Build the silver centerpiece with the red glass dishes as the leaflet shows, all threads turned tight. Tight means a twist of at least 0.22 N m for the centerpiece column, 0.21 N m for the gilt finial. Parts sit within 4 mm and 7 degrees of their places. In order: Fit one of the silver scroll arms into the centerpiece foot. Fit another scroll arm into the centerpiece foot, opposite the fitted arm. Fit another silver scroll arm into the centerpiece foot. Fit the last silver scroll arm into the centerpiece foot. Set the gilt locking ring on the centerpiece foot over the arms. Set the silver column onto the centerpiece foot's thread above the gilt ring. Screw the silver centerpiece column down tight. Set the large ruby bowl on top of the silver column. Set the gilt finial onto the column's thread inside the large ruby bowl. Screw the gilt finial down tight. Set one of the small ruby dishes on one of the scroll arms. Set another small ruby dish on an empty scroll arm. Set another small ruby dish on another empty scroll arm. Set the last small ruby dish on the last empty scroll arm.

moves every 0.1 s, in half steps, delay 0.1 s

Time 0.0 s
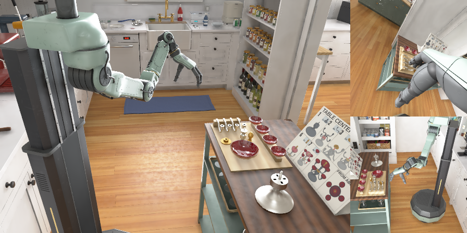C530 R519656616500600500597500474115t519487648i527625649m505626650r484626645e462642550

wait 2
Ri501500500m501500500r500488501
Ri502500500m502500500r500451492
Ri503500500m502500500r502431465
Rm502500500r503443438
Rr504475447
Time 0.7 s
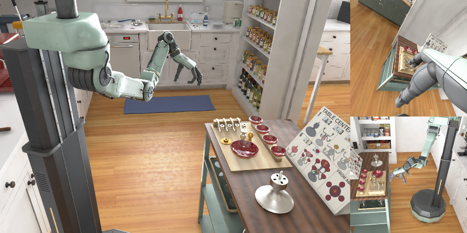C530 R519656616500600500597500474115t519487648i530625649m507626650r484561622e462642550

Rr501495472
hold
hold
B500500502
B500500507
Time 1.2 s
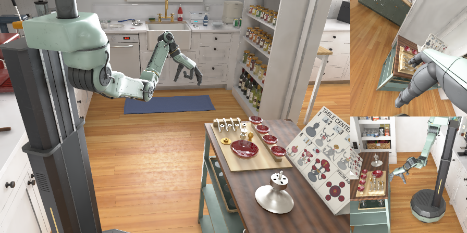C530 R519656616500600500597500474115t519487647i530625649m508626650r487548580e461642550

B500500514
B500500521
R498500502 B500500527
B500500533
R498500500 B500500538
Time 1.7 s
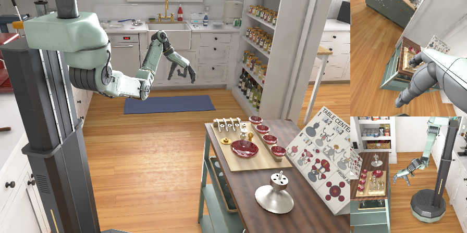C530 R509656624500600500598500481115t519487647i530625649m508626650r487548580e457642553

B500500544
B500500549
R498498500 B500500553
B500500557
B500500561
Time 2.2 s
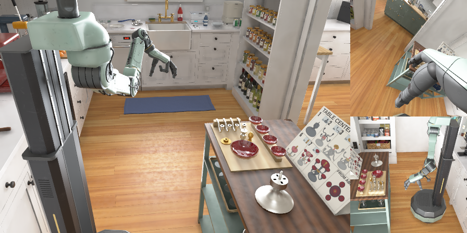C530 R475656641500600500600500502115t519487647i530625649m508626650r487548580e438642562

R498500500 B500500564
B500500565
B500500566
B500500567
B500500568
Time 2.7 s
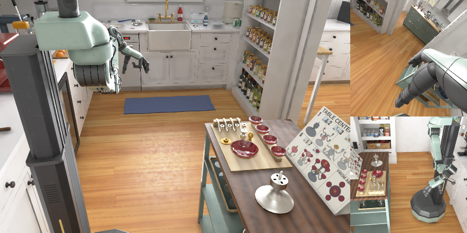C530 R431656652500600500596500527115t519487647i530625649m508626650r487548580e415642566

B500500567
B500500565
B500500563
B500500561
B500500558
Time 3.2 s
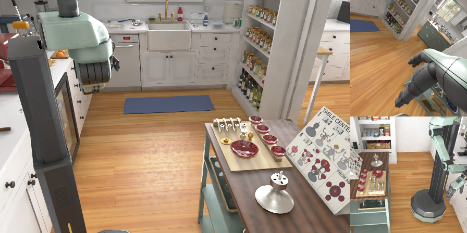C530 R390656652500600500588500548115t519487647i530625649m508626650r487548580e396642565

B500500554
B500500550
R502500500 B500500545
B500500539
B500500533
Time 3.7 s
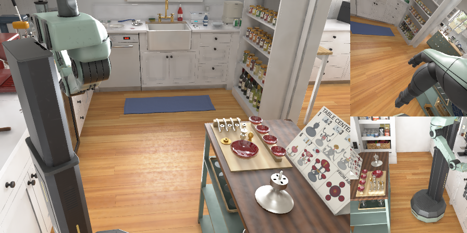C530 R356656645500600500577500564115t519487647i530625649m508626650r487548580e378642560

B500500528
R504500500 B500500522
B500500515
B500500507
R502498500 B502500502
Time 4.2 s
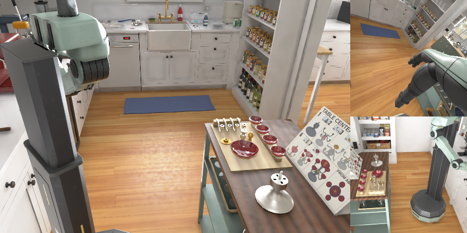C530 R342656639500600500571500571115t519487647i530625649m508626650r487548580e370642556

B511500500
B524500499
B536500499
B544500499
R506502506 B550500500
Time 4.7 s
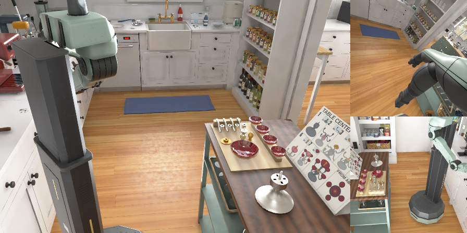C530 R350656647500600501571499571115t519487647i530625649m508626650r487548580e376642563

B552500500
B551500500
B547500500
B539500500
B528500500
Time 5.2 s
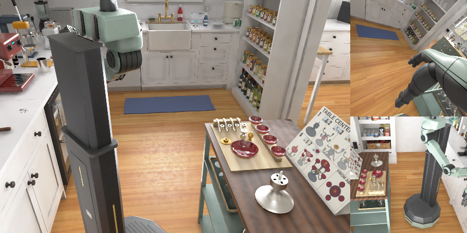C530 R372656669500600500571500571115t519487647i530625649m508626650r487548580e399642585

B516500500
hold
hold
hold
hold
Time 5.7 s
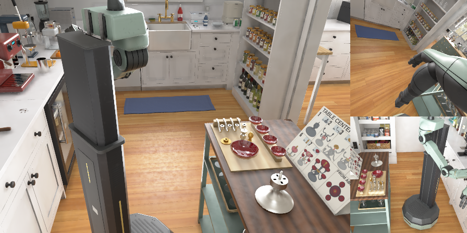C530 R374656671500600500571500571115t519487647i530625649m508626650r487548580e402642588

hold
hold
hold
hold
R500496500
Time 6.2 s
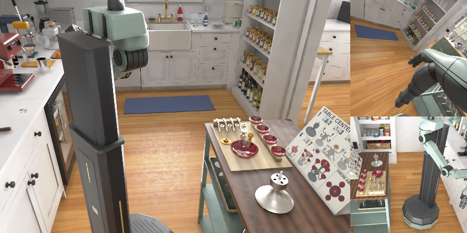C530 R374656671500600500571500571115t519487647i530625649m508626650r487548580e402642588

R502488500e500488500
R502474500e500474500
R500462500e500462500
R500452498e498456502
R500448498e498454502
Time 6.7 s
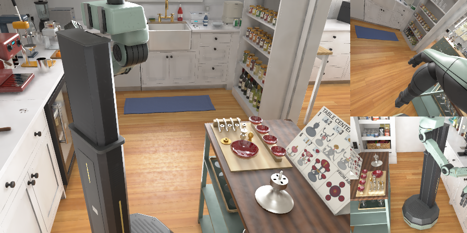C530 R374648671500600500571500571115t519487647i530625649m508626650r487548580e402634589

R500456500e500458500
R500462500e500460500
R500460500e500460500
R500458500e500460500
R502460500e500462500
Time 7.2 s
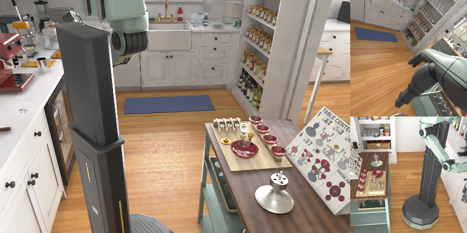C530 R374637671500600500571500571115t519487647i530625649m508626650r487548580e402625589

R502464500e502464500
R500464500e500462500
R500462500e500462500
R500466500e500464498
R500476498e502468496
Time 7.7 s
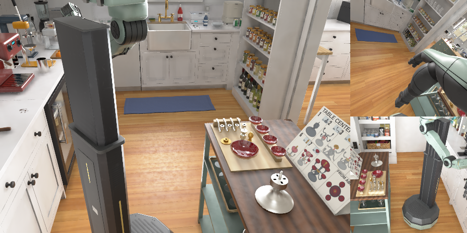C530 R374626671500600500571500571115t519487647i530625649m508626650r487548580e402612589

R500488498
hold
hold
R500498502
hold
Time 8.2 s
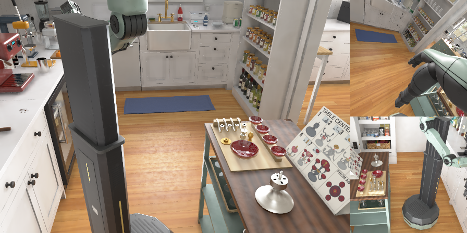C530 R374624671500600500571500571115t519487647i530625649m508626650r487548580e402610588

R504498500t500501501i500496501m500499500
R524496501502498500500t500505501i500493501m500495500
R532496503t500508501i500490500m500492500
R520496501502500502500t500510501i500490500m500490500
Rt500510501i500490500m500490500
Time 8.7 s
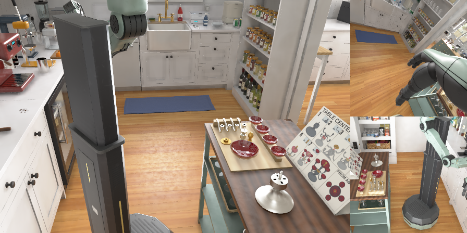C530 R378624672500600501570499571105t519492648i530615650m508619650r487548580e404612588

Ri500490500m500489500
Rt500504499i500490500m500489500
Rt500503498i500490500m500489500
Rt500506499i500490500m500490500
Rt500509500i500489500m500490500
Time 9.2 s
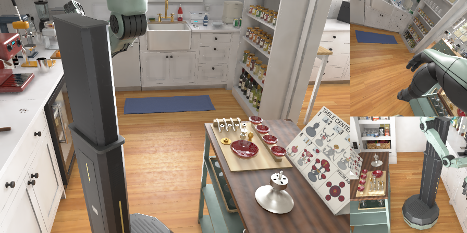C530 R378624672499600502570499571074t520505649i530597650m508600650r487548580e404613588

R502500500t500510500i500489500m500489500
Rt500511500i500495500m500489500
Rt500510500i500495500m500495500
Rt500510500m500495500
Rt500505500i500499500m500499500
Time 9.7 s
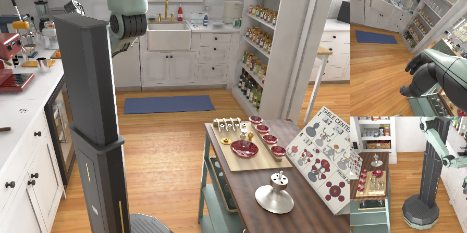C530 R379624672499600502570499571048t520519649i530586650m508587650r487548580e405613588

Rt500506499i500495499m500494499r500500498
Rt500501500i500499500m500499500r500500499
R512494504502498500500t500503500
R535486513506494500500t500505500i500499500m500499500
R563490518508492500500t501514497i500494498m500494498r500501497
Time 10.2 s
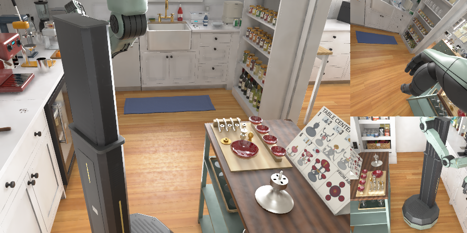C530 R382622673500600504569498573038t520527649i530583650m508584650r487548579e406614588

R591506515506492500500t500501500i500501500m500501500r500500501
R608522508504490500500m500503501
R620530503502490500500
R626534499500490498500
R628536493498490498500
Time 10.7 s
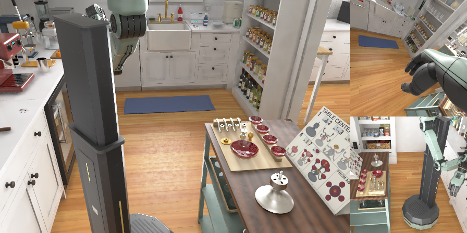C530 R408627675499600507562495578037t520528649i530584650m508584650r487548580e421626587

R628540485496490498500
R627544475492490498500
R625546469490488500500
R623542469494486500500
R621538469498486498500
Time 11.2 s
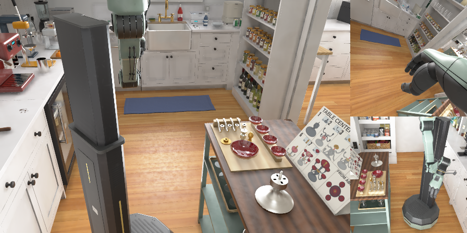C530 R443639669499600501553500585037t520528649i530584650m508584650r487548580e442639580

R619538465500486498500
R617540464500484500500
R617538462500484500500
R615538460500484498500
R614540456500482498500
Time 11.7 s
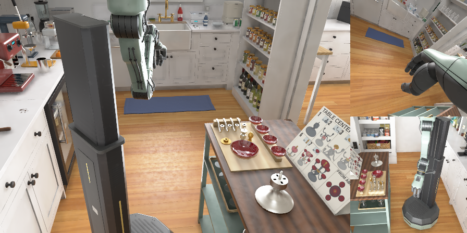C530 R479651658499600501538500593037t520528649i530584650m508584650r487548580e463650564

R610538448500482500500
R606538440500484500500
R602540434500484498500
R599538428500484498500
R597538424498484500500
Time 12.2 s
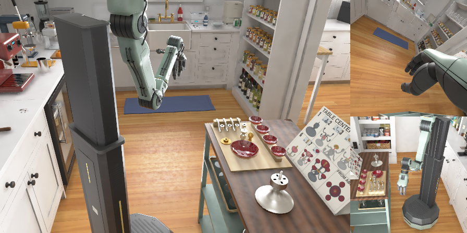C530 R506661643499600501523499597037t520528649i530584650m508584650r487548580e472654552

R595540426498484500500
R595540424498484498500
R593538418498484498500
R587536415500484498500
R581536409500486498500
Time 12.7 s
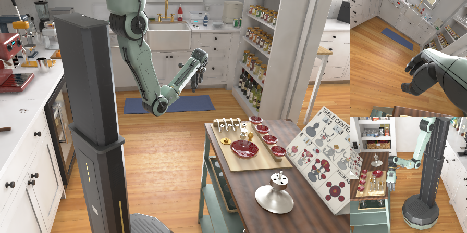C530 R535672619500600501505499600037t520528649i530584650m508584650r487548580e480655539

R576536403498486500500
R572534401498486500500
R570534401498488498500
R570536399498490498500
R566534403498490500500
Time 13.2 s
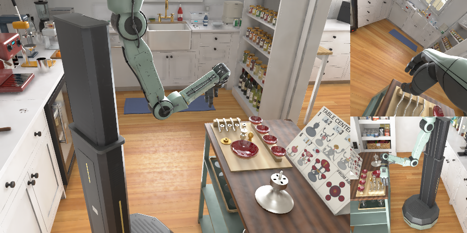C530 R553681594500600501494499600037t520528649i530584650m508584650r487548580e485655533

R561532414498492500500
R551532428498494498500
R538536443498494498500
R527536461
R515534479
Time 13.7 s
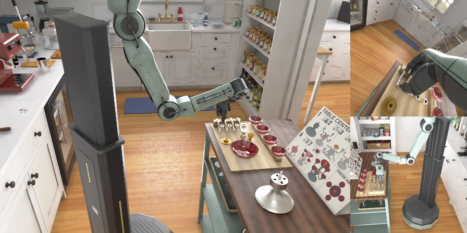C530 R567692572500600501487499599037t520528649i530584650m508584650r487548580e494652527

R506526492
R500512498
hold
hold
hold
hold
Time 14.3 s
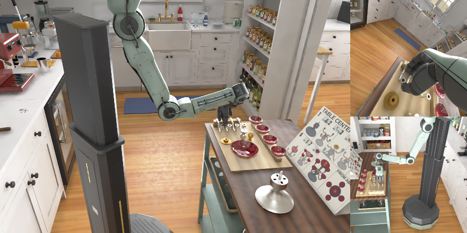C530 R568695571500600500487500599037t520528649i530584650m508584650r487548580e494652526

R498500502
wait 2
R500500500
hold
R500502500
R500512498
R500522496
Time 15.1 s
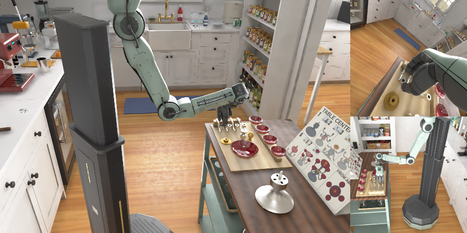C530 R568696571500600500487500599037t520528649i530584650m508584650r487548580e494653527

R500528496
R498528498
R498524500
R500518500
hold
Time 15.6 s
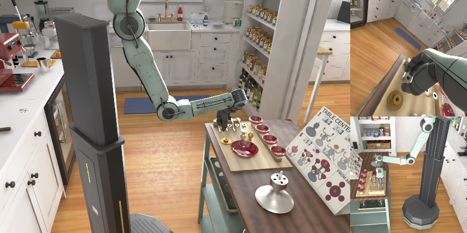C530 R568703571500600500487500599037t520528649i530584650m508584650r487548580e493653526

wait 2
R500500500
Rt500502500i500499500m500498500
Rt500505500i500495500m500495500
Rt500505500m500495500
Rt500505500i500495500m500495500
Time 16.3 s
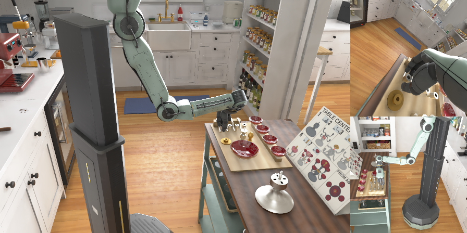C530 R568704571500600500487500599033t520530649i530582650m508582650r487548580e493653526

Rt500504500i500495500m500495500
Rt500504500i500495500m500495500
Rt500504500i500495500m500495500
Rt500499500i500495500m500494500
Ri500495500m500494500
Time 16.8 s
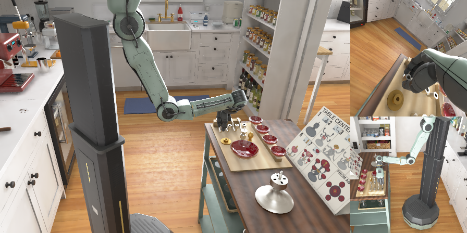C530 R568704571500600500487500599018t520536649i530573650m508573650r487548580e493653526

Ri500495500m500494500
Rt500504499i500498499m500498499
R500500500t501513497i499495498m500495497r500501497
Rt502521494i499492496m500492495r500500496
Rt502523493i498489496m499490495
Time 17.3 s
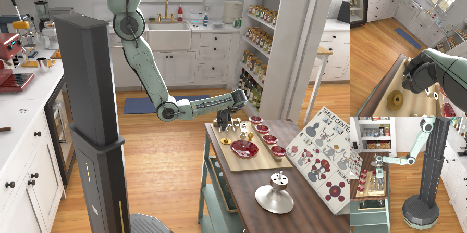C530 R568704571500600500487500599014t520536648i531570650m508569650r487548579e493653526

Rr500500497
R500500498510500502500i498488496r500500497
R500500496520500503500m500494497r500500497
R500500494522500503500r500500497
R500498496520500503500i497487495r500501497
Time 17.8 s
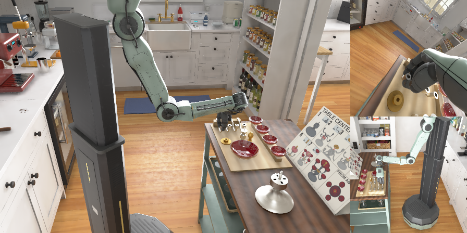C530 R568704571499600508487492599010t520539648i532570650m507565648r487548574e493653525

R500492498512500502500
R500488500t501519494i497485495r500501497
R500488500
R500488500
R500488500i496484494m500494498r499502499
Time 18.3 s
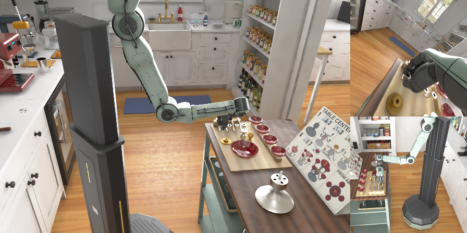C530 R568701570498599517487483598009t520540648i532572651m507566648r487550569e493653523

R500488500
R500488500498498500500
R500488502496498500500
R498488502492500498500
R498486502490500498500
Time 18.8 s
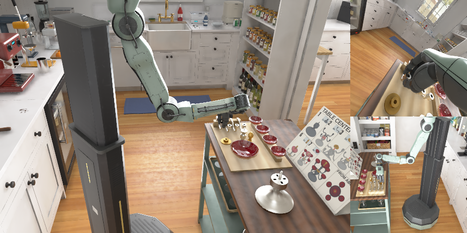C530 R568698570498599515487485598009t519540648i532572651m507565649r486552568e494653524

R500488502490500498500
R500486502490500498500t503520494i496481493m500494497r500500499
R498486500490500498500
R500488498492500498500
R500494500496500500500
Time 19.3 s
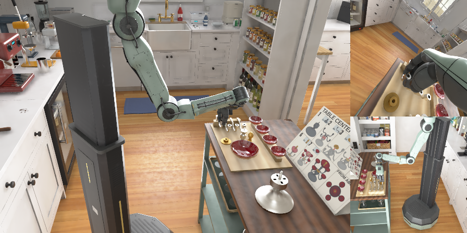C530 R568695571500600505487495599009t519540648i532571651m508565649r486552567e494653525

hold
hold
hold
hold
R502478494500508500500
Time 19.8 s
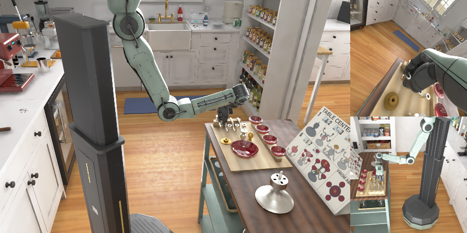C530 R568694571500600503487497599009t519540648i532571651m508565649r486552567e494653526

R505456486500516500500
R509446476500528500500m500495498
R515450465502540502500
R520458451502552502500
R524468443500558500500
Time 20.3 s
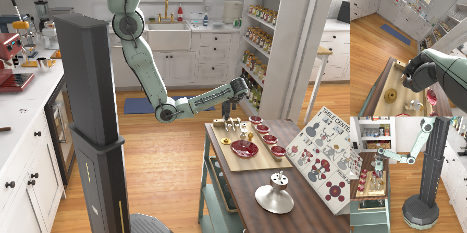C530 R571683564500600504513496599009t519540648i532571651m508565649r486552567e492654523

R526478443500560500500
R524484445500562500500
R524488447500562498500
R522492449500562498500
R522494449500562498500t504521493i496481492m500495498
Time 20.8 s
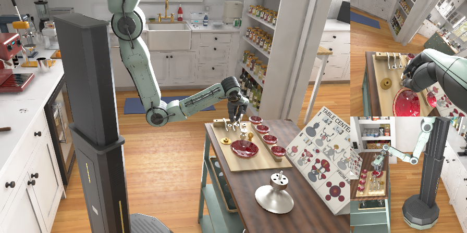C530 R578677547502600504570495571009t519540648i532571651m508565649r486552567e481657520

R520494449500562498500
R520494453500562498500
R520494455500562498500
R520494455498560498500
R520496455498560500500
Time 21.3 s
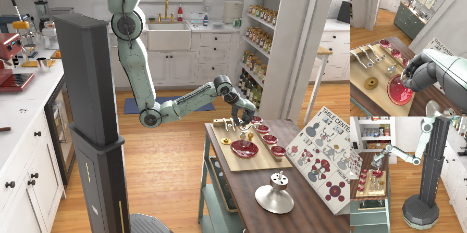C530 R584676534505600503598494519009t519540648i532571650m508565649r486552567e475658520

R522496455498562498500
R522494455498562498500
R520494453498560498500t505521493i495481492m500496499
R520494453498560498500
R522494453498562500500
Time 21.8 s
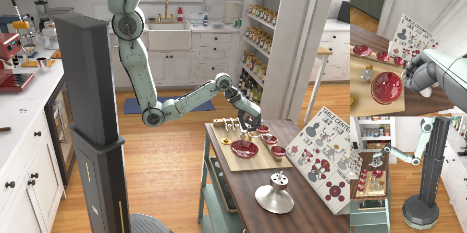C530 R589674522507600500594493467009t520540648i531571651m508565650r486552567e478658521

R524494451498562500500
R526494449498562500500
R526494447496562500500
R526492445496562500500
R528490441496560500500
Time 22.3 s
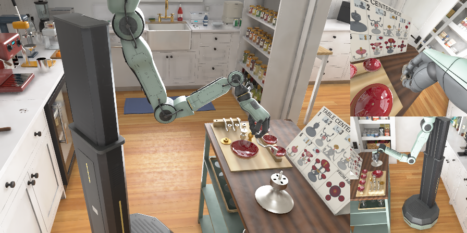C530 R596672506506600495554493416009t520540648i531571651m508564650r486552567e495652524

R528490441498556500500
R526492443498550500500
R524496447498540500500
R520502455498530500500
R513518473498518500500
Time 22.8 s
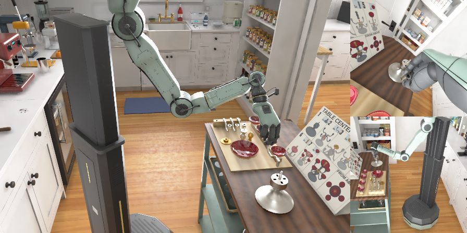C530 R603671490504600493514492401009t520540648i531571651m508564650r486552567e511644522

R504530488
R500524498
hold
R500500502
hold
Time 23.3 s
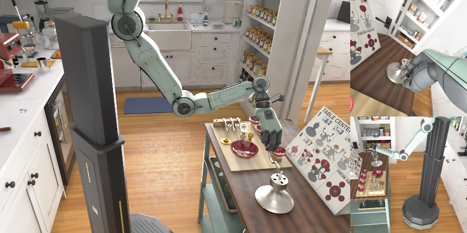C530 R604676489503600492511492401009t520540648i531571651m508564650r486552567e511644521

Rm500498499
hold
R498500500498498500500
R498504500496494506500
R500508500496488510500
hold
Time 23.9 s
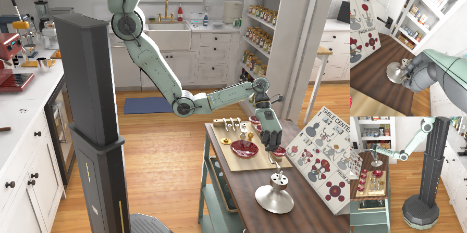C530 R604677489500600490515490402009t520540648i531571651m508565650r486552567e511644521

R500502498500498502500
R498500500
hold
hold
hold
R500502500
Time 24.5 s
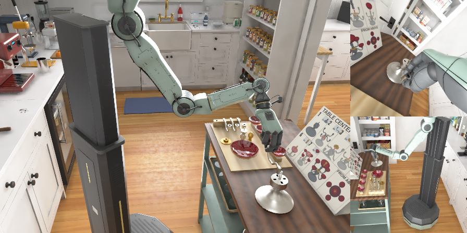C530 R604677489499600490518491402009t520540648i531571651m508565650r486552567e511644521

R500504500498500500500
R500506500
R500506500
R498506500
R498506498
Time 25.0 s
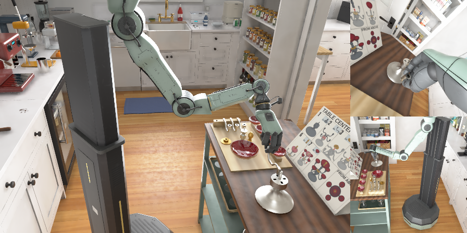C530 R604679489499599489518490402009t520540648i531571651m508565650r486552567e511644521

R500504498
R502504498
R502506498
R500506498
Rt503521493i497480492m500499500
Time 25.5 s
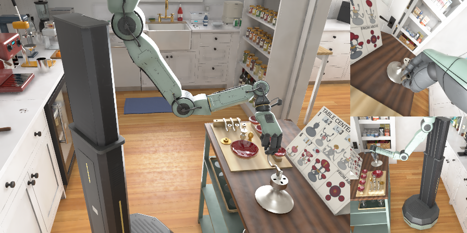C530 R604681488499599489518490402009t520540648i531571651m508564650r486552567e511644521

hold
Ri496479492
hold
hold
R500504500
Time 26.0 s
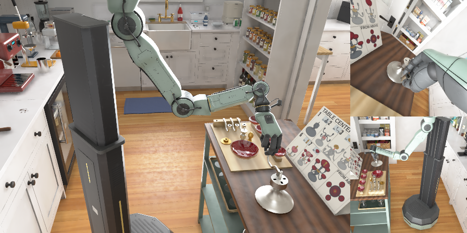C530 R604681488499599489517490402009t520540648i532571651m508565650r486552567e511644521

R500508500500500498500
R498510500
R498510500
R500510500498500498500
R500510502
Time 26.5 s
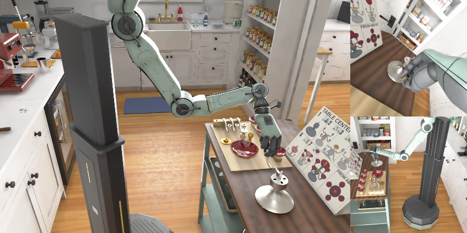C530 R604684488499599489517490402009t520540648i531571651m508565650r486552567e510645521

R500510502498500500500
R500512502498500500500
R500510502
R498504502498500500500
hold
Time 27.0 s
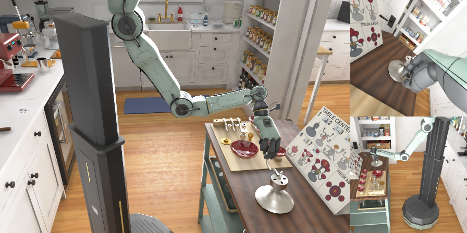C530 R604686488500599488517488402009t520540648i531571651m508565650r486552567e509645522

R500500500
hold
Rt502513496i497487495
Rt500502499i500498499m500499500
Rt500499500i500501500m500501500
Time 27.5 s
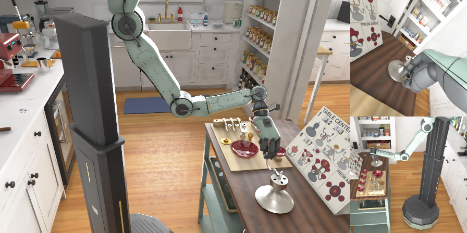C530 R604686488500599487517487402010t520539648i531571651m508565650r486552567e509645522

R500498500
Rt500499500i499500500m500502500
Ri500501500m500502500
Rt500496500i500504500m500505500
Rt500493500i499508499m500513500r500498505
Rt500491500i499509499m500515500r501497508
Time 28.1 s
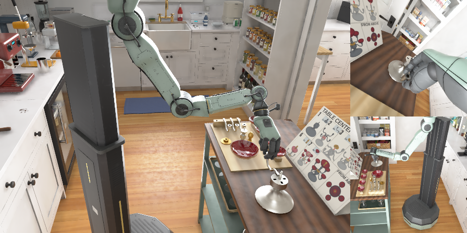C530 R604686488500599487517487402016t520536648i532575651m508568650r486552567e509645522

Rt500491500i500508499m500513500r501498509
Rt500495500i500504500r500499507
Rt500499500i500501500r500500504
Rt500502500r500500502
Rr500500501
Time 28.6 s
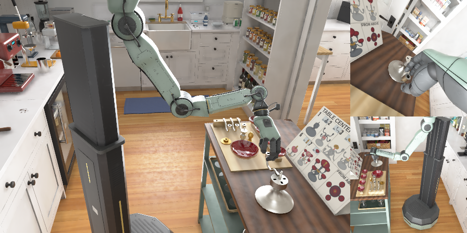C530 R604686488500599487517487402039t520527648i531585650m508585650r487549579e509645522

R500492500r500500501
R498476500
R494462510500500498500
R487458535502500494500
R478466561504500488500
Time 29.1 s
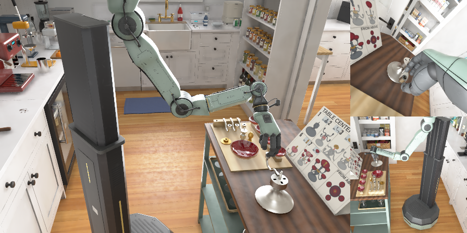C530 R603679491502599488517487402037t520528648i531584650m508585650r487549580e508646523

R469490585505498478500
R462510600507498470500
R458520608511500466500
R458524610513500461500
R458524608512498457500
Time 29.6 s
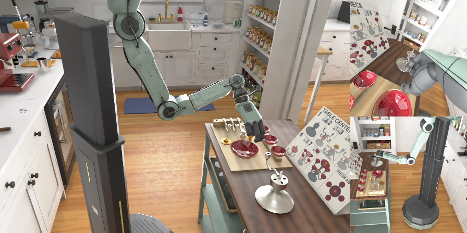C530 R594680519531595495514490402037t520528648i531584650m508585650r487549580e488654529

R458524606514498457500
R458524604514498457500
R460526604512498457500
R462526604512498459500
R466524599513498463500
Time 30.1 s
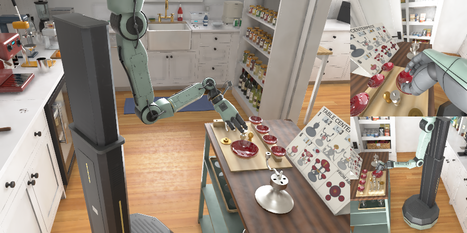C530 R585685545563577504512495401037t520528648i531584650m508585650r487549580e471658528

R468524595511498470500
R469526587509498476500
R475530575507498482500
R482534557506498488500
R491538532
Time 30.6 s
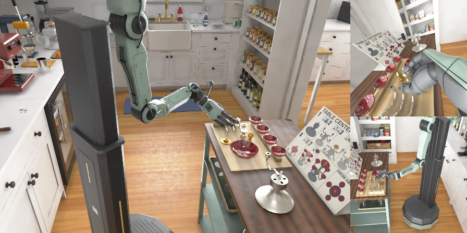C530 R577691569581558510513499401037t520528648i531584650m508585650r487549580e466659530

R496532512
R498516502
R500504500
hold
R500500500
R500504500
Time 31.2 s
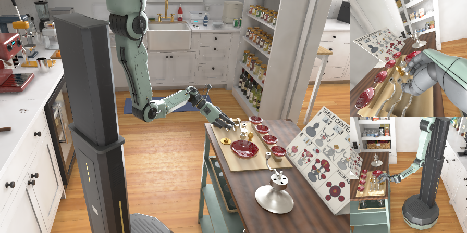C530 R577697572581557511513500401037t520528648i531584650m508585650r487549580e467658532

R500516500
R500524500
R500528500
R500526500
R500520500
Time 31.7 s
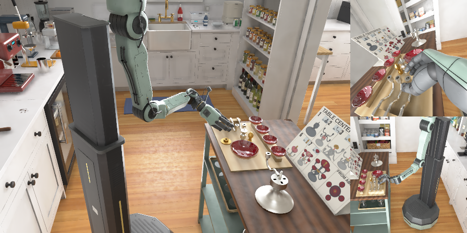C530 R577701572581557511513500401037t520528648i531584650m508585650r487549580e468658532

R500514500
hold
hold
hold
Ri500498500m500499500
Rt500504500i500495500m500495500
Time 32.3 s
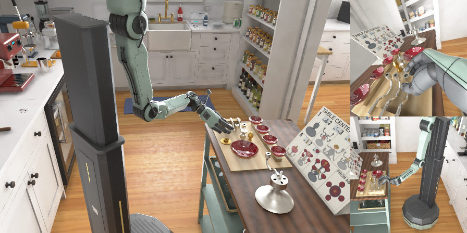C530 R577705572581557511513500401037t520528648i531584650m508585650r487549580e468658533

Ri500494500
Rt500504500i500494500m500495500
Rt500503500i500494500m500495500
Rt499503500i500494500m500495500
Rt499504500i500494500m500495500
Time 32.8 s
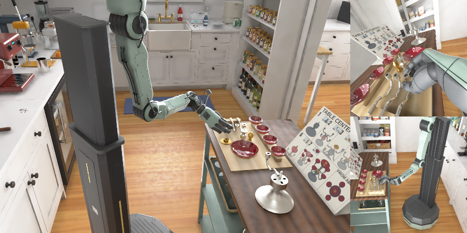C530 R577705572581558511513500401024t520533649i531575650m508577650r487549580e468658533

Rt500504500i500499500m500495500
Rt500504500m500498500
Rt500501500m500500499
Rt501506498i499493498m500496498r500500499
Rt501514496i498489497m500491497r500500496
R500500500t502521493i498486495m500488495
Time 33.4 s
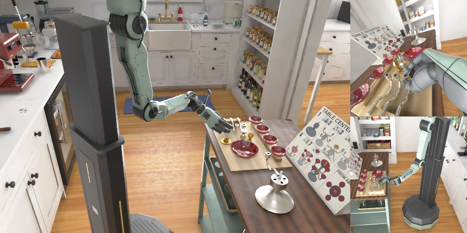C530 R577705572581558511513500401016t520538648i531573650m508574650r487549579e468658533

R500500498508500500500t502518494i498488496m500490496r500500496
R500500498520500501500r500500497
R500498496522500503500t501514496i498492498m499493497r500500497
R500496496520500503500t502515496r500501497
R500492498512500502500m499492497r500501497
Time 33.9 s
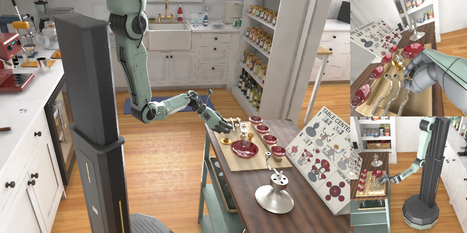C530 R577705571580557518513513402014t518538648i531570650m508572649r487549573e466659530

R500490500t504517495i499492497r500501497
R500490500r500501497
R500490498t504518494
R500488498r500501498
R500488498t504520494i498492497m500492497r500501499
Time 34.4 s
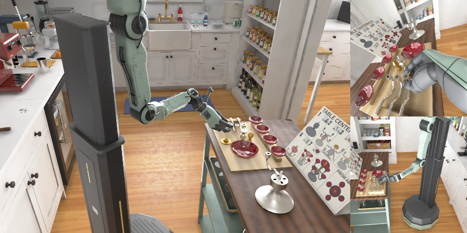C530 R577702572580557520513517402014t518538648i531570650m508571649r487550568e465659529

R500488498t505522493i498491497m500491496
R500488500496500498500
R500486500492500498500
R498486500490500498500
R500488500488500498500
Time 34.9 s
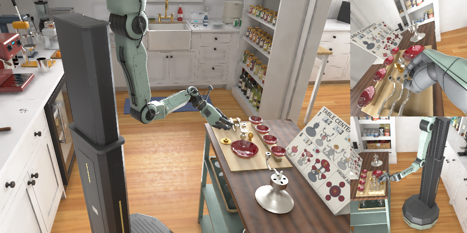C530 R577698572580557518513512402013t519538648i531570650m508571649r487551568e466659529

R500488498490500498500
R500486498490500498500
R500488498492500498500
hold
hold
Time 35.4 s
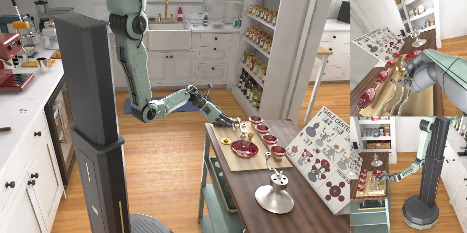C530 R577696571581557513513504401013t519538648i531570650m508571649r487551568e466659531

hold
hold
R498472492
R497442482
R495420470
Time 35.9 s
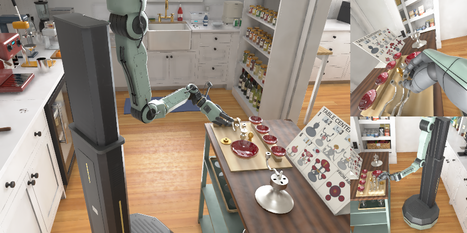C530 R576691570581557513513504401013t519538648i531570650m508571649r487551568e466659530

R492410456
R492404442
R493406428
R496422408
R500444390502502500500
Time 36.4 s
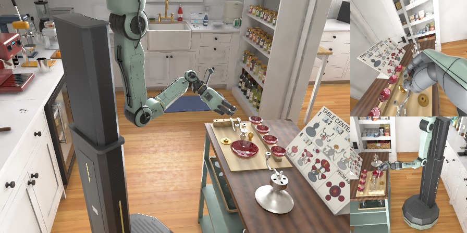C530 R575667555580558514514504401013t519538648i531570650m508571649r487551568e461660523

R502470386m500492497
R504488388
R504498392
R504500396500502498500
R504500400
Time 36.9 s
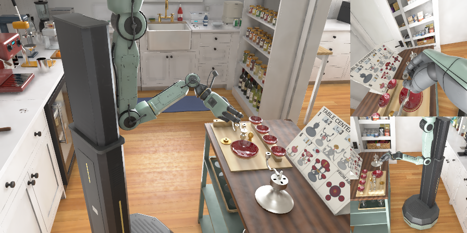C530 R575661521580558515514506401013t519538648i531570650m508571649r487551568e447659516

R506502404500502500500
R508502406502502500500
R512502405
R518502407
R526502405500502500500
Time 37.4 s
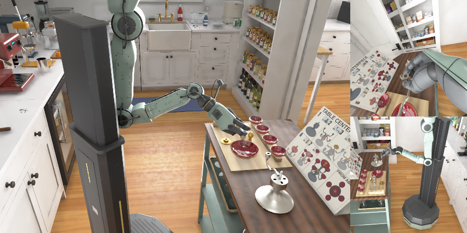C530 R578660497580558515514507401013t519538648i531570650m508571649r487551568e444659519

R534502399
R542502390502502502500
R548502386
R552502382
R553502380502502500500
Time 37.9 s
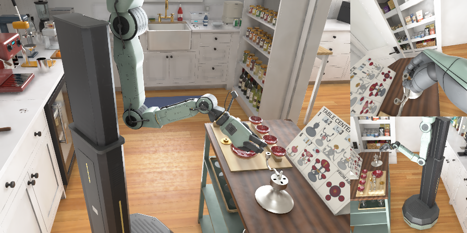C530 R589660465580558516514508401013t519538648i531570650m508571649r487551568e463660517

R554504382
R556510384
R556518390
R552530406
R547542424
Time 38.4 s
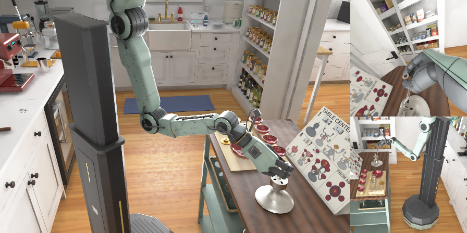C530 R603663437580558517514509401013t519538648i531570650m508571649r487551568e480656505

R540548444502502502500
R529550463
R515546481
R506538494
R504522500
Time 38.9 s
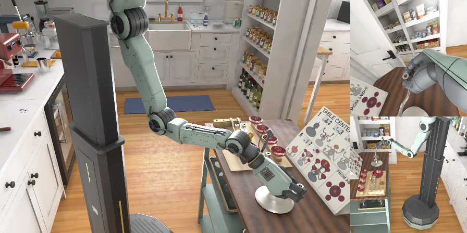C530 R610676425579558517514510401013t519538648i531570650m508571649r487551568e489652496

R502508502
hold
hold
hold
R498508500502502502500t505522492
R498514500504502504500
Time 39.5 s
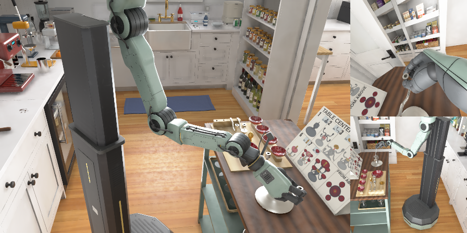C530 R611678425579559516513510401013t519538648i531570650m508571649r487551568e489652496

R500512500502500504500
R500508500
R500508502
R498506502
R498504502
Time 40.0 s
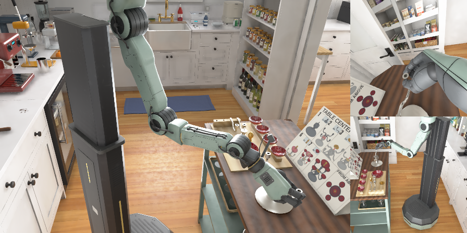C530 R611681425578560517513511401013t520539648i531571650m508571650r487551568e489651496

R498506502
R500506502
R500506502
R500502502
hold
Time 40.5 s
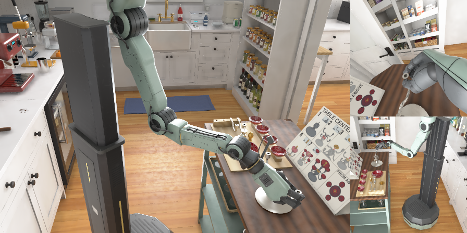C530 R610682426578560517513511401013t520539648i531571650m508571650r487551568e489652496

hold
R500502500
R500506502498498498500
R498508502
R498512502500500498500
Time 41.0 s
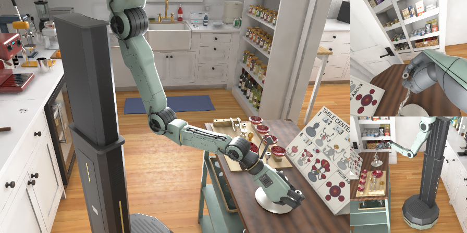C530 R610684426578560517513510401013t520540648i531572650m508572650r487551568e489652497

R500512500
R500510500
R500508500502500500500t503520493i498488496m499491496
R500510500
R500510498502500502500
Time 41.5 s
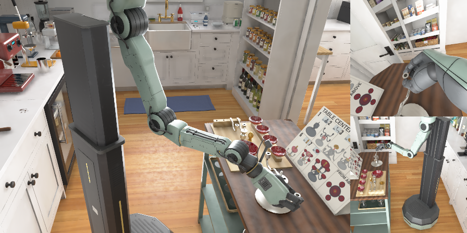C530 R610687426579559517513511402013t520540648i531572650m508571649r487551568e489652497

R500506498
R500502500502500500500
hold
hold
Rt502513496i498492497m500495498
R500498500t500503499i500498499m500499499
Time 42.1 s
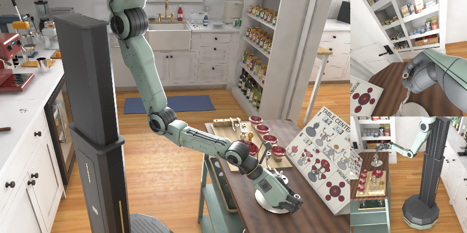C530 R610688426579559518513512402013t520540648i531572650m508571649r487551568e489652496

Rt500499500i500501500m500501500
hold
Ri500501500m500501500
Rt500499500i500501500m500501500
Rt500497500i500504500m500504500
Rt500492500i499509500m500509500r500498504
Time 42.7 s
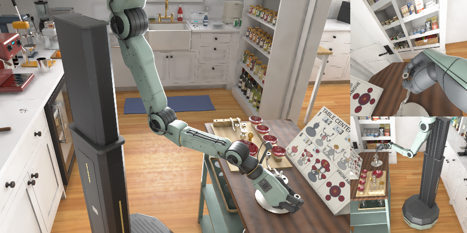C530 R611688426579559518513512402019t520536648i532575650m508575650r487551568e489651496

Rt500490501i499510500m500513500r500497507
Rt500494501m500508500r500497508
Rm500502500r500499507
hold
Rr500501503
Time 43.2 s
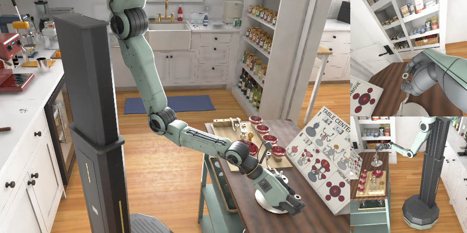C530 R611688426579559518513512402038t520528649i531585650m508585650r487548577e489651496

R498498500
R498492500i500499500r500500501
R500474502
R502458510498498502500
R509450528498488506500
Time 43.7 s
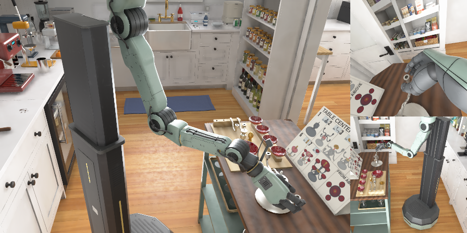C530 R610684426579559518513512402037t520528649i531584650m508584650r487548580e489652496

R514456550498478512500
R519472571497468518500
R521490591495458522500m500493499
R520496595491452524500
R516496593487448527500
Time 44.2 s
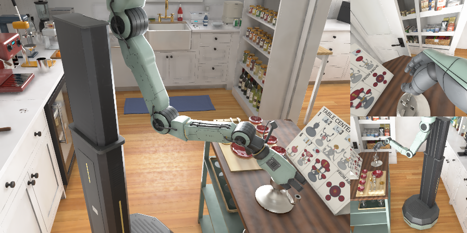C530 R614676444561571535538512408037t520528649i531584650m508584650r487548580e492651497

R513496590485446527500
R511496588483446525500
R509498586481446523500
R509498584479446521500
R509496584477446519500
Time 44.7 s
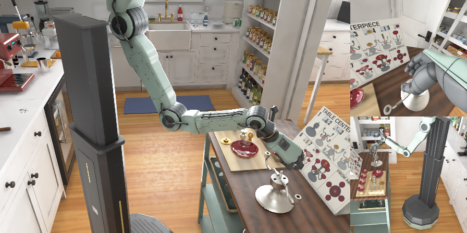C530 R616676472518590541578512439037t520528649i531584650m508584650r487548580e503646498

R509496582475446517500
R507498580472446513500
R505498580470446509500
R501498580470446505500
R497498578470446503500
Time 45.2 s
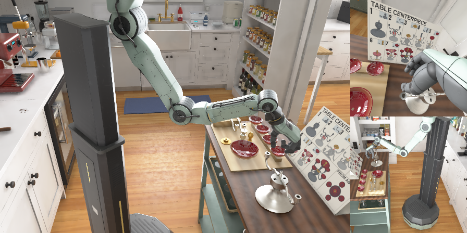C530 R616676493492598516598511483037t520528649i531584650m508584650r487548580e511643505

R493498578470446501500
R489500578472446497500
R485500577472448493500
R479502575472448491500
R475500575473446487500
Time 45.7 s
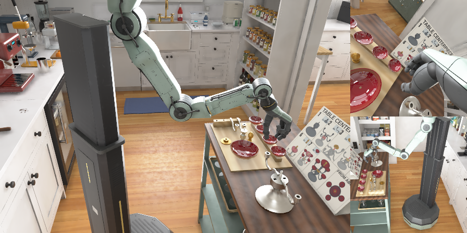C530 R613676511495599485596509526037t520528649i531584650m508584650r487548580e509645514

R471502575475446485500
R469502573475448483500
R469502571477448481500
R467504571481448479500
R465504573483446477500
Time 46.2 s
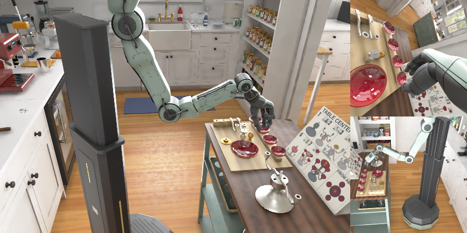C530 R606676531524591466572507569037t520528649i531584650m508584650r487548580e496652521

R465504573485446475500
R465504573489448474500
R463508575493448472500
R463516575495450472500
R461526574497452474500
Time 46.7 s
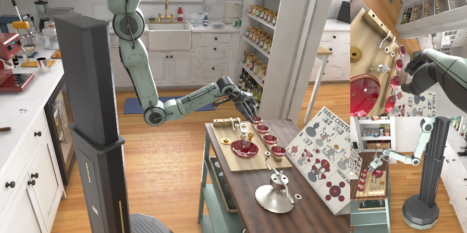C530 R598677552561576477531503595037t520528649i531584650m508584650r487548580e479657523

R461534570499454474500
R464544559501460478500
R468552547503466482500
R473556537505472486500
R481554525504480490500
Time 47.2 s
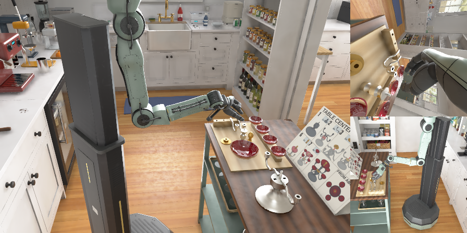C530 R589687570580560504494501600037t520528649i531584650m508584650r487548580e465659521

R491546514502490494500
R496536506
R498520502
hold
hold
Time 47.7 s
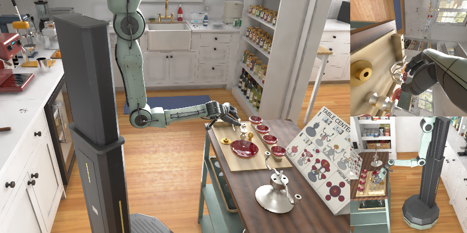C530 R587697573582557510488500599037t520528649i531584650m508584650r487548580e463660521

R500512498500498502500
R500522498
R502526498
R500528500
R500524500
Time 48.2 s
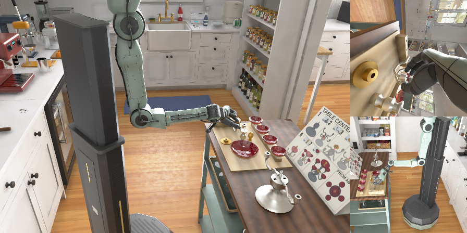C530 R587702573581558511487500599037t520528649i531584650m508584650r487548580e463660521

R500516500
R500508500
hold
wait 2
Rt500504500i500495500m500496500
Rt500505500i500494500m500494500
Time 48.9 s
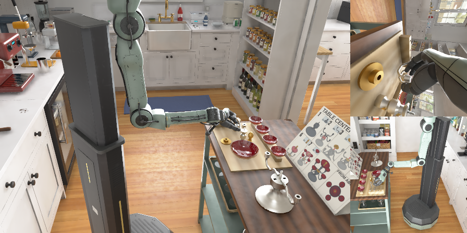C530 R587705573581558511487500599037t520528649i531584650m508584650r487548580e464660521

Rt500505500i500493500m500494500
Rt500505500i500493500m500494500
Rt500505500i500493500m500494500
Rt500505500i500493500m500494500
Rt500505499i500498499m500494499
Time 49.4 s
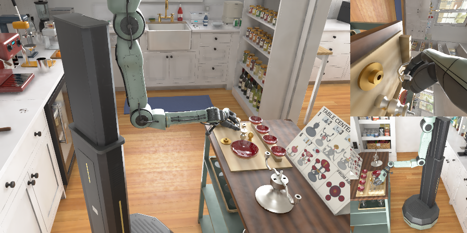C530 R587705573581558511487500599020t520536649i531574651m508575650r487548580e464660521

Rt500501500i499496499m500499500
Rt500510498i499492498m500496498r500500499
Rt501518495i498488497m500492497r500500496
Rm500492496
Rt502518494i498489496m500491496r500500496
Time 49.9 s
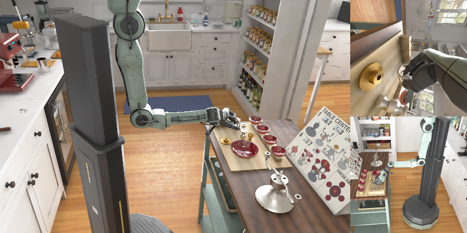C530 R587705573581558511487500599014t519538649i531571651m508572650r487548577e464660521

R500500498506500500500r500500497
R500500496518500501500i498489496r500500497
R500498496522500503500t502517495r500501497
R500496496520500503500t503519495m499490496r500501497
R502494496516500501500t504520494i497488496m499488495r500501497
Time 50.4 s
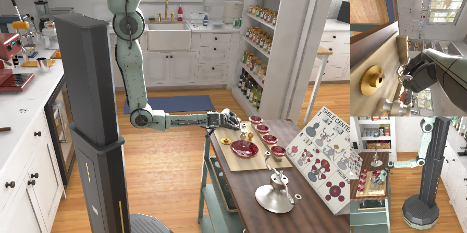C530 R587705573580557518487488598014t518538648i532571651m509573650r487549572e464660521

R502490496t505523493i497487496m498486494r500501497
R500486498t505523492i497486495m498485493
R500484498t506523492r500501498
R500488498r500502499
R500488500
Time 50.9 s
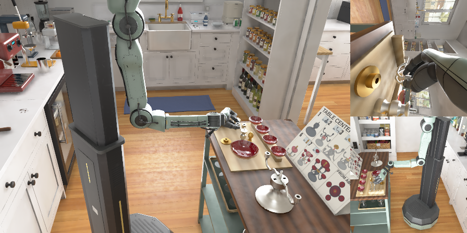C530 R587702573580557520487483598013t518539648i532570651m507573651r487551568e464660521

R500488500500500500500
R498488502496500500500
R498488502492500498500
R498488502490500498500
R500488502490500498500
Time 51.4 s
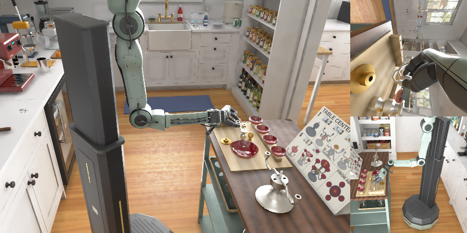C530 R587698573580557517487488599012t521539649i532569650m507571650r487552568e463660521

R500488502490498498500
R500488502492498500500
R500488500492500498500
R500492500
R498496500498500500500
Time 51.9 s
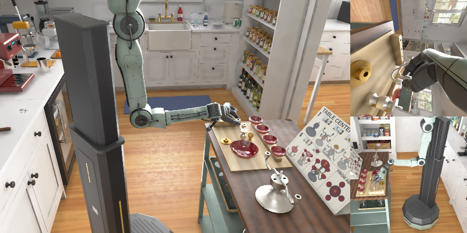C530 R587696573581557513487496599012t521539649i532569650m507571650r487552568e463660521

hold
R500500500t502524492m500489495
hold
hold
R500476488500504500500
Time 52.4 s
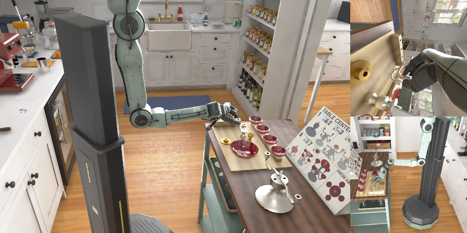C530 R587696573581558513487497599012t520539649i532569650m508571650r487552568e463660521

R497450472500510500500
R494436452500516500500
R494430438498524502500
R493426426498534502500
R493428416498540502500
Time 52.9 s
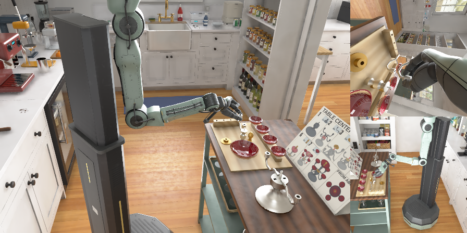C530 R586681560581559500502498600012t520539649i532569650m508571650r487552568e459660520

R494434408496544502500
R494446400496548504500
R494462396498552504500
R494478392498554504500
R494488390496554504500
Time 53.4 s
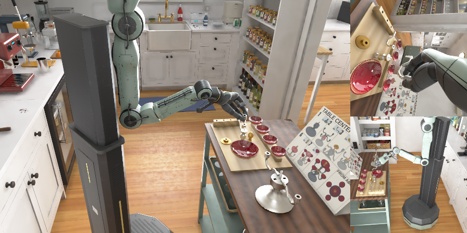C530 R583666532571561465544500590012t520539649i532569650m508571650r487552568e453660520

R496494388496556504500
R496500388498556504500
R498500386498554504500
R498500384498554504500
R497504382500552504500
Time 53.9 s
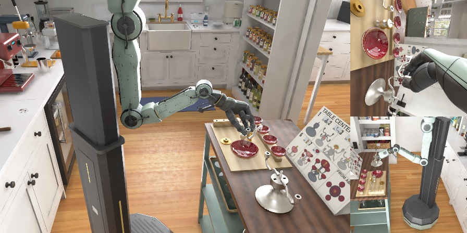C530 R580666496538564433585504552012t520539649i532569650m508571650r487552568e457660520

R497508382500548504500
R498510384500546504500
R496514390500540504500
R496518400500532504500
R497524416498524502500
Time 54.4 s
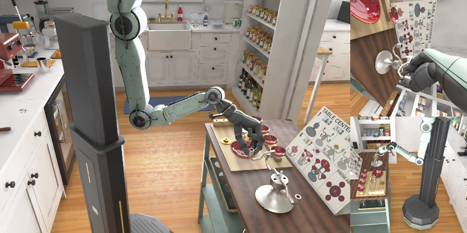C530 R578669467509566425598507518012t520539649i532569650m508571650r487552568e466659518

R497528432498518502500
R496534458
R499534482500502500500
R500524494
R500510500
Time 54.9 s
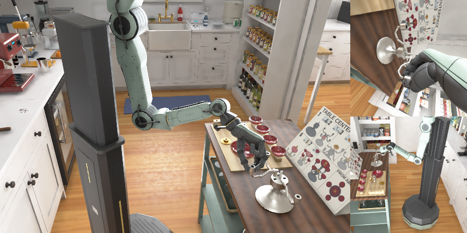C530 R577677454500566425599508507012t520539649i532569650m508571650r487552568e469659516

hold
hold
hold
R500506502498500498500
R500512502498500496500
R500510502
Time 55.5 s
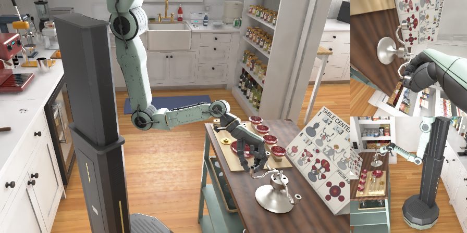C530 R577678455500565424599508507012t520539649i532569650m508571650r487552568e468659516

R500506500
R502506500
R502508500
R502506502t501524492
R502504502
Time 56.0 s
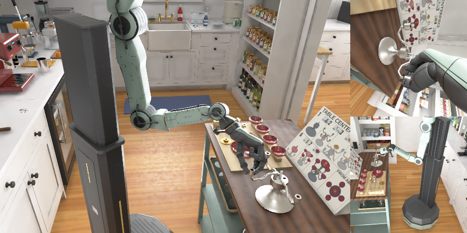C530 R577681455501565424600507507012t521539649i532569650m508571650r487552568e467659517

R502504500
R502506500
hold
hold
hold
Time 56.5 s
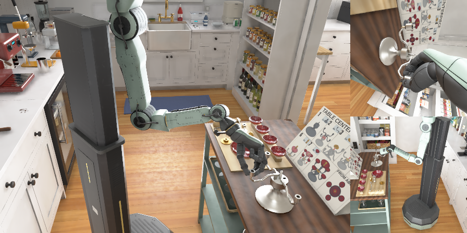C530 R578682455501565424600507507012t520539649i532569650m508571650r487552568e467659517

R500502500
R500506500
R500508500
R500510500
R498510500502500498500
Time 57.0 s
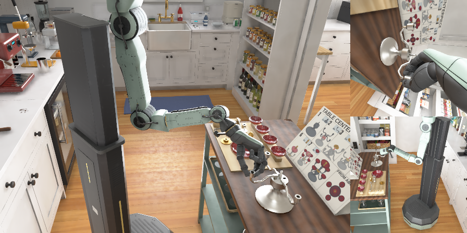C530 R578684455501565424600507507012t520539649i532569650m508571650r487552568e467659517

R498510500
R498510500500500498500
R498510500500500496500
R498510500
R498508500
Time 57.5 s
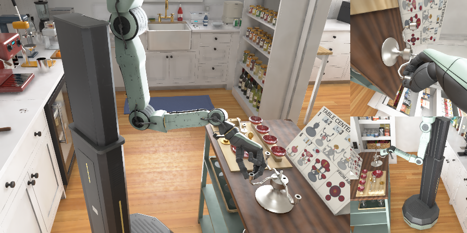C530 R578687455503565424600504507012t520539649i532569650m508571650r487552568e466659517

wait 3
Rt501515495i498493497m500493497
R500498500t500503500i500499500m500499500
Rt500499500i500501500m500501500
hold
Rt500500499i500501499m500500499
Rt500499500i500501500m500501500
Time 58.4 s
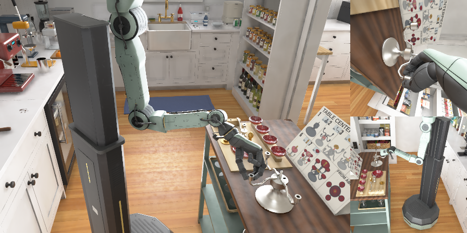C530 R578687455503565424600504507016t520536649i532571650m508573650r487552568e465659517

Rt500496500i500504500m500504500
Rt500493500i500510500m500508500r500498505
Rt500491500i499512500m500510500r500499506
Rt500494500r500499506
Rt500498500r500499506
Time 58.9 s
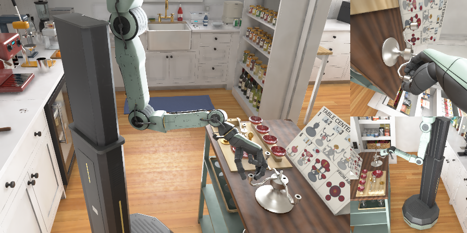C530 R578687455503565424600504507035t520528649i532582650m508582650r487551573e465659517

Rr500498505
Rt500501500r500498504
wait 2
R500498500
R500490500
R500474502
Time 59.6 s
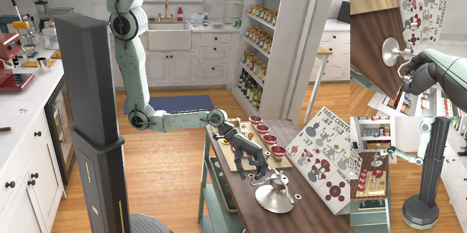C530 R578687455503565424600504507037t520528649i531584650m508584650r487548579e465659517

R502460512502502500500
R507454534504508500500
R512462560508514500500
R519484585514522499500
R522502601518530499500
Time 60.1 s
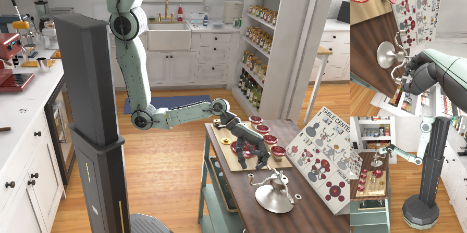C530 R579678462499568427600503502037t520528649i531584650m508584650r487548579e469659517

R524508609520534497500
R524508609522538495500
R524508607526542495500
R522508607526542493500
R522506603526542489500
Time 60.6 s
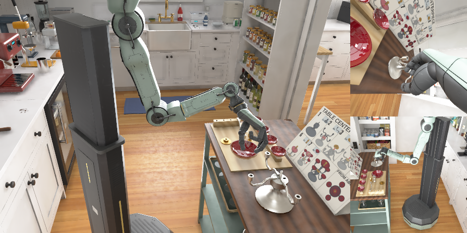C530 R585680495478583448594502465037t520528649i531584650m508584650r487548579e488655524

R520506601523544485500
R520506599523544485500
R518506599521544483500
R518506599519544481500
R516508599517542481500
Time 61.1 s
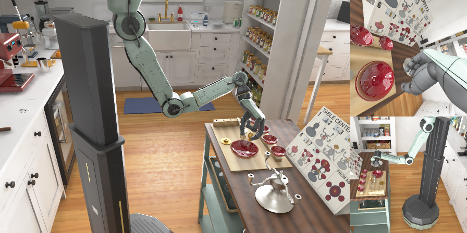C530 R590682525476594476572501430037t520528649i531584650m508584650r487548579e501649534

R516508601515540479500
R516508601515538479500
R516510603513536479500
R516512601509534482500
R514514600507530484500
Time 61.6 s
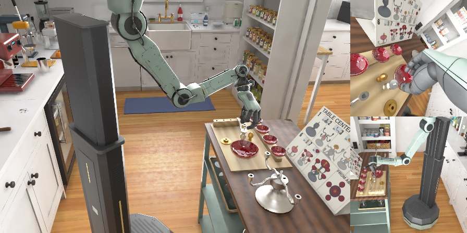C530 R595685554490599495541500409037t520528649i531584650m508584650r487548579e509641547

R513518590505524486500
R511526574504518488500
R508534552504514492500
R503538526
R502532508
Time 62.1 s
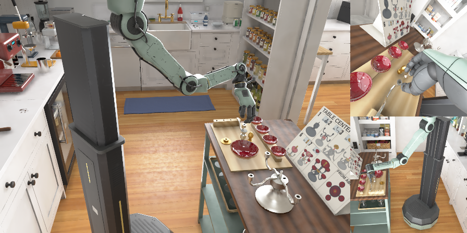C530 R598692574500600499524499403037t520528649i531584650m508584650r487548579e515633557

R502516500
hold
hold
R498512500
R498524500
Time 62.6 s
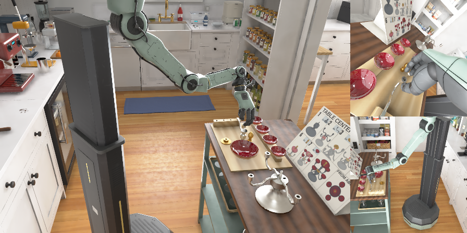C530 R599696575500600500523500403037t520528649i531584650m508584650r487548579e515632557

R500528500
R502526500
R500522500
R500516500
R500508500
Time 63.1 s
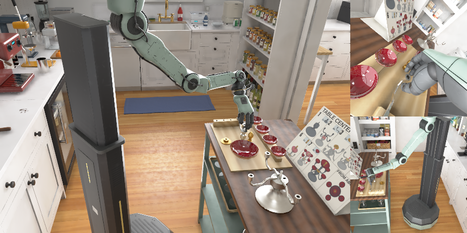C530 R599703575500600500523500403037t520528649i531584650m508584650r487548579e516631558

hold
hold
Rt500504500i500495500m500496500
Rt500506500i500494500m500495500
Ri500494500m501495500
Rt499505500i500494500m501494500
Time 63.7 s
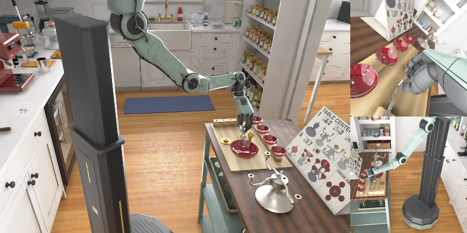C530 R599704575500600500523500403028t520532649i531579650m508580650r487548579e516632558

Rt499505500i500494500m500494500
Rt500505500i500493500m500494500
Rt500505500i500493500m500494500
Rt500502500i499498500m500494500
Rt500500499i499499499m500497500
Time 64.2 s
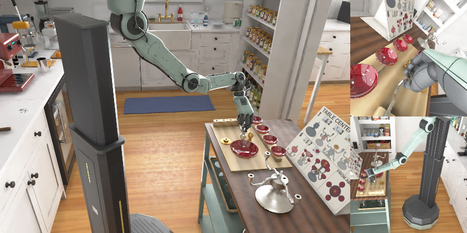C530 R599704575500600500523500403015t519538649i532572651m508572650r487548579e516632558

Rt501510497i499493498m499496498r500500499
Rt502519495i498489497m499493496r500500497
Rt502518495i498489497r500500496
R500500500506500500500r500500496
R500500496518500501500m500493497r500500497
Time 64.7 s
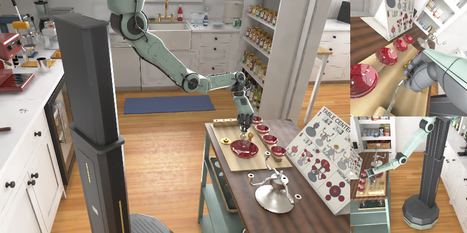C530 R599704575500600500523500403012t519540649i531571651m508570650r487548576e516632557

R500500494524500503500t503517495i498489496r500500497
R502498494522500503500r500501497
R502494496514500501500t503519494i498489496m500492497r500501497
R500490498t503522493r500501497
R500488500t503524492i498488496m499492496r500501497
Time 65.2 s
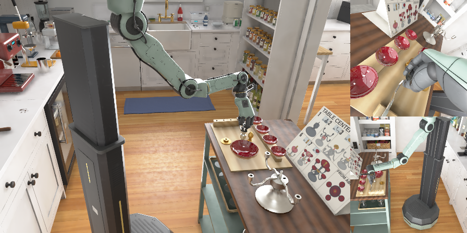C530 R599703574498599516523516404012t519538649i531570650m508569649r487549571e513636552

R500486500t504525491
R500486500502500500500r500501498
R500488500r500502499
R500488500
R502486500496502500500
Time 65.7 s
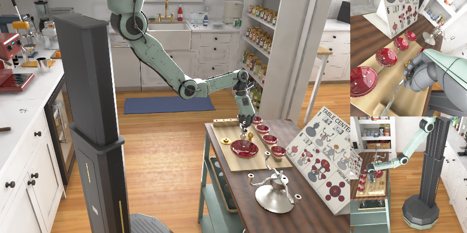C530 R599701574498599517524517404010t519539649i532569650m507569649r487551568e513637551

R500486500492502500500
R500484498492500498500
R500484498490500498500
R500484498490500498500
R500484498490500498500
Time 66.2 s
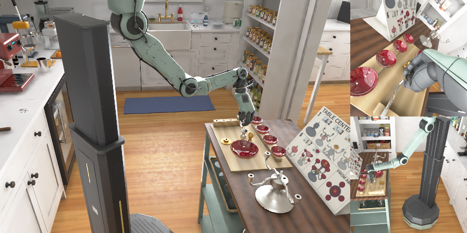C530 R599698575499600509524509403011t518539649i532568650m507568649r487552568e514635554

R500482498492502498500
R500484498496502498500
hold
R498498498i496488495
hold
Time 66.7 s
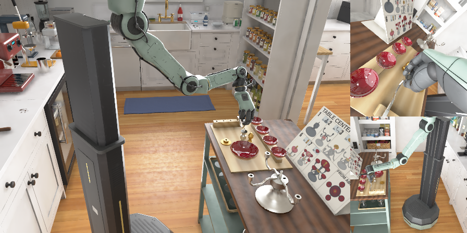C530 R599697574500600504523504403010t518540649i532569651m507569649r487552568e514634556

hold
R498496500
R498496500
hold
R498496500502500500500
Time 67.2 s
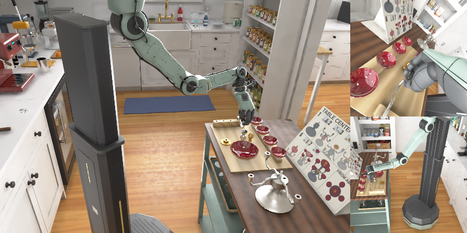C530 R599697574500600504523504403010t517540648i531570650m507569649r487552568e514634556

R498500496510500502500
R498504492518500501500t507524492i497486495
R496508490522500499500
R498508490522502499500
R498504494516502499500
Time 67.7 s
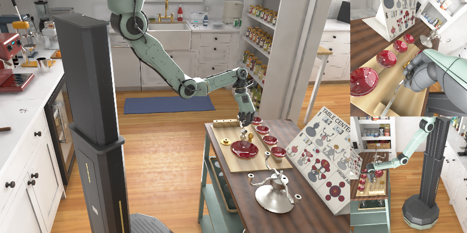C530 R598698573500599514524514404010t518540649i532570650m507569649r487552568e512638551

R500498498
R500494502
R500490500
R500488500t502523492i496484494m500493498
R500488498
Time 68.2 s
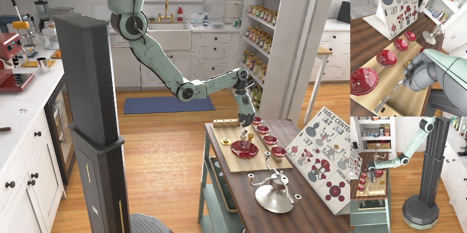C530 R598697573500598521523521405010t521541649i532571651m507568649r487552568e511639549

R500488500
R500488500498500500500
R500486502496500500500t501523492
R498488502494500500500
R498488502492500498500
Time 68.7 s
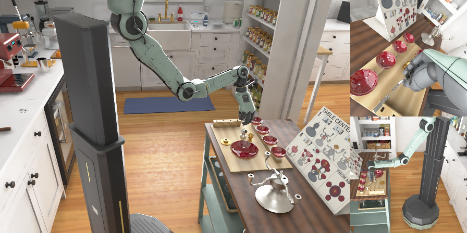C530 R598694573500598519523519404010t521541649i531571651m507568650r487552568e511639550

R498488502492500498500
R500492500
Rt500523492m501494497
hold
R500498500
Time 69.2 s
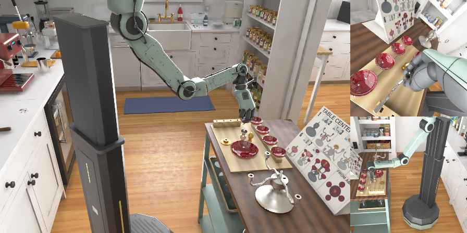C530 R598692573501599515523514404010t521541649i531571651m507568650r487552568e512638551

R500496498
R504484488500496500500
R511468472500492500500
R520464447500486500500
R527468427498476500500
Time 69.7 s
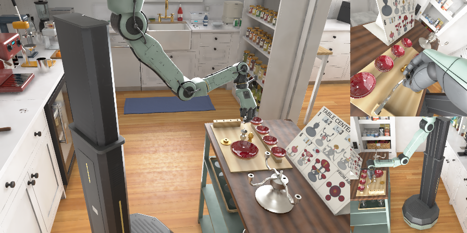C530 R599688570500599515526514404010t520541649i531571651m508569650r487552568e512638549

R533470415498468500500
R535470409498462498500t499522492
R534472407498458498500
R535472409498456498500
R533472413498454496500
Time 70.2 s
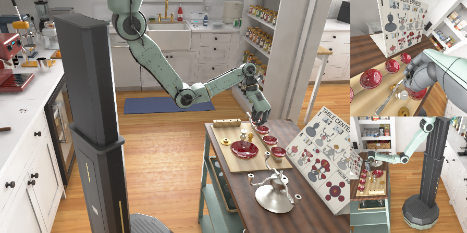C530 R609679544496599512558513420010t519541649i531570651m508569650r487552568e511643534

R533472415498452496500
R533474415498450496500
R531476417498450496500
R529476417498452496500
R531474417498452496500
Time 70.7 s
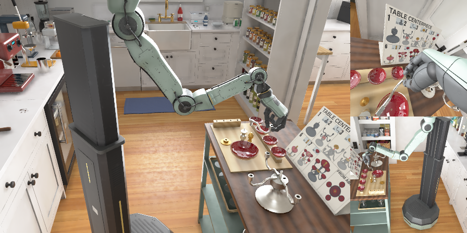C530 R617673523494599508586510451010t519541649i531570651m508569650r487552568e512643523

R531474417500452496500
R531474417500452496500
R531472415500452496500
R533472413500452496500
R533472411500454496500
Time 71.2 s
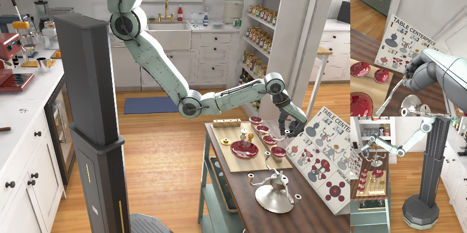C530 R626666499494600505600506495010t519541648i531570651m508569650r487552568e520637508

R533472411500456496500
R531474415502462498500
R529476421502468498500
R525478429500474496500
R522480439500480496500
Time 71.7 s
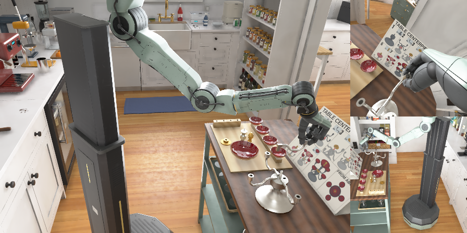C530 R636658473495600503593504536010t519541648i531570651m508569650r487552568e535614486

R518486449500486498500
R515494461500490500500
R509498476
hold
hold
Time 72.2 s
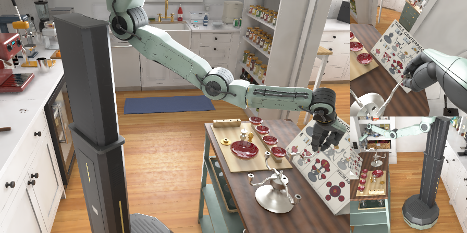C530 R640656462495600503589503546010t519541648i531570651m508569650r487552568e540600479

R498498502498500498500
hold
hold
hold
R500506500e502500500
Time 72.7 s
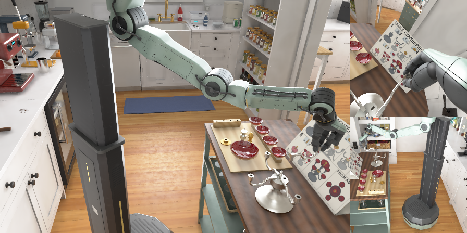C530 R640656462496600502589502546010t519541648i531570651m508569650r487552568e540602480

R500518500e502514500
R500534502e502530500
R500546502e502536500
R500542500e502534500
R500534500e502534500
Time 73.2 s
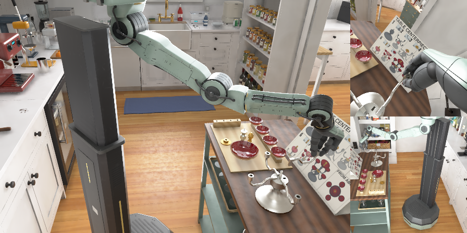C530 R640663462496600503589502546010t519541648i531570651m508569650r487552568e540607480

R498532500e502534500
R498530500e502532500
R500528500e502532500
R500530500e502534500
R500524500e502534500
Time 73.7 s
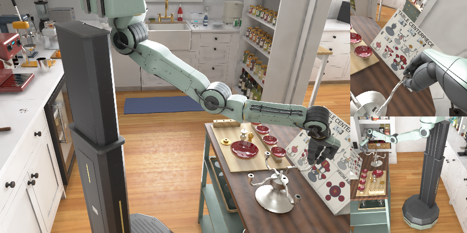C530 R640673462496600502589502546010t519541648i531570651m508569650r487552568e540616480

Re502522500
hold
hold
R498500502500500502500
hold
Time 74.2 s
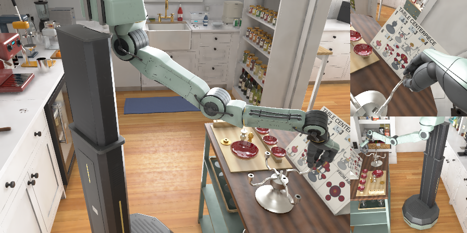C530 R640676462496600502589502546010t519541648i531570651m508569650r487552568e540621480

R500502500500502500500
R498508500498508498500
R494510500498512496500
R496506502
hold
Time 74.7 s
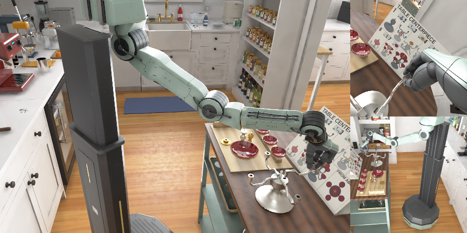C530 R639677462497600502591502541010t519541648i531570651m508569650r487552568e538626481

hold
hold
R500500498500502500500
R500502498
R500504500500502500500
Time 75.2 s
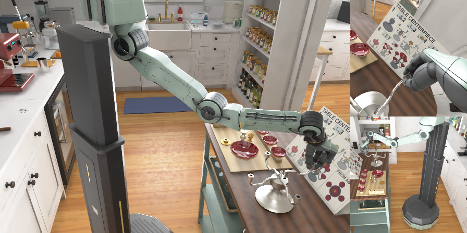C530 R639678462498600502592501540010t519541648i531570651m508569650r487552568e537627481

R500506500
R498508500
R498506500
R498504500
R496504500
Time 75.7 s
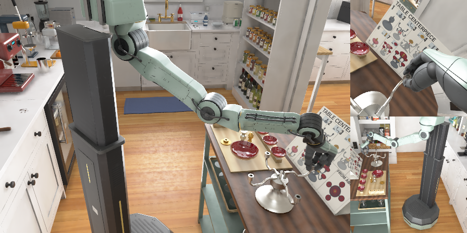C530 R639680462498600502592501539010t519541648i531570651m508569650r487552568e537627481

R496506500
R498506500
hold
hold
hold
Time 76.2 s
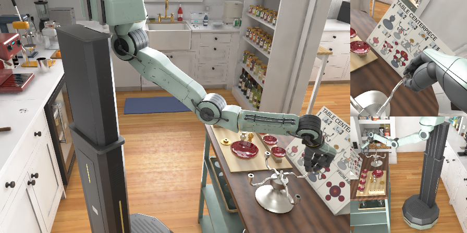C530 R639681462498600502592501539010t519541648i531570651m508569650r487552568e537628481

R498500500
R498504502498500498500
R498508502
R498510502
R500510502500498502500
R500510500
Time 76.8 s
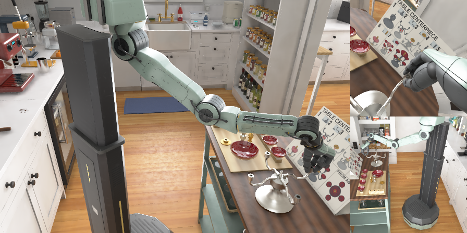C530 R639683462499600501592501539010t519541648i531570651m508570650r487552568e536630482

R500510500500500502500t502521492
R500510500
R500510500498500502500
R500506500
R500502500500500502500
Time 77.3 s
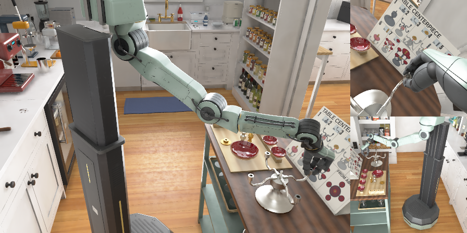C530 R639686462497600500592503540010t519541648i531570651m508570650r487552568e537627482

hold
R498498500
hold
Rt501519494i497485494
Rt500508498i499493498m500497499
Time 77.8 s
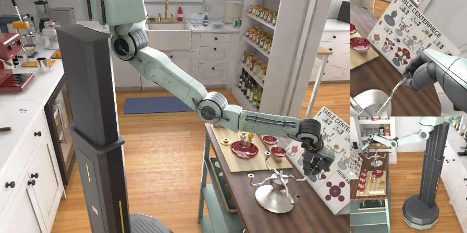C530 R639686462496600501592503540010t519541648i531570651m508570650r487552568e538627481

Rt500499500i500501500m500501500
hold
Ri499501500
Rt500499500m500500499
Rt500498500i499501500m500501500
Rt500494500i500506499m500506500r500499502
Rt501492500i500511498m500510499r500498506
Rt501490500i500512498m500513499r500497508
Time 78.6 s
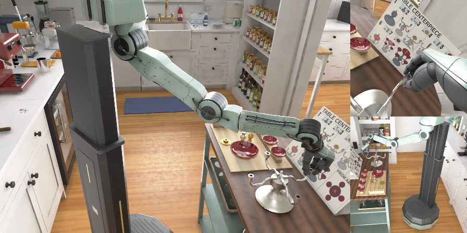C530 R639686462496600501592503540022t519535648i531576650m508576650r487551569e538627481

Ri500507500m500507500r500498508
Rt500497500i500502500
Rr500500503
Ri500499500m500499500r500500502
R500498500
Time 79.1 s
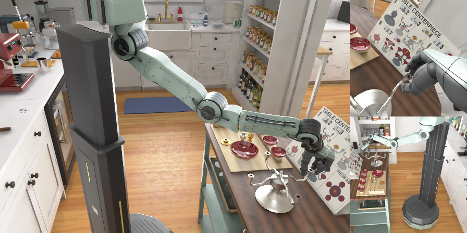C530 R639686462496600501592503540038t519527648i531585649m508585650r487549579e538627481

R500490500
R500478500
R500468502
R498462502
R500472500
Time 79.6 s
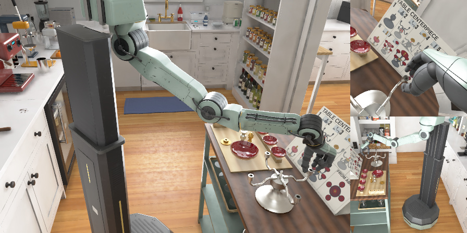C530 R639680462496600501592503540038t519527648i531585650m508584650r487549579e538627481

R500488500
hold
hold
R500498500
R500488500e500492500
R498472500e498478500
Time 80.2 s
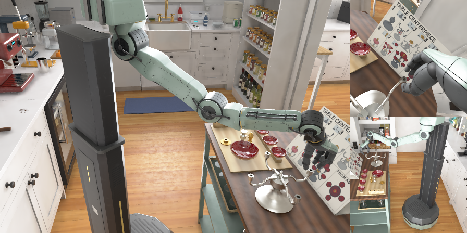C530 R639678462496600501592503540038t519527648i531585650m508584650r487549579e538626481

R498456500e498464500
R500452500e500458500
R500458500e500462500
R500464502e500466500
R500466502e498466500
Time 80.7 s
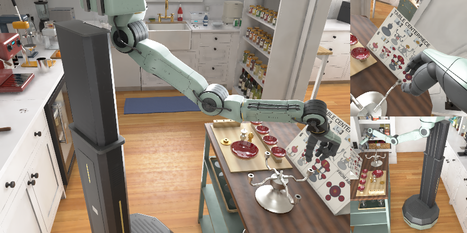C530 R639666462496600501592503540038t519527648i531585650m508584650r487549579e538616481

R500466500e498464500
R500466500e498464500
R498476500e498466500
R500490500e496478500
R500500500
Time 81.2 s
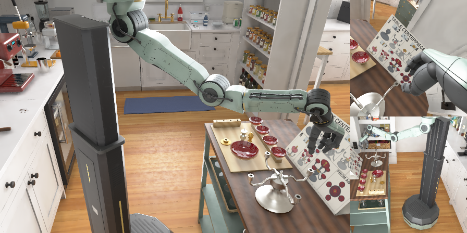C530 R639658462496600501592503540038t519527648i531585650m508584650r487549579e538607481

hold
hold
hold
R476500513500496500500t500502500i500499500m500499500
R455504526500494500500t500503500
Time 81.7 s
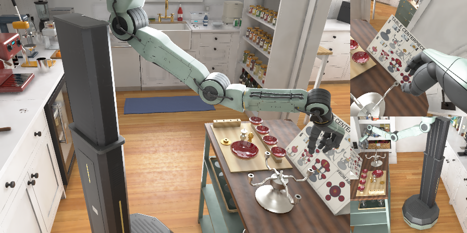C530 R639658462496600501592503540038t519527648i531585650m508584650r487549579e538607481

R437516536500490498500t501508499i499497500m500496499r500500498
R428524545500484500500t500499500i500501500m500500501r500500501
R416534553500476500500t500498500i500500501m500501500r500500501
R410538559500472500500
R406542566500468502500i500499500
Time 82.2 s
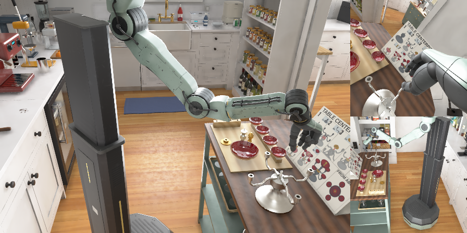C530 R619664474498600499584502554035t520530648i531584650m508583650r487549580e521632490

R409542572502466502500
R415544579502462502500
R419544585502460502500
R425544589502460502500
R429544593500460500500
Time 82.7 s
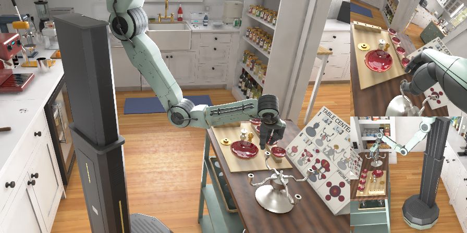C530 R596676495499600499562502579035t520529648i531583650m508583649r487549580e505646500

R438544598500460500500
R444544602502460502500
R450542604502462502500
R456542606502464500500
R464542607502466500500
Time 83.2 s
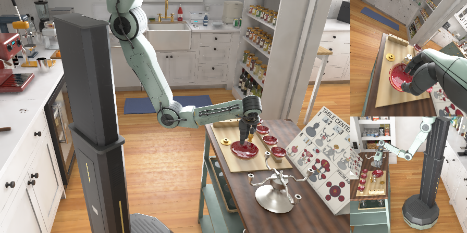C530 R581688523500600498529502596035t520529648i531583650m508583649r487549580e495652512

R470540607502470500500
R476538601502474500500
R479536591502478500500
R487536575504484500500
R490538556504490500500
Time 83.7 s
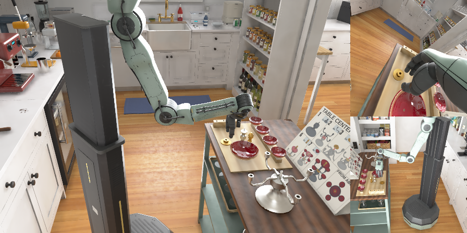C530 R573699550500600499503501600035t520529648i531583650m508584649r487549580e492654520

R493536532502496500500
R497532514
R498520504
hold
hold
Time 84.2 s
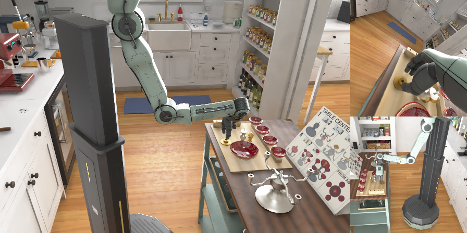C530 R572707556500600500500500600035t520529648i531583650m508584649r487549580e491654522

hold
R502512500
R502524500
R500528500
R500526498
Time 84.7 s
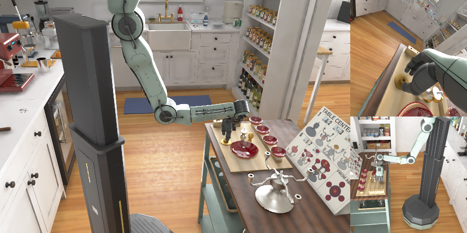C530 R572710556500600500500500600035t520529648i531583650m508584649r487549580e492654522

R500522498
R500516500
R500508500
hold
R500500500
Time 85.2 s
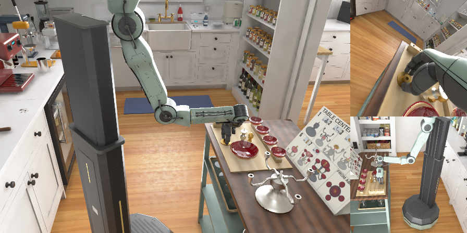C530 R572714556500600500500500600035t520529648i531583650m508584649r487549580e492654521

hold
Rt500501500i500498500m500499500
Rt500504500i500495500m500496500
Ri500495500
Rt500503500i500495500m500496500
Rt500503500i500495500m500496500
Rt500503500i500495500m500496500
Rt500503500i500495500m500496500
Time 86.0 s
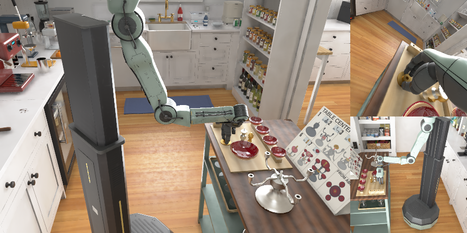C530 R572714556500600500500500600024t520534648i531575650m508577649r487549580e492654521

Rt500498500i500499500m500496500
Rm500496500
Rt500504499i499497499m500500499
Rt501512498i499494499m500498499r500500497
Rr500500496
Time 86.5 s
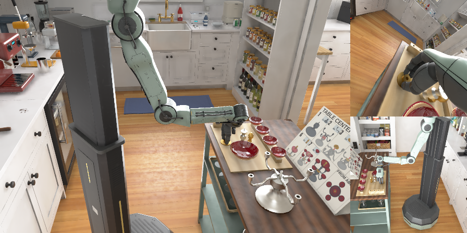C530 R572714556500600500500500600022t520532648i531573650m508574650r487549580e492654521

Rt501509498
Rt501509498i499494498m500496499r500500497
Rt501511497m500496498r500500497
Ri499493497r500500497
R500498500t501512497r500500497
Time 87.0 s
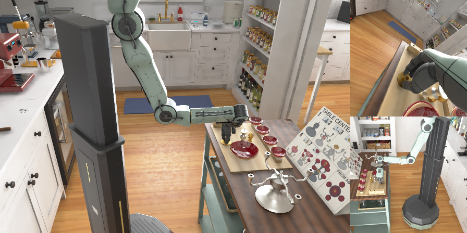C530 R572714556500600500500500600019t519535648i531572650m508574649r487549574e492654521

R500496500m499495498r500501497
R500492500t502512497r500501497
R498488500r500501497
R498484500t502513497m500495498
R500480500r500501498
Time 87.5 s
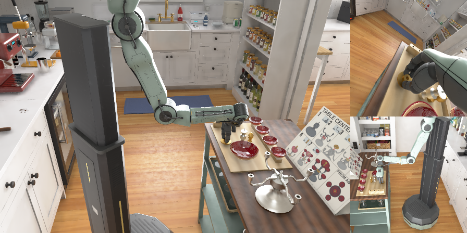C530 R572712556500600500500500600018t519535648i531572650m508574649r487550569e491654521

R500474500t502514496i498492498r500502499
R500474500t503515496m500494498
R500478500
R500486500i499491497
Rt502515496
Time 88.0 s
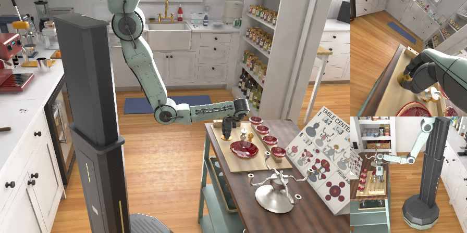C530 R572707556500600500500500600018t520536648i531572650m508574649r487552568e491654521

hold
hold
R497480484
R497462464500502500500
R494460438500508500500
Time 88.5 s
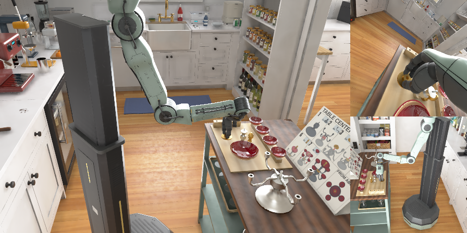C530 R572702552501600500501500600018t519536648i531572650m508574649r487552568e491654520

R491466416500510502500
R490466398500512502500
R496464386500516500500
R501464382500520500500
R510462384500522502500
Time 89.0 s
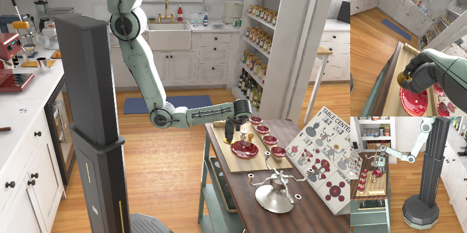C530 R571693524501600501515499599018t519536648i531572650m508574649r487552568e489655512

R520460385500522502500
R528462385498522502500
R538462386498522500500
R546460390500524500500
R554460396500524500500
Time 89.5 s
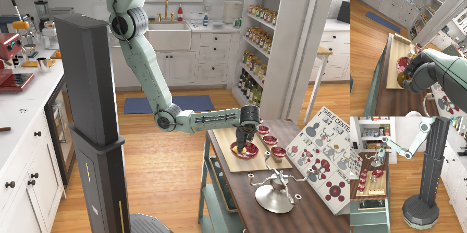C530 R579682493500600502536498593018t519536648i531572650m508574649r487552568e498649499

R560460402498522500500
R568462405498520500500
R575464413498518498500
R573468423498516498500
R568472433498512498500
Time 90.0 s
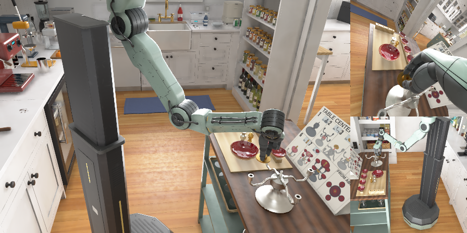C530 R595673470500600502552498586018t519536648i531572650m508574649r487552568e511637486

R560482444500510498500
R548494456500508498500
R531512473
R516524487
R506520496
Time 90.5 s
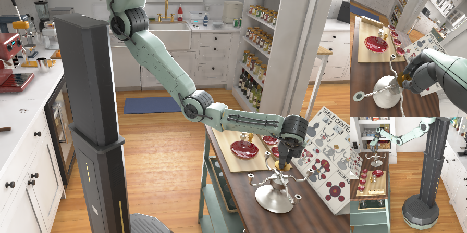C530 R608673458501600503557497582018t519536648i531572650m508574649r487552568e523622476

R502506500t503515496i498490497
R500500502
hold
hold
R500500500
R500504500498500500500
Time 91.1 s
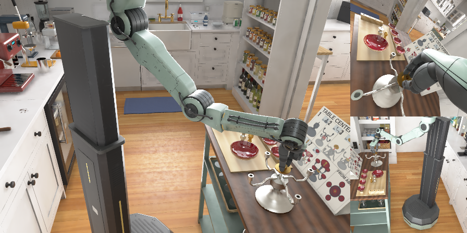C530 R609675457501600502557497582018t520536648i531572650m508574649r487552568e523622476

R498506502
R498508502
R500510500
R500510500
R500508500
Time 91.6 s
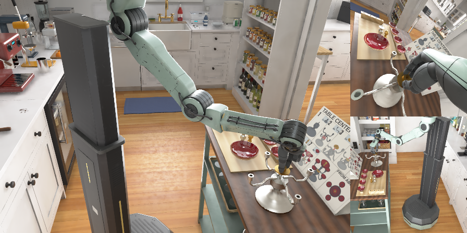C530 R609677457501600501558498582018t520536648i531572650m508574649r487552568e523622476

R498508502
R498508502
R500508500
R500508500
R500508500
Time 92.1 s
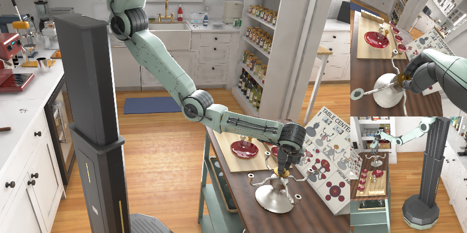C530 R609680457501600501557498582018t520536648i531572650m508574649r487552568e523622476

R498508500
R498508500
R500508500
R500508500
R500508500
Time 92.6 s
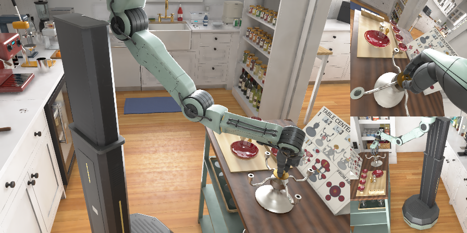C530 R609683457501600502557498582018t520536648i531572650m508574649r487552568e523622476

R500508500
R500508500
R500506500
hold
hold
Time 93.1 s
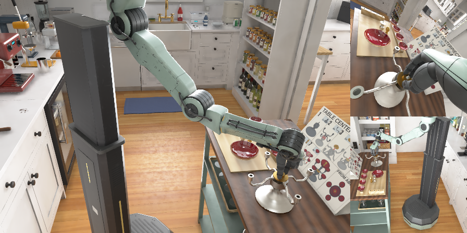C530 R609685457501600501557498582018t520536648i531572650m508574649r487552568e523622476

Rt502509498i498494498m500497499
Rt500502500i500499500m500499500
Rt500499500i500501500m500501500
hold
Rt500499500i500501500m500501500
Rt500499500i500501500m500501500
Rt500496500i500504500m500504500
Rt500491500i500511499m500508500r500498505
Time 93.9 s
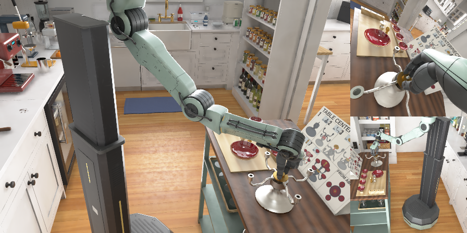C530 R609685457501600501557498582022t520534649i531574651m508576650r487552568e523622476

Rt500487500i499513499m500510500r500497508
Rt500489500i500511500m500509500r500497508
Rt500497500i500505500r500499506
Rt500502500r500500504
hold
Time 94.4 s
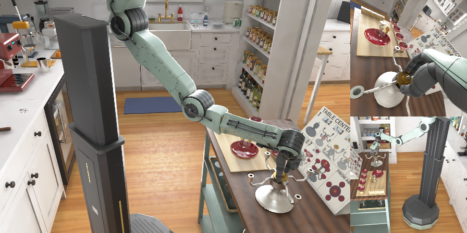C530 R609685457501600501557498582048t519521649i531589650m508588650r487548578e523622476

hold
R500492502
R500474502
R502460510500498500500
R511454528500492500500
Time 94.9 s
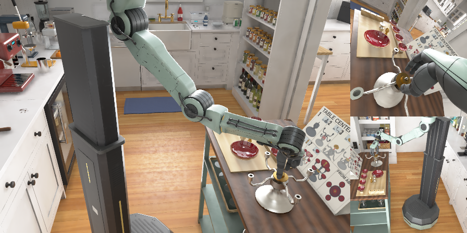C530 R609681458501600501557498582046t520524649i531589650m508589650r487549579e523622476

R518462553500484500500
R525484583500476500500
R526506603498468502500
R520512615498460502500
R514512618500454500500
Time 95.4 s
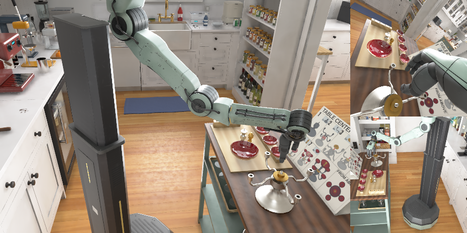C530 R615677481500600500534499594046t520524649i531589650m508589650r487549579e531620486

R509512618502450500500
R502512616500450500500
R492512614500450500500
R480512615500448500500
R468512611500448500500
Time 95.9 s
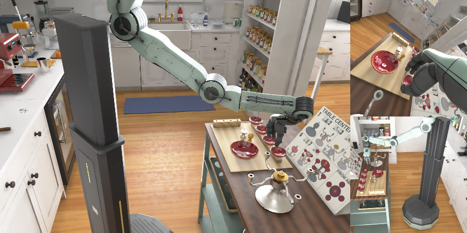C530 R614680514500600500485500599046t520524649i531589650m508589650r487549579e540614502

R456512610500450502500
R450514606500454502500
R448514602500458500500
R448510594500464500500
R451512580500472502500
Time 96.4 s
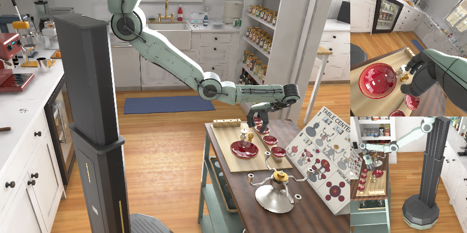C530 R601684543501600499445501584046t520524649i531589650m508589650r487549579e536622520

R454520562502480502500
R462526543502486500500
R479532521500492500500
R494530506
R500518502
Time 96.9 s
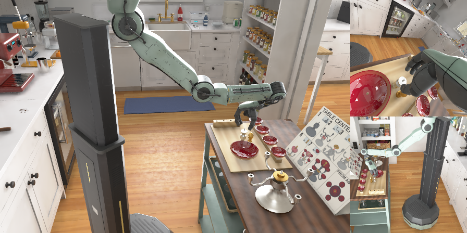C530 R593690553500600499435501576046t520524649i531589650m508589650r487549579e531628526

hold
hold
hold
R500514500
R500528498502500500500
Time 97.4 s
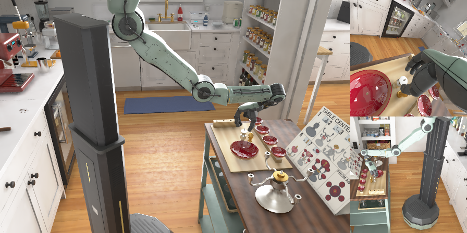C530 R593693553500600499436501576046t520524649i531589650m508589650r487549579e532627526

R500536498
R500538500
R500538500
R500536500
R500530500
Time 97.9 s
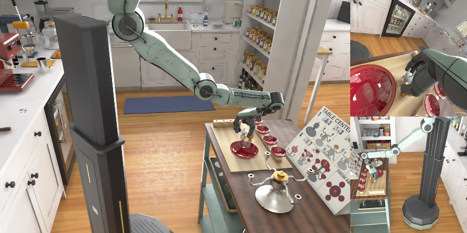C530 R593702553500600500436500576046t520524649i531589650m508589650r487549579e533625526

R500522500
R500512500
hold
hold
Rt500502500i500499500m500498500
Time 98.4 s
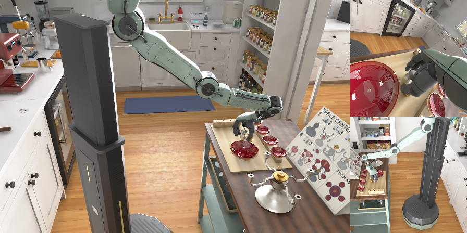C530 R593706553500600500436500576046t520524649i531589650m508589650r487549579e535623526

Rt500505500i500496500m500495500
hold
Rt500504500i500496500m500495500
Rt500504500i500496500m500495500
Ri500496500m500495500
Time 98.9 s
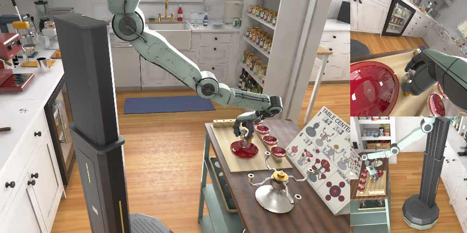C530 R593706553500600500436500576034t520530649i531583650m508582650r487549579e535623526

Rt500504500i500496500m500495500
Rt500499500i500496500m500495500
Ri500496500m500495500
Ri500496500m500495500
Ri500496500m500501500
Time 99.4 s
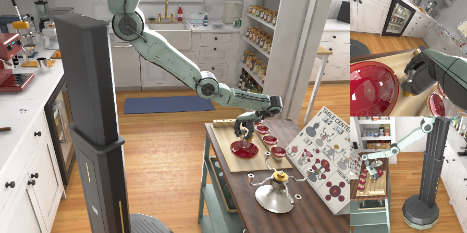C530 R593706553500600500436500576027t520530649i531577650m508575650r487549579e535623526

Ri500495500m500501500
Ri500495500
Rt500502500i499500500m500499500
Rt500510498i499497499m500495498r500500499
Rt501514497i499495498m500493497r500500496
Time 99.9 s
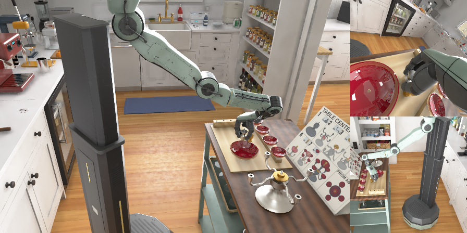C530 R593706553500600500436500576025t520530649i531573650m508575650r487549579e535623526

Rt501511498i499495498m500495498
R500496500t501512497i499494498m500494498r500500496
R500492500t501515496m499493497r500500497
R500486500i499493498r500500497
R500482500t501516496i499491497m499491496r500501497
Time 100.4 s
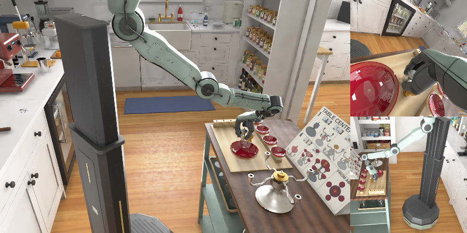C530 R593705553500600500436500576022t520533648i531573650m508574650r487549573e535624526

R498478500t501516496m500491497r500501497
R500474502t501518495m500490496r500501497
R500474502t501520495i498490497m500489496r500501497
R500478500t501522494i498489497
R498486500r500501498
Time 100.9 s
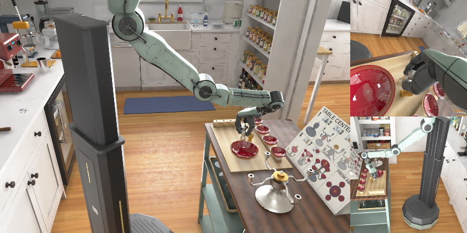C530 R593699553500600500436500576021t520533648i531572650m508574650r487551568e533626526

hold
hold
hold
R508474490500504500500
R519452475500506500500
R536448453500512500500
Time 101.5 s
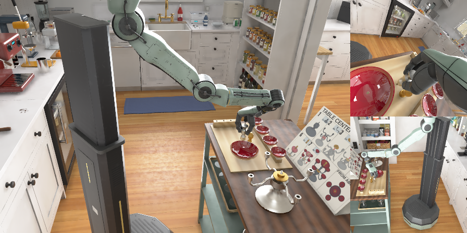C530 R594697552500600500436500577021t519533648i531572650m508574650r487551567e532626525

R551456430500518500500
R563460412500522500500
R564460401500526500500
R558460396500532500500
R548458390500536500500
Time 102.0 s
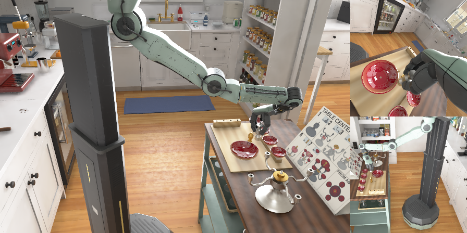C530 R609683529500600501454499589021t519533648i531572650m508574650r487551567e545609510

R538456386500536500500
R528456383500536498500
R515458379500536498500
R503460378500536500500
R493460380500534500500
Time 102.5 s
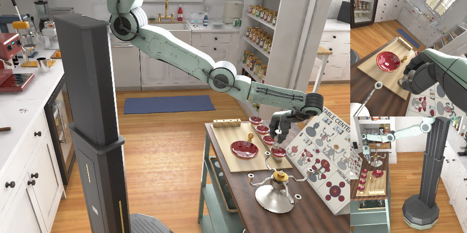C530 R617672497500600501488499599021t519533648i531572650m508574650r487551567e545601490

R482462383500530500500
R472464391500526500500t503522494m499488495
R468468401498522500500
R471480415498516500500
R475494431500512500500
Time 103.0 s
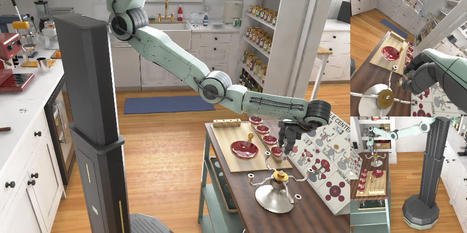C530 R612663469500600502512498599021t520533648i531572650m508574650r487551567e537604477

R484512457
R491526478
R498520492498500500500
R500506500
hold
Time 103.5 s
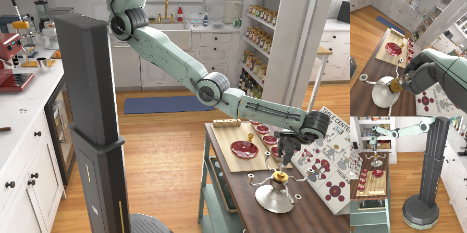C530 R608666457500600502518498598021t520533648i531572650m508573650r487551567e535602471

hold
R500498500
hold
hold
hold
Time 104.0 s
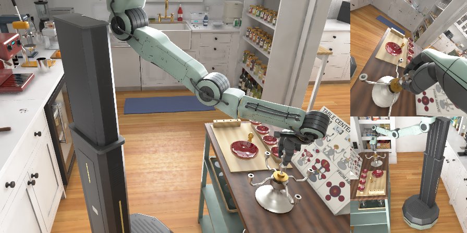C530 R608667458501600501518499598021t520533648i531572650m508573650r487551567e535603471

R500502500
R500506502
R500508502
R500510502
R500508500
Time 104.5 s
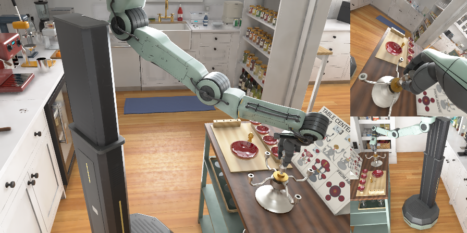C530 R608669458501600501518499598021t520533648i531572650m508573650r487551567e535602471

R500508500
R498508500
R498508500
R500506500
R500502500
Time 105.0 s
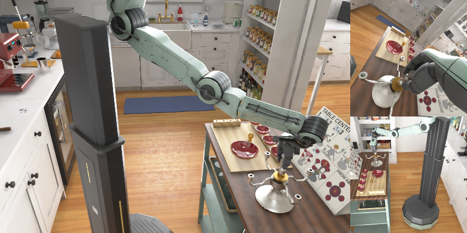C530 R608671458501600501518498598020t520533648i531572650m507573650r487551567e535601471

hold
hold
R500502500500514500500
R500502500500528500500t501522494
R500502500500538500500
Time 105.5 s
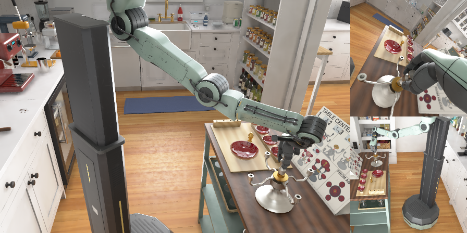C530 R608671458501600501525499597020t520533648i531572650m508574650r487551567e534604471

R500502500500544500500
R500502500500546500500
R500502500500550500500
R500502500500558498500
R500502500500564498500
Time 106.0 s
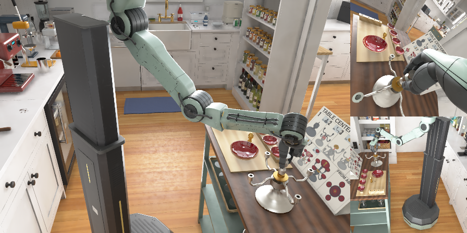C530 R608671458501600501564499577020t519533648i531572650m508574650r487551567e523623476

R500502498500568500500
R500502498500572500500
R500502498500574500500
R500502498500574500500
R500502498498572500500
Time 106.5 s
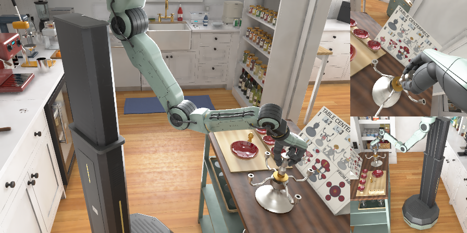C530 R609671458501600500598499521020t519533648i531572650m508574650r487551567e510639487

R500502498498570500500
R500502498498570500500
R498502498498570500500
R498502498500570500500
R498502498500570500500
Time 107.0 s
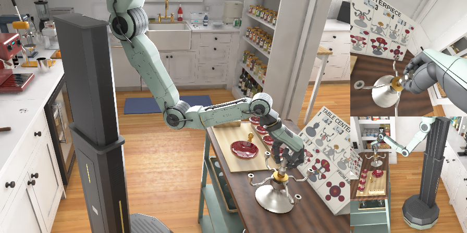C530 R609671457501600499586498449020t519533649i531572650m508574650r487551567e505645500

R498502498498570500500
R498502498498570502500
R498502498500570502500
R498502498500574500500
R496502498500578500500
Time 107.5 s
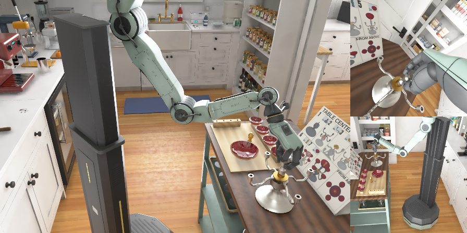C530 R609671457501600499541498409020t519533649i532572650m508574650r487551567e512643504

R496502498500578502500
R496502498500574502500
R496502498500570502500
R496502498500568502500
R496502500500558502500
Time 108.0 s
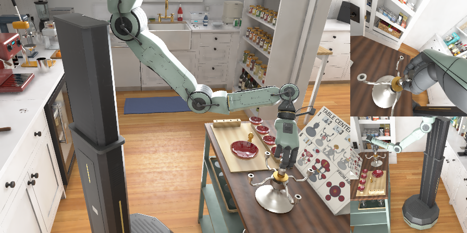C530 R609671457500600498465498406020t520533649i531572650m508573650r487551567e532626505

R496502500502542502500
R496502500502534500500
R496502500502532500500
R498502500502532500500
R498502500502532500500
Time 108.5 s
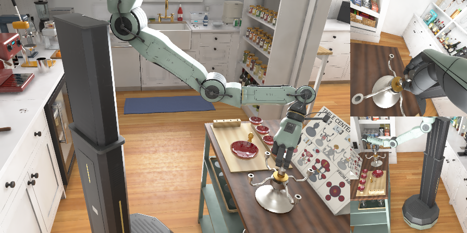C530 R608671457499600498437498423020t520533649i531571650m508573650r487551567e540615502

R498502500502530500500
R496502500502522500500
hold
hold
R498498500500500500500
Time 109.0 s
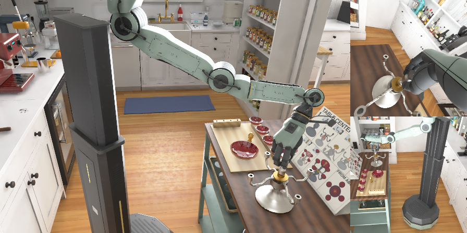C530 R608671457499600499423499436020t519533649i531571650m508573650r487551567e546603500

hold
R498498500
hold
hold
R498498500500500500500
hold
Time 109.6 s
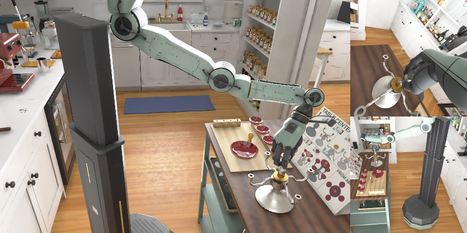C530 R608671457499600498423498437020t519533649i531571650m508573650r487551567e547602500

hold
hold
R498500500504496498500t502514496i498494497m500493497
R496502500504492498500t500502500i500499500m500499500
R498502500504486500500t500499500i500501500m500501500
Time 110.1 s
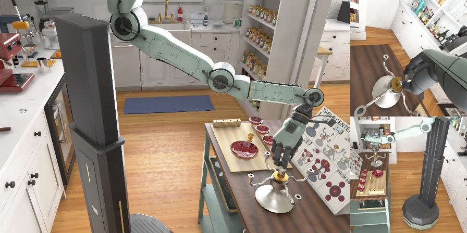C530 R608671457500600499423499436021t520532649i531572650m508573650r487551567e546603500

R500502502502480500500
R500502502502470500500t499501500i500501500m500502500
R500502502502460500500t499500500i500501500
R500500502500454498500t499497499i500504500m500504500
R500498502500454498500t499496499i500509500m500507500r500498505
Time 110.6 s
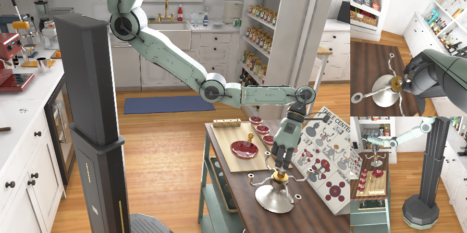C530 R608671457499600501443500418026t520530649i532574650m508575650r487551567e539615502

R500498502500452500500t500498500i499508500r500499506
R502500502500442500500t500501500i499504500r500500508
R502502502500432500500t500503500r500499507
R500500500500428498500t500503500r500499505
R498500500500424498500r500499503
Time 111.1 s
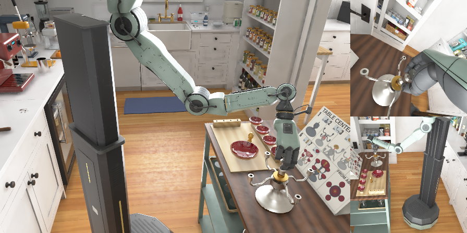C530 R608671457499600501503501400034t519529649i531582650m508582650r487549578e522635505

R498500500500424498500m501500500
R500500500500424498500
R500500500500426498500r500500501
R500502500500428500500
R500502500502428500500
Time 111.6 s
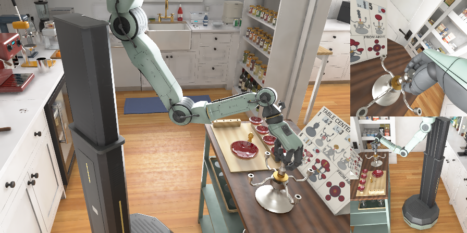C530 R608671457499600499563500422033t519530649i531582650m509582650r487549579e510644503

R500500500502430498500
R500500498502430498500
R500500498502430500500
R502500500502430500500
R502500500502428500500
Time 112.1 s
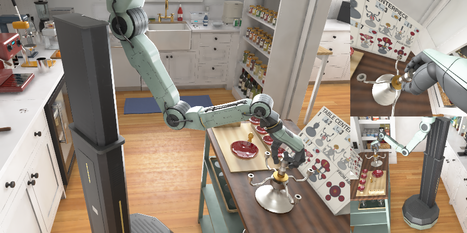C530 R608671457500600499599500486033t519530649i531582650m509582650r487549580e506644494

R500500500504428500500
R500500498504426500500
R500500498502426500500
R500498500502428500500
R500498500502432502500
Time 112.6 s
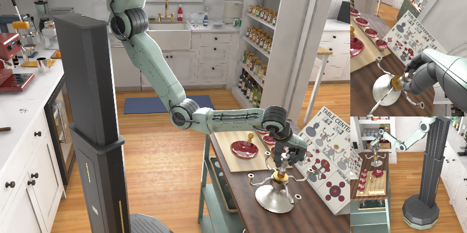C530 R608672457501600499584500554033t519530649i531582650m509582650r487549580e515633482

R500498500502434502500
R500498500502438500500
R500498500502452500500
R500498500500464500500
R500498502500470500500
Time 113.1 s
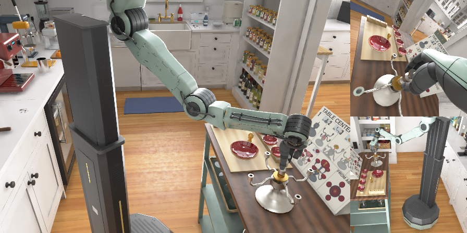C530 R608671457500600500550500587033t519530649i531582650m509582650r487549580e525620475

R500498502500472502500
R500500500500470502500
R500500500500470500500
R500500500500472500500
R500498500500482500500
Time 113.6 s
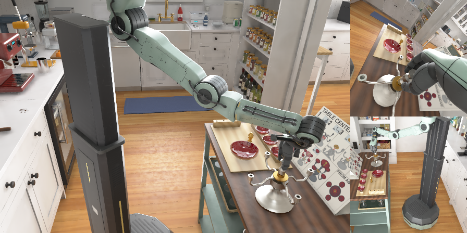C530 R608672457500600501523499597033t519530649i531582650m509582650r487549580e533605471

hold
hold
hold
R500500500500502500500t500503500i500497500m500497500
R500500500500504500500t500505500i500495500m500495500
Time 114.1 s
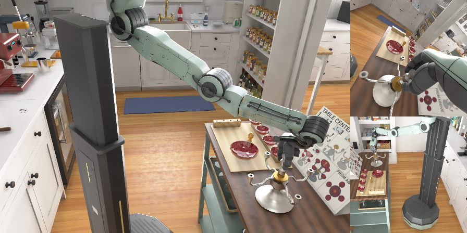C530 R608671457500600501518500598033t519530649i531582650m509582650r487549580e536598470

R498500500500506500500t500505500i500495500m500495500
R498500500500510500500t500505500i500495500m500494500
R500500500498520500500t500499500i500495500m500499500
R500500500498528500500t501504499i500498500m499497499
R500500500500538500500t502514496i499495498m499493497r500500497
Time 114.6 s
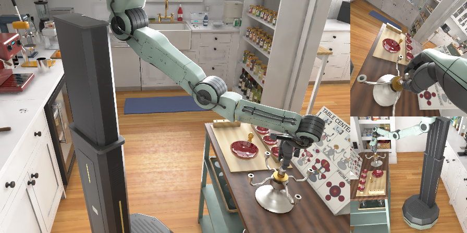C530 R608671457499600500532500595024t519533649i531575651m508578651r487549580e531610473

R500500500500546500500t503522493i498492496m499489495r500500496
R500500500500548498500t502520494
R500500500500548498500t502521494i499490497m500489496r500500497
R500498500500554500500m500489495r500500497
R500498500500566500500r500500497
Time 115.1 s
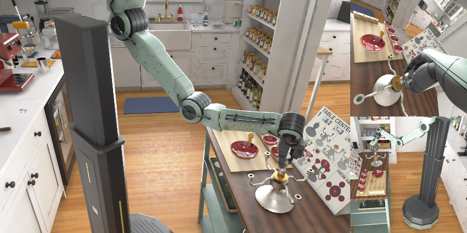C530 R608671457499600500572500569021t520536648i531575650m508577650r487549574e519628479

R500500500500574500500i498490497r500500497
R500500500500574500500r500501497
R500498500500572500500
R500500500500572500500r500501497
R500500500498572500500
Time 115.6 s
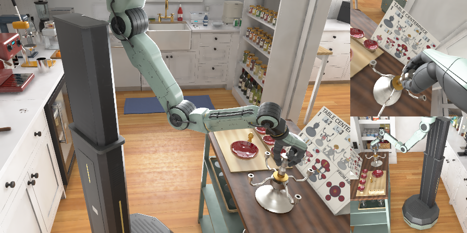C530 R608671457499600501600501506021t520536648i531575650m508577650r487550570e508641490

R500498500498572500500
R500498498498570500500t502521493m499489496r499502499
R500500498500570500500
R500498498500570500500
R500498498498570500500
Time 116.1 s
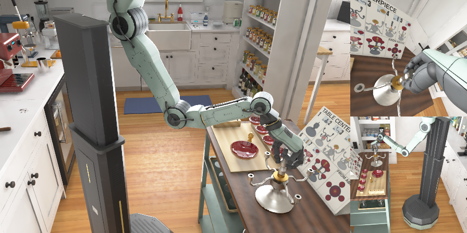C530 R608671458500600501581501442021t520536648i531575650m508576650r486552568e506645500

R500498498498572500500
R500498498498572500500
R498498498498574502500
R498498498500576502500
R498498498500578502500
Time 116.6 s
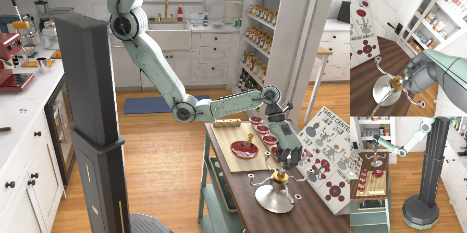C530 R608671458500600501524500403020t520536648i531575650m508576650r486552568e517639505

R498498498500576502500
R498498498500570500500
R498498498500568500500t500521493m500490496
R498498498500564502500
R498498498500552502500
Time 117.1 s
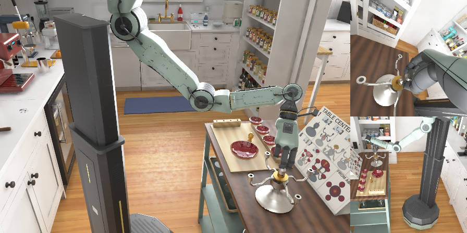C530 R609672457500600500458500409021t520536648i531575650m508576650r486552568e534623504

R496498498500540500500
R496498498500536500500
R496498498502536500500
R496498498502536500500
R496498500502530500500
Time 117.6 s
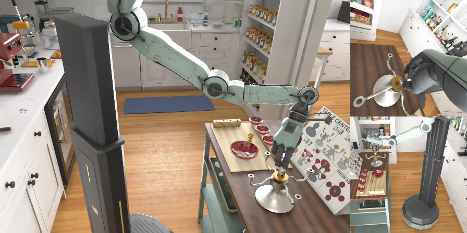C530 R609672457500600500431500428021t519535648i531574650m508576650r486552568e542612502

R496498500502516500500
hold
hold
R498498500500500500500
hold
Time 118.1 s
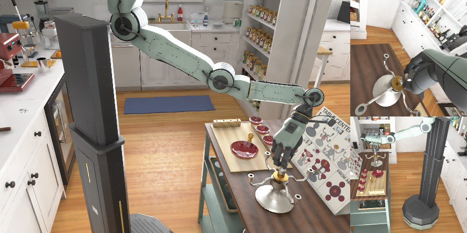C530 R609672457500600500423500436021t519535648i531574650m508576650r486552568e546603500

hold
hold
R496498500t502521494m500491497
R496498500502496500500t501510498i499496499m500496499
R496498500502494500500t499500500i500501500m500500499
R496498500502490500500t499500500m500501500
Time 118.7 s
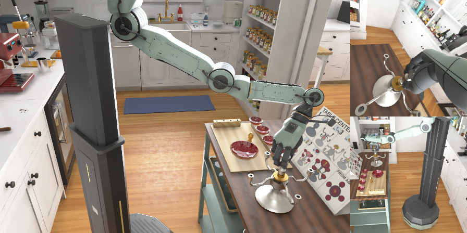C530 R609671457500600500424500435022t519534649i531575650m508576650r486552568e546604500

R498500500502482500500t500500499i500501500
R500502500500468500500t500501499i500501500m500501500
R500504502500458500500t500500499i500502500m500502500
R498502502500456498500t499498500i500504500m500504500
R498502500500454498500
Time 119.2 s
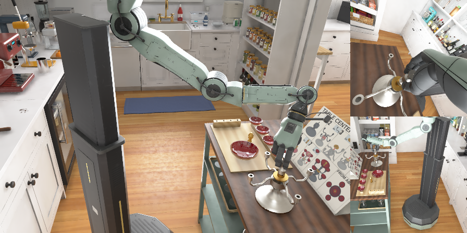C530 R609671457499600500440500420026t519532648i531576650m508577650r486552568e540615502

R498502500500450500500
R500500502500442500500i500502500m500501500r500498504
R500500502500432500500t501500500m500501500r500498506
R498502500500428500500r501497508
R498500500500426498500r501499506
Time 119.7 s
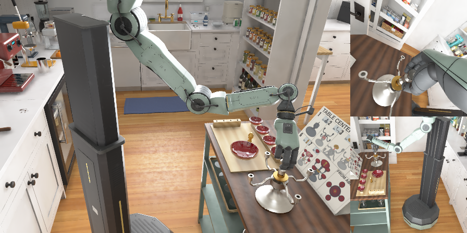C530 R608671457499600500496500400032t519530648i531581650m508581650r486550573e522635505

R500500500500424498500i499501500r500499505
R500500500500424500500r500500503
R500500498500426500500
R500502500502428498500r500500501
R500502500502428498500
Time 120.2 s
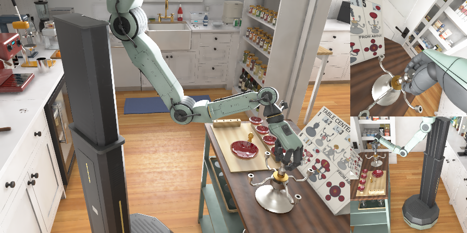C530 R608671457499600499563500422033t519530648i530582650m508582650r487549579e508644502

R500500500502430498500
R500500500502430500500
R502500500502430500500
R502500498502430500500
R500500498502428500500
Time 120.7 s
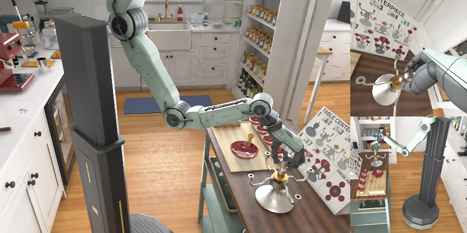C530 R608671457500600499598500479033t519530648i530582650m508582650r486548580e506644494

R500500500504428500500
R500500500504426500500
R500500500502426500500
R500500500502428500500
R500498500502430502500
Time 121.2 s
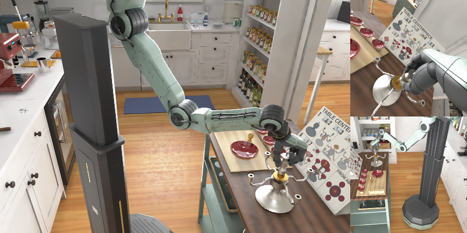C530 R608672457500600499591500541033t519530648i530582650m508582650r486548580e512636485

R500498500502434502500
R500498500502438500500
R500498500502452500500
R500498500500466500500
R500500500500470500500
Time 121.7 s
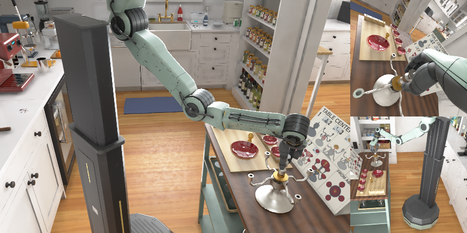C530 R608672457500600500550500587033t519530648i530582650m508582650r486548580e526618474

R500498500500472500500
R500498500500472502500
R500500500500472502500
R502498500500472500500
R500498502500480500500
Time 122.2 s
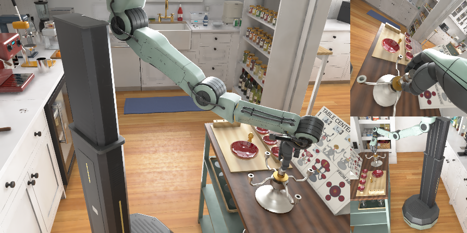C530 R608672457500600501524500597033t519530648i530582650m508582650r486548580e535601471

hold
hold
hold
Rt500502500i500498500m500497500
R500500500500504500500t500504500i500496500m500495500
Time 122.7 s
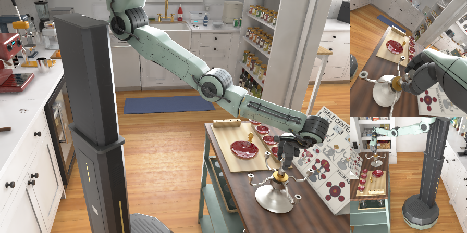C530 R608671457500600500518500598032t519530648i530582650m508581650r486548580e536599470

R500500500500508500500t500504500m500495500
R498500500500510500500t500504500i500496500m500495500
R498500500500518500500t500499500i500496500m500499500
R500500500498528500500t500498500i500496500
R500500500500538500500t501504500i500499500m500497499
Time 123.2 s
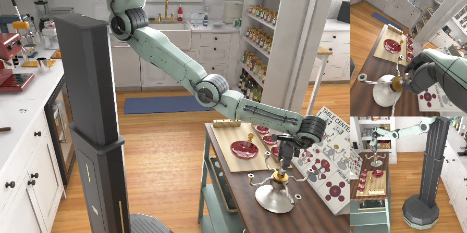C530 R608671457500600500527500596025t519533649i530577650m508577651r486548580e533606472

R500500500500546498500t501514497i499496498m500492497r500500497
R498500500500548498500t502522494i499492497m500489496r500500496
R498500500500548500500t502522493i499490497m499488495
R500500500500554500500t503522493i499489497m499487495r500500497
R500500500500566500500r500500497
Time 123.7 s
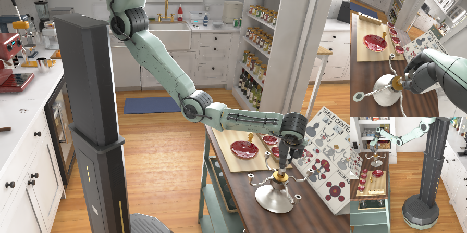C530 R608671457500600500568500573021t519536648i531575649m508576650r486549576e519628479

R500500500500574500500r500500497
R500500500500574500500r500501497
R500500500498572500500
R500500500498572500500r500501497
R500500500500572500500
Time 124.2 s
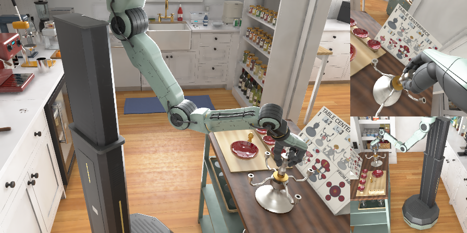C530 R608671457500600500598500520020t519536648i532575650m508575650r486549571e509640488

R500500500500572500500r500501497
R500500500500570500500
R500500500498570500500
R500500500498570502500
R500500500500570502500
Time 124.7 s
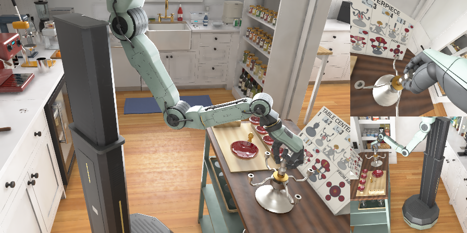C530 R608672457500600500588500453020t519536648i532575650m508575650r486551568e505645499

R500500500500572500500
R500500500498572500500
R500500500498572502500
R500500498500576502500
R498500498500578500500
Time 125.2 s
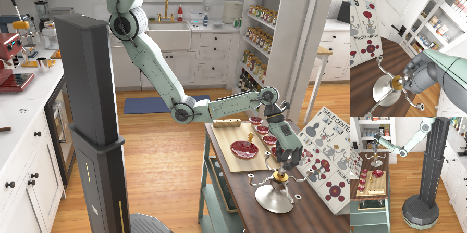C530 R608672457500600500539500408020t519536648i532575650m508575650r486551568e514641505

R498500498500576500500
R500498498500572502500
R498498498500568502500
R498500500500562502500
R498500500500552500500
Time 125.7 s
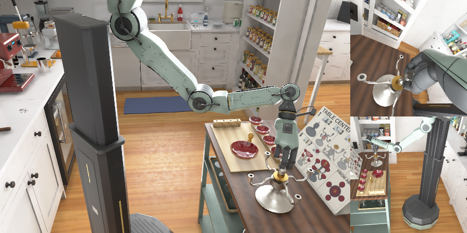C530 R608672457500600500463500407020t519535648i532574649m508575650r486551568e533624504

R498498498500540500500
R498498498502536500500
R498500498502536500500
R498500498502536500500
R498498500500530500500
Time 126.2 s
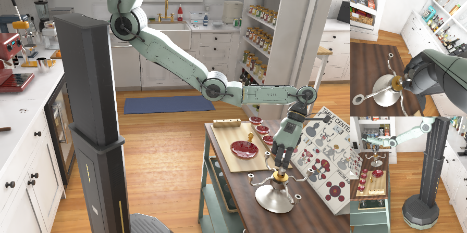C530 R608672457500600500433500426020t519535648i532574649m508575650r486551568e542612502

R498498500500516500500
hold
hold
R498498498502498500500t502519494i498492497m500491496r500501500
R498498498502494500500t501508498i499497499m500496499
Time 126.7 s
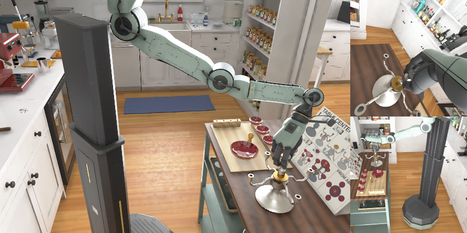C530 R608672457500600500423500436020t519535648i532574649m508574650r486551568e546603500

R498500500500488498500t499500500i500501500m500501500r500499500
R498500500500482498500t499500500r500499500
R500500500502470500500t499500500i500501500m500501500
R500500500500458500500i500501500m500501500
R500502500500454500500t500499500i500502500m500503500
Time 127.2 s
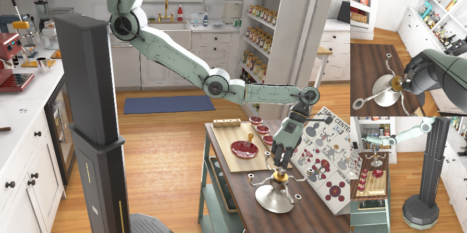C530 R608671457500600501437500423025t519532649i532576650m508576650r486550568e539616502

R498502500500454500500t500497499i500504500m500505500
R498500500500448498500t500496499i500503500m500503500
R498500500500438498500t500498500
R500500500498432500500t500500501i500502500m500502500r500499504
R500502500498428500500t500502500r500499506
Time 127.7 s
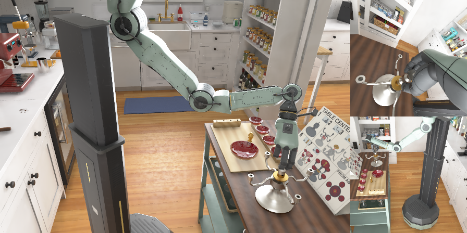C530 R608671457500600501484501401032t519529648i532580650m508580650r486550568e525633505

R500502500500426498500i499501500r500498508
R500500500500424498500t500501500i499501500r500499507
R500500500500424498500r500500505
R498500500502426498500r500500503
R500500500502428500500
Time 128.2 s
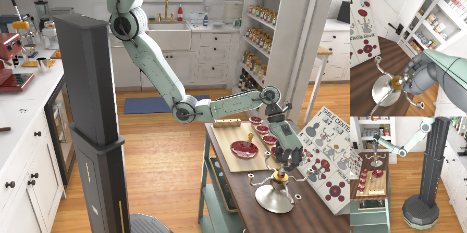C530 R608672457500600500547500412032t519530649i531582650m508582650r486548578e512642504

R502500500500428500500
R500502500502430498500
R500502500502430498500
R500500500502430498500
R500498500502430500500
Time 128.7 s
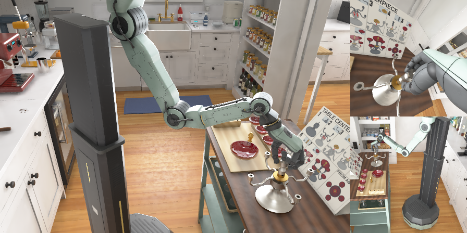C530 R608672457500600499592500462033t519530649i531582650m508582650r487548579e505645498

R502500500502428500500
R502500500502426500500
R500500498502426500500
R500500498502426502500
R500500500502428502500
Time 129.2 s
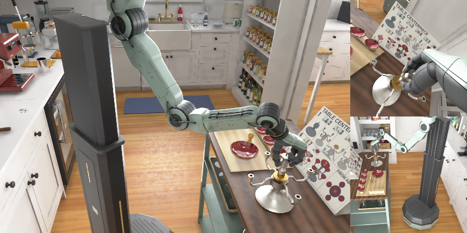C530 R608672457501600499593500537033t519530649i531582650m508582650r487548579e512636484

R500498500502432500500
R500498500502434500500
R500498500502440500500
R500498500502454502500
R500498500500466502500
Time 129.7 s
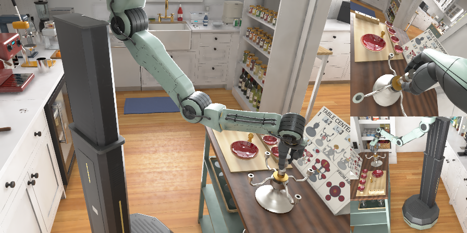C530 R608672457501600500555499584033t519530649i531582650m508582650r487548579e525619475

R500498502500470500500
R500500502500470500500
R500500500500470500500
R500498500500472500500
R500498500498474500500
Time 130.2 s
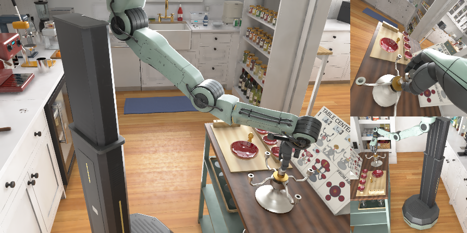C530 R608672457500600501530499595033t519530649i531582650m508582650r487548579e532608472

R500498500498482500500
R498498500
hold
hold
R500500500500502500500t500502500m501498500
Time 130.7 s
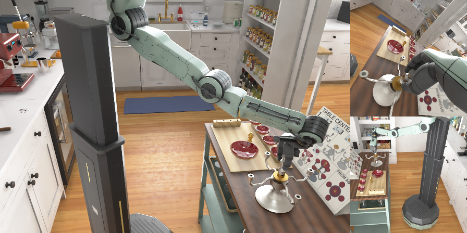C530 R608672457500600500517500599033t519530649i531582650m508582650r487548579e536600471

R500500500500504500500t500505500i500496500m501495500
R500500500500506500500t500505500m500495500
R500500500500510500500t500505500i500496500m500494500
R500500500500520500500t500499500i500496501m500499500
R500500500500530500500i500496500
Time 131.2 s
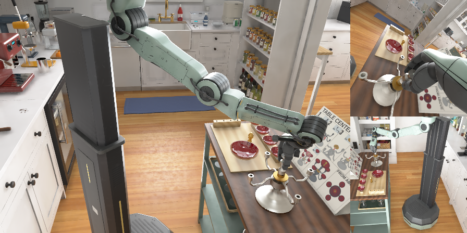C530 R608672457500600500522500598025t519534649i531578650m508578651r487548579e534604471

R498502500500538500500t501506498i500499499m500496498
R498500500500544500500t502515496i499496498m499491497r500501498
R500500500502548500500t502522494i498492497m499488496r500500496
R500500500502548498500t502523493i498490497m499487495
R500500500500554498500r500500497
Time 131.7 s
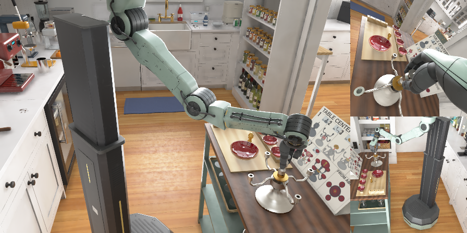C530 R608672457500600500556500583022t519536648i531576649m508577650r486549577e524621476

R500500500498566500500r500500497
R500500500500574500500r500500497
R500500500500574500500r500501497
R502500500500574500500r500501497
R502500500500574500500
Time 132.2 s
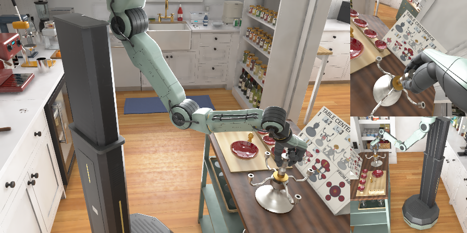C530 R608672457500600500594500534021t520536648i530576649m508577650r487549572e511638486

R500500500500572500500r500501497
R500500498500570500500
R500500498500570500500
R500500498498570500500t501522493r500502499
R500498498498570502500
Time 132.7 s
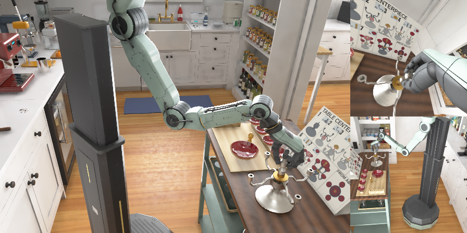C530 R608672458501600501591500460021t520536648i530576649m508576650r486550568e505645499

R500498498500570502500
R500500498500572500500
R498498498498572500500
R498498498498572502500
R500500496500576502500
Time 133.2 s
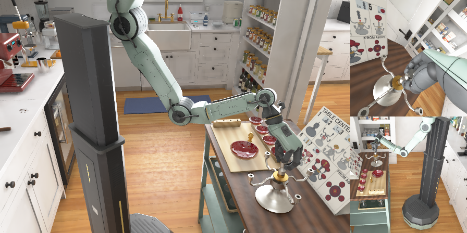C530 R608672458501600500545500411021t520536648i530576649m508576650r486552568e513642505

R498498496500578502500
R498498496500576502500t500522493
R498498498500572502500
R496498498500570500500
R496498498500564500500
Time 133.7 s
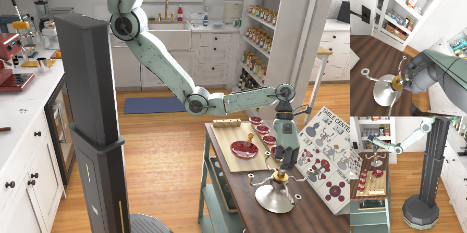C530 R609672458500600500482500402021t519536648i530576649m508576650r486552568e527631505

R496498498502552502500
R496498498502542502500
R496498498502538502500
R496498498502538500500
R496498498502538500500
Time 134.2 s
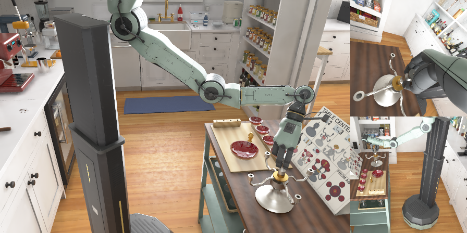C530 R609672457500600500435500424021t519536648i530576649m508576650r486552568e542611501

R496498498502528502500
hold
R494498500502504500500
R494498500
hold
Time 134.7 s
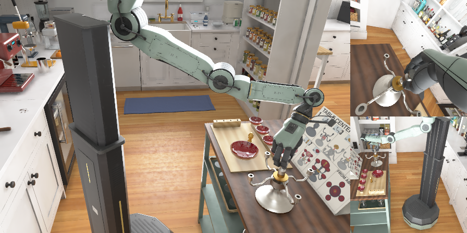C530 R609672457500600500423500436021t518535648i530575649m508576650r486552568e546603500

R498498500500500500500
hold
hold
R496498500
R498498500500500500500
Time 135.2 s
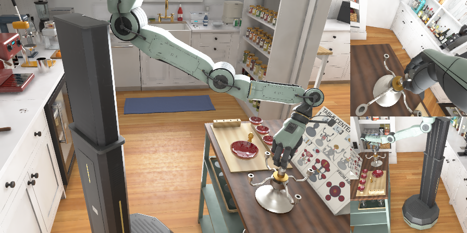C530 R609672457500600499423500436021t518536648i530575649m508576650r486552568e546603500

Rt501523493i499492498m500488495
hold
hold
R496498500502496500500t500516495i499495498m500491496
R496498498504494500500t500505499i500499499m500497499
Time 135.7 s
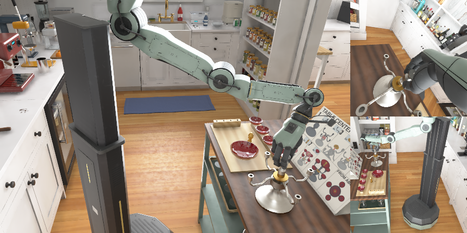C530 R609672457500600498423499437021t518536648i531575650m508576650r486552568e546603500

R496498498504488502500t499500500i500501500m500501500
R496500500502482502500t499500500
R498500500500470500500t500501499i500501500m500501500
R498502500502458500500t500501499i500502500m500501500
R498502502502454500500t500498499i500504500m500504500
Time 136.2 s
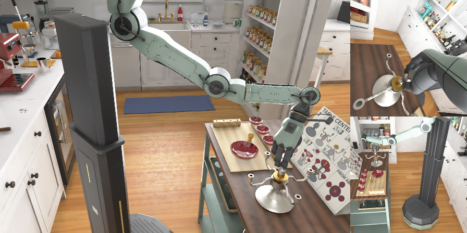C530 R609671457500600500437500423026t519532649i531577649m508577650r486552568e539615502

R498502500500456498500t500497500
R498502500498452498500
R498500500498440500500t500499500m500502500r500498504
R500500502500432500500i500501500r500499506
R500502502500428500500t501500500r500499506
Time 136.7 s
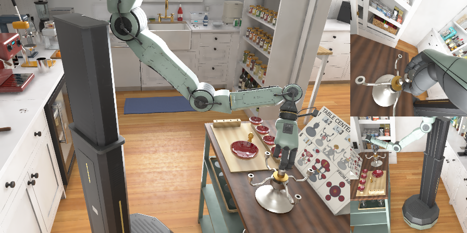C530 R608672457500600500476500403032t519530648i531580649m508581650r486551569e528629505

R500502500500426498500r500499506
R498500498500424498500r500498505
R500500500500424500500r500498504
R500500500500426500500t500501500
R500500500502428498500r500500502
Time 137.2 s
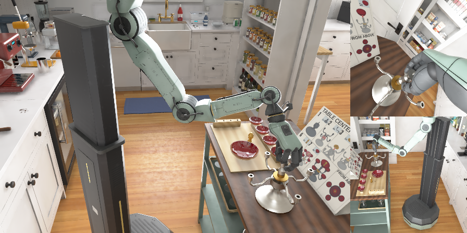C530 R608672457499600500546500411033t519530648i531581649m508582650r487549578e512642504

R500502500502428498500r500500501
R500502500502430498500
R500500500502430500500
R500500500502430500500
R502500500502430500500
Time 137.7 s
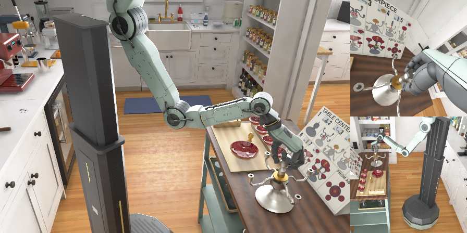C530 R608672457500600499594500467032t519531648i531581649m508582650r487548580e505645496

R502502500502428500500
R500500498504428500500
R500500498504426500500
R500500500502426500500
R500500500502428500500
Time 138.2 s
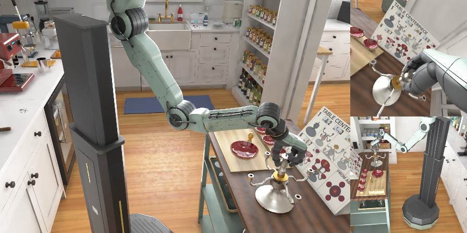C530 R608672457500600500596500528032t519531648i531581649m508582650r487548580e510639487

R500498500502432500500
R500498500502434502500
R500498500502438502500
R500498500502452500500
R500498500500466500500
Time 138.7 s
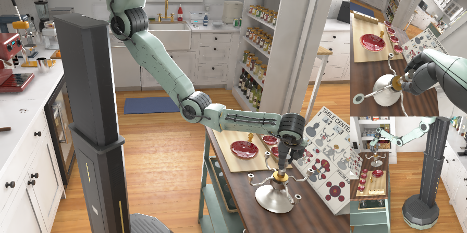C530 R608672457500600501556499583032t519531648i531581649m508582650r487548580e525620475

R498498502500472500500
R500498502500474500500
R500500500500474500500
R500500500500474500500
R500500500498472500500
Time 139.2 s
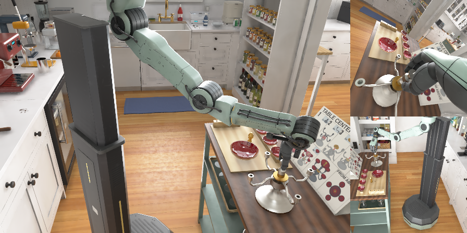C530 R608672457500600501531499595032t519531648i531581649m508582650r487548580e532607472

R500498500498476500500
R500496500500488500500
R498498500
R498500500500500500500
hold
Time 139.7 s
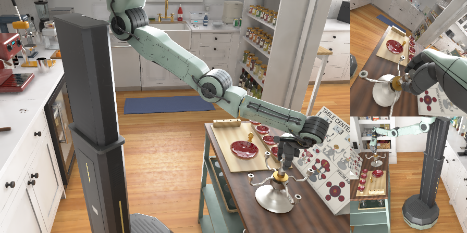C530 R608672457500600500517500598032t519531648i531581649m508582650r487548580e536599470

hold
R500500500500502500500t500501500i500499500m500497499
R500500500500504500500t500504500i500497500m500494499
R500500500500506500500
R500498500500510500500t500503500i500497500m500496500
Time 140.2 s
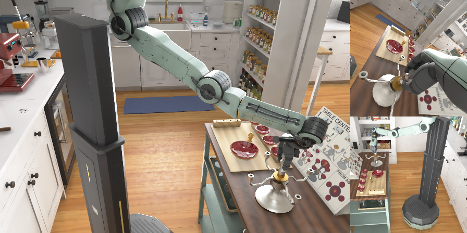C530 R608672457500600500520499598026t520533648i531579650m508578650r487548580e535601471

R500500500500518500500t500498500i500496500m500501500
R500500500500528500500
R498500500500538500500t500503500i499500500m500498500
R498500500500546500500t501513497i499497498m499493498r500500497
R500500500500548500500t502521494i499492497m499489496r500500496
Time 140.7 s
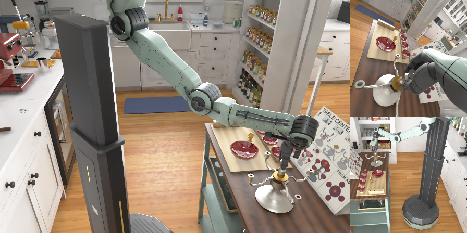C530 R608672457500600500548500588024t519535648i530577649m508577650r487548579e526618474

R500500500500548500500t503521493i499490497m499489495
R500500502500554500500m500489496r500500497
R500500502500564500500t502517495i498491498m500491497r500500497
R500500502500570500500t502520494i498490497m500490496r500500497
R500500500500574500500r500501497
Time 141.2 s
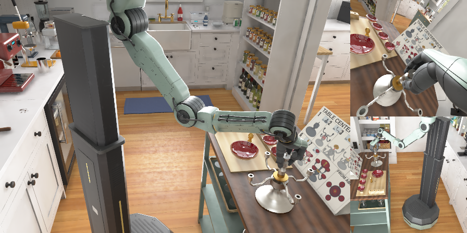C530 R608672457500600501588500548021t520536648i530576649m508576649r487548573e514634483

R500500500500574500500r500501497
R500500500500572500500r500501497
R500500500498572500500
R500500500498570500500r500501498
R500500500500570500500
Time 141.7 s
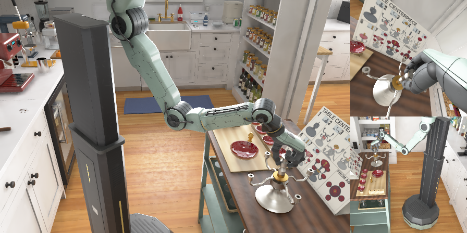C530 R608672457500600500599500487021t520536648i530576649m508576649r487550570e506643493

R500500500500570500500
R500500500500570502500t501520494r500501499
R500500498500570502500
R500500498498572502500
R500500498498572502500
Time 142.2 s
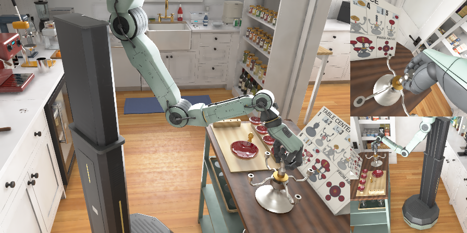C530 R608672457500600501569501428021t520536648i530576649m508576649r486551568e507645501

R500500498498572500500
R500498498500576500500
R500498498500578502500
R500500498500576502500
R498498498500572502500
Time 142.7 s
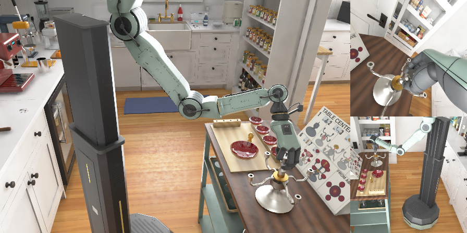C530 R609672458500600501497501400021t519536648i530576649m508576649r486551568e523634505

R498498498500568502500
R498498498500564502500
R498498498500552500500
R498498498500542500500
R498498498502536500500
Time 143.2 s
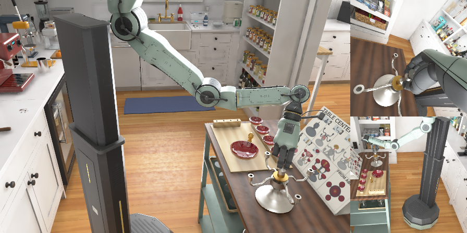C530 R609672457500600500445500417021t519535648i530576649m508576649r486551568e537618503

R498498498502534500500
R498498498502536500500
R498498498502532500500
R496498498500518500500
R496498498500506500500
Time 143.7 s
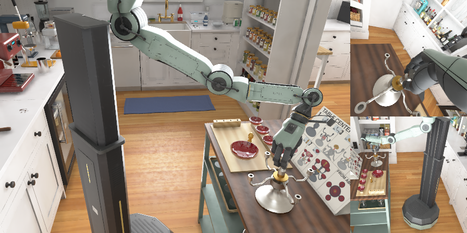C530 R609672457500600500424500435021t519535648i530575649m508576649r486551568e546604500

Ri499492498m499491497
hold
R498498500500500500500
hold
hold
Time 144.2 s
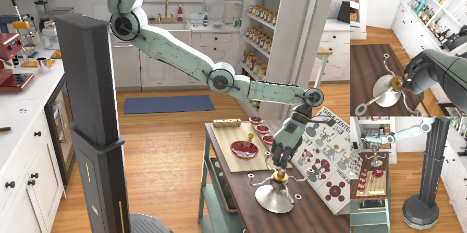C530 R609672457500600499423499436021t519535648i531575649m507575650r486551568e546603500

hold
R496498498502496500500t502517495i499493498m500493497
R496500498504494500500t501507498i500498499m500497499
R498500498502490500500t499500500i500501500m500501500
R498500498502482500500t499500500
R498500500502470500500t499500500i500501500m500501500
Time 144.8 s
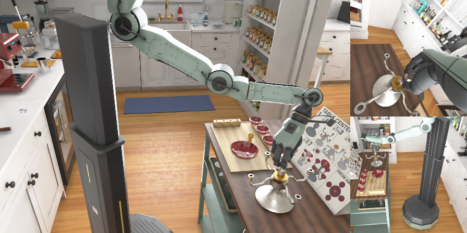C530 R608672457500600500426500433023t519533648i531576649m508576650r486551568e545605500

R498502500502460500500i500502500m500501500
R500502500500456500500t500499499i500503500m500503500
R498500500500454498500t500498499m500503500
R498500500500452498500
R498500500500444500500
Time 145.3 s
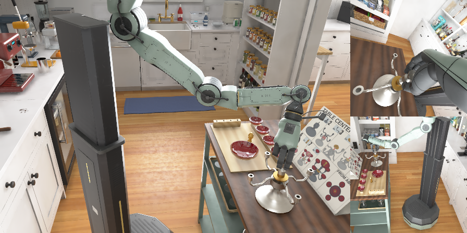C530 R608672457500600501459501409030t519531648i531579649m508579650r486551568e532625504

R500500502500432500500
R500502502500428498500t500501500i500501500m500502500r500499503
R500502500500426498500t500500501i500502501r500498507
R500500500500424498500r500497508
R500500500500424498500r500499507
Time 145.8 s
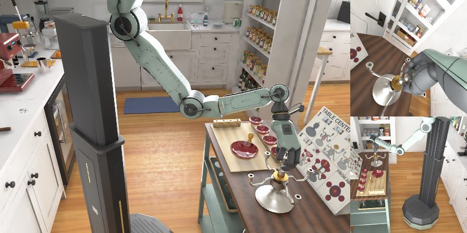C530 R608672457499600501516501401031t519530648i531580650m508581650r487550571e519638505

R500500500500426498500r500500505
R500500500500428498500m501500500r500500503
R500502500502428500500
R500502500502430500500
R500500500502430498500
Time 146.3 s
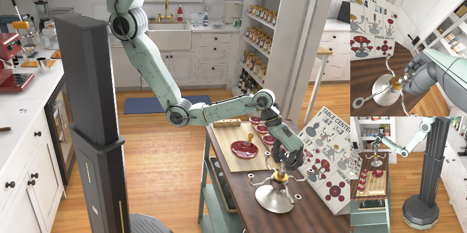C530 R608672457499600500581501441032t519530649i531581650m508582650r487548579e506645500

R500500500502430498500
R502500498502430500500
R502500498502428500500
R500500500504428500500
R500500500504426500500
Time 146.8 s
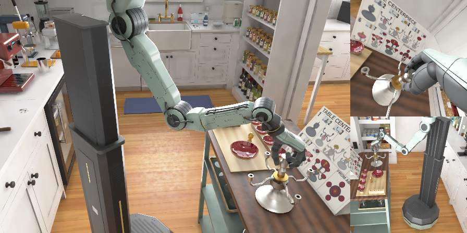C530 R608672457500600499600500506032t519530649i531581650m509582650r487548579e508641490

R500500500502426500500
R500500500502428500500
R500498500502432502500
R500498500502434502500
R500498500502438500500
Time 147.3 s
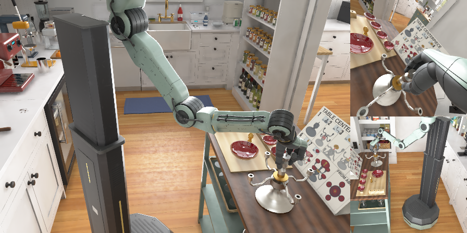C530 R608672457500600500574500568032t519530649i531581650m509582650r487548579e520627478

R500498500502452500500
R500498500502466500500
R500498502500472500500
R500498502500474500500
R500500500500474500500
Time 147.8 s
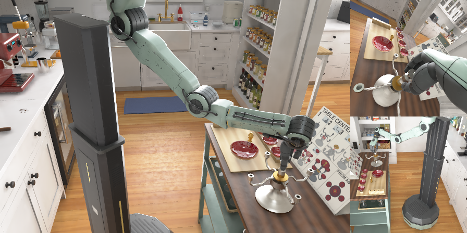C530 R608672457500600501542499591032t519530649i531581650m509582650r487548579e529613473

R500500500500474500500
R500498500500474500500
R500498500500474500500
R500498500500484500500
R498498500498494500500
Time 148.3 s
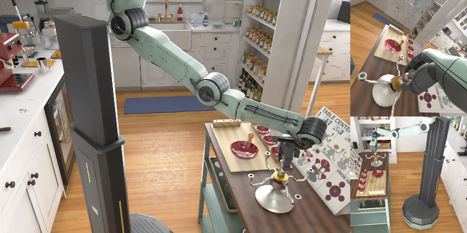C530 R608672457500600501518499598032t519530649i531581650m509582650r487548579e536598470

R498500500
hold
Rt501501500i500498500m500499500
R500500500500502500500t501505500i500494500m500496500
R500500500500504500500i500494500m500495500
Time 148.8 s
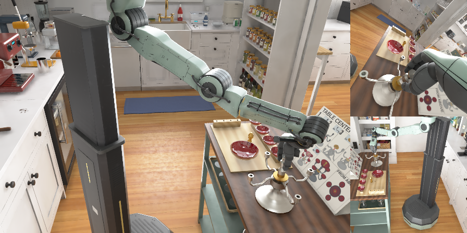C530 R608672457500600500517500598031t519531649i531580650m509581650r487548579e536599470

R500500500500506500500t500505500i500494500m500495500
R500500500500508500500t500499500i500499499m500495500
R498500500500510500500t500508498i499494498m499497499
R498500500500514500500t502520494i498490496m499493496r500500497
R500502498500518500500t503526492i498487496m499490495
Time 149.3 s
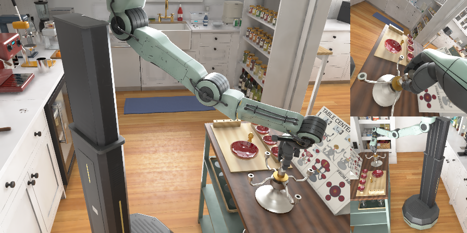C530 R608672457500600500525500597023t519534649i531575650m508576650r487548579e533606472

R500504500500524500500t503520494i498490497m500492496r500500496
R500504500500528500500t503520494i498489497m500491497r500500497
R500508500500532500500t504523493i498487496m500490496r500500497
R500508500500542500500t504526491i498486495m499488495r500500497
R500508500500552500500t504527491i497485495r500501497
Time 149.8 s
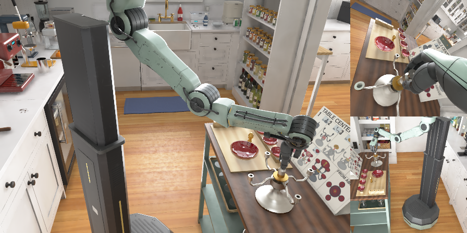C530 R608672457500600500546500589021t519536648i531575650m508576649r487549574e527616474

R500508500500558500500r500501497
R500508500500568502500r500501497
R502508500500574502500
R500508500500576500500r500501498
R500508500500576500500
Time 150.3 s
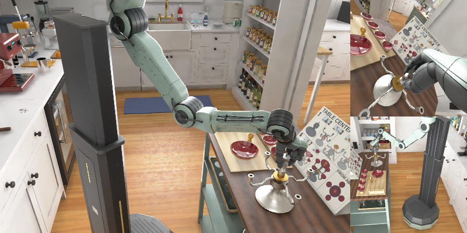C530 R608672457499600501588500548020t519536648i531575650m507576649r487550569e514634483

R500508500498576500500
R500508498498574500500r500501499
R500508498500570502500
R500508498500570502500
R500508498498570502500
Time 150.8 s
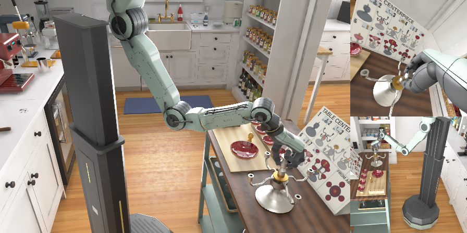C530 R608672457500600501598500480020t519536648i531575650m507576649r487551567e506644495

R500508498498570502500
R500508498498570502500
R500508498498572502500
R500508498498574502500
R500508498498576504500
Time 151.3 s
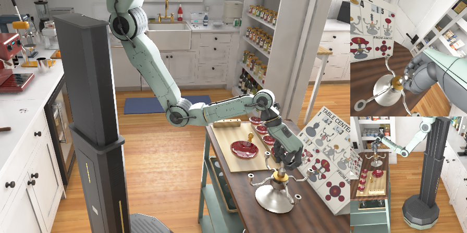C530 R608672458501600501558500419020t520536648i531575650m507575649r487551567e510643504

R500508498500576504500
R500508498500576504500
R498506498500576504500
R498506498498576504500
R498506498498572504500
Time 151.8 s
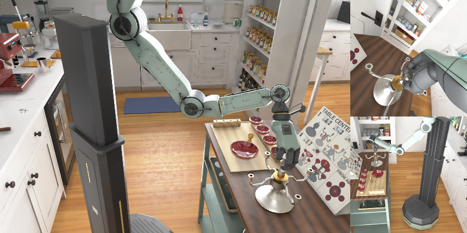C530 R609672457501600501497501400020t520536648i531575650m507575649r487551567e523634505

R498506498500566502500
R498506498500560502500
R498506498500548502500
R498506498502536502500
R498506498502532502500
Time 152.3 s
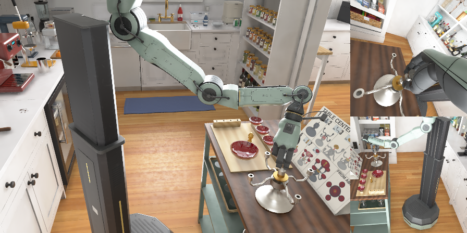C530 R609672457501600500439501420020t519536648i530575650m507575649r487551567e540614502

R498506498500534502500
R498506498500528502500
R498506498502514502500
R496506498502504502500
hold
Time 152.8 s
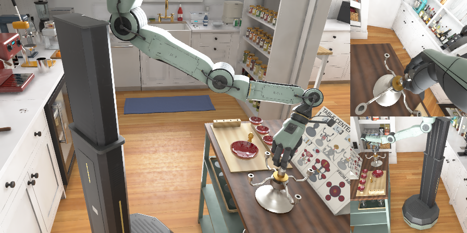C530 R609672457501600500424501436020t519536648i530575650m507575649r487551567e546603499

hold
R500500500500500500500
hold
hold
hold
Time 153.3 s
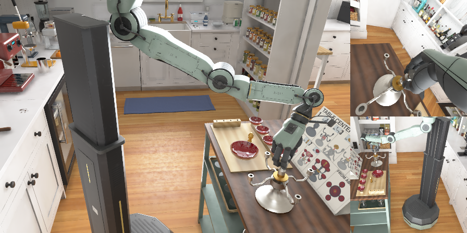C530 R609672457501600500423501436020t519536648i530575650m507575649r487551567e546603499

R500500500
Rt503528490m500490496
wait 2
R498504500500498502500t502522493i498488497m500491497
R498506498500496502500t501509498i499495499m500497499
R498506498500490502500t500499500i500500499m500501500
R498506500500482502500i500501500
R498504500500472500500i500501500m500501500
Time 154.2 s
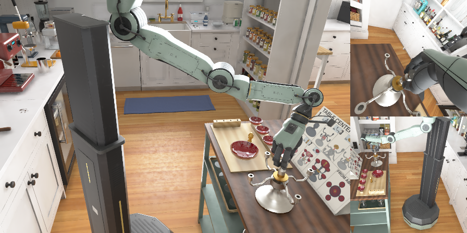C530 R609672457500600500426500433022t519534649i530576650m507576649r487551567e546604500

R498500500500462500500t500500499i500501500m500501500
R496498500500458500500t500498500i500502500m500503500
R496498500500458500500t499497500i500503500m500504500
R498498500500458500500i500503500m500502500
R500498500500448500500
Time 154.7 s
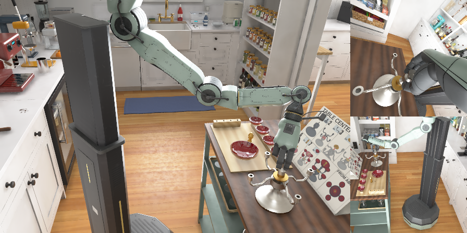C530 R608672457499600501456500410030t519531648i531579650m507580649r487551567e533624504

R500500500500438500500i500502500m501500500r500498504
R498500500500432498500t501500500m501501500r500499506
R498500502500428498500r500499506
R498500500500426500500r500499507
R500500500500424500500r500499506
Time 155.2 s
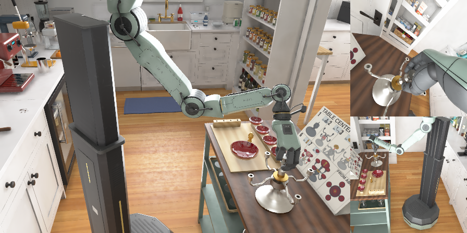C530 R608672457499600500518500402032t519530648i531581650m508581649r487550574e517639505

R500502500502426498500
R500502500502428498500r500499502
R500500500500428498500
R500500500502428498500r500500501
R498502500502430500500
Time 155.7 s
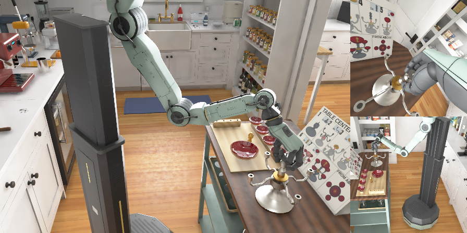C530 R608672457499600499578500437032t519530648i531581650m508581649r487548579e506645500

R500502498502430500500
R502500498502430500500
R500500498502430500500
R500500500504428500500
R500500500504426500500
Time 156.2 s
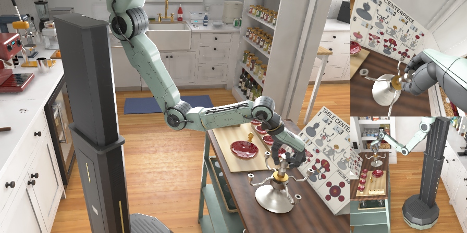C530 R608672457499600499600501500032t519530648i531581650m508581649r487549580e508642491

R500500500502426500500
R500500500502426500500
R500500500502430502500
R500500500502434502500
R500498500502436502500
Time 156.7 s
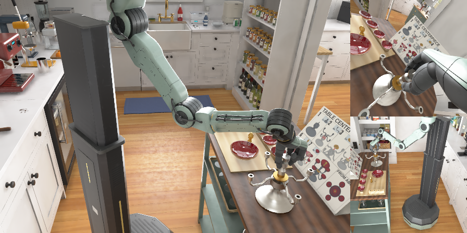C530 R608672457500600499581501559032t519530648i531581650m508581649r487549580e516632481

R500498500502446500500
R500498500502460500500
R498498500500470500500
R498498502500474500500
R500500502500476500500
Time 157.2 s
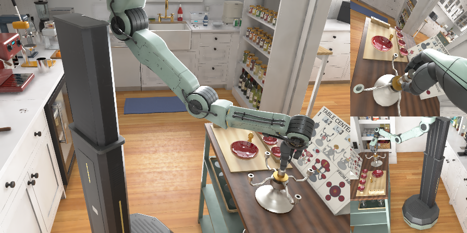C530 R608672457500600500546500589032t519530648i531581650m508581649r487549580e527616474

R500500500500476502500
R500500500500474502500
R502498500500474500500
R500498500500478500500
R498498500500488500500
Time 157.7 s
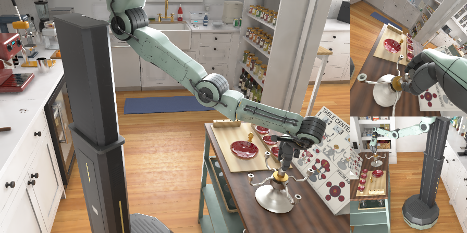C530 R609672457499600501520500598032t519530648i531581650m508581649r487549580e537598470

hold
hold
hold
R500500500500502500500t500502500i500498500m500499500
R500500500500504500500t500504500i500495500m500496500
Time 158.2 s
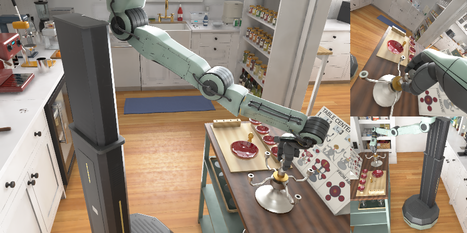C530 R608672457499600501518500598032t519530648i531581650m508581649r487549580e537597470

R500500500500508500500t500504500
R500500500500510500500t500504500i500495500m500496500
R498500500500510500500t500499500i500498500m500496500
R498500500500512500500i500501500m500496500
R500502500500520500500t501510498i499495499m500497499r500500498
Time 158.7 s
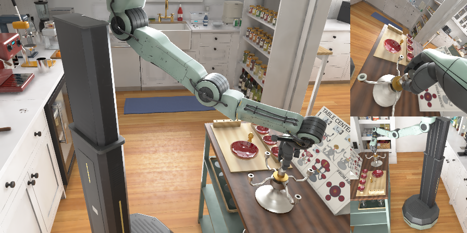C530 R608672457499600501525500597025t519533649i531577650m508577650r487549580e534603471

R500504500500526500500t502521494i499489497m499492496r500500496
R498506500500528500500t503529490i498485495m499488494
R498508500500532500500r500500496
R500508502498542500500t504527491m500487495r500500497
R500506502498552500500i498486495r500500497
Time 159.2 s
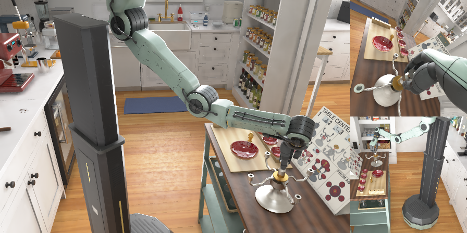C530 R608672457499600501551500586020t518536648i531575650m508576649r487549575e527616474

R500506500500556500500r500501497
R500508500500556500500
R500506500500538500500t505527491r500501497
hold
Rr500501497
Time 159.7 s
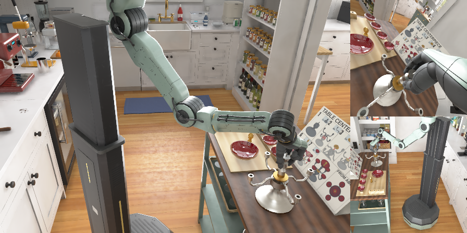C530 R608672457500600500582500557020t518536648i532575649m508576649r487550570e516632481

hold
R500506500500502500500
R500506500500518500500
R500506500500536502500
R500506500500554502500
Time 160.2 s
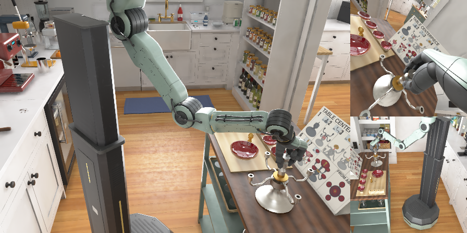C530 R608672457500600501589500545020t518536648i532575649m508576649r487551568e513635483

R500508500498566500500
R500506500498572500500t506527491r500501499
R500506500500570500500
R500506500500546500500
hold
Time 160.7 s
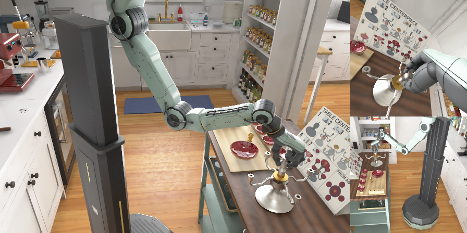C530 R608672457500600501600500491020t518536648i532575649m508576649r487552567e507643492

hold
R500506500498520502500
R500506500498540502500
R500506500500554502500
R500506500500566502500
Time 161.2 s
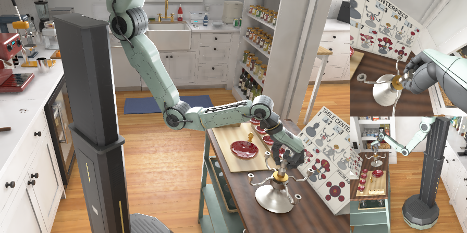C530 R608672457500600501595500468020t519536648i532575649m508576649r487552567e505645496

R500506500498570502500
R500506500498568502500t507527491i496485495
R500506500498546500500
hold
hold
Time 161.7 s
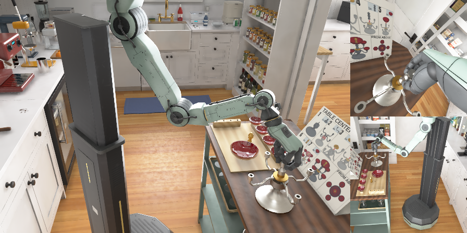C530 R608672457501600500566500425021t520536648i531575650m508575649r487552567e508645503

R500500498500500500500
hold
hold
hold
Rt503527491i498485495m499490496
R502504500498498502500t502513497i499493498m500495498
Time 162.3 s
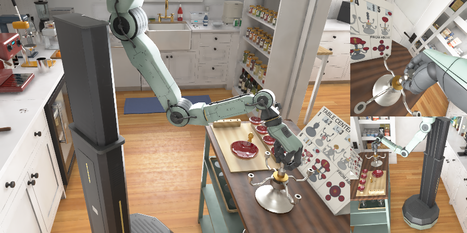C530 R608672457501600501566500425021t521535648i531575650m508575649r487552567e508645502

R502506500498496504500t501500500i499500500m501500500
R502506500500490502500t500499500i500501500m500501500
R500504500500480500500i500501500m500501500
R500500500500460500500t500500499i500501500m500501500
R500496500500442500500t500499500i500501500m500502500
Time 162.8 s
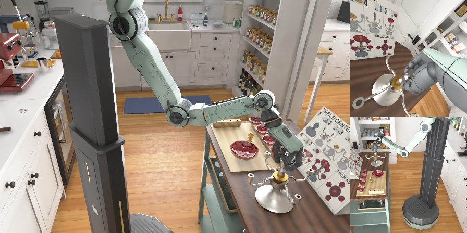C530 R608673457499600500578501438025t521533648i531578650m508576649r487552567e507645501

R500494500502432500500t500497500i500504500m500504500
R500496500502430500500t500497500i500503500
R500498500502432500500t500499500r500499501
R500498500502454498500t499500500i500501500m500502500r500498506
R500498498502482498500
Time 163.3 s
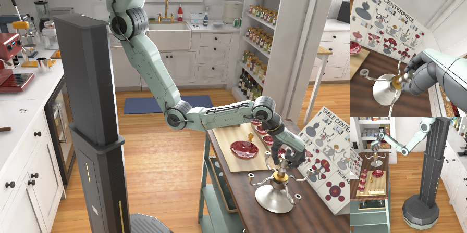C530 R608672457499600499599501489031t521530648i531581650m508580649r487551568e506643494

Rr500499507
Rr500499506
Rt499500500i500499500r500499506
R500502500500502500500t499504500i500495500m500496500
R500502500500504500500i500495500
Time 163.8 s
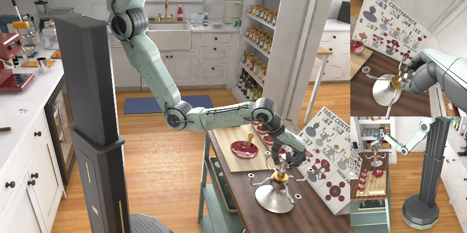C530 R608672457499600500600501493032t520530648i531581650m508582649r487549579e507643493

R500500502500506500500t500504500i500494500m500496500
R500498502500508500500t500500501i500499500m500496500
R500498500500510500500t500499500m500496500
R500500500500512500500t501503499i499496499m500499500
R500502500498518500500t502514497i499491498m500495498r500500498
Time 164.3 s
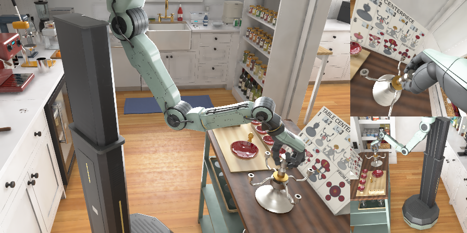C530 R608672457499600500599501484025t519533649i531577650m508576650r487549579e506644494

R498504500498524500500t502521494i498488497m499492496r500500496
R498506500500528500500m499492496
R500508500500532500500t503522493i498488496m499491496r500500496
R500508500500542502500t504524492i498486495m500490496r500500497
R500508500500552502500t505527491i498485495m500489495r500500497
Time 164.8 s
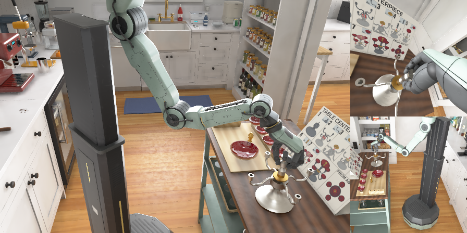C530 R608672457500600500592500460021t518535648i531575650m507575649r487549574e505645497

R500508500498558502500i497485495r500501497
R500506500498558502500r500501497
R500506500498538500500r500501497
R500506500500514500500
R500506500500504502500r500501498
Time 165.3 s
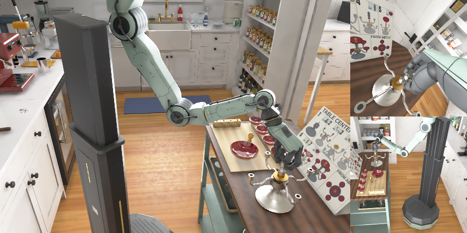C530 R608672457500600500566500425020t518535648i531575650m508575649r487550570e508644502

hold
hold
R500506500500518502500r500501499
R500506500500540502500
R500508500500556500500
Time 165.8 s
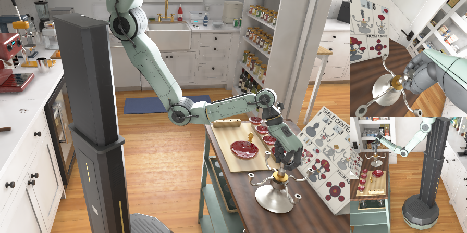C530 R608672457499600500553500415020t518535648i531575650m508575649r487551567e511643504

R500506500498564500500
R500506500498552502500
R500506500500534502500
R500506498500526502500
R500506498500524502500
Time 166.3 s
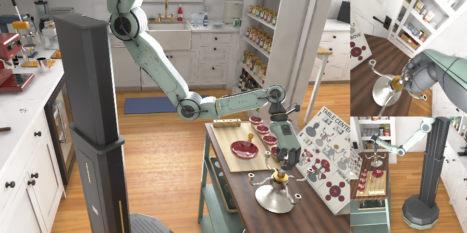C530 R608672457500600500514500401020t518535648i531575650m508575649r487552567e519638506

R500506500500524502500
R500506500500522502500
R500506498500514502500
hold
hold
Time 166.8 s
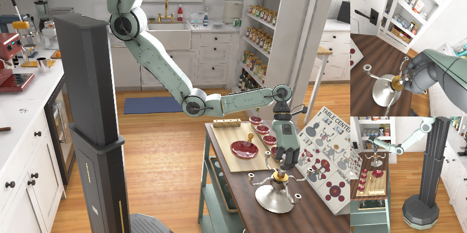C530 R608672457500600500498500400020t518535648i531575650m508575649r487552567e523635506

R500506498500520502500
R500506498500540500500t507527491m500490496
R500506498500552500500
R500506498500560502500
R500506498500558502500
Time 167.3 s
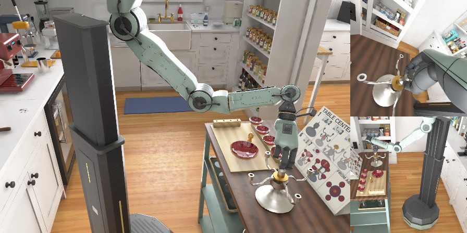C530 R608672457500600500468500405020t518535648i531575650m508575649r487552567e529629505

R500506498500550502500
R500506498502546502500
R498506498502538502500
hold
R498506500500506502500t511527491i497485495m499488496
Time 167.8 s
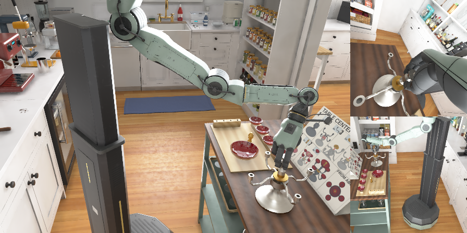C530 R609672457499600500432499426020t515536648i531574650m508576649r487552567e543610501

hold
hold
R500500500500500500500
hold
Rt512527491
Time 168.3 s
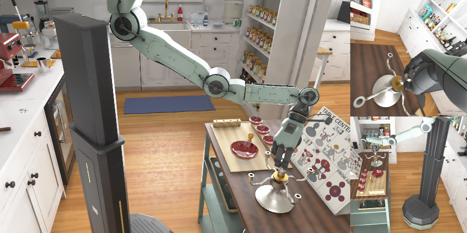C530 R609672457499600499432499426020t516536648i531574650m508576649r487552567e543610502

hold
Rt508518495i498490497m500492497
R498504498502500500500t502504499i499498499m500498499
R498506498504496500500t500499500i500501500m500501500
R498506498502490500500
R498504500500480500500i500501500m500501500
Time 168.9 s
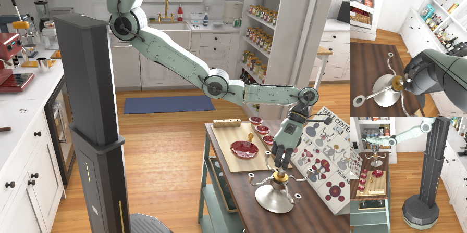C530 R608673457499600500435500424024t515533648i532575650m508577649r487552567e541612502

R500500500500466500500t500500499i500501500m500501500
R498496500500454500500t500498500i500504500m500504500
R498494502500448498500t502496500i500506500m500505500r500498504
R498496500500444498500t503496501i499505500r500499506
R498500500500436500500t503499501r500499506
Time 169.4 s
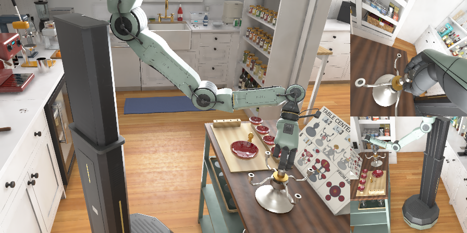C530 R608672457500600501468501405032t517530648i532581650m508581649r487550570e532625504

R500502500500426500500r500499507
R500502500500422500500r500499506
R498500500500424498500t501501500r500499504
R498500500500428498500r500499502
R498500500500454498500
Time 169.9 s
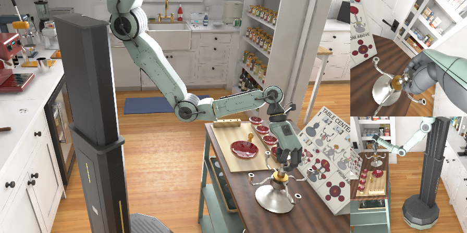C530 R608672457499600500538500407033t519530649i531582650m508582650r487549579e516640505

hold
hold
hold
R500500500
Rt500504500i500496500m500497500
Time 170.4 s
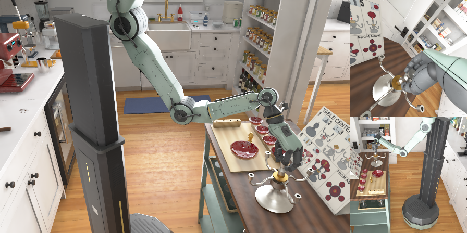C530 R608672457500600500550500413033t519530649i531582650m508582650r487548579e511643504

R500500500500502500500t500506500i500495500m500496500
R500500500500504500500i500494500m500496500
R500500500500508500500t500500499i500494500m500496500
R500500500500510500500i500499499m500496500
R500500500500512500500i500500499m500496500
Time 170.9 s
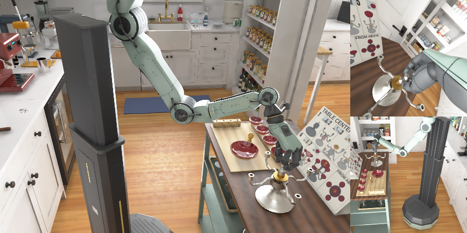C530 R608672457500600500546500411025t519533649i531577651m508577650r487548579e512643504

R500500500500516500500i500498499m500501500
R500502502500522500500t501510498i499493499m500497498r500500499
R500504502500526502500t502519496i498489498m500493497r500500496
R500506502500528502500
R500508500500536500500t504519495i498489497m500492497r500500496
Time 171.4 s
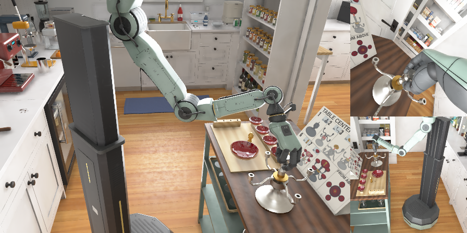C530 R608672457500600500525500403021t517535648i531575650m508575649r487548576e517639505

R500508500500548500500t506521494i498488496m499490496r500500497
R498508500500556502500t508524492i498488495m499489495r500500497
R498508500500560504500t510527491i498487495m499487494r500501497
R498506500500550502500r500501497
R496506500500526502500t513526492r500501497
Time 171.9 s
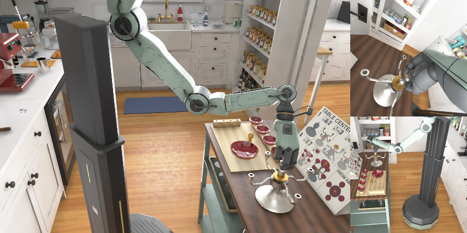C530 R609673457500600500481500402019t512536647i532573649m508576649r487549572e526631505

Rt515526492r500501497
hold
hold
R500500500500500500500t516526492i496487496r500502499
hold
Rt518526491m499486494
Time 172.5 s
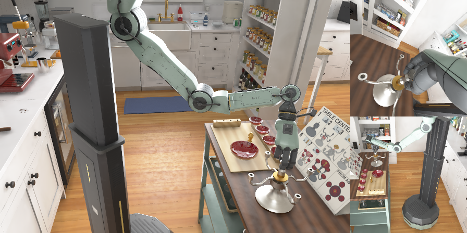C530 R609672457500600500475500403019t512536647i532573649m508576649r487551568e529629505

hold
hold
Rt508514497i498493498m500493498
Rt499500500i500499500m501500500
Rt499500500i500501500
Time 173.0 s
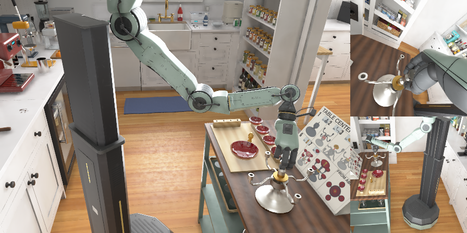C530 R609672457500600500475500403021t514535648i532574650m507576650r487552567e529629505

Rt499500500m500501500
R500500500t500500499i500501500
Rm500501500
Rt501496500i500505500m500505500r500500501
Rt504491501i500512500m500510500r500498505
Rt505489501i499513500m500511500r500497508
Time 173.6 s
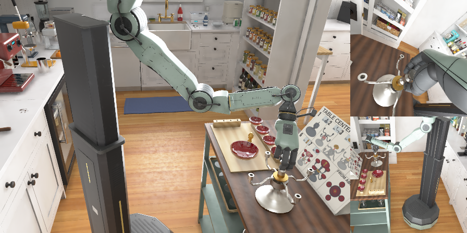C530 R609672457500600500474500403033t514530648i532581650m508583650r487551569e529629505

Rt504494501i499508500m500506500r500497508
Rr500499506
Rt501500500i499500500r500500504
hold
R500498500t501500500
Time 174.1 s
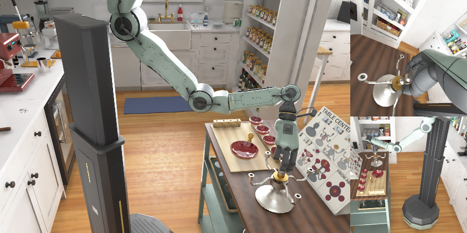C530 R609672457500600500475500403046t518523649i531589650m508589650r487549579e529629505

R500488500r500500501
R498472500
R496452502
R492434502500498500500
R482436505498490500500
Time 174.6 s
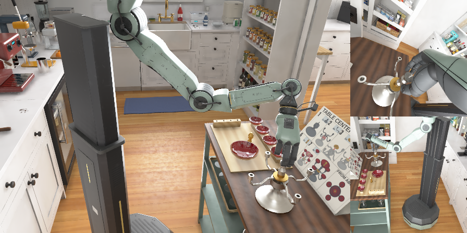C530 R608664457500600500475500403046t519523649i531588650m508589650r487549580e530628505

R466456509494478502500
R455486516490466502500
R447512518488456502500
R445526518486450501500
R447532518486448499500
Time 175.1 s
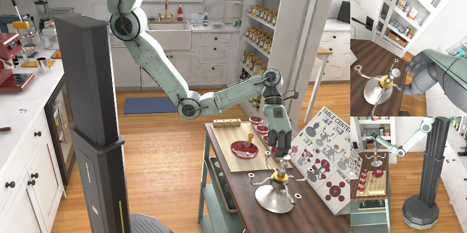C530 R598658461501600492504492400046t519523649i531588650m508589650r487549580e518639509

R451534520486446497500
R455534522486444497500
R457534522486444495500
R459534524488444490500
R461534526488442488500
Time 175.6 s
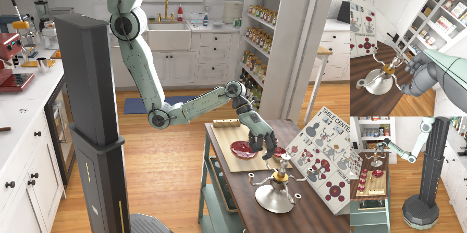C530 R585667466512598481553478418046t519523649i531588650m508589650r487549580e487655514

R463532525490442488500
R469532525492446488500
R475530525494450488500
R479528523496454488500
R481524521498458488500
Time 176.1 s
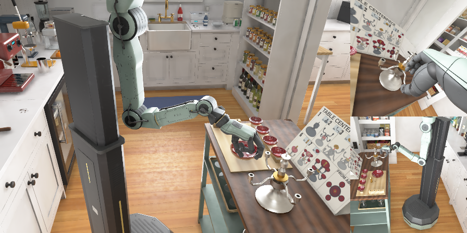C530 R578675473531593483583465458046t519523649i531588650m508589650r487549580e458660519

R485524519498460490500
R487522519498462490500
R489522518500464490500
R491524520502464490500
R491522522502462490500
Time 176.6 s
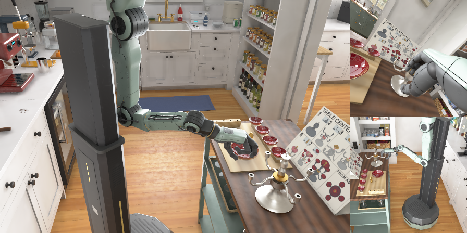C530 R574681479545589495589455491046t519523649i531588650m508589650r487549580e450660524

R491524524502458490500
R493526526502454488500
R497530532503448486500
R499534538505444486500
R502534542508442488500
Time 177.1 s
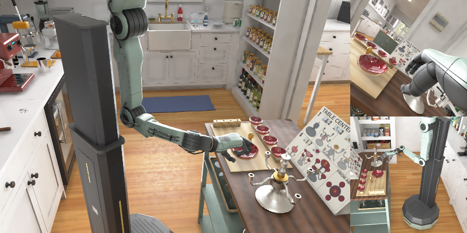C530 R573688488553583518578444528046t519523649i531588650m508589650r487549580e454660522

R506534544510442490500
R510536546510446490500
R512536546508452492500
R512532542508460496500
R511530538508468498500
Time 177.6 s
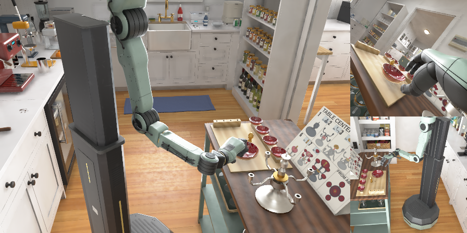C530 R575698502544575550549433556046t519523649i531588650m508589650r487549580e473658506

R513530532504480498500
R513528528
R507518518
R502506506
hold
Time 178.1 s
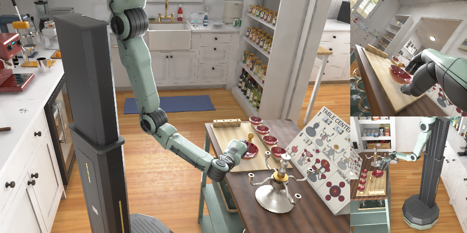C530 R577704509540573555543432559046t519523649i531588650m508589650r487549580e479656504

hold
R504510506500498500500t500503500i500497500m500498500
R509520514t500505500i500495500m500496500
R513524518t500505500i500495500m500496500
R511522518t501500500i500499500m500499500
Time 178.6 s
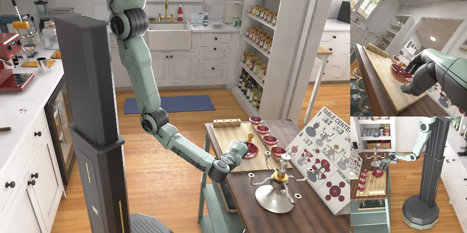C530 R578707510540573556542432560039t519527649i531585650m508586650r487549580e480656503

R509518514t501506499i500497499m500497499r500500499
R506512510t500501500i500499500m500499500r500499500
R504506506t500502500i500499500r500499500
Rt500509498i500495499m500496499r500500498
Rt500499500i500501500m500501500r500501500
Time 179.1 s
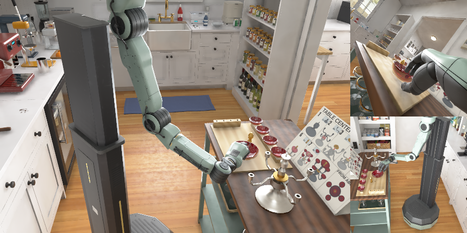C530 R580710513540573556542432560034t520530648i531582650m508584649r487548580e483655503

Rt499498501i500501501m501500501
Rt499497501i500501501m501500501
Rt500503500i500495500m500496500
Rt500505500i500494500m500495500
Rt500505500i500494500m500495500
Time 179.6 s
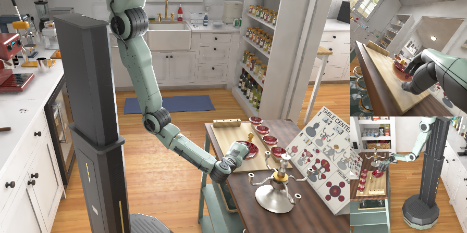C530 R580710513540573556542432560028t519533648i531579650m508581650r487549580e483655503

Rt500504500i500495500m500495500
Rt500504500i500494500m500495500
Rt500504500i500494500m500495500
Rt500504500i500494500m500495500
Rt500504500i500494500m500495500
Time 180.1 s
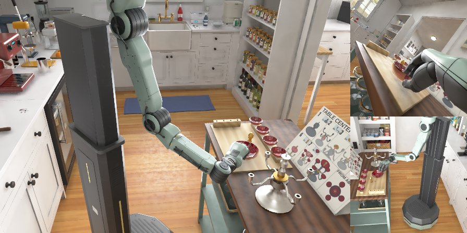C530 R580710513540573556542432560011t520540649i531569650m508572650r487549580e483655503

Rt500504500i500494500m500495500
Rt500504500i500495499m500495500
Rt500499500i500498499m500495500
Rt500499500m500495500
Rt500509497i499495498m500498498r500500499
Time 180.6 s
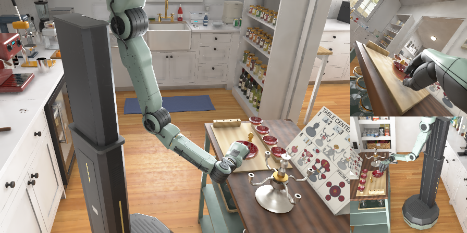C530 R580710513540573555542432560004t520542649i531565650m508565650r487549580e483655503

Rt501517495i498492498m499496497r500500496
Rt502519494i498491497m499494496
Rr500500496
R500496500i498491496m499493496r500500497
R500492500r500500497
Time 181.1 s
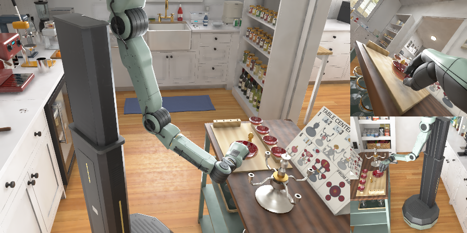C530 R580710513539573555542432560001t519544648i531563650m508565649r487549575e483655503

R500486500r500501497
R500482500
R500478500m500492496r500501497
R500476500
R498474500t503518494m499491496r500501497
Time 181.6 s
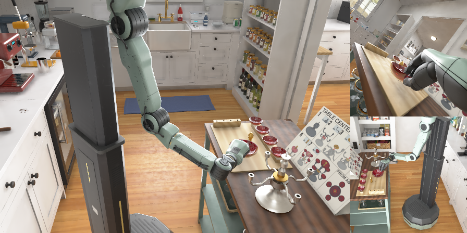C530 R581705513539574555543432560001t519544648i531563650m508566650r487550570e481656504

R498476500t503520493i497490497m499490495
Rr500501498
R500496500
Rt504520493
hold
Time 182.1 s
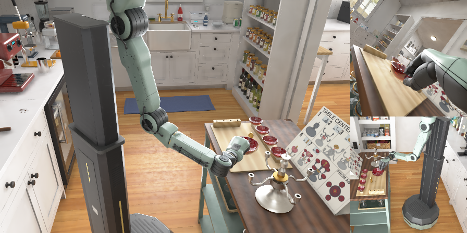C530 R580702513539573555543432560001t519544648i531563650m509565650r487551567e480656505

R498494498
R493474486502500500500
R487454470
R480442445502502500500
R473438423
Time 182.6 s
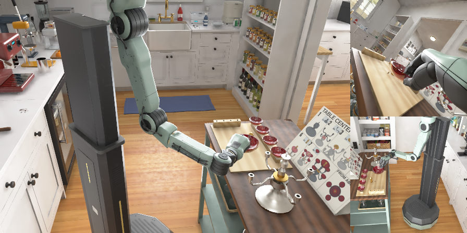C530 R578694506540573555543432559001t519544648i531563650m509565650r487551567e478657504

R472432407504502502500
R476426397504504502500
R488422394504504502500
R502418394504504502500
R518418397504504502500
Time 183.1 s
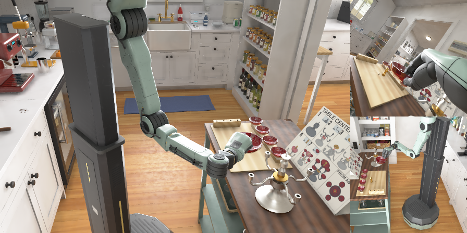C530 R573673479541572556546431556001t519544648i531563650m509565650r487551567e483652491

R530418401504504502500
R546418406504504502500
R559422414502504502500
R563428426502504502500
R566436435502504502500
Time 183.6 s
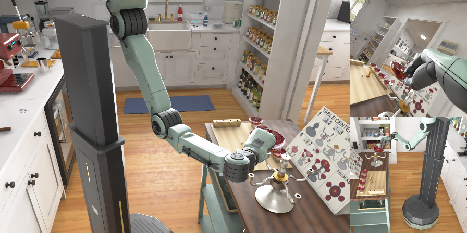C530 R584654456541571557549430552001t519544648i531563650m509565650r487551567e494641473

R562450448
R554468456
R537496471
R519518485
R508520496
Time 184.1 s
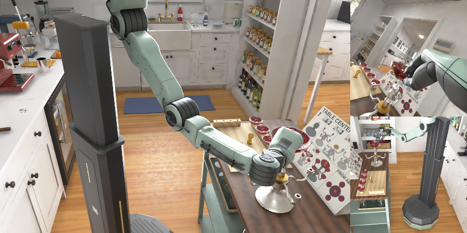C530 R599647443541571557550430551001t519544648i531563650m509565649r487551567e509620457

Rt505520493i498490496
R500500500500502500500
R498500500500502500500
hold
hold
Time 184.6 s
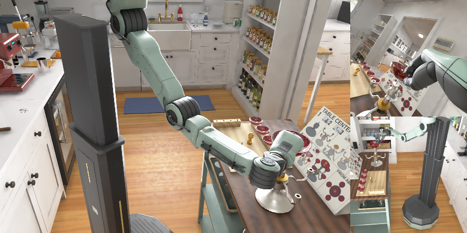C530 R599648443541572556551431551000t519544648i531562650m509565649r487551567e509620458

hold
R498502502
R496506502498500500500
R496510502
R496508502498502500500
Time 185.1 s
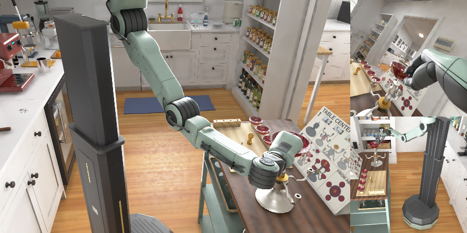C530 R598650444541572555551431552000t519544648i531562650m509565649r487551567e508621458

R498506500
R498504500
R498502502
hold
R500500498
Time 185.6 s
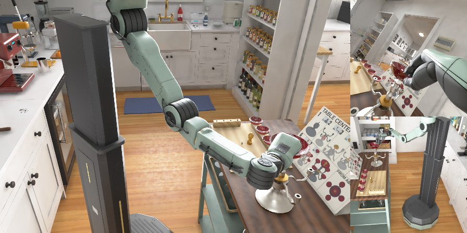C530 R598651444541573555552432552000t519544648i531562650m509565649r487551567e507622459

hold
R500500498
hold
R500500500
R498504502
R498506502t506520493
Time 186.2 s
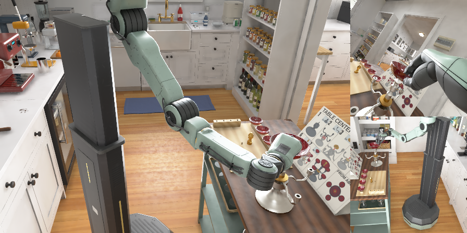C530 R598652444541573555552432552000t519544648i531562650m509565649r487551567e508622459

R500506502
R500506500
R500506500
R500506500
R500506502
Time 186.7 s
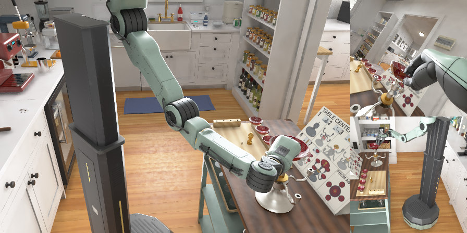C530 R598654444541573555552432552001t520544648i531562650m509565649r487551567e508622458

R498506500
R498504500
hold
hold
R500500500t504515495i498493497m499493496
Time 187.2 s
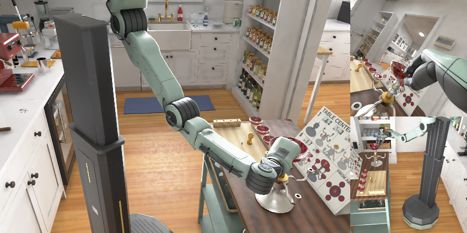C530 R598655444541573555552432552001t520544648i531562650m509565649r487551567e508621458

Rt501504499i499498499m500498499
Rt500499500i500501500m500501500
hold
Rt500499500m500501500
Ri500501500
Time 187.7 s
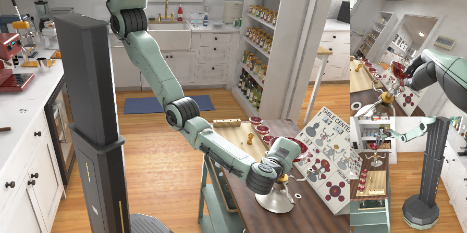C530 R599655444541573555552432552005t519542649i531564651m509567650r487551567e508621458

R498500500t500497500i500503500m500503500
Rt500493500i500508500m500507500r500498504
Rt500490500i500514501m500510500r500497507
Rt500489500i499514500m500511500r500497508
Rt500490500i499512499m499511500r500499507
Rt500491500i500509499m499510500r500500505
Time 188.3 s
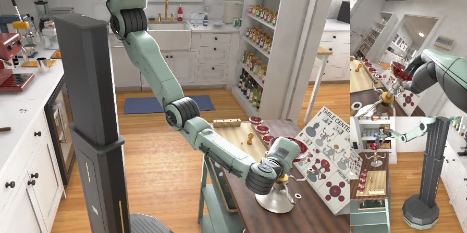C530 R598655444541573555552432551027t519532649i531578651m509578650r487548574e508621458

Rt500495500
Rt500498500i500503500r500500502
hold
Rt500501500
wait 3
R498498500
R496494496
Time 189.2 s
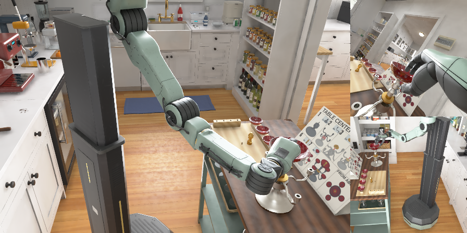C530 R598655444541573555552432551043t519525649i531587650m508588650r487548580e508621458

R490482488
R483472487
R472468503498498502500
R465466523498496502500
R466476545496494502500
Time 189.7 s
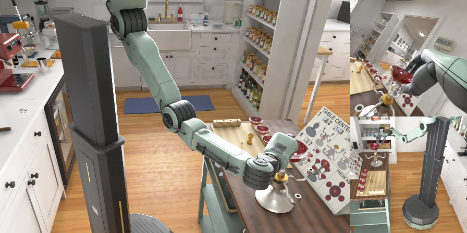C530 R592648444540574554552433553043t519525649i531587650m508588650r487548580e504626460

R468488565494492504500
R471494585492490506500
R474496599490488506500
R476498609488486508500
R481498619486482511500
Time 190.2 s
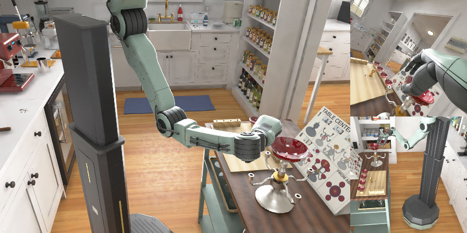C530 R585646464532580550551440562043t519525649i531587650m508588650r487548580e499638473

R487498623486482511500
R495498624484480509500
R505498626480478509500
R515498628480478509500
R523502625480480509500
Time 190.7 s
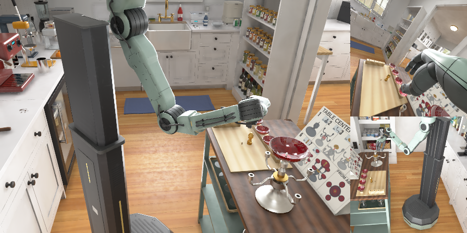C530 R582646498516591539543458580043t519525649i531587650m508588650r487548580e500645489

R527508623480480507500
R532522617480478505500
R538544609478478505500
R540566597478480503500
R539584583480482503500
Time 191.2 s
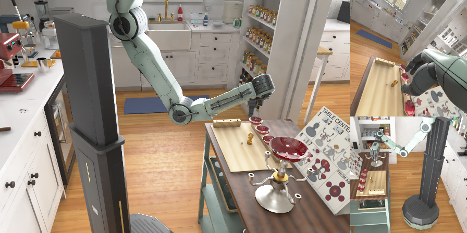C530 R590654529504598521527478594043t519525649i531587650m508588650r487548580e510644504

R537594573482484501500
R537596569484484499500
R532594563484486499500
R530588555486488499500
R526578545490492498500
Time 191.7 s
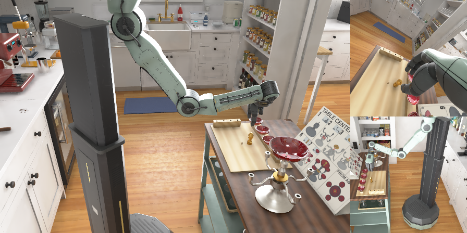C530 R601682549499600504512496599043t519525649i531587650m508588650r487548580e518640518

R519568535494494498500
R513556524496496498500
R506546510
R504530502
R502514500
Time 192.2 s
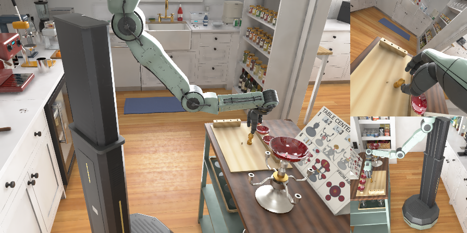C530 R604696554499600500509500600043t519525649i531587650m508588650r487548580e521637521

R500502500
hold
hold
R500514500
R500530500500500498500
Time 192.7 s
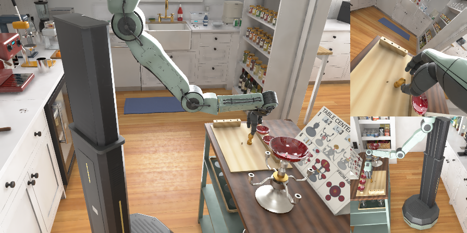C530 R604696555500600500509500600043t519525649i531587650m508588650r487548580e521638521

R500536500
R500534500
R500528500
R500520500
R500510500
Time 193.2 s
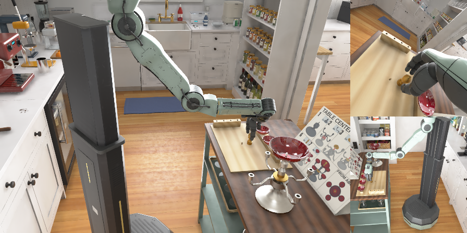C530 R604706554500600500509500600043t519525649i531587650m508588650r487548580e521637521

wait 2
Rt500502500i500498500m500498500
Rt500505500i500495500m500495500
Rt500505500i500495500
Rt500504500i500495500m500495500
Rt500504500i500495500m500495500
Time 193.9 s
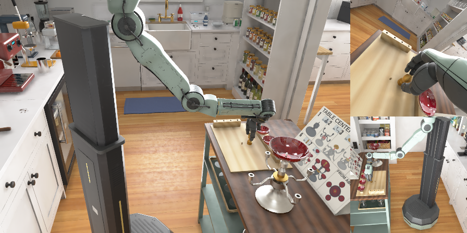C530 R604706554501600500509500600035t519529649i531583650m508584650r487548580e521637521

Rt500504500i500495500m500495500
Rt500504500i500495500m500495500
Rt500505500i500495500m500495500
Rt500505500i500495500m500495500
Rt500501500i500499500m500499500
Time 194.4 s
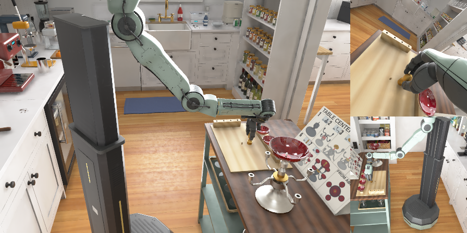C530 R604706554501600500509500600023t519534649i531575650m508576650r487548580e521637521

Rt501509497i499496498m500497498r500500499
Rt502518494i499493497m500493496r500500496
Rt502524492i498489496m500490495
R500496500t502522493r500500496
R500492500m499489496r500500497
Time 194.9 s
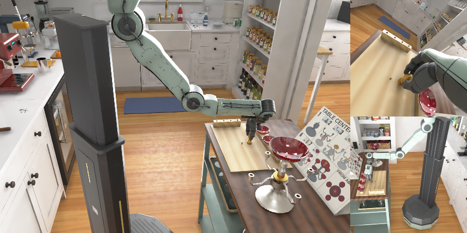C530 R604706554500600500509500600019t520537648i531574650m508575649r487548576e521637521

R500486500r500500497
R500482500r500501497
R500478500
R498476500m500490496r500501497
R500476500
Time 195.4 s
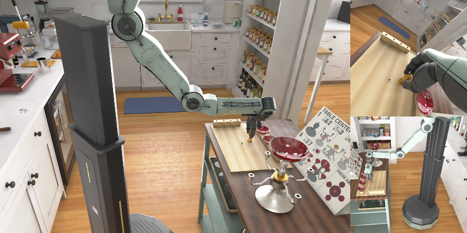C530 R604703554501600500509500600019t520536648i530574650m507575650r487549572e521638521

R500478500r500501497
R500486500
hold
Rt501521494r500502499
hold
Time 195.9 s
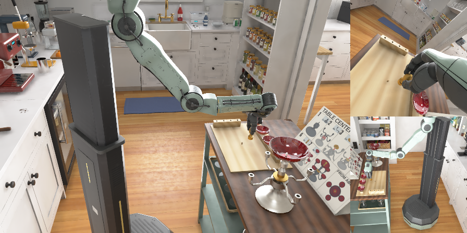C530 R604698554501600500509500600019t520536648i530574650m508575650r487550568e520638521

R500494500
R504472496
R508446488500502500500
R513426479500504500500
R517412469500504500500
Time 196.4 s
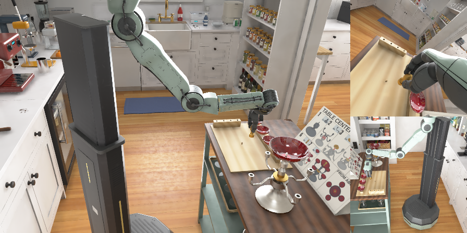C530 R605690553501600500510500600019t520537648i530574650m508575650r487552567e521637520

R521400461502506500500
R524392459502508502500
R526388457500508502500
R526388457500508500500
R526388457502510500500
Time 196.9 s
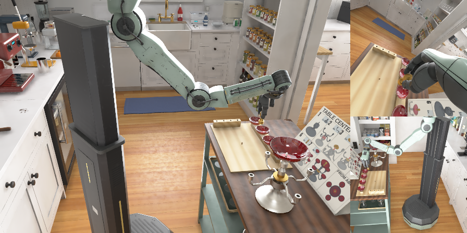C530 R611661542501600501516499599019t520537648i530574650m508575650r487552567e530629515

R526390453502510500500
R528398439500510500500
R529414425500510500500
R528444405502510502500
R526472389502510500500
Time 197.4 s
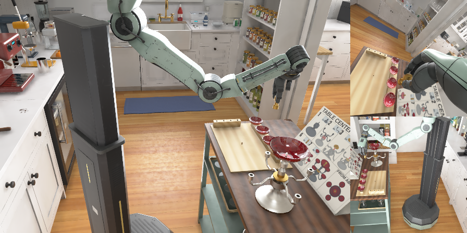C530 R618636527502600502525498597019t520537648i530574650m508575650r487552567e539617507

R517488379500512498500
R505496378500512498500
R493500378500510500500
R483502381500508500500
R472506385500508498500t500521493
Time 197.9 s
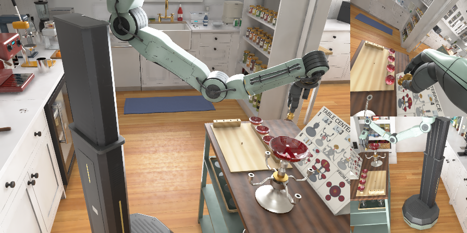C530 R621632491502600503536496593019t520537648i530574650m508575650r487552567e539608486

R464512389500508498500
R460516399500508500500
R461518411
R465524429498504500500
R474530447
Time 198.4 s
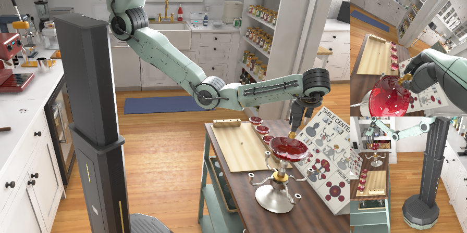C530 R612636465503600504541495591019t519537648i530574650m508575650r487552567e533608474

R483532471
R492530488
R498520496
R500508500
hold
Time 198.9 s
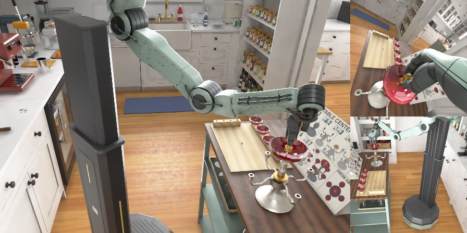C530 R608644457503600504542496591019t519537648i530574650m508575650r487552567e529611471

hold
hold
R500502500
R500506502
R498510502
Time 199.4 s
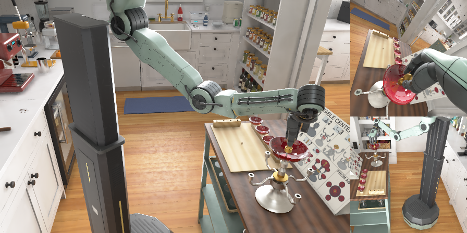C530 R608645457503600503542496591019t519537648i530574650m508575650r487552567e529611471

R498510502498502500500
R498508500
R500508500500500500500
R500510500
R500510500
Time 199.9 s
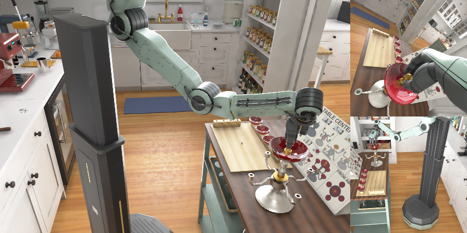C530 R608648457503600503543496590019t519537648i530574650m508575650r487552567e529612472

R498510500
R498506500
R500502500
hold
hold
R500502500500514500500
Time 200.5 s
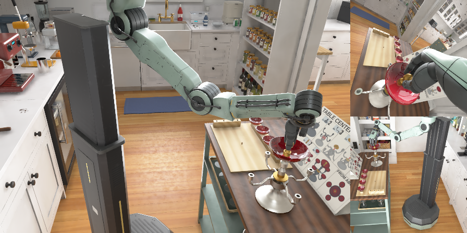C530 R608649457503600503543496590019t519537648i530574650m508575650r487552567e528613472

R500502502500530500500
R500502502500548500500
R500502500500562500500
R500502500500574500500
R500502502500582500500
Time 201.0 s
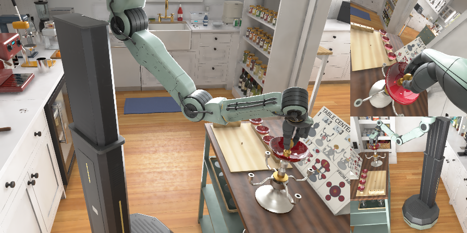C530 R608649457504600501575496566019t519537648i530574649m508575650r487552567e519627478

R500502500500586500500
R500502500500584500500
R500502500498584500500
R500502500498584500500
R500502500498582500500
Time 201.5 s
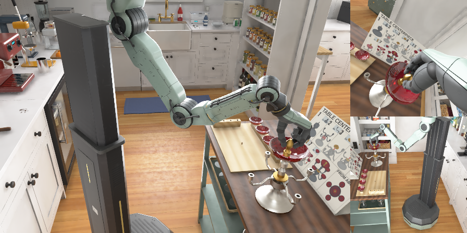C530 R608649458503600499600497491019t518537648i530574649m508575650r487552567e511639492

R500502500498582500500
R500502500500582500500
R500502498500582502500
R500502498498582502500
R500502498498584502500
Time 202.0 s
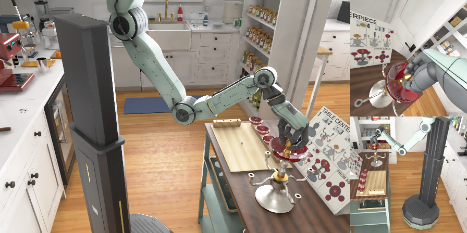C530 R608649458502600497570497429019t519537648i531574649m508575650r487552567e515640500

R498502498498584502500t502521493m500489495
R498502498498584502500
R498502498500582502500
R498502498500566500500
R498502500500532500500
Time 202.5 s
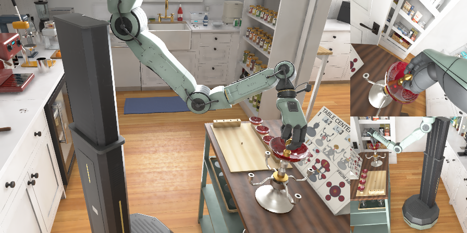C530 R609649457498600497491496400019t519536648i531574649m508575649r487552567e531626505

R496500500500508502500
hold
hold
R498498500500500500500
hold
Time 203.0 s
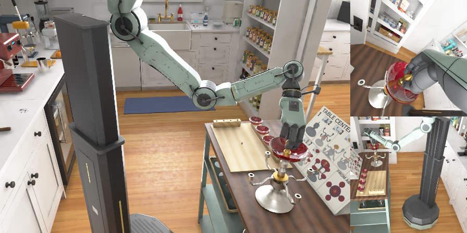C530 R609649457498600496482496402019t519536648i531574649m508575649r487552567e533625505

hold
hold
R498498500500500500500
hold
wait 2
R498500500504494498500t501516495i499492498m499492497
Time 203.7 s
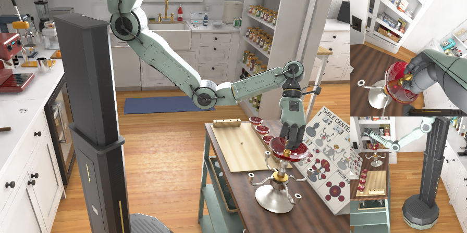C530 R609649457498600496481496402019t519536648i531574649m508575649r487552567e533625506

R496502498508490496500t500506499i500497499m500497499
R496502498508486496500t500499500i500501500m501500500
R498500500504478498500m500501500
R500500500502454500500t499500500i499501500m500501500
R500498500500428500500t499500500m500502500
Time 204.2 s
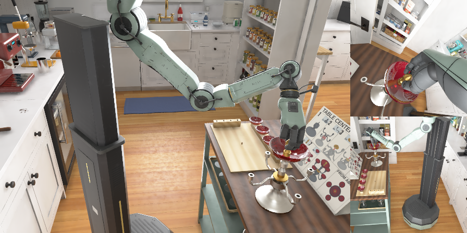C530 R608649457500600500496500400023t520534649i531576650m508576649r487552567e528629504

R498496500500416500500t499498500i500503500m500503500
R498496500500416498500t499497499m500503500
R500498500500416498500t500498500i500503500
R502500500502414498500m500502500r500498504
R502500500502416498500r500497507
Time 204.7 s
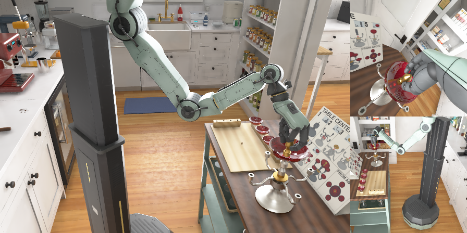C530 R608649457499600500568500427029t519531648i531579650m508579649r487552567e516639499

R500498500502416498500r500497508
R500498500502416498500r500499507
R500498498502416498500i500501500r500500505
R500498498502416500500r500500503
R502498498502416500500
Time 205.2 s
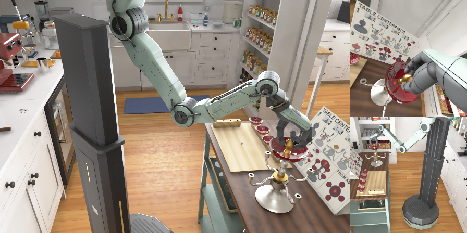C530 R608649457499600500600501490030t519531649i531580650m508581650r487549578e514637490

R502498500502414498500r500500501
R500498500502414498500
R500496500502418500500
R500496500502424500500
R500498500502430500500
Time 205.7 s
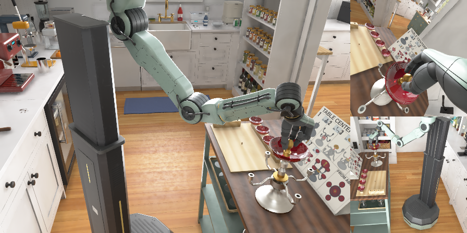C530 R608649457500600499576501565030t519531649i531581650m508581650r487549580e522624477

R500498500502436500500
R500496502500446500500
R500498502500456500500
R500500500500460500500
R500498500500462500500
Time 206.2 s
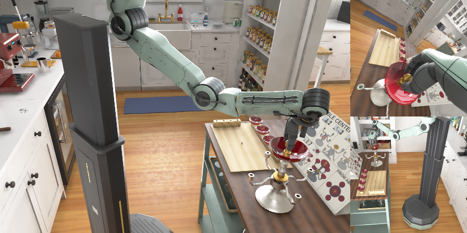C530 R608649457500600500525500597030t519531649i531581650m508581650r487549580e535603471

R500498500500464500500
R500498500500470500500
R500498500498484500500
R500498500498496500500
hold
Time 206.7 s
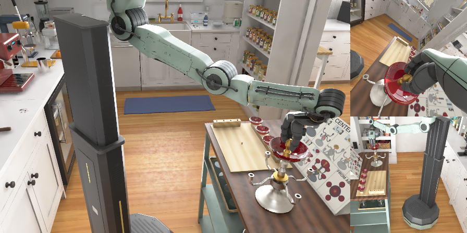C530 R608649457500600500500500600030t519531649i531581650m508581650r487549580e540591470

R500498500500500500500
R500500500
hold
Rt500503500i500498500m500498500
R498500502500502500500t500505500i500495500m500496500
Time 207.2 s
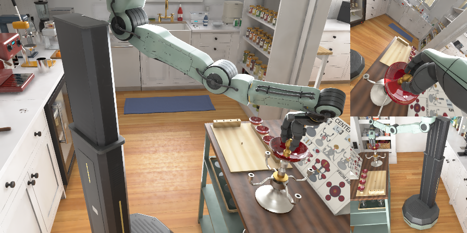C530 R609649457500600500500500600030t519531649i531581650m508580650r487549580e540591470

R498500502500506500500t500505500m500496500
R500500500500508500500t500500499i500495500m500496500
R500500500500512500500t500499500i500495500m500496500
R500500500500522500500i500499500m500499500
R500500500500532500500t501509498i499498499m500498499r500500499
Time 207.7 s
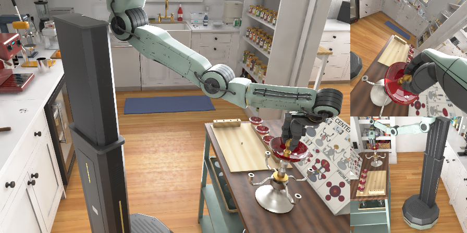C530 R609649457500600500511500599023t519533649i531574650m508575650r487549580e537598471

R498500500500542500500t502517495i499494497m500494497r500500496
R498500500500550500500t503524493i498489496m499491496
R498500500500552500500r500500496
R498498502500556500500m499491496r500500497
R500500502500564500500r500500497
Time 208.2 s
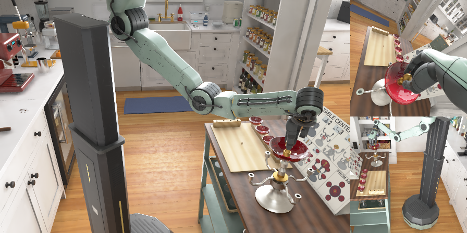C530 R608649457499600500555500583019t518536648i530575649m507574649r487549574e527616474

R500500502500570500500r500501497
R500500502500576498500
R500500502500580498500r500501497
R500500502500584500500
R500500502500584500500r500501497
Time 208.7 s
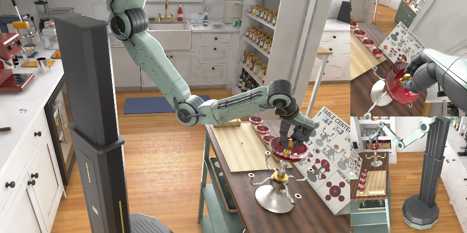C530 R608649457500600501597500524019t518536648i530575649m507574649r487550570e516633484

R500500500498584500500
R500500500498584502500
R500500502498582502500
R502500500498582500500
R500500500498584500500
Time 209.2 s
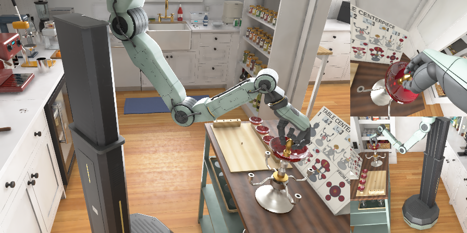C530 R608649457500600501585500447019t518537648i530575650m507574649r487551568e514639496

R500498500498584502500
R502500500500584502500
R502500500500586502500
R500498500498586504500
R500498500498582504500
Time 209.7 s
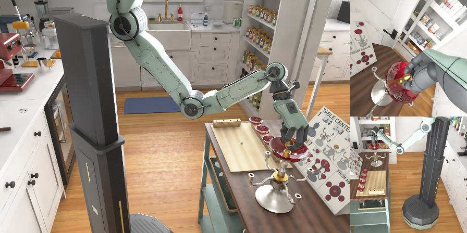C530 R608649457501600501519501402019t519537648i530575650m507574649r487551568e524633504

R500498500498576502500
R500498500500548502500
hold
Rt502517495i499490497m500493497r500501499
Rt502514496i499492497m501495498
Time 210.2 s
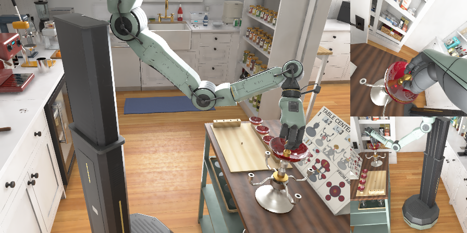C530 R608649457500600500483500402019t519536648i531575650m507574649r487551567e532625504

Rt501510497i499494498m500496498
R500498500498498500500t500504499i499498499m500498499r500499500
R500498500498496498500t500501500i499500500m499500500r500499501
R498498500500490498500t501500500i500501500
R498500500500478500500t500500499i500501500m500501500
R500500498500454500500t500499500i500501500m500501500
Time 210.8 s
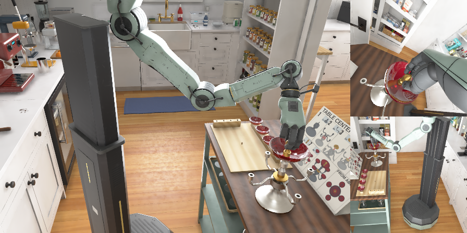C530 R608649457500600500487500401022t519535649i530576650m507575649r487551568e531626504

R500500500500430500500t499498500i500503500m500504500
R498500500500418500500t499498500
R498500500500416500500m500502500
R498500498500416500500t500499500m501501500r500499505
R500500500502416500500t501500500i500501500r500498507
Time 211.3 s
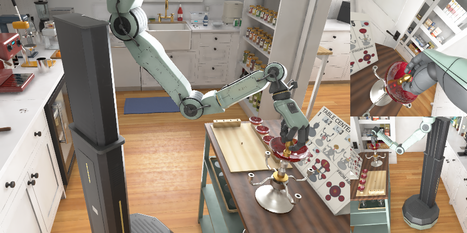C530 R608649457500600499548500412028t518532648i530579650m507579649r487551568e520636502

R500500500502416498500m501501500r500498508
R500500500502416498500r500499506
R498502500502416500500r500500504
R500500500502416500500m500501500
R500500500502416500500r500500501
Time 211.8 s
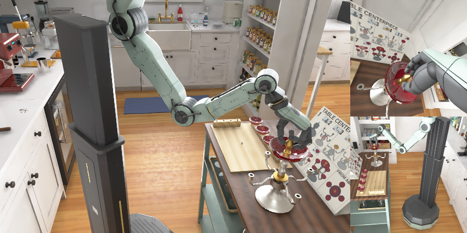C530 R608649457499600499597500474029t519532648i530580650m508580649r487548578e513638492

R500500498502416500500m500501500r500500501
R500500500502416500500
R500500500504416500500
R498500500504416500500
R498498500502424500500
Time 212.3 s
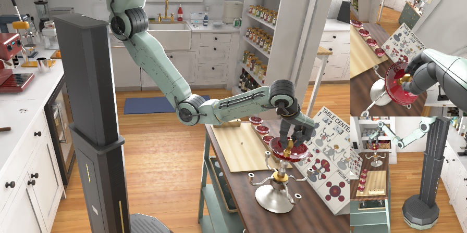C530 R608649457500600499581500559030t519532648i530580650m508581649r487549580e522624477

R500498500500432502500
R500498500500434502500
R500498502502444500500
R500498502500456500500
R500498500500460500500
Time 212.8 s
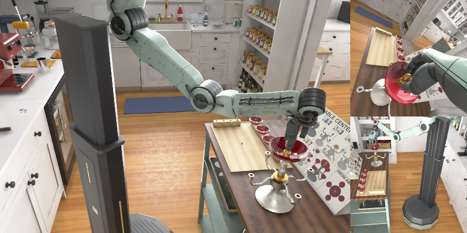C530 R608649457500600500536500593030t519532648i530580650m508581649r487549580e531609472

R500498500500462500500
R500500500500462500500
R500500500498470500500
R500498500498486500500
hold
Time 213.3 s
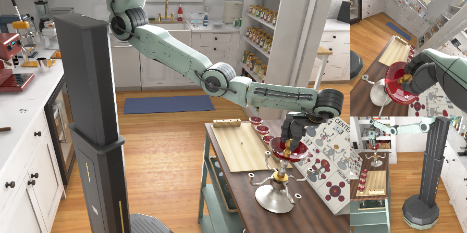C530 R609649457500600500502500600030t519532648i530580650m508581649r487549580e539592470

R498498502500500500500
hold
R500500500
hold
hold
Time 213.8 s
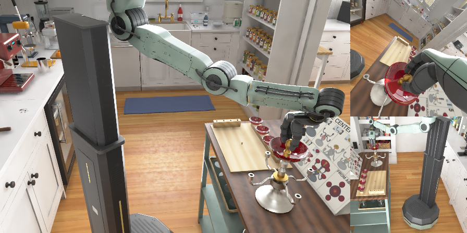C530 R608649457500600500500500600030t519532648i530580650m508581649r487549580e540592470

R500500500500502500500t500502500i500498500m500498500
R500498500500504500500t500504500i500496500m500496500
R498500500500506500500
R498500500500510500500t500503500i500496500m500496500
R500500502500520500500t500498500i500496500m500496500
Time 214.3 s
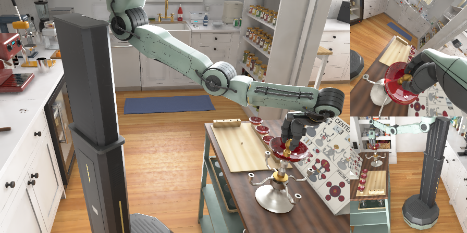C530 R608649457500600500503500600024t519534648i530577650m508578649r487549580e539593470

R500500502500530500500i500496500m500501500
R498500500500540500500t501508498i500498499m500499499r500500499
R498500498500548500500t502517496i499494498m500495498r500500496
R500500500500552500500t503523493i498491496m499491496
R500500502500556500500i498490497m499490497r500500496
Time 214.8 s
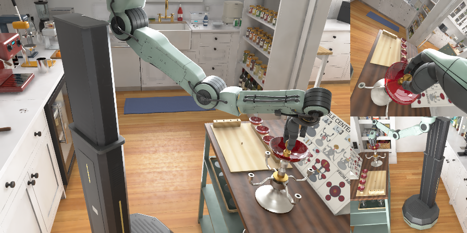C530 R608649457500600500539501592020t519536648i531575650m508576649r487549577e530612473

R500500502500564498500t503520494i498489497r500500497
R502500502500570498500m500490497r500500497
R500500500500574500500r500501497
R500500500500580500500m500491496r500501497
R502500500500582500500
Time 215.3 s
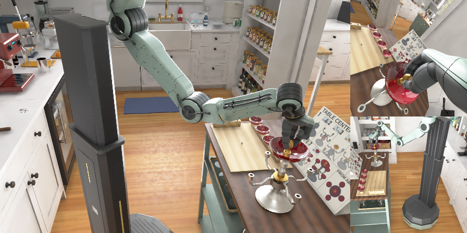C530 R608649457500600500587500549019t519537648i531574650m508575649r487549572e518630481

R500500500500582500500r500501497
R500500500500582500500
R500500500500582500500
R500500500498582500500t502520494r500501499
R500500500498582500500
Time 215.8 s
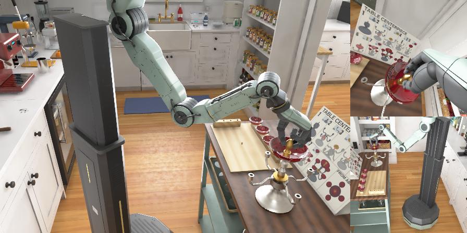C530 R608649457500600501596500472019t519537648i531574650m508575649r487551568e513639494

R500500500500582500500
R500500498500584502500
R500500498498584502500
R500500498498584502500
R500500498498584502500
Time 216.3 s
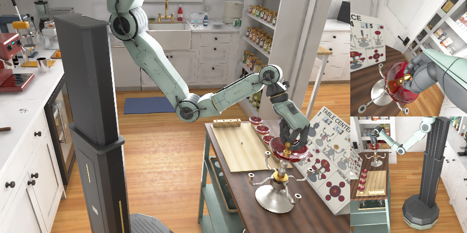C530 R608649458500600501554500416019t519537648i531574650m508575649r487551568e518637501

R498500498500584500500
R498500498500582500500
R498500498498556502500
R498498498498522502500
R498498498500504500500
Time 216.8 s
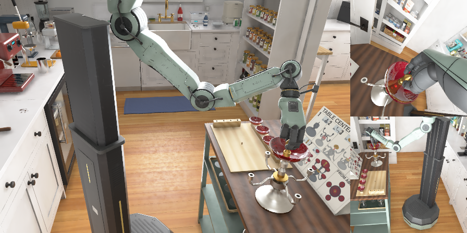C530 R609649457500600500484500401019t519536648i531574650m508575649r487551568e532626504

hold
Rt502519495i499491497m500492497
Rt501509498i499496499m500496499
R498500500500496500500t500500499i499500500m499500500
R498500500500490500500t500499500i500501500m500501500
R498500500502482500500i500501500
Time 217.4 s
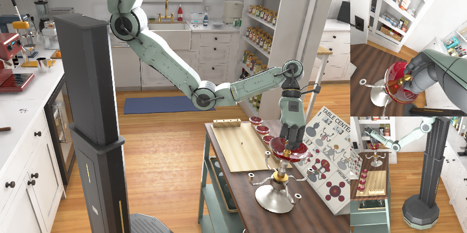C530 R609649457500600500482500402021t519535648i531574650m508575649r487551568e532625504

R498500500502460500500t499500500i500501500m500501500
R498500500500434500500t500499500i500502500m500502500
R498502498500420498500t500498500i500503500m500503500
R500500500500416498500
R500498500500414498500i500502500r500499502
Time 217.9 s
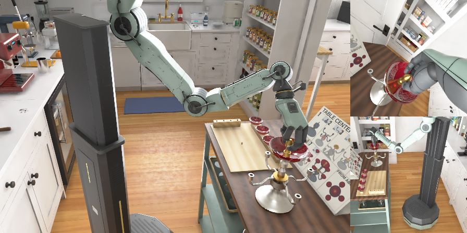C530 R608649457500600500528500404026t519533648i531577650m508578649r487551568e523634503

R500500500500414498500i500502500m500501500r500498506
R500500500502416500500r500497508
R500498500502416500500m500501500r500498508
R500498500502414498500t501500500
R500500500502414498500r500500503
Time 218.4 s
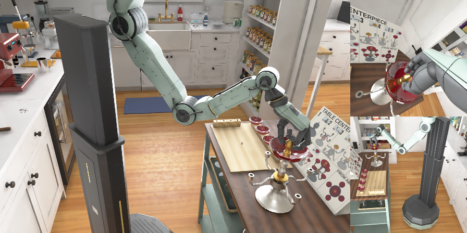C530 R608649457499600500589501454029t519532648i531580650m508580649r487548576e514639495

R500498498502416498500
R500498498502416498500r500500501
R500498500502416498500
R502498500502416500500
R502498500502416500500
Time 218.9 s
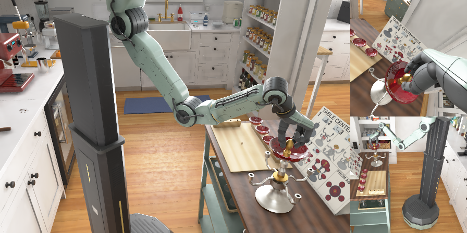C530 R608649457500600499594501533029t520532648i531580650m508580649r487548579e517632483

R500498500502420500500
R500498500502428500500
R500498500502434500500
R500496502502442500500
R500496502500452500500
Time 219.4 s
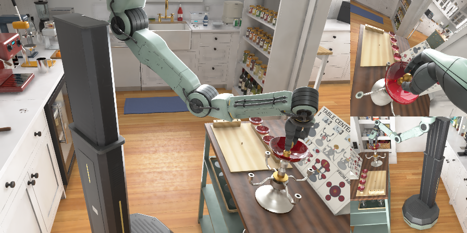C530 R608649457500600500543500590029t520532648i531580650m508580649r487548579e531610472

R500498500500460500500
R500500500500464500500
R500500500500464500500
R500498500500466500500
R500498500498478500500
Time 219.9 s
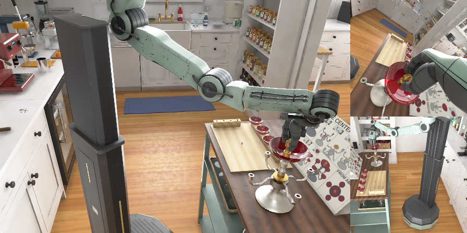C530 R608649457500600501509499600029t520532648i531580650m508580649r487548579e537596470

hold
hold
hold
R498500500500502500500t500501500i500497499m500499500
R500500500500504500500t500504500i500494499m500496500
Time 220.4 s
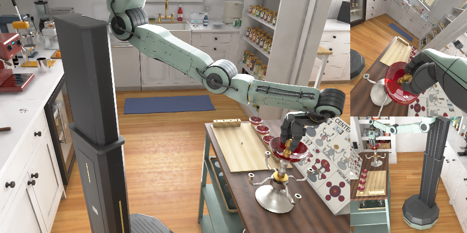C530 R608649457500600500500500600029t520532648i531580650m508580649r487548579e540591470

R500500500500508500500i500495500
R500498500500510500500t500504500m500496500
R498500500500518500500t500499500i500502500m500496500
R500500500500528500500m500496500
R500500502500540500500t501505499i499496499m500499499
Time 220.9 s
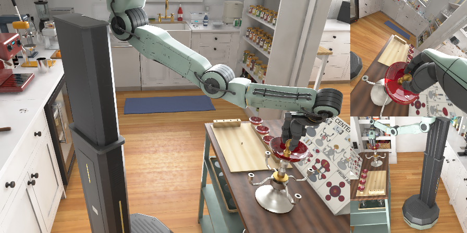C530 R608649457500600500512500599023t519534649i531577650m508576650r487548579e536600471

R498500500500550500500t501515496i499491498m500496497r500501497
R496502500502552500500t502522493i498488497m500492496r500500496
R498500500500554498500t503522493m500491496
R500500502500560500500t504521494i498489497r500500497
R500500502500568500500r500500497
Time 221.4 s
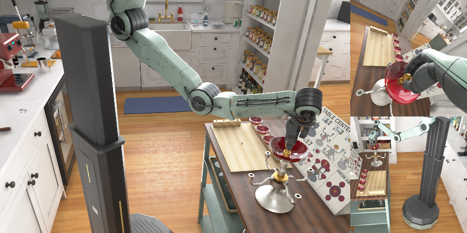C530 R608649457500600500557500582019t518537648i531575650m508575649r487548575e525619475

R500500502500574500500m499491497r500500497
R500500502500580500500t504521494r500501497
R500500502500584500500r500501497
R500500502498582500500
R500500500498582500500r500501497
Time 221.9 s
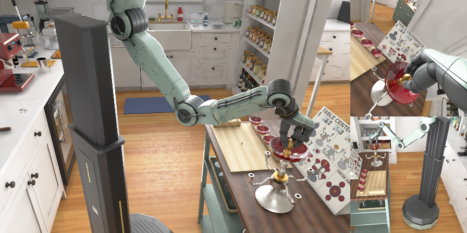C530 R608649457500600501596500528019t518537648i531575650m508574649r487549571e516632483

R500500500500582500500
R500500502500582500500
R502500500498582502500t504521493r500502499
R502500500498582502500
R502500500498584502500
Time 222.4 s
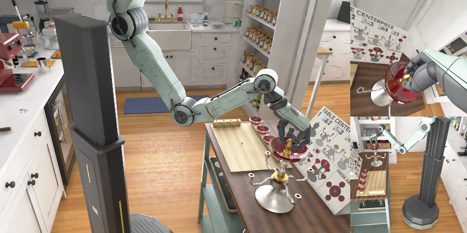C530 R608649457501600501588500452019t519537648i531575650m508574649r487551568e513639495

R502500500498584502500
R502500500498586502500
R502500500500586502500
R502500500500584504500
R502500500500582504500
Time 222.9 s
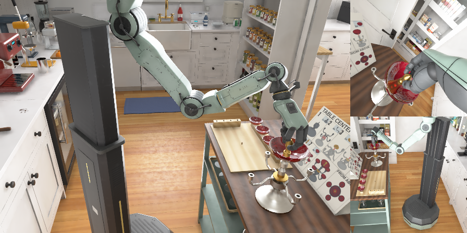C530 R608649457502600501525500403019t519537648i531575650m507574649r487552567e523634503

R500500500498560504500
R500500498498526502500
R500500498500506502500
hold
Rt504520494m500493497
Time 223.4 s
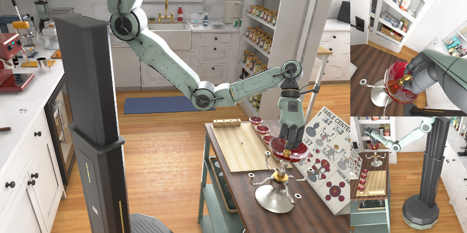C530 R608649457501600500482500402019t519536648i531575650m507574649r487552567e532626504

R500500498500498502500t502510498i499495499m500497499
R500500498502496502500t499500500i500501500m500501500
R500500498502492502500t500499500
R500500500500486502500i500501500m500501500
R500502500500466500500i500501500m500501500
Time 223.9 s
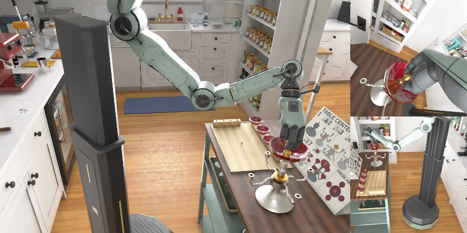C530 R608649457500600500487500401023t519534649i531576650m507575649r487552567e531626504

R500502500502438500500t500500499i500502500m500502500
R498500500500420500500t500497500i500503500m500504500
R496500500500416498500t500497500i500503500
R498500498502416498500t500498500m500502500
R500500500502414498500t501500500m500501500r500498505
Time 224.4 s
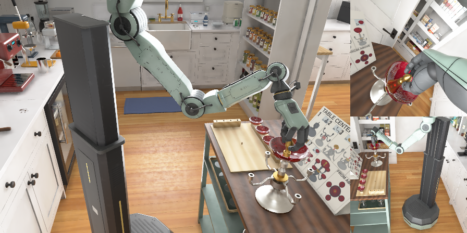C530 R608649457499600500549501413029t519531648i531579650m507579649r487552567e518637501

R500500500500416498500i500501500r500496508
R500500500500416500500r500497508
R500500500502414500500m501501500r500499506
R500500500504416498500r500500504
R500500500504416498500r500500503
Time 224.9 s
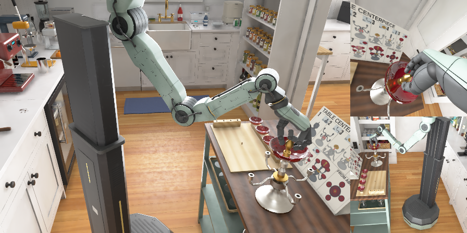C530 R608649457499600499597501476030t520532648i531580650m508580649r487548577e514638491

R500498500502416500500
R500498500502416500500
R500500500502416500500
R500500500502416500500
R500498500502420500500
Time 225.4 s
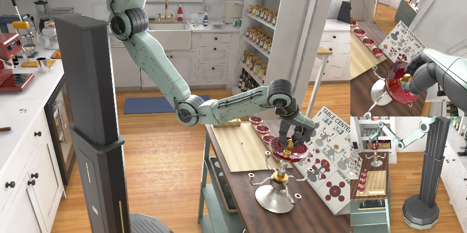C530 R608649457499600499585501553030t520532648i531580650m508581649r487548579e521626478

R500496500502428500500
R500498500502434500500
R500498500502440500500
R500498502500452500500
R500498502500462500500
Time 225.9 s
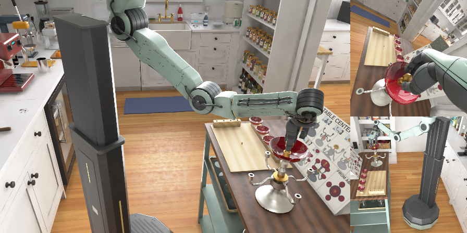C530 R608649457500600501540500592030t520532648i531580650m508581649r487548579e531610472

R500500500500464500500
R500498498500466500500
R500498500500466500500
R498498500498474500500
hold
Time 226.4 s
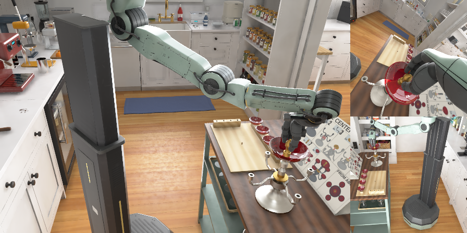C530 R608649457500600501502499600030t520532648i531580650m508581649r487548579e540591470

R500500502500498500500
hold
hold
Ri500499500
R500500500500502500500t500503500i500496500m500497500
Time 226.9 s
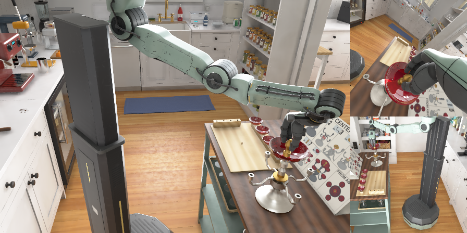C530 R608649457500600500500500600030t520532648i531580650m508581649r487548579e540590470

R498500500500504500500t500504500i500495500m500496500
R498500500500506500500t500504500i500495500m500496500
R500498500500510500500t500499500i500495500m500496500
R500500500500520500500i500499500m500496500
R500500500500530500500t500504499i500498499m500499500
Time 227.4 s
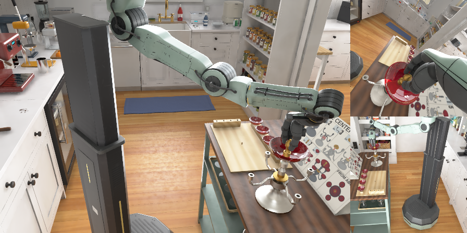C530 R608649457500600501507500600023t519533649i531575650m509576650r487548579e538596470

R500500500500540500500t501513497i499494498m499496498r500500498
R498500498500548500500t502520495i498490497m499492497r500500496
R498500500500550500500i498490497m499492497
R500500502500554500500t503519494i498488496m500491496r500500496
R500500502500562500500t503520494r500500497
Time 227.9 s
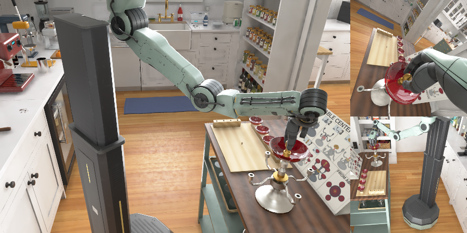C530 R608649457500600500543500590019t519536648i531574650m508575649r487548576e530611472

R500500500500568500500r500500497
R500500500500574500500r500501497
R500500500500580500500
R500500500500582500500r500501497
R500500500498584500500
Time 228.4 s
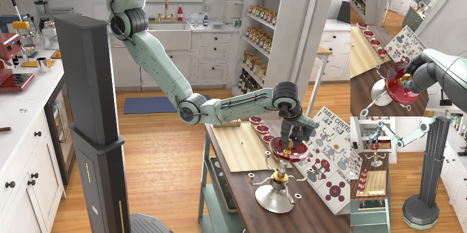C530 R608649457499600501590500543019t519536648i531574650m508574649r487549571e518629480

R500500500498584500500r500501498
R500500500500584500500
R500500500500582502500r500502498
R500500500498582502500
R500500500498584500500
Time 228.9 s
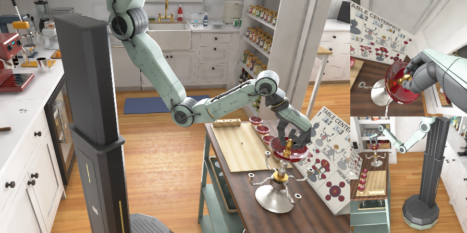C530 R608649457500600501594501465019t519536648i531574650m508574649r487551568e513639493

R500500500498584500500
R500500500498584502500
R500500500498584502500
R500500498500584502500
R500500498500584502500
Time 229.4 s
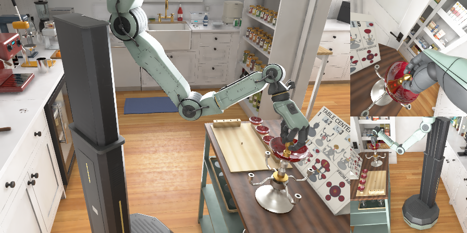C530 R608649457500600501532501405019t519536648i531574650m508574649r487552567e524633503

R500500498498582502500
R500498500498556502500
R498498498500522502500
R498498498500504500500m499493497
Rt503515495i498492497m500495498
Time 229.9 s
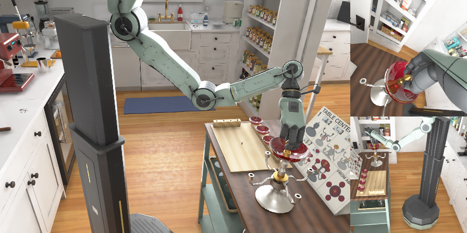C530 R608649457500600501482500402019t519536648i531574650m508574649r487552567e532625504

Rt503515496m500495498
R498498498500498500500t501507498i499496499m500498499
R498498498500496500500t499500500i500499500m499500500
R498500500500492500500i500501500m500501500
R498500500500484500500t499500500
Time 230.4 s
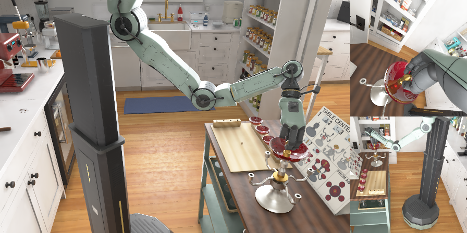C530 R608649457500600500484500401021t519535648i531574650m508575649r487552567e532626504

R500500500500462500500t500500499i500501500m501501500
R500500500500434500500t500499500i500502500m500502500
R498500500500420500500t500497500i500503500m500504500
R498500500500416498500
R498500500502416498500i500502500m500502500r500499502
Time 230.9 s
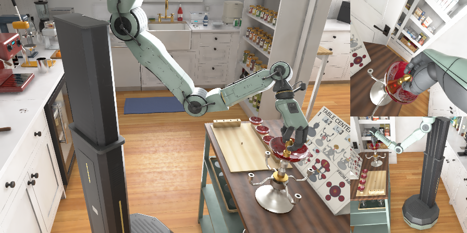C530 R608649457499600500536500407027t519532648i531578650m508579649r487552567e520636502

R500500500502416498500t501500500i500502500r500498506
R500500500500416498500m500501500r500499506
R500500500500416500500t500501500r500499507
R500500500502416500500r500499506
R500498500504414498500r500498505
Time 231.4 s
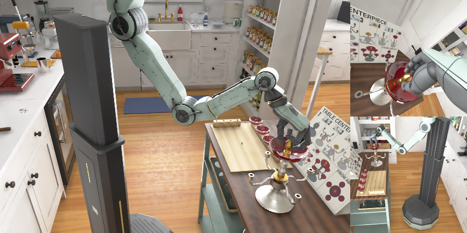C530 R608649457499600499592501462030t519531648i531580650m508580649r487550575e513639493

R500500500504414498500r500499503
R500500500502416500500
R500498500502416500500r500500501
R502498500502416500500
R500498500502416500500
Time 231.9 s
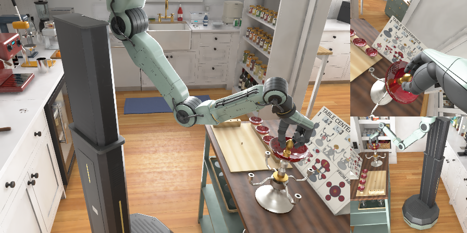C530 R608649457500600499594501533030t519532648i531580650m508580649r487548579e517632483

R500498500502422500500
R500498500502430500500
R500498500502434500500
R500498502500440500500
R500498502500452500500
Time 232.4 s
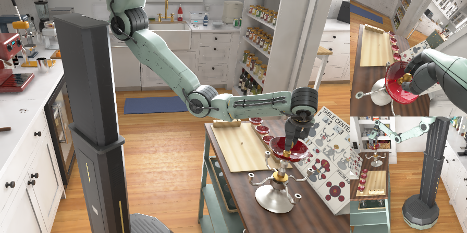C530 R608649457500600500543500590030t519532648i531580650m508580649r487548580e531610472

R500498502500460500500
R500498500500464500500
R500500498500464500500
R500500500500466500500
R500498500498478500500
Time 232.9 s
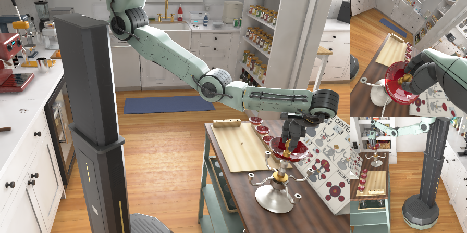C530 R608649457500600501510499600030t519532648i531580650m508580649r487548580e537597470

hold
hold
R498498502500502500500t500501500i500498500
R498500502500504500500t500504500i500495500m500496500
R500500500500508500500t500504500
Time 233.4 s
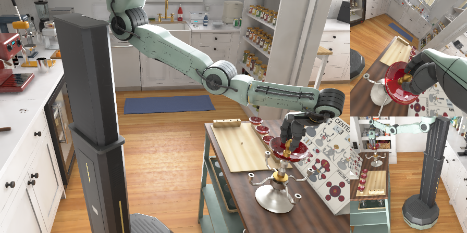C530 R608649457500600500501500600028t519532648i531579650m508580649r487548580e539593471

R500500500500510500500t500504500i499495500m500496500
R500500500500518500500t500499500i499495500m500496500
R500500500500530500500t500501500i500499500m500501500
R500500500500540500500t501509498i499496499m500497499r500500499
R500502498500548500500t502518495i499493497m500494497r500500496
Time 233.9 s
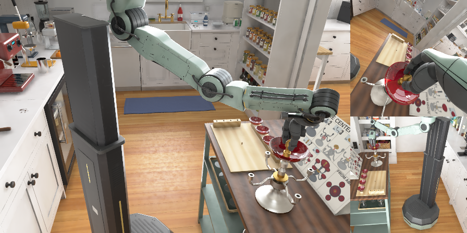C530 R608649457500600500516500599023t519534649i531574650m508576650r487548580e536600471

R500500500502552500500t503521494i498490497m499491497
R500500500500554500500t503521493i498489496m499491496r500500496
R500500500500562500500r500500497
R500500502500570500500t502521494i498487496m500490497r500500497
R500500500500574500500t502521493m500491497r500500497
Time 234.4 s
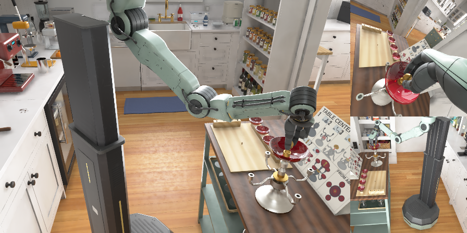C530 R608649457499600500563500578019t520537648i531574650m508575649r487548574e525619475

R500500500500578500500i498488496r500501497
R500500500500582500500
R500500500498584500500r500501497
R500500500498582500500
R502500500500580500500
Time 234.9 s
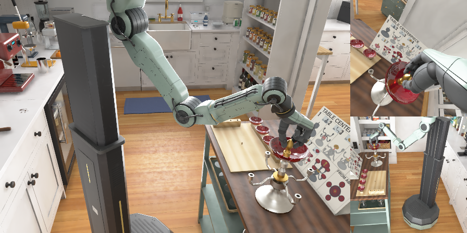C530 R608649457500600500599500513019t519537648i531574650m508575649r487550570e515635486

R502500500500582500500r500502499
R500500498498582500500
R500500498498580502500
R500500498500580502500
R500500498500582500500
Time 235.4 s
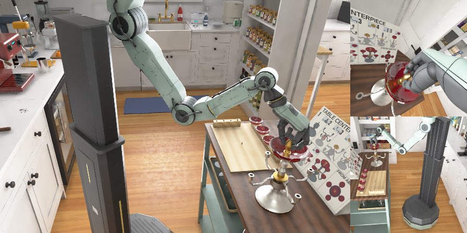C530 R608649457500600500579500439019t519537648i531574650m508575649r487552568e514639497

R500500498498584502500
R500500498498584502500
R500500498498584502500
R498500498500582502500
R498498498500562500500
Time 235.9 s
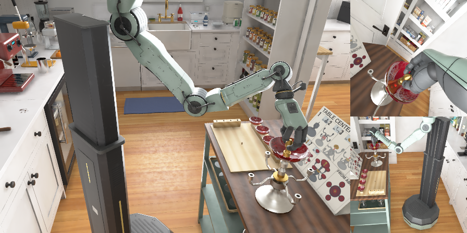C530 R609649458500600500503500400018t519537648i531574650m508575649r487552568e529628504

R498498498498530500500
hold
hold
R498498500500500500500
hold
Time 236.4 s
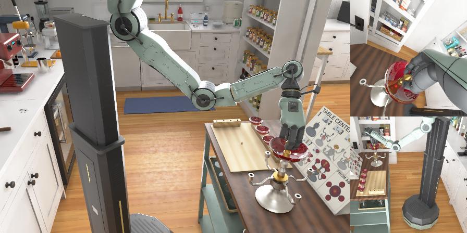C530 R609649457500600499482499402019t519537648i531574650m508575649r487552568e532625505

hold
hold
R498498498502496500500t502519495i498490497m500493497
R498500498502492500500t501508498i499496499m500497499
R498500498502488500500t500499500i500501500m500501500
R498500498500478500500
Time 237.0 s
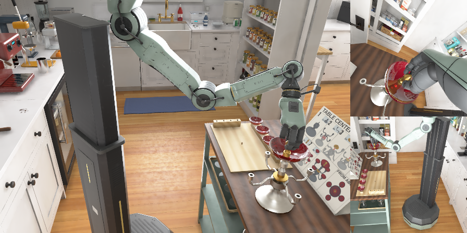C530 R609649457500600500485500401020t520536648i531574650m508575649r487552568e531626504

R498500498500452500500t499500500m500501500
R498500500500428498500t499500500i500501500m500501500
R498500500500418498500t499499500i500502500m500503500
R498500500500414500500t499498499i500504500m500503500
R500500500502414498500
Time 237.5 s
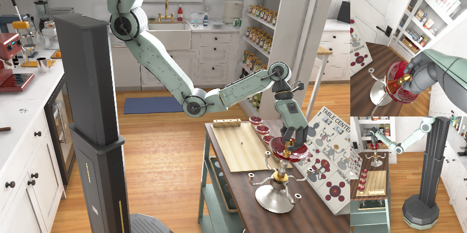C530 R608649457499600500540500408025t519533649i531577650m508578649r487552568e520636502

R502500500502414498500m500501500r500499501
R500498500500414498500i500502500m500501500r500498506
R500498500502414498500t500500501r500497508
R500498500502414498500m500501501r500498508
R500498500502416498500i499500500r500499505
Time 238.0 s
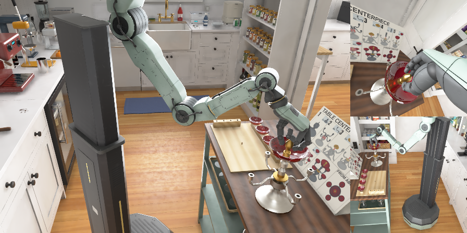C530 R608649457499600500594501466030t519531648i531581650m508580649r487549575e514638492

R500500500502416498500m500501500r500500503
R500498500502414498500r500500502
R500498500502414498500
R500498500502414498500
R500498500502416500500
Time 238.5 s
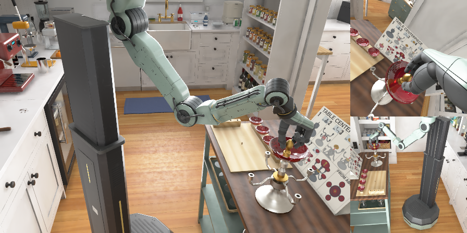C530 R608650457499600499589501545030t519532649i530581650m508581650r487548579e519628480

R502496500502424500500
R502496500502430498500
R500498502502434498500
R498498502502444500500
R500498502500456500500
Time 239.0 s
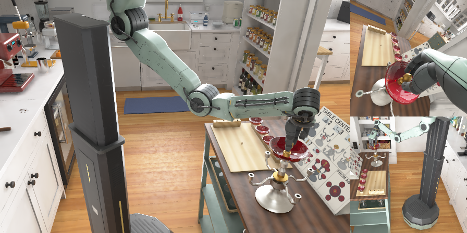C530 R608650457500600500545500589030t519532649i530581650m508581650r487548579e529613473

R500498500500462500500
R500498500500464500500
R500498500498464500500
R500500500498468500500
R500498500500482500500
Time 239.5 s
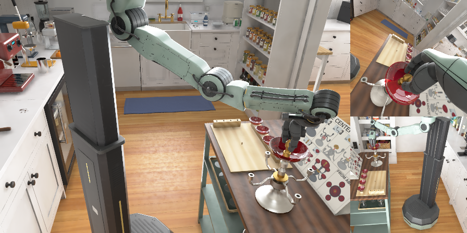C530 R608649457500600500508500600030t519532649i530581650m508581650r487548579e538596470

hold
hold
hold
R500500502500502500500t500503500i500497500m500498500
R500500502500504500500t500506500i500495500m500496500
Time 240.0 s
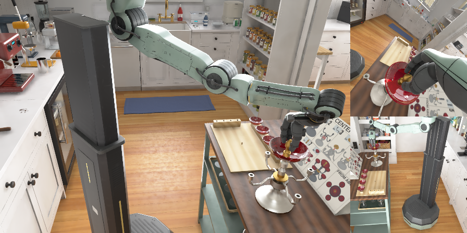C530 R608649457500600500500500600030t519532649i530581650m508581650r487548579e540591470

R500500500500508500500i500495500m500496500
R500500500500510500500t501500500i500495500m500495500
R498500500500518500500i500499499m500495500
R498500500500530500500t500502499i500499499m500501500
R500502500500540500500t501511497i499495498m500497498r500500499
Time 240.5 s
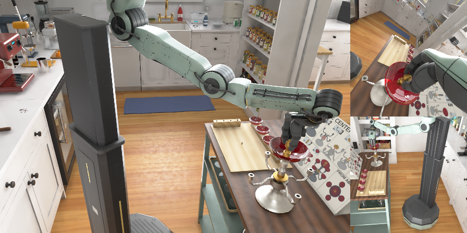C530 R608649457500600500512500599023t519533649i531575650m508575650r487548579e536600471

R500500500500548500500t502520495i499491498m500493497r500500497
R498500500500552500500t503525493i498488497m499490496r500500496
R498500500500554500500t503523493r500500496
R500500502500562500500i498487496r500500497
R500500502500568500500m500490496r500500497
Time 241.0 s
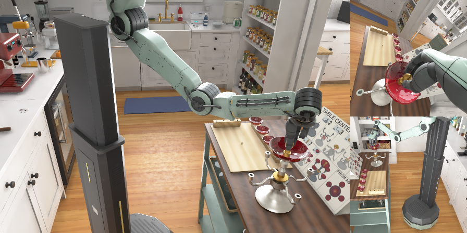C530 R608649457500600500552500585019t519537648i531575650m507575649r487548575e528615473

R500500500500574500500r500500497
R500500500500580500500r500501497
R500500502500582500500r500501497
R500500502498582500500
R500500500498582500500t504522493r500501498
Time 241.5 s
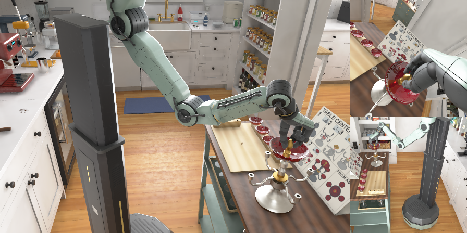C530 R608649457500600501598500521019t519537649i531574650m508575649r487549570e515635486

R500500500500582500500
R500500500500582502500
R502500500498582502500r499502499
R500500500498582502500
R500500500498580500500
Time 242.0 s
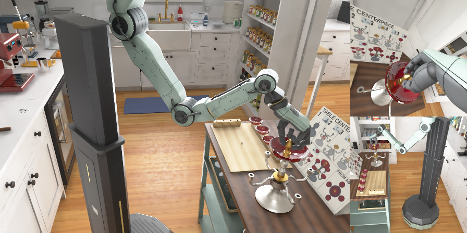C530 R608649457500600501584500445019t519537649i531574650m508575649r486551568e514639497

R500500500498580502500
R500500498500584502500
R500500498500584502500
R500500498498584502500
R500500498498582502500
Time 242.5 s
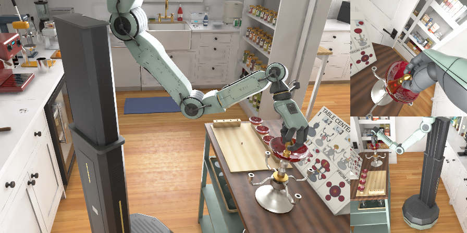C530 R608649457500600501527501404019t520537649i531574650m508574649r486552568e523634503

R500500498498562502500
R498500498500530500500m500492497
R498498498
hold
R498500498500498502500
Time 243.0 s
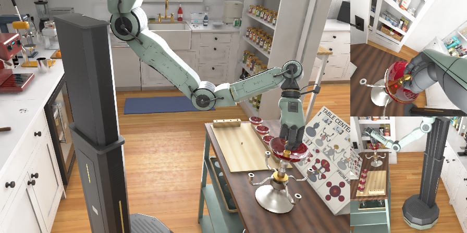C530 R608649457500600500482500402019t520537649i531574650m508574649r486552568e532626504

hold
hold
R498500498500498500500t501512497i499494498m500496498
R498500498500494500500t500499500i500499500m500499500
R498500498500488500500i500501500m500501500
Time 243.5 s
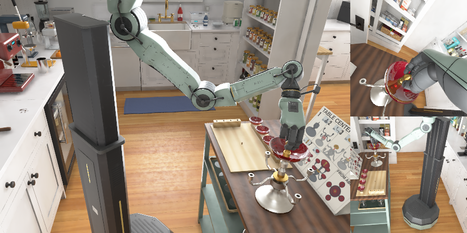C530 R608649457500600500484500401020t520535649i531575650m508575649r486552568e532626504

R500500498502480500500
R500500500502454500500t500501500i500501500m500502500
R498502500500428500500t499500500i500501500m500502500
R498502500500418498500t499497500i500504500m500505500
R498500500500414498500t499496499i500504500m500503500
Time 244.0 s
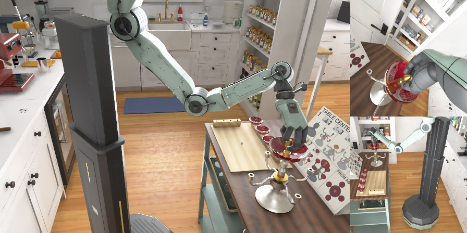C530 R608650457499600500533500406026t520533649i531577650m508578649r486552568e522635503

R498498498500414498500t500497499r500499501
R500500500502416498500t500499500m500501500r500498505
R502500500502416498500t500501500r501497508
R500500500502414498500i499501500r501498508
R500498500502414498500r500499506
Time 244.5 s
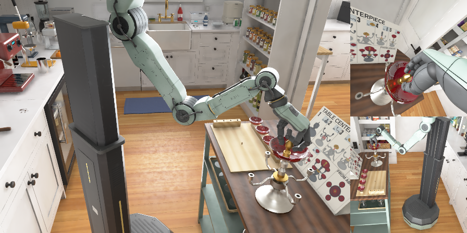C530 R608650457499600500587501451031t519531649i531580650m508581650r486549574e514639497

R500498500502416498500r500500504
R500500500502416498500r500500502
R500498500502414498500
R500498500502414500500
R500498500502416500500
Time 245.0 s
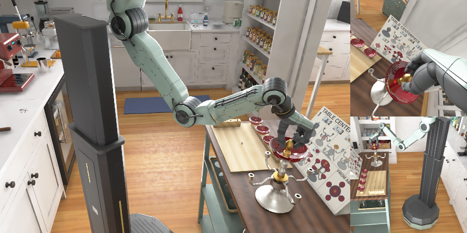C530 R608650457500600500595501530031t519531649i530581650m508581650r487549579e515634484

R500498500502418500500
R500498500502424498500
R500498500502430498500
R500498500500434500500
R500496502500444500500
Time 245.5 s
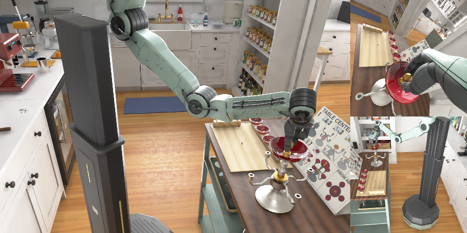C530 R608650457500600500545500589031t519531649i530581650m508581650r487549579e529613473

R500498502500456500500
R500500502500462500500
R500498500500464500500
R500498500500464500500
R500498500500468500500
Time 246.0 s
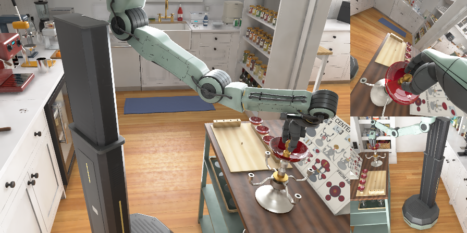C530 R608650457500600501508499600031t519531649i530581650m508581650r487549579e538596470

R500498500498482500500
hold
hold
R500500500500504500500i500499500
R500500500t500504500i500495500m500496500
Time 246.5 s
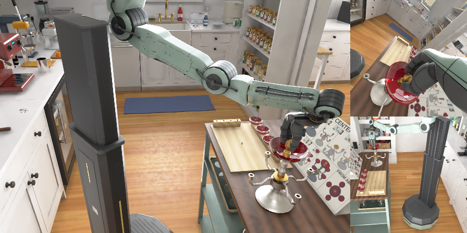C530 R608649457500600500501500600031t519531649i530581650m508581650r487549579e539592470

R500500500500506500500t500505500i500495500
R500500500500510500500i500494500m500496500
R498500500500520500500t500504500i500494500m500496500
R498500500500530500500t500499500i500499500m500495500
R498502500500540500500t501504499i500496499m500499499
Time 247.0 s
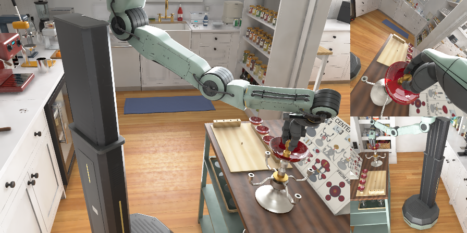C530 R608649457500600500513500599022t519535649i531575651m508576650r487549579e537597471

R500502500500548500500t502513496i499493497m500496497r500500498
R500500498502552500500t503522493i498489496m500492496r500500496
R500500500502554500500t503523493i498489496m499491496
R500500500500562500500r500500497
R500500500500570500500m499491497r500500497
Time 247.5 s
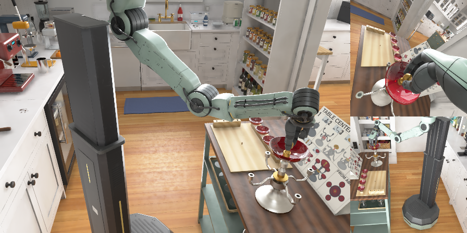C530 R608650457500600500563500578019t519537648i531574650m508575649r487549575e525619475

R500500500500574500500i498488496m500491497r500500497
R500500500498578500500r500501497
R500500500498582500500r500501497
R500500500500584500500
R500500500500582500500r500501497
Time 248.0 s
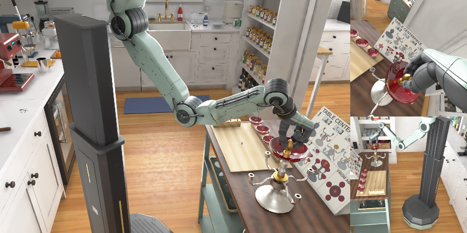C530 R608650457500600500599500513018t519537648i532574650m508575649r487550570e515635486

R500500500500582500500
R500500500500582500500
R500500500498580502500r500501499
R500500500498580502500
R500500498498582500500
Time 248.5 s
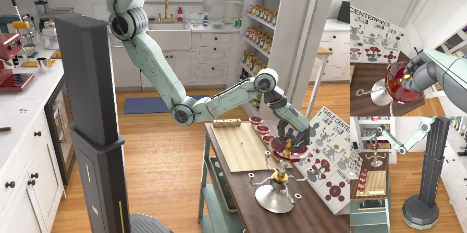C530 R608650457500600501584500446018t519537648i532574650m508575649r487551568e513639495

R500500498500582500500
R500500498500584502500
R500498498498584502500
R500500498498584502500
R500500498500582502500
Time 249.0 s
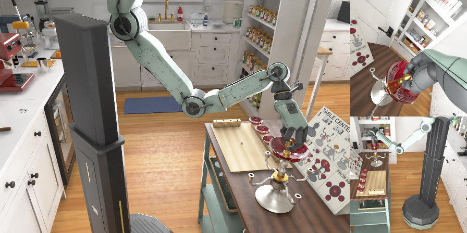C530 R608650457500600500519500402018t519537648i531574650m508574649r487551568e523634503

R498498498500562500500
R498498498500530500500
hold
hold
R498498498500496500500t502516495i498491497m500494497
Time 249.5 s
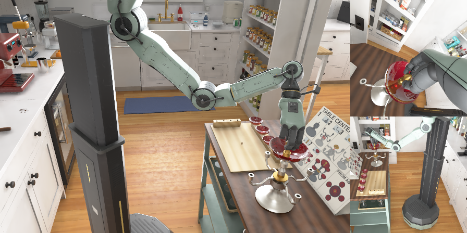C530 R608650457500600500482500402018t519537648i531574650m508574649r487551568e532625504

R498498498500494500500t501506499i499497499m500498499
R498498498500490500500t500499500i500501500m500501500
R498498498500480500500
R498498498500452500500t499500500i500501500m500501500
R498500500500428500500t499500500i500501500m500501500
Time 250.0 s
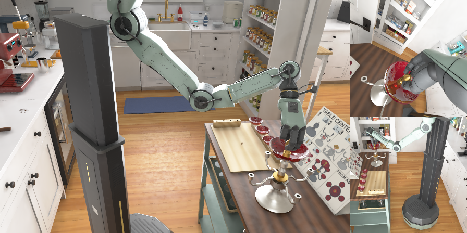C530 R608649457500600500496500400023t520534649i532575650m508576649r487551568e530627504

R498500500500418500500t499498499i500503500m500503500
R500498500500416500500t499498499i500503500m500503500
R500500500500414498500
R500500500502414498500i500503500m500502500r500499504
R500500500502414498500t500500501r500499506
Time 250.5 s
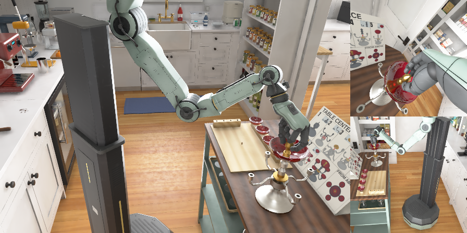C530 R608650457499600500567500426028t519531648i532579650m508579649r487551568e517638501

R500500500502414498500i499501500r500499506
R500500500502416498500m500501501r500499506
R500498500502416500500t501500500r500499505
R500500500502414500500r500499504
R500498500502414498500r500499503
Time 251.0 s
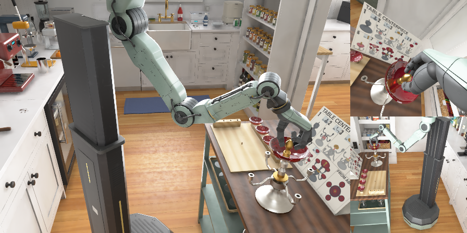C530 R608649457499600499600501498030t519531649i531580650m508581650r487549578e514637490

R500498500502416498500
R500498500502416500500
R500498500502416500500
R500498502502422500500
R500498502502430500500
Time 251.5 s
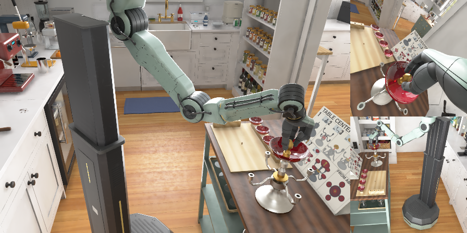C530 R608649457500600499566501575030t520531649i531580650m508581650r487548580e524621476

R500498502502434500500
R500498500502446500500
R500498500500456500500
R500498500500462500500
R500498500500464500500
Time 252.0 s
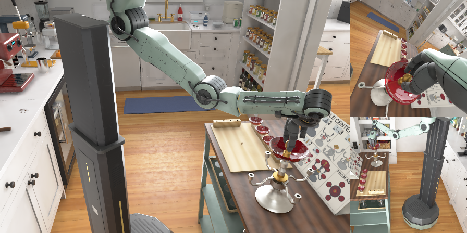C530 R608649457500600500525500597030t520531649i531580650m508581650r487548580e533606471

R500500500500464500500
R500500500498468500500
R500498502498482500500
hold
R498498500
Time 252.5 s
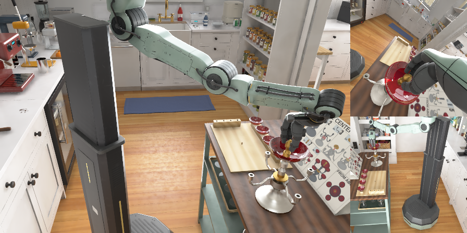C530 R608649457500600500500500600030t520531649i531580650m508581650r487548580e540591470

hold
hold
R500500500500502500500t500503500i500497500m500497500
R500500502500504500500t500505500i500495500m500494500
R500500502500506500500t500505500i500495500
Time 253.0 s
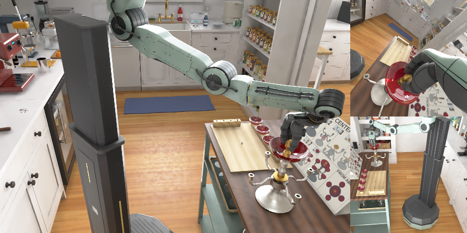C530 R608649457500600500501500600027t520533649i531579650m508579650r487548580e540592470

R500500500500508500500t500504500i500495500m500494500
R500500500500512500500t500499500i500494500m500499500
R498502500500514500500t500506498i500497499m500496498
R498504500500520500500t502518495i499493497m500492496r500500497
R500504498500524500500t503528490i498489495m499487494r500500496
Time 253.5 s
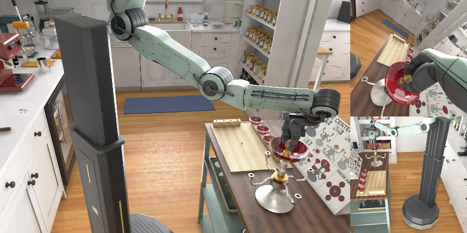C530 R608649457500600500514500599020t519535648i531573650m508575650r487548579e536600471

R500504498500520500500t504530490i498488496m499486494
R500504500500514500500i497487496r500500496
R500504502500510500500
R500506500502510500500r500500497
R500506500502510500500t504528490r500501497
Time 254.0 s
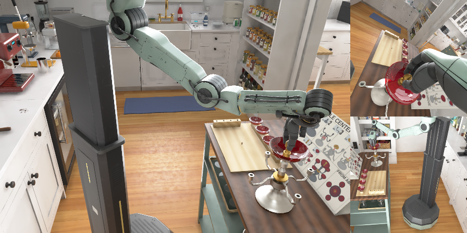C530 R608650457500600500528500596018t519537648i530574650m508575650r487548573e533606471

R500508500500512500500
R500508500498516500500i498486495r500501497
R500508502500518500500
R500508500500520502500r500501497
R500508500500520502500
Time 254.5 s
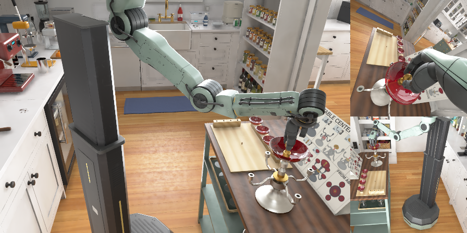C530 R608650457500600500541500591018t519537648i531573650m508575650r487550569e530610472

R500508500500520500500
R500508500500520500500r500501499
R500508500500528500500
R502508500500546500500
R502508500500562500500
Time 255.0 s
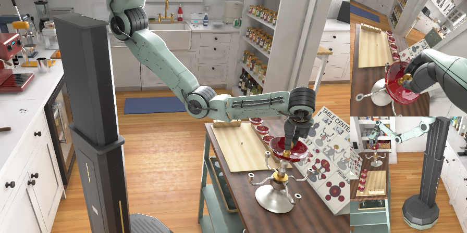C530 R608650457500600500562500579018t519537648i531573650m508575650r487551567e526617474

R500508500500568500500
R502508500500570502500
R502508498500570502500
R502508498498568500500
R502508498498568500500
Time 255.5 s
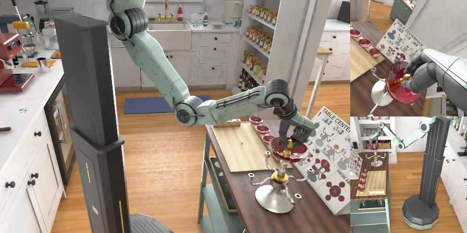C530 R608650457500600501597500526018t518537648i531573650m508575650r487551567e517632483

R502506498500558500500t506527490
R500506498500532500500
hold
R502506496498502502500
hold
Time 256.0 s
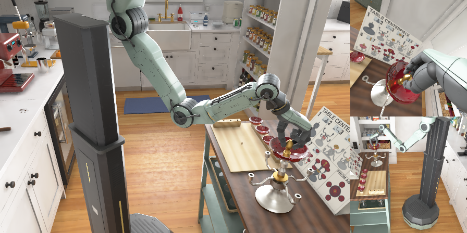C530 R608650458501600501600499493018t517537648i531573650m508575650r487551567e513638489

Rt508527490
R500506496500508500500
R500506496500526502500
R502506496500546502500
R502508498500562502500
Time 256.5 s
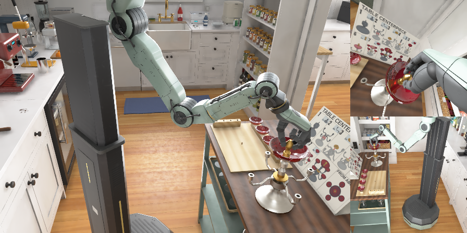C530 R608650458500600501598500480018t518537648i531573650m508575650r487551567e513638491

R500508498498570502500
R500506496498574502500t510528490
R500506496498564502500
R498506494498536502500t514527490m499484493
hold
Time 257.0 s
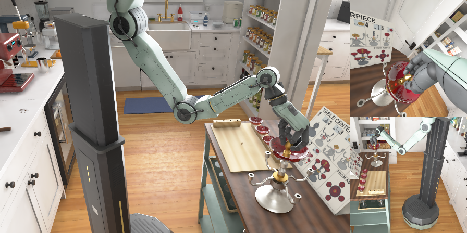C530 R609650458500600500571500430017t514538648i531571649m508576650r487551567e515639499

hold
R500500498500500500500
R500500498t515528490
hold
hold
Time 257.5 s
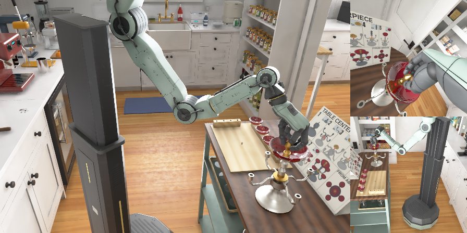C530 R609650458501600500571500429017t515538648i532572649m507576650r487551567e515639499

R500500500500500500500
hold
Rt515528490i496487495m500484493
hold
hold
R498502496500502502500t508516496i498493498m500491497
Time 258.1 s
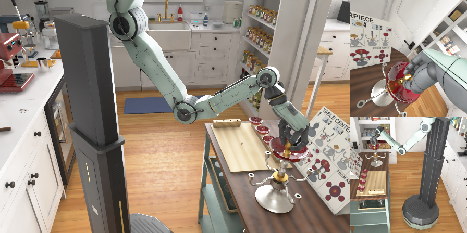C530 R609650458501600500571500430017t517537648i531572649m507576650r487551567e515639499

R496504494498500504500t496501500i501499500m500499500
R496504494498494502500t491498500i501501500m500501500
R496504494500482500500t491498500i500501500m500501500
R496500496502456500500t494500499i500501500m500501500
R498496498500430502500t497500499i500501500m500501500
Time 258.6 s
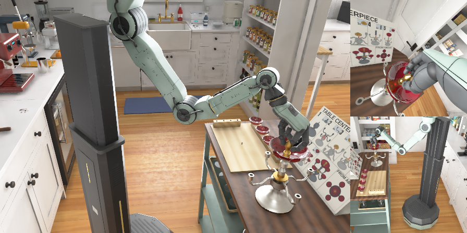C530 R608650458500600500582500443022t518535649i531575650m507577650r487551567e514639497

R498496498500418500500t498497499i500504500m500505500
R500496498502418500500t499496499i499503499m500504500
R500496500502438500500m500502500
R500498500502472498500t501499500i500501500r500499501
Rr500499504
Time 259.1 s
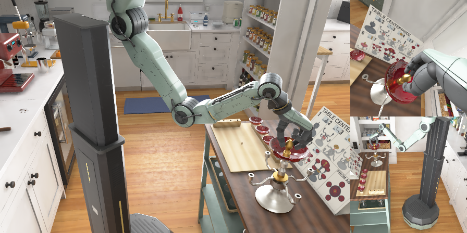C530 R608649457499600500600501498030t516531647i531578649m507581650r487551567e514636488

Rt502501501i500501501m501500500r500499506
Rt503498501i500501501m501499500r500498510
Rt502501501i500497500m501496500r500498509
R500500500500502500500t501504501i500494500m500494500
R500500500500506500500t500505500i500494500m500494500
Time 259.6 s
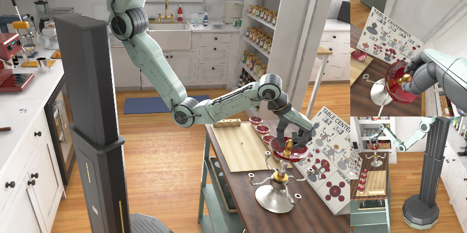C530 R608649457500600500600500498026t519532649i531577650m508577650r487548579e514637488

R500500502500508500500t500506500i499499500m500494500
R498500502500510500500t500501500i499498500m500499500
R498500500500512500500t502512497i499493498m500495497r500500498
R498502500500516500500t503521493i498488496m499490495r500500496
R500504500498524500500t504529489i498484494m499485493
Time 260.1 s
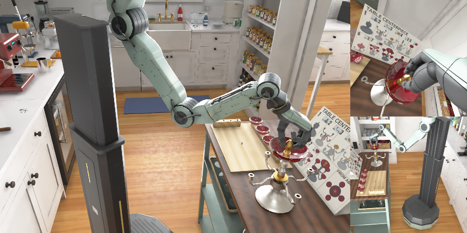C530 R608650457500600500599500487019t519536648i531574650m508574650r487548578e513638490

R500504500498528500500t503520493i498488496m499489495r500500496
R500506500500530500500t505522493r500500497
R500508500500538502500t507524492i497488496m500488495r500500497
R500506500500550502500t508527491i497486495m500487494r500501497
R500506498500558502500t510527491m500486494r500501497
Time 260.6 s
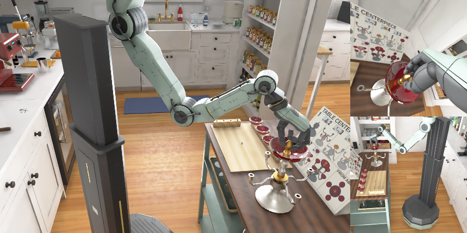C530 R608650457500600500591500459017t514537648i531573650m508574649r487548573e513639494

R498506498498560502500t512527491i497487496r500501497
R498506498498546502500t515527491i497489496r500501497
R496506496498522500500t517527491m498484493
hold
R498504498500502502500t518527491i497488495r500502499
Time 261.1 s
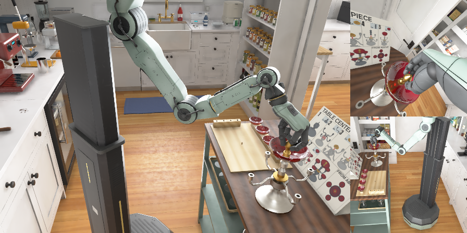C530 R608650457501600500570499429016t511538647i532572650m508574649r487550568e515639499

hold
Rt514525492m499487494
Rt509512497i498494498m500494497r500499500
Rt500501500i500500501m501500500
Rt500499500i500501500m500501500
R500504500m500501500
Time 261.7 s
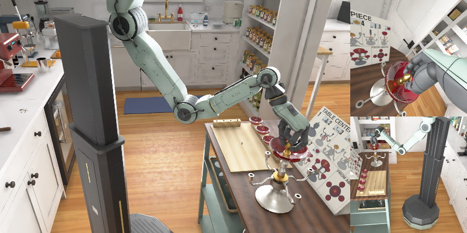C530 R608650457500600500570500429018t511537647i533574650m508574649r487551568e515639499

Rt501500500i500500499m500501500
Rt501499500i500501500m500502500
Rt502495500i499506500m500505500r500499502
Rt505490501i499511500m500509500r500498506
Rt506490501i499512500m500510500r500498507
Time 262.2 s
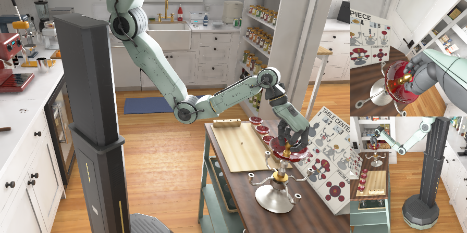C530 R608651457499600500570500428024t512534647i532577650m508577649r487550568e515639499

Rt505494501i499507500r500499507
Rr500500506
Rt502500500
Rt501500500
R500498500r500500501
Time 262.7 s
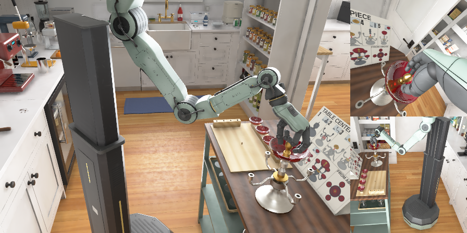C530 R608651457499600500570500428043t519525648i531588650m508587649r487549579e515639500

R500486500
R500470502
R508458512
R521452525498500498500
R540472549494498494500
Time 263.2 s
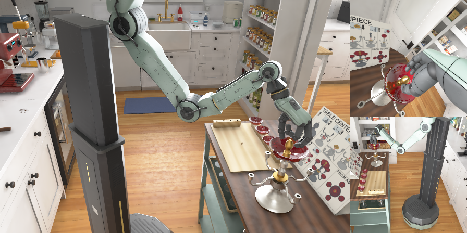C530 R611642460500600499570499428044t519525648i531588650m508587649r487548579e520636500

R555510572492496490500
R559530590488496488500
R554528602485496485500
R542518612483494481500
R526510617481494479500
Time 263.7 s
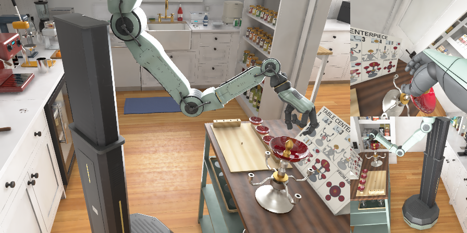C530 R625646481511599489571485432044t519525648i531588650m508587649r487548579e520637511

R507508620481494479500
R491514620481492479500
R478538609481492479500
R471570589483492477500
R471594567483492477500
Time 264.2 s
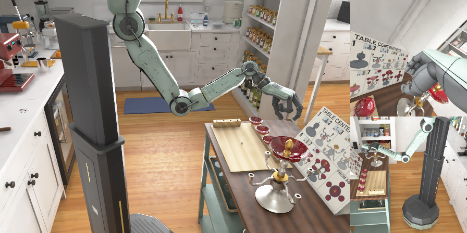C530 R624655514534590471569456443044t519525648i531588650m508587649r487548579e502649529

R470606553483494479500
R472608545485494481500
R474606541487494482500
R475600539489494484500
R479592535492496488500
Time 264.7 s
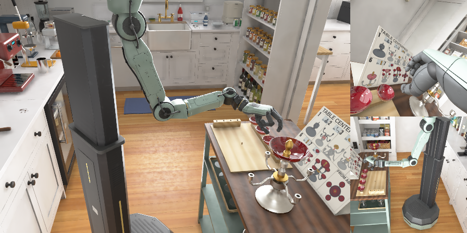C530 R618680526550578462563437454044t519525648i531588650m508587649r487548579e487655530

R487582527494496490500
R495570518496498492500
R502556508
R512542496
R512526492
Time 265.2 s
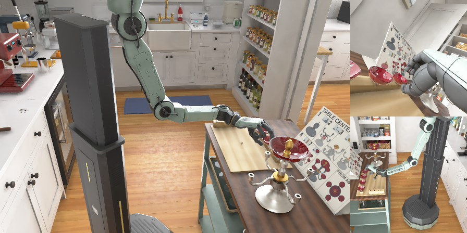C530 R617701530556572459559431458044t519525648i531588650m508587649r487548579e488654532

hold
R500500500500498500500
hold
Ri500501500m500501500
R504506496t501503500i500497500m500497500
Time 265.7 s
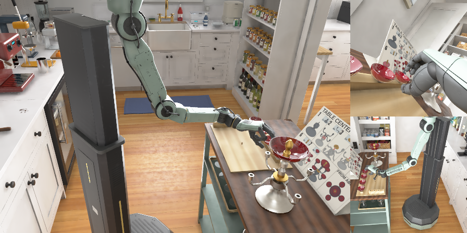C530 R617702530556572460559431459044t519525648i531588650m508587649r487548579e489654532

R512516490t501505500i500496500
R518520487i500496500m500496500
R518522487t500504500i500496500m500496500
R516518489i500499500m500499500
R512514492t501512498i499494499m500495499r500500497
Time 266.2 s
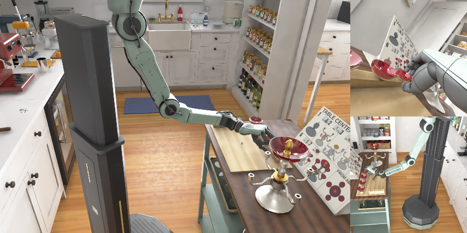C530 R621707527556572460559431459033t520531648i531582650m508582649r487548579e494652533

R508508496t500501500i500499500m500499500r500500501
Rt500505499i500497500m500497500r500500499
Rt499495501i500502501m500501501r500500502
hold
Rt500497501i500501500
Rt500502500i500496500m500497500
Rt500505500i500495500m500495500
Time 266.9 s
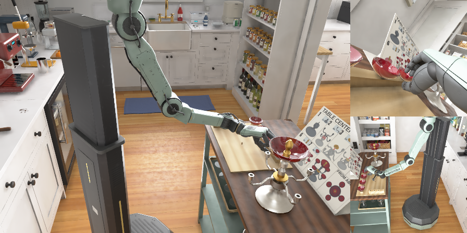C530 R622708526556572460559431459030t519532648i530581650m508581650r487548580e496651533

Ri500495500
Rt500504500i500495500m500495500
Rt500503500i500495500m500495500
Rt500503500i500495500m500495500
Rt500504500i500495500m500495500
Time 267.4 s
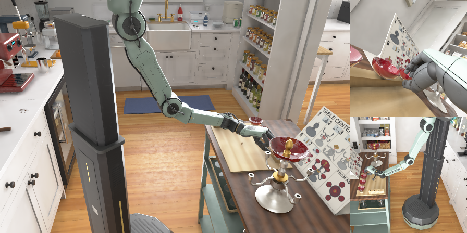C530 R622708526556572460559431459016t520538648i530573650m508573650r487548580e496651533

Rt500504500i500495500m500495500
Rt500504500i500494500m500495500
Rt500504500i500494500m500495500
Rt500502500i500495500m500495500
Rt500504499i500498499m500499499r500500499
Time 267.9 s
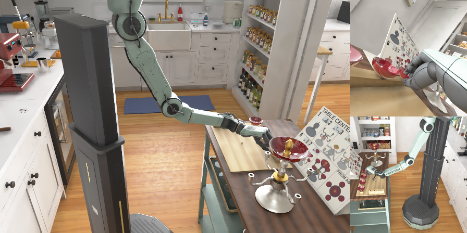C530 R622708526556572460559431459004t520543649i531565651m508565650r487548580e496651533

Rt501510497i499496498m500498498r500500497
Rt502516494i498494496m500495496r500500496
R500498500r500500496
R500494500t501515495i498492497m499493497r500500497
R500490500t501513496i499492498r500500497
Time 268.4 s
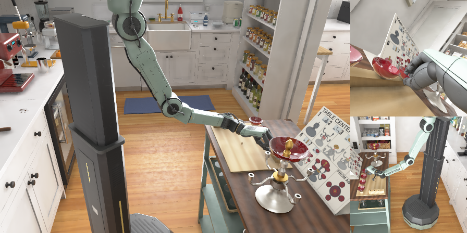C530 R622708526556572460559431459000t520545648i530565649m508565649r487549576e496651533

R498486500r500500497
R498480500500500498500r500501497
R500476500t502515495r500501497
R500474500
R500476500r500501497
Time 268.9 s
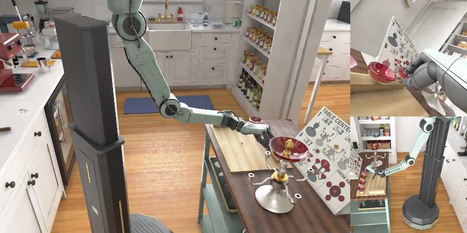C530 R622704526557572460559431459000t520545648i531564650m508564649r487549571e494652532

R500484500
hold
R500498500r500502499
hold
hold
R502486492500502500500
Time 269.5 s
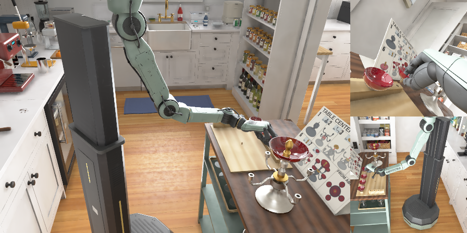C530 R622700526557572460559431458000t520545648i531564650m508564649r487552567e492653532

R505464478500504500500
R510450456502508502500
R515446431502516502500
R523444413504524502500
R528442403504530504500
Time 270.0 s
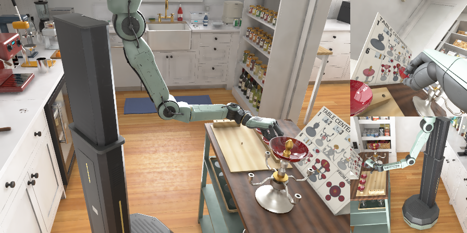C530 R626687511550574455554432450000t520545648i531564650m508565649r487552567e495652529

R530438397504532504500
R528438395506534504500
R526440397506534504500
R524442403504530502500
R523452413502522502500
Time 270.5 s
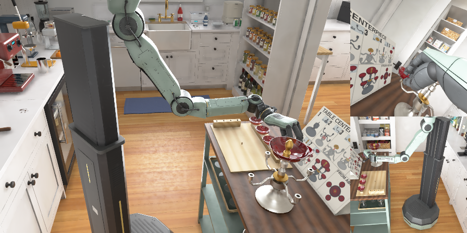C530 R632673485534578447540437433000t520545648i531564650m508565649r487552567e509645526

R519466425502516502500
R512488446500510500500
R505516470
R502524490
R500514498500500500500
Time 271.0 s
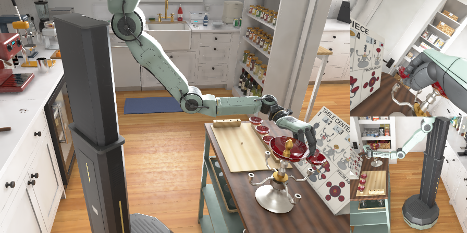C530 R635670469528579445533438429000t520545648i531564650m508565649r487552567e520638520

hold
hold
hold
R500502502
R500508504
R500510504
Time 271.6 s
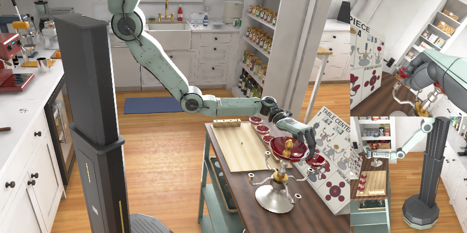C530 R635671470528579445533438428000t520545648i531564650m508565649r487552567e520638520

R500510502
R500508500
R498508500
R498508500
R500510500
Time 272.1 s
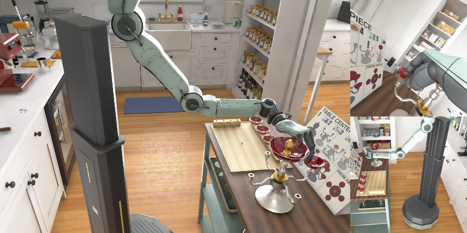C530 R635674470528579445533438429000t520545648i531564650m508565649r487552567e520638520

R500508500
R500508500
R500508500
R500508500
R500508500
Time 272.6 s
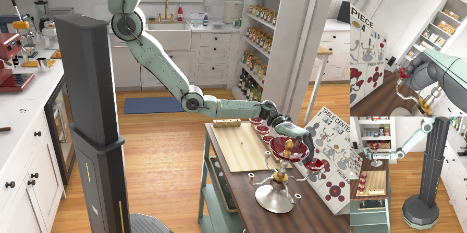C530 R635677470528579445533438428000t520545648i531564650m508565649r487552567e521638520

hold
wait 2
Rt501509497i499495498m500496498
Rt500502500i500499500m500499500
Rt500499500i500501500m500501500
hold
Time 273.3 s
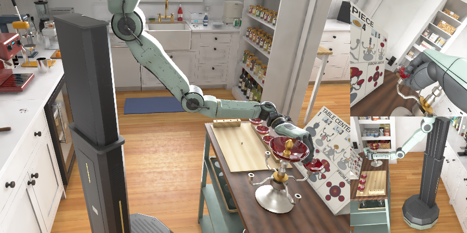C530 R636678470528579445533438428001t520544648i531564650m508565650r487552567e521638520

Rt500500499i500501500m500501500
Rt500499500i500501500m500501500
Rt500496500i500504500m500504500
Rt500491500i501512499m500510499r500498505
Rt500490500i500514500m500512500r500499506
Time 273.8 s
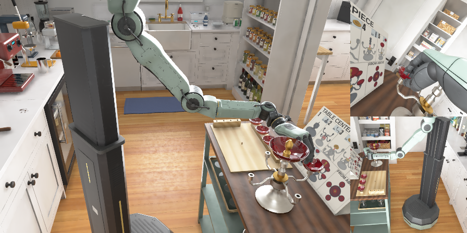C530 R636678470528579445533438429007t519541648i531567650m508567650r487552567e521638520

Rt500491500i500511500m500511500r500499506
Rt500496500r500499506
Rr500498505
R498500502r500498504
hold
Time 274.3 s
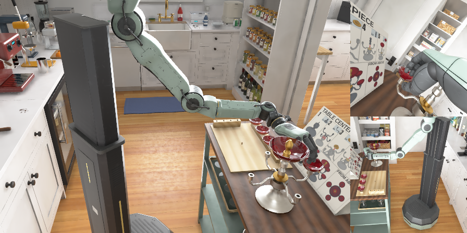C530 R636678470528579445533438429032t519531648i531581650m508582649r487549578e521638520

hold
R500498502r500500501
R498492504
R492480512
R487472525500498500500
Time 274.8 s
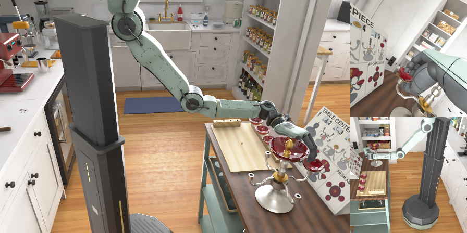C530 R635676471528579445533438429032t519531648i531581650m508582649r487548580e520638521

R480470541500490500500
R476478551500478500500
R474500555498466500500
R472518557498456498500
R472528557498446498500
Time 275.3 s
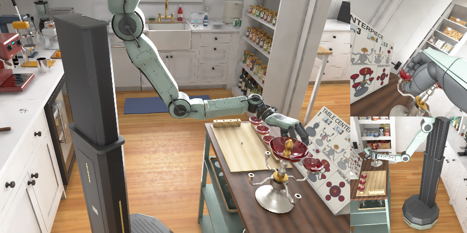C530 R629673485540578453550438439032t519531648i531581650m508582649r487548580e501650523

R474530553498442498500
R476530549498442496500
R480526541500446496500
R485520531500458496500
R489516524500466496500
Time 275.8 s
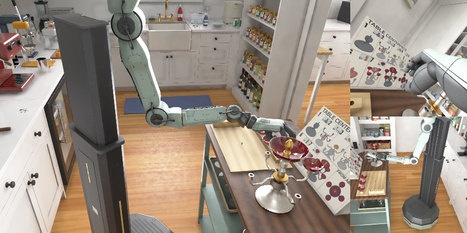C530 R624680499560577477571436472032t519531648i531581650m508582649r487548580e480657519

R493514520500472498500
R493510516500476498500
R492510512502480498500
R494510512502482500500
R496508510500484500500
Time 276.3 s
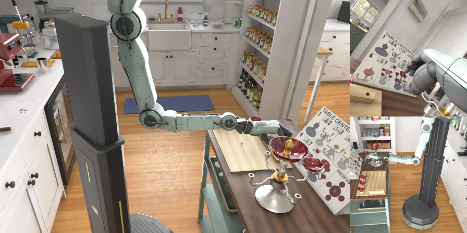C530 R622683504565576490575435488032t519531648i531581650m508582649r487548580e476658518

R496508512500484500500
R494508512500484500500
R494508512500484500500
R494508512500484498500
R494506512502482498500
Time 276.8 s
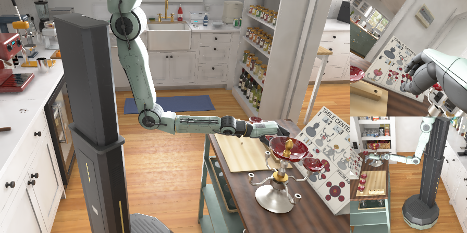C530 R621685507566575499575434498032t519531648i531581650m508582649r487548580e476658517

R494508512502482498500
R495508516500480498500
R493512520500474500500
R491512522500470500500
R489518530500462498500
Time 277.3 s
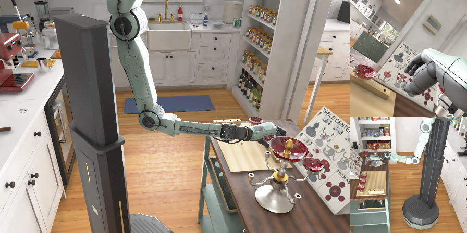C530 R619687513565575513573433513032t519531648i531581650m508582649r487548580e476658515

R488524543502450496500
R486528547502446496500
R484530551502448498500
R488530550502456500500
R494532546502464500500
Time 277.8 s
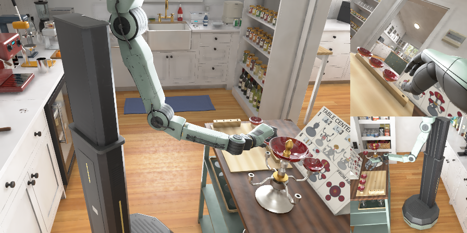C530 R615694526556572541558431543032t519531648i531581650m508582649r487548580e487655510

R502532540502476500500
R511532532
R511522520500496502500
hold
R500500500
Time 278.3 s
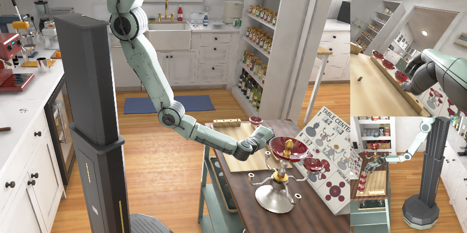C530 R616701535549572550551430550032t519531648i531581650m508582649r487548580e499650508

hold
hold
hold
R506510506
R513520514498500500500
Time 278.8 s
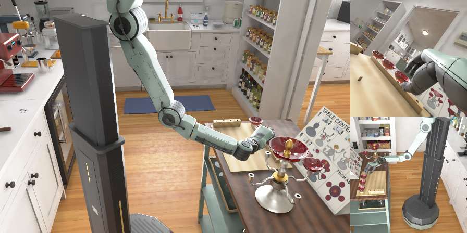C530 R616702535549572550551430550032t519531648i531581650m508582649r487548580e499650508

R515522515
R515520515
R512518512
R510512510
R504508506
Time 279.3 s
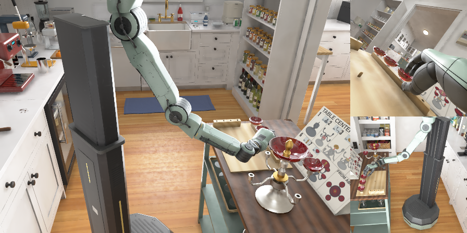C530 R620707538549572549551431551032t519531648i531581650m508582649r487548580e506647508

hold
hold
hold
Rt500502500i500497500m500497500
Rt500504500i500495500m500496500
Ri500495500m500496500
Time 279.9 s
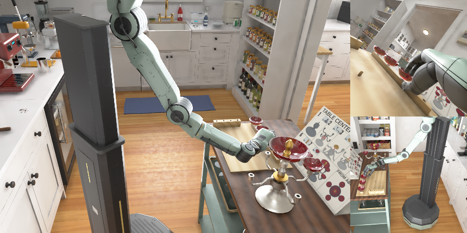C530 R620708539549572549551431551027t519533648i531578650m508579649r487548580e507646508

Rt500503500i500495500m500496500
Rt500503500i500495500m500496500
Rt500503500i500495500m500496500
Rt500503500i500495500m500496500
Rt500503500i500495500m500496500
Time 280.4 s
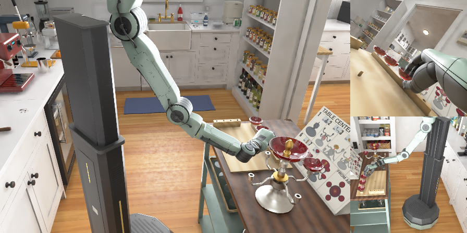C530 R620708539549572549551431551017t520537648i531571650m508574649r487548580e507646508

Rt500503501i499494500m500496501
Rt500504500i499494499m500496500
Rt500505500i500494500m500495500
Rt500506500i500496500m500495500
Rt500502500m500495500
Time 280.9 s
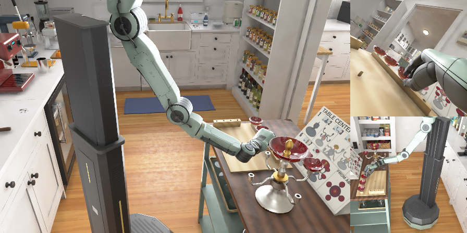C530 R620708539549572549551431551004t520542649i531564651m508567650r487548580e507646508

Rt500503499i499497499m500499499
Rt500509497i499494498m500497498r500500498
Rt501515495i498492497m500495497r500500496
R500498500t502516495i498492497m500494497
R500494500t502516495i498492497m499493497r500500496
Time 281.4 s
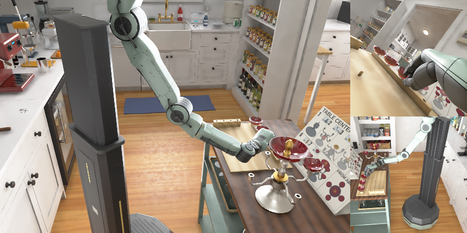C530 R620708539549572549551431551000t519544648i531562650m508565650r487548576e507646508

R500490500r500500497
R500484500r500500497
R500480500r500501497
R500476500
R498476500r500501497
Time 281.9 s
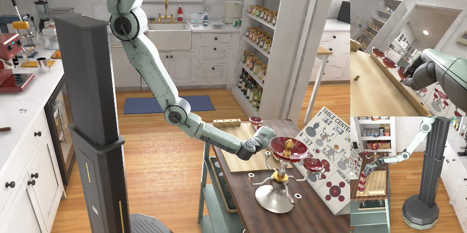C530 R620704539549572549551431551000t519544649i531562650m508565650r487549571e504648509

R498476500
R500482500r500501497
R500492500
hold
Rr499501499
hold
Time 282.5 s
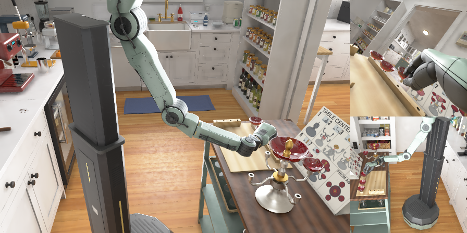C530 R620700539549572549551431551000t519544649i531562650m508565650r486551568e502649509

R500482500
R500454500500502500500
R500428500
R498408500500504500500
R498394500
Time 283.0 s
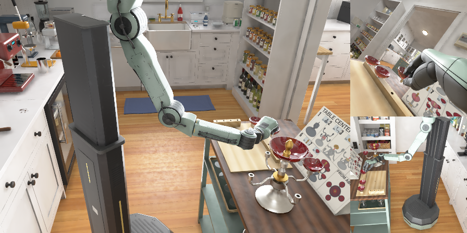C530 R620688539549573548552431551000t519544649i531562650m508565650r486551567e498651510

R500384502502504502500
R500376502502506502500
R500372500500508502500
R500370498500508502500
R498370494502508502500
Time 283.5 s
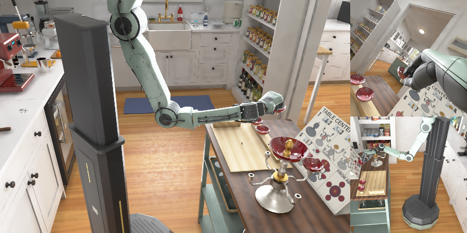C530 R620651538551574544557433547000t519544649i531562650m508565650r486551567e496652512

R497382472502508502500
R492404436502508502500
R488434404502508504500
R486468382500508504500
R483490373500510502500
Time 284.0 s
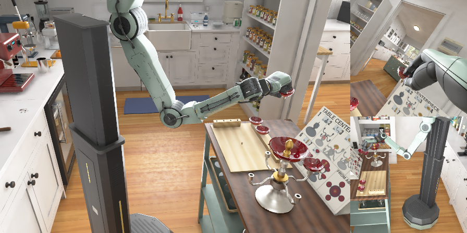C530 R617629519552575541563434542000t519544649i531562650m508565650r486551567e501649504

R483500371500510504500
R483500373500510504500
R483500373500510504500
R483502371500510504500
R485500370500510504500
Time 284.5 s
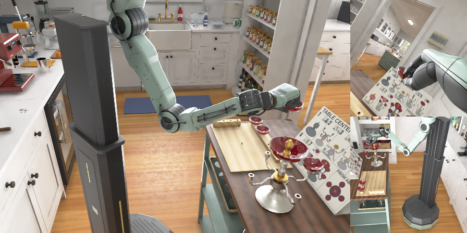C530 R613629486553576537568436535000t519544649i531562650m508565650r486551567e501646493

R483500371500510504500
R483500371500510504500
R483498373500510502500
R483498373500508504500
R483508375500508504500t503515495m500493496
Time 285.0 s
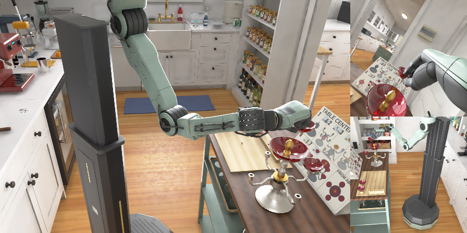C530 R608629446554578533573438528000t519544649i531562650m508565650r486551567e502636472

R483526379498510502500
R486554400498510502500
R491588434500508504500
R497610468500506504500
R500612490498506502500
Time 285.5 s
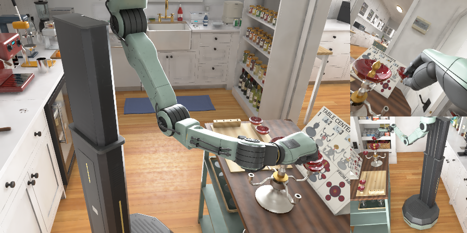C530 R605644423554579530576439523000t520544649i531562650m509564649r486551567e501630462

R500600502498506502500
R498584504
R500564502
R500548500500502500500
R500532500
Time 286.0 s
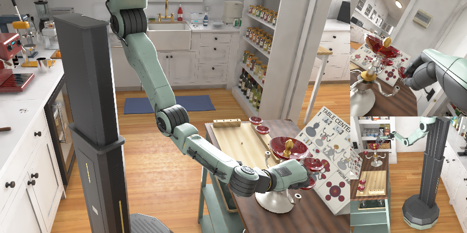C530 R605668423554579528577440521000t520544649i531562650m509564649r486551567e500631463

R500516500
hold
hold
hold
R500504502498500502500
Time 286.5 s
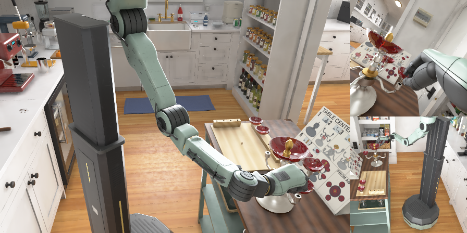C530 R605671423554579528577440520000t520544648i531562650m509564649r486551567e500631463

R500508502
R500510502
R498508502
R498508500
R500508500
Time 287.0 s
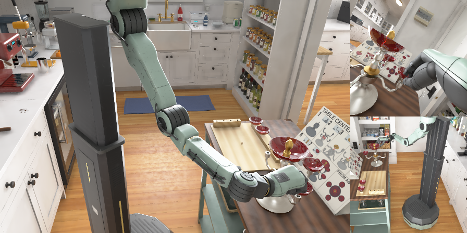C530 R605673423553580527578441521000t520544648i531562650m509564649r486551567e500631463

R500508500
R500508500
R500510500
R500510500
R498508500
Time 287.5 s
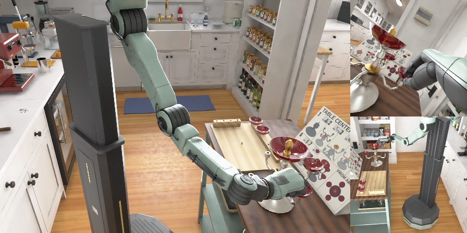C530 R605676423554580527578441521000t520544648i531562650m509564649r486551567e501630463

R498508500
R500508500
R500504500
hold
hold
Rt503514495m499495498
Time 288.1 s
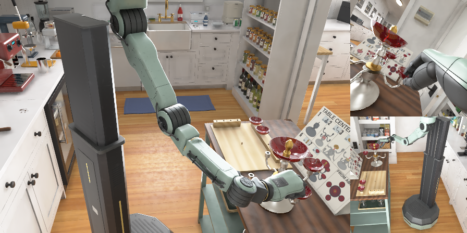C530 R605678423554580527578441521000t520544648i531562650m509564649r486551567e501630462

Rt501506498i499497499m500498499
Rt500499500i500501500m501500500
Rm500501500
Ri500501500
Rt500499500i500501500m499501500
Rt500498500i500502500m500502500
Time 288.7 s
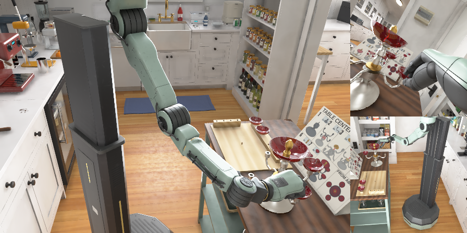C530 R605678423554580527578441521003t520542649i531563650m509566650r486551567e501630462

Rt500494500i501510501m500506500r500499502
Rt500492500i500512500m500510500r500499506
Rt500490500i499511499m500511500r501497508
Rt500492500i499509499m500509500r501498508
Rt500496500r500499506
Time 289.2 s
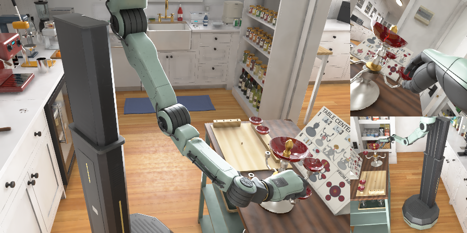C530 R605678423554580527578441521023t520534649i531575650m508576649r486549573e501630462

Rt500499500r500500504
Rt500501500
hold
hold
R498498500
hold
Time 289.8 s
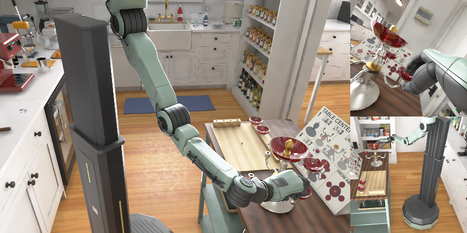C530 R605678423554580527578441521031t520531649i530581650m509581650r487548579e501630462

R498498500
R490486496
R480470491
R470452489
R462438491500502500500
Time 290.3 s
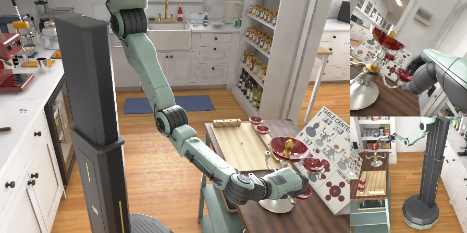C530 R602673422553580527578441521031t520531649i530581650m509581650r487548579e499632463

R462434503500504500500
R467434517500504500500
R471436529500504498500
R478442543500506498500
R482448557502506498500
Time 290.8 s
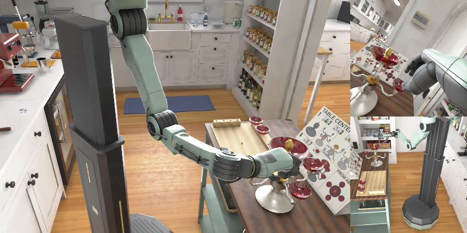C530 R592654427555580523579441517031t520531649i530581650m509581650r487548579e489642473

R483456573502506498500
R483464587500508498500
R486478601500510498500
R486488613500510496500
R487496623500512496500
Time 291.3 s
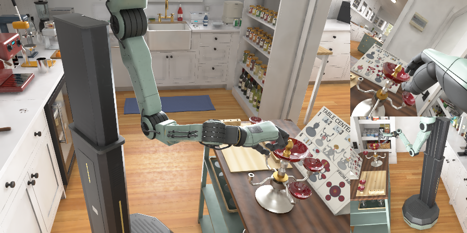C530 R588645448558579518579440511031t520531649i530581650m509581650r487548579e482651488

R487500625500512496500
R485500625498512496500
R485500625498514496500
R488500617500514496500
R494500602500512498500
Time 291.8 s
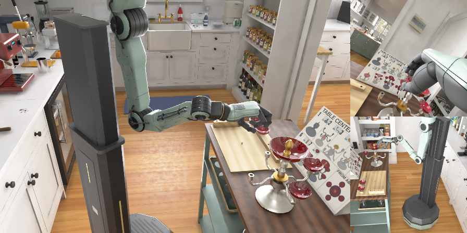C530 R584645482562578509578437501031t520531649i530581650m509581650r487548579e465660514

R500502594500510498500
R505502586500510498500
R507502582500510498500
R509500580498508498500
R511500578498508498500
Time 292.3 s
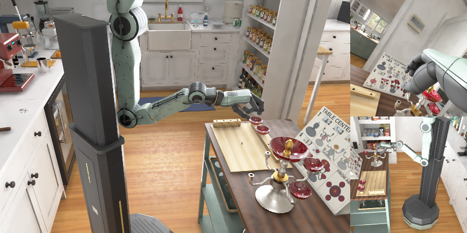C530 R585645509564577500577436493031t520531649i530581650m509581650r487548579e450660521

R515502573500508498500
R517502573500508498500
R519500573498510498500
R519500577498510498500
R519500581498510498500
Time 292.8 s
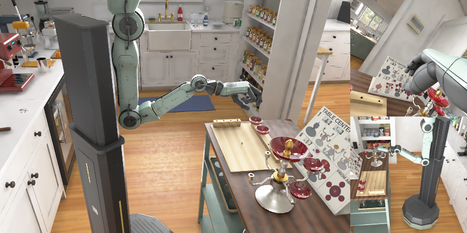C530 R590645530565576493574435487031t520531649i530581650m509581650r487548579e454660519

R521500587498510498500
R523500591498510498500
R524512599498512498500
R526528607498514498500
R528552597498514498500
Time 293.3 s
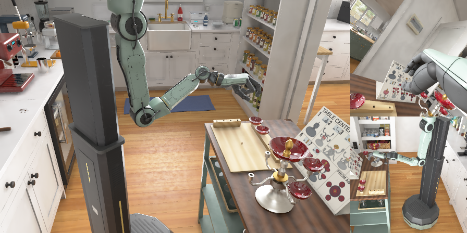C530 R596648556565574484571433479031t520531649i530581650m509581650r487548579e468659527

R525578579498512500500
R520596559498510500500
R518604543500510498500
R515606533500508498500
R513602532500508500500
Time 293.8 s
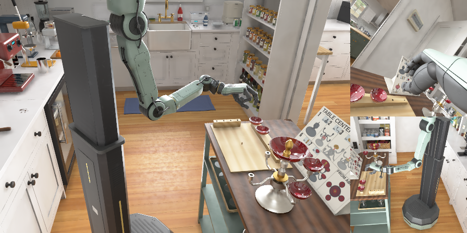C530 R602671571564572475567431473031t520531649i530581650m509581650r487548579e475657535

R513594530500508502500
R515588525500506500500
R517578517500504500500
R516566509500502502500
R518550503500502502500
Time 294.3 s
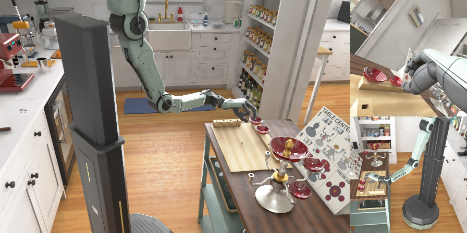C530 R607697578563572471565430470031t520531649i530581650m509581650r487548579e486652546

R518536497
R514522495
hold
hold
hold
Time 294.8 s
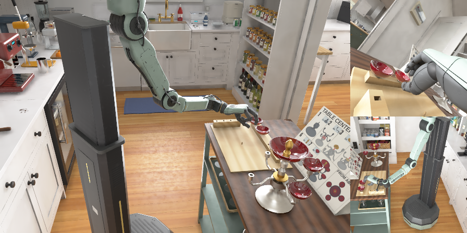C530 R609702577563572470565431469031t520531649i530581650m509581650r487548579e491650548

hold
R510508496
R518518491
R520522491
R520522493
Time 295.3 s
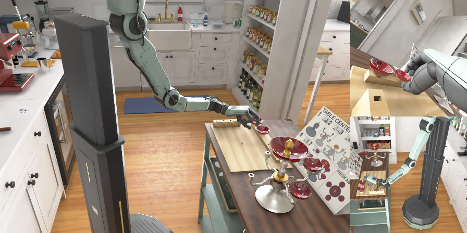C530 R612705576563572470565431469031t520531649i530581650m509581650r487548579e494648549

R516518493
R510512494
R504506496
R502502500
hold
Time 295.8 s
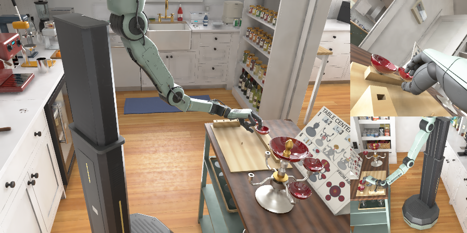C530 R615708574563572470565431469031t520531649i530581650m509581650r487548579e498646551

hold
Rt500502500i500498500m500499500
Rt500505500i500495500m500496500
Rm500496500
Rt500504500i500495500m500495500
Rt500504500i500495500m500495500
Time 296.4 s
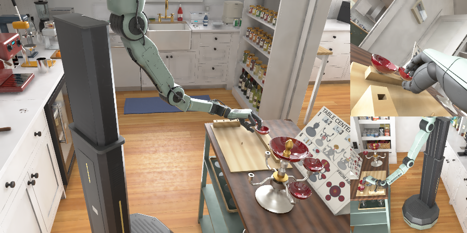C530 R615708574563572470565431469021t520536649i530576650m509577650r487548579e498646551

Rt500504500i500495500m500495500
Rt500504500i500495500m500495500
Rt500504500i500495500m500495500
Rt499504500i500495500m500495500
Rt499504500i500494500m500495500
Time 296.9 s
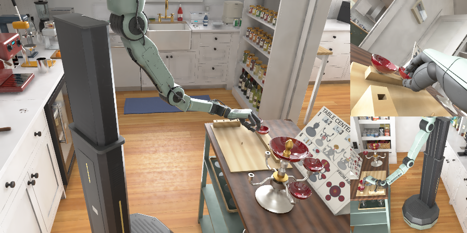C530 R615708574563572470565431469009t520541649i531568650m509570650r487548579e498646551

Rt500504500i500494500m500495500
Rt500505500m500495500
Rt501504499i500498499m499499499
Rt501510496i499496497m499497497r500500497
Rt502516494i498494497m499494496r500500496
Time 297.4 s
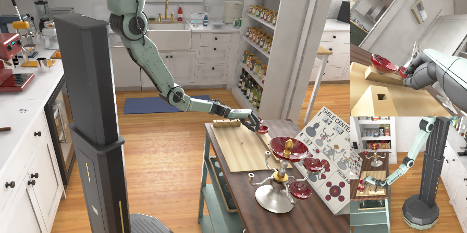C530 R615708574563572470565431469002t519544649i531564650m508566650r487548579e498646551

hold
R500498500i498493498m499493497r500500497
R500494500r500500497
R500492500r500500497
R498488500i499493497r500501497
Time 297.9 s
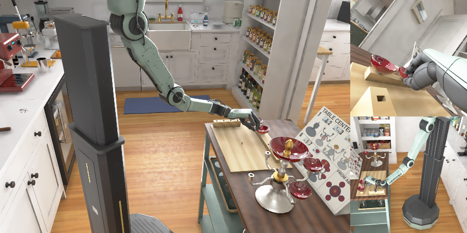C530 R615708574563572471565431469000t519546648i530564650m508566650r487548573e497646551

R498484500r500501497
R500478500
R500474500r500501497
R500476500
R500478500
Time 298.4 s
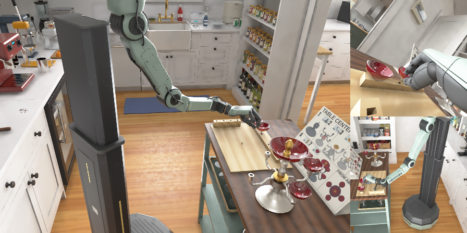C530 R615702574563572471565431469000t519546648i530563650m508566650r487550569e495648549

R500486500r500502499
hold
hold
hold
hold
R497480486
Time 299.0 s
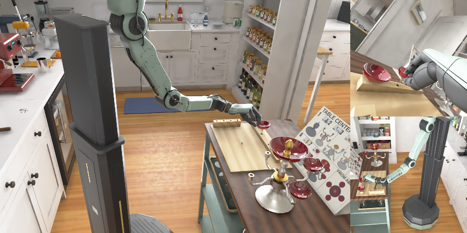C530 R615700574563572470565431469000t519546648i530563650m508566650r487552567e494649548

R493462470500502500500
R488456446500508500500
R485458425500512500500
R482458409502516502500
R480458399502520502500
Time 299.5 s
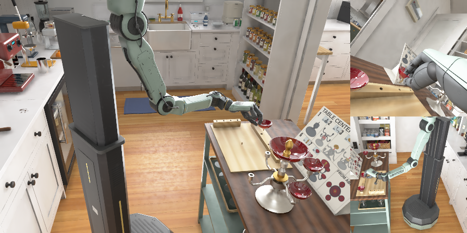C530 R611689558559573466563432463000t519546648i530563650m508566650r487552567e485654538

R480456395502522502500
R480456393502524502500t501513496
R480454393502526502500
R480456393504528502500
R480456393504526502500
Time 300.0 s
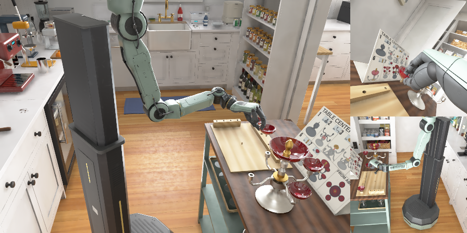C530 R606678531550576458556435449000t519545648i530563650m508566650r487552567e480657531

R480456395502524502500
R482458403502520502500
R485464411500516502500
R485476423500512500500
R488490436500510500500
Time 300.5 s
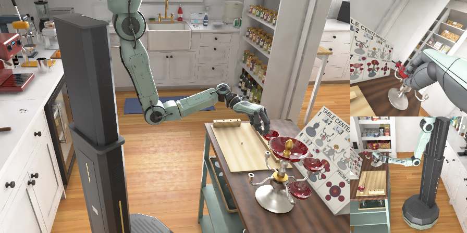C530 R600667501540578452547438437000t519545648i530563650m508566650r487552567e478658525

R492510460
R497524480
R498520494
R500508500
Ri499494498m500492496
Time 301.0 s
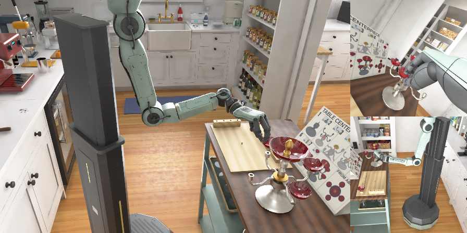C530 R599671495538578451545438436000t519545648i530563650m508566650r487552567e476658524

R500500500
hold
hold
R498502500
R498506500502500500500
R498510500
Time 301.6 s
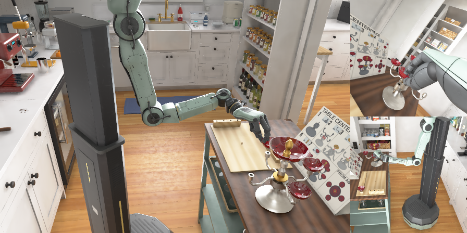C530 R599671495538578451545438436000t519545648i531563650m508566649r487552567e476658524

R498510500502500500500
R500510500
R500510500
R500508500
R498508500
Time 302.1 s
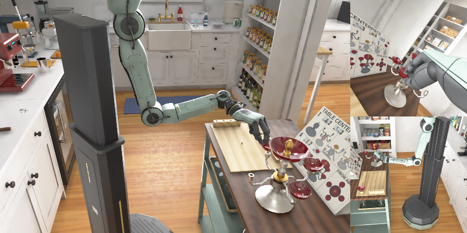C530 R598674495538579452545439435000t519545648i531563650m508566649r487552567e475658523

R498508500
R500510500
R500510500
R500508500
R500508500
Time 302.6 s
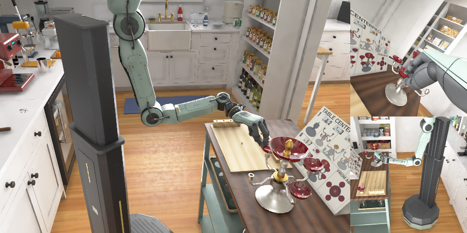C530 R598677495538579452545439435000t519545648i531563650m508566649r487552567e475658523

R500506500
hold
hold
Rt501510497i499496498m499495498
Rt500503499i500499499m500498499
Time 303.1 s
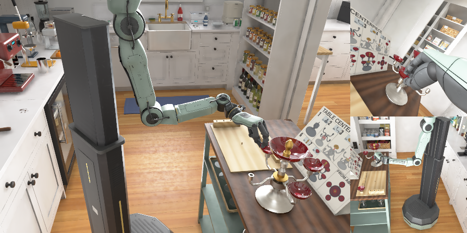C530 R598678495538579452545439435000t519545648i531563650m508566649r487552567e475658523

Rt500499500i500501500m500501500
hold
Rt500499500i500501500m500501500
Rt500499500i500501500
Rt500497500i500504500m500503500
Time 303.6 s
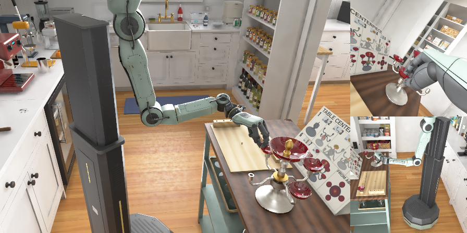C530 R598678495538579452545439435004t519543649i531565650m509567650r487552567e475658523

Rt500493500i500510500m500507500r500498504
Rt500490500i500512500m500510500r500499506
Rt500489500i500512500m500511500r500499506
Rt501494500r500499506
Rr500498505
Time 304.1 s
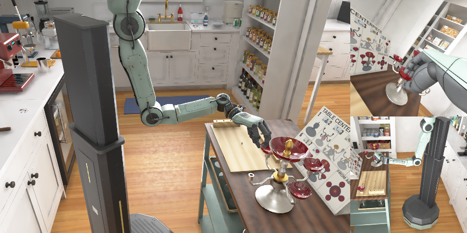C530 R598678495538579452545439435026t519533649i531578650m509578650r487551573e475658523

Rr500498505
hold
hold
hold
R498498502
hold
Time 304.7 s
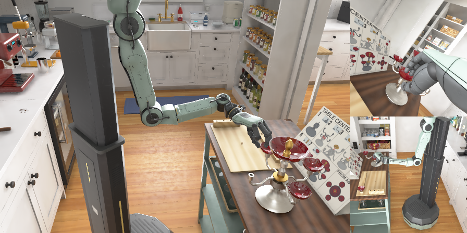C530 R598678495538579452545439435032t520531649i531581650m509582650r487548580e475658523

R498496504
R492484510
R487474521500498500500
R484470541500492500500
R484474561498484500500
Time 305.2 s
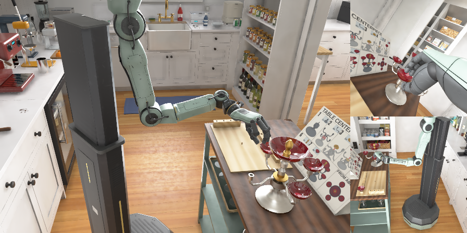C530 R596674499539579453546439436032t520531649i531581650m509582650r487548580e474659524

R493494574498472500500
R503516582498460498500
R509528584498450498500
R509534584498444498500
R509532580498442496500
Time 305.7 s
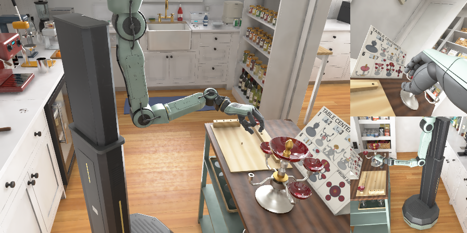C530 R597676524555578470567437461032t520531649i531581650m509582650r487548580e462660522

R509530574500442496500
R509528566500446498500
R510524560500450496500
R508520548502460496500
R505516536502468498500
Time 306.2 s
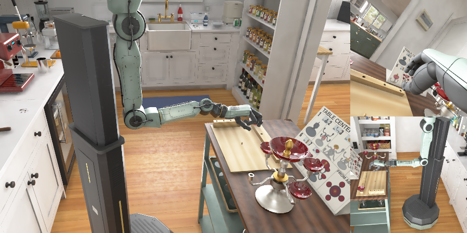C530 R600683542565576495576435494032t520531649i531581650m509582650r487548580e456660520

R505512530502474498500
R505510524502478498500
R505508520500482498500
R505508520500484498500
R503508518500484500500
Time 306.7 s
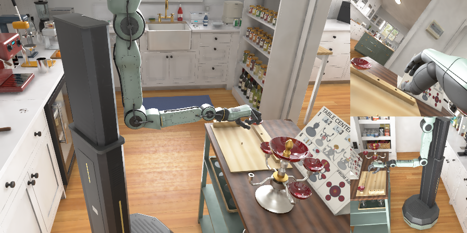C530 R601686550566575511574433511032t520531649i531581650m509582650r487548580e458660520

R503508518500486500500
R503508520502486500500
R505508520502484500500
R505506520500484498500
R503508522500484498500
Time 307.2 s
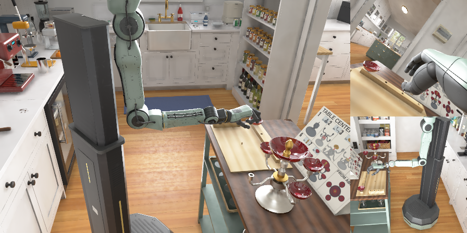C530 R602688556564574520571433521032t520531649i531581650m509582650r487548580e461660520

R503508524500482498500
R505510528500480498500
R507512536500476500500
R510516542500472500500
R512520552502468498500
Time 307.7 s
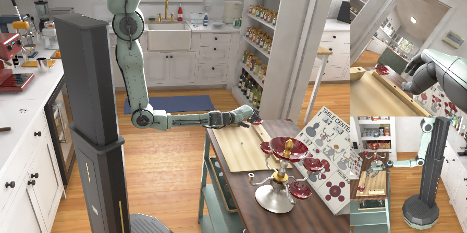C530 R603691564560574531566432534032t520531649i531581650m509582650r487548580e466660521

R512526564502464498500
R517528565502466498500
R518528559502472498500
R518530547500482500500
R517528531500492500500
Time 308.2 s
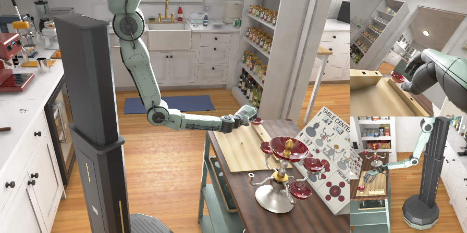C530 R607698581550572548552430550032t520531649i531581650m509582650r487548580e483657523

R511518518
R504506506
hold
hold
R506510506
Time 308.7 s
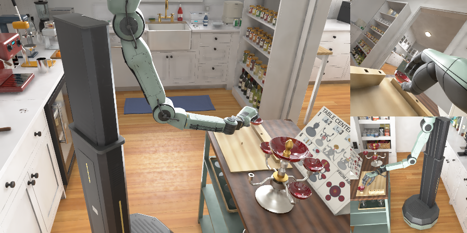C530 R609702584549572549551430551032t520531649i531581650m509582650r487548580e489655525

R513520514
R517522515
R515522515
R512518512
R508514508
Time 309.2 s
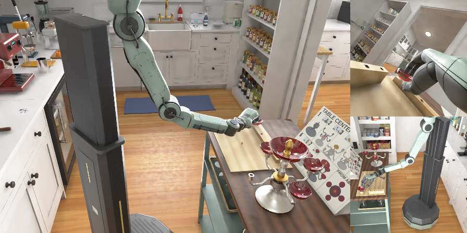C530 R613707588549572549551430551032t520531649i531581650m509582650r487548580e495653526

hold
R500502502
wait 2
Rt500502500i500499500m500498500
Rt500505500i500496500m500495500
Ri500496500
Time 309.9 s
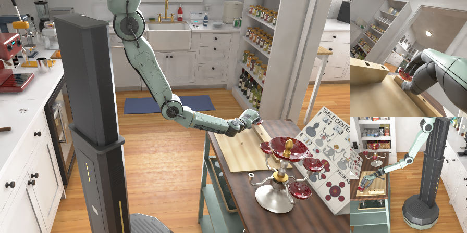C530 R614708588549572549551430551030t520532649i531581650m509580650r487548580e497651527

Rt500504500i500496500m500495500
Rt500504500i500496500m500495500
Ri500496500m500495500
Rt499504500i500495500m500495500
Rt499504500i500495500m500495500
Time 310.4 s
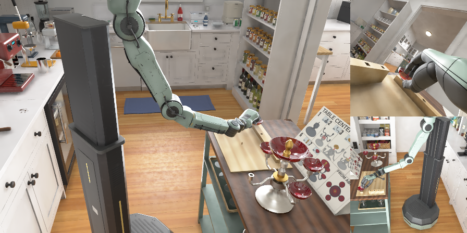C530 R614708588549572549551430551016t520538649i531574650m509572650r487548580e497651527

Rt500504500i500495500m500495500
Rt500504500i500495500m500495500
Rt500504500i500495500m500494500
Rt500504500i500495500
Rt500501500i500499500m499499500
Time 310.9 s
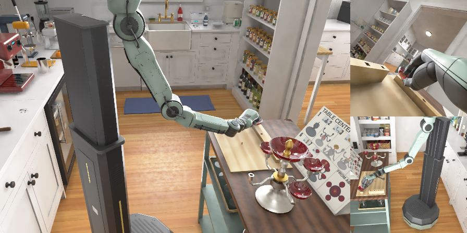C530 R614708588549572549551430551003t519543649i531566650m509564651r487548580e497651527

Rt501507498i499498499m499497498r500500499
Rt501513496i498495498m499495497r500500496
Rt502516494i498493497m499493496
Rr500500496
R500496500i499492497m500492496r500500497
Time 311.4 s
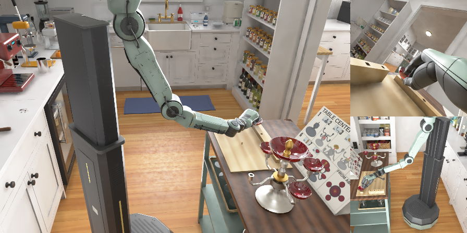C530 R614708588549572549551431551000t519545648i530565650m508564650r487548576e497651527

R500492500r500500497
R500488500i499493498r500501497
R500484500
R500478500r500501497
R498476500
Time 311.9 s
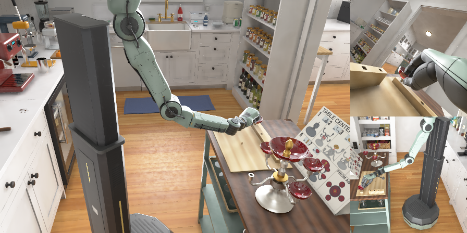C530 R614705588549572549551431551000t520545648i530564650m509564650r487549571e496652527

R498476500t501515495r500501497
R500478500
R500486500
Rr500502499
hold
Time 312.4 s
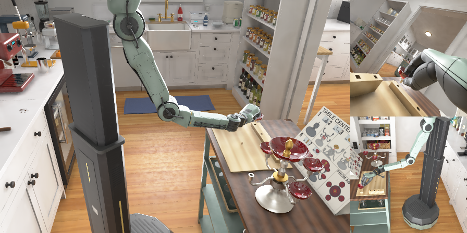C530 R614700588549572549551431551000t520545648i530564650m509564650r487551568e494653527

hold
R496474490
R491448476500502500500
R486434458500506500500
R480428443500508500500
R477420433500510502500
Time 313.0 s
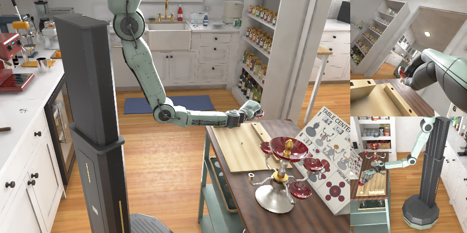C530 R612691583550572548552431550000t520545648i530564650m509564650r487552567e487655524

R475416425500512502500
R473416421500514500500
R471418417498516500500
R469428409498516502500
R466442399500516502500
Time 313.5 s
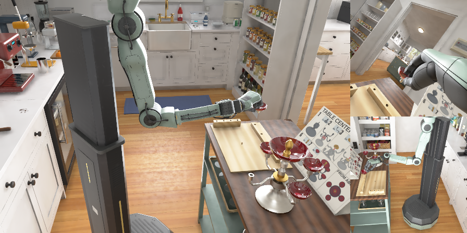C530 R605668562555573540559432544000t520545648i530564650m509564650r487552567e473659520

R464464391500518502500
R464480385498520502500
R462492383498520502500
R462500383498520502500
R462502383498520504500
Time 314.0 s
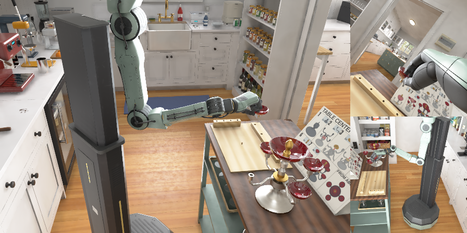C530 R595659531560574530567433533000t520545648i530564650m509564650r487552567e462660519

R461500381500520504500
R461502381500518502500
R462502383498518502500
R464506383498518504500
R463508381498518502500
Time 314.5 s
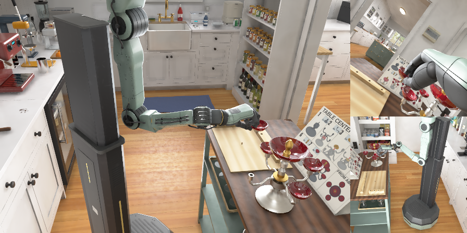C530 R584659498562576519573435520000t520545648i530564650m509564650r487552567e457660520

R463512381498516502500
R464514385498514502500
R466516393498512502500
R470520403498510502500
R475522419500508502500
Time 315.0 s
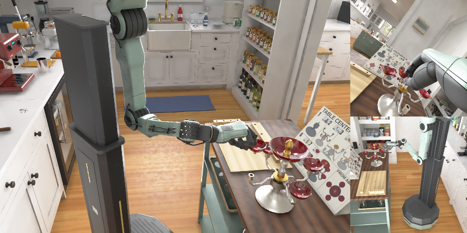C530 R573662467563577510576436510000t520545648i530564650m509564650r487552567e460660516

R480528439500506502500
R489532462
R495532482
R500520494
R500508500t500514496
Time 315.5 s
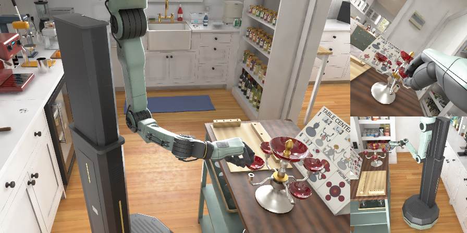C530 R569670452563578507577437506000t520545648i530564650m509564650r487552567e463660511

hold
hold
hold
R500502500
R500508500
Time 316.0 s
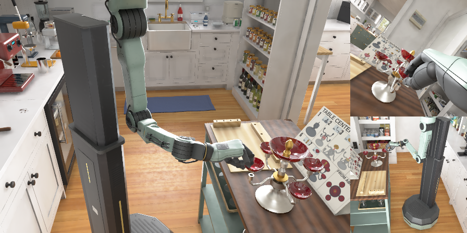C530 R569671452563578507577437507000t519545649i530564650m509564650r487552567e462660511

R500510500
R498510502
R498508502
R500508500
R500510500
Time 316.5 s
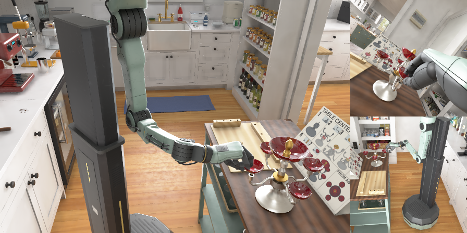C530 R569673452563578507577437507000t519545649i530564650m509564650r487552567e462660512

R500510500
R500508500
R500508500
R500508500
R500508500
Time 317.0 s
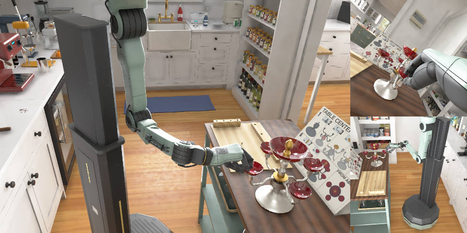C530 R569676452563578507577437507000t519545649i530564650m509564650r487552567e462660512

R500510500
hold
hold
R500500500500500502500t500513496i499495498
Rt500506498i500498499m499497499
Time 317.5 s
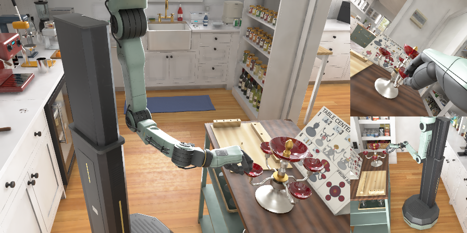C530 R569678452562578507578437507000t519545649i530564650m509564650r487552567e462660512

Rt500499500i500501500m500501500
hold
Ri500501500
Rt500499500i500501500m500501500
Rt500498500i500502500m500502500
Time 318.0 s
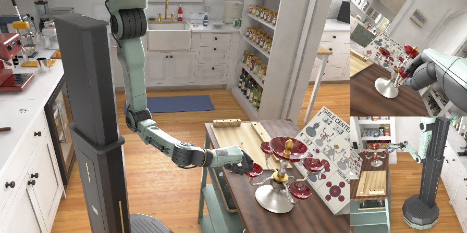C530 R569678452562578507578438507004t519543649i531566650m509566650r487552567e462660512

R498500500t500494500i500507500m500507500r500499502
Rt500492500i500510500m500510500r500498506
Rt500490500i500511500m499511500r500499506
Rt500490500i500511500m499511500r500499507
Rm499508500r500499506
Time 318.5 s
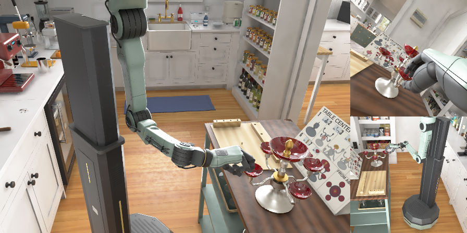C530 R568678452562578507578438507025t519533649i531578650m509578650r487550573e462660512

Rr500498505
hold
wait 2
R500498500
hold
R498498500
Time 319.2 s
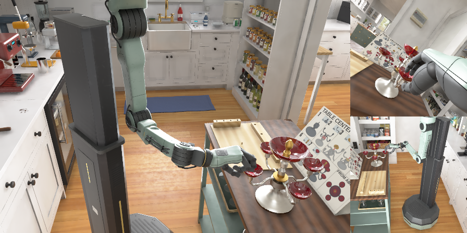C530 R568678452562578507578438507036t519528649i531583650m508584650r487548579e462660512

R492490500
R484482499
R474468497
R464454495
R454440494
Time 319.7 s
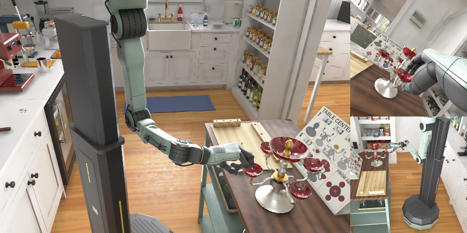C530 R565673451562578507578438506036t519528649i531583650m508584650r487548579e461660513

R446432494
R446434494
R452442494
R462452493
R470462495
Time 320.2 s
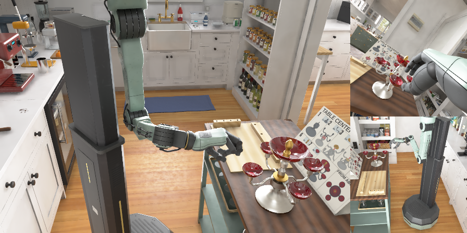C530 R551656450562578506578438506036t519528649i531583650m508584650r487548579e460660513

R482476499
hold
hold
hold
hold
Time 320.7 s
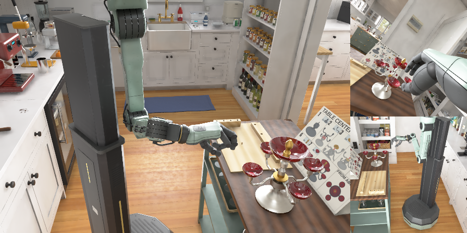C530 R547651450562578507578438506036t519528649i531583650m508584650r487548579e460660512

hold
hold
hold
hold
hold
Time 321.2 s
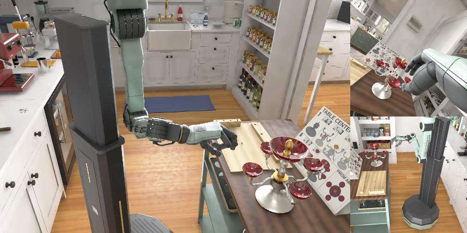C530 R547651450562578507578438507036t519528649i531583650m508584650r487548579e460660512

done
